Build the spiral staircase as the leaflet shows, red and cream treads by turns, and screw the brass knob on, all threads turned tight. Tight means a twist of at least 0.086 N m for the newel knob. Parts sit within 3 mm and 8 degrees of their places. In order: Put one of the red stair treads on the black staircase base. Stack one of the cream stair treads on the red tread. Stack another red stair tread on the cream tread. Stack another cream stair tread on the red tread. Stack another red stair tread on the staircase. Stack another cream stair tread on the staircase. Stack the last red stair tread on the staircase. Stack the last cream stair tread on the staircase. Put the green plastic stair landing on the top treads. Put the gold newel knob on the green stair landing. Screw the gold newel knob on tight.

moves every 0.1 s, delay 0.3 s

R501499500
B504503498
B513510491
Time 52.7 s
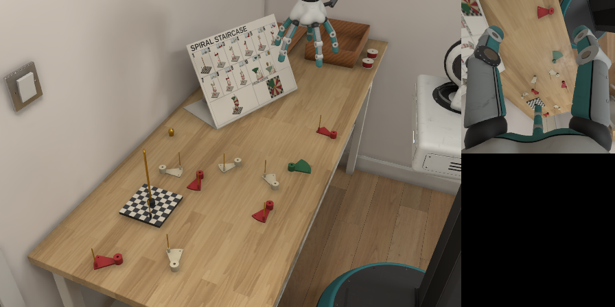C538 R553651565500600500470500405158t500410647i585472647m553573647r447573647l415472647e615535505

B525518483
B536525477
B542528474
B542529473
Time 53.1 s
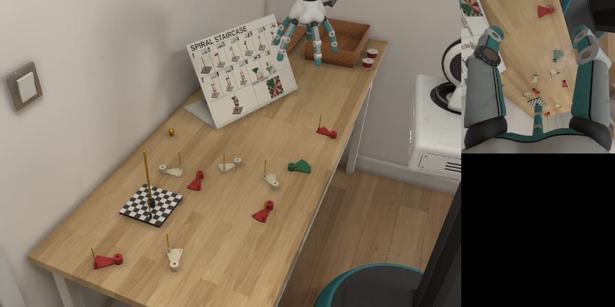C538 R552651566500600500468500405158t500410647i585472647m553573647r447573647l415472647e613535504

B536525476
B527519482
B515511490
hold
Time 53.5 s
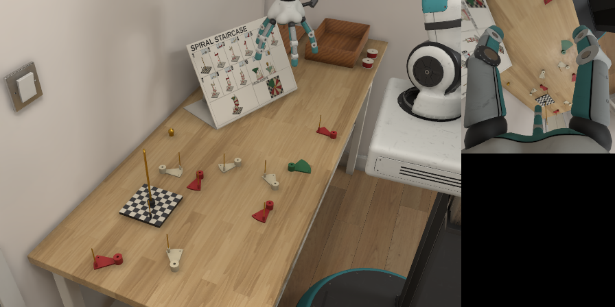C538 R536651567500600500461500408158t500410647i585472647m553573647r447573647l415472647e595535501

hold
hold
hold
hold
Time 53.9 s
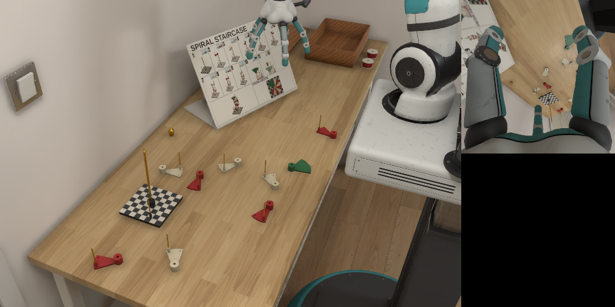C538 R533651568500600500459500409158t500410647i585472647m553573647r447573647l415472647e587535500

hold
hold
hold
R501500497500502500500t500502500i498501500m499499500r501499500l502501500
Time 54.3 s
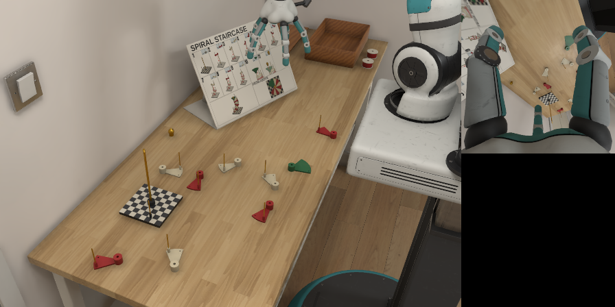C538 R533651568500600500459500409158t500410647i585472647m553573647r447573647l415472647e587535500

R501502494500505500500t500505500i495502500m497496500r503496500l505502500
R500504490500509500500t500508500i492503500m495493500r505493500l508503500
R500505487500513500500t500510500i491503500m494492500r506492500l509503500
R500507483500516500500t500510500i491503500m494492500r506492500l509503500
R500508480500518500500t500507500i490503500m494492500r506492500l510503500
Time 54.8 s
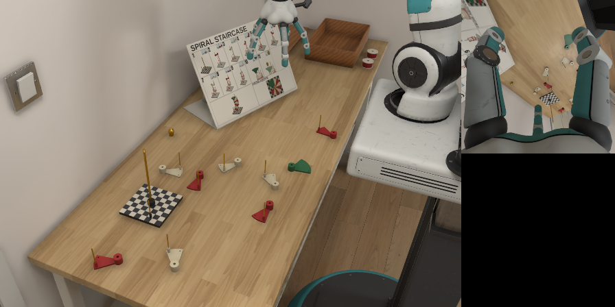C538 R533651567500600500456500410158t500413647i583473647m551571647r449571647l417473647e587535500

R499509479500519500500t500506500i490503500m494491500r506491500l510503500
R499509479500520501500t500505500i490503500m494491500r506491500l510503500
R499509480500519501500t500506500i490503500m494491500r506491500l510503500
R500508480500519500500t500507500i490503500m494491500r506491500l510503500
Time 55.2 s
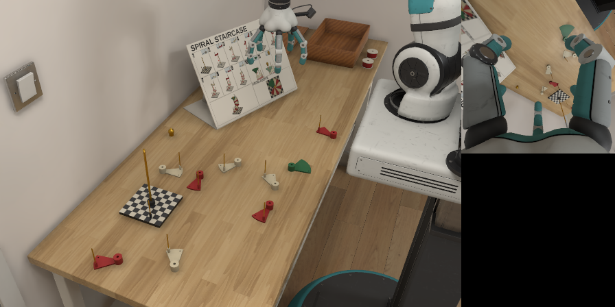C538 R532655560501600500436500423134t500425647i571477647m544561647r456561647l429477647e587534497

R500509480500519500500t500508500i489503500m493491500r507491500l511503500
R500509480500519500500t500508500i489504500m493491500r507491500l511504500
R500509480499518500500t500508500i489504500m493491500r507491500l511504500
R500508480499518500500t500508500i489504500m493491500r507491500l511504500
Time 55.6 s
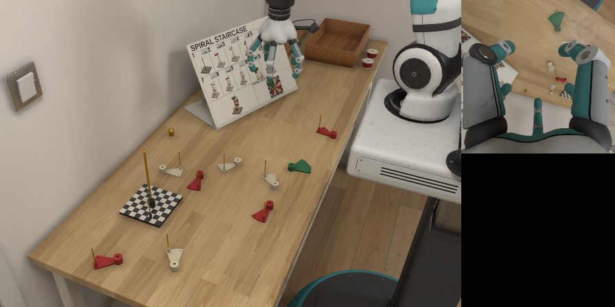C538 R531659551500600500416500445112t500432647i559481647m537550647r463550647l441481647e588533494

R499508481500518501500t500509500i489504500m493491500r507491500l511504500
R499509481500519500500t500510500i489504500m493490500r507490500l511504500
R499509481500519500500t500510500i489503500m493490500r507490500l511503500
R500509481500518500500t500511500i489503500m493490500r507490500l511503500
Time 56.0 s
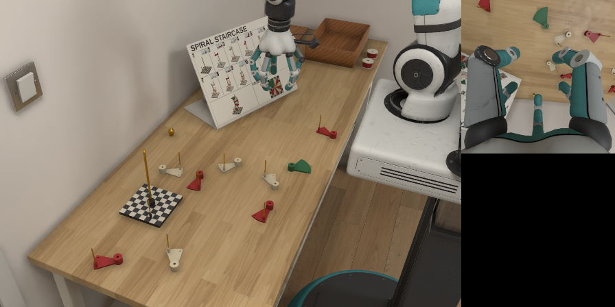C538 R531663542501600500404500471087t500442647i546485647m528539647r472539647l454485647e588533492

R500508481500518501500t500511499i489503499m493490499r507490499l511503499
R500508481500518501500t500511499i494502499m496495499r504495499l506502499
R500509482499518500500t500511500i495502500m497496500r503496500l505502500
R500509481499517500500t500511500i497501500m499498500r501498500l503501500
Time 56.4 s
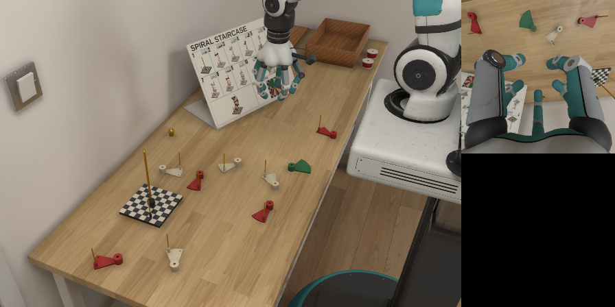C538 R530667534501600500400501499060t500455647i533489647m520528647r480528647l467489647e587533490

R499509481500517500500t500502500i495502499m497496499r503496499l505502499
R499509482500518500500t500508496i485505493m491488493r509488493l515505493
R500510482500518501500t500503500i500500501m500501500r500501500l501500500
R500510482500517501500t500504499i497501499m498497499r502497499l503501499
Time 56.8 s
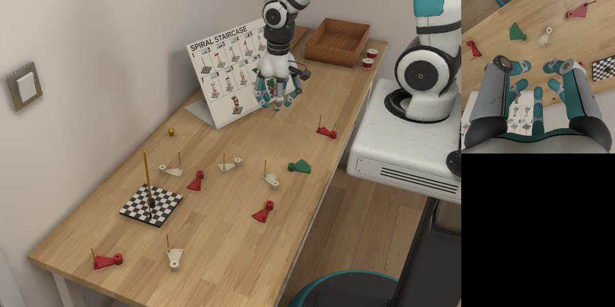C538 R529671525500600500403500526040t500469647i526492647m516522647r484522647l474492647e586533489

R500510482499517500500t500508497i491503495m495492495r505492495l509503495
R499510482499517500500t500499501i505498501m503504502r497504502l495498502
R500511482500517500500t500498502
R500512482500518501500
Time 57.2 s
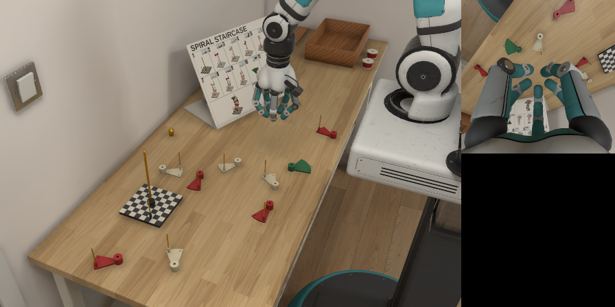C538 R529676517500600501414500550030t500474645i520494645m512517645r488517645l480494645e584533488

R500512483500517501500i504499502
R500513483499517500500
R500515482499517500500l499500500
R499516482500517500500
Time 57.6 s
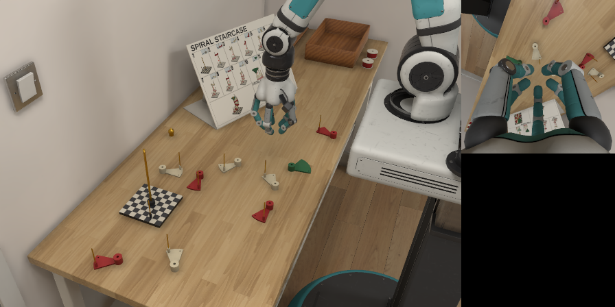C538 R528681509500600501430500571034t500474646i523492646m514520646r486520646l477492646e580534487

R500517483500517501500
R500518484500516501500
R500520484500516500500
R499522485499515500500
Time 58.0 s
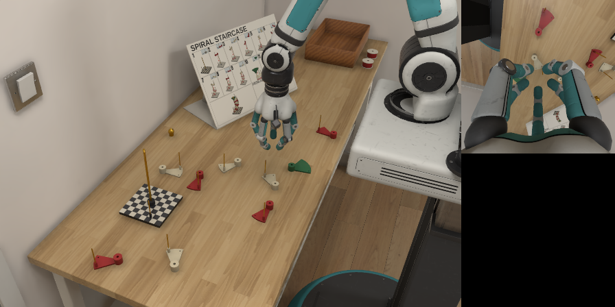C538 R527688501501600500451500587036t500474646i525492647m515521647r485521647l475492646e574536487

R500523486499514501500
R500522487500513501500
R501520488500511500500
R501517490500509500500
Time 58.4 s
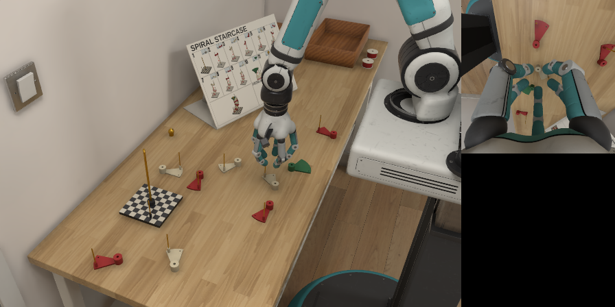C538 R527697494501600500473500596036t500474646i525492647m515521647r485521647l475492646e564540486

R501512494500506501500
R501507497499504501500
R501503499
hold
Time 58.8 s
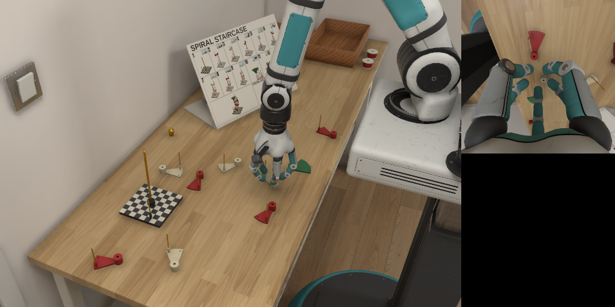C538 R526706489501600500490500600036t500474646i525492647m515521647r485521647l475492646e555546484

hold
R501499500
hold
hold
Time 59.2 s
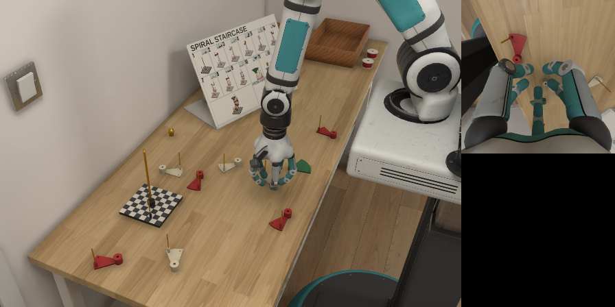C538 R526708488500600500494500600036t500474646i525492647m515521647r485521647l475492646e553547484

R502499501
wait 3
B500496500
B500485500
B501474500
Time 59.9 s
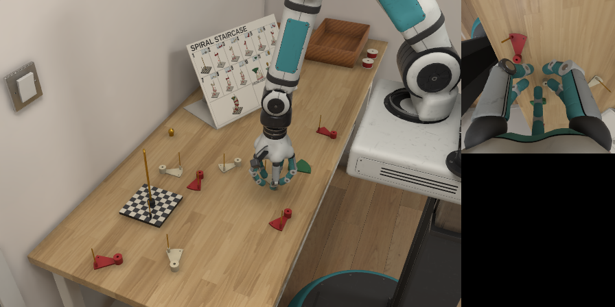C538 R526708488500600500494500600036t500474646i525492647m515521647r485521647l475492646e553547484

B501472500
R502499502 B500482500
hold
R499499495501500500500
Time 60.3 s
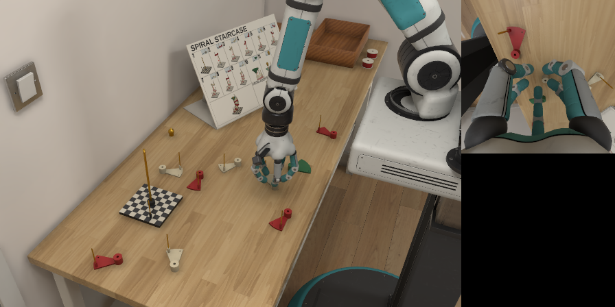C538 R528708493500600500494500600036t500474646i525492647m515521647r485521647l475492646e555547490

hold
hold
hold
hold
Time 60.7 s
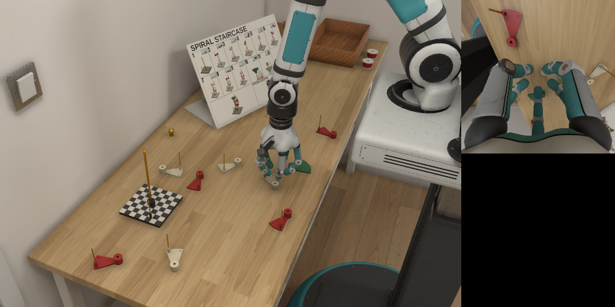C538 R531708497500600500494500600036t500474646i525492647m515521647r485521647l475492646e557547494

hold
hold
R502496497
R504491492500501500500
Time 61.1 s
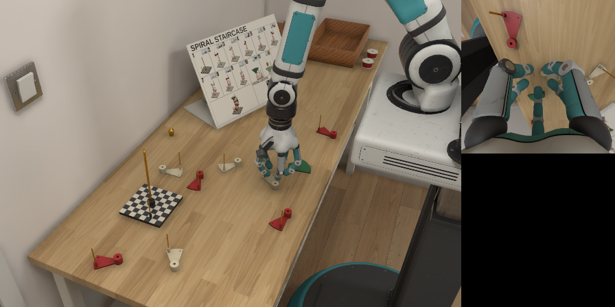C538 R530708497500600500494500600036t500474646i525492647m515521647r485521647l475492646e557547494

R506486485500502499500
R508483478500503498500
R510488473500503499500
R512496472500503500500
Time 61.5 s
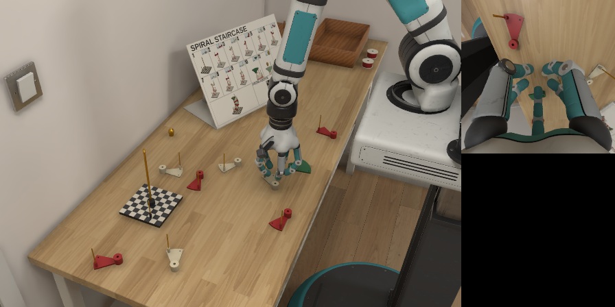C538 R531706495500600500494500600036t500474646i525492647m515521647r485521647l475492646e559546492

R513506477500503500500
R511513484499503501500
R509514491
R506511496
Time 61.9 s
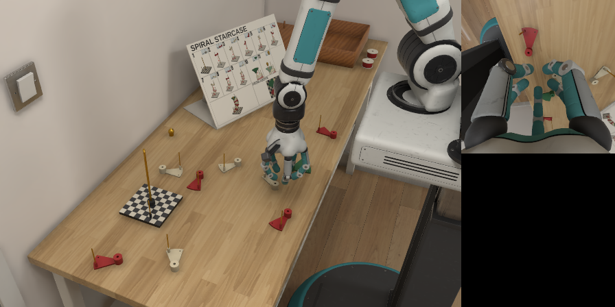C538 R534702484501600501499499600036t500474646i525492647m515521647r485521647l475492646e564542485

R504506499500500501500
R502501500
hold
hold
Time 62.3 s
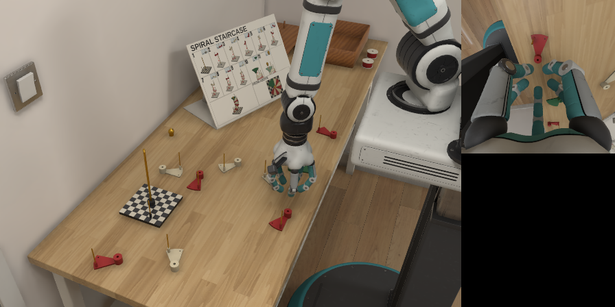C538 R538708479501600500501500600036t500474646i525492647m515521647r485521647l475492646e559545482

R501504501
R501511501
R500520500
R500527500
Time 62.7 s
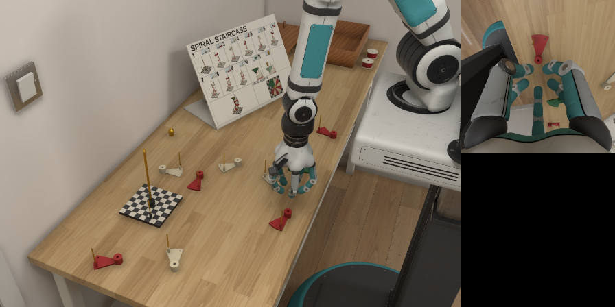C538 R538708479500600500502500600036t500474646i525492647m515521647r485521647l475492646e559546481

R501531501
R501532501
R501527501
R502520500
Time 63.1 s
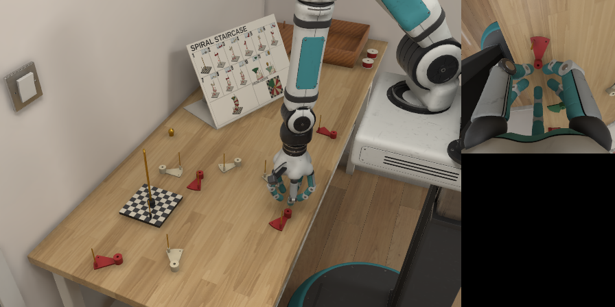C538 R538716479500600500501500600036t500474646i525492647m515521647r485521647l475492646e550553480

R501512500
R501506500
R501502501
hold
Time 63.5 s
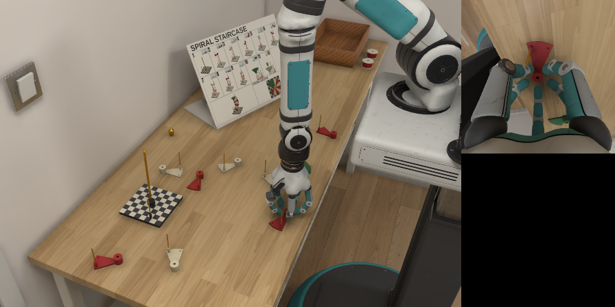C538 R538728479500600500501500600036t500474646i525492647m515521647r485521647l475492646e540564479

hold
R501499500t500501500i498500500m499498500r501498500l501501500
Rt500505500i495502500m497496500r503496500l504502500
Rm497496500r503496500
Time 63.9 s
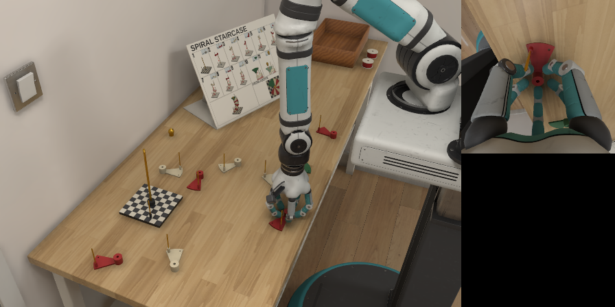C538 R538730479500600500501500600036t500474646i525492647m515521647r485521647l475492646e538566479

Rt500505500i495502500m497496500r503496500l505501500
Rt500505500i495502500m497496500r503496500l505501500
Rt500505500i495501500m497496500r503496500l505501500
Rt500505500i494502500m497495500r503495500l505502500
Rt500503500i494502500m497495500r504495500l505502500
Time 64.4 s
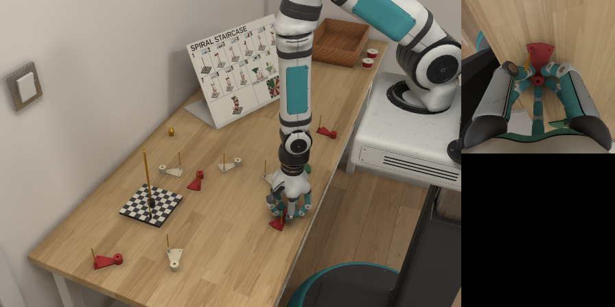C538 R538730479500600500501500600026t500479646i520494647m513517647r487517647l479494647e538566479

Rt500502499i497501498m498497498r502497498l502501498
Rt500504498i495502496m496495496r504495496l505501497
hold
Rm497496497
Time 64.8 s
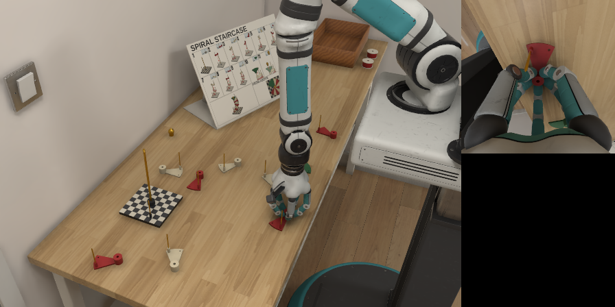C538 R538730479500600500501500600019t500483647i516495648m510514648r490514648l483495648e538566479

Ri495501498
hold
hold
R501496500
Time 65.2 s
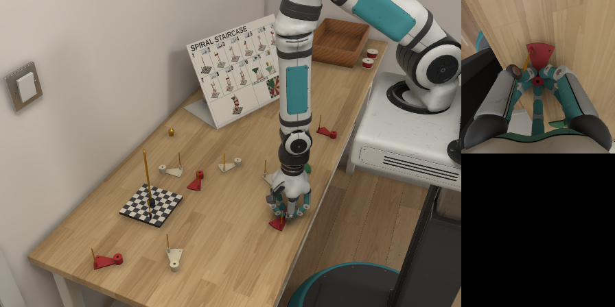C538 R538730479500600500501500600018t500483647i515495647m510513647r490514647l483494647e538566479

R501491500
R499483501500499500500
R495474501500498500500
R488465502500496500500
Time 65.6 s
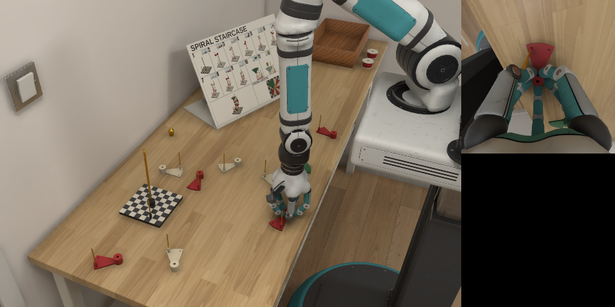C538 R538729479500600500501500600018t500483647i515495647m510513647r490514647l483494647e539565479

R481459503500494500500
R473455504500491500500
R466454504500489500500
R460456504500487499500i495502497m497497498
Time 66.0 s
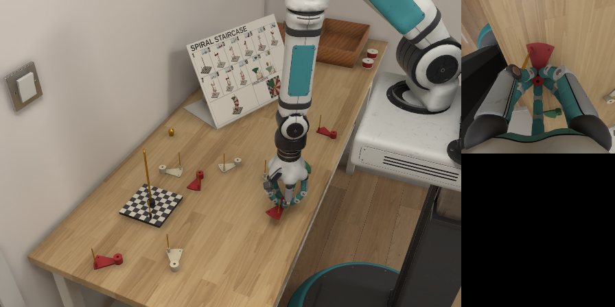C538 R534717479500600500497500600018t500483647i515495647m510513647r490514647l483494647e547555481

R456460505500486499500
R453464506500485500500
R452466506500484500500
R450468506501483500500
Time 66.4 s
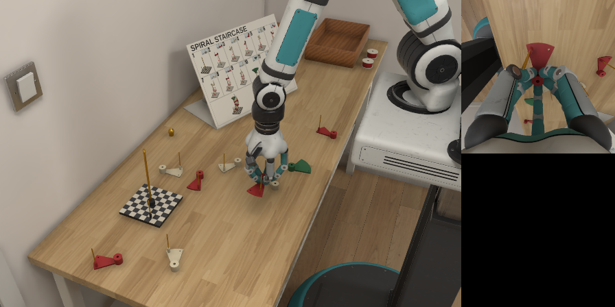C538 R518698481500600500479500598018t500483647i515495647m510513647r490514647l483494647e561544484

R448471506501483500500
R447473506500483500500
R447475506500483500500
R446478506500482500500
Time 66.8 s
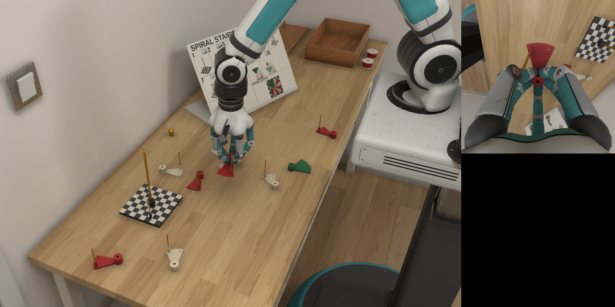C538 R496683484501600501456500590018t500483647i515495647m510514647r490514647l483494647e563543485

R445482506500482500500
R445490507500482500500
R446498507500482500500
R453506506500484500500
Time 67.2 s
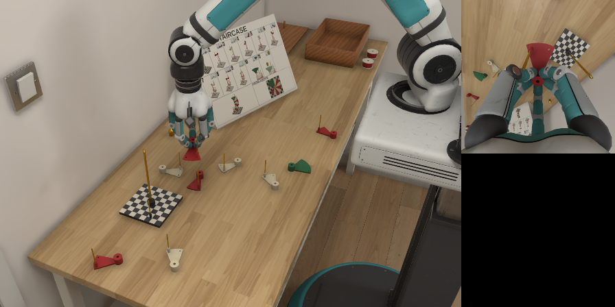C538 R472673486501600501433500575018t500483647i515495647m510514647r490514647l483494647e555549486

R461511505500487500500
R474511503500491501500
R485508502501495501500
R495503501501498501500
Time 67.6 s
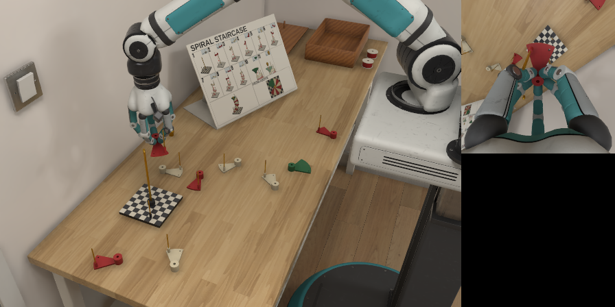C538 R449674489503600501417502556018t500483647i515495647m510514647r490514647l483494647e541563487

R500500500
hold
hold
R501501500499500500500t500504497i496501498m497498498r503496497l506501497
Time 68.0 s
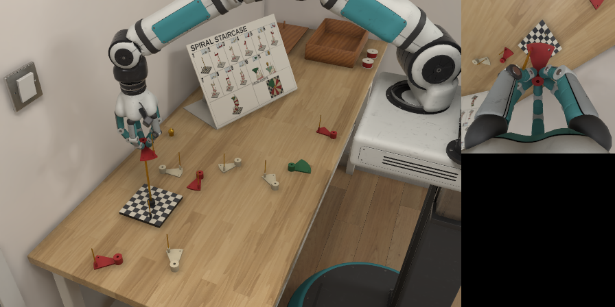C538 R443677490502600502413501550018t500483647i515495647m510514647r490514647l483494647e534571487

R500503500
R500506500499500499500
R501509500
R502511500498500501500
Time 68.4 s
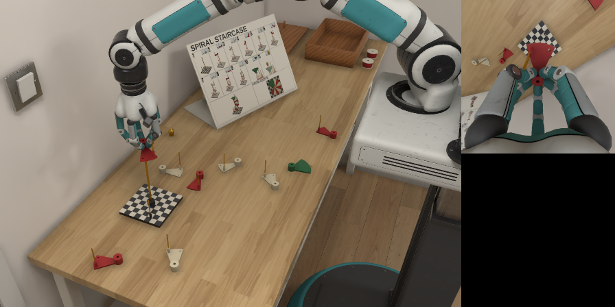C538 R443678489502600501413501550018t500483647i515495647m510514647r490514647l483494647e534571487

R502513501497500503500
R502515501495499506500
R503517501492499509500
R503517502490499512500
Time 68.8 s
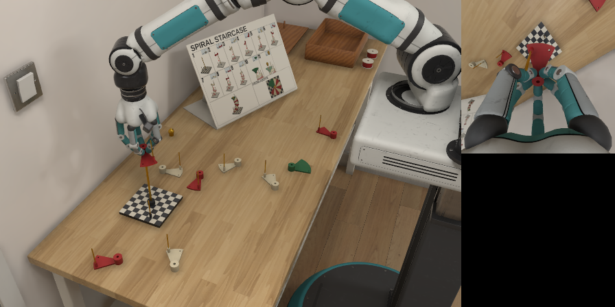C538 R443683489502600499413502550018t500483646i515495647m510514646r490514647l484494646e533574488

R503518502489499513500
R503518501489499513500
R503519501489500513500
R503520502489500513500
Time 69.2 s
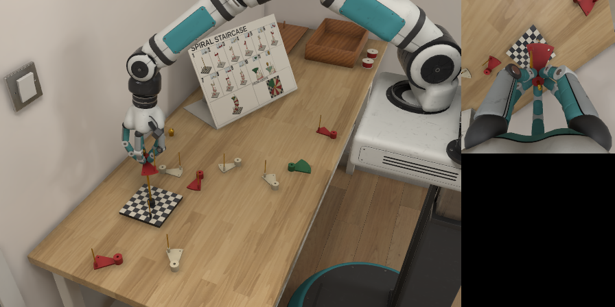C538 R443690489488598487413496548018t500483646i515495647m510514646r489514646l483494646e534571491

R503521502490499513500i495502498m498495498r504496498l505501498
R503522502492499510500
R502522501495500507500
R501518500
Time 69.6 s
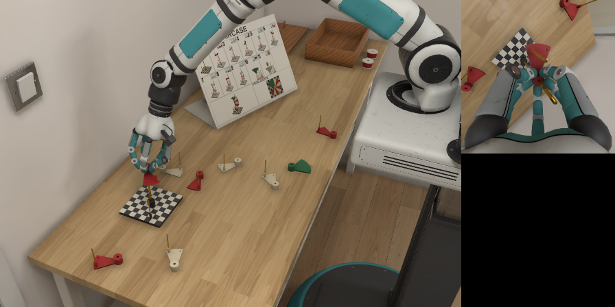C538 R443699490470591472414487549019t500484646i516495647m510515647r489514646l484494646e535571496

R501512499t500503499i493502496l503501499
R501506499
hold
hold
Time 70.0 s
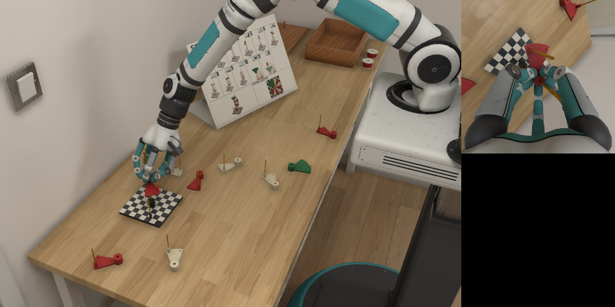C538 R444707490463587467415483550019t500484646i517495648m511515648r490514647l484495645e533575499

hold
R500501499499499500500
R500503499m496494497r503496498l502501500
R500506500
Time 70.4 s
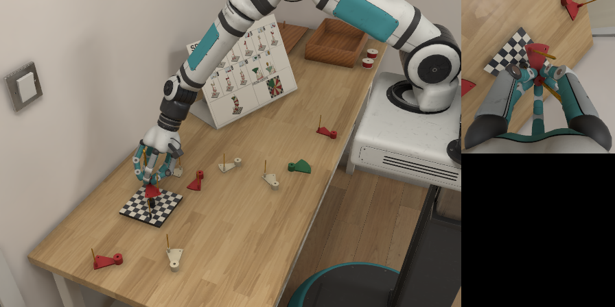C538 R444708490463587467415483550019t500484646i517495648m512515648r490514647l484495645e532576500

R500509499
R500509499
R501509499
R501507499
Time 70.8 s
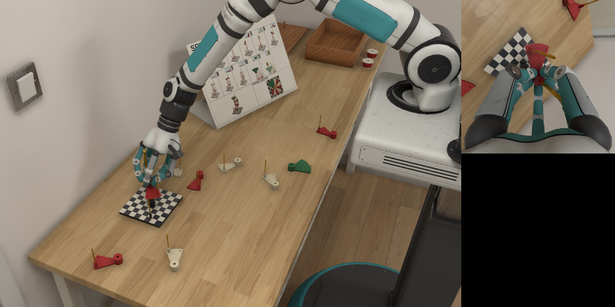C538 R444710490464587467415483549019t500484646i517495648m511515648r490514647l484495646e532578500

R500504499
R500502500
Ri492503496m495494496r504497498
hold
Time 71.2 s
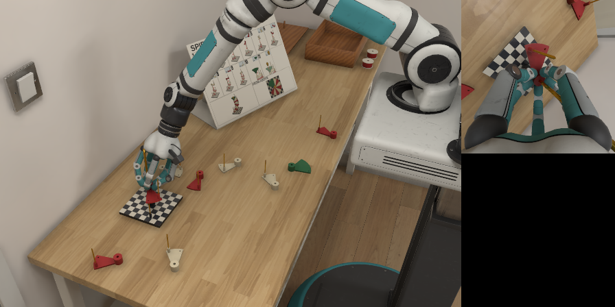C538 R444714490463587467415483550019t500484646i517495648m511515648r490514647l484495646e531580500

hold
R501503499
R501507499
R500514499
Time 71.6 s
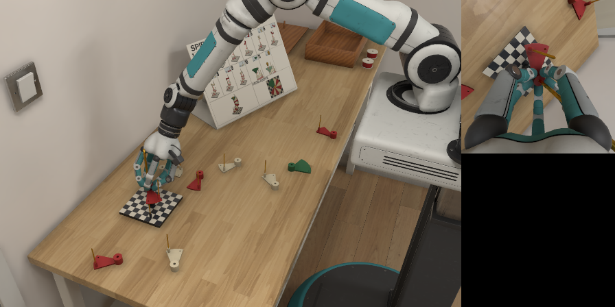C538 R444714490464587467415483549019t500484646i517495648m511515648r490514647l484495646e530581500

R500518499
R501518500
R501515500
R500510500
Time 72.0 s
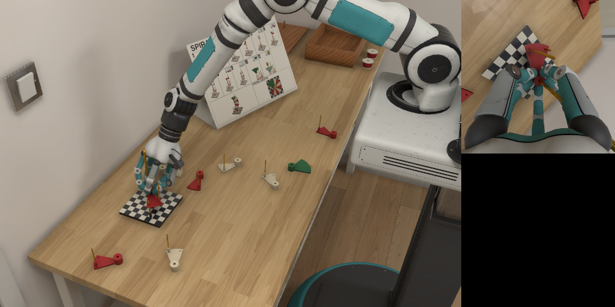C538 R444719490464587467415483549019t500484646i517495647m511515647r490514647l483495646e529583500

R500505500t500502500i494502497m497494497r502498499l502500500
Rt500501500i498501499m499498499r501499500l501500500
Rt500499500i501500500m500501500r500501500l499500500
Rm500501500r500501500
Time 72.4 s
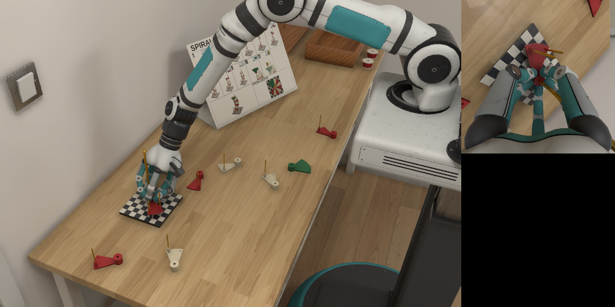C538 R444724490464587467415483550019t500484646i517495648m511515647r490514647l484495646e527588501

Ri501500500m500501500l499500500
Rt500499500m501501500r499501500l498500500
Rt500496500i503499500m502502500r498503500l497499500
Rt500492500i506498499m504505499r496505499l492498500
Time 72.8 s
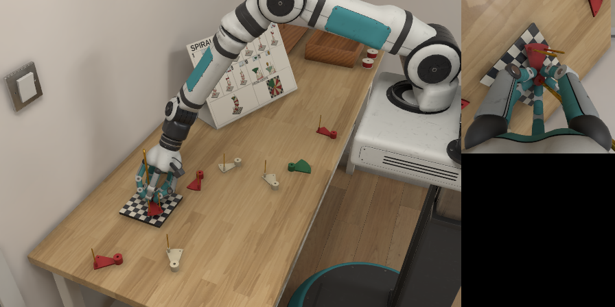C538 R444725490463587466415483550021t500483646i519495648m512516648r490515647l483494646e527589501

Rt500489500i506497499r496505499l491497500
Rt500490501i504498499m502503499l495498501
Rt500493501l499499501
hold
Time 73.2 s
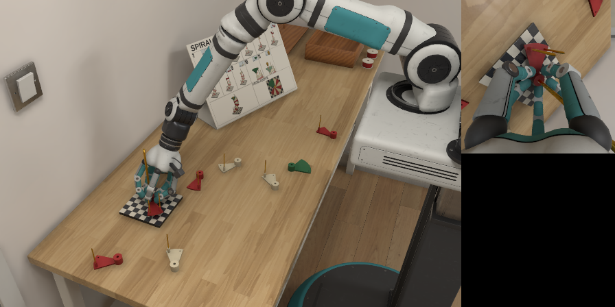C538 R443725490463587466415483549030t500478646i522494647m514519647r487519646l478493646e527589501

hold
Rt500501500
Rt500503500
R501498500t500504500
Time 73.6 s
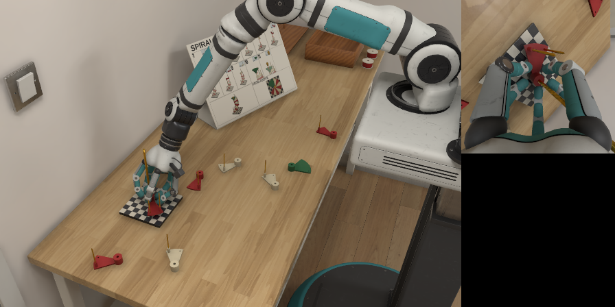C538 R443725490463587466415483549039t500470647i525492647m515521647r485521646l475492647e527589501

R500497500t500504500
R500496500t500504499
R500496500t500505499
Rt500503499
R501499501t500499500
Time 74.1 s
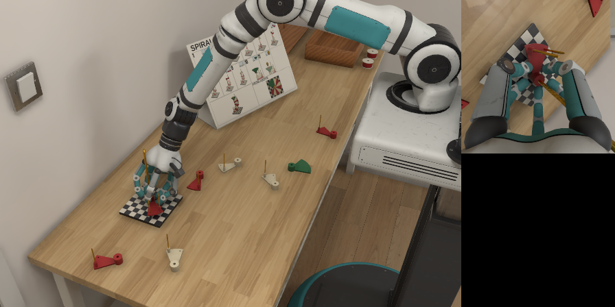C538 R444725490464587466415483549038t500471647i525492647m515521647r485521646l475492647e527589501

Rt500499500
hold
R501498500
R501493500
R502486500
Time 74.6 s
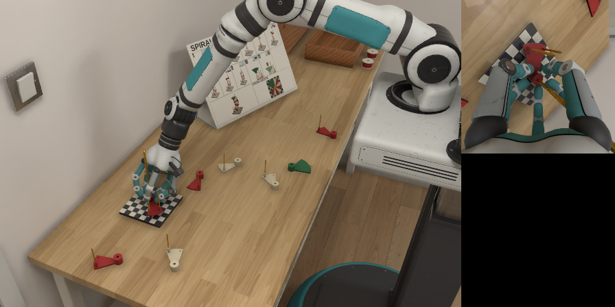C538 R443724490463587466415483549036t500474646i525492647m515521647r485521646l475492647e527588501

R502475500
R501464500
R501457500502499498500
R501454500504499495500
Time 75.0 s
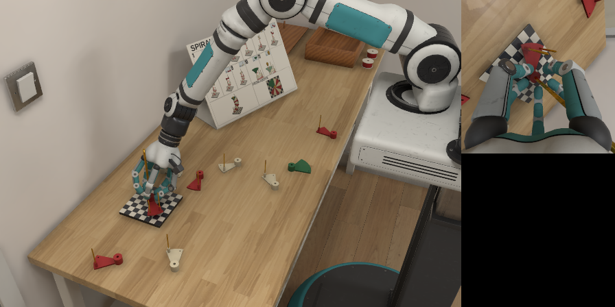C538 R443720490463587466415483549036t500474646i525492647m515521647r485521646l475492647e528586501

R500456499507500492500
R499460499509500490500
R499463498512500487500
R499463499514500485500
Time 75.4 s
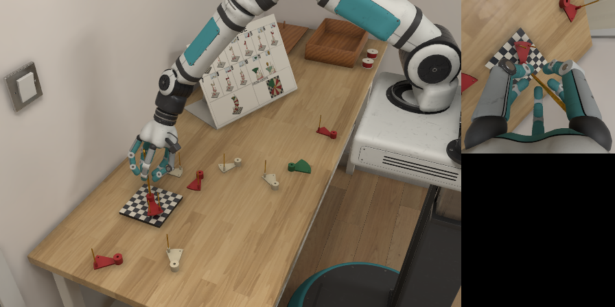C538 R443702490468590470414485548036t500474646i525492647m515521647r485521646l475492647e534574499

R499463502514498486500
R499464508513494487500
R501471517511487490500
R503481527508479493500
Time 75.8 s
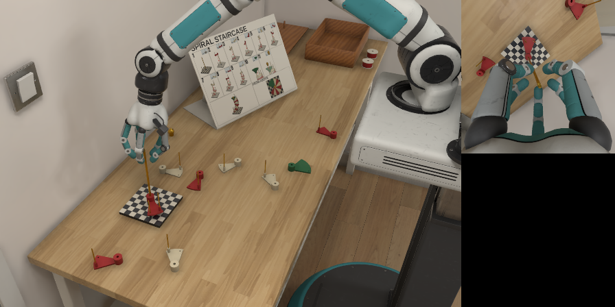C538 R443686489486598486411493546036t500474646i525492647m515521647r485521646l475492647e537568493

R505497537505471497500
R506512544502466499500
R506526545500465500500
R505535543500466500500
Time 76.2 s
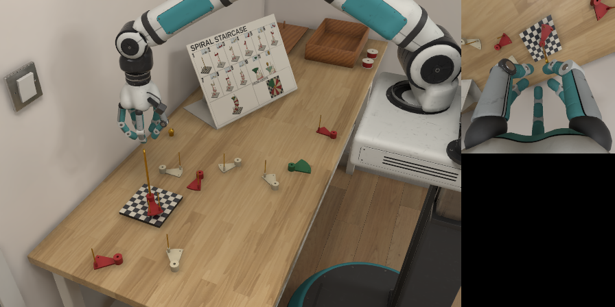C538 R444676499499600499403500522036t500474646i525492647m515521647r485521646l475492647e536569491

R505543537500471500500
R505547530500476500500
R504546523501481501500
R504541517501486501500
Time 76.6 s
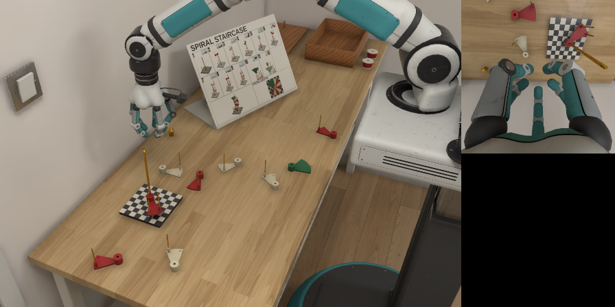C538 R446689518500600500404500472036t500474646i525492647m515521647r485521646l475492647e534574500

R503530511500491500500
R502519506500495500500
R501509503
hold
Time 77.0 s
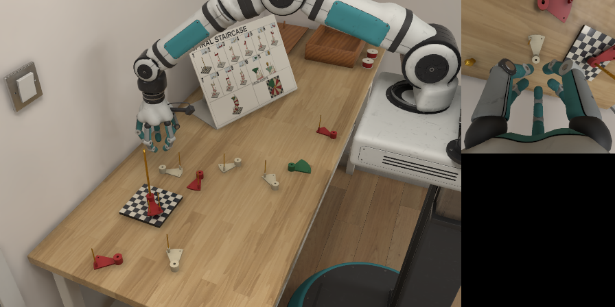C538 R447708527500600500415500448036t500474646i525492647m515521647r485521646l475492647e529586506

hold
R502505501
R501513501
R501523500
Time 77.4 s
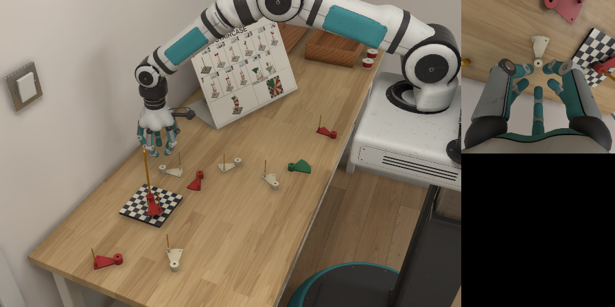C538 R447712528500600500416500445036t500474646i525492647m515521647r485521646l475492647e528590507

R501530500
R502531500
R501526500
R501516500
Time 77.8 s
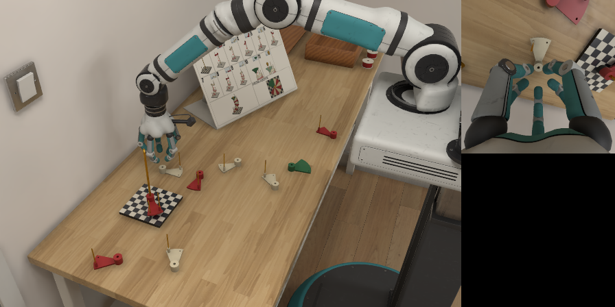C538 R447720528501600500416500445036t500474646i525492647m515521647r485521646l475492647e527595508

R501508501
R501502501
hold
Rt500501500i498500500m499499500r500499500l502501500
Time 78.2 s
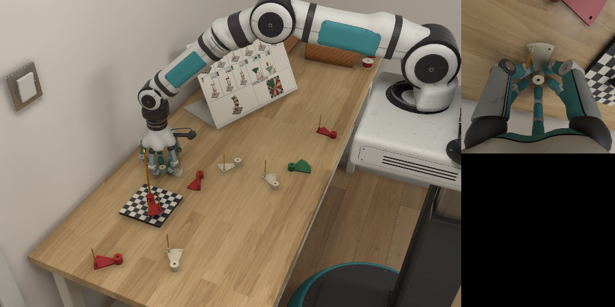C538 R447730528501600500416500446036t500474646i525492647m515521647r485521646l475492647e525604508

R502499500t500505500i495501500m497496500r502497500l505502500
Rl505502500
Rt500505500i495502500m497496500r502497500l505502500
Rt500505500i495502500m497496500r502496500l506502500
Rt500505500i495502500m497496500r502497500l506502500
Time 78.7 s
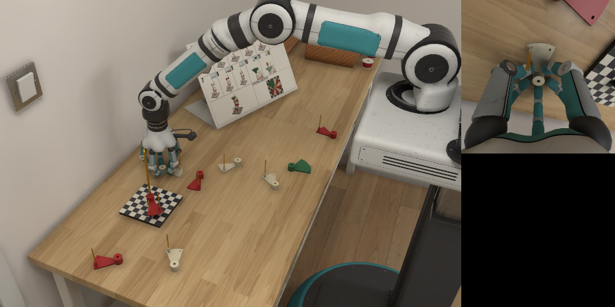C538 R447730528500600500416500446032t500477647i522493647m514519647r486520646l478493647e525604508

Rt500505500i495502499m497496499r503496500l506502499
Rt500505500i494502499r503496500
Rt500500499i499500499m500499499l501500499
Rt500502499i497501499m498497499r501498499l505501498
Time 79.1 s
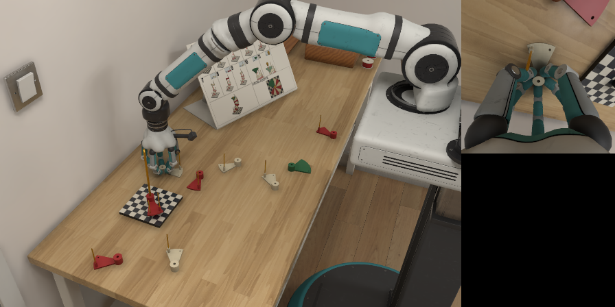C538 R447730528500600500416500446021t500483647i517494647m511515647r488516646l484495647e525604508

Rt500504498i494502497m496494497r503496497l507502497
Rt500505498m496495497r502497497
hold
hold
R501495500i495501497
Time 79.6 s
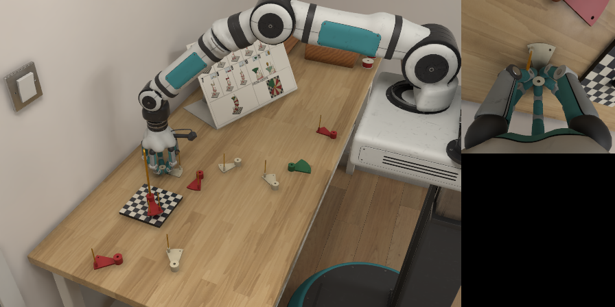C538 R447730528500600500416500446019t500484647i516495647m511515647r490514647l484495647e525604508

R501491500
R501483499
R501474498500501500500
R500463495500503500500
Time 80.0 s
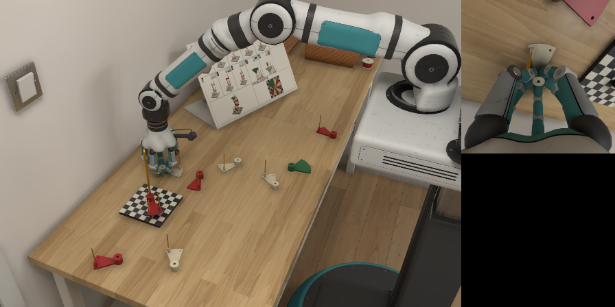C538 R447730528500600500416500446019t500484647i516495647m510515647r489514646l484495647e525604508

R501455491500504500500
R500449487500506500500
R500446482500508500500
R499446478500510500500
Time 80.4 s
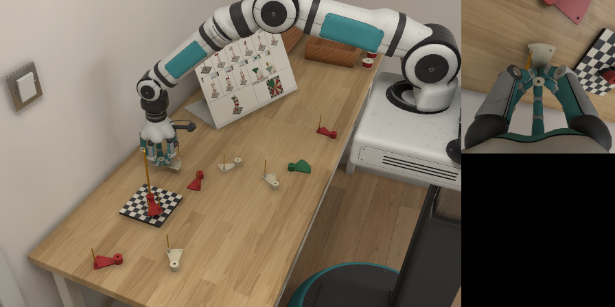C538 R447719527500600500415500447019t500484647i516495647m510515647r489514646l484495647e526595507

R499447474500512500500
R499450470500514499500
R499454466499516499500
R498462463499517500500
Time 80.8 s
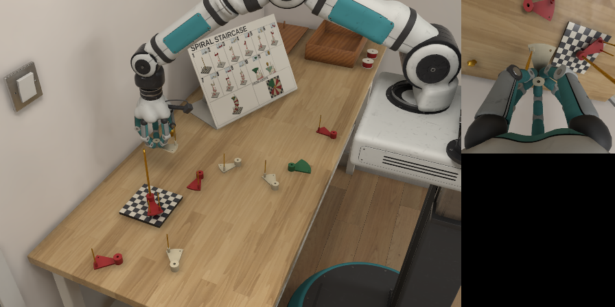C538 R446697519500600501409500458019t500484647i516495647m510515647r489514646l484495647e531579502

R498472461500518500500
R499486464500517499500l507501496
R499497470500514500500
R499505480500509500500
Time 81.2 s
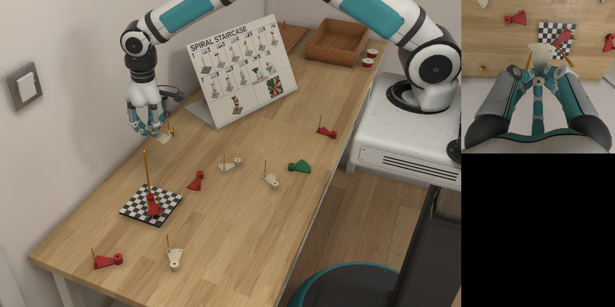C538 R445677504500600500402500480019t500484647i516495647m510515647r489514646l484495647e536569494

R500507489500505500500
R501505496
hold
R502499500499500500500m497495498r503498499l507501497
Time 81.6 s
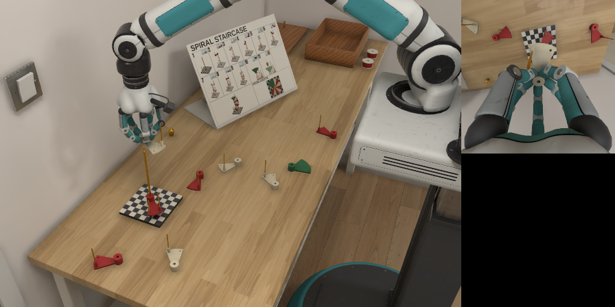C538 R444675491500600501400500501019t500484647i516495647m510515647r489514646l485495647e536569488

hold
hold
R501500500500499500500
R501503500500498501500
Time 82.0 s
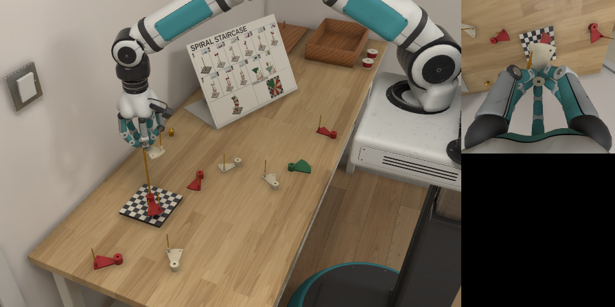C538 R444677489501600501400501503019t500484647i516495647m510515647r489514646l485495647e536569488

R501507501500498501500
R501510501499498500500
R501512501498499500500
R501514501497500501500
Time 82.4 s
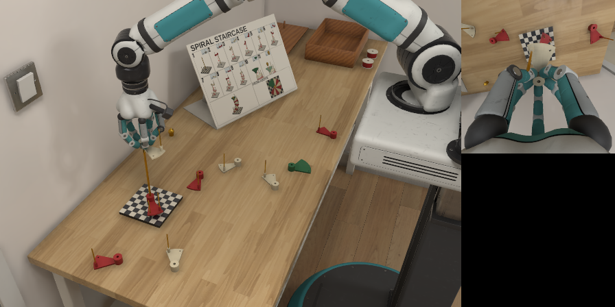C538 R443678489500600500400500501019t500484647i516495647m511515647r490515646l485495647e535570488

R502516502493500503500
R503518502488499504500
R503519503485499505500
R502521503484499506500
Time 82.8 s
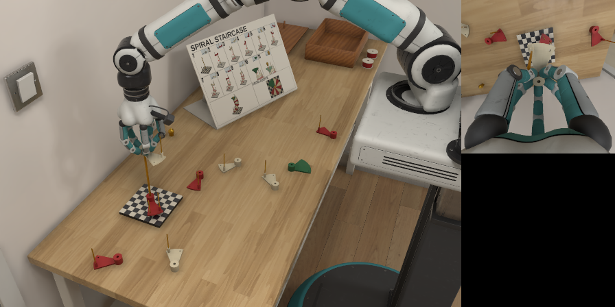C538 R443683490500600498400500500019t500484647i516495647m511515647r490515646l485495647e534572489

R503521502483499506500
R503521502483499506500
R502521502485499505500m496494496r501496498l506501497
R502521502487499505500
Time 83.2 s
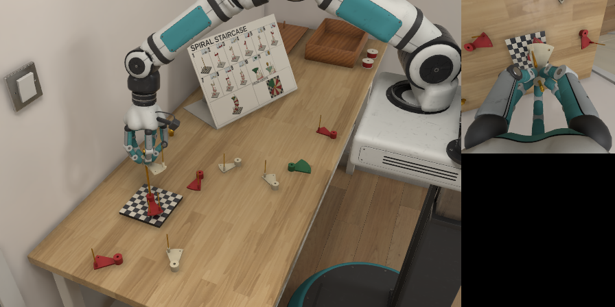C538 R443692490493597478400493499019t500485647i516495647m511515648r490515646l485495647e533574495

R502517501490499504500t500503499l504501499
R502510500494500502500
R502505500497500501500
Rt500502499r502498499
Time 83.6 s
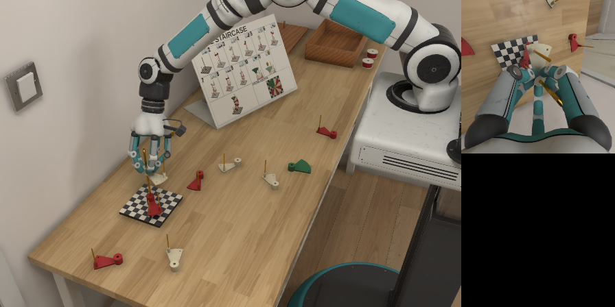C538 R444701490486589457401485500019t500485646i517495647m512516648r490515646l485495646e531581502

R501502499
hold
hold
R501502499
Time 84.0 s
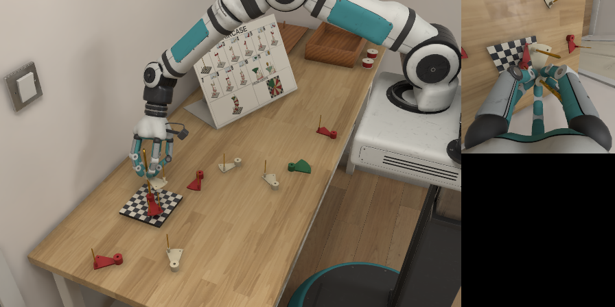C538 R444703491485587453401483501019t500485646i518495647m512517648r490514646l485495646e530583504

R501503499500499500500
R501506499500497500500
R501508499500497500500t501502499i492502496m494492495r502498499l503502499
R501507499499497500500
R501505499
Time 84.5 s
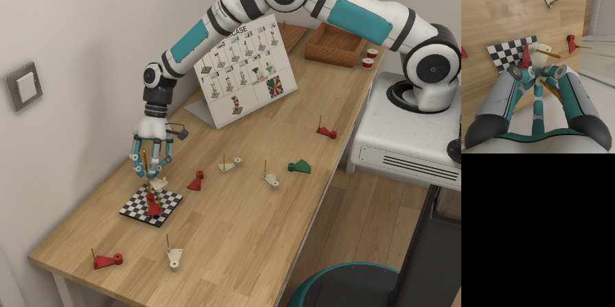C538 R444704491485587453401483500020t500485646i518495647m512517648r490515646l486495646e530584504

hold
hold
hold
R501503499500499500500
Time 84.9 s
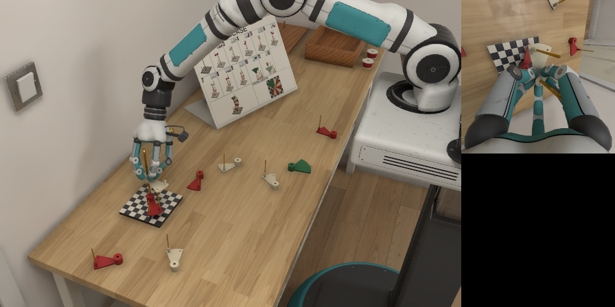C538 R444706491487587452401483496019t500485646i518495647m512517648r490515646l486496646e529587504

R501504499
R501507499
R501508499
R501507499
R501505499
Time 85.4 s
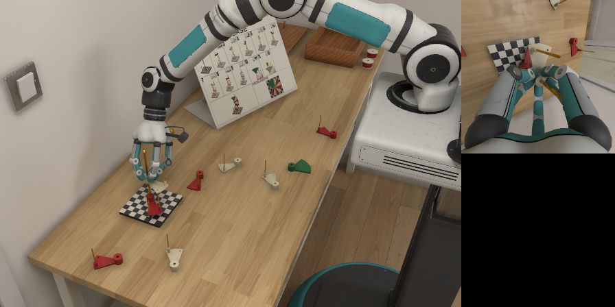C538 R444707491487587452401483496019t500485646i518495647m512517648r490515646l486496646e528587504

hold
hold
hold
R501505499
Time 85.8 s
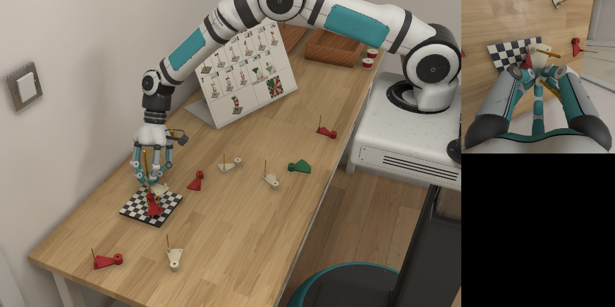C538 R444709491487587452402483496019t500485646i518495647m512516648r490515646l486496646e528589504

R501509499
R501515499500501500500
R502519499500502500500
R502520499
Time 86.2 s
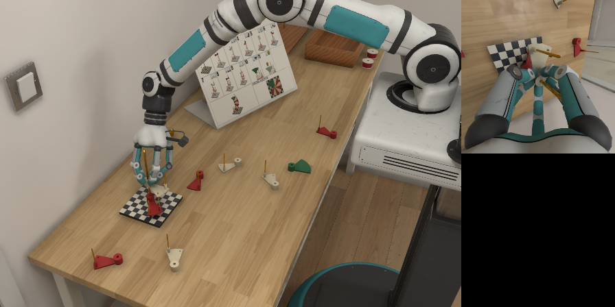C538 R444711491487587452402483496019t500485646i518495647m512516648r490515646l486496646e528590504

R501517499
R501511499
R501505499t500501499i494502497m496494497r502499499l503501499
Rt500501500i498501499m499498499r501500500l501501500
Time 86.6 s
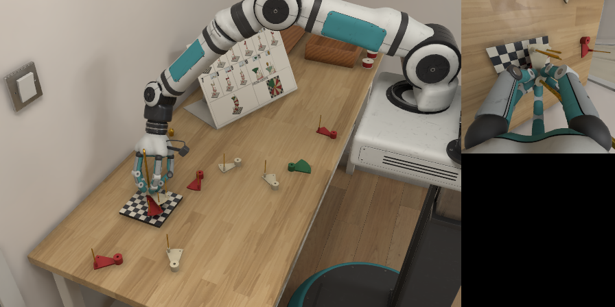C538 R444719491487587452401484497020t500485646i518495647m512516648r490515646l485496646e526594505

Rt500499500i501500500m500501500r499500500l499500500
Rr499501500
Rt500498500m500501500r499501500l498499501
Ri500500499r499501500l497499501
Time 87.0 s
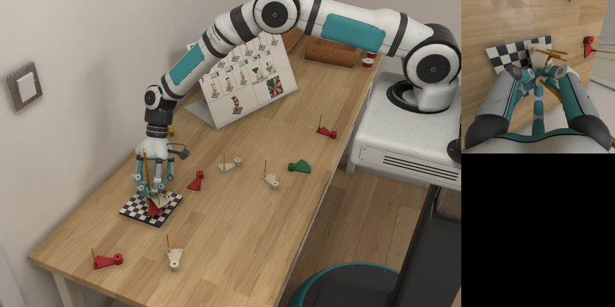C538 R444720491487587452401483497020t500485646i519495648m513517648r490515646l486496646e525597505

Rt500496500i502499499m502502499r498503500l495499501
R502501499500501500500t500490501i506497499m503504499r496506500l489497502
Rt500487501i506497499m503504499r495506500l486496502
Rt500488501i504498499m501502499l487496502
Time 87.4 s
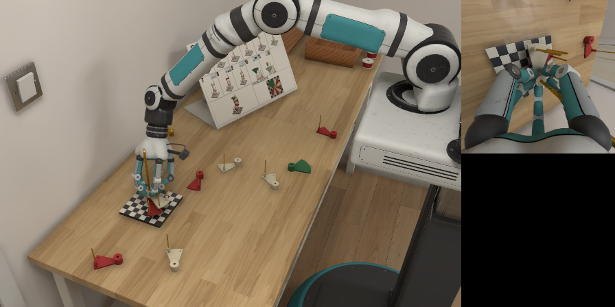C538 R444720491487587452401483497023t500484646i520495648m514518648r489516646l486495645e525597505

Rt500491502i501499500r498501501l496498501
Rt500500501l501500500
Rt500503500
Rt500504500
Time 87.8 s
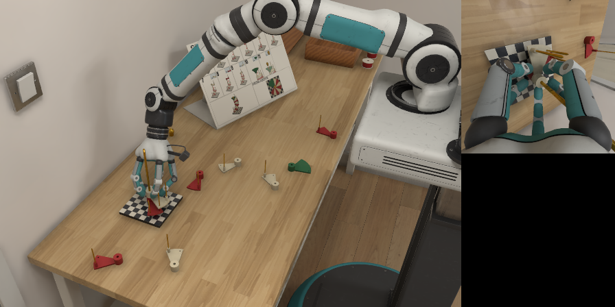C538 R444721490486587452401484498039t500471646i526492646m516521647r485522646l473492647e525597505

hold
R501498500t500501500
hold
R500496500
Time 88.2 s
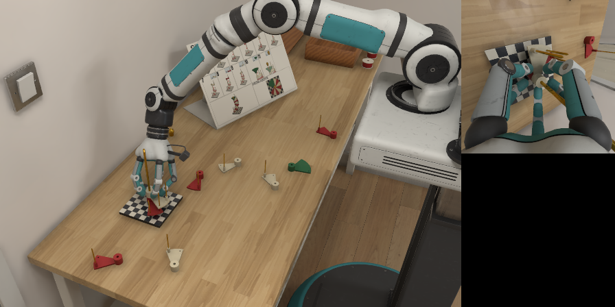C538 R444721490486587452401483498037t500473647i525492647m516521647r484521647l475492647e525597505

R500495500
R500495500
R501496500
hold
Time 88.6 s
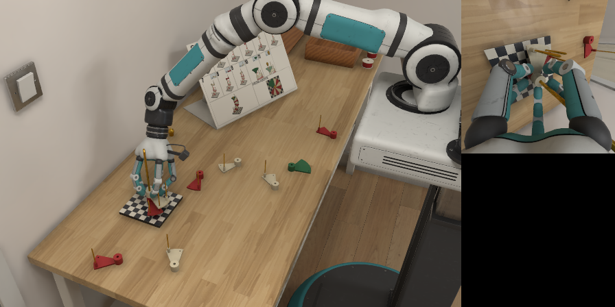C538 R443720490486587452401483498037t500474647i525492647m516521647r484521647l475492647e525596505

R501498501
hold
hold
R501493500
R501486500
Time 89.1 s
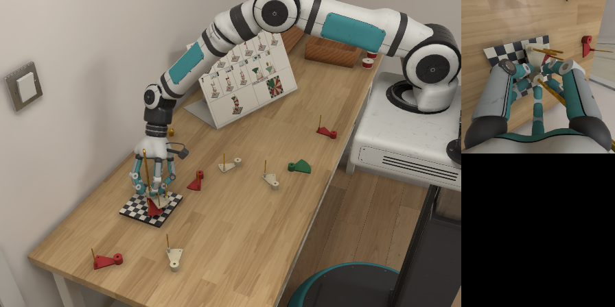C538 R443719490486587452401483498037t500474647i525492647m516521647r484521647l475492647e526596505

R501475500
R502466500502500500500
R501459500505500499500
R501456499509499497500
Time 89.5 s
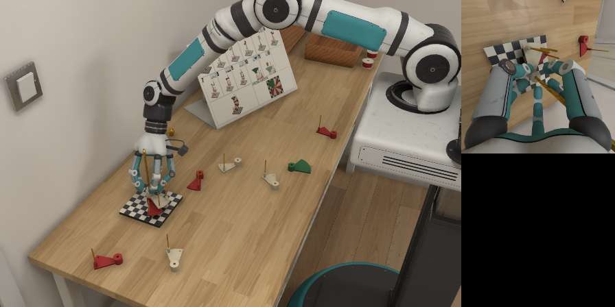C538 R443715490486587452401483498037t500474647i525492647m516521647r484521647l475492647e526594504

R500457498514499496500
R500460498517500495500
R501462498519501494500
R502463499520502494500
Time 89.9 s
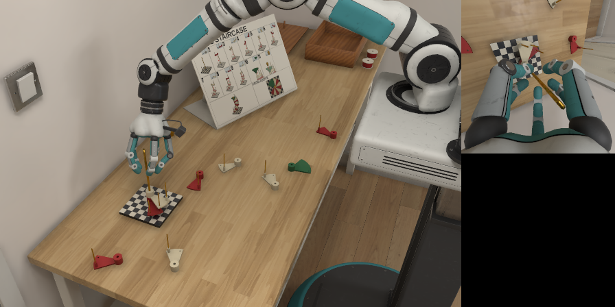C538 R443698490489591461401486496037t500474647i525492647m516521647r484521647l475492647e530581501

R506465504517506494500
R513470511514513494500
R522480521509523496500
R529492527505530498500
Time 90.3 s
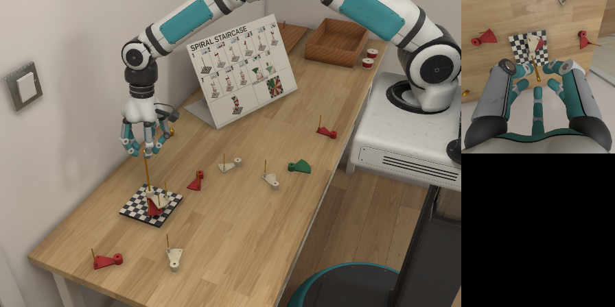C538 R444682490496599488400495496037t500474647i525492647m516521647r484521647l475492647e535571493

R535506533502535499500
R537519535501538499500
R536530533500537499500
R533537530500534500500
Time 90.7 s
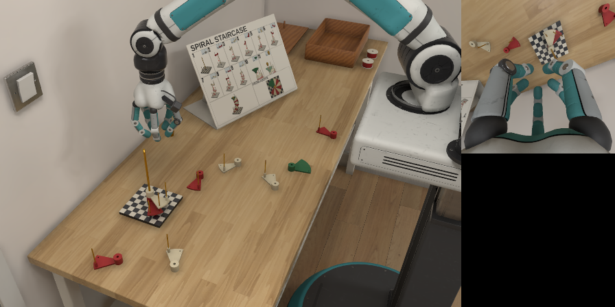C538 R454676500499600500405499533037t500474647i525492647m516521647r484521647l475492647e541562492

R528542526500530500500
R524545522500525500500
R519544518500519500500
R515538513500514500500
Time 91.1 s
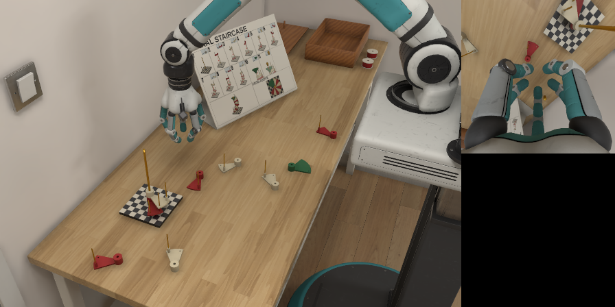C538 R468690514500600500436500577037t500474647i525492647m516521647r484521647l475492647e544560498

R510527508500508500500
R506516504501504501500
R503507502501502501500
hold
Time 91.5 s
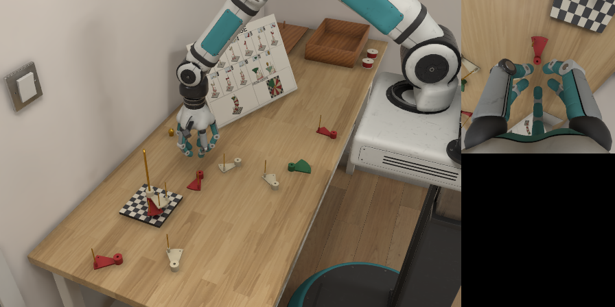C538 R475708520501600499458501591037t500474647i525492647m516521647r484521647l475492647e539567504

R501499501
hold
R501500501
R500505500
R500512500
R500523500
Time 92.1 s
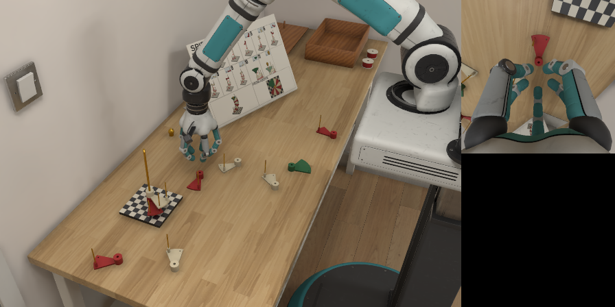C538 R476712521500600500461500592037t500474647i525492647m516521647r484521647l475492647e538569505

R501532500
R501532500
R501526500
R501516500
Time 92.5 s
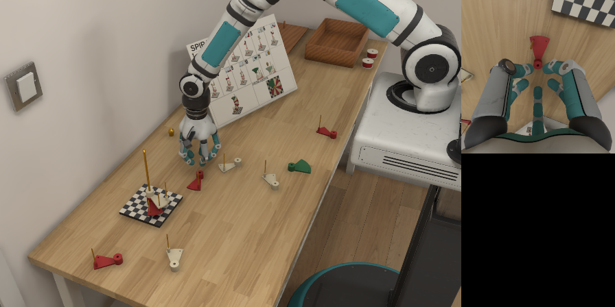C538 R476718521500600500461500592037t500474647i525492647m516521647r484521647l475492647e535573506

R501508500
hold
hold
Rt500502500i498501500m499499500r501498500l502500500
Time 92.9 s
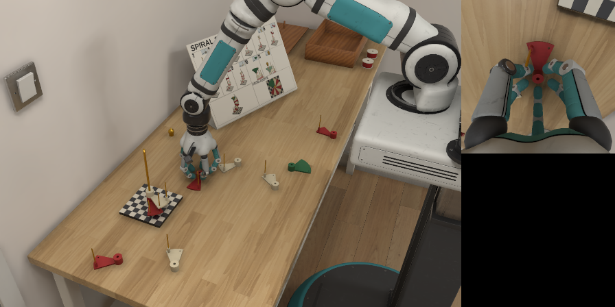C538 R476729521500600500461500592037t500474647i525492647m516521647r484521647l475492647e531582507

Rt500505500i495502500m497496500r503496500l505501500
Rt500505500r503496500
Rt500505500i495501500m497496500r504496500l505502500
Rt500505500i495501500m497496500r504496500l505502500
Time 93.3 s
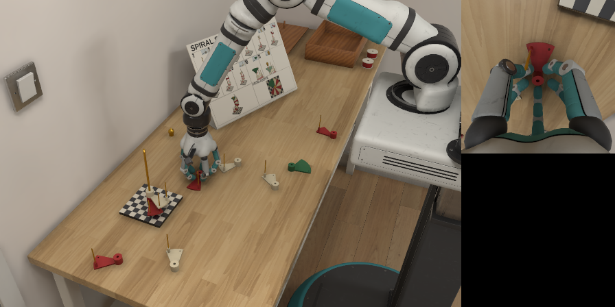C538 R476730521500600500461500592035t500475647i524492647m515521647r485521647l476492647e531583507

Rt500505500i495501500m497496500r503495500l505502500
Rt500505500i495502500m497496500r503495500l505502500
Rt500506500i495502500m497495500r503495500l505502500
Rt500502499i499501499m499498499r502498499l502501499
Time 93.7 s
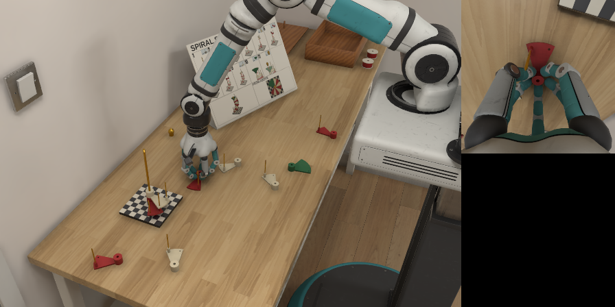C538 R476730521500600500461500592023t500482647i519494647m512516647r489516647l481494647e531583507

Rt500504497i495502497m496495497r504494496l506502497
Rm496495496l506502496
Rl505501497
hold
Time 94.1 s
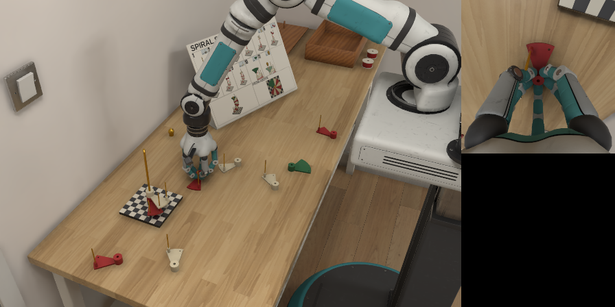C538 R476730521500600500461500592019t500483648i516495647m511514648r490514648l484495648e531582507

hold
R501496501
R501492501
R501484500500499500500
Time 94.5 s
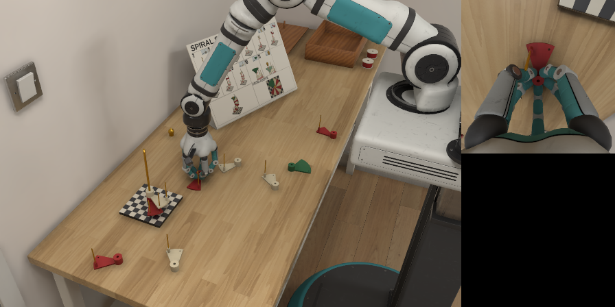C538 R476730521500600500461500592018t500483647i516495647m510514647r490513647l484495647e531583507

R499476498500497500500
R496466496500493500500
R494458494500490500500
R491452490499485500500
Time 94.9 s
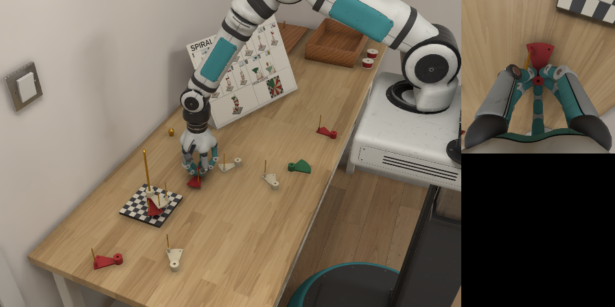C538 R476725521500600500459500591018t500483647i516495647m510514647r490513647l484495647e532580506

R487449487499480500500
R484449484500475500500
R481451481500471500500
R478453478500466500500
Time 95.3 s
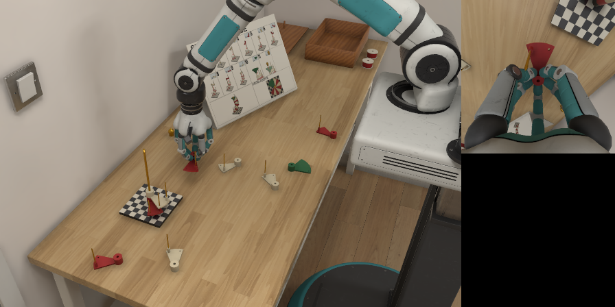C538 R472707517500600500443500582018t500483647i516495647m510514647r490513647l484495647e538569503

R476456477500463500500
R475460475500462500500
R474465474500460500500i495501497m497496498r504496497
R474475474500460500500
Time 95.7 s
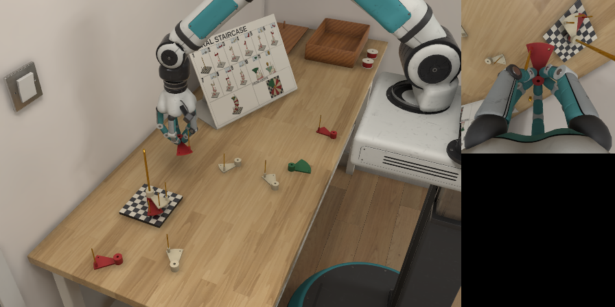C538 R463686508499600500412499547018t500483647i516495647m510514647r490513647l484495647e543561497

R475486475500461500500
R478498478500466500500
R482506482500472501500
R489509488500481501500
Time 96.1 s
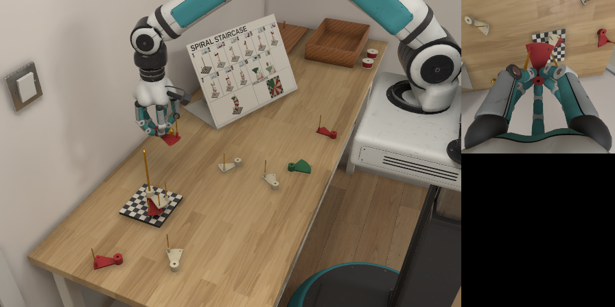C538 R451673497499600500401499490018t500483647i516494646m511514647r490514647l484495647e542561492

R494507494500489501500
R498504498500495501500
hold
Rm496496497r503495497
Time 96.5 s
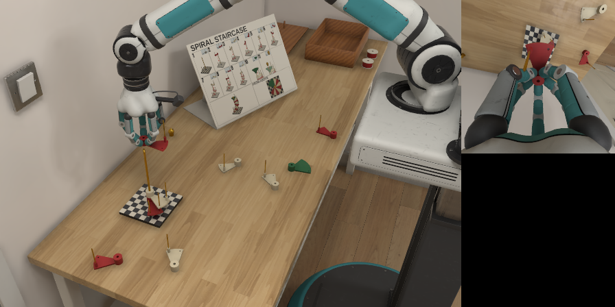C538 R443676490499600500411499454018t500483647i516494646m511514647r490514647l484495647e536568488

R502498500
hold
R502500500500501500500
R502503500
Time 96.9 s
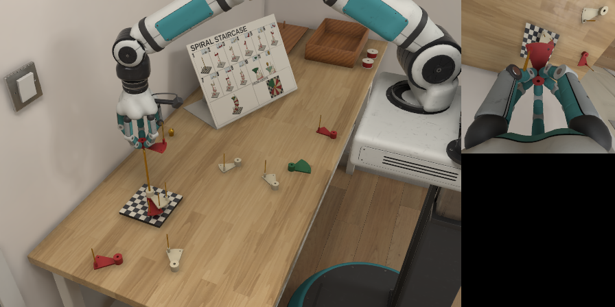C538 R443677490499600500412499452018t500483647i516494646m510514647r490514647l484495647e536569488

R502506500500502500500
R503509500
R502511501498501499500
R501513501496500499500
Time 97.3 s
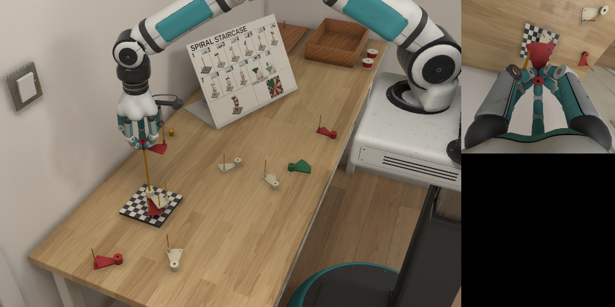C538 R443678489499600500412499453018t500483647i516494646m510514647r490514647l484495647e536569488

R501515502493499499500
R502514502489499499500
R502515503486499498500
R502516503484499497500
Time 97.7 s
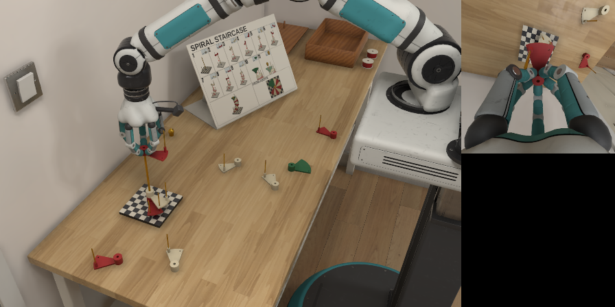C538 R443684489500600496411498454018t500483647i516494646m510514647r490514647l484495647e534572489

R502517503483499497500
R502517503483499497500
R502517502484499498500
R502516502485499498500
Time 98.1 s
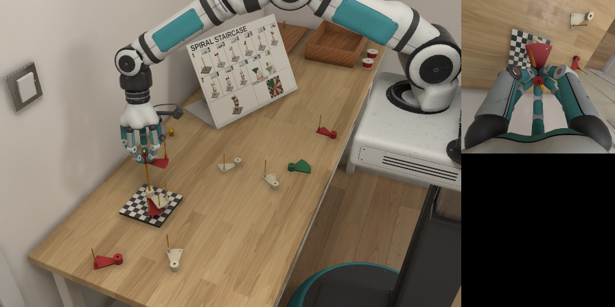C538 R443690490504597476412492454018t500484647i516494646m510514647r490514647l484495646e530579494

R502512501488499498500
R502509500492500499500
hold
R503503499i494503497m496493496r502495498l503500499
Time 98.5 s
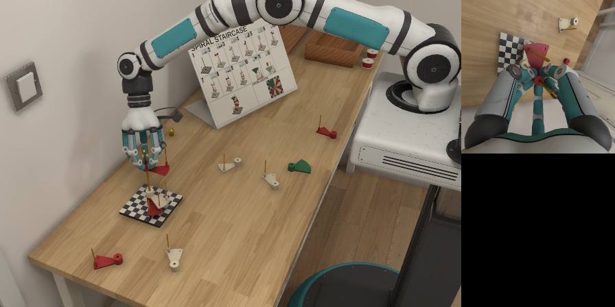C538 R443697491507589455412484455019t500484646i517494647m511516648r490514647l485495646e527590502

hold
hold
R502503499
R502505499
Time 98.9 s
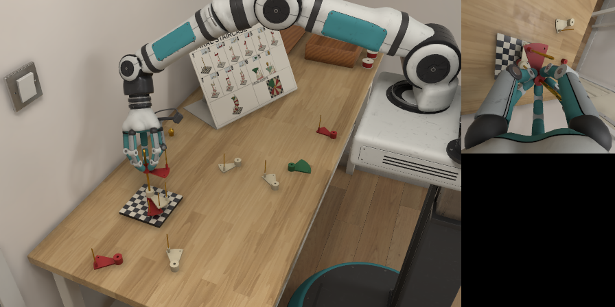C538 R443698491507587451412483456019t500484646i517494647m511516648r490514647l485495645e526594504

R502508499500499499500
R502510499
R503511499
R503511499
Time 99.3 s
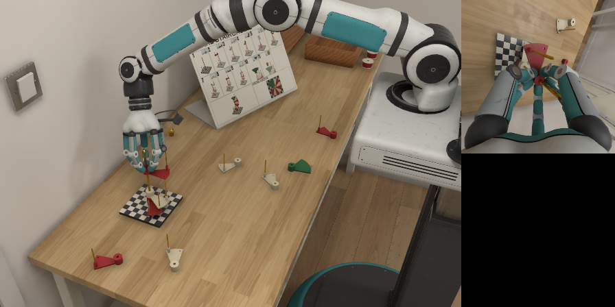C538 R443699491508587451412483456019t500484646i517495647m511516647r490514647l485495645e526595504

R502508499i493503497m496492496r503496498l503500500
R502505499
R503503499
hold
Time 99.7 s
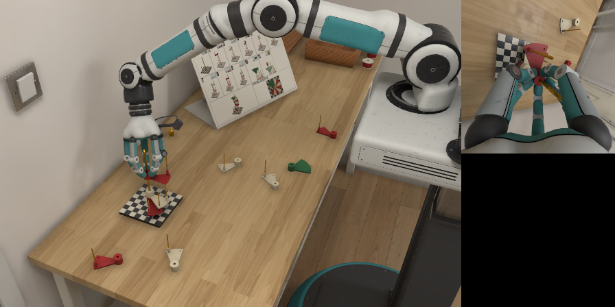C538 R443704491508587451412483455019t500484646i517495647m511516647r490514647l484495646e525598504

hold
hold
R502504499
R503508499499500500500
R503515499499501500500
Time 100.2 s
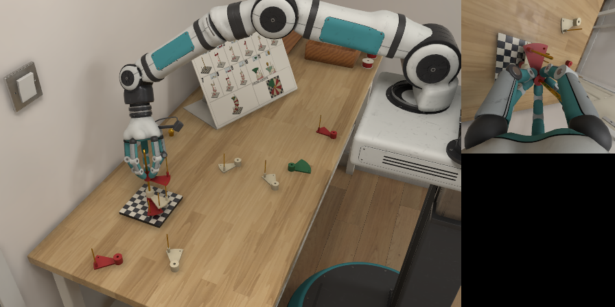C538 R443705491508587451412483455019t500484647i517495647m511515647r490514647l484495646e525599504

R503519499500502500500
R502519499
R502515499500501500500i494501497m496495497l503501499
R502509499m498499499r504495497l504501498
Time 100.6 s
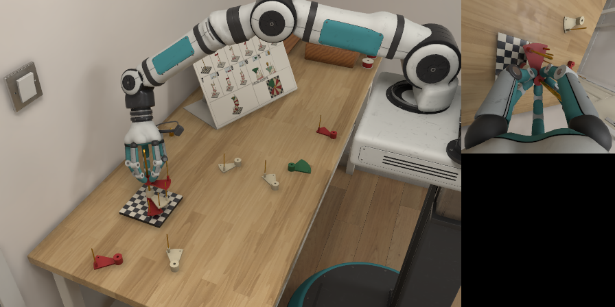C538 R443709491508587451412483457019t500484647i517495647m511515647r490514647l484495646e524601504

R502505499t500503499i497499499m499500500r503496498l503501499
Rt500501500i499500500r501499499l501500500
Rt500499500i501500500m500501500r500501500l499500500
Rr499501500
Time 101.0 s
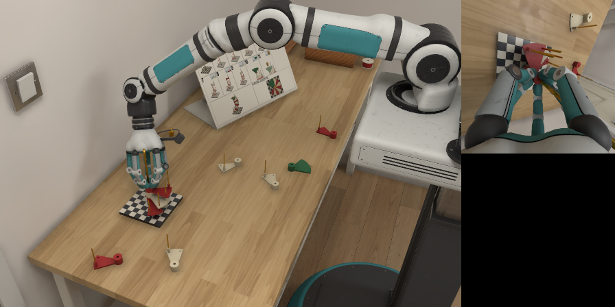C538 R443714491507587450411483458016t500484647i514496645m509510645r490514647l483495647e524605504

Rt500499499i501499500m501501500r499501500l499499500
Rt500499500i501499501m501502501r499501500l498499501
Rt500496500i504499500m502504501r498503500l496498500
Rt500493500i508497501m505509502r496505500l493497500
Rt500493500i512495501m507513502r496506499l493498499
Rt500495500i510495501m507515503r497504499l496499500
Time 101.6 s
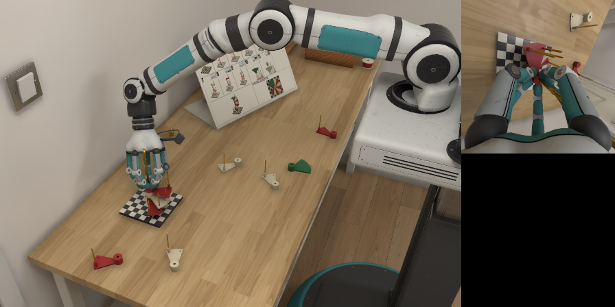C538 R443715491507586450411483458018t500482647i515496645m510511644r489515647l482494647e523606504

Ri504498501m504508502
Rt500496501m500500501
Rt500496501
Rt500496502i499500500
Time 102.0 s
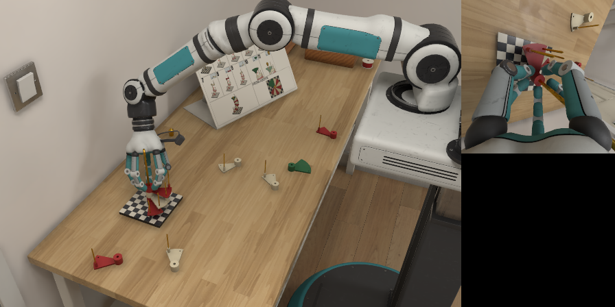C538 R443715490507586450411483458034t500477646i525492646m516521646r485520647l475492646e523606504

Rt500496502
R502498500t500496502
R501497499
R501496499
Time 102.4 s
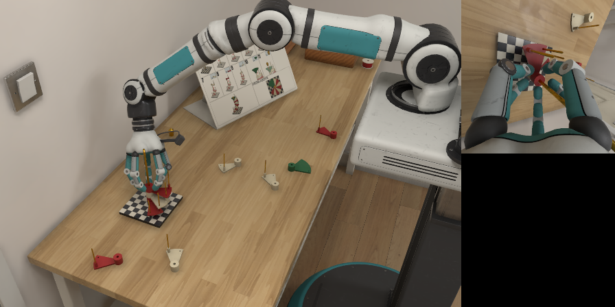C538 R443715490507587451411483458036t500475646i525492647m516522647r484521646l475492647e523606504

R501496500
Rt500501500
Rt500502499
hold
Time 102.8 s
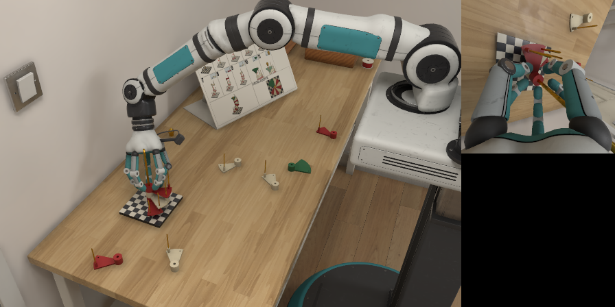C538 R443714490507587451411483458038t500472648i525492647m516522647r484521646l475492647e523606504

hold
R502492500t500501500
R502485500
R501475500502500500500
R501466500505500501500
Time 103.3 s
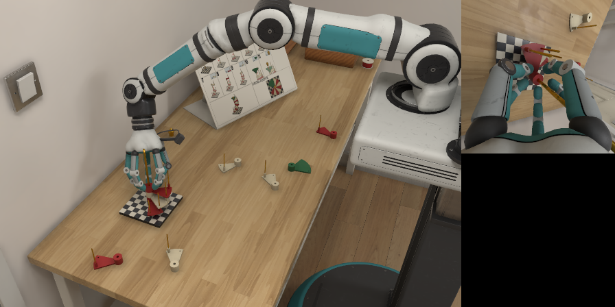C538 R443714490507587451411483458037t500473647i525492647m516522647r484521646l475492647e524605504

R501459499510500502500
R502457498515500502500
R502458497518500502500
R502461498521499503500
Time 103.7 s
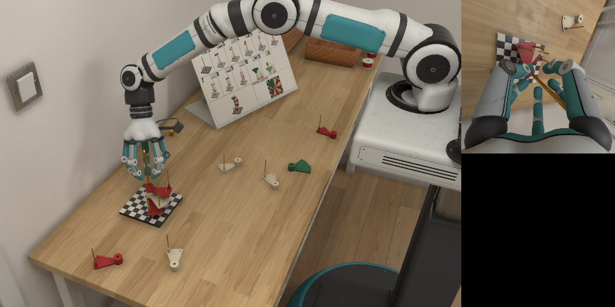C538 R443702490506589455411484457037t500474647i525492647m516522647r484521646l475492647e525596503

R506462499520497503500
R512463500518493503500
R524468504514485503500
R535474507509476502500
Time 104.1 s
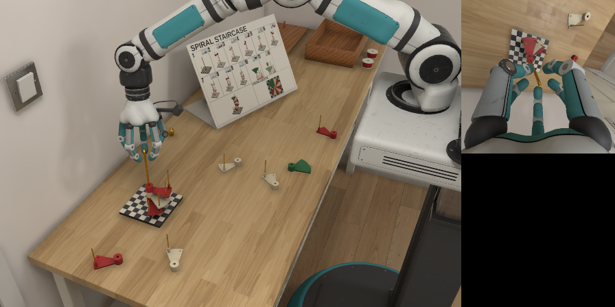C538 R443685490502598482412493453037t500474647i525492647m516522647r484521646l475492647e531578495

R547484510504469501500
R555493513501464500500
R560503514500461500500
R560510513500461500500
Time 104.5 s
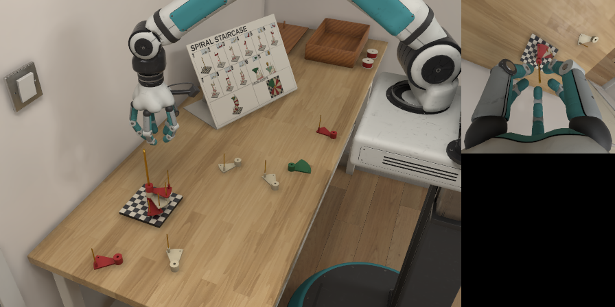C538 R455673492500600499428499430037t500474647i525492647m516522647r484521646l475492647e542561489

R559514512501462499500
R558517512501462499500
R558520513500463499500
R557522513500463500500
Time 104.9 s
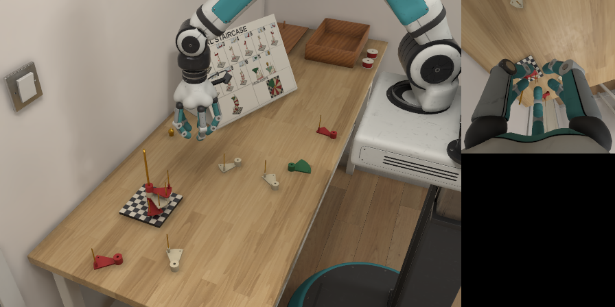C538 R480675498499600500478499402037t500474647i525492647m516522647r484521646l475492647e557547491

R555526512500464500500
R553530511500466499500
R548535510500469499500
R544539509500471500500
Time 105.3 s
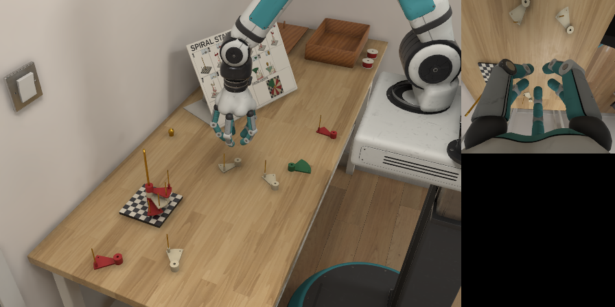C538 R505685503499600500534500406037t500474647i525492647m516522647r484521646l475492647e566541493

R537539508501476500500
R530534507501481500500
R520525504500487500500
R513516503500493500500
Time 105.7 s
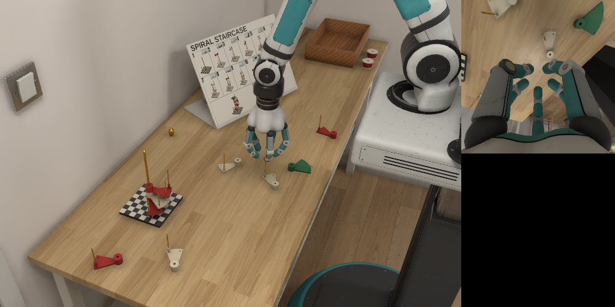C538 R525701507500600500572500430037t500474647i525492647m516522647r484521646l475492647e563543497

R507507502
hold
R501499500
hold
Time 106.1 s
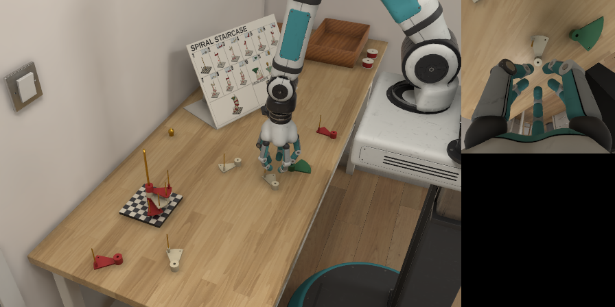C538 R532711508500600500582500443037t500474647i525492647m516522647r484521646l475492647e556549502

R501501500
R501506500
R500513500
R499524500
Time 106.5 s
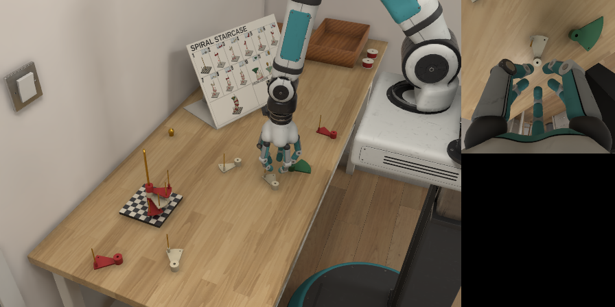C538 R532711508500600500582500443037t500474647i525492647m516522647r484521646l475492647e555550502

R500532501
R501532501
R501527501500500501500
R501517500
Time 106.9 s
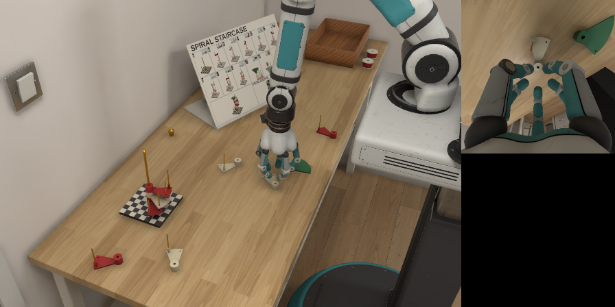C538 R532720508501600500582500443037t500474647i525492647m516522647r484521646l475492647e550555503

R501508500
R501502500
hold
hold
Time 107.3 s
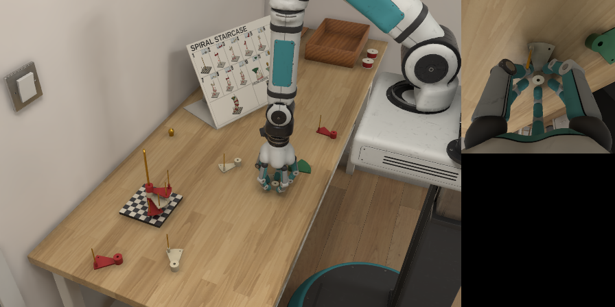C538 R532730508500600500582500443037t500474647i525492647m516522647r484521646l475492647e541565506

Rt500502500i498501500m499498500r501499500l502501500
Rt500505500i495502500m497496500r503496500l505502500
Rt500505500m497496500l505502500
Rt500505500i495502500m497496500r503496500l506502500
Rt500505500i495502500m497496500r503496500l506502500
Rt500505500i495502500m497496500r503496500l506502500
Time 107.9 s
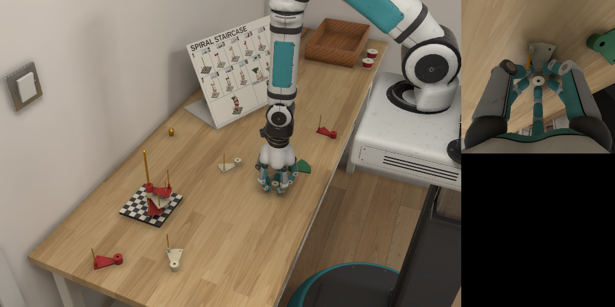C538 R532730508500600500582500443033t500476647i524492647m515520647r485520646l477493647e540566506

Rt500506500i494502500m496495500r503496500l506502500
Rt500504500i494502500m499499500r503496500l506502500
Rt500502499i497501499m498497499r501499500l503501499
Rt500505497i494502496m496494496r503496497l507502496
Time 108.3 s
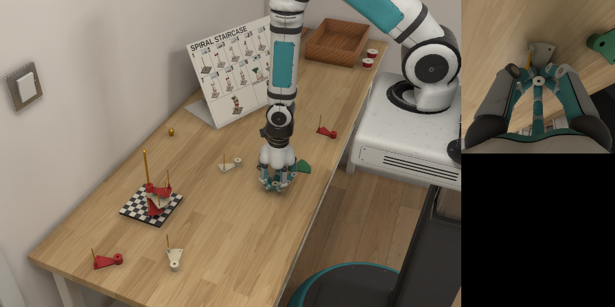C538 R532730508500600500582500443021t500483647i518494647m511516647r489516647l483495647e540566506

hold
hold
Rt500504498
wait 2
R501497500
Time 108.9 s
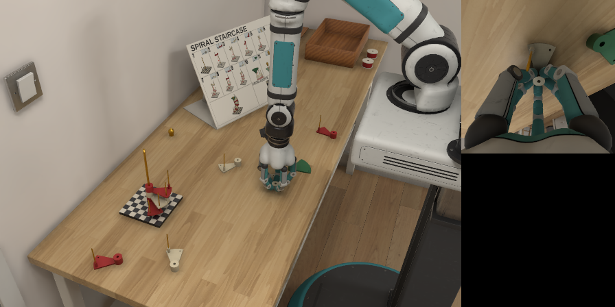C538 R532730508500600500582500443018t500484647i516495647m511515647r490514647l485496648e540566506

R501492500
R499484500
R496476500500502500500
R490466498500506500500
R483459496500509500500
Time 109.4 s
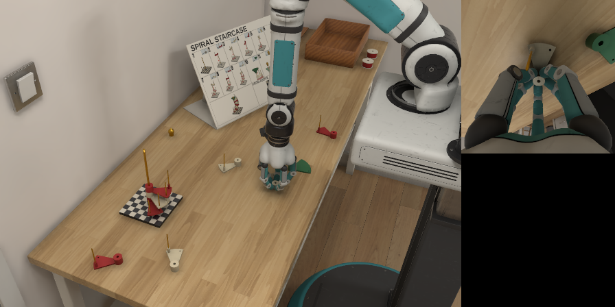C538 R532729508500600500582500443018t500484647i516495647m511515647r490514647l485496648e541565505

R475456495500512500500
R469455494500515500500
R464456493500518500500
R461459492499520500500
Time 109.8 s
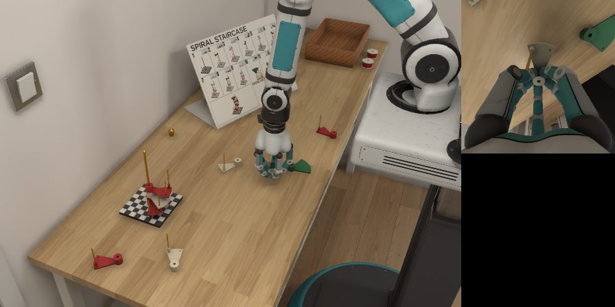C538 R527715507500600500578500437018t500484647i516495647m511515647r490514647l485496648e551554501

R457463491499522500500
R455466490500523500500
R453468490500524500500
R452470490500524501500
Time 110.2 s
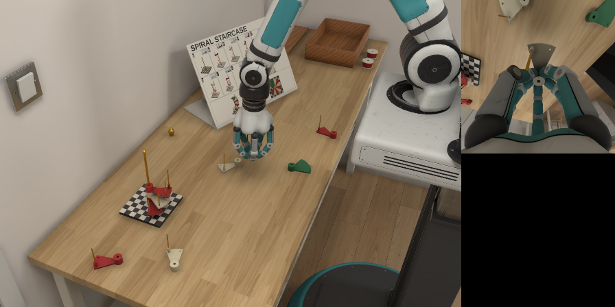C538 R511696504500600500558500419018t500484647i516495647m511515647r490514647l485496648e561545495

R451472490499525501500
R450474489499525501500
R448477489500526500500
R448482489500527500500
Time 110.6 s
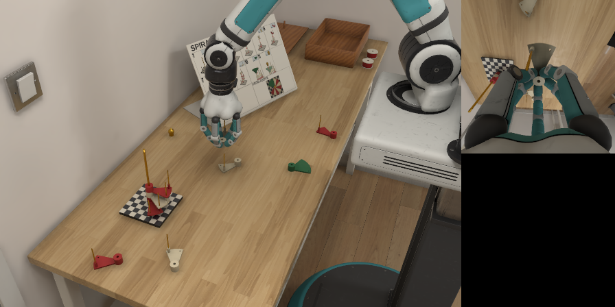C538 R490682499500600501526501403018t500484647i516495647m511515647r490514647l485496648e560545492

R448490489500527501500
R449497490500526501500
R456505491499523501500
R464510493499518502500
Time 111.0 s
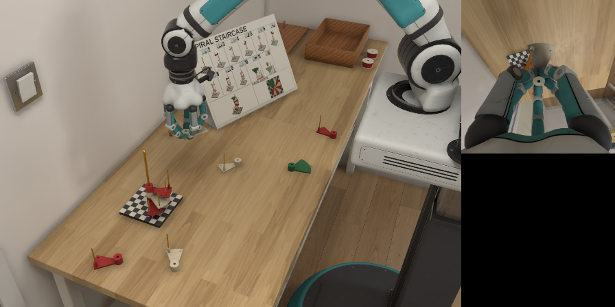C538 R467673494500600501487501401018t500484647i516495647m511515647r490514647l485496648e551552490

R476510495500513502500
R487508497500508501500r503497498l507501496
R495504499
hold
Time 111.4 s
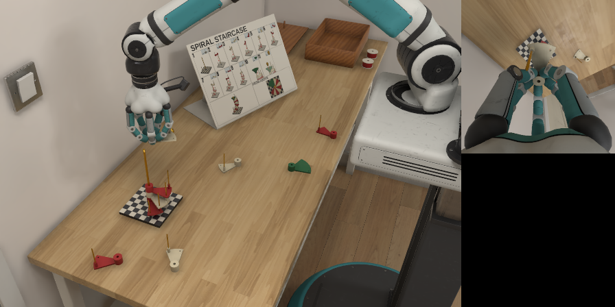C538 R447675490500600500454500411018t500484647i516495647m511515647r490514647l485496648e539565488

hold
hold
hold
R501500501
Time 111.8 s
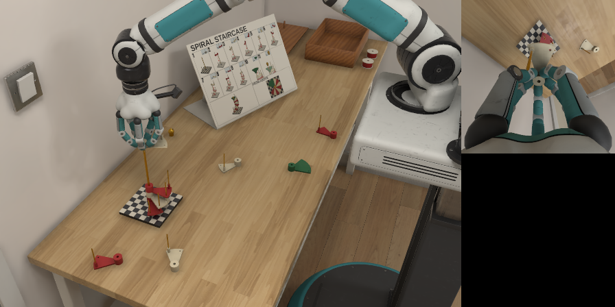C538 R443677489499600500448500415018t500484647i516495647m511515647r490514647l485495647e536569488

R501502502
R502506502500501499500
R502509502
R501511501501500500500
R501511500503500500500
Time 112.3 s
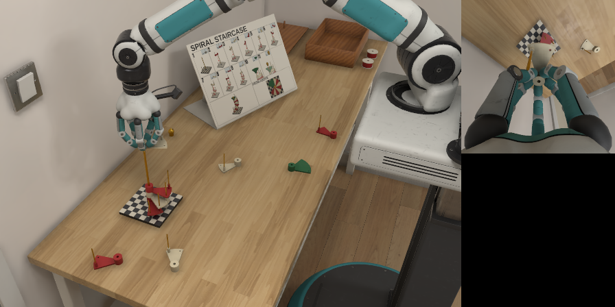C538 R443678490499600500448500415018t500484647i516495647m511515647r490514647l485495647e535570488

R502511499507500501500
R502511499511500501500
R502511499514501501500
R502511498516501502500
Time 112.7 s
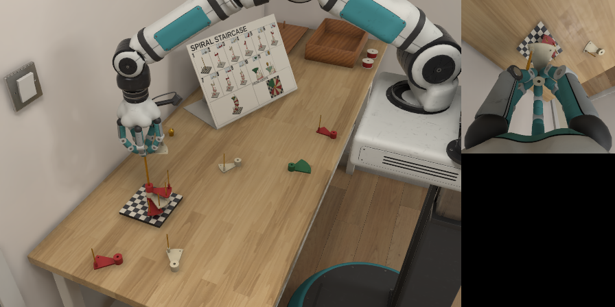C538 R443683490500600504447503415018t500484647i516495647m511515647r490514647l485495647e534572487

R502512498517501502500
R502512498517501501500
R502513499516500501500i496501498m497496498l508502496
R502513499515500502500
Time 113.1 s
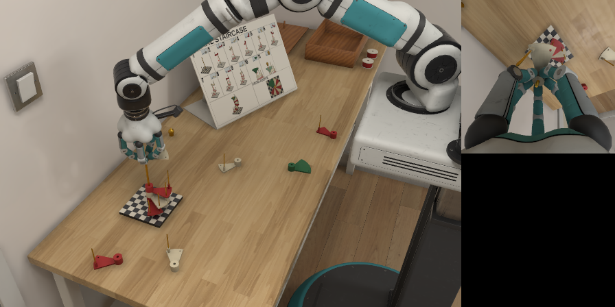C538 R443688489498597525446520418018t500484647i516495647m510514647r490514646l484495648e532575482

R502511500512500502500
R502507501508500501500t500506497i497501500m498498500
R501506502
R501506503
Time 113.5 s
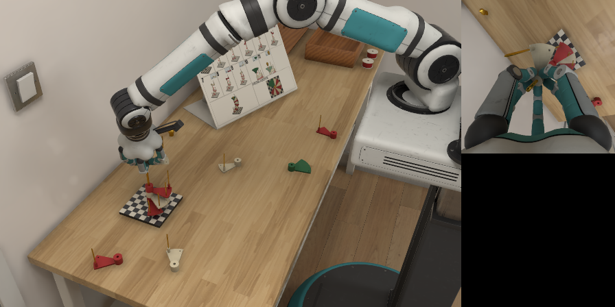C538 R443692489497589545445536425018t500482648i515494646m510513646r489513646l483495648e530580475

hold
hold
R501507503501501500500i499502500m498499500r502497499l511502495
R501508503501502500500
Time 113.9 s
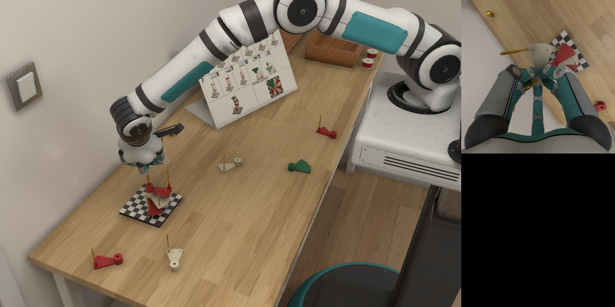C538 R443692488496587549445539426018t500482648i514494646m510513646r489513646l482495649e530582473

R501511503501503500500
R501510503500504501500
R501509503500504501500
R502509503501504500500
R502509503501503500500
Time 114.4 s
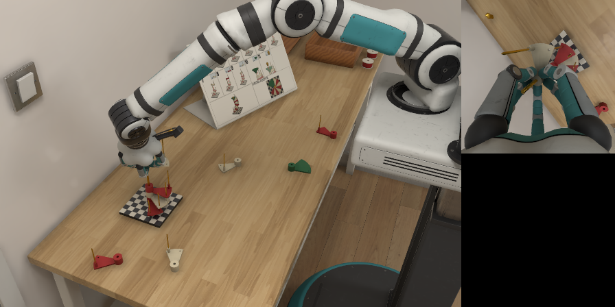C538 R443694488498587550443540428019t500482648i515494646m510513646r489513646l482494649e529584472

R501508503
R502504503500501500500
R502502503
Rr500496498
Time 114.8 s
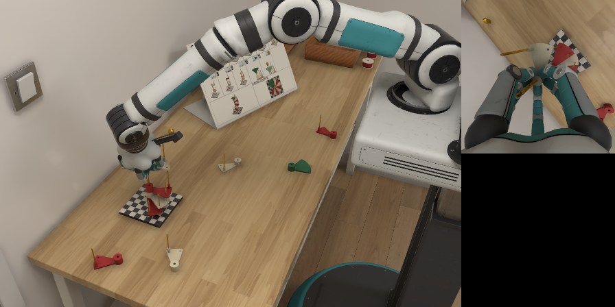C538 R443697488500587550439540431019t500482648i515494646m510513646r489513647l482495649e527588472

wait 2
R502500502501501501500
R502499502
R502498502501501500500
R502497502500502500500
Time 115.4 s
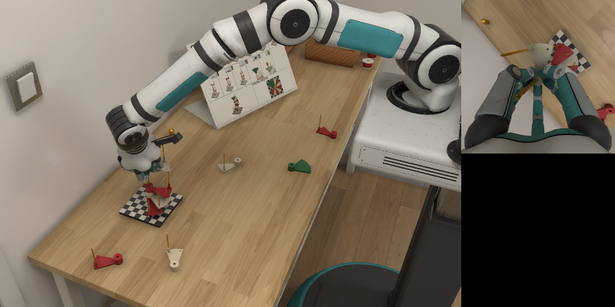C538 R443698489501587550439540431019t500482648i515494646m511514647r489513646l483495649e527588472

Rm496498498r501496498
hold
R502498502
hold
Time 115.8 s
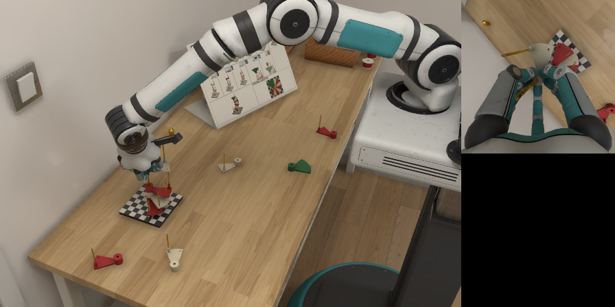C538 R443698489502587550437540433019t500483648i516495646m511514647r489514646l483495649e527588472

hold
R501497502501499500500
R502496502501498500500
R502496501500497500500m495496498r503496498
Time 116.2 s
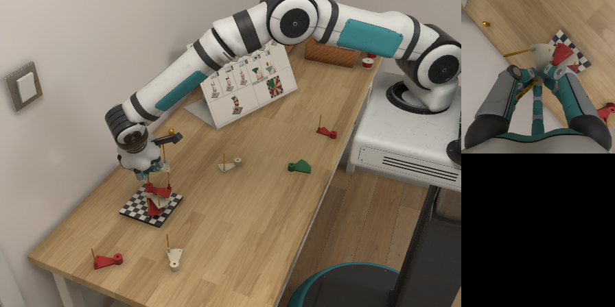C538 R443697489502587550437539433020t500484647i516495647m511515647r489514646l483495648e527588472

R502496501
R502497501500499500500i495501498m495494497r505497497
Ri494501497m495492496l503502498
R501498501
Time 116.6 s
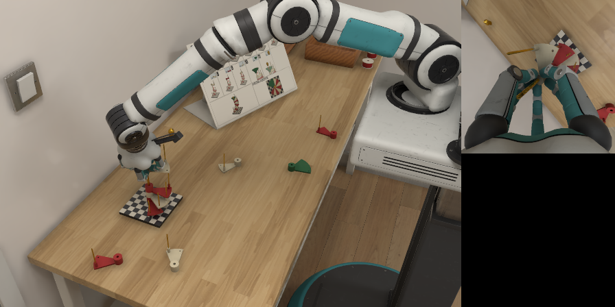C538 R443697489500587550439540432019t500486646i516495647m511517648r488513646l487495647e528587472

Rm495493496r504496498
Rr503496498
R502498502500499500500
R502499502500498500500
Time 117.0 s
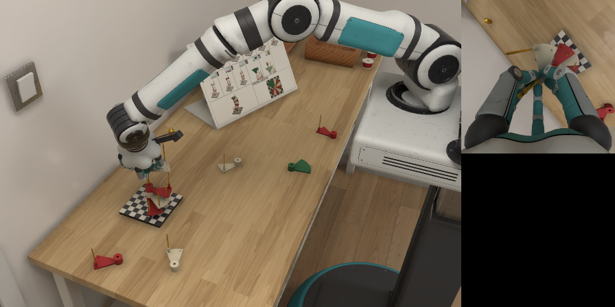C538 R443696489500586550440540431017t500488645i515495647m512516648r489514646l489496646e528586472

R502501501500497500500
R502503501500497500500
R501503502
R501503502
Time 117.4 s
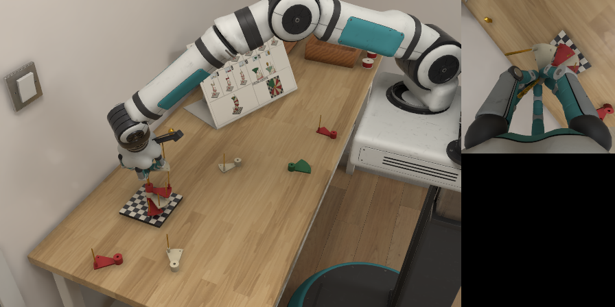C538 R443696489499586550441540430017t500488645i515495647m512516648r489514647l489496646e528586472

hold
hold
R502500502
R502498502
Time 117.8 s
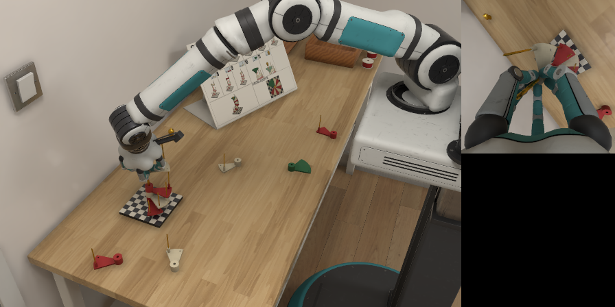C538 R443697489498586550443540429017t500488645i515494646m512516647r489514646l489496646e528586472

R502494502
R502490502
R501490502
R501492502
hold
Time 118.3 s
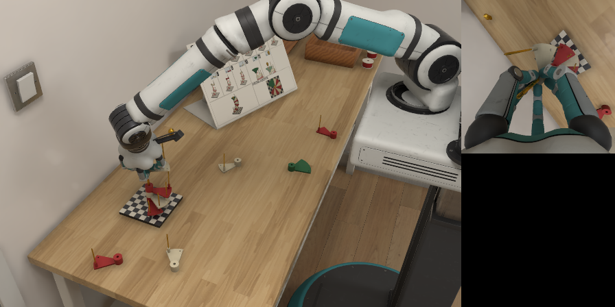C538 R443696489498586550443540429017t500488645i515495646m512516647r489514646l488496646e528585472

hold
hold
R501498501500498500500
R502498501499496500500
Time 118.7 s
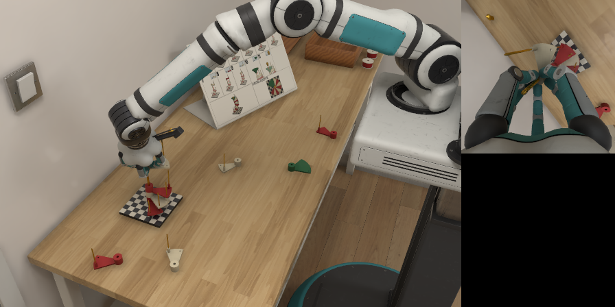C538 R443694489498586550443540429017t500488645i515495646m512516648r489514646l489496646e529584472

R502499502499494500500
R502499502500492500500
R502500502500490500500
R502501502500489500500
R502503502500491500500
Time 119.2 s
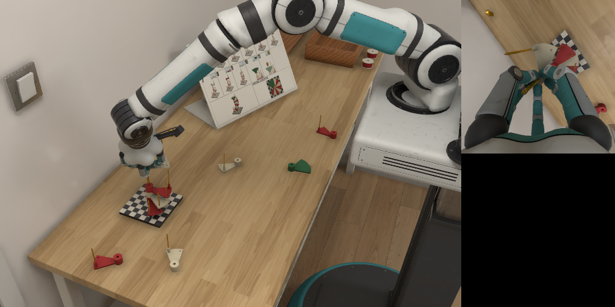C538 R443694489495587549447540425017t500488645i515495646m512516648r489514646l489496645e530582473

R502505502500494500500
R502506502
R501507502500501500500
R501506502500505500500
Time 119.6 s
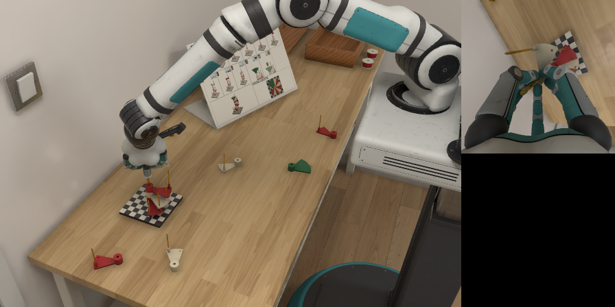C538 R443695489488587548458540418017t500488645i515495646m512516647r489514646l489496645e531579473

R501503502499509500500
R501501501499510500500
R501500501500511500500
R501500501500511500500
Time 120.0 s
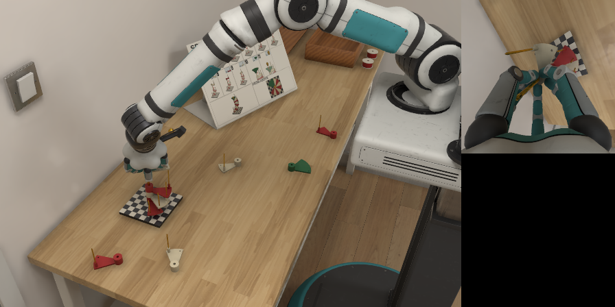C538 R443698489489587549457540419017t500488645i515495646m512516647r489514646l489496645e530581473

R501500501500511500500
R501499502500510500500
R501499502501508500500
R501499501500503500500
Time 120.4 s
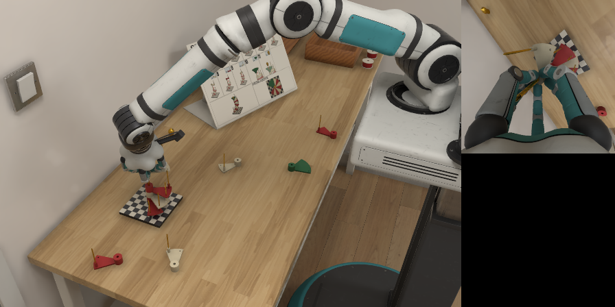C538 R443698489496587549445539426017t500488645i515494646m512515647r489514646l489496645e528585472

R502500501500497500500
R502499502500493500500
R503499502500491500500
R503499502500490500500l502501499
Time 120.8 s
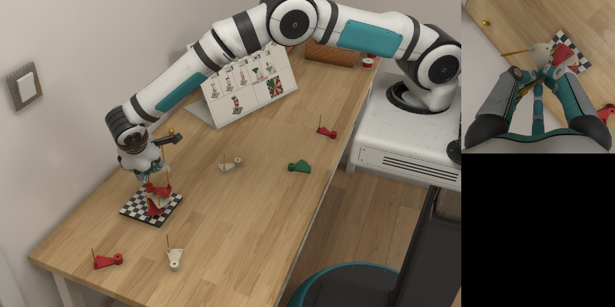C538 R443698489501587550438540432016t500488645i515493647m512515647r490514646l489496645e527588472

R502500502500490500500
R502499502500492500500
R502499502500495500500
hold
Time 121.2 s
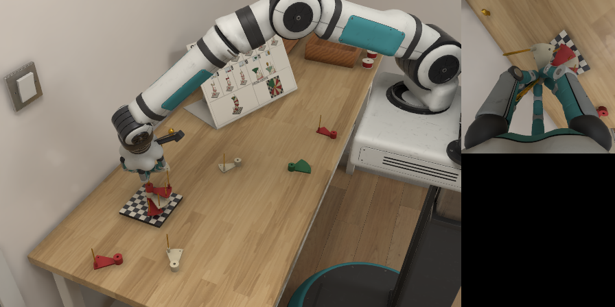C538 R443698489495587550447540425016t500488645i515494647m511515647r489514646l489496645e529584472

hold
R502498502
R502496502
R501494502500501500500
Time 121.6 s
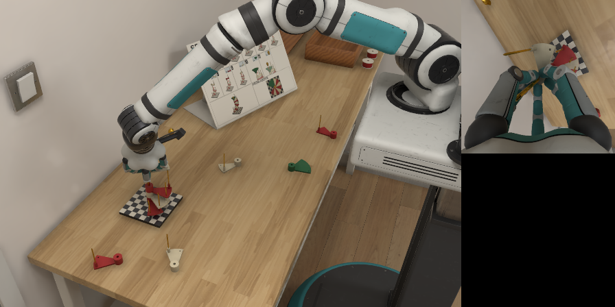C538 R443698489491587549453540421016t500488645i515494647m511515647r489514646l489496645e530582473

R501492501500503501500
R501492501500506501500
R501495501500509500500
R500497502500510500500
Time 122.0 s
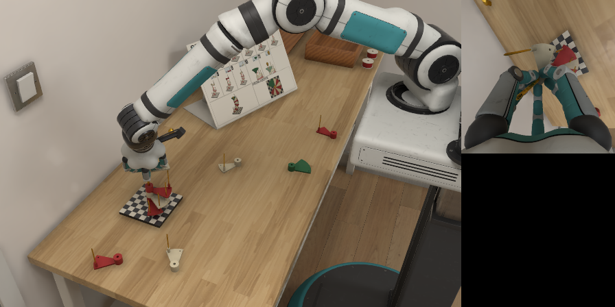C538 R443697489492587549453540421017t500488645i515494647m511516647r489514646l489496645e530582473

R500498501500510500500
R501498501501507500500
R501498501501505500500
hold
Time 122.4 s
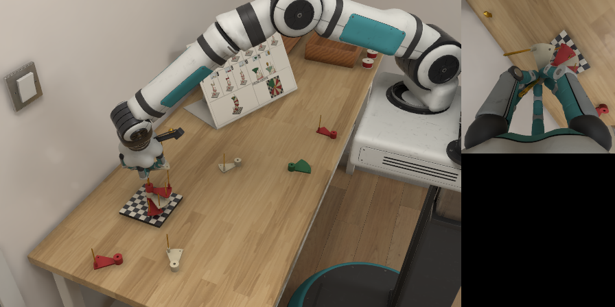C538 R443696489497587550443539428017t500488645i515494646m511516647r489514646l489496645e529584473

hold
R502499502
R501501502
R501504502500501500500
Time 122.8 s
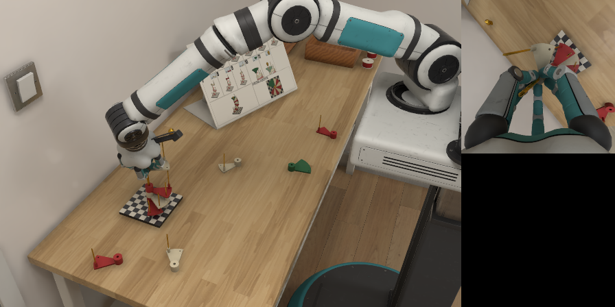C538 R443696489501586550439540432017t500488645i515494646m511516647r489514646l489496645e528586472

R502506501
R502505501
R501504502
hold
hold
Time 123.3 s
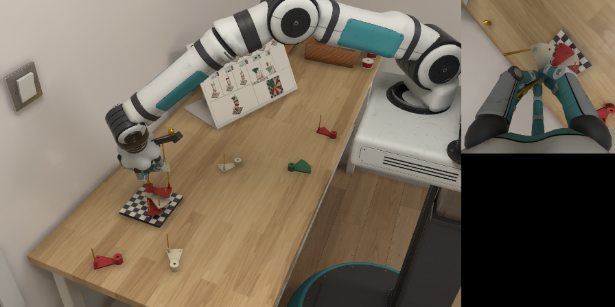C538 R443697489501586550438540432016t500488645i515494646m511515647r489514646l489496645e527588472

hold
R502504502
R502508501
R502514501
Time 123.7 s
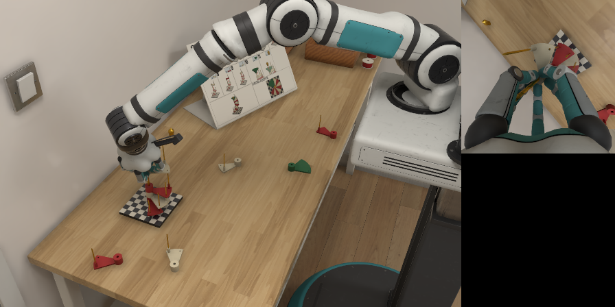C538 R443698489501586550438540432016t500488645i515494646m511515647r489514646l489496645e527589472

R501519502
R501520502
R502517502
R502511502
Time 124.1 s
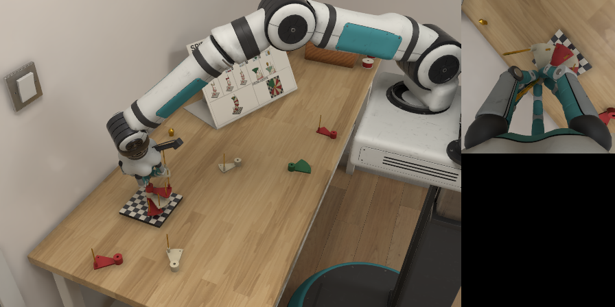C538 R443703489501586550438540432016t500488645i515494646m511515647r489514646l489496645e526591472

R502506502t500500499
Rt500497501i499501499m498497498r501499499l499500500
Rt500491502i505499500m501502499r498504500l492498501
R501500502499501500500t500487502i509498500m504505499r496507500l487496501
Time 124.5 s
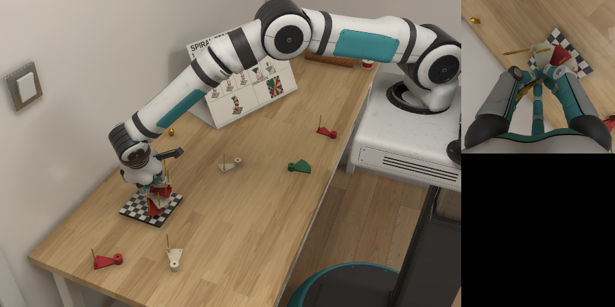C538 R443709489501586550438540432016t500488645i515494646m511515647r489514646l489496645e525596472

R501500501499502500500t500489500i509498500m504506499r496507500l487496501
R501498500500503500500t500494500
R501498500500504500500l497499501
R500497500500505500500m500501501
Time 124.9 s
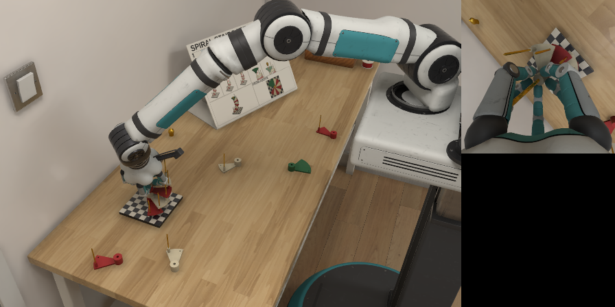C538 R443709489502587550438540433029t500478647i520493646m514518646r487518646l480493646e525596472

R500497501500505500500
Rm500499500
hold
hold
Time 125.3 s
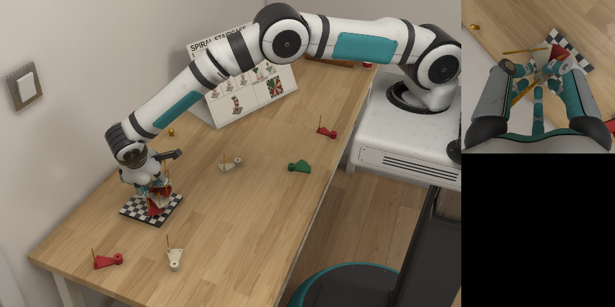C538 R443709489505587550434540437037t500474647i525492646m516522647r485521646l475492647e524598472

R501493500
R501487500499500501500
R501478501495500501500
R502471502492500501500
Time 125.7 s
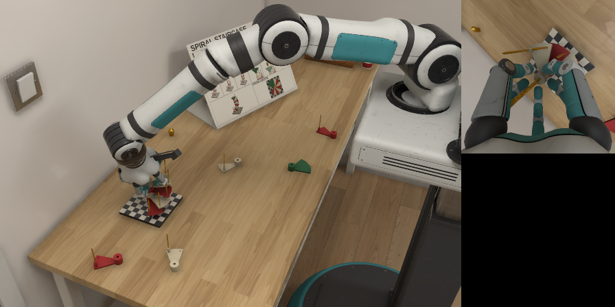C538 R443709489506587550433540438036t500474647i525492646m516521646r485521646l475492647e524599472

R501465503487500501500
R501462504483500501500
R501461504480500502500
R502462504479500502500
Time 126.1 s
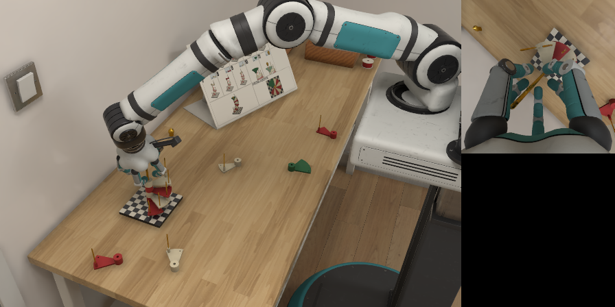C538 R443699489504591542432533435036t500474647i525492646m516521646r485521646l475492647e526590474

R501462504481500502500
R501463503484500501500
R501470502489500501500
R501479501494500500500
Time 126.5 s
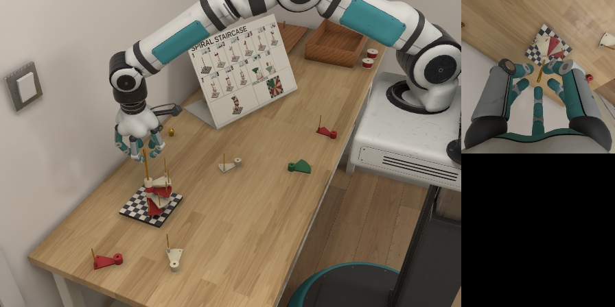C538 R443683490501599514432511428036t500474647i525492646m516521646r485521646l475492647e532575483

R501490501497500500500
hold
hold
hold
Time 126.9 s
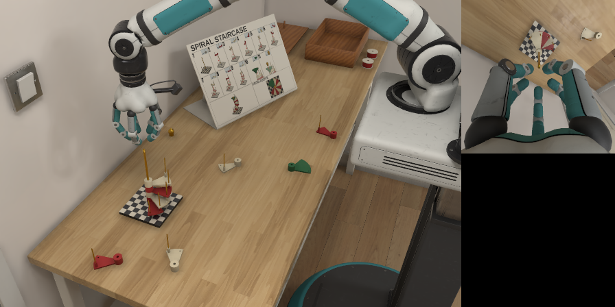C538 R442672490500600500432500427036t500474647i525492646m516521646r485521646l475492647e536569488

B500501500
B503508500
B508520500
B513534500
B517545500
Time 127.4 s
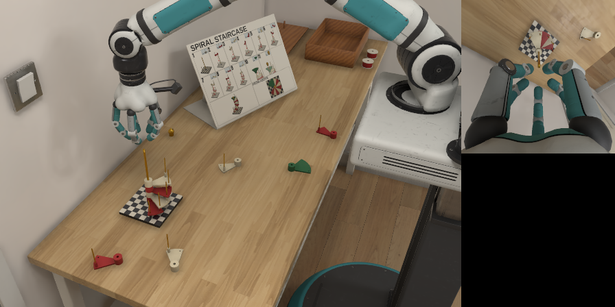C538 R442672490500600500432500427036t500474647i525492646m516521646r485521646l475492647e536568488

B519552500
B520553500
B519550500
R503498502 B517544500
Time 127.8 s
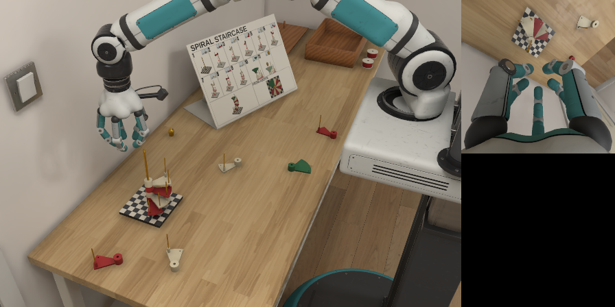C538 R432672480500600500432500427036t500474647i525492646m516521646r485521646l475492647e526569478

B512533500
B507519500
hold
hold
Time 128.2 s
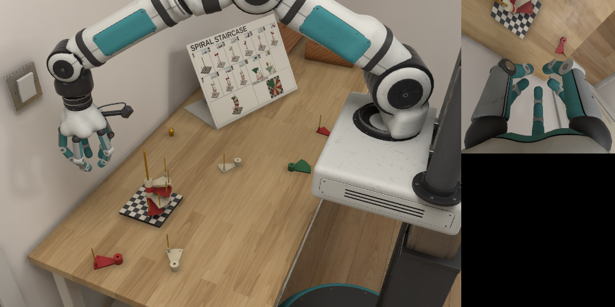C538 R415672463500600500432500427036t500474647i525492646m516521646r485521646l475492647e510568462

hold
hold
hold
hold
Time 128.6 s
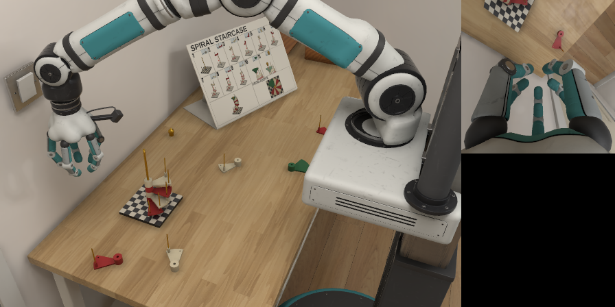C538 R413672460500600500431500427036t500474647i525492646m516521646r485521646l475492647e507568458

hold
hold
R502500500500505500500
R503501498500510500500
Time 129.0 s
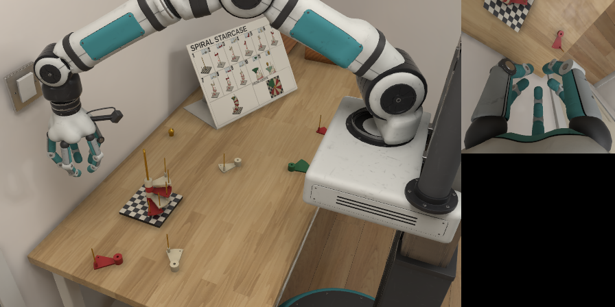C538 R412672460500600500432500427036t500474647i525492646m516521646r485521646l475492647e506568458

R505503496500519500500
R507505494500527500500
R508507493500535500500
R508507492500540500500
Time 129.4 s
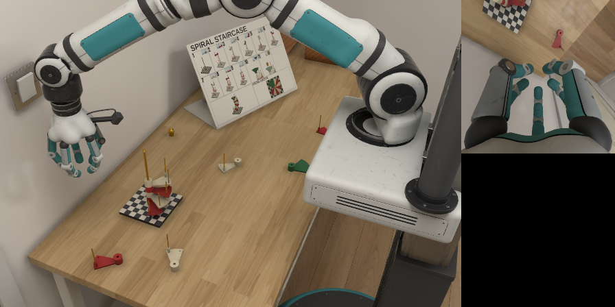C538 R413673459500600500426500432036t500474647i525492646m516521646r485521646l475492647e506568458

R509508492500542500500
R509508492500543501500
R510508492500543500500
R509508492500543500500
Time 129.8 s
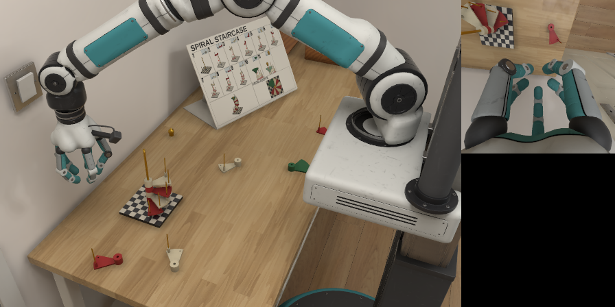C538 R415676456501600500403501476036t500474647i525492646m516521646r485521646l475492647e507568456

R509509492500543500500
R509509492500543500500
R509510492500543500500
R509510491500543501500
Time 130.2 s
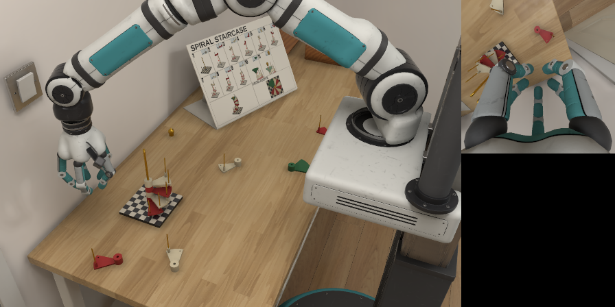C538 R419680452500600500408500540036t500474647i525492646m516521646r485521646l475492647e507567455

R510512491500543501500
R509513491500543500500
R509517492500543500500
R509520492500542500500
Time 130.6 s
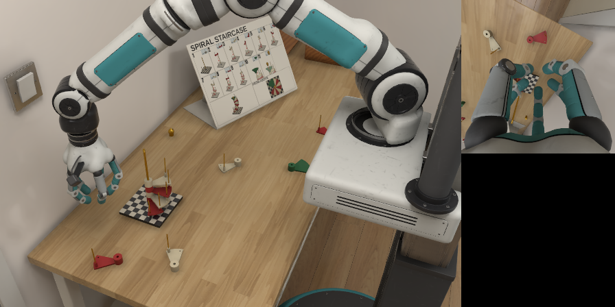C538 R422685448500600500451500587036t500474647i525492646m516521646r485521646l475492647e508566453

R509526492500542500500
R509532492500541501500
R508534493500537501500
R507532494500530500500
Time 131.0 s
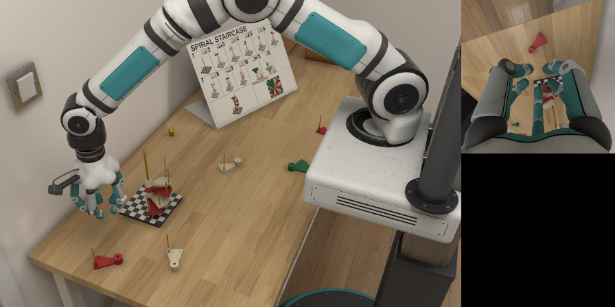C538 R425693445501600500514500599036t500474647i525492646m516521646r485521646l475492647e506568451

R505524496500521500500
R503515498500513501500
R502507499500506501500
R502501500
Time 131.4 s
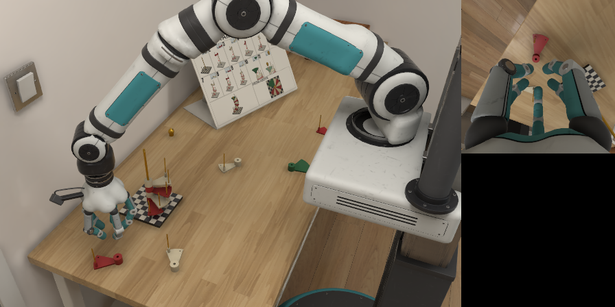C538 R428707441501600500563499577036t500474647i525492646m516521646r485521646l475492647e502575449

hold
hold
R501505500
R500513500
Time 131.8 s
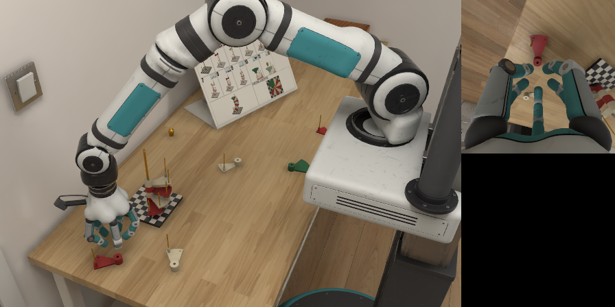C538 R429712440500600500572500569036t500474647i525492646m516521646r485521646l475492647e501577448

R500524500
R501532500
R501533500
R501527500
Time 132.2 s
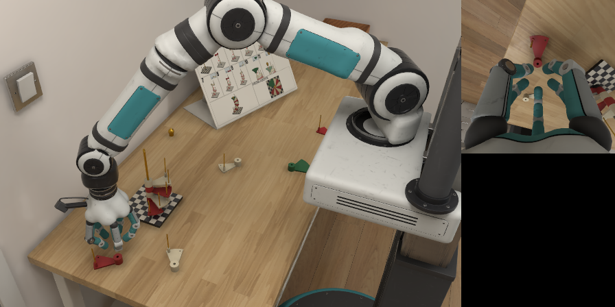C538 R429715440500600500572500569036t500474647i525492646m516521646r485521646l475492647e500579448

R501516500
R502508500
R501502500
hold
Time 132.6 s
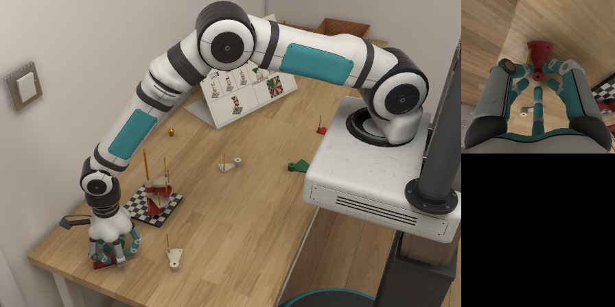C538 R428728440500600501572499569036t500474647i525492646m516521646r485521646l475492647e496589447

hold
Rt500504500i497501501m498498501r501498501l504502500
Rt500505500i496501501m497497501r502496501l505502500
Rt500505500i495502500m497496500r503496500l506502500
Rt500505500i494502500m496495500r504495500l506502500
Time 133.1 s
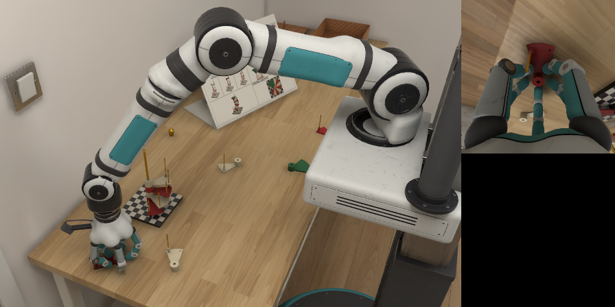C538 R428731440500600500572500569036t500474647i525492646m516521646r485521646l475492647e495591447

Rt500505500i494502500m496495500r504495500l506502500
Rt500505500i495502500m496495500r503495500l506502500
Rt500505500i494502500m496495499r504495499l501500499
Rt500501500i494502500m499499499r501498499
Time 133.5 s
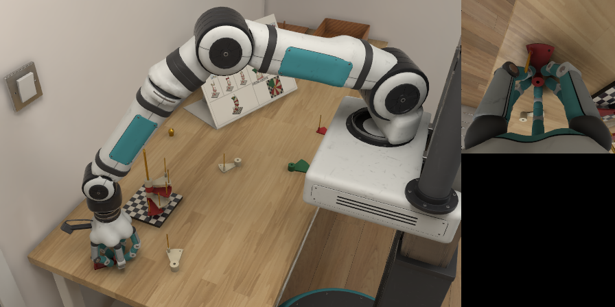C538 R428731440500600501572500569026t500480647i520493647m513517647r487518647l481494647e495591447

Rt500503498i496501498m497495497r503495497l507502497
Rt500504497i496502496m496494496r505494496l510503496
hold
Rl508503496
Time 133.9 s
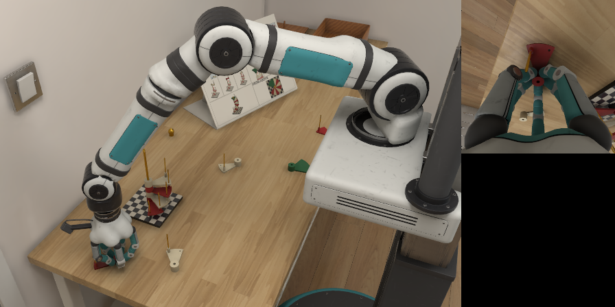C538 R428730440500600500572500569019t500483648i515495648m510514648r489515648l482494648e495591447

Rm495496497r504494497l507503497
Ri495501498
hold
R501497501
R501494501
R501487501499498500500
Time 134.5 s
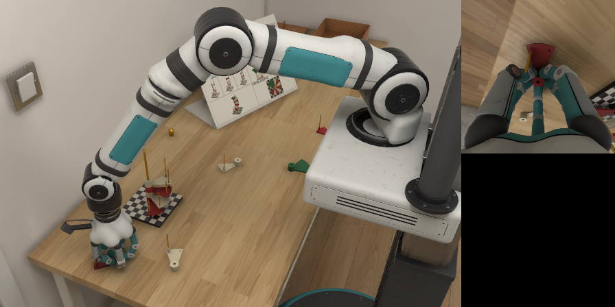C538 R428731440500600500572500569018t500484646i515495646m510513647r490514647l484495648e495591447

R502478502499494500500
R503467506500488500500
R504459510500480500500
R505454514500471500500
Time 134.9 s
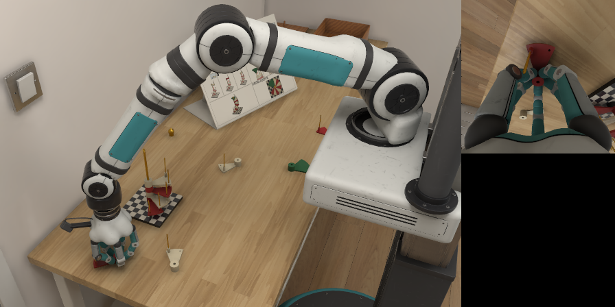C538 R428728440500600500571500570018t500484646i515495647m510513647r490514647l484495648e496589448

R506454517500463500500
R506457519500458500500
R506462520500457500500i496502498l508502497
R506467520500456500500
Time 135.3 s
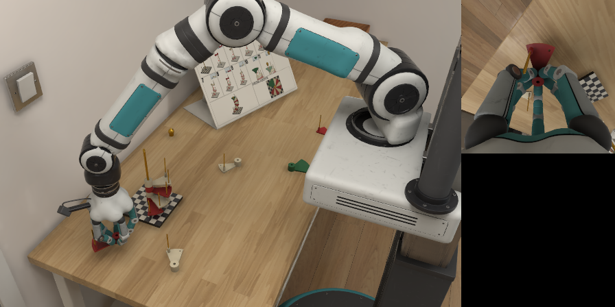C538 R430712444500600500548500588018t500484646i515495647m510513647r490514647l484495648e501576450

R507471520500456499500
R507474520501456499500
R507477520500456500500
R507478520500456500500
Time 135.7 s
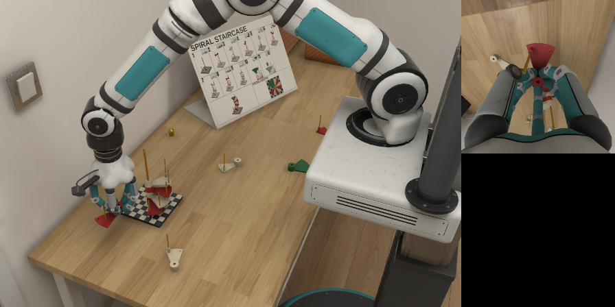C538 R432695452499600500485500599018t500484646i515495647m510513647r490514647l484495648e509565455

R507479520500456500500
R506480520500456500500
R506482520500456500500
R507482520500456500500m495497498l508503496
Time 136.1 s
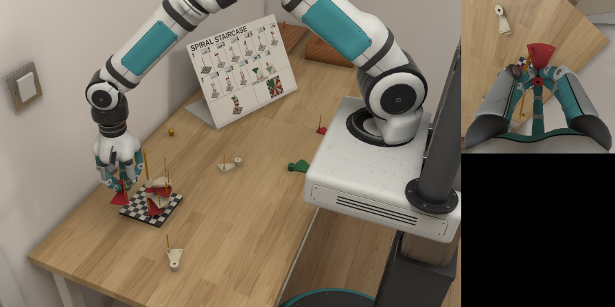C538 R434685461500600500427500569018t500484646i515495647m510513647r490514647l484494648e514558459

R507483520500456500500
R506485520501456500500
R507487520501456500500
R507489520500456500500
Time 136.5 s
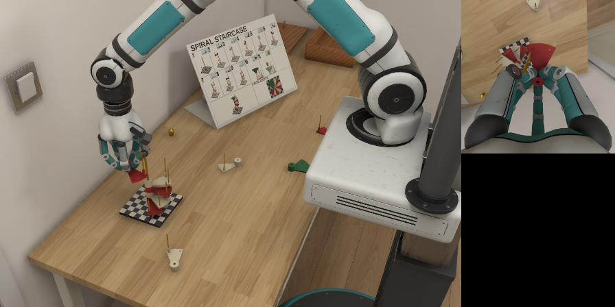C538 R437677469500600499400500509018t500484646i515495647m510514647r490514647l484495648e519554462

R507492520500456500500
R506497519500456500500
R506502519500456500500
R506507518500459501500
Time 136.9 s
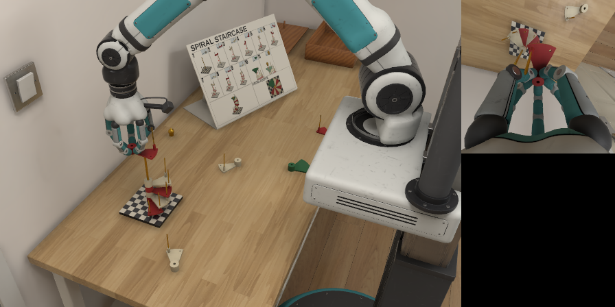C538 R439672478500600499416500446018t500484646i515495647m510514647r490514648l484495648e522551465

R506511516500463501500
R505511513501471500500
R503509509501481500500
R502505504500490500500
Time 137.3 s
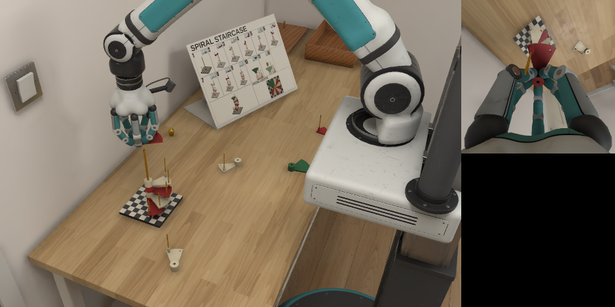C538 R441673486500600499466499406018t500484646i515495647m510514647r490514648l484495648e523551469

R502501502500496501500
hold
Rt500503499i496500498m495496497r505494496l509503495
hold
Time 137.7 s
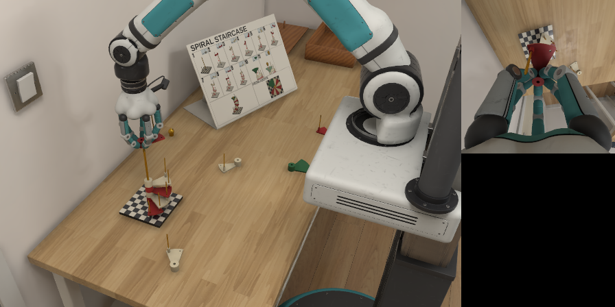C538 R442677490500600499497499400018t500484646i515495647m510514647r490514648l484495648e521553471

R502500500500499500500
R502501500500498501500
R503503500499497502500
R504505500499496502500
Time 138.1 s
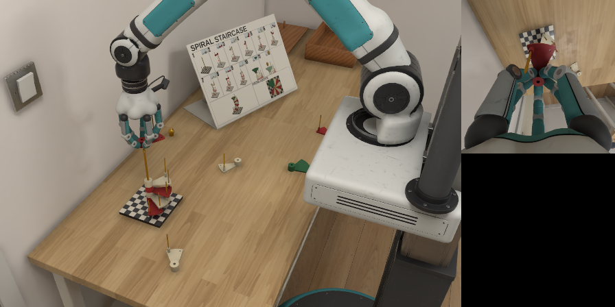C538 R442677490499600500498500400018t500483647i516495647m510514647r490514647l484495648e522552471

R503508501500497502500
R502510501
R501512500500500500500
R501514500500500499500
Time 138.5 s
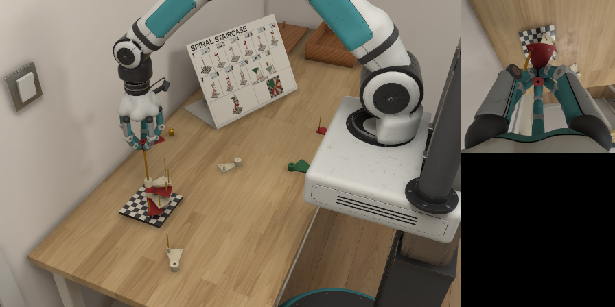C538 R443679490497600499502499400018t500483647i516494647m510514647r490514647l484495648e522552471

R501515501501500498500
R501515501502500497500
R502513501502499497500
R502509501501499498500
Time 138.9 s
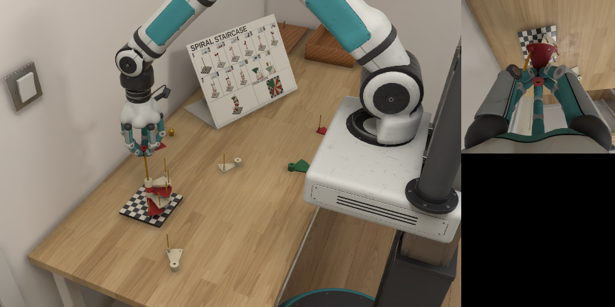C538 R443684490497600499503499400018t500483647i516494647m510514647r490514647l484495648e520555472

R502505501
hold
hold
Ri496502498r503494497
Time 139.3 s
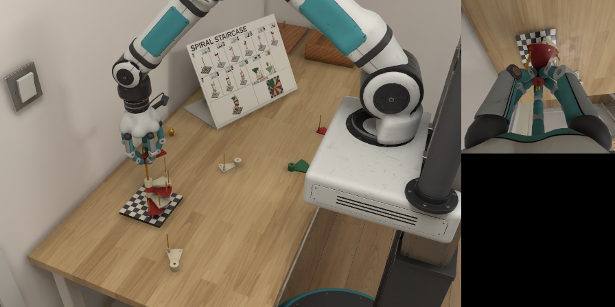C538 R443690490501600501504501400018t500484647i516495647m510514647r490514647l484495648e516559472

hold
R502499501500499500500
R502499501500497500500
R502500501500493500500
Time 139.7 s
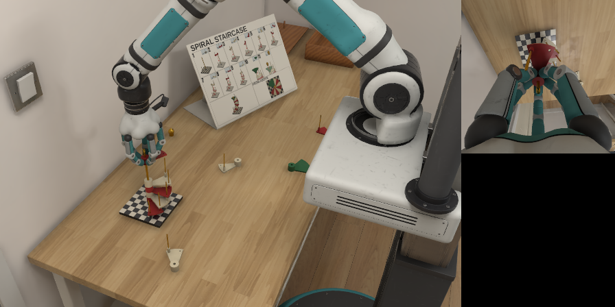C538 R443691490501600501504501400018t500484647i516495647m510514647r490514647l484495648e515559472

R502500501500489500500
R502501501500488500500
R502502501500488500500
R502504501500491500500
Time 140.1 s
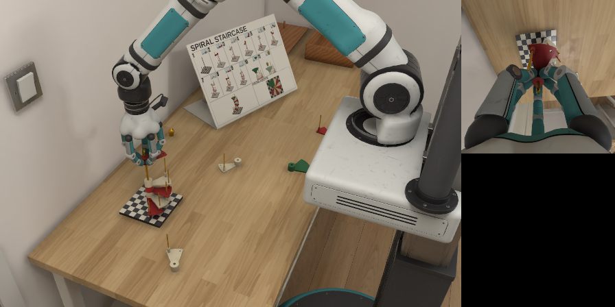C538 R443691490501600501509501400018t500484647i516496646m510514647r489514647l484495648e515559472

R502507501t500504498i496500498m496495497r505494496
R502507501500503500500
R502504501500508500500
R502501501500512500500
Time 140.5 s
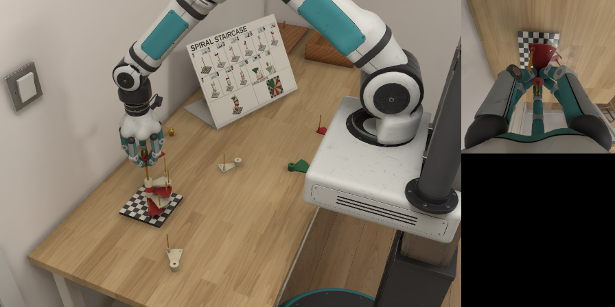C538 R443692490501600501525501403018t500484647i515496646m510514647r489514647l484495648e515560472

R502500501500514500500
R502499501500514500500
R502499501500512500500
R502499501500507500500
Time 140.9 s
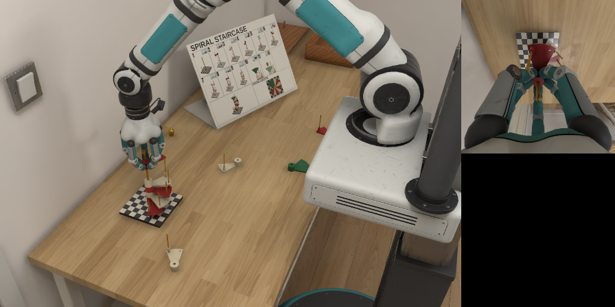C538 R443695490501600501515501401018t500484647i515495646m510514647r490514647l484495648e514561472

R502499501500499500500
R502499501500492500500
R502499501500488500500
R502499501500488500500
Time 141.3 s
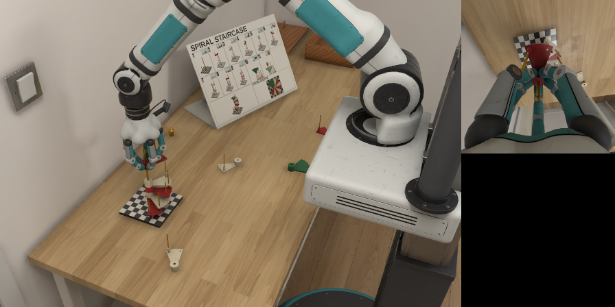C538 R443695490501600501499501400018t500484647i515494646m511514647r490515647l484495648e514561472

R502499501500491500500
R502499501500495500500
hold
hold
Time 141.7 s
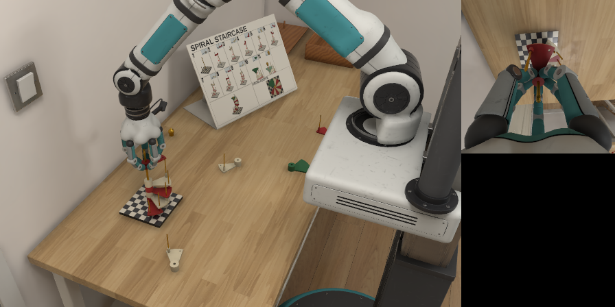C538 R443695490501600501514501401018t500484647i515495646m510514647r490515647l484495648e514561472

R502497501i496502499r504494497l509502496
R502495500
R502492500501501500500
R502491501501502500500
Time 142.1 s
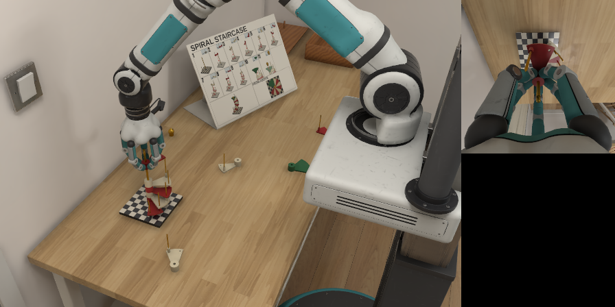C538 R443695490501600501518501402018t500484647i515495646m510514647r490515647l484495648e514561472

R502492501500505500500
R502495501499509500500
R502496501500512500500
R502498501500513500500
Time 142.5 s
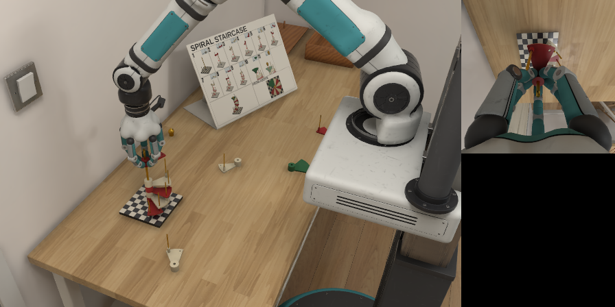C538 R443692490501600502516502401018t500484647i515495647m510514647r489515647l484495648e515560472

R502498500500510500500
R502499501500507500500
hold
hold
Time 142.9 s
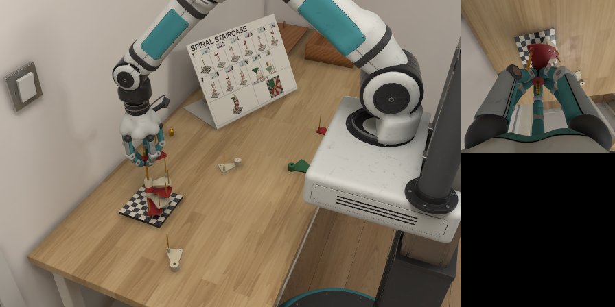C538 R443691490502600501499501400018t500484647i515496647m510514647r489515647l484495648e515559472

R501500500500499500500
R501501501500498500500
R502504501500498500500
R502506500500498500500
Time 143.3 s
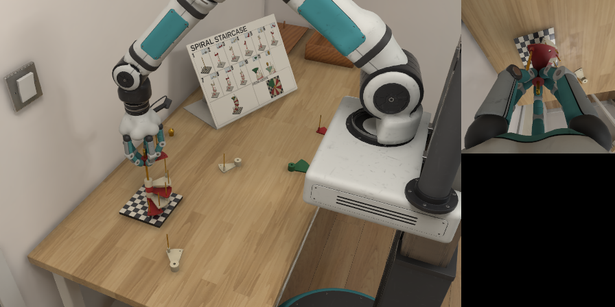C538 R443691490502600501495501400018t500484647i515496647m510514647r489515647l484495648e515559472

R502506500
R502504501
Rt500503498i496500497r505494496
hold
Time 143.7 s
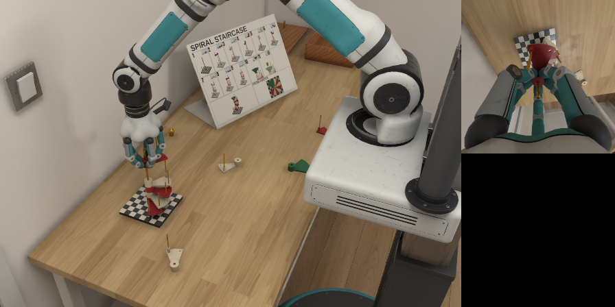C538 R443694490502600501498502400018t500484647i515496647m510514647r489515647l484495648e514560472

hold
hold
R502503501
R502508501500501500500
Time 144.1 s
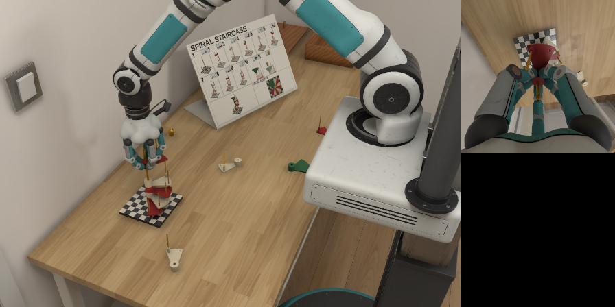C538 R443694490502600501498502400018t500484646i515495646m510514647r490514647l484495648e514561472

R502514501500503500500
R502519501500503500500
R502520501500503500500
R502517501
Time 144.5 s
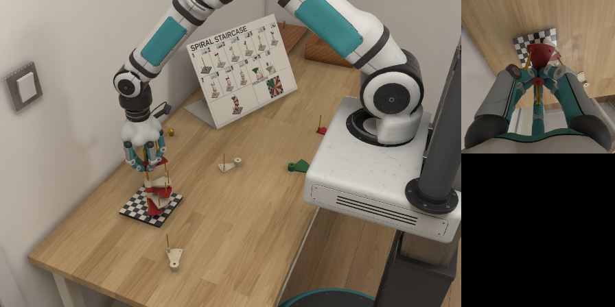C538 R443697490502600501497501400018t500484646i515495646m510514647r490514647l484495648e513562472

R502511501500501500500
R502506501t500502499i497501499m496497498r503496498l507502497
Rt500501500i499500500m499499500r501499500l502501499
Rt500499500i501500500m500501500r499500500l499500500
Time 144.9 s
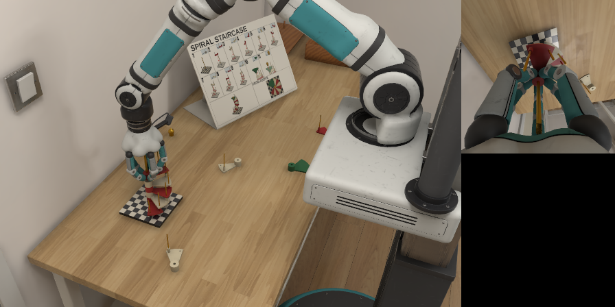C538 R443705490502600501493501400018t500484646i515495646m510514647r490515647l484495648e510566473

hold
R502500500t500499500m500501500r500500499l499499500
Rt500498500i502499500m501501500r500501500
Rt500497500i503499500m502502500r499502500l498499500
Rt500493500i507498500m504505499r496505499l493497499
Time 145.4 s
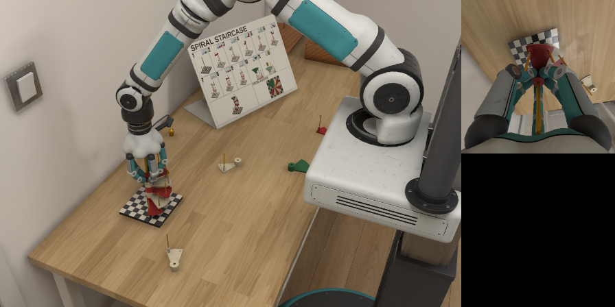C538 R443706490502600501493501400021t500483646i516495647m511515648r489516648l482495648e509567473

Rt500493500i507498500m504506499r495506499l492497498
Rm503504499r497504499l495498498
Rl498499499
hold
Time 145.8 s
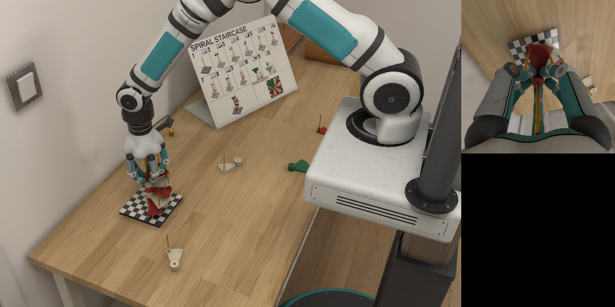C538 R443706490502600501493501400026t500479646i519494646m512517647r488518647l480494648e509567473

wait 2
R501498500r500499500
R501497500
R501496500
R500496500
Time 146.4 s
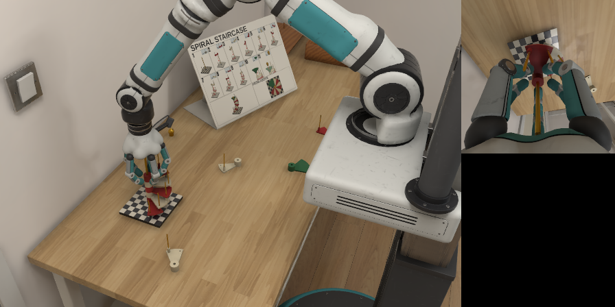C538 R443706490502600501493501400036t500474646i524492646m515521646r485522646l475492646e509567473

R500497500
R501498500
hold
hold
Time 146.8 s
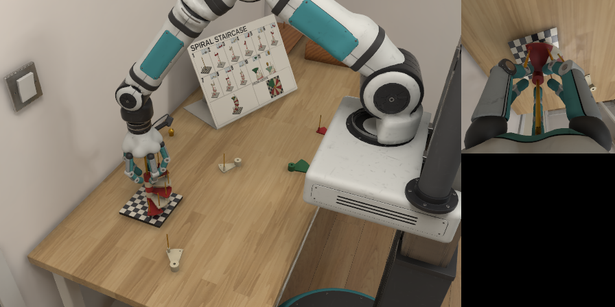C538 R443705490502600501493501400036t500474646i524492646m515521646r485521646l475492646e509567473

R501493501
R501484501
R501472500
R502462500499500501500
R503454498499499501500
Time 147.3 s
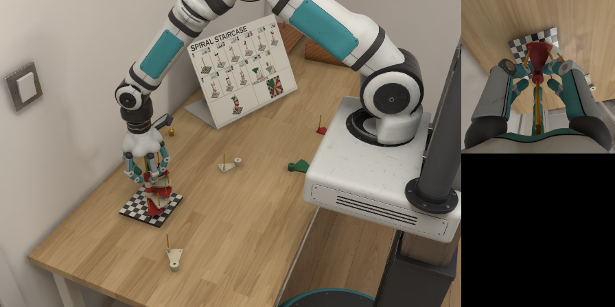C538 R443704490502600501493501400036t500474646i524492646m515521646r485521646l475492646e510566473

R505450494499497501500
R508456482499492500500
R512468471500487500500
R517485460500481500500
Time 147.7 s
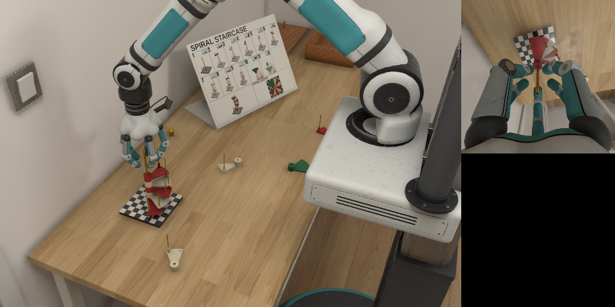C538 R443689489501600501493501400036t500474646i524492646m515521646r485521646l475492646e517557471

R521499452500477500500
R522513449499476500500
R522522449499477500500
R521529452500478499500
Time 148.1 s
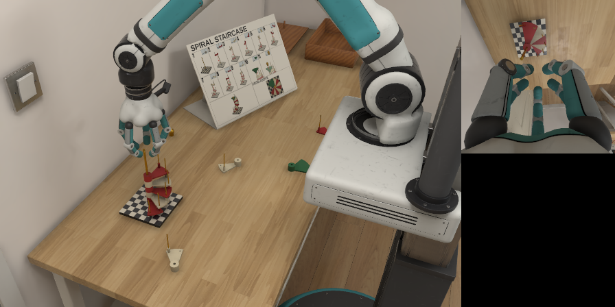C538 R448675477500600501513501401036t500474646i524492646m515521646r485521646l475492646e526548465

R520534455500479500500
R518540459499481500500
R515543464499483500500
R513543472499487500500
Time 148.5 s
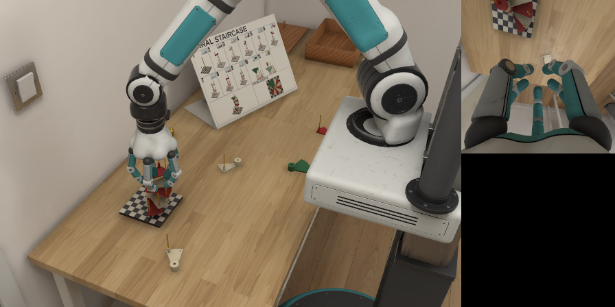C538 R457684455500600501546501411036t500474646i524492646m515521646r485521646l475492646e527547455

R510539479499490501500
R507529487499494501500
R504518493500497500500
R503508497500498500500
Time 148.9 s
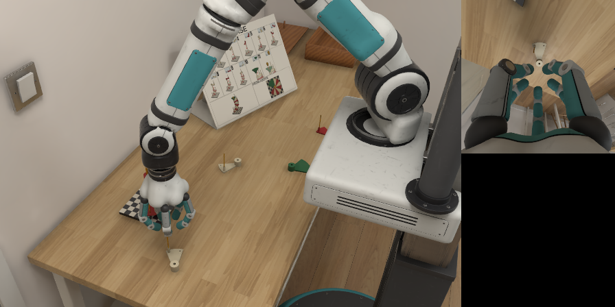C538 R463702439501600501567500426036t500474646i524492646m515521646r485521646l475492646e518555447

hold
hold
hold
R500505501
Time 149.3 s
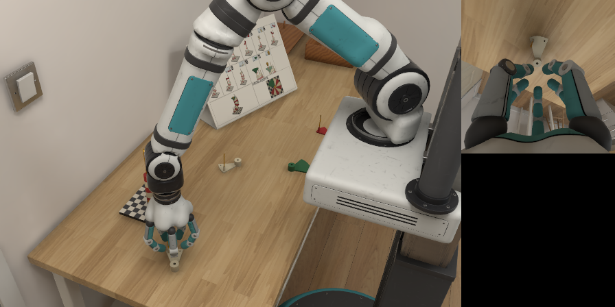C538 R464712434501600501572500431036t500474646i524492646m515521646r485521646l475492646e514560444

R500513500500501500500
R500524500
R499532500
R500532500
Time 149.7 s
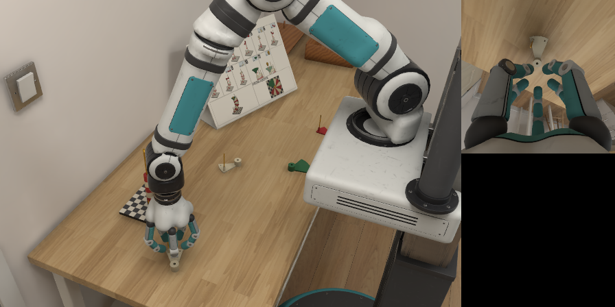C538 R464713435500600500572500431036t500474646i524492646m515521646r485521646l475492646e513561444

R501526500
R501517501499501501500
R501508501
hold
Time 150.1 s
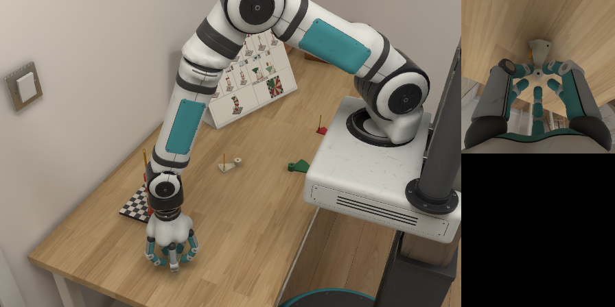C538 R464725434501600500572500430036t500474646i524492646m515521646r485521646l475492646e506570442

R501500500
Rt500501500i499500500m499499500r501500500
Rt500505500i496502500m497496500r503497500l504501500
hold
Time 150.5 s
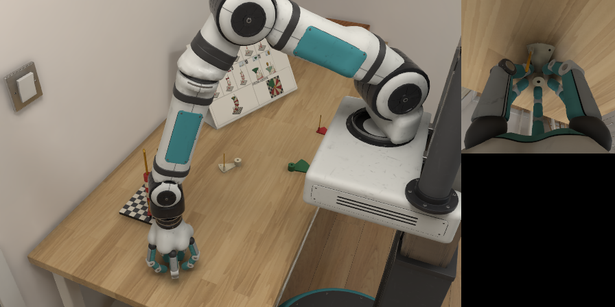C538 R464730434500600500571500430036t500474646i524492646m515521646r485521646l475492646e504574442

Rt500505500i495502500m497496500r502497500l504502500
Rt500505500i495501500m497496500r502496500l504502500
Rt500505500i495501500m497496500r502496500l504502500
Rt500505500i495501500m497496500r503496500l504501500
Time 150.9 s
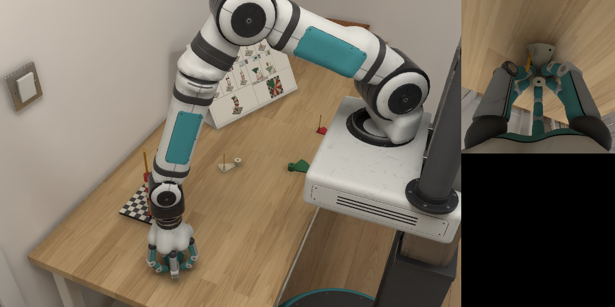C538 R464731434500600500571500430028t500479646i521493647m513518646r487518646l478492646e504574442

Rt500503500i495502500m500499500r503496500l504501500
Rt500499500i499500500r502498500l504501500
Rm500500499r500500499l505501500
Rt500505498i495502497m496495497r503496497l503501498
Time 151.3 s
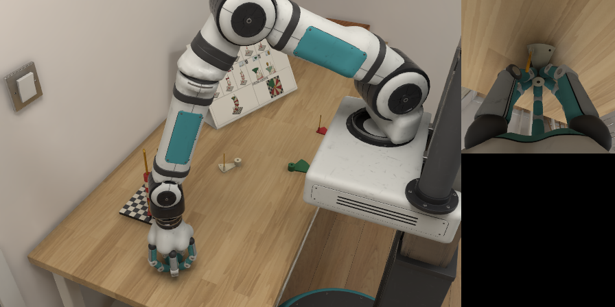C538 R464731434500600500571500430020t500484647i516495647m511515647r489515647l482494646e504574442

Ri493502497m496494497r504495497l504501497
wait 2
R502496501
R501491501
R500482502
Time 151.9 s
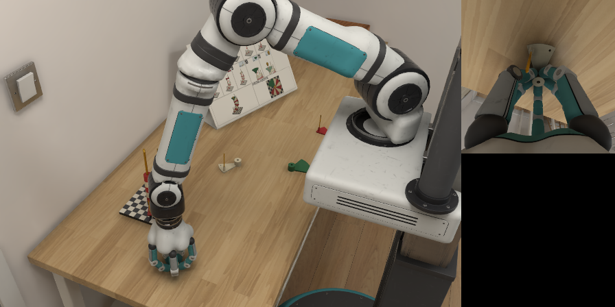C538 R464731434500600500571500430018t500484647i515495647m511514647r489514647l484495646e504574442

R500474504
R498464509500501500500
R496456514500502500500
R493450519500503500500
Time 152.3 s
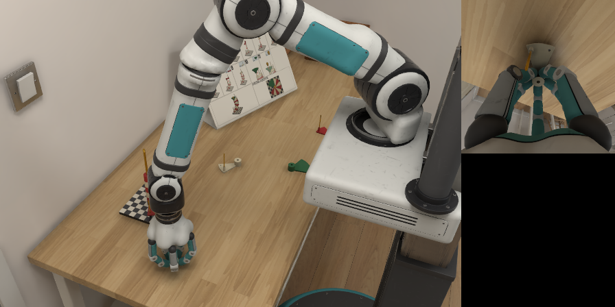C538 R464725435500600500571500430018t500484647i515495647m511514647r489514647l484495646e505571443

R492449525501504500500
R490450530501505500500
R489453534500506499500
R487456538500506499500m496496497
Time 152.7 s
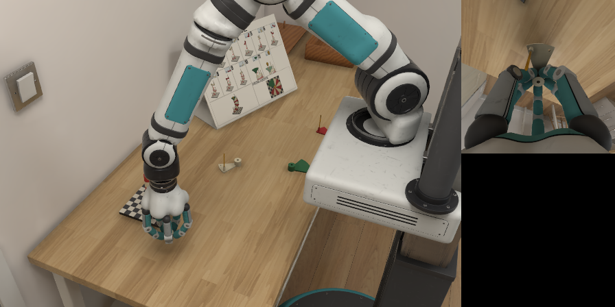C538 R461706442500600500569500427018t500484647i515495647m511514647r489514647l484495646e514559448

R486459540500506500500
R485462543500507500500
R485466545500508500500
R484474547501508500500
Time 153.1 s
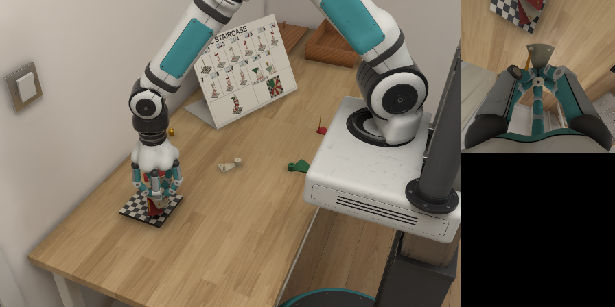C538 R456686457500600500562500422018t500484647i515495647m510514647r489514647l484495646e524549456

R484484546501507500500
R485496541500507500500
R488505534500506500500
R492509523501504500500
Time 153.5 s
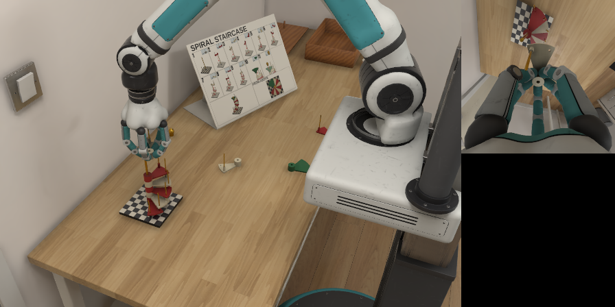C538 R448673477500600500552500415018t500484647i515495647m510514646r489514647l484495646e528547464

R496509513501502501500
R499505506
hold
hold
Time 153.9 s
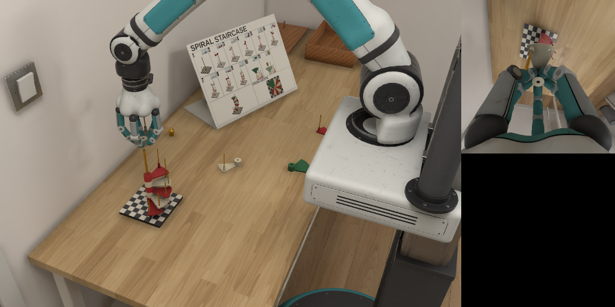C538 R443676490500600500546500411018t500484647i515495647m510514646r489514647l484495646e523551470

hold
R501500500
R501502499
R502505499501500500500
R502508499
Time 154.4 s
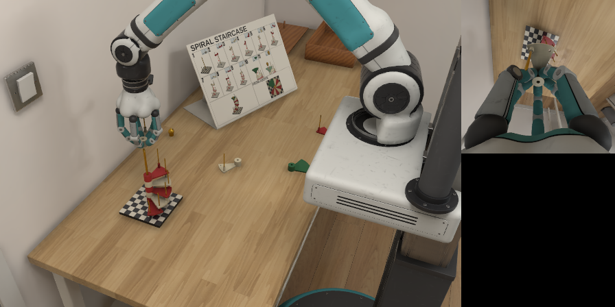C538 R443677490499600500546500411018t500484647i515495647m510514646r489514647l484495646e522552471

R501510500t500505497i495503497m497496498r503494497
R501511500501500500500
R501511500502500499500
R501510500503500498500
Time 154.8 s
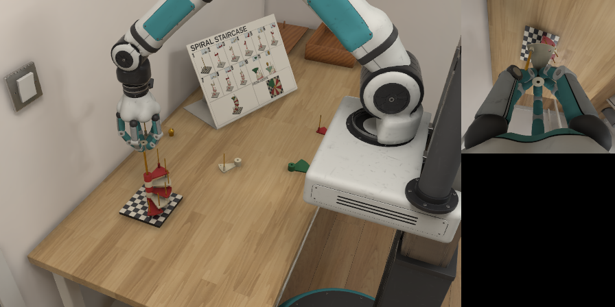C538 R443680490500600501546501411018t500484647i515495647m510514646r489514647l484495646e521553470

R501508501503500498500
R502506501502500498500
R502502501501500499500i494501497m497495498r505495497l503502499
hold
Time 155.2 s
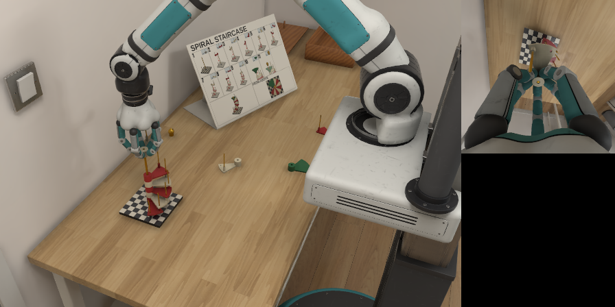C538 R443685490502600504546503411018t500484647i515496647m510515647r489514647l484494646e518556470

hold
R501500501500498500500
R501502501500496500500
R502503501500496500500
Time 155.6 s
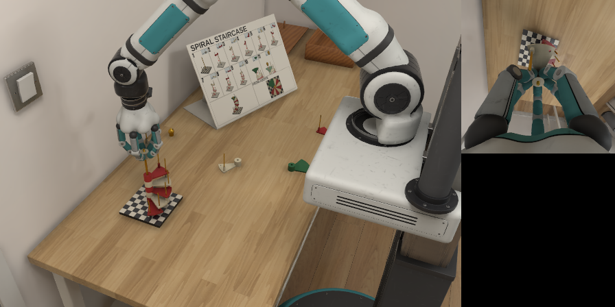C538 R443686490503600506546504411018t500484647i515495647m510515647r489514647l483495647e517557470

R502502501501496500500
hold
hold
R501500501
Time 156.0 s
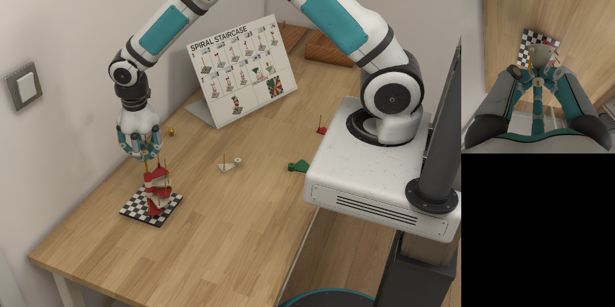C538 R443687490503600506550504414018t500484647i515495647m510515647r489514647l483495647e516557470

hold
hold
R502499501500501500500
R502500501500502500500t499504499m496495497r506495497l504501498
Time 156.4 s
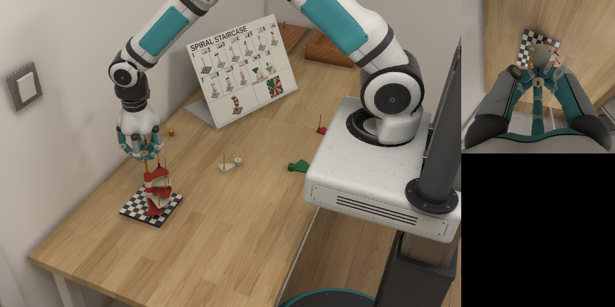C538 R443687490503600507551504414018t500484647i515495647m510515647r489514647l483495647e516557470

R501500501500503500500
R501500501500503500500
hold
hold
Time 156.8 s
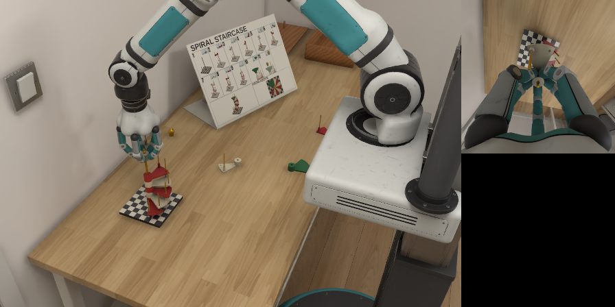C538 R443688490503600506550504413018t500484647i515495647m510515647r489514647l483495647e516558470

hold
R502500501
R502501501500501500500
R502503501
R502505501
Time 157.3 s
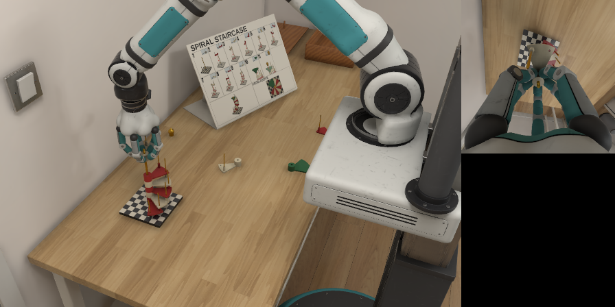C538 R443688490503600506548504412018t500484647i515495647m510515647r489514647l483495647e516558470

R502505501t499504497i495501498r505494496l504500498
R502503501
hold
hold
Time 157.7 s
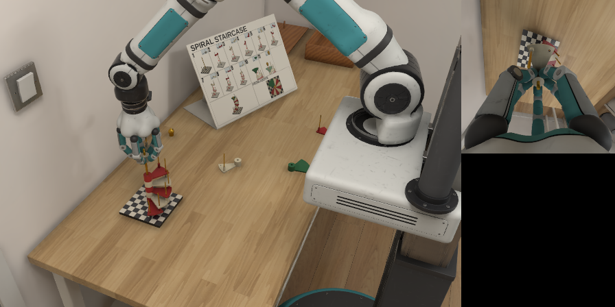C538 R443689490504600506547504412018t500484647i515495647m510515647r489514647l483495647e515559470

R501503501500501501500
R501508501500502501500
R502514501500503500500
R502518501500503500500
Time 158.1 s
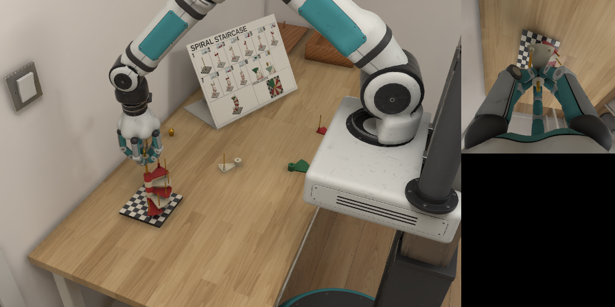C538 R443690490503600506547504412018t500484647i515495647m510515647r489514647l483494646e515559470

R501519501500503500500
R502516501500503500500
R502510501
R501505501t500503499i496501498m497496498r504496498l503501499
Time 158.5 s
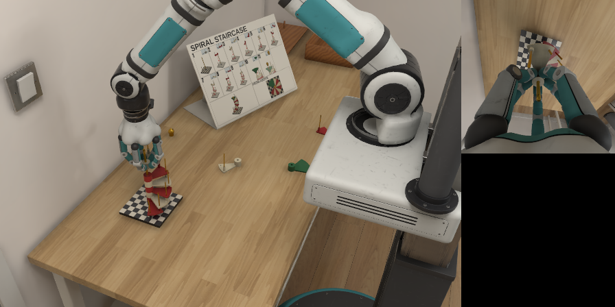C538 R443696490503600506544504410018t500484647i515495647m510515647r489514646l483494646e513562471

R501502501t500501499i499500499m499499499r501499499l501500499
Rt500499500i501500500m500501500r499500500l499500500
Rm500501500r499500500
Rt500499500i501500500m500501500r500501500l499499500
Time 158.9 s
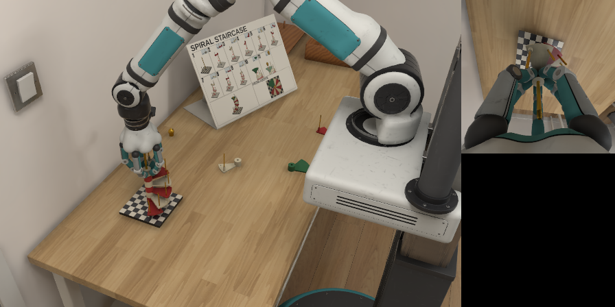C538 R443701490504600506542504409018t500484647i515495647m510514647r489514647l483495646e510565471

Rt500499500i501500500m501501500r500501500l499499500
Rt500497500i503499500m502503500r499503500l497499500
Rt500493500i508498500m504505500r496506500l494498500
Rt500492500i508498500m504505500r495507500l493498500
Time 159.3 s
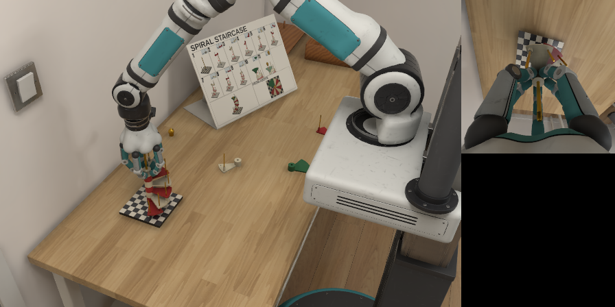C538 R443701490504600506542504409021t500483647i516494647m511516647r488516647l482494647e510565471

Rr497504500l496499500
Ri503499500r500501500
hold
hold
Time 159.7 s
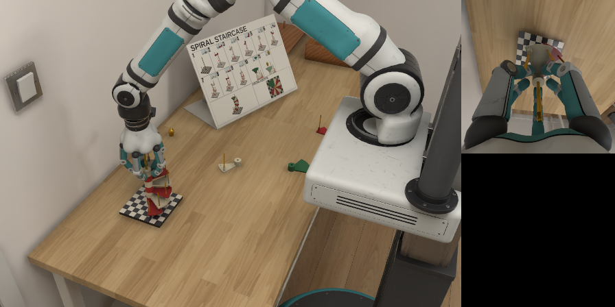C538 R443701490504600506542504409035t500475647i523493647m514520647r484521647l476492646e510565471

hold
R502498500
R502497500
R501496500
R501496499
R501497499
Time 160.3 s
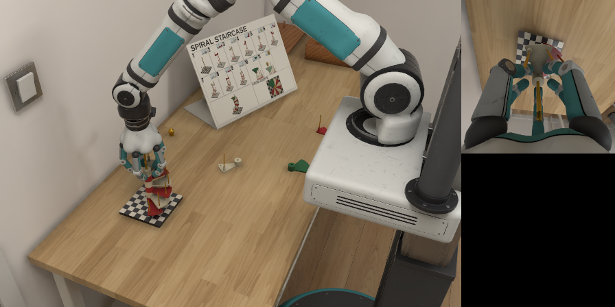C538 R443701490503600506542504409036t500474647i525492647m515522647r485521647l475492646e510565471

R501498500
hold
hold
hold
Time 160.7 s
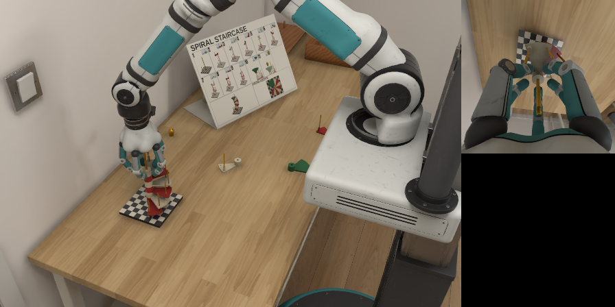C538 R443700490504600506542504409036t500474647i525492647m515522647r485521647l475492646e511564471

R501493500
R502486501499500501500
R502474501498500501500
R503464502497501501500
R507458504497505502500
R512458507497512502500
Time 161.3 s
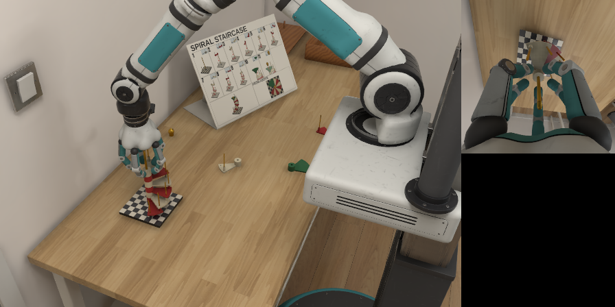C538 R443697490503600505542504409036t500474647i525492647m515522647r485521647l475492646e512562471

R521463512498521501500
R529470517499530501500
R535479521499537501500
R540486523499541500500
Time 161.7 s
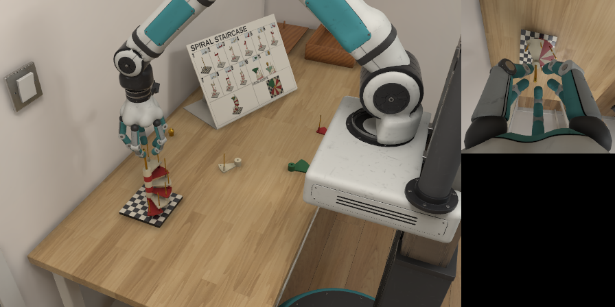C538 R445681491500600501534501406036t500474647i525492647m515522647r485521647l475492646e522553471

R542492524500543499500
R542495525500544499500
R542498525500544499500
R542500524500544499500
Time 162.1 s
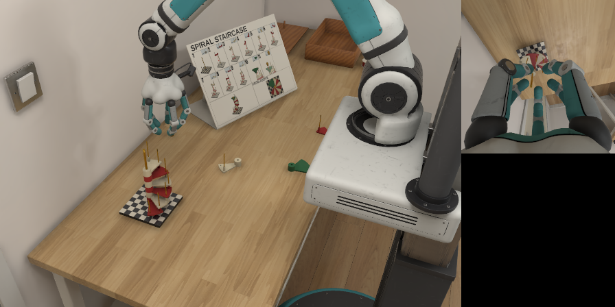C538 R460671499499600500481499402036t500474647i525492647m515522647r485521647l475492646e535544473

R542502524500543500500
R542504524500543500500
R543505524500544499500
R542506524500544499500
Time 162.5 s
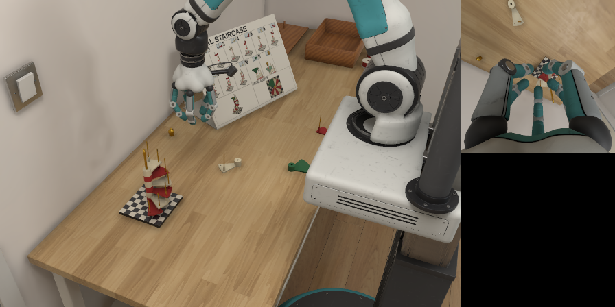C538 R478670510500600500424500435036t500474647i525492647m515522647r485521647l475492646e545539475

R542507524500543499500
R542507524500543500500
R543507524500544500500
R543508524501544499500
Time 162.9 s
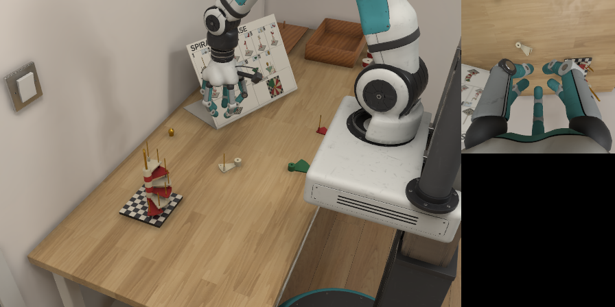C538 R496672520500600500400499495036t500474647i525492647m515522647r485521647l475492646e552537477

R542509524500543499500
R542509524500543499500
R542510523500544499500
R542510523501544499500
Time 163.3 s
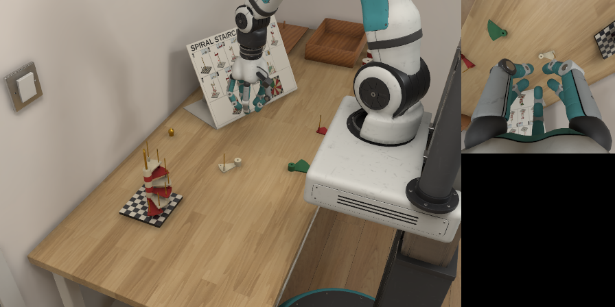C538 R514676531499600500418500558036t500474647i525492647m515522647r485521647l475492646e558536481

R542511524501543499500
R542512524500543499500
R542512524501544500500
R542514524501544500500
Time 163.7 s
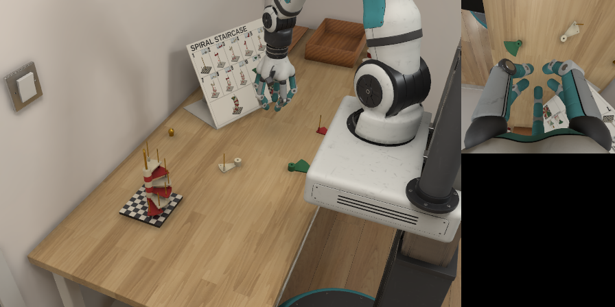C538 R532681541500600499472500596036t500474647i525492647m515522647r485521647l475492646e562537487

R542516523500543499500
R542517524500543499500
R541520524501543499500
R541523523501543499500
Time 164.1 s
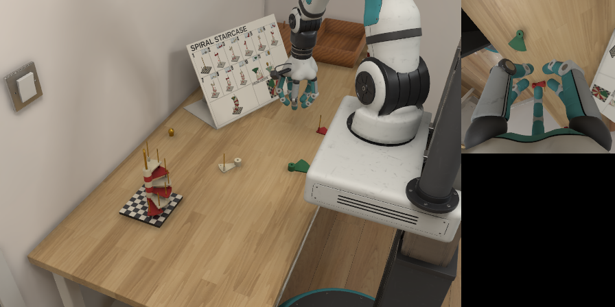C538 R551686551499600500537501593036t500474647i525492647m515522647r485521647l475492646e568540496

R541527523500543499500
R540529522500542499500
R535529520501537499500
R529526517501531499500
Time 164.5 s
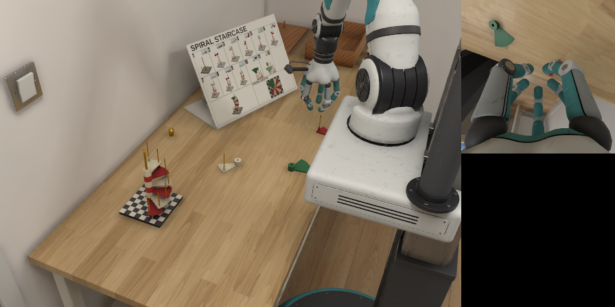C538 R569696562500600500586501551036t500474647i525492647m515522647r485521647l475492646e574547508

R520519511501522500500
R512512506501513500500
R506505502501506499500
R502501500
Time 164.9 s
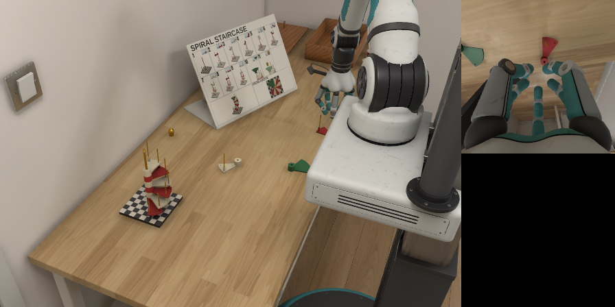C538 R584708571500600499600500497036t500474647i525492647m515522647r485521647l475492646e582557520

hold
hold
hold
hold
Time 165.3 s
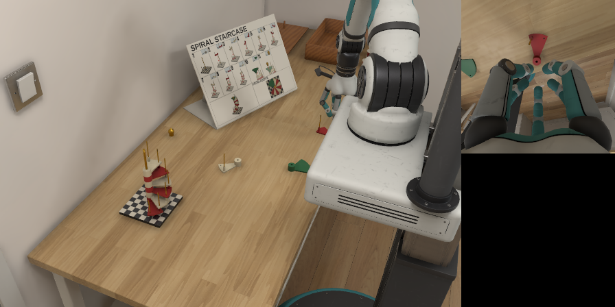C538 R588712573500600500599500484036t500474647i525492647m515522647r485521647l475492646e584560523

R498499498
hold
R499499498
hold
hold
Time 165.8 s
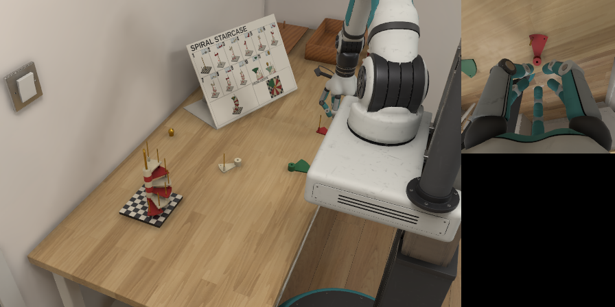C538 R587712573500600500599500485036t500474647i525492647m515522647r485521647l475492646e584560523

R500503499
R499509499
R499517499
R498523500
R499527500
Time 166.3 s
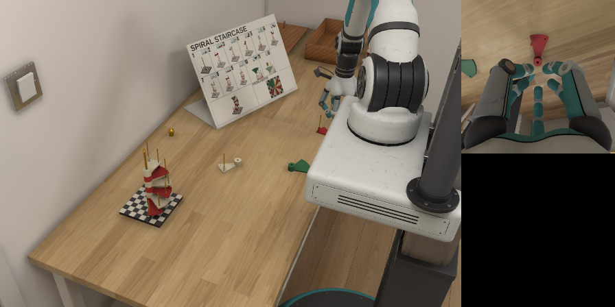C538 R587713572500600500599500485036t500474647i525492647m515522647r485521647l475492646e584560523

R499528499
R500523499
R500517499
R500510499
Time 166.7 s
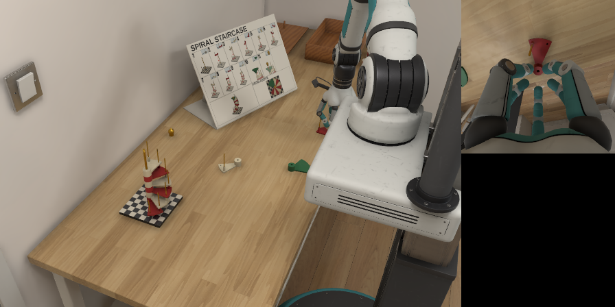C538 R587724573500600500599500485036t500474647i525492647m515522647r485521647l475492646e584567529

R500505499
hold
hold
Rt500502500i498501500m499497500r501498500l501500500
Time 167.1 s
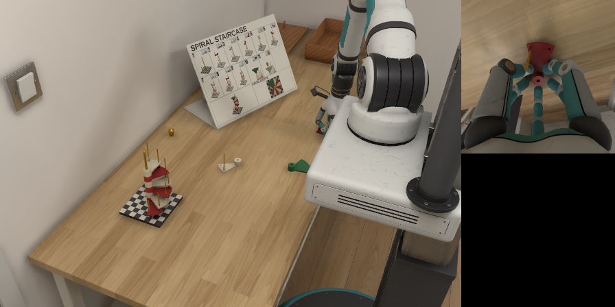C538 R587730573500600500599500485036t500474647i525492647m515522647r485521647l475492646e584574533

Rt500505500i495502500m497495500r503496500l504501500
Rt500505500r503495500
Rt500505500i495502500m496495499r503495500l505501500
Rt500506500i495502500m496495499r503495500l505501500
Rt500506500i495501500m497495500r503495500l505502500
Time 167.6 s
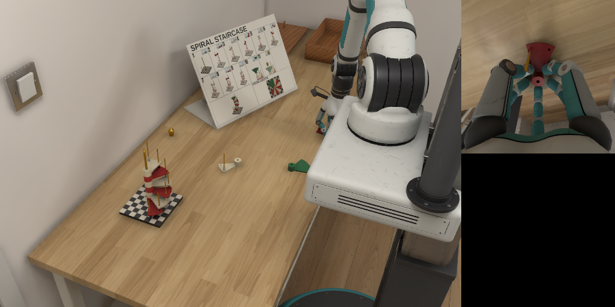C538 R587731573500600500599500485032t500476647i523493647m514519647r486520647l476492646e584574533

Rt500506500i495501500m497496500r504495500l505502500
Rt500503499i499500500m500500499r501499499l505502500
Rt500504498i497501499m498497498r503497498l502501499
Rt500506497i494502497m496494497r505494496l505502497
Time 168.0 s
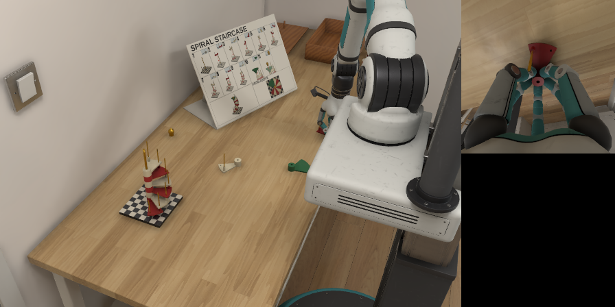C538 R587731573500600500599500485020t500482647i517495647m510514647r489514647l482494647e584574533

hold
Ri495501497m496494497
hold
hold
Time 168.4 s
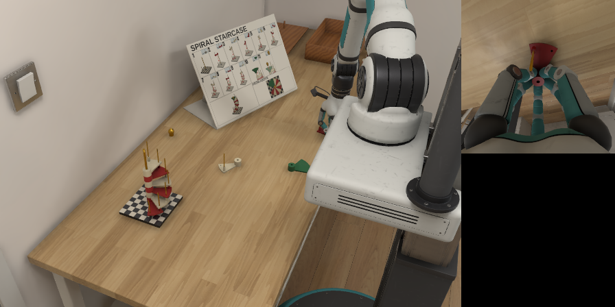C538 R587731573500600500599500485018t500483648i516495647m510514647r490514647l484495647e584574533

R500496499
R499492499500499500500
R496484498500496500500
R492476495500491500500
R485468490500482500500
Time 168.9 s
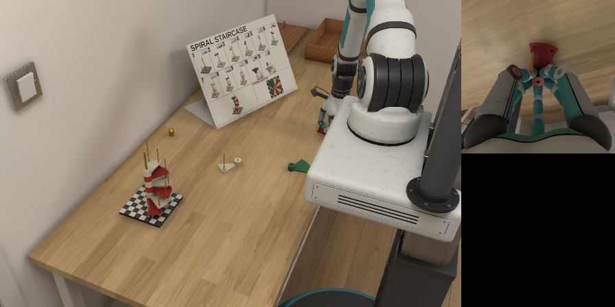C538 R587730573500600500599500485018t500483648i516495646m510514647r490514647l484495647e584574533

R478464486500474500500
R470463482500466500500
R465464479499459500500
R464467478499456500500
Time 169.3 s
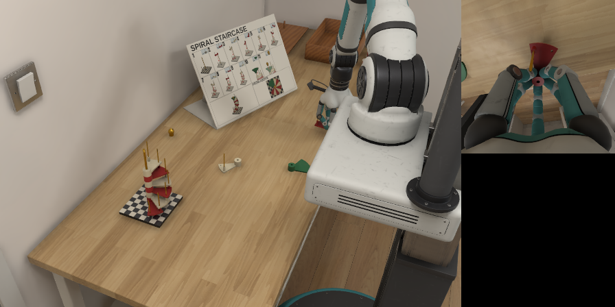C538 R583721571500600500600500500018t500483648i516495646m510514647r490514647l484495647e582566527

R464471478500456501500
R463475478500457501500
R463477478499457500500
R463479478499456500500
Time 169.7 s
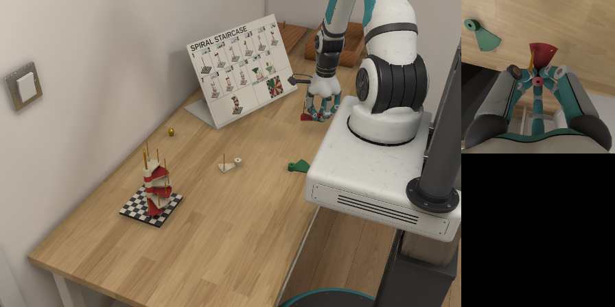C538 R569705562501600500583499555018t500483648i516495646m510514647r490514647l484495647e573552515

R464480478499456501500
R464482478499457501500
R464483478500457500500
R464484478500456500500
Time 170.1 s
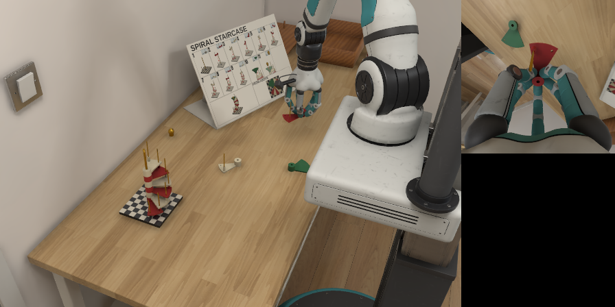C538 R552695553501600500532499595018t500483648i516495646m510514647r490514647l484495647e566544503

R464484478499456501500
R464485479499457501500
R464486478499457500500
R463486478500456501500
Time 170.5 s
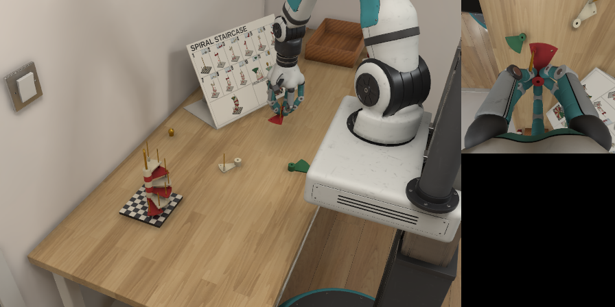C538 R536688544501600501467500594018t500483648i516495646m510514647r490514647l484495647e561540493

R464487479499456501500
R464487479499456501500
R464487479499457500500
R464487478500457500500
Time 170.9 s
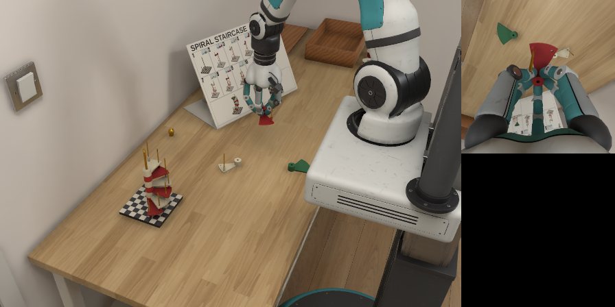C538 R520682534500600500416500554018t500483648i516495646m510514647r490514647l484495647e557538485

R465489478500456501500
R465489479499456501500
R465489479499457501500
R464490479499457501500
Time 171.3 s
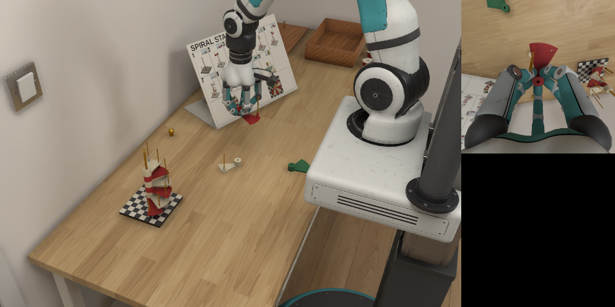C538 R504676525501600500400501490018t500483648i516495646m510514647r490514647l484495647e553537480

R464491479500456501500
R465492479500456500500
R466493478500456500500
R465495479499456501500
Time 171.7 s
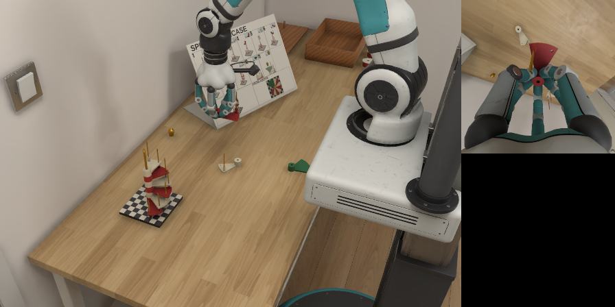C538 R488672516500600500428500431018t500483648i516495646m510514647r490513647l484495647e548538476

R465497479499457501500i496502498m495496497r505496497l505501497
R465500480500457501500
R465503480500456501500
R465507480500456500500
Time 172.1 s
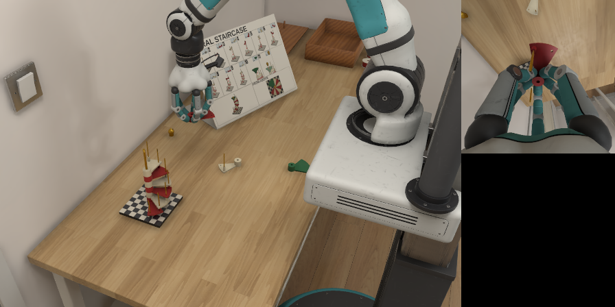C538 R471669506500600500486500401018t500483648i516495646m510514647r490513647l484495647e542540474

R466511480500457500500
R470513482499462501500
R475512485499468501500
R483509490500477501500
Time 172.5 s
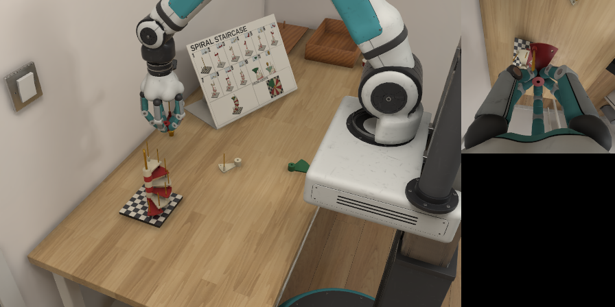C538 R455671497501600500550500413018t500483648i516496646m510514647r490514647l484494646e531545472

R490506494500485501500
R497502497i495501498m496494497l504502498
hold
hold
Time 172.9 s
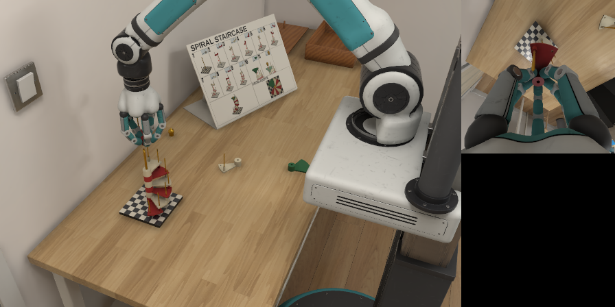C538 R444676490501600500585499447018t500483647i516496646m510514647r490514647l484494646e522552471

R501499501
hold
hold
R502499501
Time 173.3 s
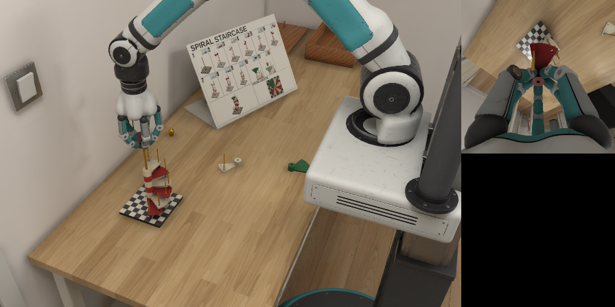C538 R442677490500600500588500452018t500483648i516496647m510514647r490514647l484495646e522553470

R503499502
R503498502500499500500
hold
hold
hold
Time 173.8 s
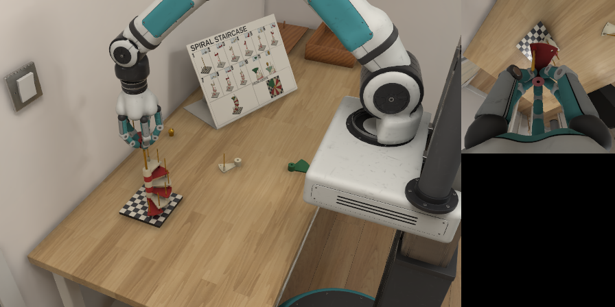C538 R443677490500600500588500452018t500483648i516496647m510514647r490514647l484495646e522553471

R501501500
R501503500
R501505500501500499500
R501506500502500499500
R501507500503500500500
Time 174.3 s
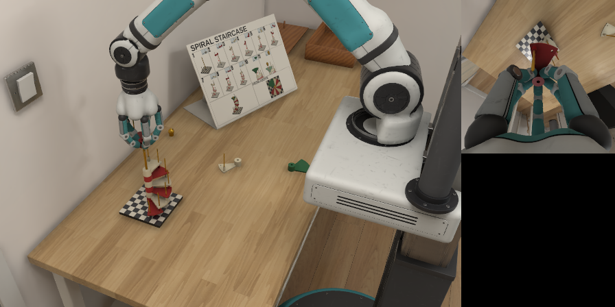C538 R443678490500600500588500452018t500483648i516496647m510514647r490514647l484495646e522553471

R501506500503500501500
R502504500503500502500
R501503501503500502500
hold
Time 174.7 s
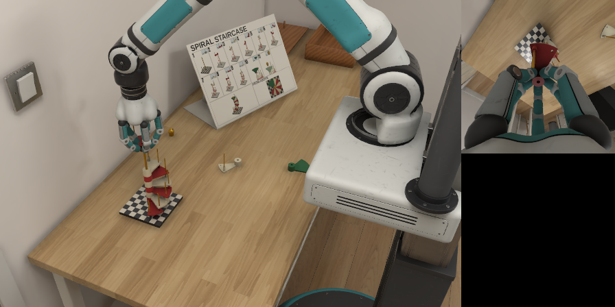C538 R443680490501600503588501452018t500483647i516496647m510514647r490514647l484495646e520554470

R501499501
hold
hold
R501501501
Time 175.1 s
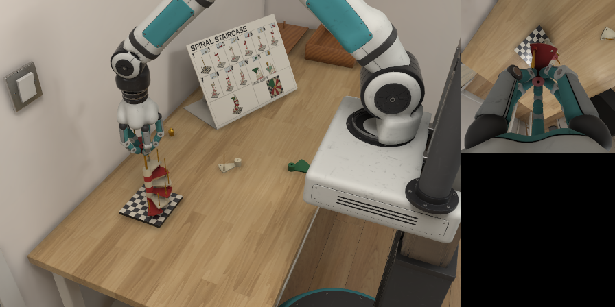C538 R443682490499600506588504453018t500484647i516496647m510514647r490514647l484495646e520554469

R501503501501499500500i494501497m495494496l503501498
R501506501
R501508501
R501508501
R501504501
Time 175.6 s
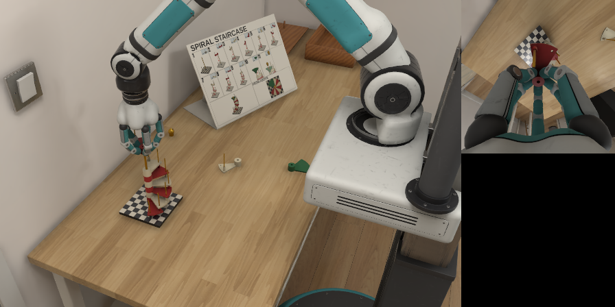C538 R443682490499600507588504453018t500484647i516496647m510514647r490514647l484495646e520554469

hold
hold
hold
R501502501
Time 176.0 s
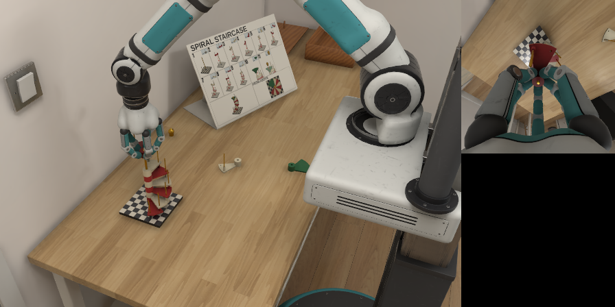C538 R443686490500600507588504453018t500484647i516495646m510514647r490514647l483495646e518556469

R501507501
R501513501
R501518501
R501518501
R501516501
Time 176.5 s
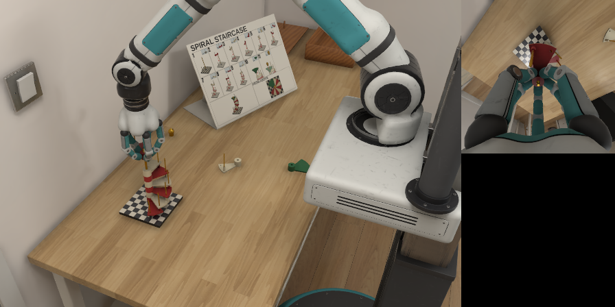C538 R443687490500600507588504453018t500484647i516495646m510514647r490514647l483495646e517556470

R501510501
R501505501t500503498i497501498m497495497r503496498l503500499
Rt500501499i499500499m499498499r501499499l501500499
Rt500499500i501500500m500501500r500501500l499500500
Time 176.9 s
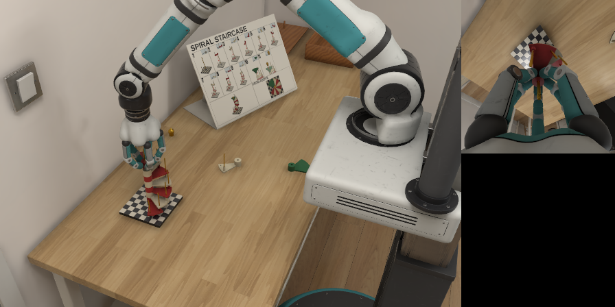C538 R443695490500600507588504453018t500484647i516495646m510514647r490514647l483495646e514560470

hold
Rt500499500i501500500m500501500r500501500l499500500
Rt500499500i501499500m501501500r499501500l499499500
Rt500497500i503499500m502502500r498502500l497499500
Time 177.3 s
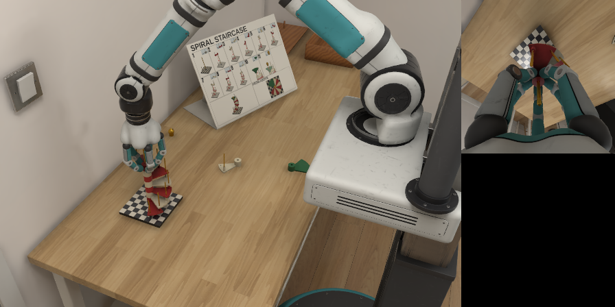C538 R443696490499600507588504453020t500483647i516495646m510515647r489515647l483495646e513561471

Rt500493500i506498500m504505499r496505499l494497500
Rt500492499i508497500m504505499r496506499l492497500
Ri505498500r497504499l495498500
Rr499501500
Rt500499500i501499500l500500501
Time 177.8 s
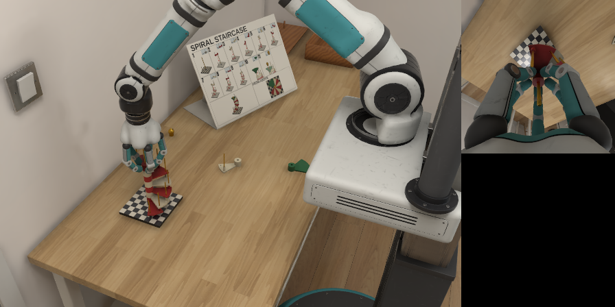C538 R443697490499600507588504453027t500479647i519494646m512517647r487518647l479494646e513561471

hold
Rl501500500
R501498500
R501497500
R501497500
R502497500
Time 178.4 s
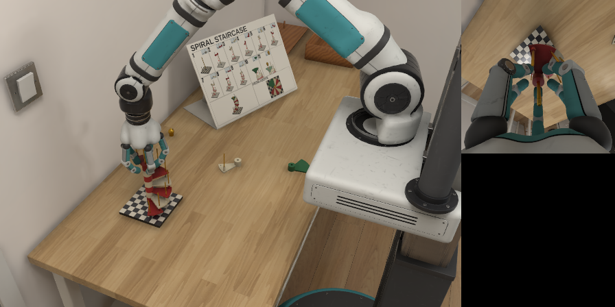C538 R443696490499600507588504453036t500474646i525492646m515521646r485521647l475492647e513561471

R502497500
R501497500
hold
hold
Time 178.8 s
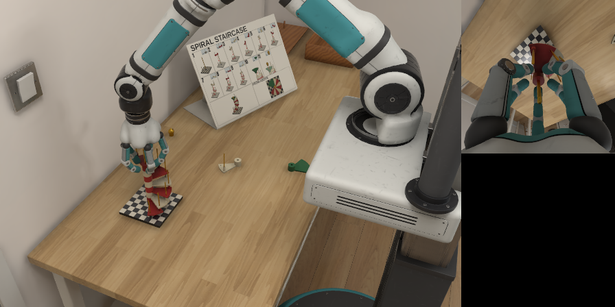C538 R443696490499600507588504453036t500474646i525492646m515521646r485521647l475492646e514561470

hold
R501494501499500500500
R501486501498500500500
R502476501497501500500
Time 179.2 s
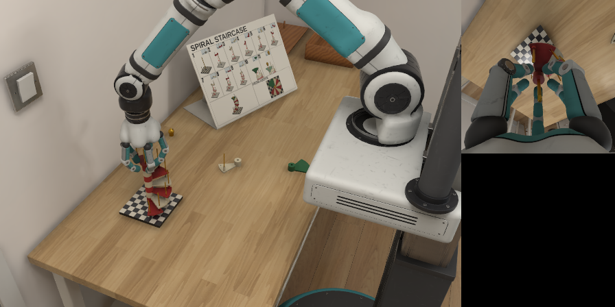C538 R443695490499600507588504453036t500474646i525492646m515521646r485521647l475492646e514560470

R504468502497503500500
R506463504497510500500
R509464507497518500500
R512471510497527500500
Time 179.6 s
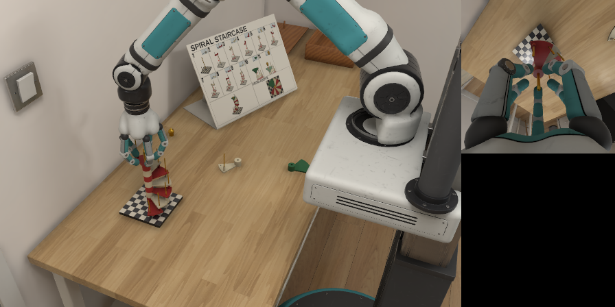C538 R443688490499600504588502452036t500474646i525492646m515521646r485521647l475492646e516558470

R516479513498535500500
R519487514499540500500
R520492514500542500500
R521497515500543499500
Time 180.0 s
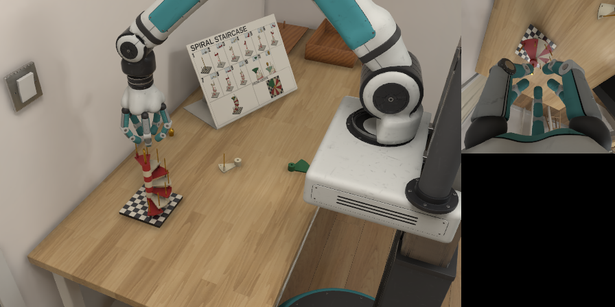C538 R447674493500600500568500427036t500474646i525492646m515521646r485521647l475492646e524550471

R521499515500543499500
R521502516500543500500
R521503515500543500500
R521505515500543500500
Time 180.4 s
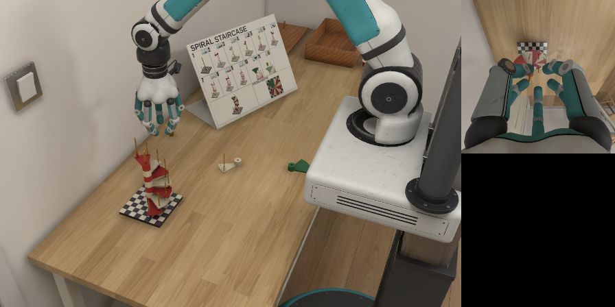C538 R455672499500600500511500401036t500474646i525492646m515521646r485521647l475492646e531546473

R521506515500543500500
R521506516500543500500
R521507516500543500500
R521508515500543500500
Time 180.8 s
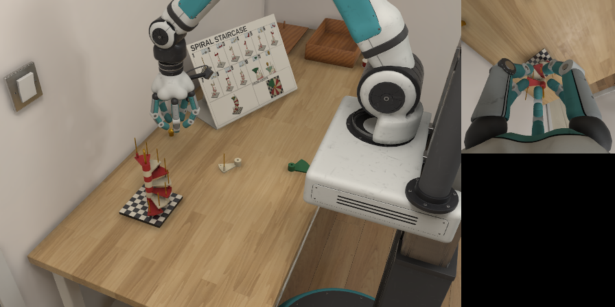C538 R464674505500600500448500415036t500474646i525492646m515521646r485521647l475492646e535544475

R521509515500543499500
R521509515500543499500
R521509515500543500500
R521510515500543500500
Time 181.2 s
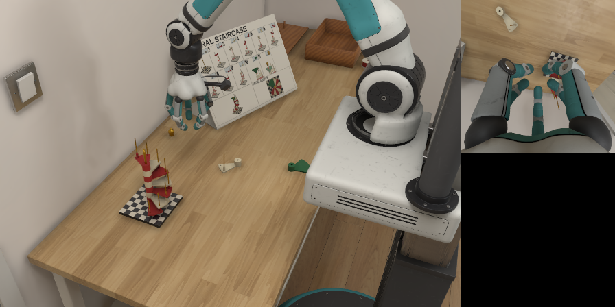C538 R473677512500600500407500464036t500474646i525492646m515521646r485521647l475492646e537543478

R521511515500543500500
R521512515500543500500
R522513515501543500500
R521514515501543500500
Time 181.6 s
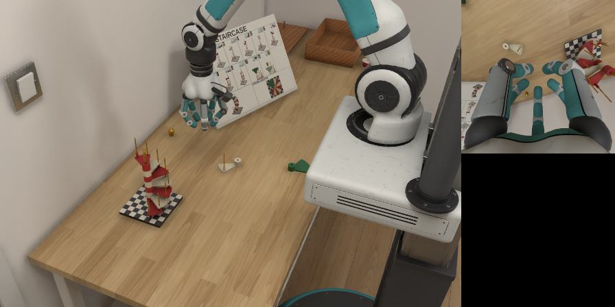C538 R481682518500600500404500528036t500474646i525492646m515521646r485521647l475492646e539544482

R521516515500543500500
R521520515500543500500
R521523515500543500500
R521527515500543500500
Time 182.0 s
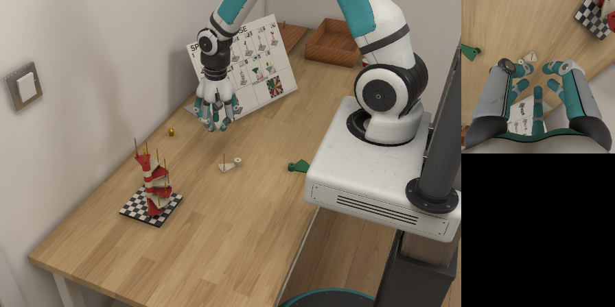C538 R490688525500600500441500581036t500474646i525492646m515521646r485521647l475492646e540545486

R521530515500542500500
R518531513501537500500
R515528511501531500500
R511521508501522500500
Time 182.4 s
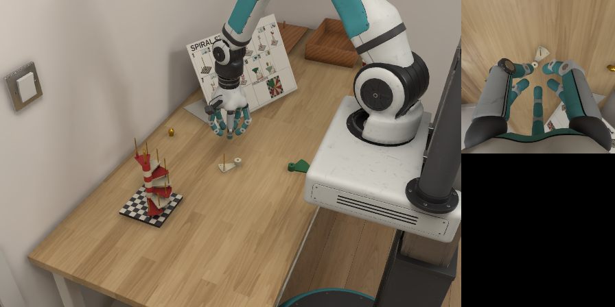C538 R499700532500600499502501600036t500474646i525492646m515521646r485521647l475492646e538549494

R508513505500514500500
R504506501500507500500
hold
hold
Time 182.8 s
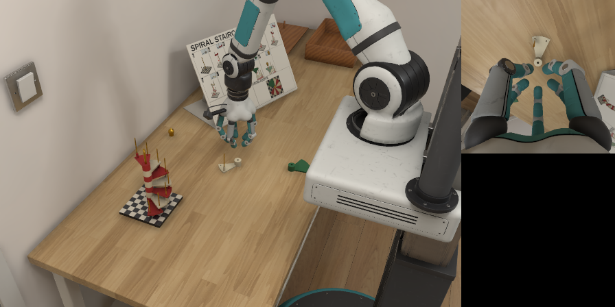C538 R505711536500600500542500591036t500474646i525492646m515521646r485521647l475492646e536556502

hold
hold
hold
hold
R501499499
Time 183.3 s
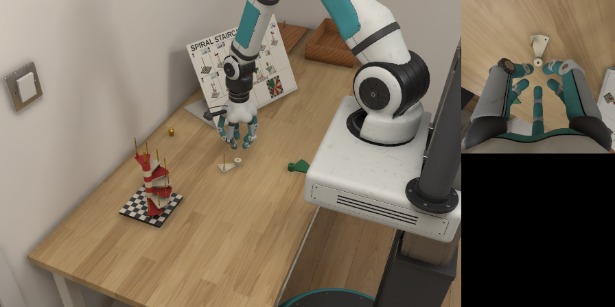C538 R505712536500600500546500589036t500474646i525492646m515521646r485521647l475492646e535558504

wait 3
R501506500
R500514500
R500525500
R500532500
R501532500
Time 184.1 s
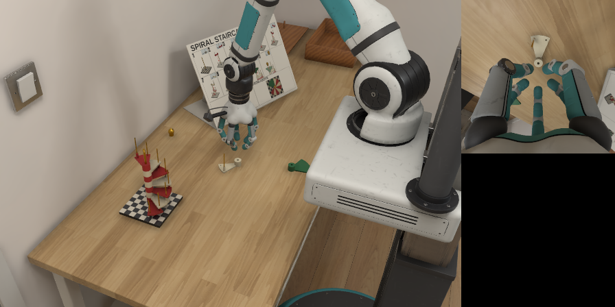C538 R505714536500600500546500589036t500474646i525492646m515521646r485521647l475492646e535558504

R501527499
R501517499
R501508500
R501503500
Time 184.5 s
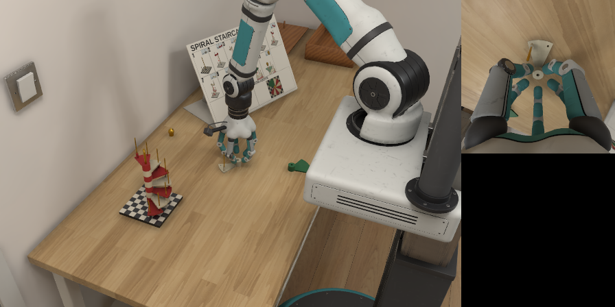C538 R505727536501600500546500589036t500474646i525492646m515521646r485521647l475492646e530568510

hold
hold
Rt500501500i500500501m499499500r501498500l501500500
Rt500505500i496501501m498496500r503496500l504501500
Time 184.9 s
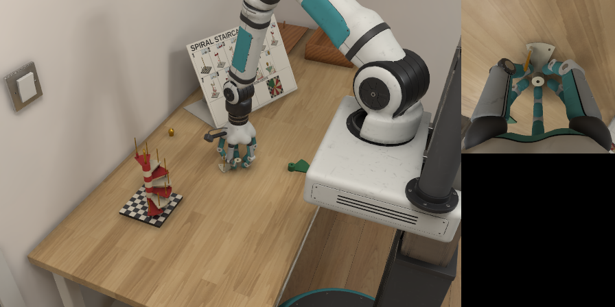C538 R505731536500600500546500589036t500474646i524492646m515521646r485521647l475492646e528572512

Rr503496500
Rt500505500i495502500m497496500r503496500l504501500
Rt500505500i495502500m497496500r503495500l505502500
Rt500505500i495502500m497496500r503496500
Rt500505500i495502500m497496500l505502500
Rt500505500i495502500m497496500r501500499l500500499
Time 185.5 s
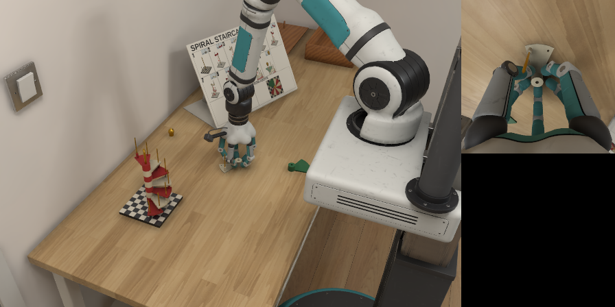C538 R505731536500600500546500589027t500479646i520493647m513518647r487517647l479493647e528572511

Rt500499500i495502500m497495500r500500499l500500499
Rt500501499i498501499m498497498r503496498l504501498
Rt500503498i496501497m497495496r505492496l508503497
Ri498501498m498497497
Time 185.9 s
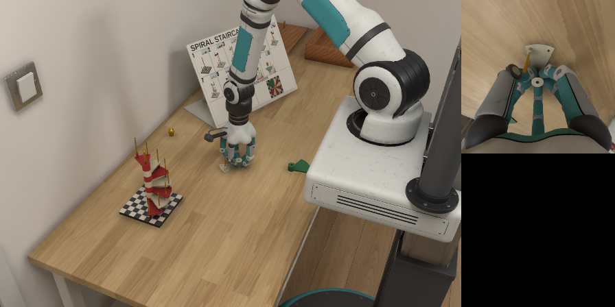C538 R505731536500600500546500589019t500484647i515495647m510514647r489516648l482494647e528572511

Ri497501498m497497498r504494497l506502498
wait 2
R500496500
R500491499
R499483498
R497475496500502500500
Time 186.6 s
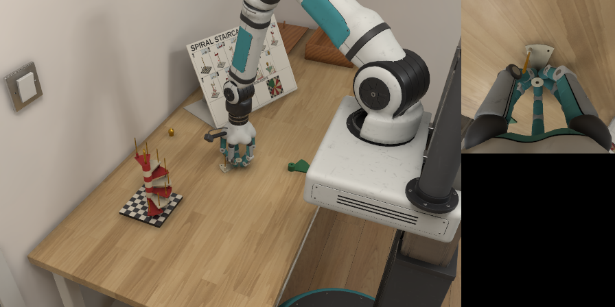C538 R505731536500600500546500589018t500484646i514495646m510513647r489515647l482494647e528572512

R492464493500505500500
R487456490500507500500
R481452485500510500500
R476451481500513500500
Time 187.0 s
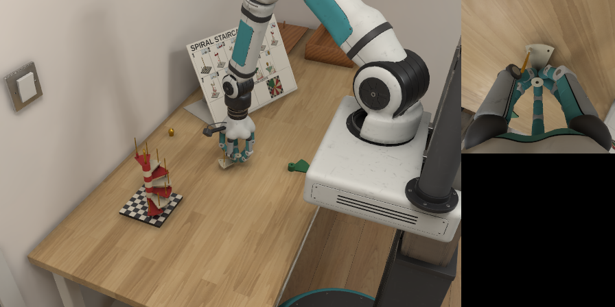C538 R504724535500600500547500588018t500484647i514495646m510513647r489515647l482494647e530566508

R471453478500515500500
R468456476499516500500
R466460474499518500500
R464462472499519500500
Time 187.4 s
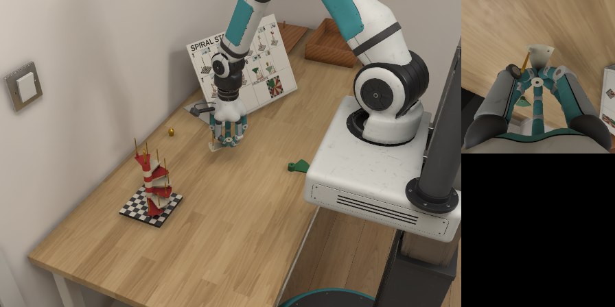C538 R496704529500600501559500581018t500484647i514495646m510513647r489515647l482494647e534553496

R462465471499520501500
R461467470499521501500
R459470469499522500500
R458474469499522500500
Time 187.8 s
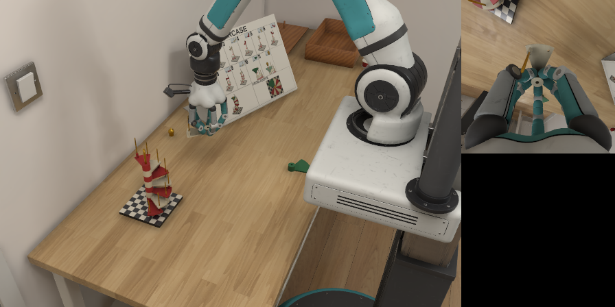C538 R481686518500600500578500562018t500484647i514495646m510513647r489515647l482494647e536546483

R458483469499523500500
R459492469500523501500
R463502473500521501500
R470508478499518501500t500504498m496497497l506502497
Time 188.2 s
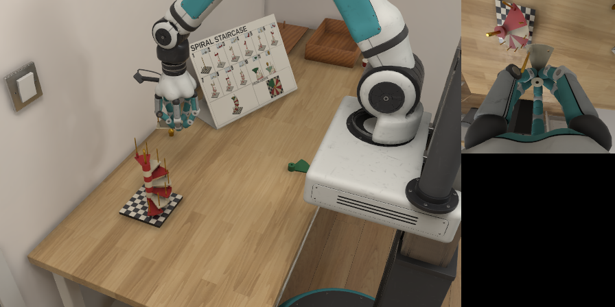C538 R462673504500600500594500534018t500484647i514495646m510513647r489515647l482494647e534544475

R480511486499513500500
R489509492499507500500
R497505497500503501500
R501501500500501501500
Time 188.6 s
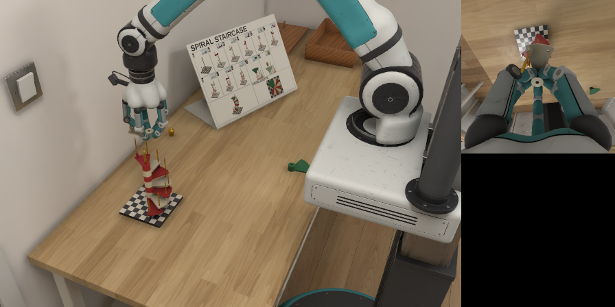C538 R446673492500600500600500503018t500484647i514495646m510513647r489515647l482494647e525550471

hold
hold
hold
hold
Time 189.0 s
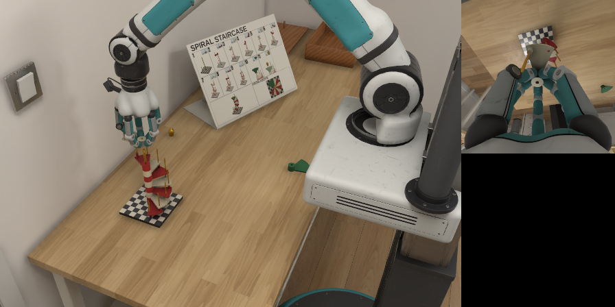C538 R442676490500600499600500496018t500484646i514495646m510513646r489515647l482494647e522552471

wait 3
R502500501
R502501501499500501500m496498498l507502497
R502504501
R502506501499501501500
R502507501
R502506501500500501500
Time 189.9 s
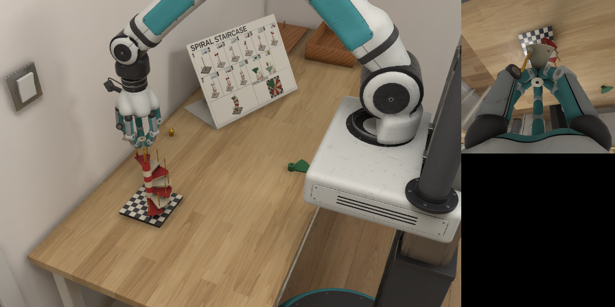C538 R442677490499600499600501496018t500484646i514495646m509513646r489515647l482494647e522552471

R502505500
R502503500
hold
hold
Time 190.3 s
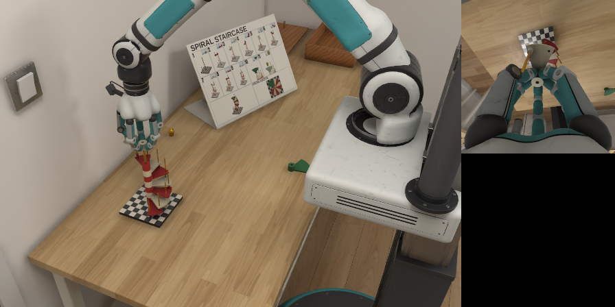C538 R443680491498600498600502495018t500484646i514495646m509513646r489515647l482494647e521553472

hold
hold
R501502501
R501507501
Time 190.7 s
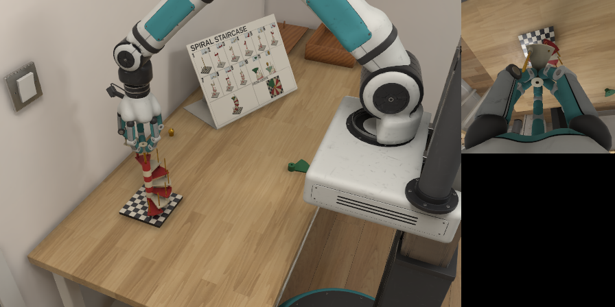C538 R443681490498600498600502495018t500484646i514495646m509513646r489515647l482494647e521554472

R501514501
R501518501
R501518501
R501516501
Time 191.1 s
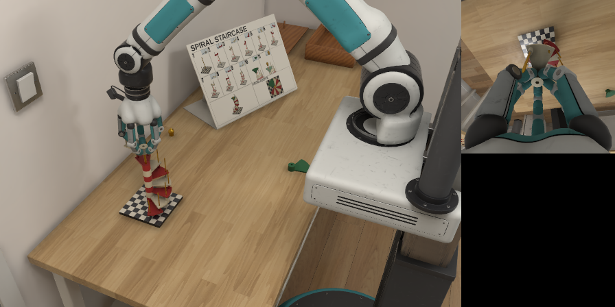C538 R443683490498600498600502495018t500484646i514495646m509514646r489515647l482494647e520554472

R501510501
R501505501t500503499i498500499m498498499r502495498l505502497
Rt500501500i499500500m499499500r501498500l502501500
Rt500499500i501500500m500501500r500501500l499500500
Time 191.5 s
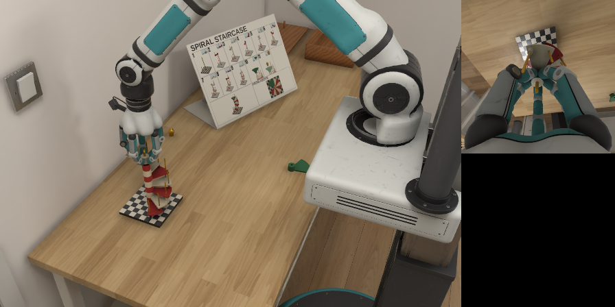C538 R443691490498600498600502495018t500484646i514495646m509514646r489515647l482494647e516558473

hold
R501500500t500499499m501501499r500501499
Rt500499500i502499500l499499500
Rt500497500i504499500m502503500r498502500l497499500
Rt500493500i509497500m504505500r496505499l494498499
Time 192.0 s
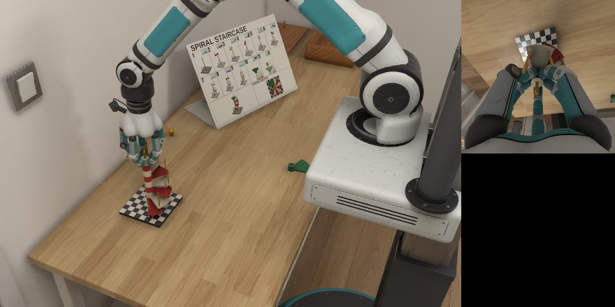C538 R443692490498600498600502495021t500483646i515495646m510515647r488517648l481494647e516559473

Rt500491500i509497500m505506500
hold
Ri503499501r499501500
hold
Rt500500501
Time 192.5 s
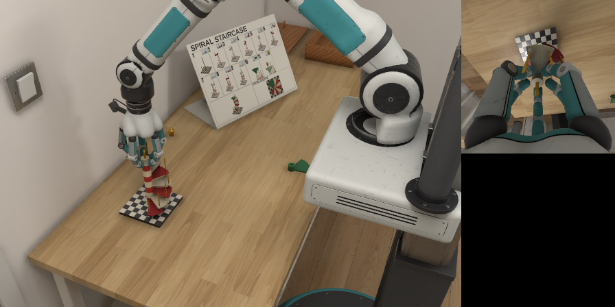C538 R443692490498600498600502495032t500477646i521493646m513519646r485520647l476492647e516559473

hold
R502498500t500501500l501500500
R502497500i501500500
R501496500
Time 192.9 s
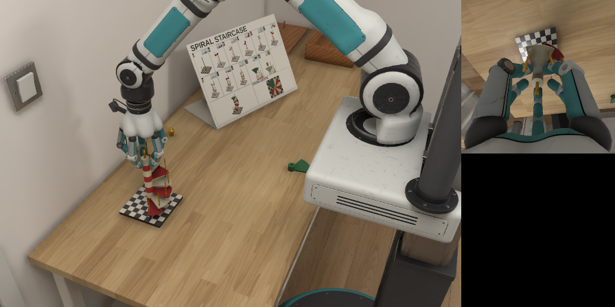C538 R443692490498600498600502495037t500473647i524492646m515521646r484521647l475492646e516559473

R501496500
R501496500
hold
hold
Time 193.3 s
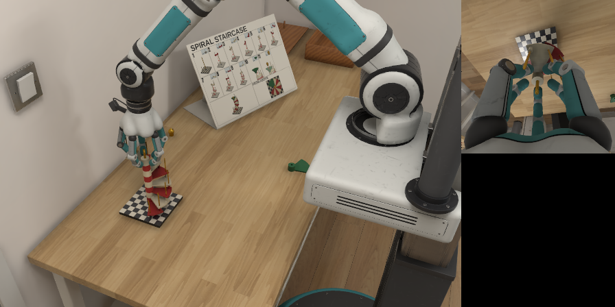C538 R443691490498600498600502495036t500474646i525492646m515521646r484521647l475492646e516558473

hold
R502494500
R502486500
R505477502501496499500
R509470504502491499500
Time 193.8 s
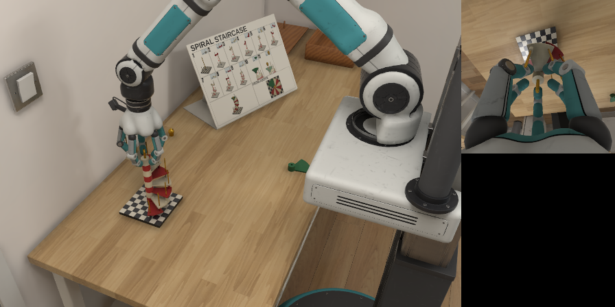C538 R443690490498600498600502495036t500474646i525492646m515521646r484521647l475492646e517558473

R516468507501483499500
R524469510501475499500
R532477513501467499500
R537485515500460499500
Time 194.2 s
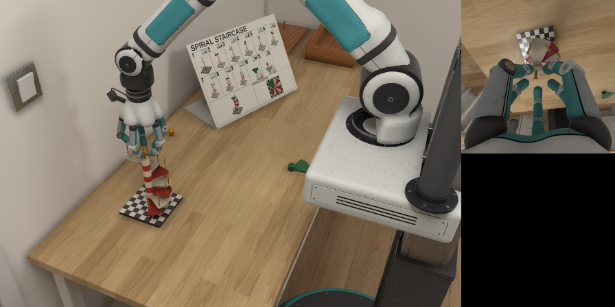C538 R444682491499600499600501502036t500474646i525492646m515521646r484521647l476492646e521553471

R539493516500457500500
R540498516500457500500
R541502516500457499500
R540504516500457499500
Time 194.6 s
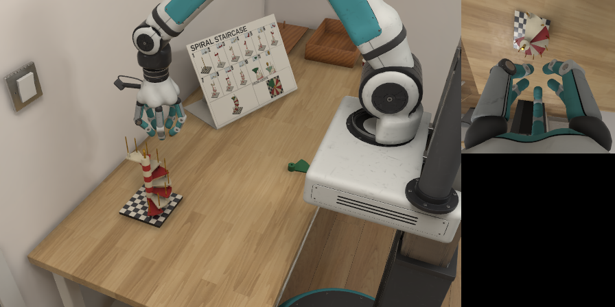C538 R457672496500600500588500548036t500474646i525492646m515521646r484521647l476492646e533544471

R539506516500458500500
R540507516500458500500
R540509515501458500500
R539510515501459499500
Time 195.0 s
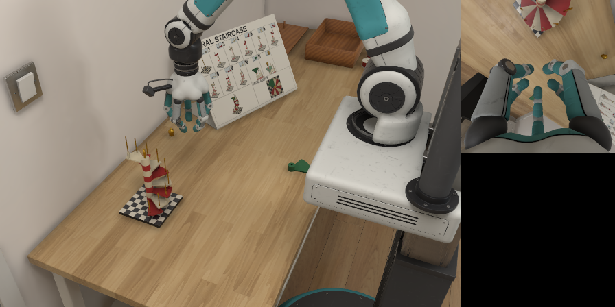C538 R474672502500600500541500591036t500474646i525492646m515521646r484521647l476492646e542539473

R539510515500459499500
R538510515500459499500
R538511515500460500500
R538512514500460500500
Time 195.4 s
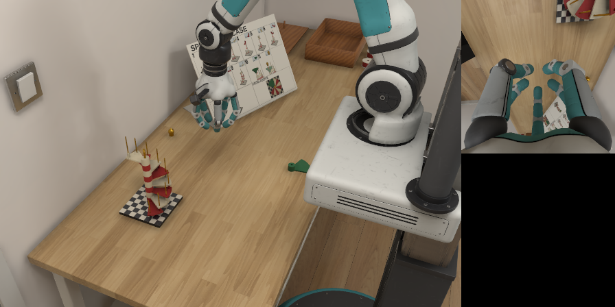C538 R491676509499600500479500598036t500474646i525492646m515521646r484521647l476492646e549537474

R538513514501461500500
R537514514501461500500
R536516514501461499500
R536518514501461499500
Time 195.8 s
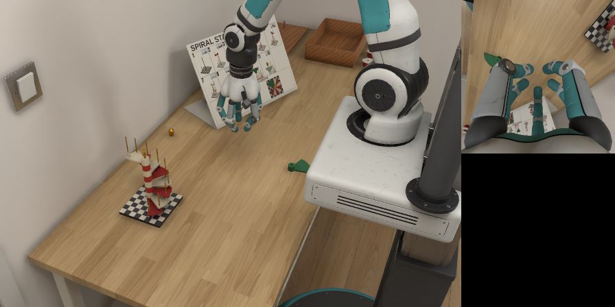C538 R507682515499600499427500568036t500474646i525492646m515521646r484521647l476492646e554536478

R536520514500462500500
R536523514500462500500
R536528513501462499500
R534532513501464499500
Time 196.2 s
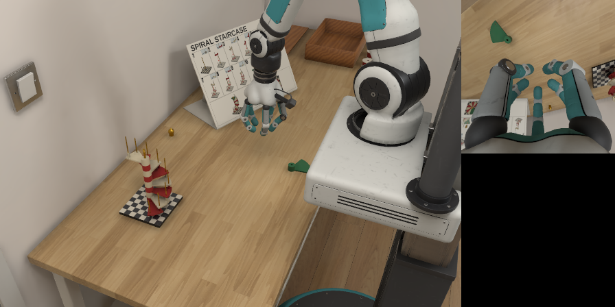C538 R523689521500600500401500517036t500474646i525492646m515521646r484521647l476492646e556537484

R530533511501468500500
R525530510501472500500
R518522507501480500500
R511514504500488499500
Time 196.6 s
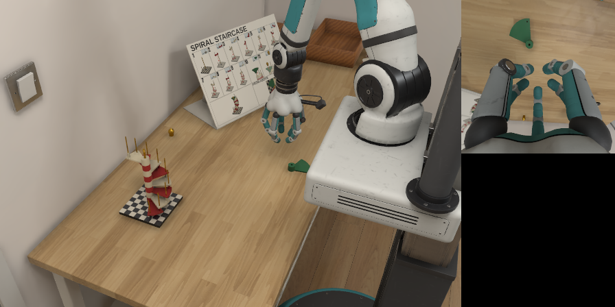C538 R538701527500600499408500462036t500474646i525492646m515521646r484521647l476492646e556543497

R506506501500494499500
R502501500501498500500
hold
hold
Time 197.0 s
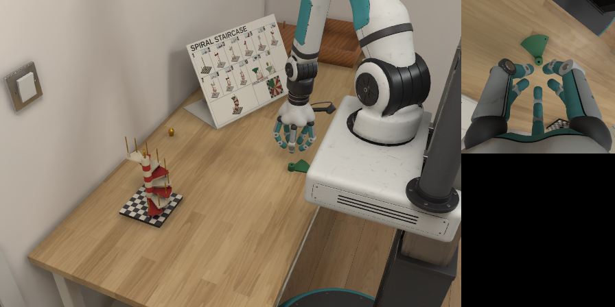C538 R546711530500600499424500435036t500474646i525492646m515521646r484521647l476492646e557550508

hold
hold
R500500499
R500500498
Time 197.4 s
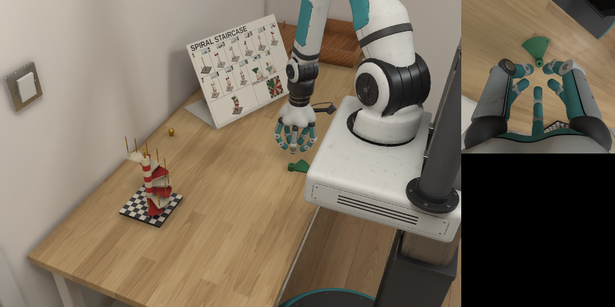C538 R547712531500600500425500434036t500474646i525492646m515521646r484521647l476492646e557550508

hold
hold
hold
R500506499
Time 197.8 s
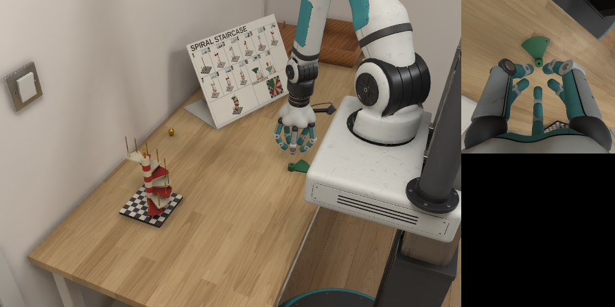C538 R547712530500600500425500434036t500474646i525492646m515521646r484521647l476492646e556550508

R500514499
R499524499
R499532499500501500500
R500533499
R501528500
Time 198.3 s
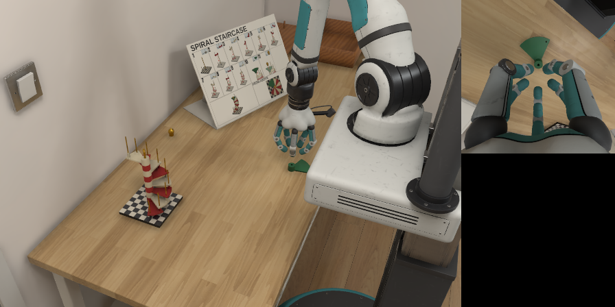C538 R547715530500600500425500434036t500474646i525492646m515521646r484521647l476492646e555553511

R501517500
R501508499
R501503499
hold
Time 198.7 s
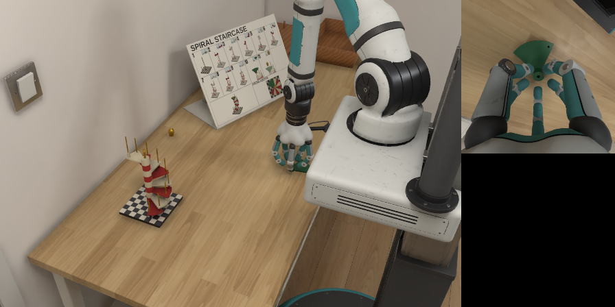C538 R546728530500600500424500435036t500474646i525492646m515521646r484521647l476492646e551564520

hold
Rt500501500i499500500m500499500r501499500l501501500
Rt500504500i496501500m498497500r503496500l504502500
hold
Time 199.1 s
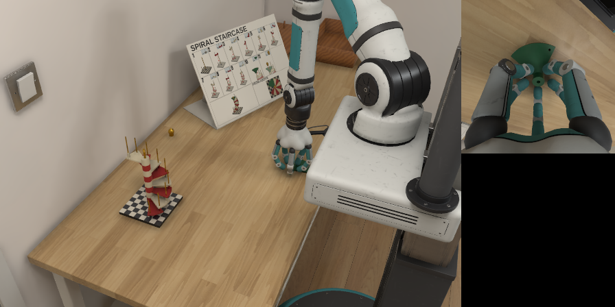C538 R546731530500600500424500435036t500475646i525492646m515521646r484521647l476492646e550567522

Rt500504500i496501500m498497500r503496500l505501500
Rt500504500i496501500m498497500r503496500l505501500
Rt500504500i496501500m498497500r503496500l505501500
Rt500504500i496501500m497497500r503496500l505502500
Rt500504500i496501500m497497500r503496500l505502500
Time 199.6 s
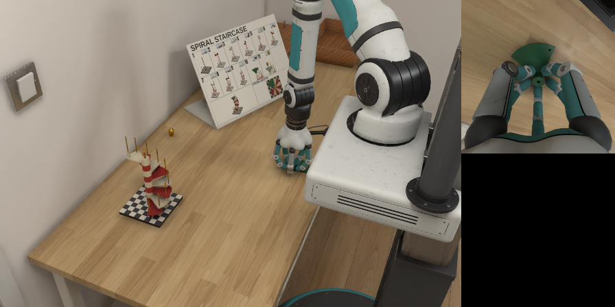C538 R546731530500600500424500435027t500479646i521493646m513518646r487517647l480494647e550567522

Rt500504500i496501500m497496500r501499499l503501499
R500500499t500501500i499500500m500499500r502498499
Rt500503498i496501497m498496497r504494496l506502496
Rm497496497r504494497l506502497
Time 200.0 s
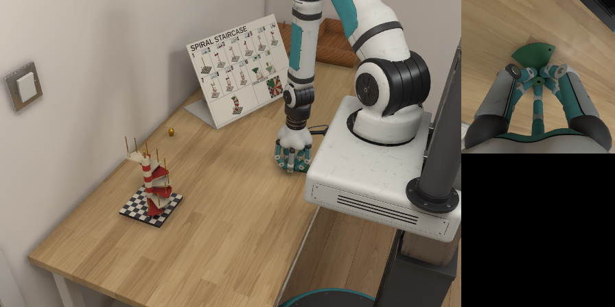C538 R546731530500600500424500435019t500483647i517494647m511515647r490514648l484495647e550567522

hold
Rm497497498
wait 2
R501496500
R500492499
R498484498500502500500
R495476497500505500500
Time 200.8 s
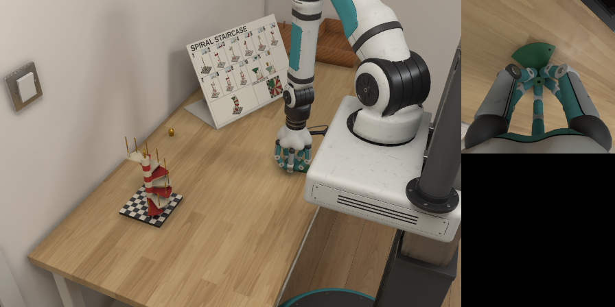C538 R546731530500600500424500435018t500483646i517494646m511515646r490513647l485495647e550567522

R489467495500511500500
R482461492500518500500
R475458489500525500500
R469457487499530500500
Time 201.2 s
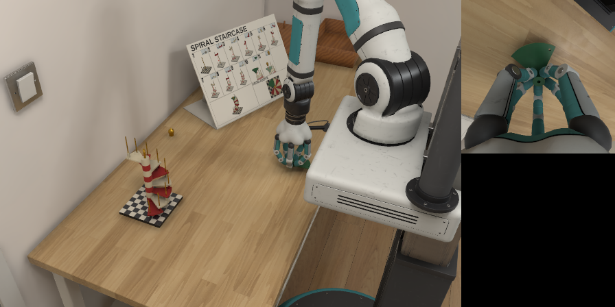C538 R545724529500600500422500437018t500483646i517494646m511515646r490513647l485495647e551561517

R465459486499533500500
R464463485499535500500
R463467484499536500500
R462470485499536501500
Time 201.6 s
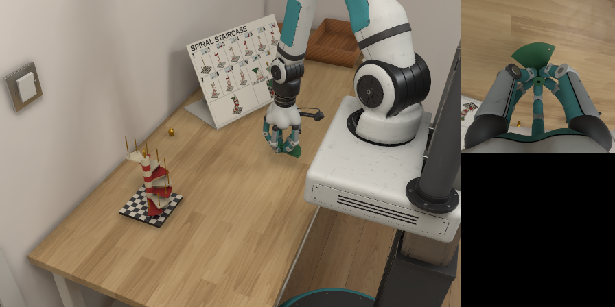C538 R534707525500600501405500468018t500483646i517494646m511515646r490513647l485495647e551547500

R461473485500537501500i496502499r502496498l505501498
R461475485499538500500
R461477485499538500500
R461478485499538501500
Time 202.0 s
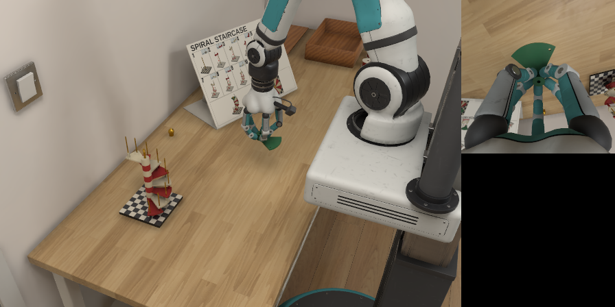C538 R518692519500600500402500521018t500483646i517494646m511515646r490513647l485495647e551539485

R460478484499539501500
R459479484499539501500
R459480484500539500500
R459481484500540500500
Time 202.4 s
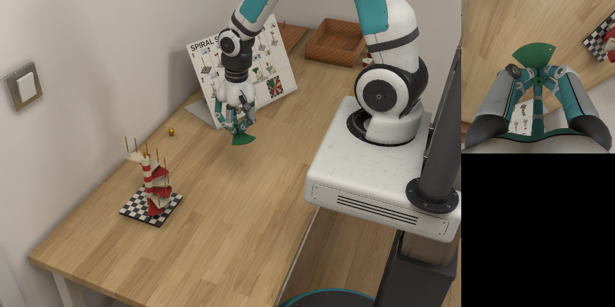C538 R501682512501600500429500571018t500483646i517495647m511515646r490513647l485495647e550537477

R459482484499541500500
R459483484499541501500
R459486483499541501500
R458490483499542500500
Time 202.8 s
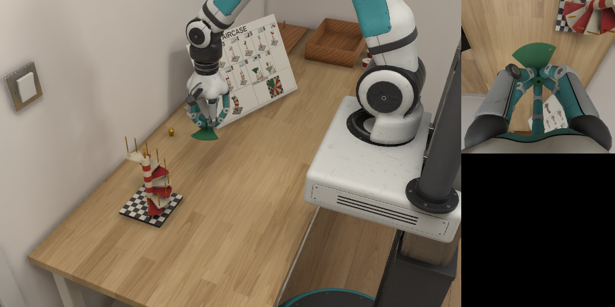C538 R482673505501600500481500598018t500483646i517495647m511515646r490513647l485495647e546538473

R457496483500543500500
R458501484500542500500
R463506485499537500500
R470509488499531500500i496501498m499496499r503496498
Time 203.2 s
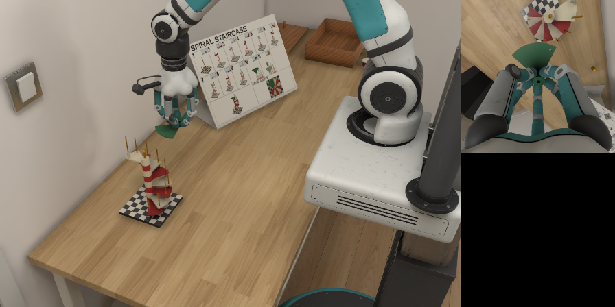C538 R463667497500600499542501591018t500483646i517495647m511515646r490513647l485495647e538541471

R479509492500522501500
R487506495500514501500
R495502498500507501500m497497498l504502498
hold
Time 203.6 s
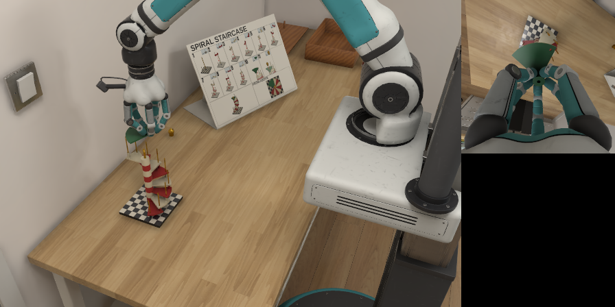C538 R446670491501600498584500554019t500483646i517495647m511515646r490513647l485495647e527548470

hold
hold
hold
hold
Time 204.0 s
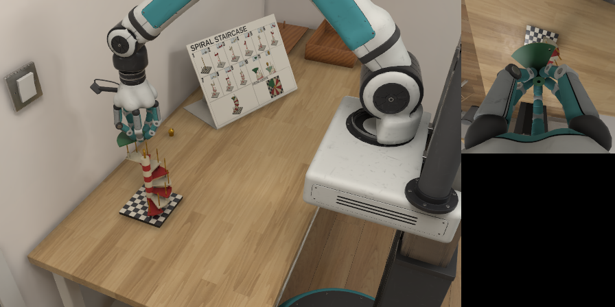C538 R442672489500600498590501543018t500483646i517494647m511515647r490513647l485495647e524551470

R502499501
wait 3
R502500501
R502501501
R502503500
R501505500501499500500
R501507500
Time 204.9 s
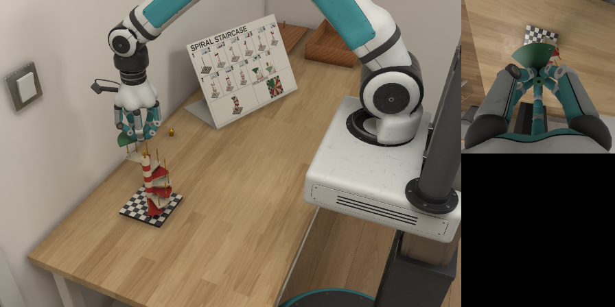C538 R443672490500600498590501543019t500483646i517494647m511515647r490513647l485495647e524550470

R501506500
R502504500i495501497r503496498l504500498
R502502500
hold
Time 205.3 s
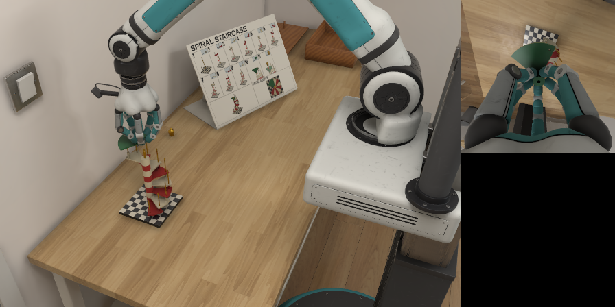C538 R443675490500600499590500544019t500483646i517494647m511515647r490513647l485495647e523551470

hold
hold
R501501501
R501504501
R502508500
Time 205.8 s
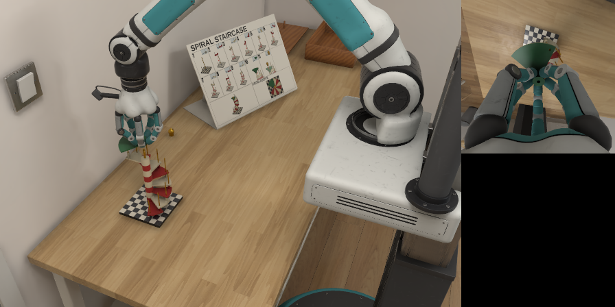C538 R443676489500600499590500544018t500483646i516494646m511515646r490513647l485494647e522552470

R502512500
R501515500500498500500
R501517500500497500500
R501515501500495501500
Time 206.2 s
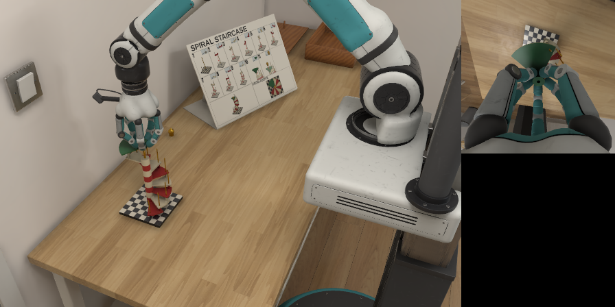C538 R443679489500600499590500544018t500483646i516494646m511515646r490513647l485494647e521553471

R502511501500493501500
R502506501500493500500
R501503500500493500500i497501499m498496498l505502498
R501500500500495500500
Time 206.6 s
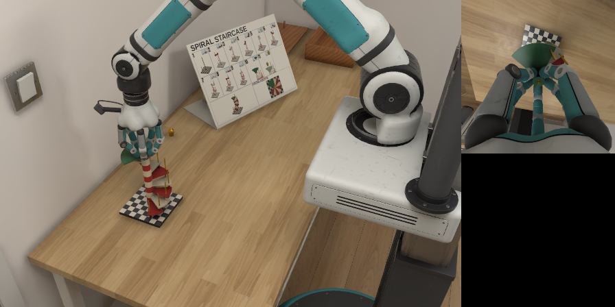C538 R443686489500600499587500549018t500483646i516494646m510515646r490513647l485494647e518556471

R501499500500497500500t500502499m498497498r502497498l503501498
Rt500501499i499500499m499499499r501499499l501500499
R501499501t500499500i500500499m500501500r500501500l499500500
Rr500501500
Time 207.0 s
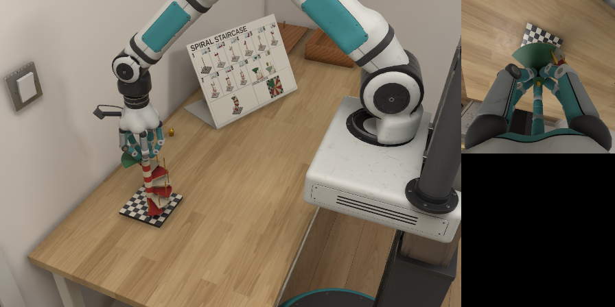C538 R443687489500600499583500556018t500483646i517494646m511515646r490513647l485495647e517557472

Rt500499500i501499500m501501500r499501500l499499500
Rt500499500i501499500l499499500
Rt500496500i503499500m502502500r498503500l497499500
Rt500493500i507498500m504505500r496506500l492498500
Rt500493500
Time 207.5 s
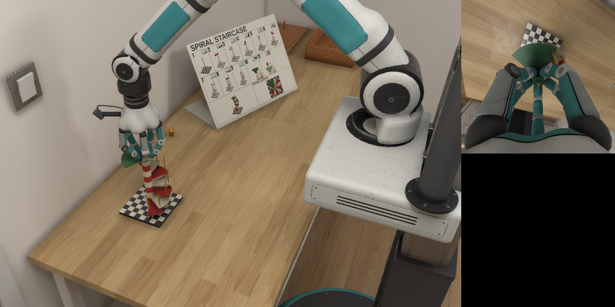C538 R443687489500600499582500557021t500482646i518494646m511516647r489515647l483494647e517557472

Rr497504499
Ri502500501
hold
hold
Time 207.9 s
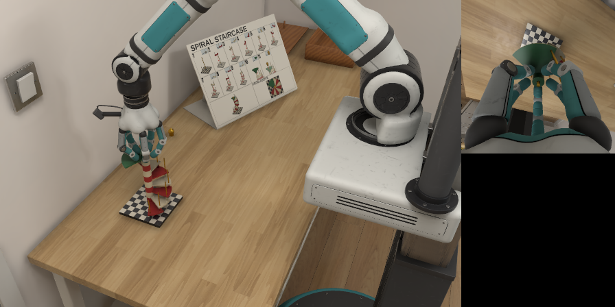C538 R443687489500600499582500557032t500476646i523492646m514520646r486519647l478493647e517557472

hold
R502498500
R502497501
R501496501
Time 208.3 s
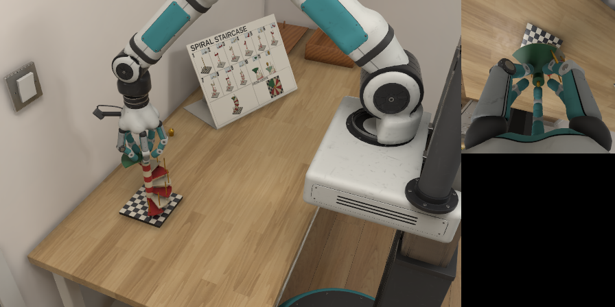C538 R443687489500600499582500557036t500474646i525492647m515521647r484521646l475492647e517557472

R501496501
R501496501
hold
hold
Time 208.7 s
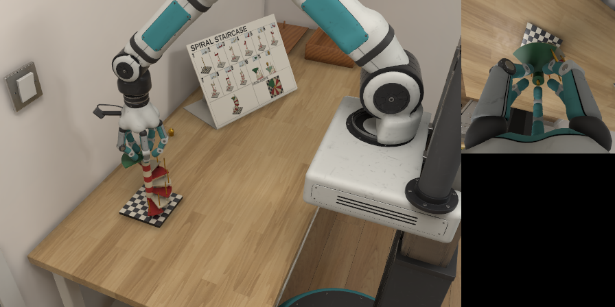C538 R443686490500600499582500557036t500474646i525492647m515521647r484521646l475492647e518557472

hold
R501493501500499500500
R502487502500497500500
R503480505500492501500
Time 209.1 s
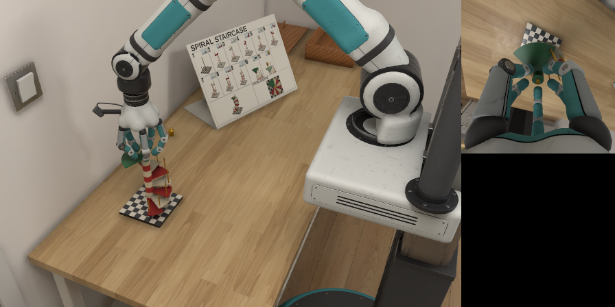C538 R443686490500600499582500557036t500474646i525492647m515521647r484521646l475492647e518556472

R504476510500484501500
R504476518501474500500
R505480524501465500500
R506486527500459500500
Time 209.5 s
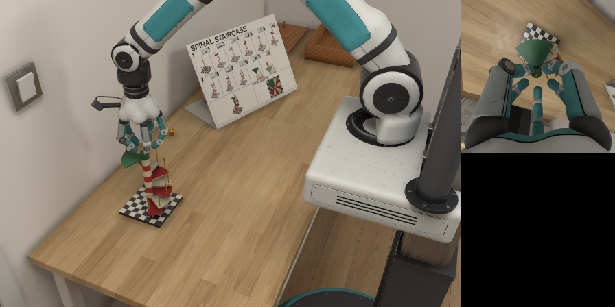C538 R443679491500600500576501564036t500474646i525492647m515521647r484521646l475492647e520554471

R506491528500456500500
R505496529501455501500
R505500529501455501500
R505503529501455500500
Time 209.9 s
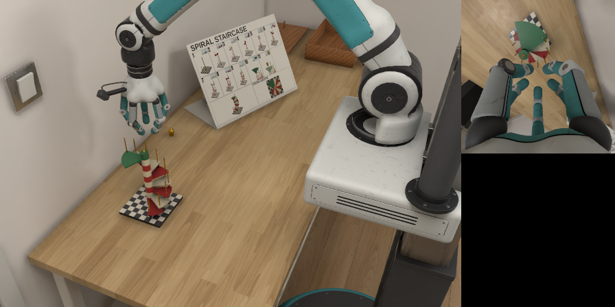C538 R445672501500600500532500595036t500474646i525492647m515521647r484521646l475492647e525551474

R505504529501455500500
R505506530502455501500
R505507530502456501500
R505507529502456500500
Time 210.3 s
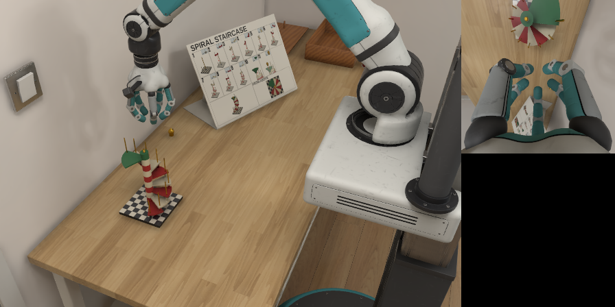C538 R447673514499600500465499594036t500474646i525492647m515521647r484521646l475492647e525552479

R504508529502455500500
R504509529502455500500
R504510529502455500500
R504510529502455500500
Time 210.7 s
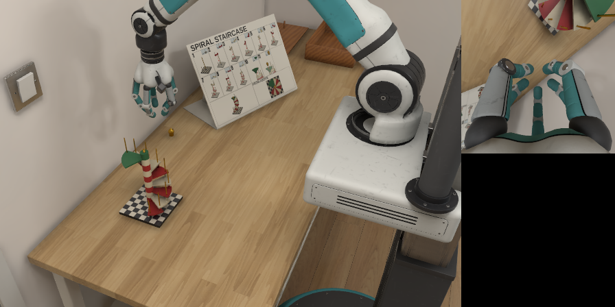C538 R448676527497600501414497552036t500474646i525492647m515521647r484521646l475492647e524555485

R505511530502455500500
R504512529503455501500
R504513529503455501500
R504514529503455500500
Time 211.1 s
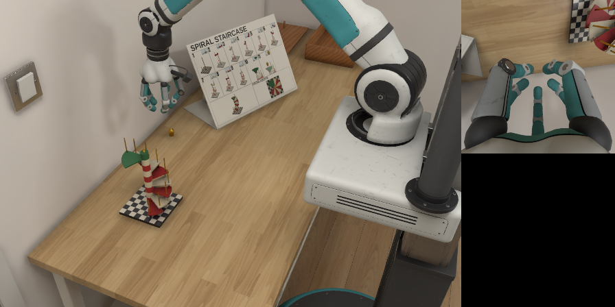C538 R449681540496600501401497486036t500474646i525492647m515521647r484521646l475492647e523560492

R503516530503455500500
R503519530504455500500
R503522530504456500500
R502527530504456500500
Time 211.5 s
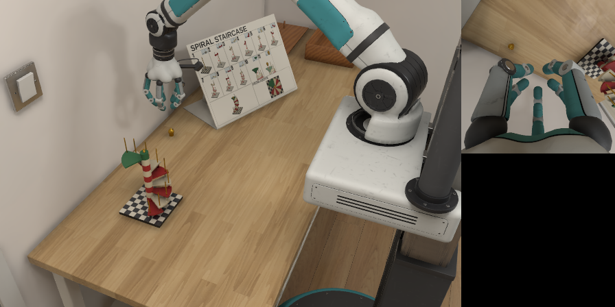C538 R451687553495600502432498427036t500474646i525492647m515521647r484521646l475492647e522566499

R502531529504456500500
R501533527503460500500
R501531523503466500500
R501524516503476501500
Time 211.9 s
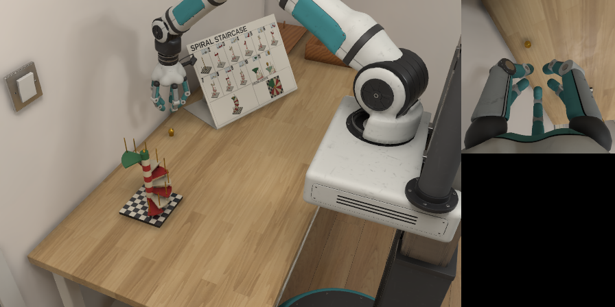C538 R451698566494600503492502400036t500474646i525492647m515521647r484521646l475492647e520577507

R500515510502485501500
R500506505501493500500
R501501501501498500500
hold
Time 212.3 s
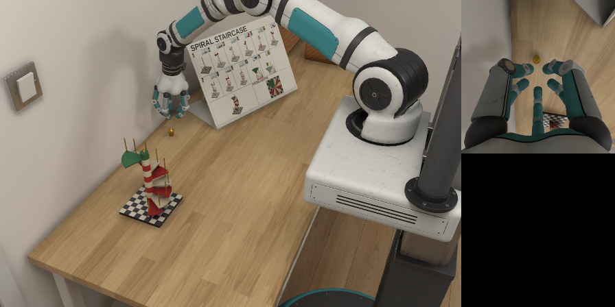C538 R451711575492600503536506407036t500474646i525492647m515521647r484521646l475492647e518590514

hold
hold
hold
R500499499
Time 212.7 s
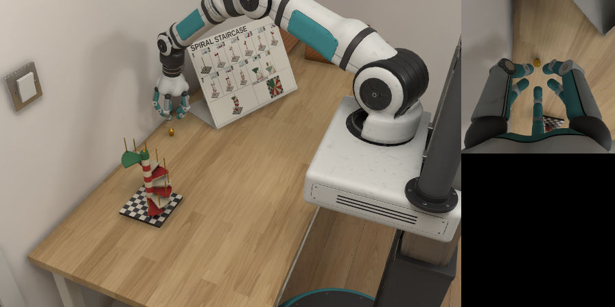C538 R451712576492600504540507408036t500474646i525492647m515521647r484521646l475492647e518593515

R500499498
hold
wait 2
R500505500
R499512501
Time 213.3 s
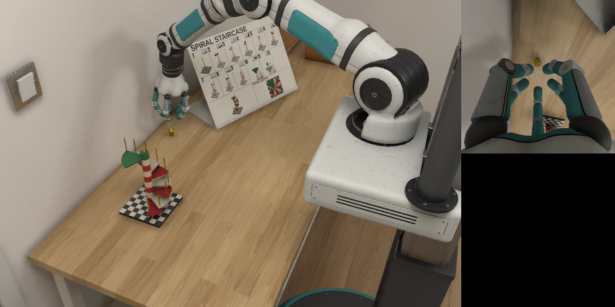C538 R451712575492600504540507408036t500474646i525492647m515521647r484521646l475492647e518592515

R498523501
R497531502
R498531501
R499526500
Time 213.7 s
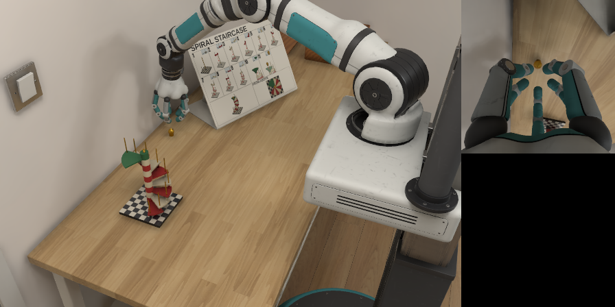C538 R450716576492600504540507408036t500474646i525492647m515521647r484521646l475492647e517595515

R500516500
R500508500
hold
hold
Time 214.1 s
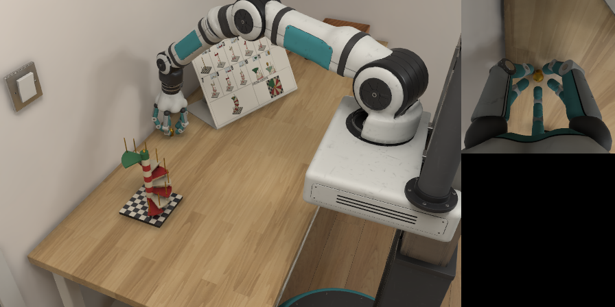C538 R449728576492600504540506408036t500474646i525492647m515521647r484521646l475492647e515606517

Rt500501500i498500500m499499500r501499500l503501499
Rt500504500i495501500m497496500r503497500l506502499
hold
Rt500504500i495502500m497496500r503497500l505502500
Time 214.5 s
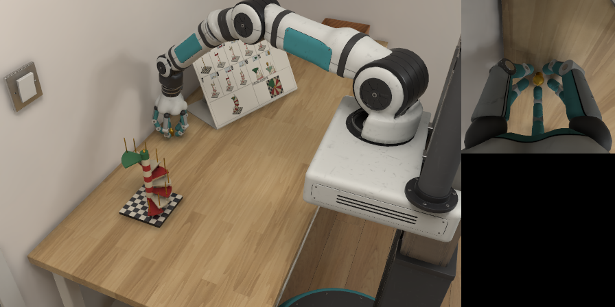C538 R449730577492600504540507408036t500474646i525492647m515521647r484521646l475492647e515609517

Rt500504500i495502500m497496500r503496500l504501500
Rt500504500i495502500m497496500l504501500
Rt500504500i495502500m497496500r503496500l505501500
Rt500504500i494502500m497495500r503496500l505502500
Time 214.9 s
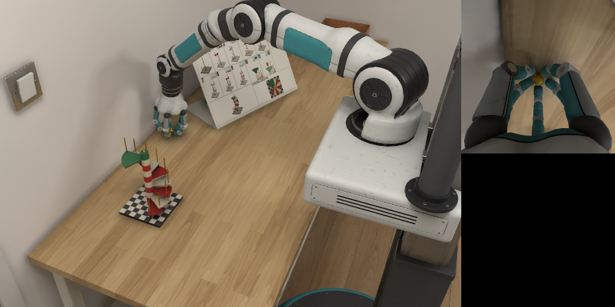C538 R449730577492600504540507408027t500478646i520494647m512517647r487518646l481494647e515609517

Rt500504500i499500499m500500499r501498500l500500499
Rt500505500i499500499m500500499r500500499
Rt500502499i493502497m496494497r503495497l507502497
Rt500504497i488504495m492489495r506491495l512504495
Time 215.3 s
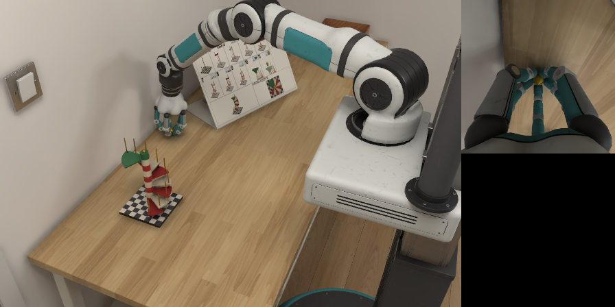C538 R449729576492600504540507408019t500483647i516495648m511515648r489515647l484494648e515608517

Rt500507495i485505492m490486492r509487492l515505493
Rt500508495l514506492
Rm491488492r508489493
Rl513506493
hold
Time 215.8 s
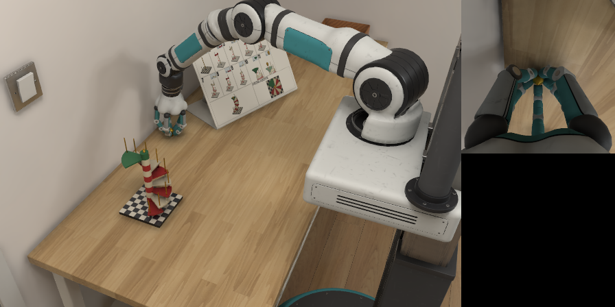C538 R449730576492600504540507408017t500484646i514495647m510513647r490514647l484494647e515608517

hold
R501496500
R501491499500499500500
R501481496
R502472492500499501500
R502462484500498501500
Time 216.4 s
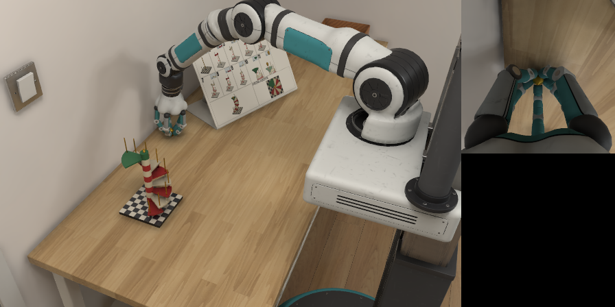C538 R449729577492600504540507408017t500485646i514495647m510513647r490514647l484494647e515608517

R502456476500496500500
R501453467501495500500
R501453461500494500500
R500455456500493500500
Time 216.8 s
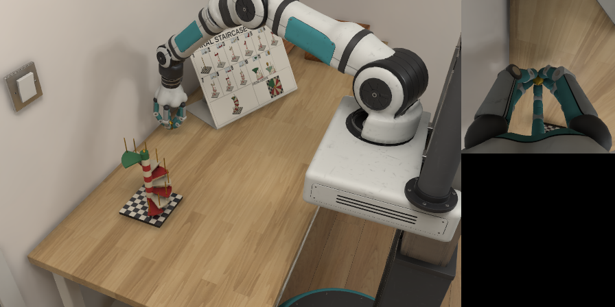C538 R450718573491600504542507409017t500485646i514495647m510513647r490514647l484494647e516596514

R499458453500492499500
R497462450499491498500
R496464448499491498500
R496466447499491499500
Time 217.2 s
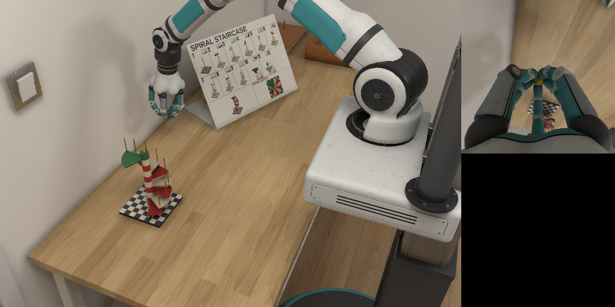C538 R449698557490599504549509413017t500485646i514495647m510513647r490514647l484494647e519574504

R496468446499491499500
R496471444499491499500
R495475443499490499500
R495482443499490500500
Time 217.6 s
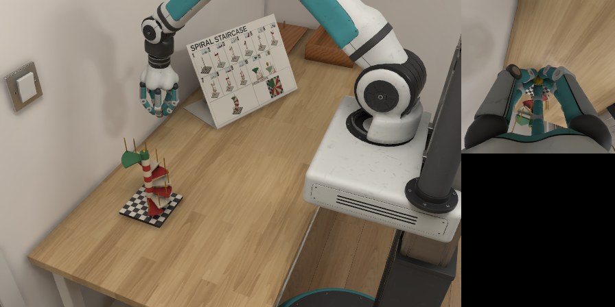C538 R448683535491600503560508421017t500485646i514495647m510513647r490514647l484494647e523559491

R495491444499490500500i487506492m490489492r509490493l513507492
R496500449499491500500
R497507458499493500500
R499509471499495501500
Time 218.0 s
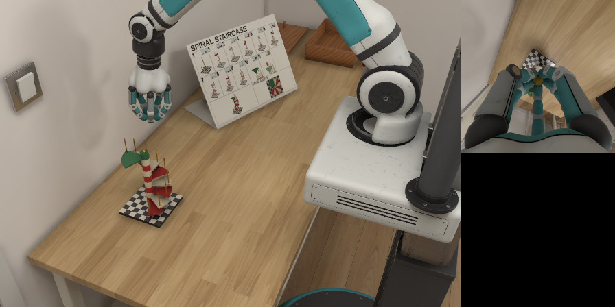C538 R445673510492600502571507430017t500485646i514495647m510513647r490514647l484494647e527550478

R500508483
R501504493
hold
hold
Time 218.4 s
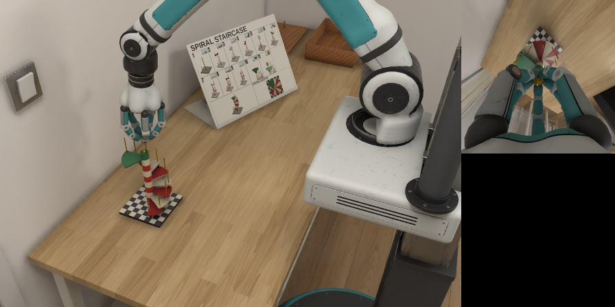C538 R443675491491600500579507438017t500485646i514495647m510514647r490514647l484495647e526549471

R501499501500499500500
hold
hold
R501500501
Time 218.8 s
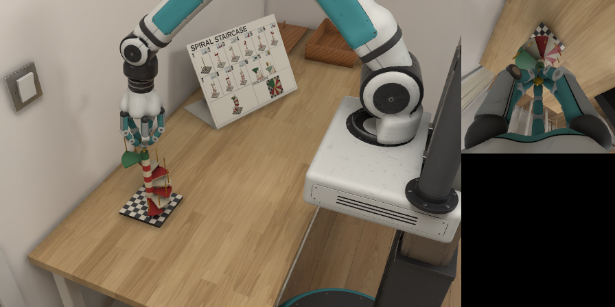C538 R443676489491600500579507439017t500485646i514495647m510514647r490514647l484495647e526549470

R500503502
R500505502
R501506501
R501506501
R501505501
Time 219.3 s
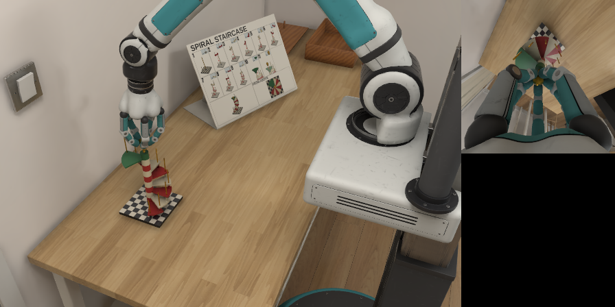C538 R443677490491600500579507440017t500485646i514495647m510514647r490514647l484495647e525550470

R502505501
R502505501500500499500
R502505501500500496500
R501505500500500494500
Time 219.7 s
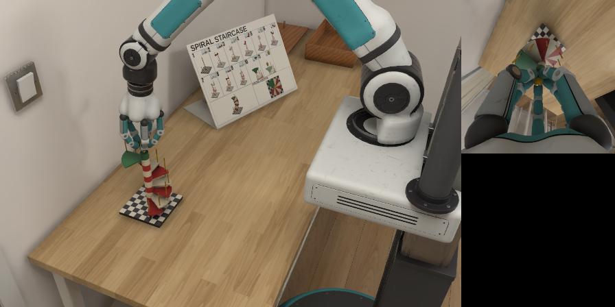C538 R442679490491600500579507439017t500485646i514495647m510513647r490514646l484495647e524551471

R501505500500500494500
R502505500500500495500
hold
hold
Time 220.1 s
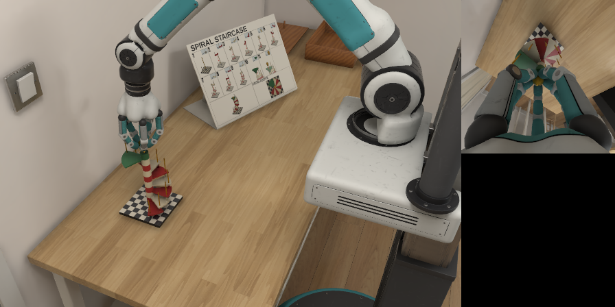C538 R442679490496600500579503439016t500485646i514495647m509513647r490514646l484495647e522552471

hold
R503505500500521500500
R503505500500543500500
R503505500500551500500
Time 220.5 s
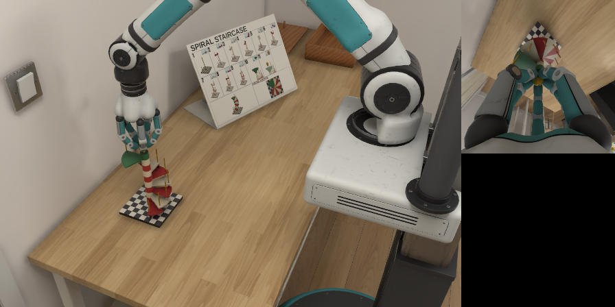C538 R442679490500600500580500439016t500485646i514495647m509513647r490514646l484495647e520554471

R503505500500552500500t499507496i488507493l513507493
R503505499500552500500
R501501500500551500500
R500500500500551500500
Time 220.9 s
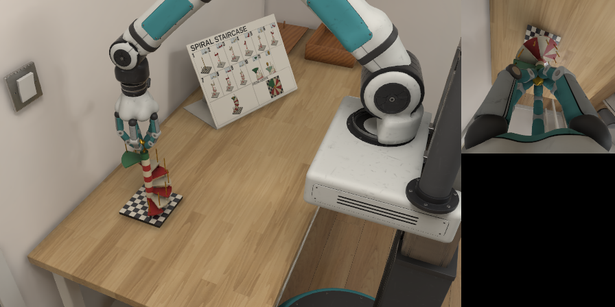C538 R442679490499600500541500409016t500485646i514495647m510513647r490514646l484495647e520554471

R500500500500552501500i487507492m488488491r506488493l512505493
R500500500500552501500
R500500500500552500500
R499500500499552500500
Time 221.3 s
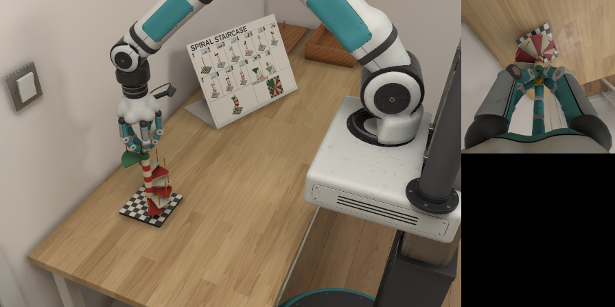C538 R443680490500600500465500406017t500486645i515495647m511514648r492515646l485496646e520554471

R499500500500552501500
R499500501500552501500t500506497i487508492m488489491r507487492l512504493
R500500501500551501500
R500500501500551501500m488489491r506488493
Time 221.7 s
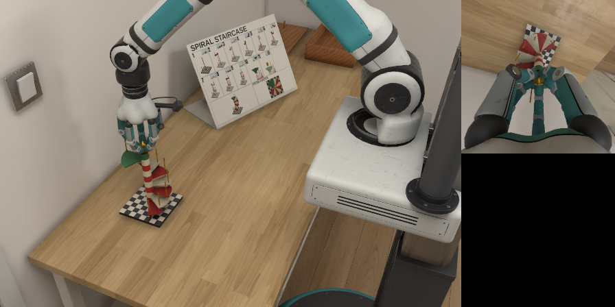C538 R443680490501600500409501458017t500485645i515495647m511514648r491515646l485496647e520554471

R500500501500552501500
R500500502499552501500
R500500502500552501500
R500500502500552501500i488509492m488488491r508488493l512506494
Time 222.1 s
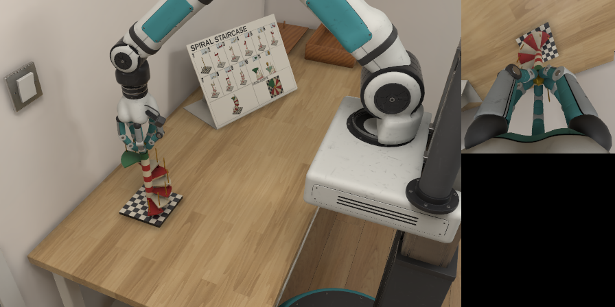C538 R443680490500600501405500533017t500485645i515495647m510514647r491514646l485495646e520554471

R500500502500551501500
R500499502500551501500
R500499502500552500500
R500499502500552501500
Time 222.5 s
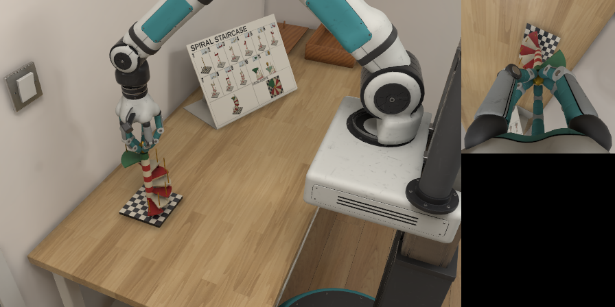C538 R443680489500600500456500590017t500485645i514495647m510514647r490514646l485494647e520554471

R500499502501552501500
R501499502501552500500
R501499502501551500500
R501499502501551501500i488507493r509489493
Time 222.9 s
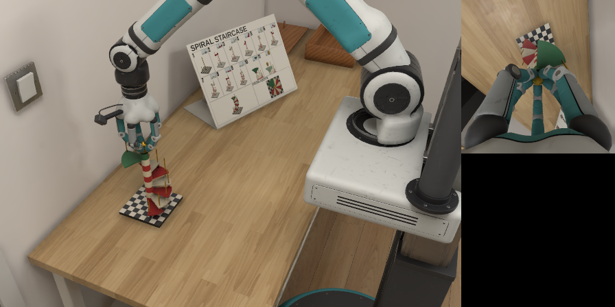C538 R443680489500600499531500595017t500485645i514496647m509514647r489513647l484494647e520554471

R501499502501552501500
R501499502500552500500t499505498i489506494m491488492r509490493
R501499501500538500500t500502499i495503497m495494496r504495497l506503497
R501499501501517500500t500499500i500500499m500499500r500499500l500499500
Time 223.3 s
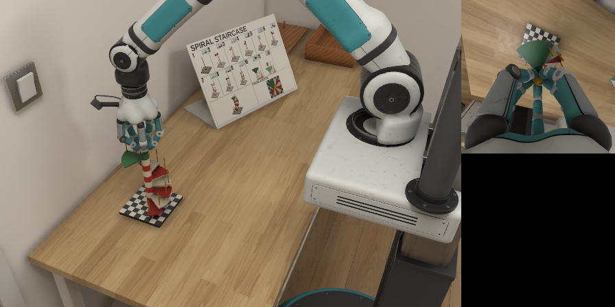C538 R442680490500600500588500547017t500485645i514496647m509514647r489514647l484494647e520554471

Ri501500500m500500499r499500500
Rt500499500m500500499l499500500
Rt500499500i501500500m500501500r500500499l499500500
Rt500498500i502500500m501501500r500501500
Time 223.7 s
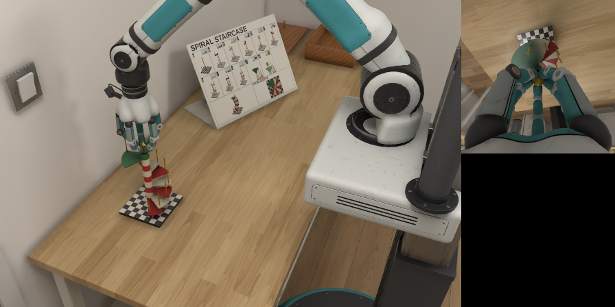C538 R442680490500600500600500495019t500484646i515496647m509515648r489515647l483494647e520554471

Rt500495500i505498499m503504499r498504499l495498499
Ri506497500m504504499l495499499
Rt500496501m503502499l497499499
Rr500501500
hold
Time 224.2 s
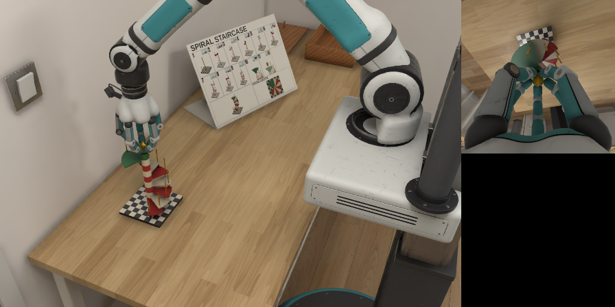C538 R442680490500600500600500495024t500481646i517495647m511517647r487517647l481493647e520554471

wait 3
R502500501
hold
R502499501
hold
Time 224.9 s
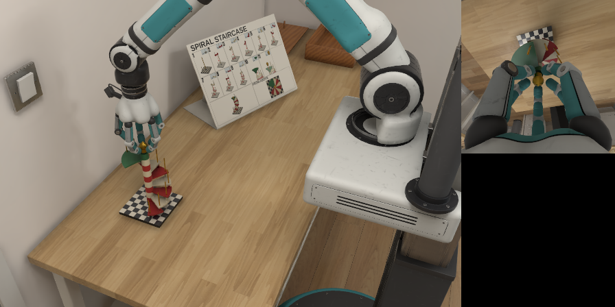C538 R442680490500600500600500495030t500478646i522493647m514519646r486519647l478493646e520554471

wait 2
R501499500
R502499499500497501500
R502498499500479500500
R502498500500460500500
R501499500499451500500
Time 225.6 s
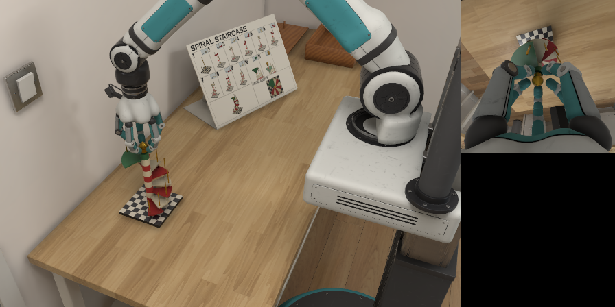C538 R443681490500600500600500495030t500478646i522493647m514519646r486519647l478493646e520554471

R501500501499449500500
R501500501500449500500
R501499501500449500500
R502498500500449500500i500500499
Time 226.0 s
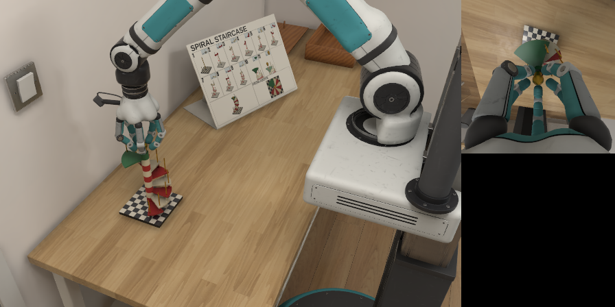C538 R443680490500600500586500552030t500478646i522493647m514519646r486519647l478493646e520554471

R502499500500449500500
R501499500500449500500
R501499501500449500500
R501499501500449500500
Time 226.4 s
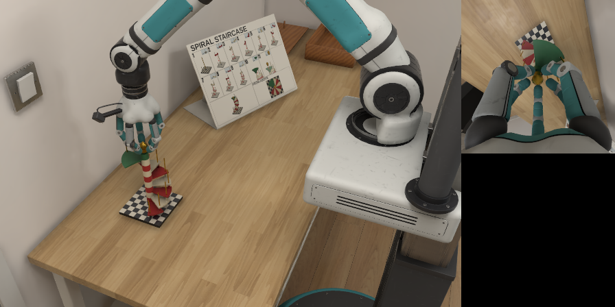C538 R443680490500600500525500597030t500477646i522493647m514519646r486519647l478493646e520554471

R502499501499449500500
R502499500499449500500
R501499500500449500500
R501499500500449500500
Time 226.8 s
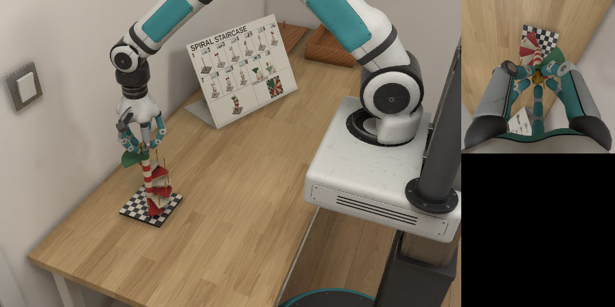C538 R443680490500600500451500587030t500477647i522493646m514519646r486519647l478493646e520554471

R501499501500449500500
R501499501500449500500
R502499501500449500500
R502499500500449500500
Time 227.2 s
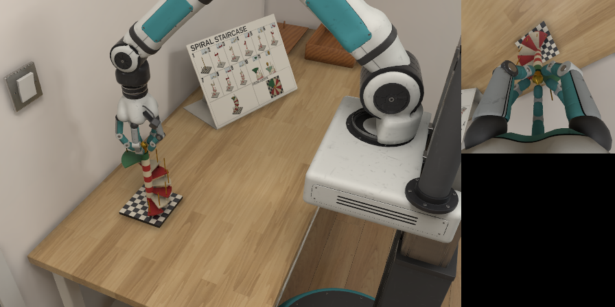C538 R443680490500600500404500528030t500477647i522493646m514519646r486519647l478493646e520554471

R501499500500449500500
R501499500500449500500
R501499501500449500500
R502499501500450500500t500501500i499500500m500499500r501499500l501501500
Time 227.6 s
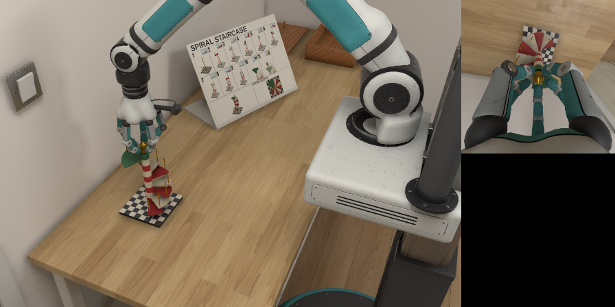C538 R443680490500600500412500453030t500477647i522493646m514519646r486519647l478493646e520554471

R502499501500450500500t500505500i496501500m497496500r503496500l504502500
R501499500500450500500
R501499500500466500500t500505500i496502500m497496500r503495500l504501500
Rt500505500i496502500m497496500r503495500l505501500
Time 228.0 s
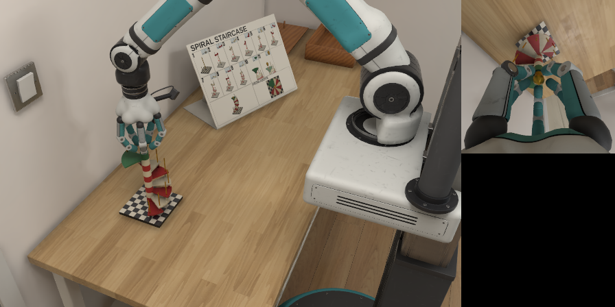C538 R443680490500600500469500405029t500478647i521493646m514518646r487519647l479493646e520554471

R502499501500515501500t500505500i496502500m498498500r503495500l505501500
R501499501500539501500t500500499i499500500m500500499r501499499l505502500
R501499500500551500500t500503498i498501499m498497498r503496498l502501499
R501499500500553500500t500506497i493502496m494492496r505492495l506502496
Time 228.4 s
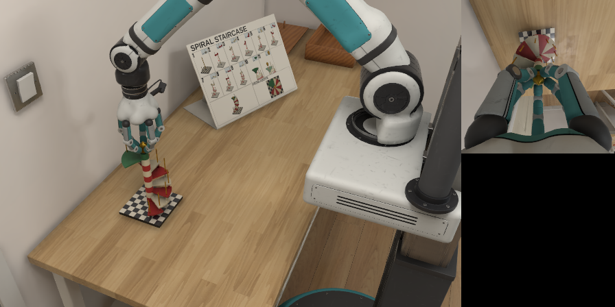C538 R443680490500600500505500400019t500483647i517495647m511515647r490514648l484494647e520554471

R501499500500553500500t500510495i488504493m491489493r507489493l510503493
R501499500500553500500t500511495i487505493m491489493r508488493l512504493
R501498501500553501500r508489493
R501498501500553501500t500510495l511504494
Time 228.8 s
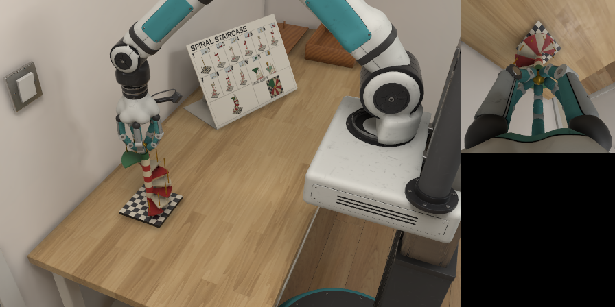C538 R443680490500600501436501423017t500484647i517494647m511514647r491513647l485495647e520554471

R501498500500553501500
R501498500500553500500
R500498500499553500500
R500498501500552501500
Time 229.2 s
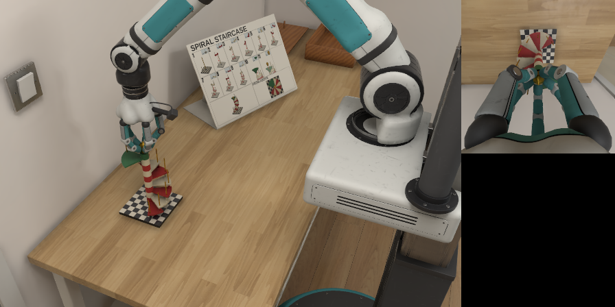C538 R443681490500600501400500493016t500484647i516495646m510513647r491513647l485495646e520554471

R500498501500552501500
R501498501500553501500
R500498501500553500500
R500498501500553500500
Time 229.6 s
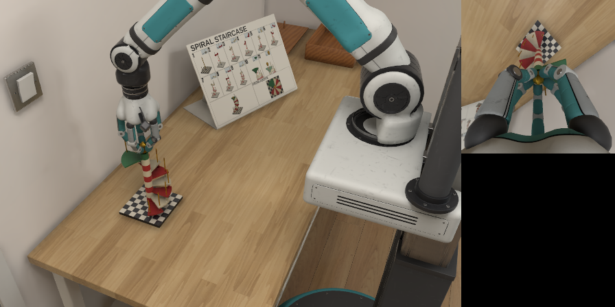C538 R443681490500600500425500566016t500484647i516495646m510513647r490512647l485495646e520554471

R500498501500553501500
R501498501500553501500
R501498501500553501500
R500498501500553500500
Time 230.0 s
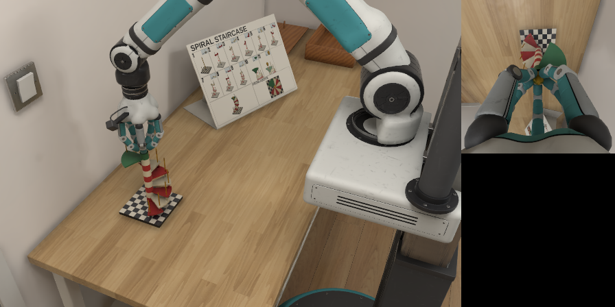C538 R443681490501600500495500600016t500484647i516495646m510514647r490512647l485495646e520554471

R500498501500553500500i489504494m493490494r509490493l512503494
R501498501501553500500
R501498501501553501500
R501498502500551501500t500509496i490503495m494491495r508491494l510502495
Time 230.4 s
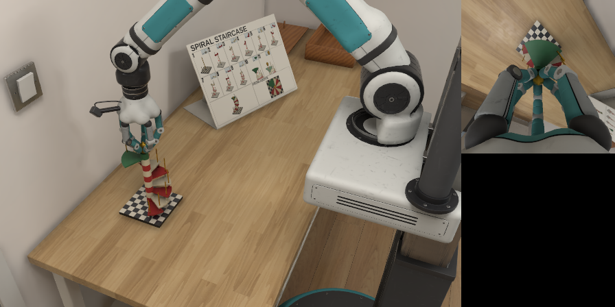C538 R443681489500600500568500573016t500484647i516495646m510514647r490513647l485495646e520554471

R501498502500535500500t500504499i496501498m497496498r503496498l504501498
R501498502500514500500t500499500i500500499m500500499r499500500l499500500
Ri501500500m500501500
Rt500499499r500500499
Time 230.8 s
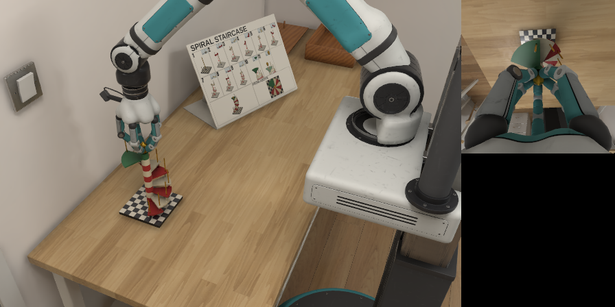C538 R443681489500600500600500507017t500484647i516495646m510514647r490513647l485495647e520554471

Rt500499499i501500500m501500500r500500499l500499499
Rt500498500i502499500m502501500r500501499l499499499
Rt500494500i506498500m504504500r497505499l495498499
Rt500495500i505498500m503504500r498505499l495498499
Ri503499500m501502500l496499500
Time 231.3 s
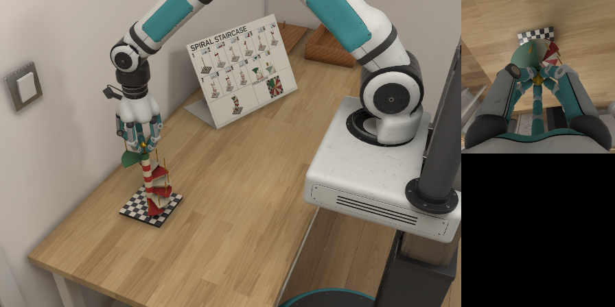C538 R443680490500600500600500501021t500482647i517495646m511515647r488515648l482495647e520554471

Rr500501500l499499501
hold
hold
R502499499
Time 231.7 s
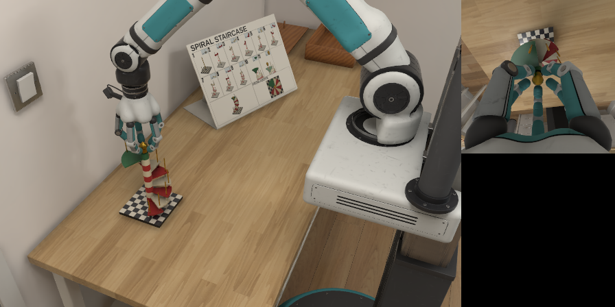C538 R443680490500600500600500501030t500477647i522493646m513518647r486519647l478492647e520554471

R502499499500497500500
R501499500500479500500
R501499500500459500500
R501500500500451500500
R502499500500449500500
R502499501500449500500
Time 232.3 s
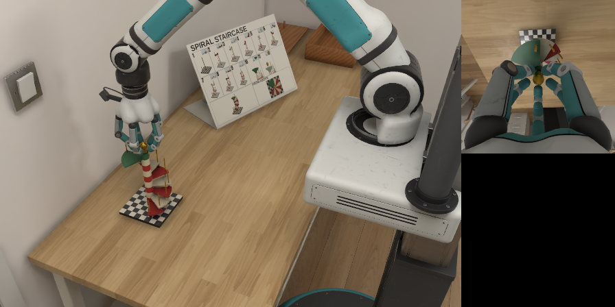C538 R443680489500600500597500523030t500477647i522493646m513518647r486519647l478492647e520554471

R501499501500449500500
R501499501500449500500
R501499500500449500500
R502499500500449500500
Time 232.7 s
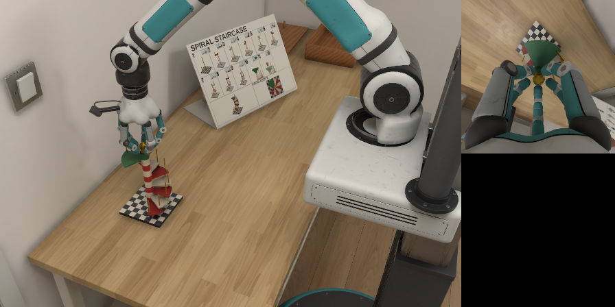C538 R443680489500600500554500584030t500477647i522493646m513518647r486519647l478492647e520554471

R502499501499449500500
R501499501499449500500
R501499501500449500500
R501499500500449500500
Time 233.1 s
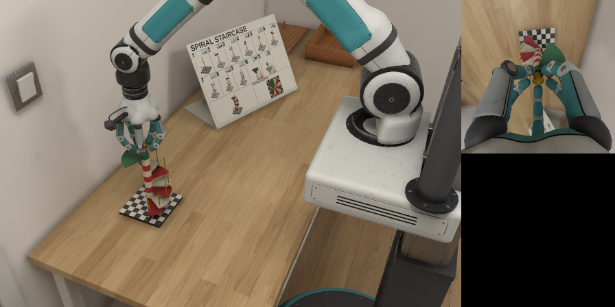C538 R443681489500600500480499598030t500477647i522493646m513518647r486519647l478492647e520554470

R501499500500449500500
R501499500500449500500
R502499501500449500500
R502499501500449500500
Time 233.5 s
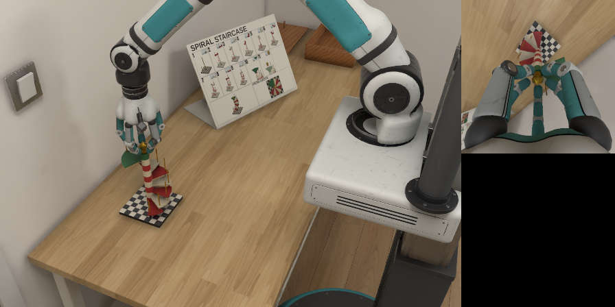C538 R443681489500600500417500556030t500477647i522493646m513518647r486519647l478492647e520554471

R501499501500449500500
R501499500500449500500
R501499500500450500500
R502499500500450500500
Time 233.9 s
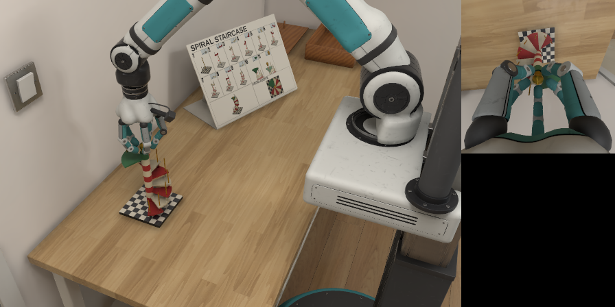C538 R443681489500600500402500483030t500477647i522493646m513518647r486519647l478492647e520554471

R502499501500449500500
R501499501500449500500t500502500i499500500m499498500r501499500l502501500
R501498500500449500500t500505500i496501500m497495500r503496500l505502500
R501499500500450500500t500505500m496495500l506502500
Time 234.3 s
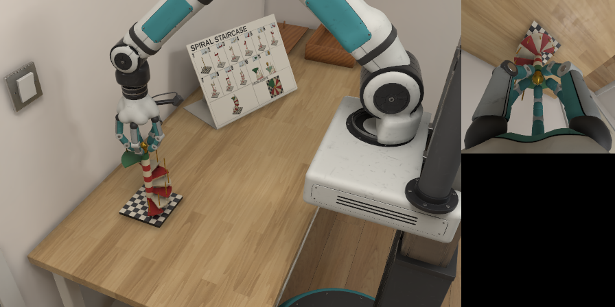C538 R443681489500600500441500419030t500477647i522493646m513518647r486519647l478492647e520554471

R502499501500466501500t500505500i496501500m496495499r503496500l506502499
R502499501500488501500t500505500i496501500m496495499r503496500l506502499
R501499500500516500500t500501500i495501500m499499499r503496500l506502500
R501499500500539500500t500502499i499500500m499498499r501499499l502501499
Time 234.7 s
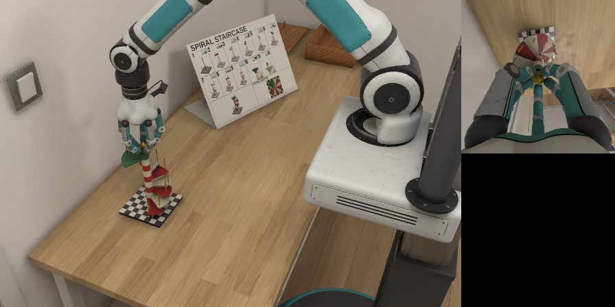C538 R443681489500600500510500401021t500481647i519494646m511514647r489516647l483494647e520554471

R501499500500550500500t500505497i495502497m495494496r503496497l506502496
R502499500500553500500t500509495i491504494m492490494r505492494l510503493
R502499500500553500500t500511494i488505492m491488492r507489493l513504492
R501498500500553501500t500510495i489504494
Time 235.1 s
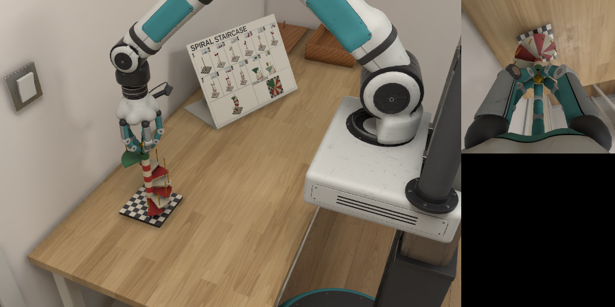C538 R443680489500600500477500403019t500482647i517494647m510514648r490514647l484495648e520554471

R501498500500553501500r507491494
R501498500499553500500
R501498500499553500500
R501498500500553500500
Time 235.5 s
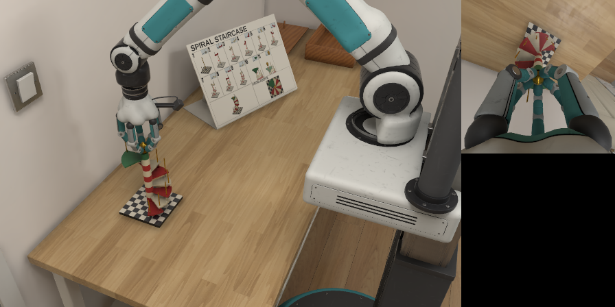C538 R443681490500600501414500448016t500483647i516495646m509513647r491513646l485495647e520554471

R501498500500553500500
R501498500500552501500
R501498500500552501500
R501498500500553500500
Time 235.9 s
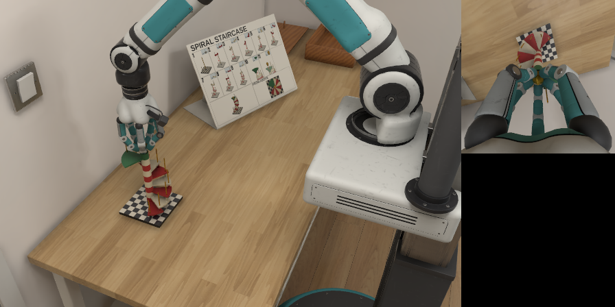C538 R443681490500600500403500525016t500483647i516495646m509513647r491513646l485495647e520554471

R501498500500553500500
R501498500500553501500
R501498500500553501500
R501498500500553500500
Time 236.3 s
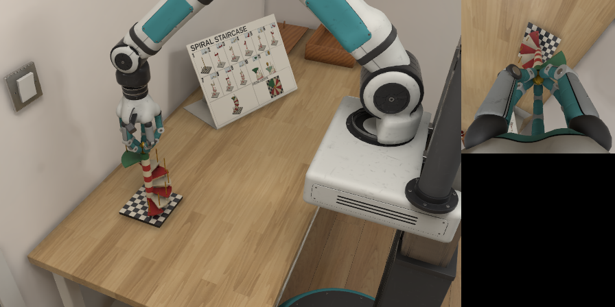C538 R443681490500600500450500587016t500484647i516495646m509513647r491513646l485495647e520554471

R500498500500553500500
R500497500500553501500
R501497500500553501500r506490494l513503493
R501498500500553501500
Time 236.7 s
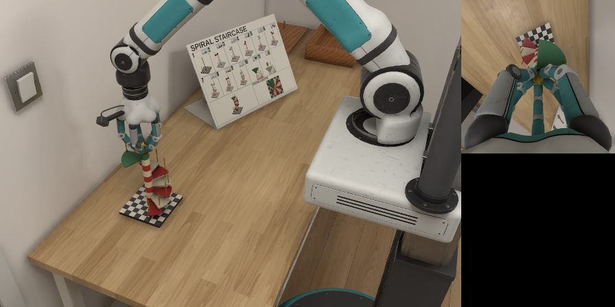C538 R443681490501600500527500596016t500484647i516495646m509513647r491513646l485495647e520554471

R500497500500553500500
R500497500500551500500t500508496i491502495m493490494r505492495l511502494
R501497500500535501500t500503499i496501498m497496498r502496498l505501498
R501497500500514501500t500499500i501500500m500500499r499500500l499500500
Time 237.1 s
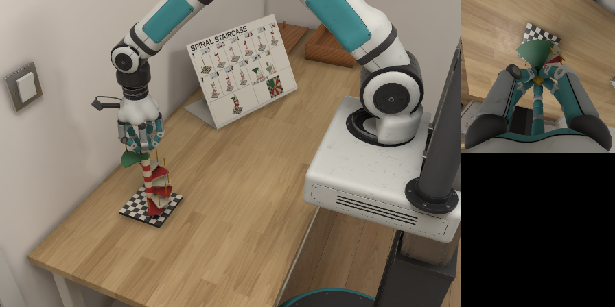C538 R443681489500600500588500547016t500484647i516495646m509513647r491513646l485495647e520554471

Rm500501500
Rr500501500
Rt500499499i500500499m500500499r500501499l499500499
R501499501t500498500i502499499m501501499r499502499l498499500
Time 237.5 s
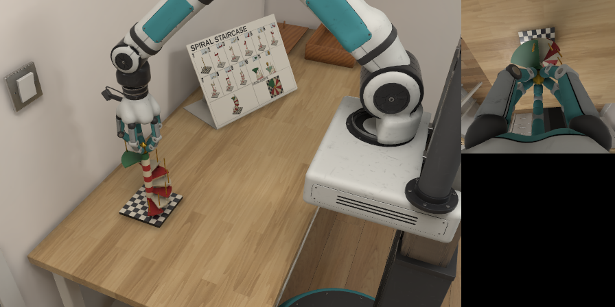C538 R443681489500600500600500508019t500482647i518495647m510515647r490514647l484495647e520554471

Rt500495500i505498500m503504499r497504500l494498500
Rm503504499l495498500
Ri502499501m502503500
Rm501501500
hold
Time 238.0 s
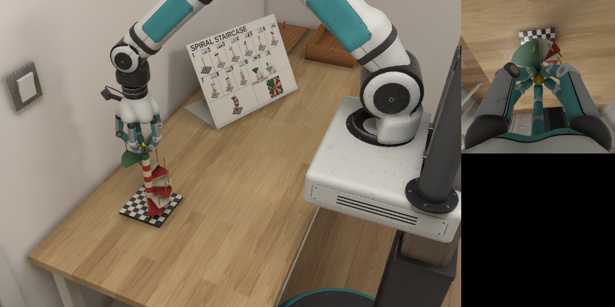C538 R443680489500600500600500508024t500480647i520494646m512517647r488516646l482494647e520554471

Rm500499500
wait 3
R502500501500497500500
R502500501500478500500
R502499501500459500500
R501499501500450500500
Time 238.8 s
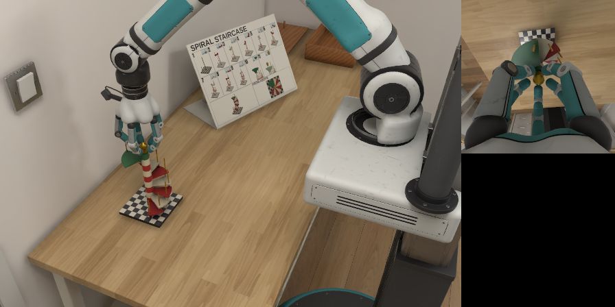C538 R443681489500600500600500508030t500477647i522493647m514518647r487519647l478493646e520554471

R501499501500449500500
R501499500500448500500
R502498500500448500500
R502499501500449500500
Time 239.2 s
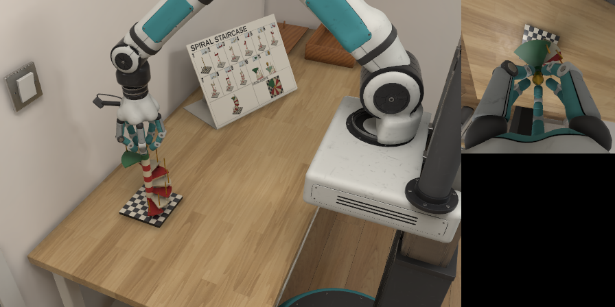C538 R443681490500600500583500556030t500477647i522493647m514518647r487519647l478493646e520554471

R501499501500449500500
R501499501500448500500
R501499500500448500500
R502499500500448500500
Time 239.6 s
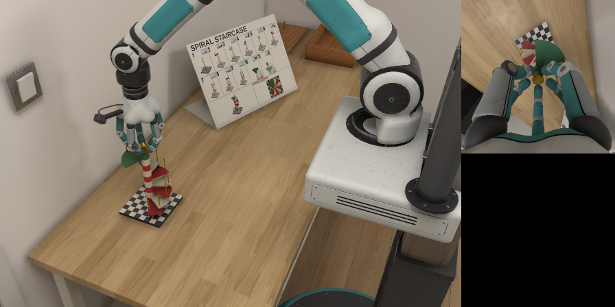C538 R443681490500600501520500598030t500477647i522493647m514518646r487519647l478493646e520554471

R502499500500448500500
R501499501500449500500
R501499501500449499500
R501499500500448499500
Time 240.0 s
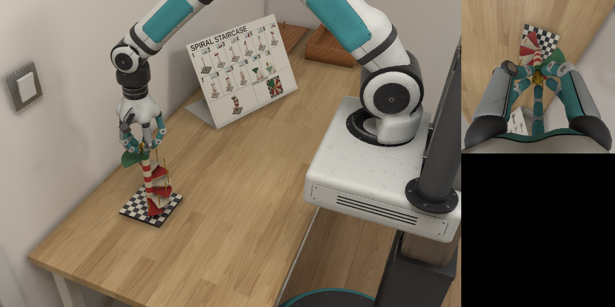C538 R443681490500600501445499583030t500477647i522493647m514518647r487519647l478493646e520554471

R501499500500448500500
R502499501500449500500
R502499501500449500500
R501499500500448500500
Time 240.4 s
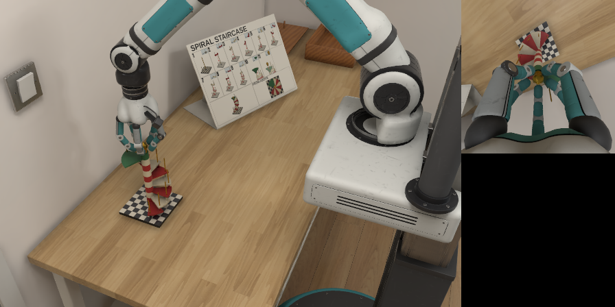C538 R443681490500600500402500520030t500477647i522493647m514518647r487519647l478493646e520554471

R501499500500448500500
R501499500500449500500
R502499501500449500500t500502500i498500500m499499500r501498500l501500500
R502499501500448500500t500505500i495501500m497496500r503496500l504501500
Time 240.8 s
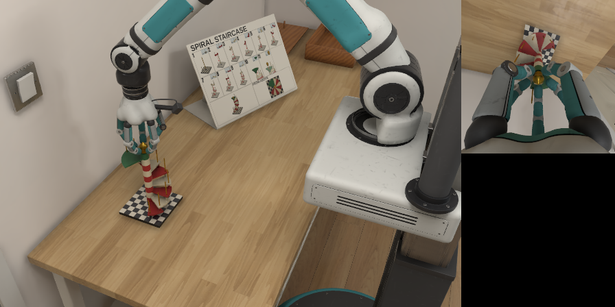C538 R443681490500600500416500446030t500477647i522493647m514518647r487519647l478493646e520554471

R501499501500452500500i495501500r503496500
R501499500500470500500t500505500i494502500m497496500r503495500l505502500
R501499500500493500500t500505500i494502500m497496500r503495500l505502500
R501498500500520500500t500501500i496501500m497496500r503495500l505502500
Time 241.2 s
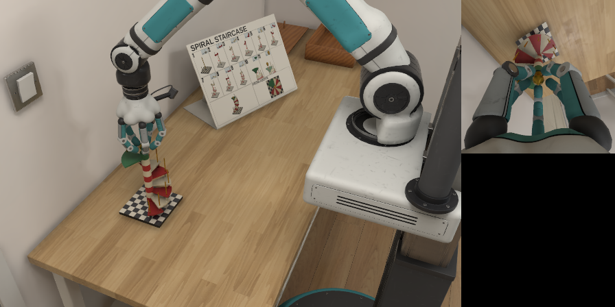C538 R443681490500600500478500402027t500479647i520493647m513517647r487518647l479493647e520554471

R501499500500542500500t500500499i499500499m500500499r501499499l505502500
R501499501500552501500t500505498i494503497m497496497r503495497l504501498
R502499501500553501500t500509496i489505494m494492495r506492494l508502495
R502499500500553500500t500511495i484506491m491489493r508488492l512503492
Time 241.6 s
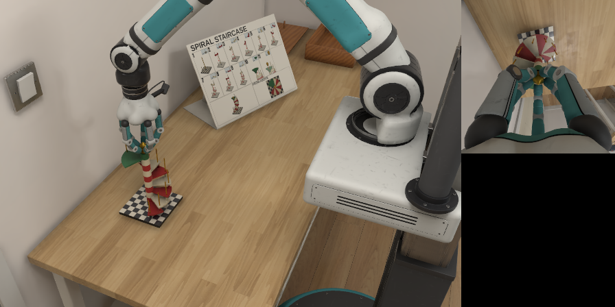C538 R443681490500600500492500400019t500483648i516494648m511514648r490514648l484495647e520554471

R501499500500553500500
R501498500500553500500i486505492
R501498501500553501500
R501498501500553501500
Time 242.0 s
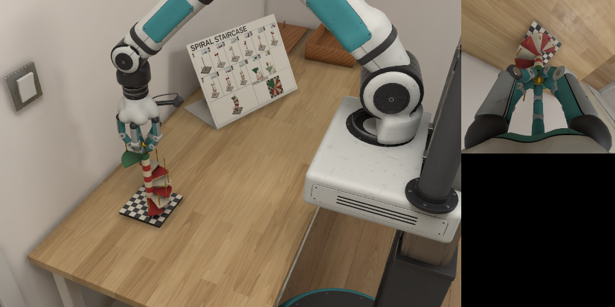C538 R443681490500600500423500436017t500484647i515495647m510513647r490513647l485495647e520554471

R501498501500553500500
R501498501499552500500
R501498501500552501500
R501498501500553501500
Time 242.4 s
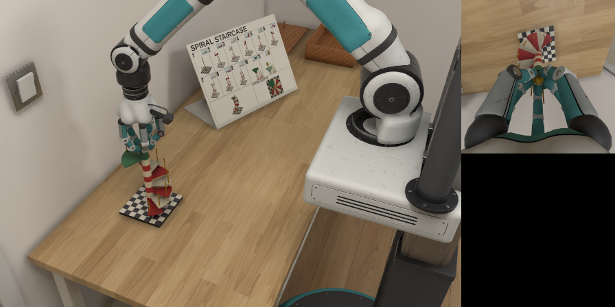C538 R443681490500600501401500510017t500484647i515495647m510513647r490513647l485495647e520554471

R501498500500553500500
R501498501500553500500
R501498501500553500500
R501498501500553501500
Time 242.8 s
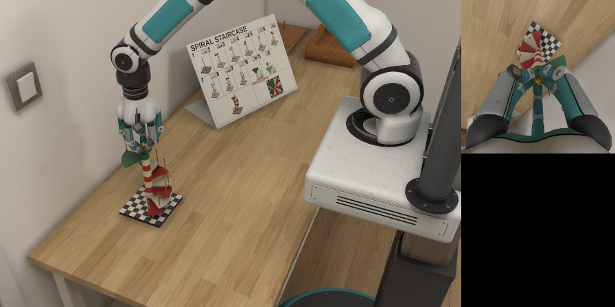C538 R443681490500600500437500578017t500484647i515495647m510513647r490513647l485495647e520554471

R501498501500553501500r509490493
R501498501500553500500
R501498501500553500500
R501498501500553500500
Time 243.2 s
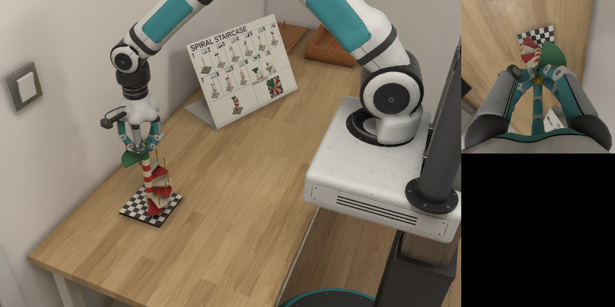C538 R443681490500600500512500599017t500484647i515495647m510513647r490513647l485495647e520554471

R501498501500552500500
R501498501500552500500
R501498501500549500500t500508496i490503494m494492495r507492495l510502495
R501498501500531500500t500502499i496501499m498497499r502497499l503501499
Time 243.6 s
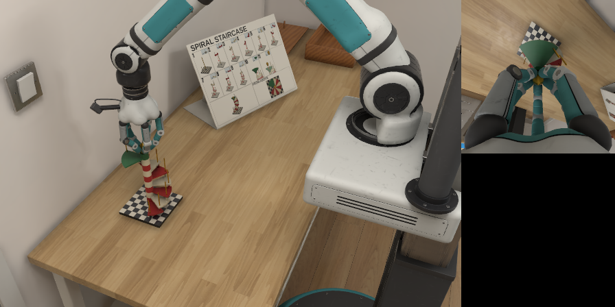C538 R443681490500600500580500560017t500484647i515495647m510513647r490513647l485495647e520554471

R501498501501511500500t500499500i501500500m501500500r500500499l499500500
Rr500500499
Rt500499499m500500499r500500499l500499499
Ri501500499m500501499r500500499l500499499
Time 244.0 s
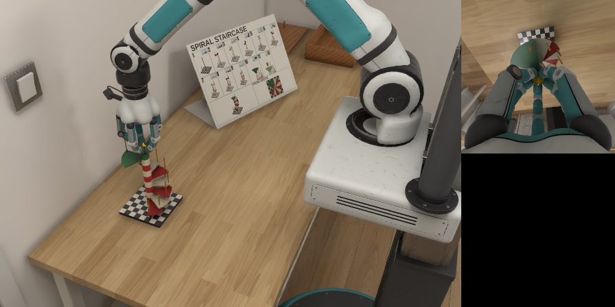C538 R443681490500600500600500499017t500484647i515495647m510514647r490513647l484495647e520554471

Rt500497500i503499500m502503500r499502500l498499500
R502498500t500494500i506498499m504505499r497505499l494498499
Rt500495500i505498500m503504500l495498500
Rm501502500r499502500l497499500
hold
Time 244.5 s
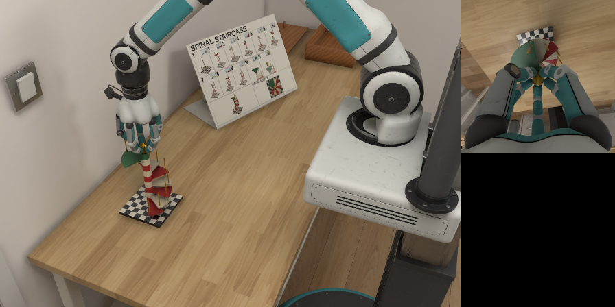C538 R443681490500600501600500498022t500481647i517494647m511515647r488515647l482494647e520554471

hold
R501501500
R501501500499497500500
R501500500499479500500
R502499501500460500500
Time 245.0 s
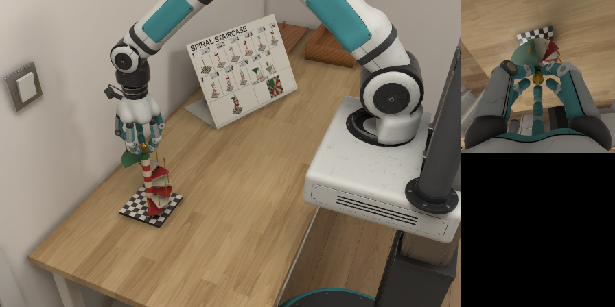C538 R443681490500600501600500498031t500477647i522493647m513519647r486519647l478493647e520554471

R502499501500451500500
R501499500500449500500
R501499500500449501500
R501499501500449501500
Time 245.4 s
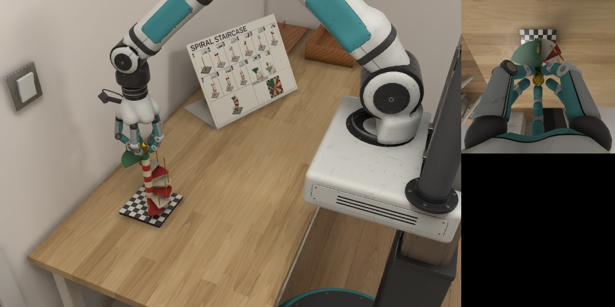C538 R443681490500600500596500528031t500477647i522493647m513519647r486519647l478493647e520554471

R502499501500449500500
R502499501500449499500
R501499500500449500500
R501499500500449500500
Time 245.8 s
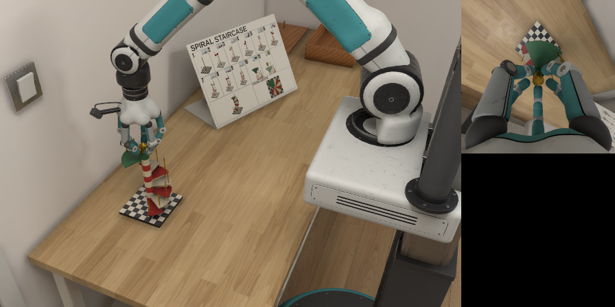C538 R443681490500600500549500587031t500477647i522493647m513519647r486519647l478493647e520554471

R502499500500449500500
R502499501500449500500
R501499501500449500500
R501499501500449500500
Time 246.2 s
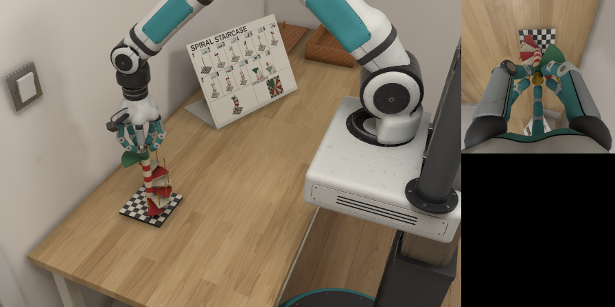C538 R443681489500600501474499597031t500477647i522493647m513519647r486519647l478493647e520554471

R501499500500449499500
R502499500500449499500
R501499500500449500500
R501499501500449500500
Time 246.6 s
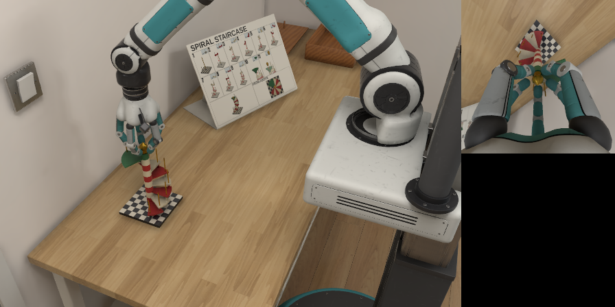C538 R443681490500600500414499551031t500477647i522493647m513519647r486519647l478493647e520554471

R501499501500449500500
R501499501500449500500
R502498500500449500500
R502498500500449500500
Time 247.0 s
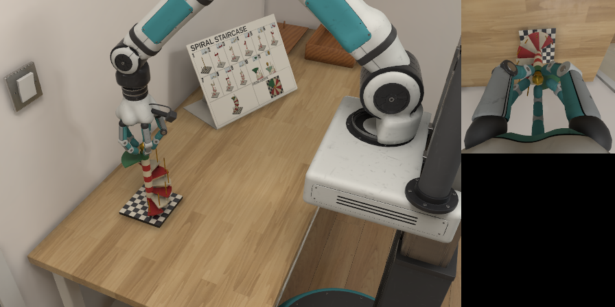C538 R443681490500600500403500477031t500477647i522493647m513519647r486519647l478493647e520554471

R501499500500449500500t500501500i498501500m500499500r501498500l501500500
R501500501500449500500t500505500i495502500m497496500r503496500l505501500
R501499501500451500500i495502500r504495500
R502499501500467500500t500505500i494502500m497496500r504495500l505502500
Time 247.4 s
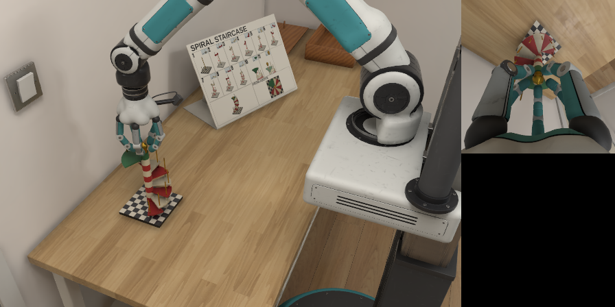C538 R443681489500600500446500416031t500477647i522493647m513519647r486519647l478493647e520554471

R502499500t500505500i494502500m497496500r504495500l505502500
R501499500500515500500t500505500i498500499m497496500r501499499l505502500
R501499500500539500500t500500499m498497500l505502500
R501499500500551500500t500503498i493503496m497496497r504494496l504501497
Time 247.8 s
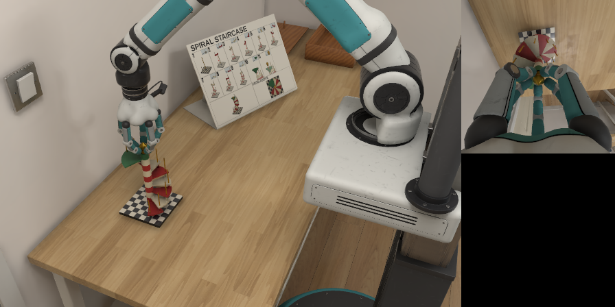C538 R443681490500600500509500400021t500482647i518494647m511515647r489514647l482494647e520554471

R501499500500553501500t500507496i488505494m494493494r507490494l508502494
R502499501500553501500t500510495i484506492m491490492r509487493l512503492
R502498501500553500500m492490493l512504493
R501498501500553500500
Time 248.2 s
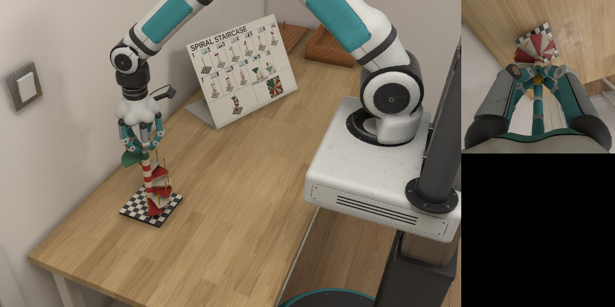C538 R443681490500600500464501407018t500482647i517494647m510513648r490514647l484495648e520554471

R501498500500553500500
R501498500500553501500r509489493
R501498500500552501500
R501498500500552500500
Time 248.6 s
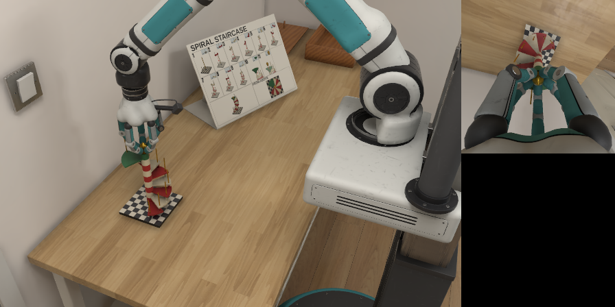C538 R443681490500600501408501460016t500484646i515495647m510513646r490512647l485495646e520554471

R501498500499553500500
R501498500500553501500
R501498500500553501500
R501498500500553500500
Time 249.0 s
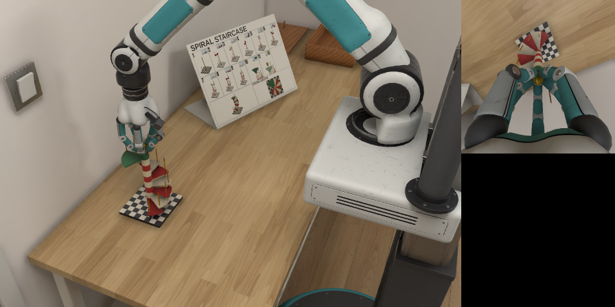C538 R443681490500600501407500538016t500484646i515495647m509513646r490512647l485495646e520554471

R501498501500553500500
R501498500500553500500
R501498500500553501500
R501498501500553501500
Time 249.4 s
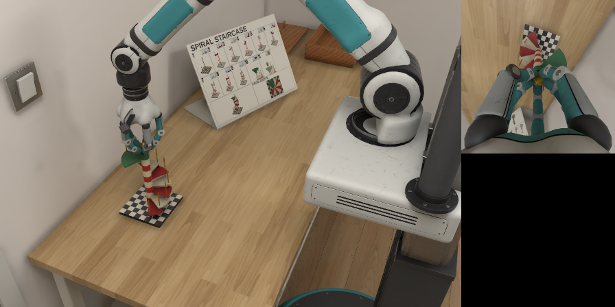C538 R443681490500600500463500593016t500484646i515495647m509513646r490513647l485495646e520554471

R501498501500553501500
R501498500500553500500
R501498500500553500500
R501498500500552500500
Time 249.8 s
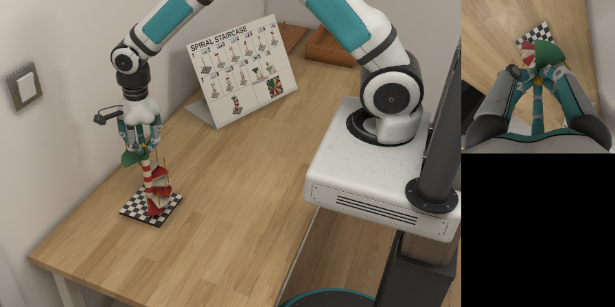C538 R443681490500600500540500592016t500484646i515495647m509513646r490513647l485495646e520554471

R501498501500551501500t500508497i488504494m494491495r508490494l510502495
R501498501500535501500t500503499i495502498m497496498r503496498l504501498
R501498501500514500500t500499500i501500500m500500499r499500500l499500500
Rm500500499
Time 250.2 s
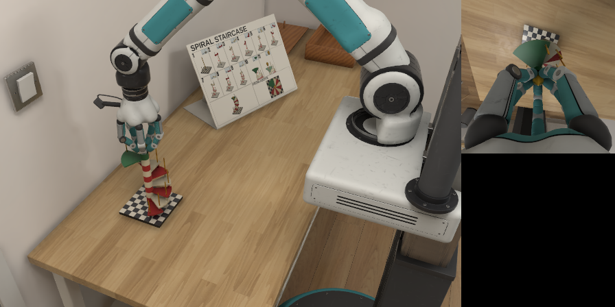C538 R443681489500600500594499535016t500484646i515495647m510513646r490513647l485495646e520554471

Rt500499499m500500499r500500499
Ri501500499m500501499r500500499l500500499
Rt500498500i502499500m501502500r499502500l498499500
Rt500495500i506498499m503505500r497505499l495498499
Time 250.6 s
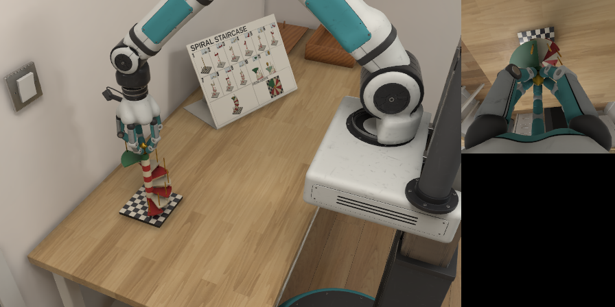C538 R443681490500600500600500504019t500482647i517495648m510514647r489514648l483495647e520554471

Rm503504500r497506499l495498500
Ri503499499m502502500r498503499l497499500
Ri501499500
hold
Rr501500500
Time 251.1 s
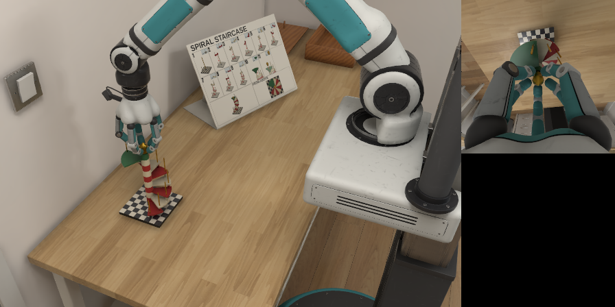C538 R443681490500600500600500505028t500478646i521494647m513518646r487518647l479494646e520554471

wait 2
R501499500
R501498500500497500500
R501498500500479500500
R501499500500459501500
R501499500500450500500
R502499500500449500500
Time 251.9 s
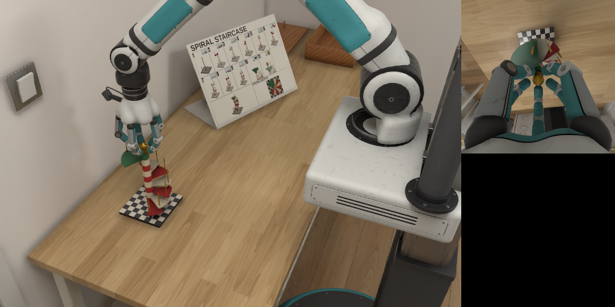C538 R443681490500600500600500506030t500477646i522493646m513519646r487519646l478493646e520554471

R502499501500449500500
R502499501500449500500
R501499501499449500500
R501499500499449500500
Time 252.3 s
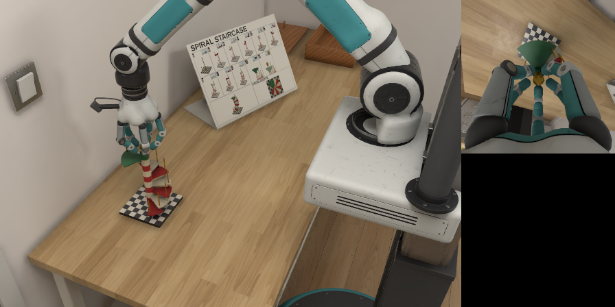C538 R443681489500600501573500568030t500477646i522493646m513519646r487519646l478493646e520554471

R501499501500449500500
R502499500500448500500
R502499500500448500500
R501499500500449500500
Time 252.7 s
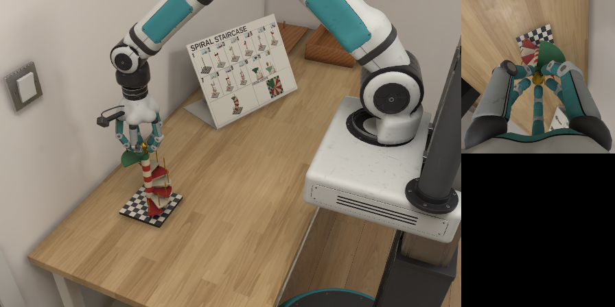C538 R443681489500600500505500600030t500477646i522493646m513519646r487519646l478493646e520554471

R501499501500449500500
R501499501500449500500
R501499501500449500500
R501499500500449500500
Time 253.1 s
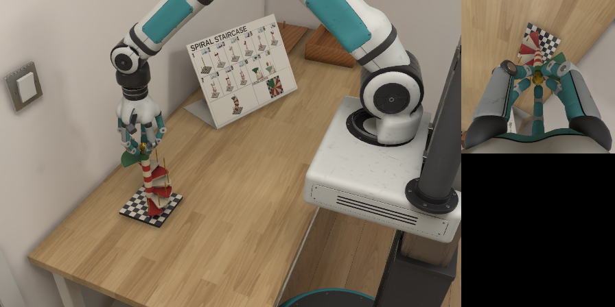C538 R443681489500600500434500575030t500477646i522493646m513519646r487519646l478493646e520554471

R502499500500449500500
R502499500500448500500
R501499501500448500500
R501499501500449500500
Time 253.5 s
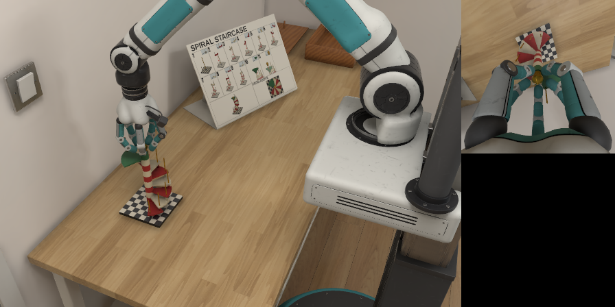C538 R443681489500600500400500507030t500477646i522493646m513519646r487519646l478493646e520554471

R501499501500449500500
R502499500500449500500
R502499500500449500500
R501498500500449500500
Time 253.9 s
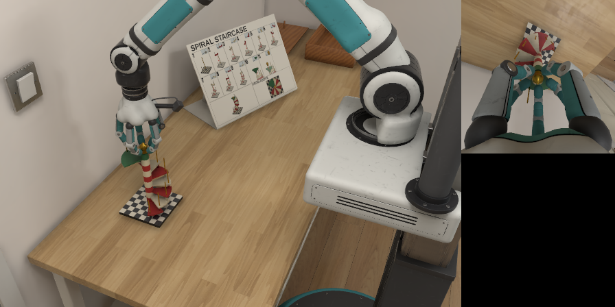C538 R443681489500600500424500435030t500477646i522493646m513519646r487519646l478493646e520554471

R501499501500449500500
R501499501500449500500
R502499501500449500500r500499500
R502499500500448500500t500504500i496501500m498497500r502496500l503501500
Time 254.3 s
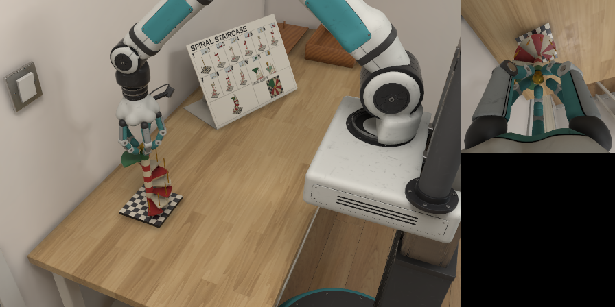C538 R443681489500600500491500400030t500477646i522493646m513519646r487519646l478493646e520554471

R501499500500449501500i496502500l504501500
R501499500500462501500t500504500i495502500m497496500r503496500l504501500
R502499501500483500500t500504500i495502500m497496500r503496500l504501500
R502499501500510500500t500504500i495502500m497496500r503496500l504501500
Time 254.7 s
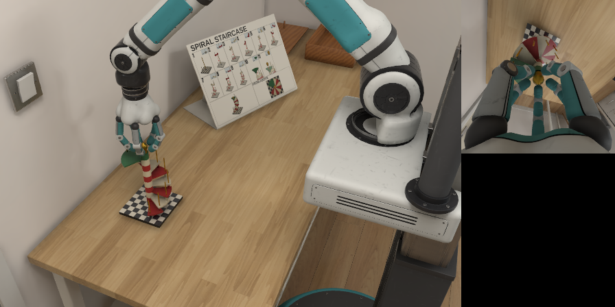C538 R443681489500600500563500423029t500478646i521493647m513518646r487518647l479493646e520554471

R501499501500535500500t500505500i500500499m500499500r503496500l505501500
R501499500499549500500t500499500r500500499l505501500
R501500500500552500500t500504497i492503496m495494496r504494496l505502497
R502499500500552500500t500509495i485505493m490488492r507489492l511503493
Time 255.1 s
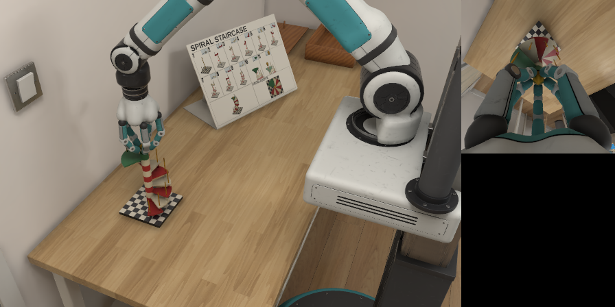C538 R443681490500600501581500442020t500483647i517495647m511515647r490514647l483495647e520554471

R502499500500553500500t500514493i479507489m487484489r511484489l516505489
R501498500500553500500i481507489l517505489
R501498500500552500500
R501498500500552501500
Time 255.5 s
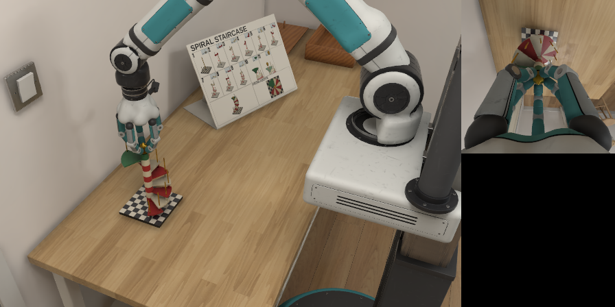C538 R443681489500600500520500402017t500483646i516494647m510513647r491513646l485495647e520554471

R501498500500553501500
R501498500500553500500
R501498500500552500500
R501498500500552501500
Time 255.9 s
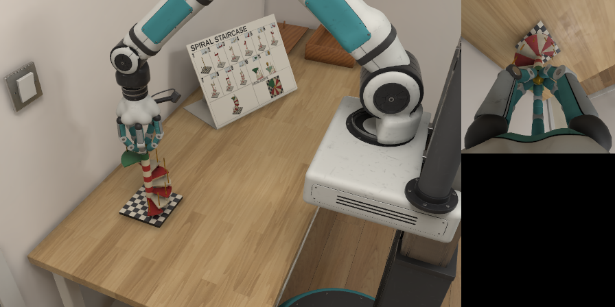C538 R443681490500600500444500417016t500484647i515495646m510513646r491512646l485495646e520554471

R501498500500553501500
R501498500500553500500
R501498500500552500500t500513493r512486490l518504489
R501498500500552501500
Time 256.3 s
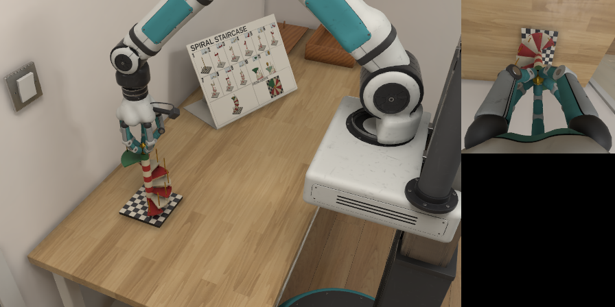C538 R443681490500600500402500482016t500484647i515494646m510513646r491512646l485495646e520554471

R501498500500553501500
R501498500500553501500
R500498500500553500500
R500498500500552500500
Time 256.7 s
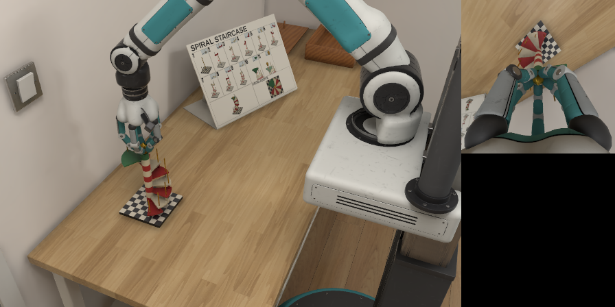C538 R443681490500600500418500557016t500484646i515495646m510513646r491513646l485496646e520554471

R500498500500552501500i483508489r511485489l518502488
R501498500500553501500
R501498500500553501500
R500498501500546500500
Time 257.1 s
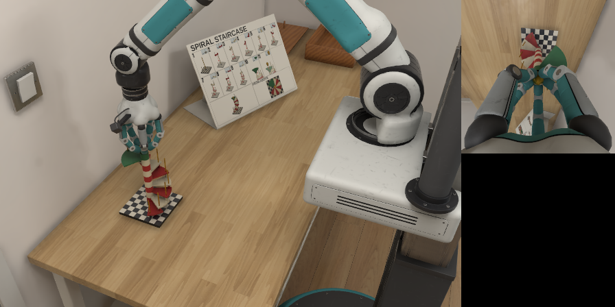C538 R443681489501600500483500599016t500484646i515494646m510513647r491513647l485496646e520554471

R501497501500536500500
R501497501500530500500m488486489l519501489
R501498501500528501500
R501498501500528501500t500513492
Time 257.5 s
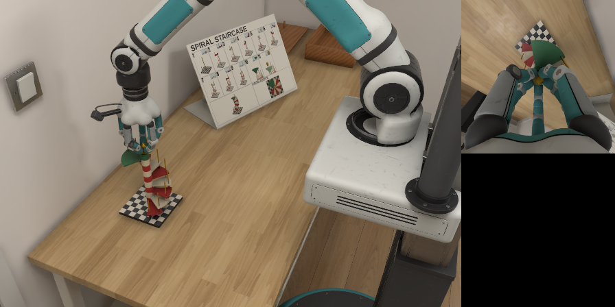C538 R443681489500600500555500583016t500484646i515494646m510513647r491513646l485496646e520554471

R501497500500528500500i484509489l519500489
R501497500500528500500
R501497501500528500500
R501497501500528500500
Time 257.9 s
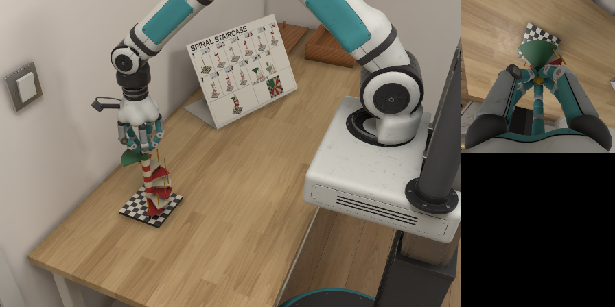C538 R443681489500600500585500552016t500484646i515494646m510513646r491513646l485496646e520554471

R501497501500528500500i484510490m487486489r509484490
R501497501500520501500
R501497501500509501500
hold
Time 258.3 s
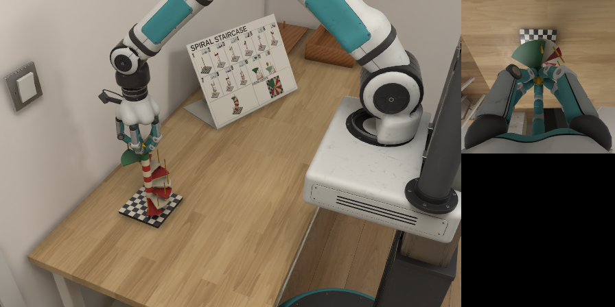C538 R443681489500600500599500513016t500484646i515494646m510513647r492513646l485496646e520554471

Ri484511489l519499489
hold
Rt500511494i486508491m488488491r508486491l516501491
Rt500505498i494504497m495495497r503494497l507500497
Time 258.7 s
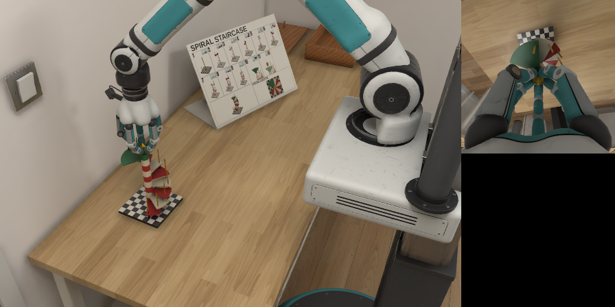C538 R443681489500600501600500494016t500484646i515494647m510513647r492513646l485496646e520554471

R502497500t500499500i500499500m501500500r500501500l500501500
Ri501500500l499500500
Rm500500499
Rt500500499i500500499m500500499r500500499l500499499
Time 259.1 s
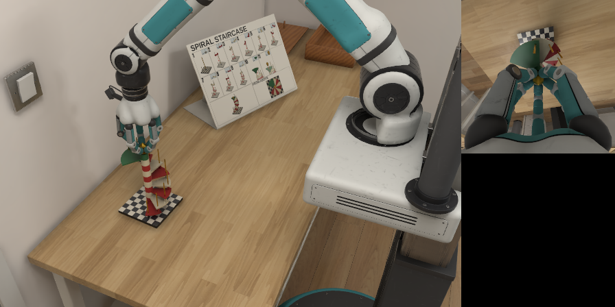C538 R443681490500600501600500495017t500484646i515494647m510513647r491513647l485496646e520554471

Rt500498499i502500499m501502499r499501499l498499499
Rt500495499i505499499m503505499r496505499l495498499
Rt500495500m502504500r496504500l495498500
Rt500497501l497498501
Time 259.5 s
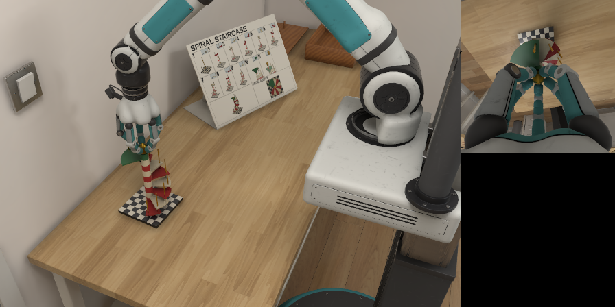C538 R443681489500600501600500494020t500482646i517493647m512515647r490515647l483495646e520554471

hold
hold
hold
R501496501t500497500i503499500m502503500r498503500l497499500
R501492501t500494500i506498500m504505500r496505500l494498500
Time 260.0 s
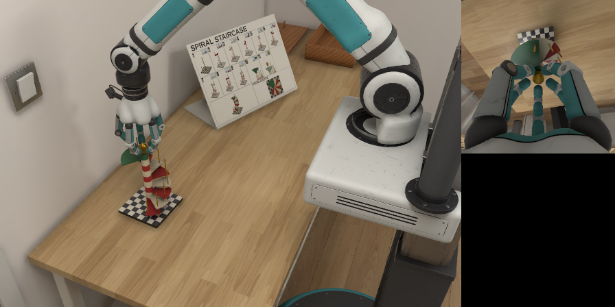C538 R443681489500600501600500494030t500477647i522492646m514518646r487519646l478493646e520554471

R501486501500499500500t500491500i509498500m505508500r494508500l491497500
R502483500500496500500t500490499i510497500m506508500r494508500l490497500
R501485500500490500500t500493499
R501491501500484500500t500496500m503504500
R501501501499483500500
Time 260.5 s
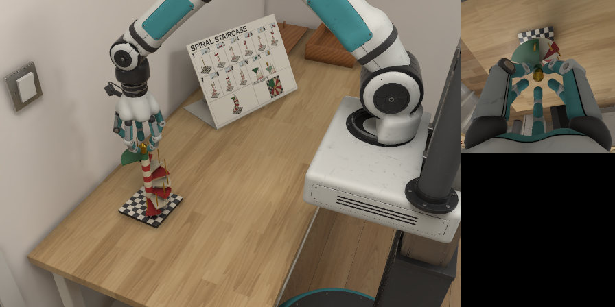C538 R443678490500600501600500495041t500471647i527491646m517523646r483523646l473491646e521553470

R501509501499486500500
R501514501500492500500
R501515501
R501511500
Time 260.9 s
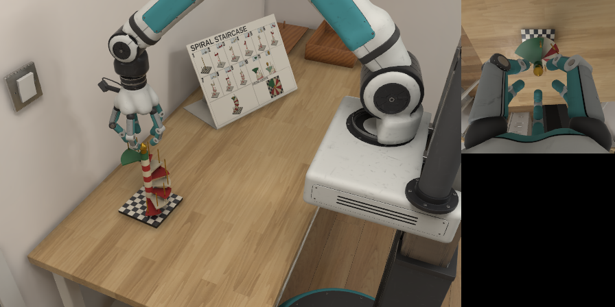C538 R443675489500600500599500515055t500464646i534489646m521529646r479528646l466489646e523551470

R502507500
hold
R501500501
hold
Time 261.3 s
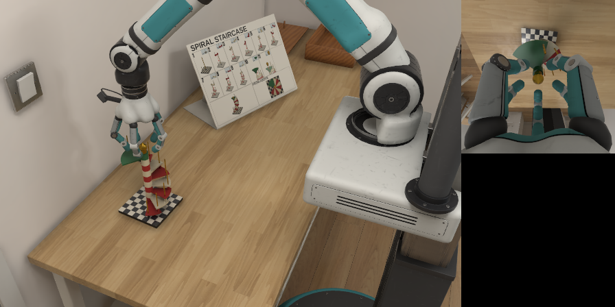C538 R442681490500600500598500522056t500464647i534489646m521529646r479529646l466489646e520554471

hold
R501499501500499500500
R502498500500497500500
R502498500500493500500
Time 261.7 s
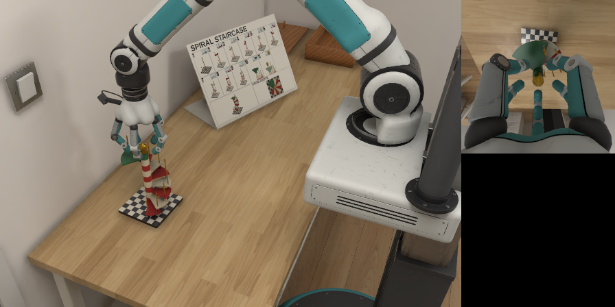C538 R442682490500600500598500522056t500464647i534489646m521529646r479529646l466489646e519555471

R501499500500491500500
R501499501500490500500
R501499501500489500500
R501499501500488500500
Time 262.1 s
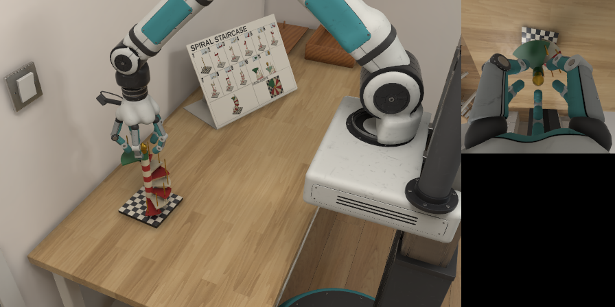C538 R442682490500600500596500529056t500464647i534489646m521529646r479529646l466489646e520554471

R501499500500488500500
R502499500500489501500
R502499501500490501500
R501499501500493500500
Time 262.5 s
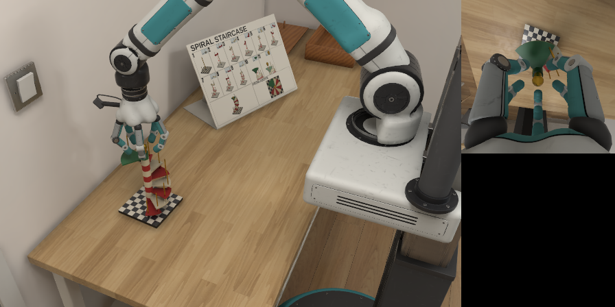C538 R442682490500600500589499545056t500464647i534489646m521529646r479529646l466489646e519555471

R501499500500496500500i499499501
R501499500500498500500
R501499500500500500500i499498501
R501499500500505500500i498497500
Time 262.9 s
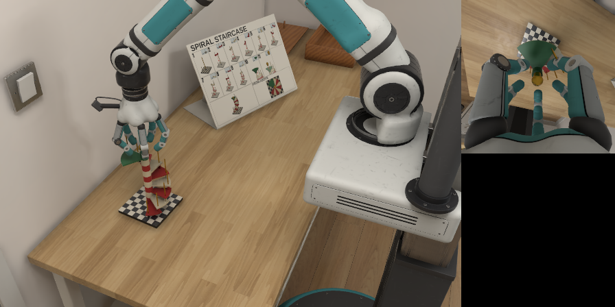C538 R442682490500600500583500556056t500464647i535490646m521529646r479529646l466489646e520555471

R501499500500510500500
R501499500500507500500
hold
Ri500501499
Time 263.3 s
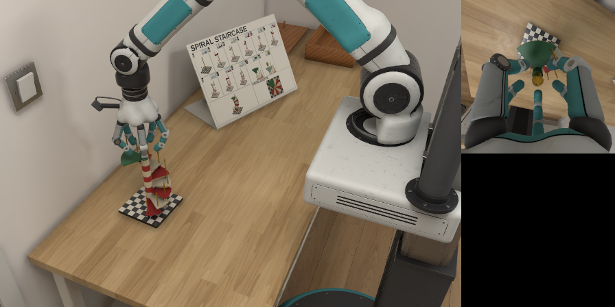C538 R442682490500600500586500552056t500464647i534489647m521529646r479529646l466489646e519555471

hold
R502498501t500502500i498502500m499499500r501499500l501500500
R502496501t500505500i496502500m497496500r503496500l504501500
R502493500m495494500r505494500
R501486500t500505500i495502500m497496500r503497500l504502500
R502479500t500505500i496501500m497496500r503496500l504502500
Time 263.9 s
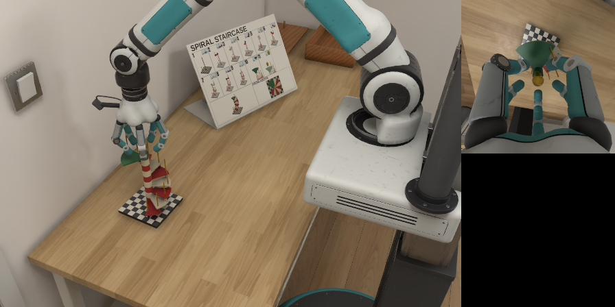C538 R442682490500600501588500548054t500465647i533489646m521529646r479528646l467489646e519555471

R504472500t500505500i496501500m497496500r502497500l504502500
R508468499t500501500i499500500m499499500r500499500l502500500
R514467498t500504499i494502498m497495498r503495498l506501498
R519468496t500501500i499500500m499499500r500499500l501500500
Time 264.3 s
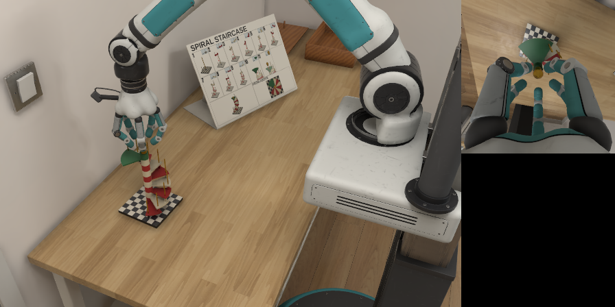C538 R443675490500600501588500548041t500472647i528491646m517524646r484523646l471491647e522552470

R521473495t500502499i498501499m499498499r501498499l502501499
R521479495t500506498i493503497m495494497r505494497l508503497
R517486497t500499501i500500501m501501501r500501501l500500501
R511491498
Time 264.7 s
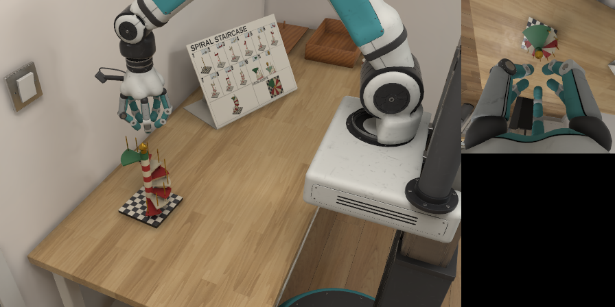C538 R449661488500600501588500548035t500475646i524492646m515520646r485520646l475492646e531545468

R506496499
Rt500499500i502499501
R501499501
hold
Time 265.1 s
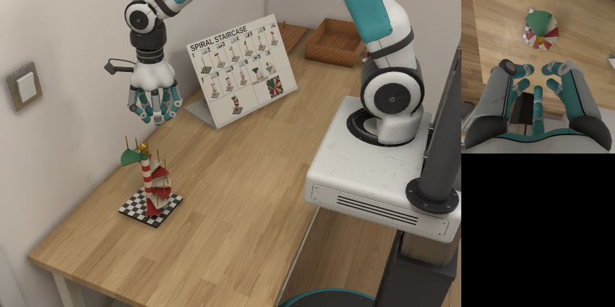C538 R455656486500600501588500548034t500475647i523492646m515520646r486520646l476492646e539540466

R501499501t500502500i498501500m499498500r501498500l502501500
R498501501500496500500t500502499i497501499m498497499r502497499l503501499
R494504502500491500500t500506497i491503496m494492496r505493496l509503496
R488510504499482500500t500500501i499500500m499500500r500499500l501500500
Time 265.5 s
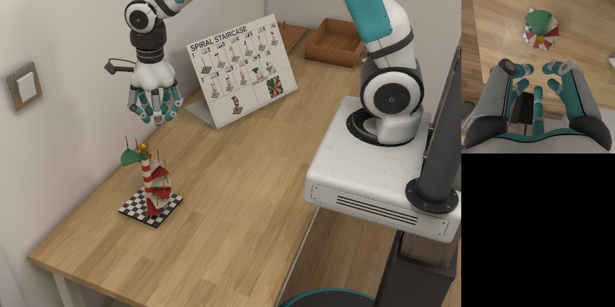C538 R455656486500600501588500548036t500474647i524492647m515521647r485521647l475492647e539540466

R483515506499475500500t500503499i495502498m497496498r503496498l505502498
R481520506500473501500t500507497i491503495m494492495r506492495l509503495
R482524506500475501500t500501500i501500501m501501501r499501501l499500501
R488526504500481500500t500497502i506498503m503504503r497505503l495498503
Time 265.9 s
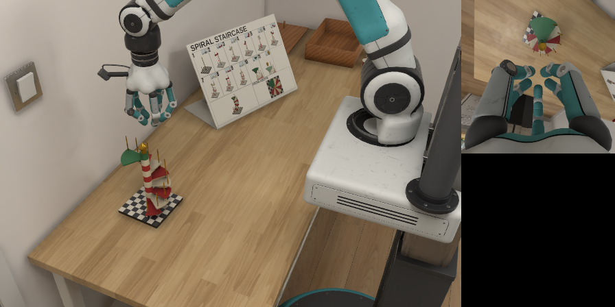C538 R450659488500600500576500565027t500477646i519494645m512517645r488517645l480494645e535542467

R493526503500489500500
R498524501500495501500
R501522501
R502517501
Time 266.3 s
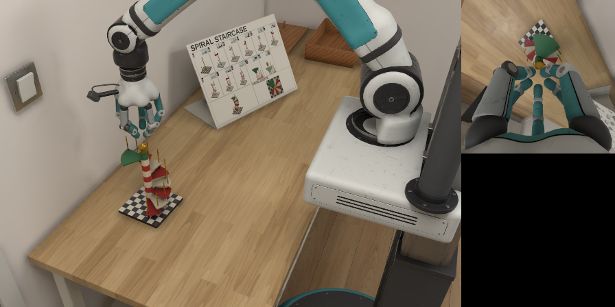C538 R443670490501600500551500586026t500479646i520494646m512517646r488517645l481494646e526549469

R501512500
R501507500
R502504500
hold
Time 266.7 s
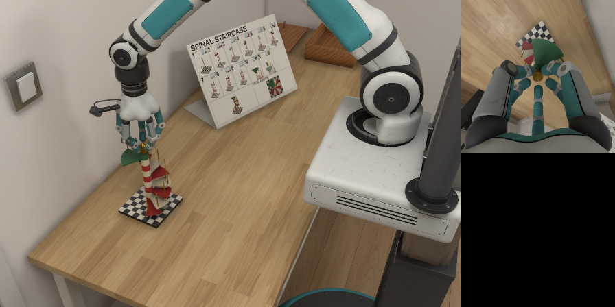C538 R442679490500600500549500587029t500477647i522493646m513518646r487519646l479493646e521553471

R501499501
R501499501
hold
hold
R501499500
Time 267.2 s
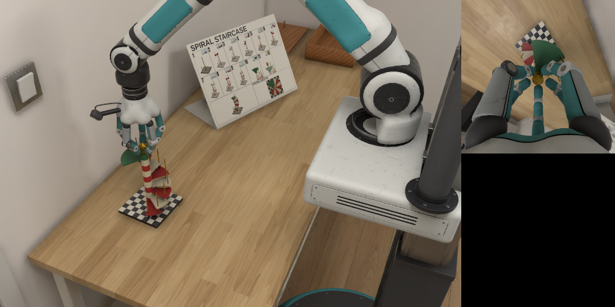C538 R442681490500600500549500587029t500477647i522493646m513518646r487519646l479493646e520554471

Rt500502500i499500500m499499500r500499500l501501500
Rt500505500i496501500m497496500r502496500l504502500
hold
R502499500t500505500i495502500m497496500r503496500l505501500
Rt500505500i495502500m497496500r503496500l505501500
Rt500503500i495502500m500499500r503496500l505501500
Rt500499500i495502500r500500499l500500499
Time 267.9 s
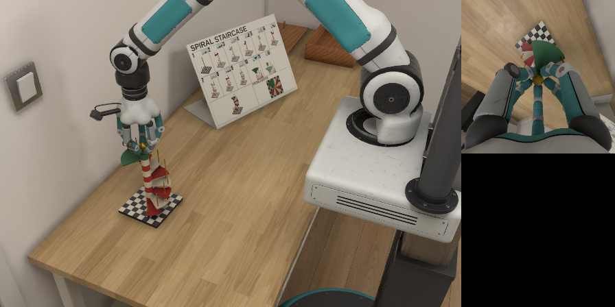C538 R442681490500600500549500587021t500482647i519494647m511515647r488516646l482494647e520554471

Rt500505497i494502496m495493496r504495496l506502496
Rt500512494i486504491m489486491r509488492l515505491
Rt500516491i481506487m486482487r512483488l520506488
R501498500500501500500t500512494i485505491m489486490r510486491l516505491
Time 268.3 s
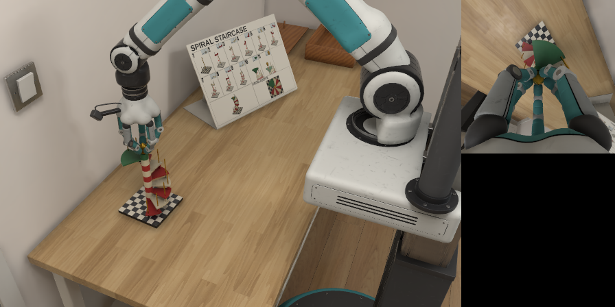C538 R442681489500600500549500587020t500483647i516495648m511515647r489515647l483495647e520554471

R501498500500507500500
R501499500500513500500i485505491m489486490l517504491
R501499501500515500500t500512493i484506490m488485489l517504490
R501499501500516501500t500514492i483507489m486484488r510483489l519504489
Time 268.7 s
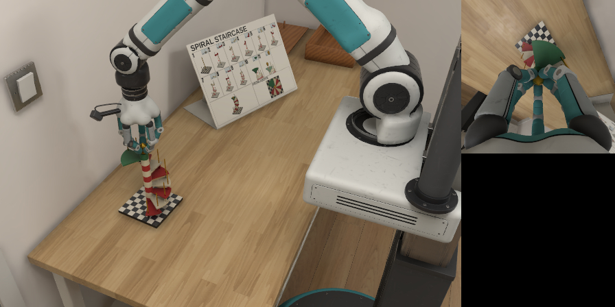C538 R442681489500600500551500586016t500485646i515495646m510513647r490513646l484496646e520554471

R501499501500517501500t500515491i481509487m484483486r510481487l521504487
R501499501500516500500t500516491i480511486m482483485r509480487l522503487
R501499501500515500500r508479487l522502487
R501499501500514500500i481513486m480484485r507478487l522500487
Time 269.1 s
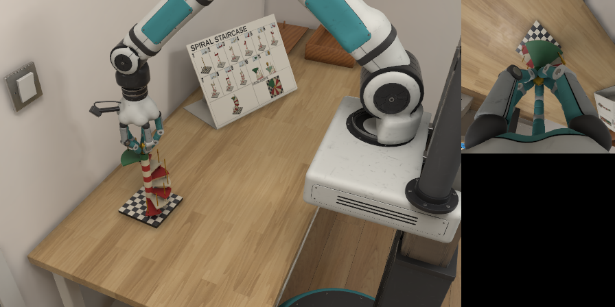C538 R443682489500600500569500572016t500485646i514493646m512512647r493515646l485497646e520554471

R501499501500509500500i481514486m479485485r505478487l522499487
hold
Ri482516485m478487485r504477487l522497487
Ri482517485r503476487l523496487
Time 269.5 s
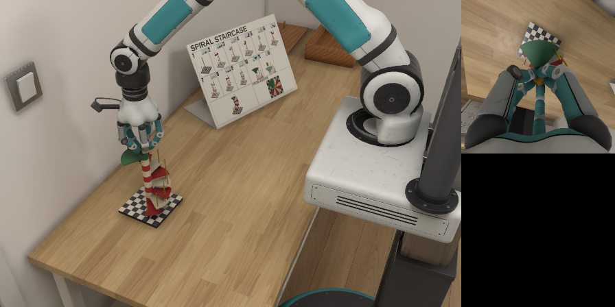C538 R443682489500600500582500557016t500485646i514492646m513510647r495515646l485499646e520554471

Rt500512493i485509489m486487489r506483490l516500491
Rt500504498i495505497m494496497r501493497l506499497
Rt500499500i501500500m500501500r500501500l499500500
Rm500501500
Ri501500500m500501500r499500500
Rt500500499i501500500m500501500r499500500l500499500
Rt500497500i503500500m501503500r498502500l498499500
Rt500493500i506500500m502506500r495504500l495496500
Rt500494500i506501500m501506500r493503500l495495500
Rt500497500i504502500m500504500r495500500l497496500
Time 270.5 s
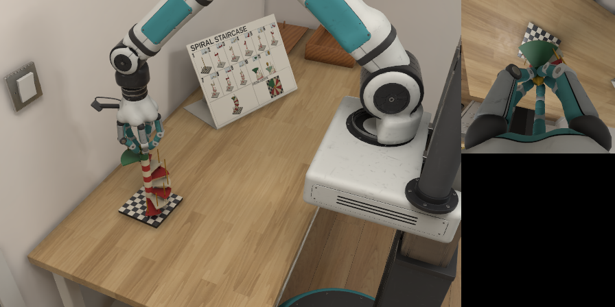C538 R442682489500600500583500555020t500483647i515490646m514512647r494517646l482498646e520555471

Rm499502500
Rm499501500
hold
hold
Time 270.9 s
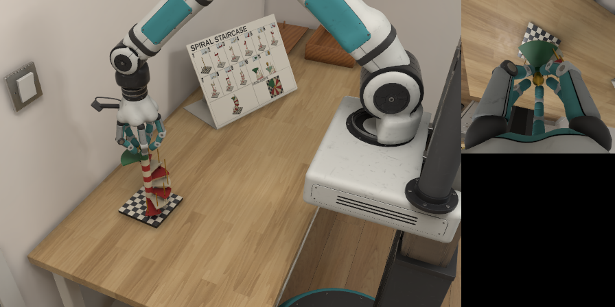C538 R442682490500600500583500555031t500477647i521491646m515518647r488520646l478494646e520555471

R501496500t500497500i504500501m501503500r498502501l497499501
R501492500l497499501
R502486501r498502500l498499500
R503480501
R505472500
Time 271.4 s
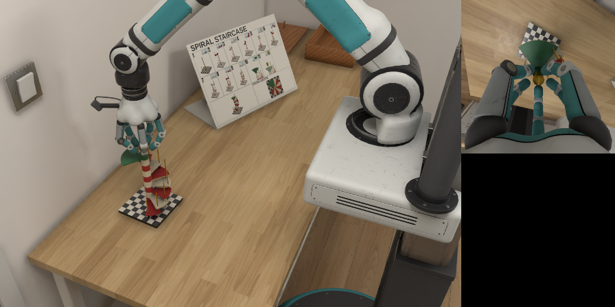C538 R442681489500600500583500555033t500475647i523492647m514520647r486520647l477493647e520554471

R507467499
R513467497
R519469496
R522473495
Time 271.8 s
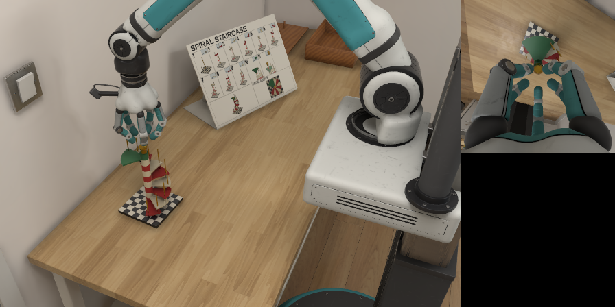C538 R443671489500600500583500555036t500474647i525492647m515521647r485521646l476492647e524550470

R521479495
R516486496
R511491498
R506496500
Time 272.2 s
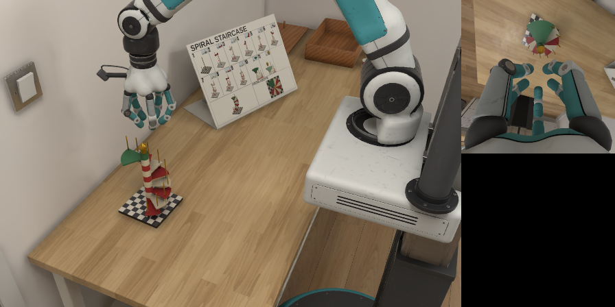C538 R451659487500600500583500555036t500474647i525492647m515521647r485521646l476492647e534543467

hold
hold
hold
hold
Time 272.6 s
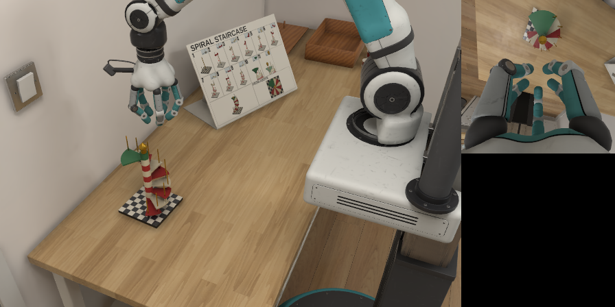C538 R455656486500600500583500555036t500474647i525492647m515521647r485521646l476492647e539540466

hold
hold
hold
hold
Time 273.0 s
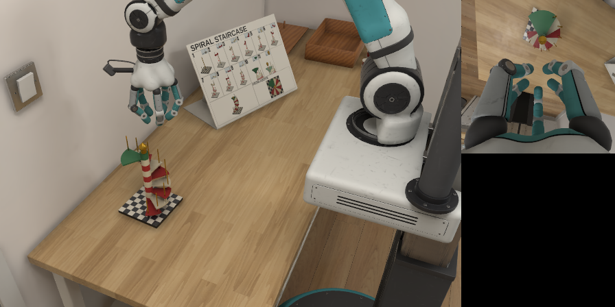C538 R455656486500600500583500555036t500474647i525492647m515521647r485521646l476492647e539540466

hold
hold
hold
hold
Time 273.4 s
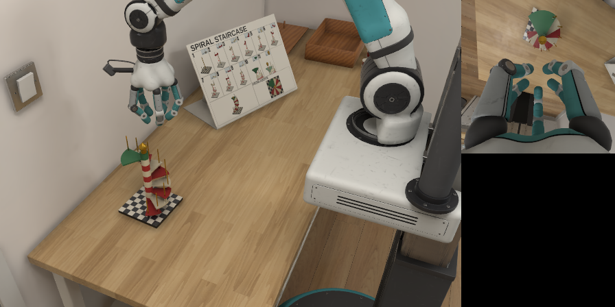C538 R455656486500600500583500555036t500474647i525492647m515521647r485521646l476492647e539540466

done
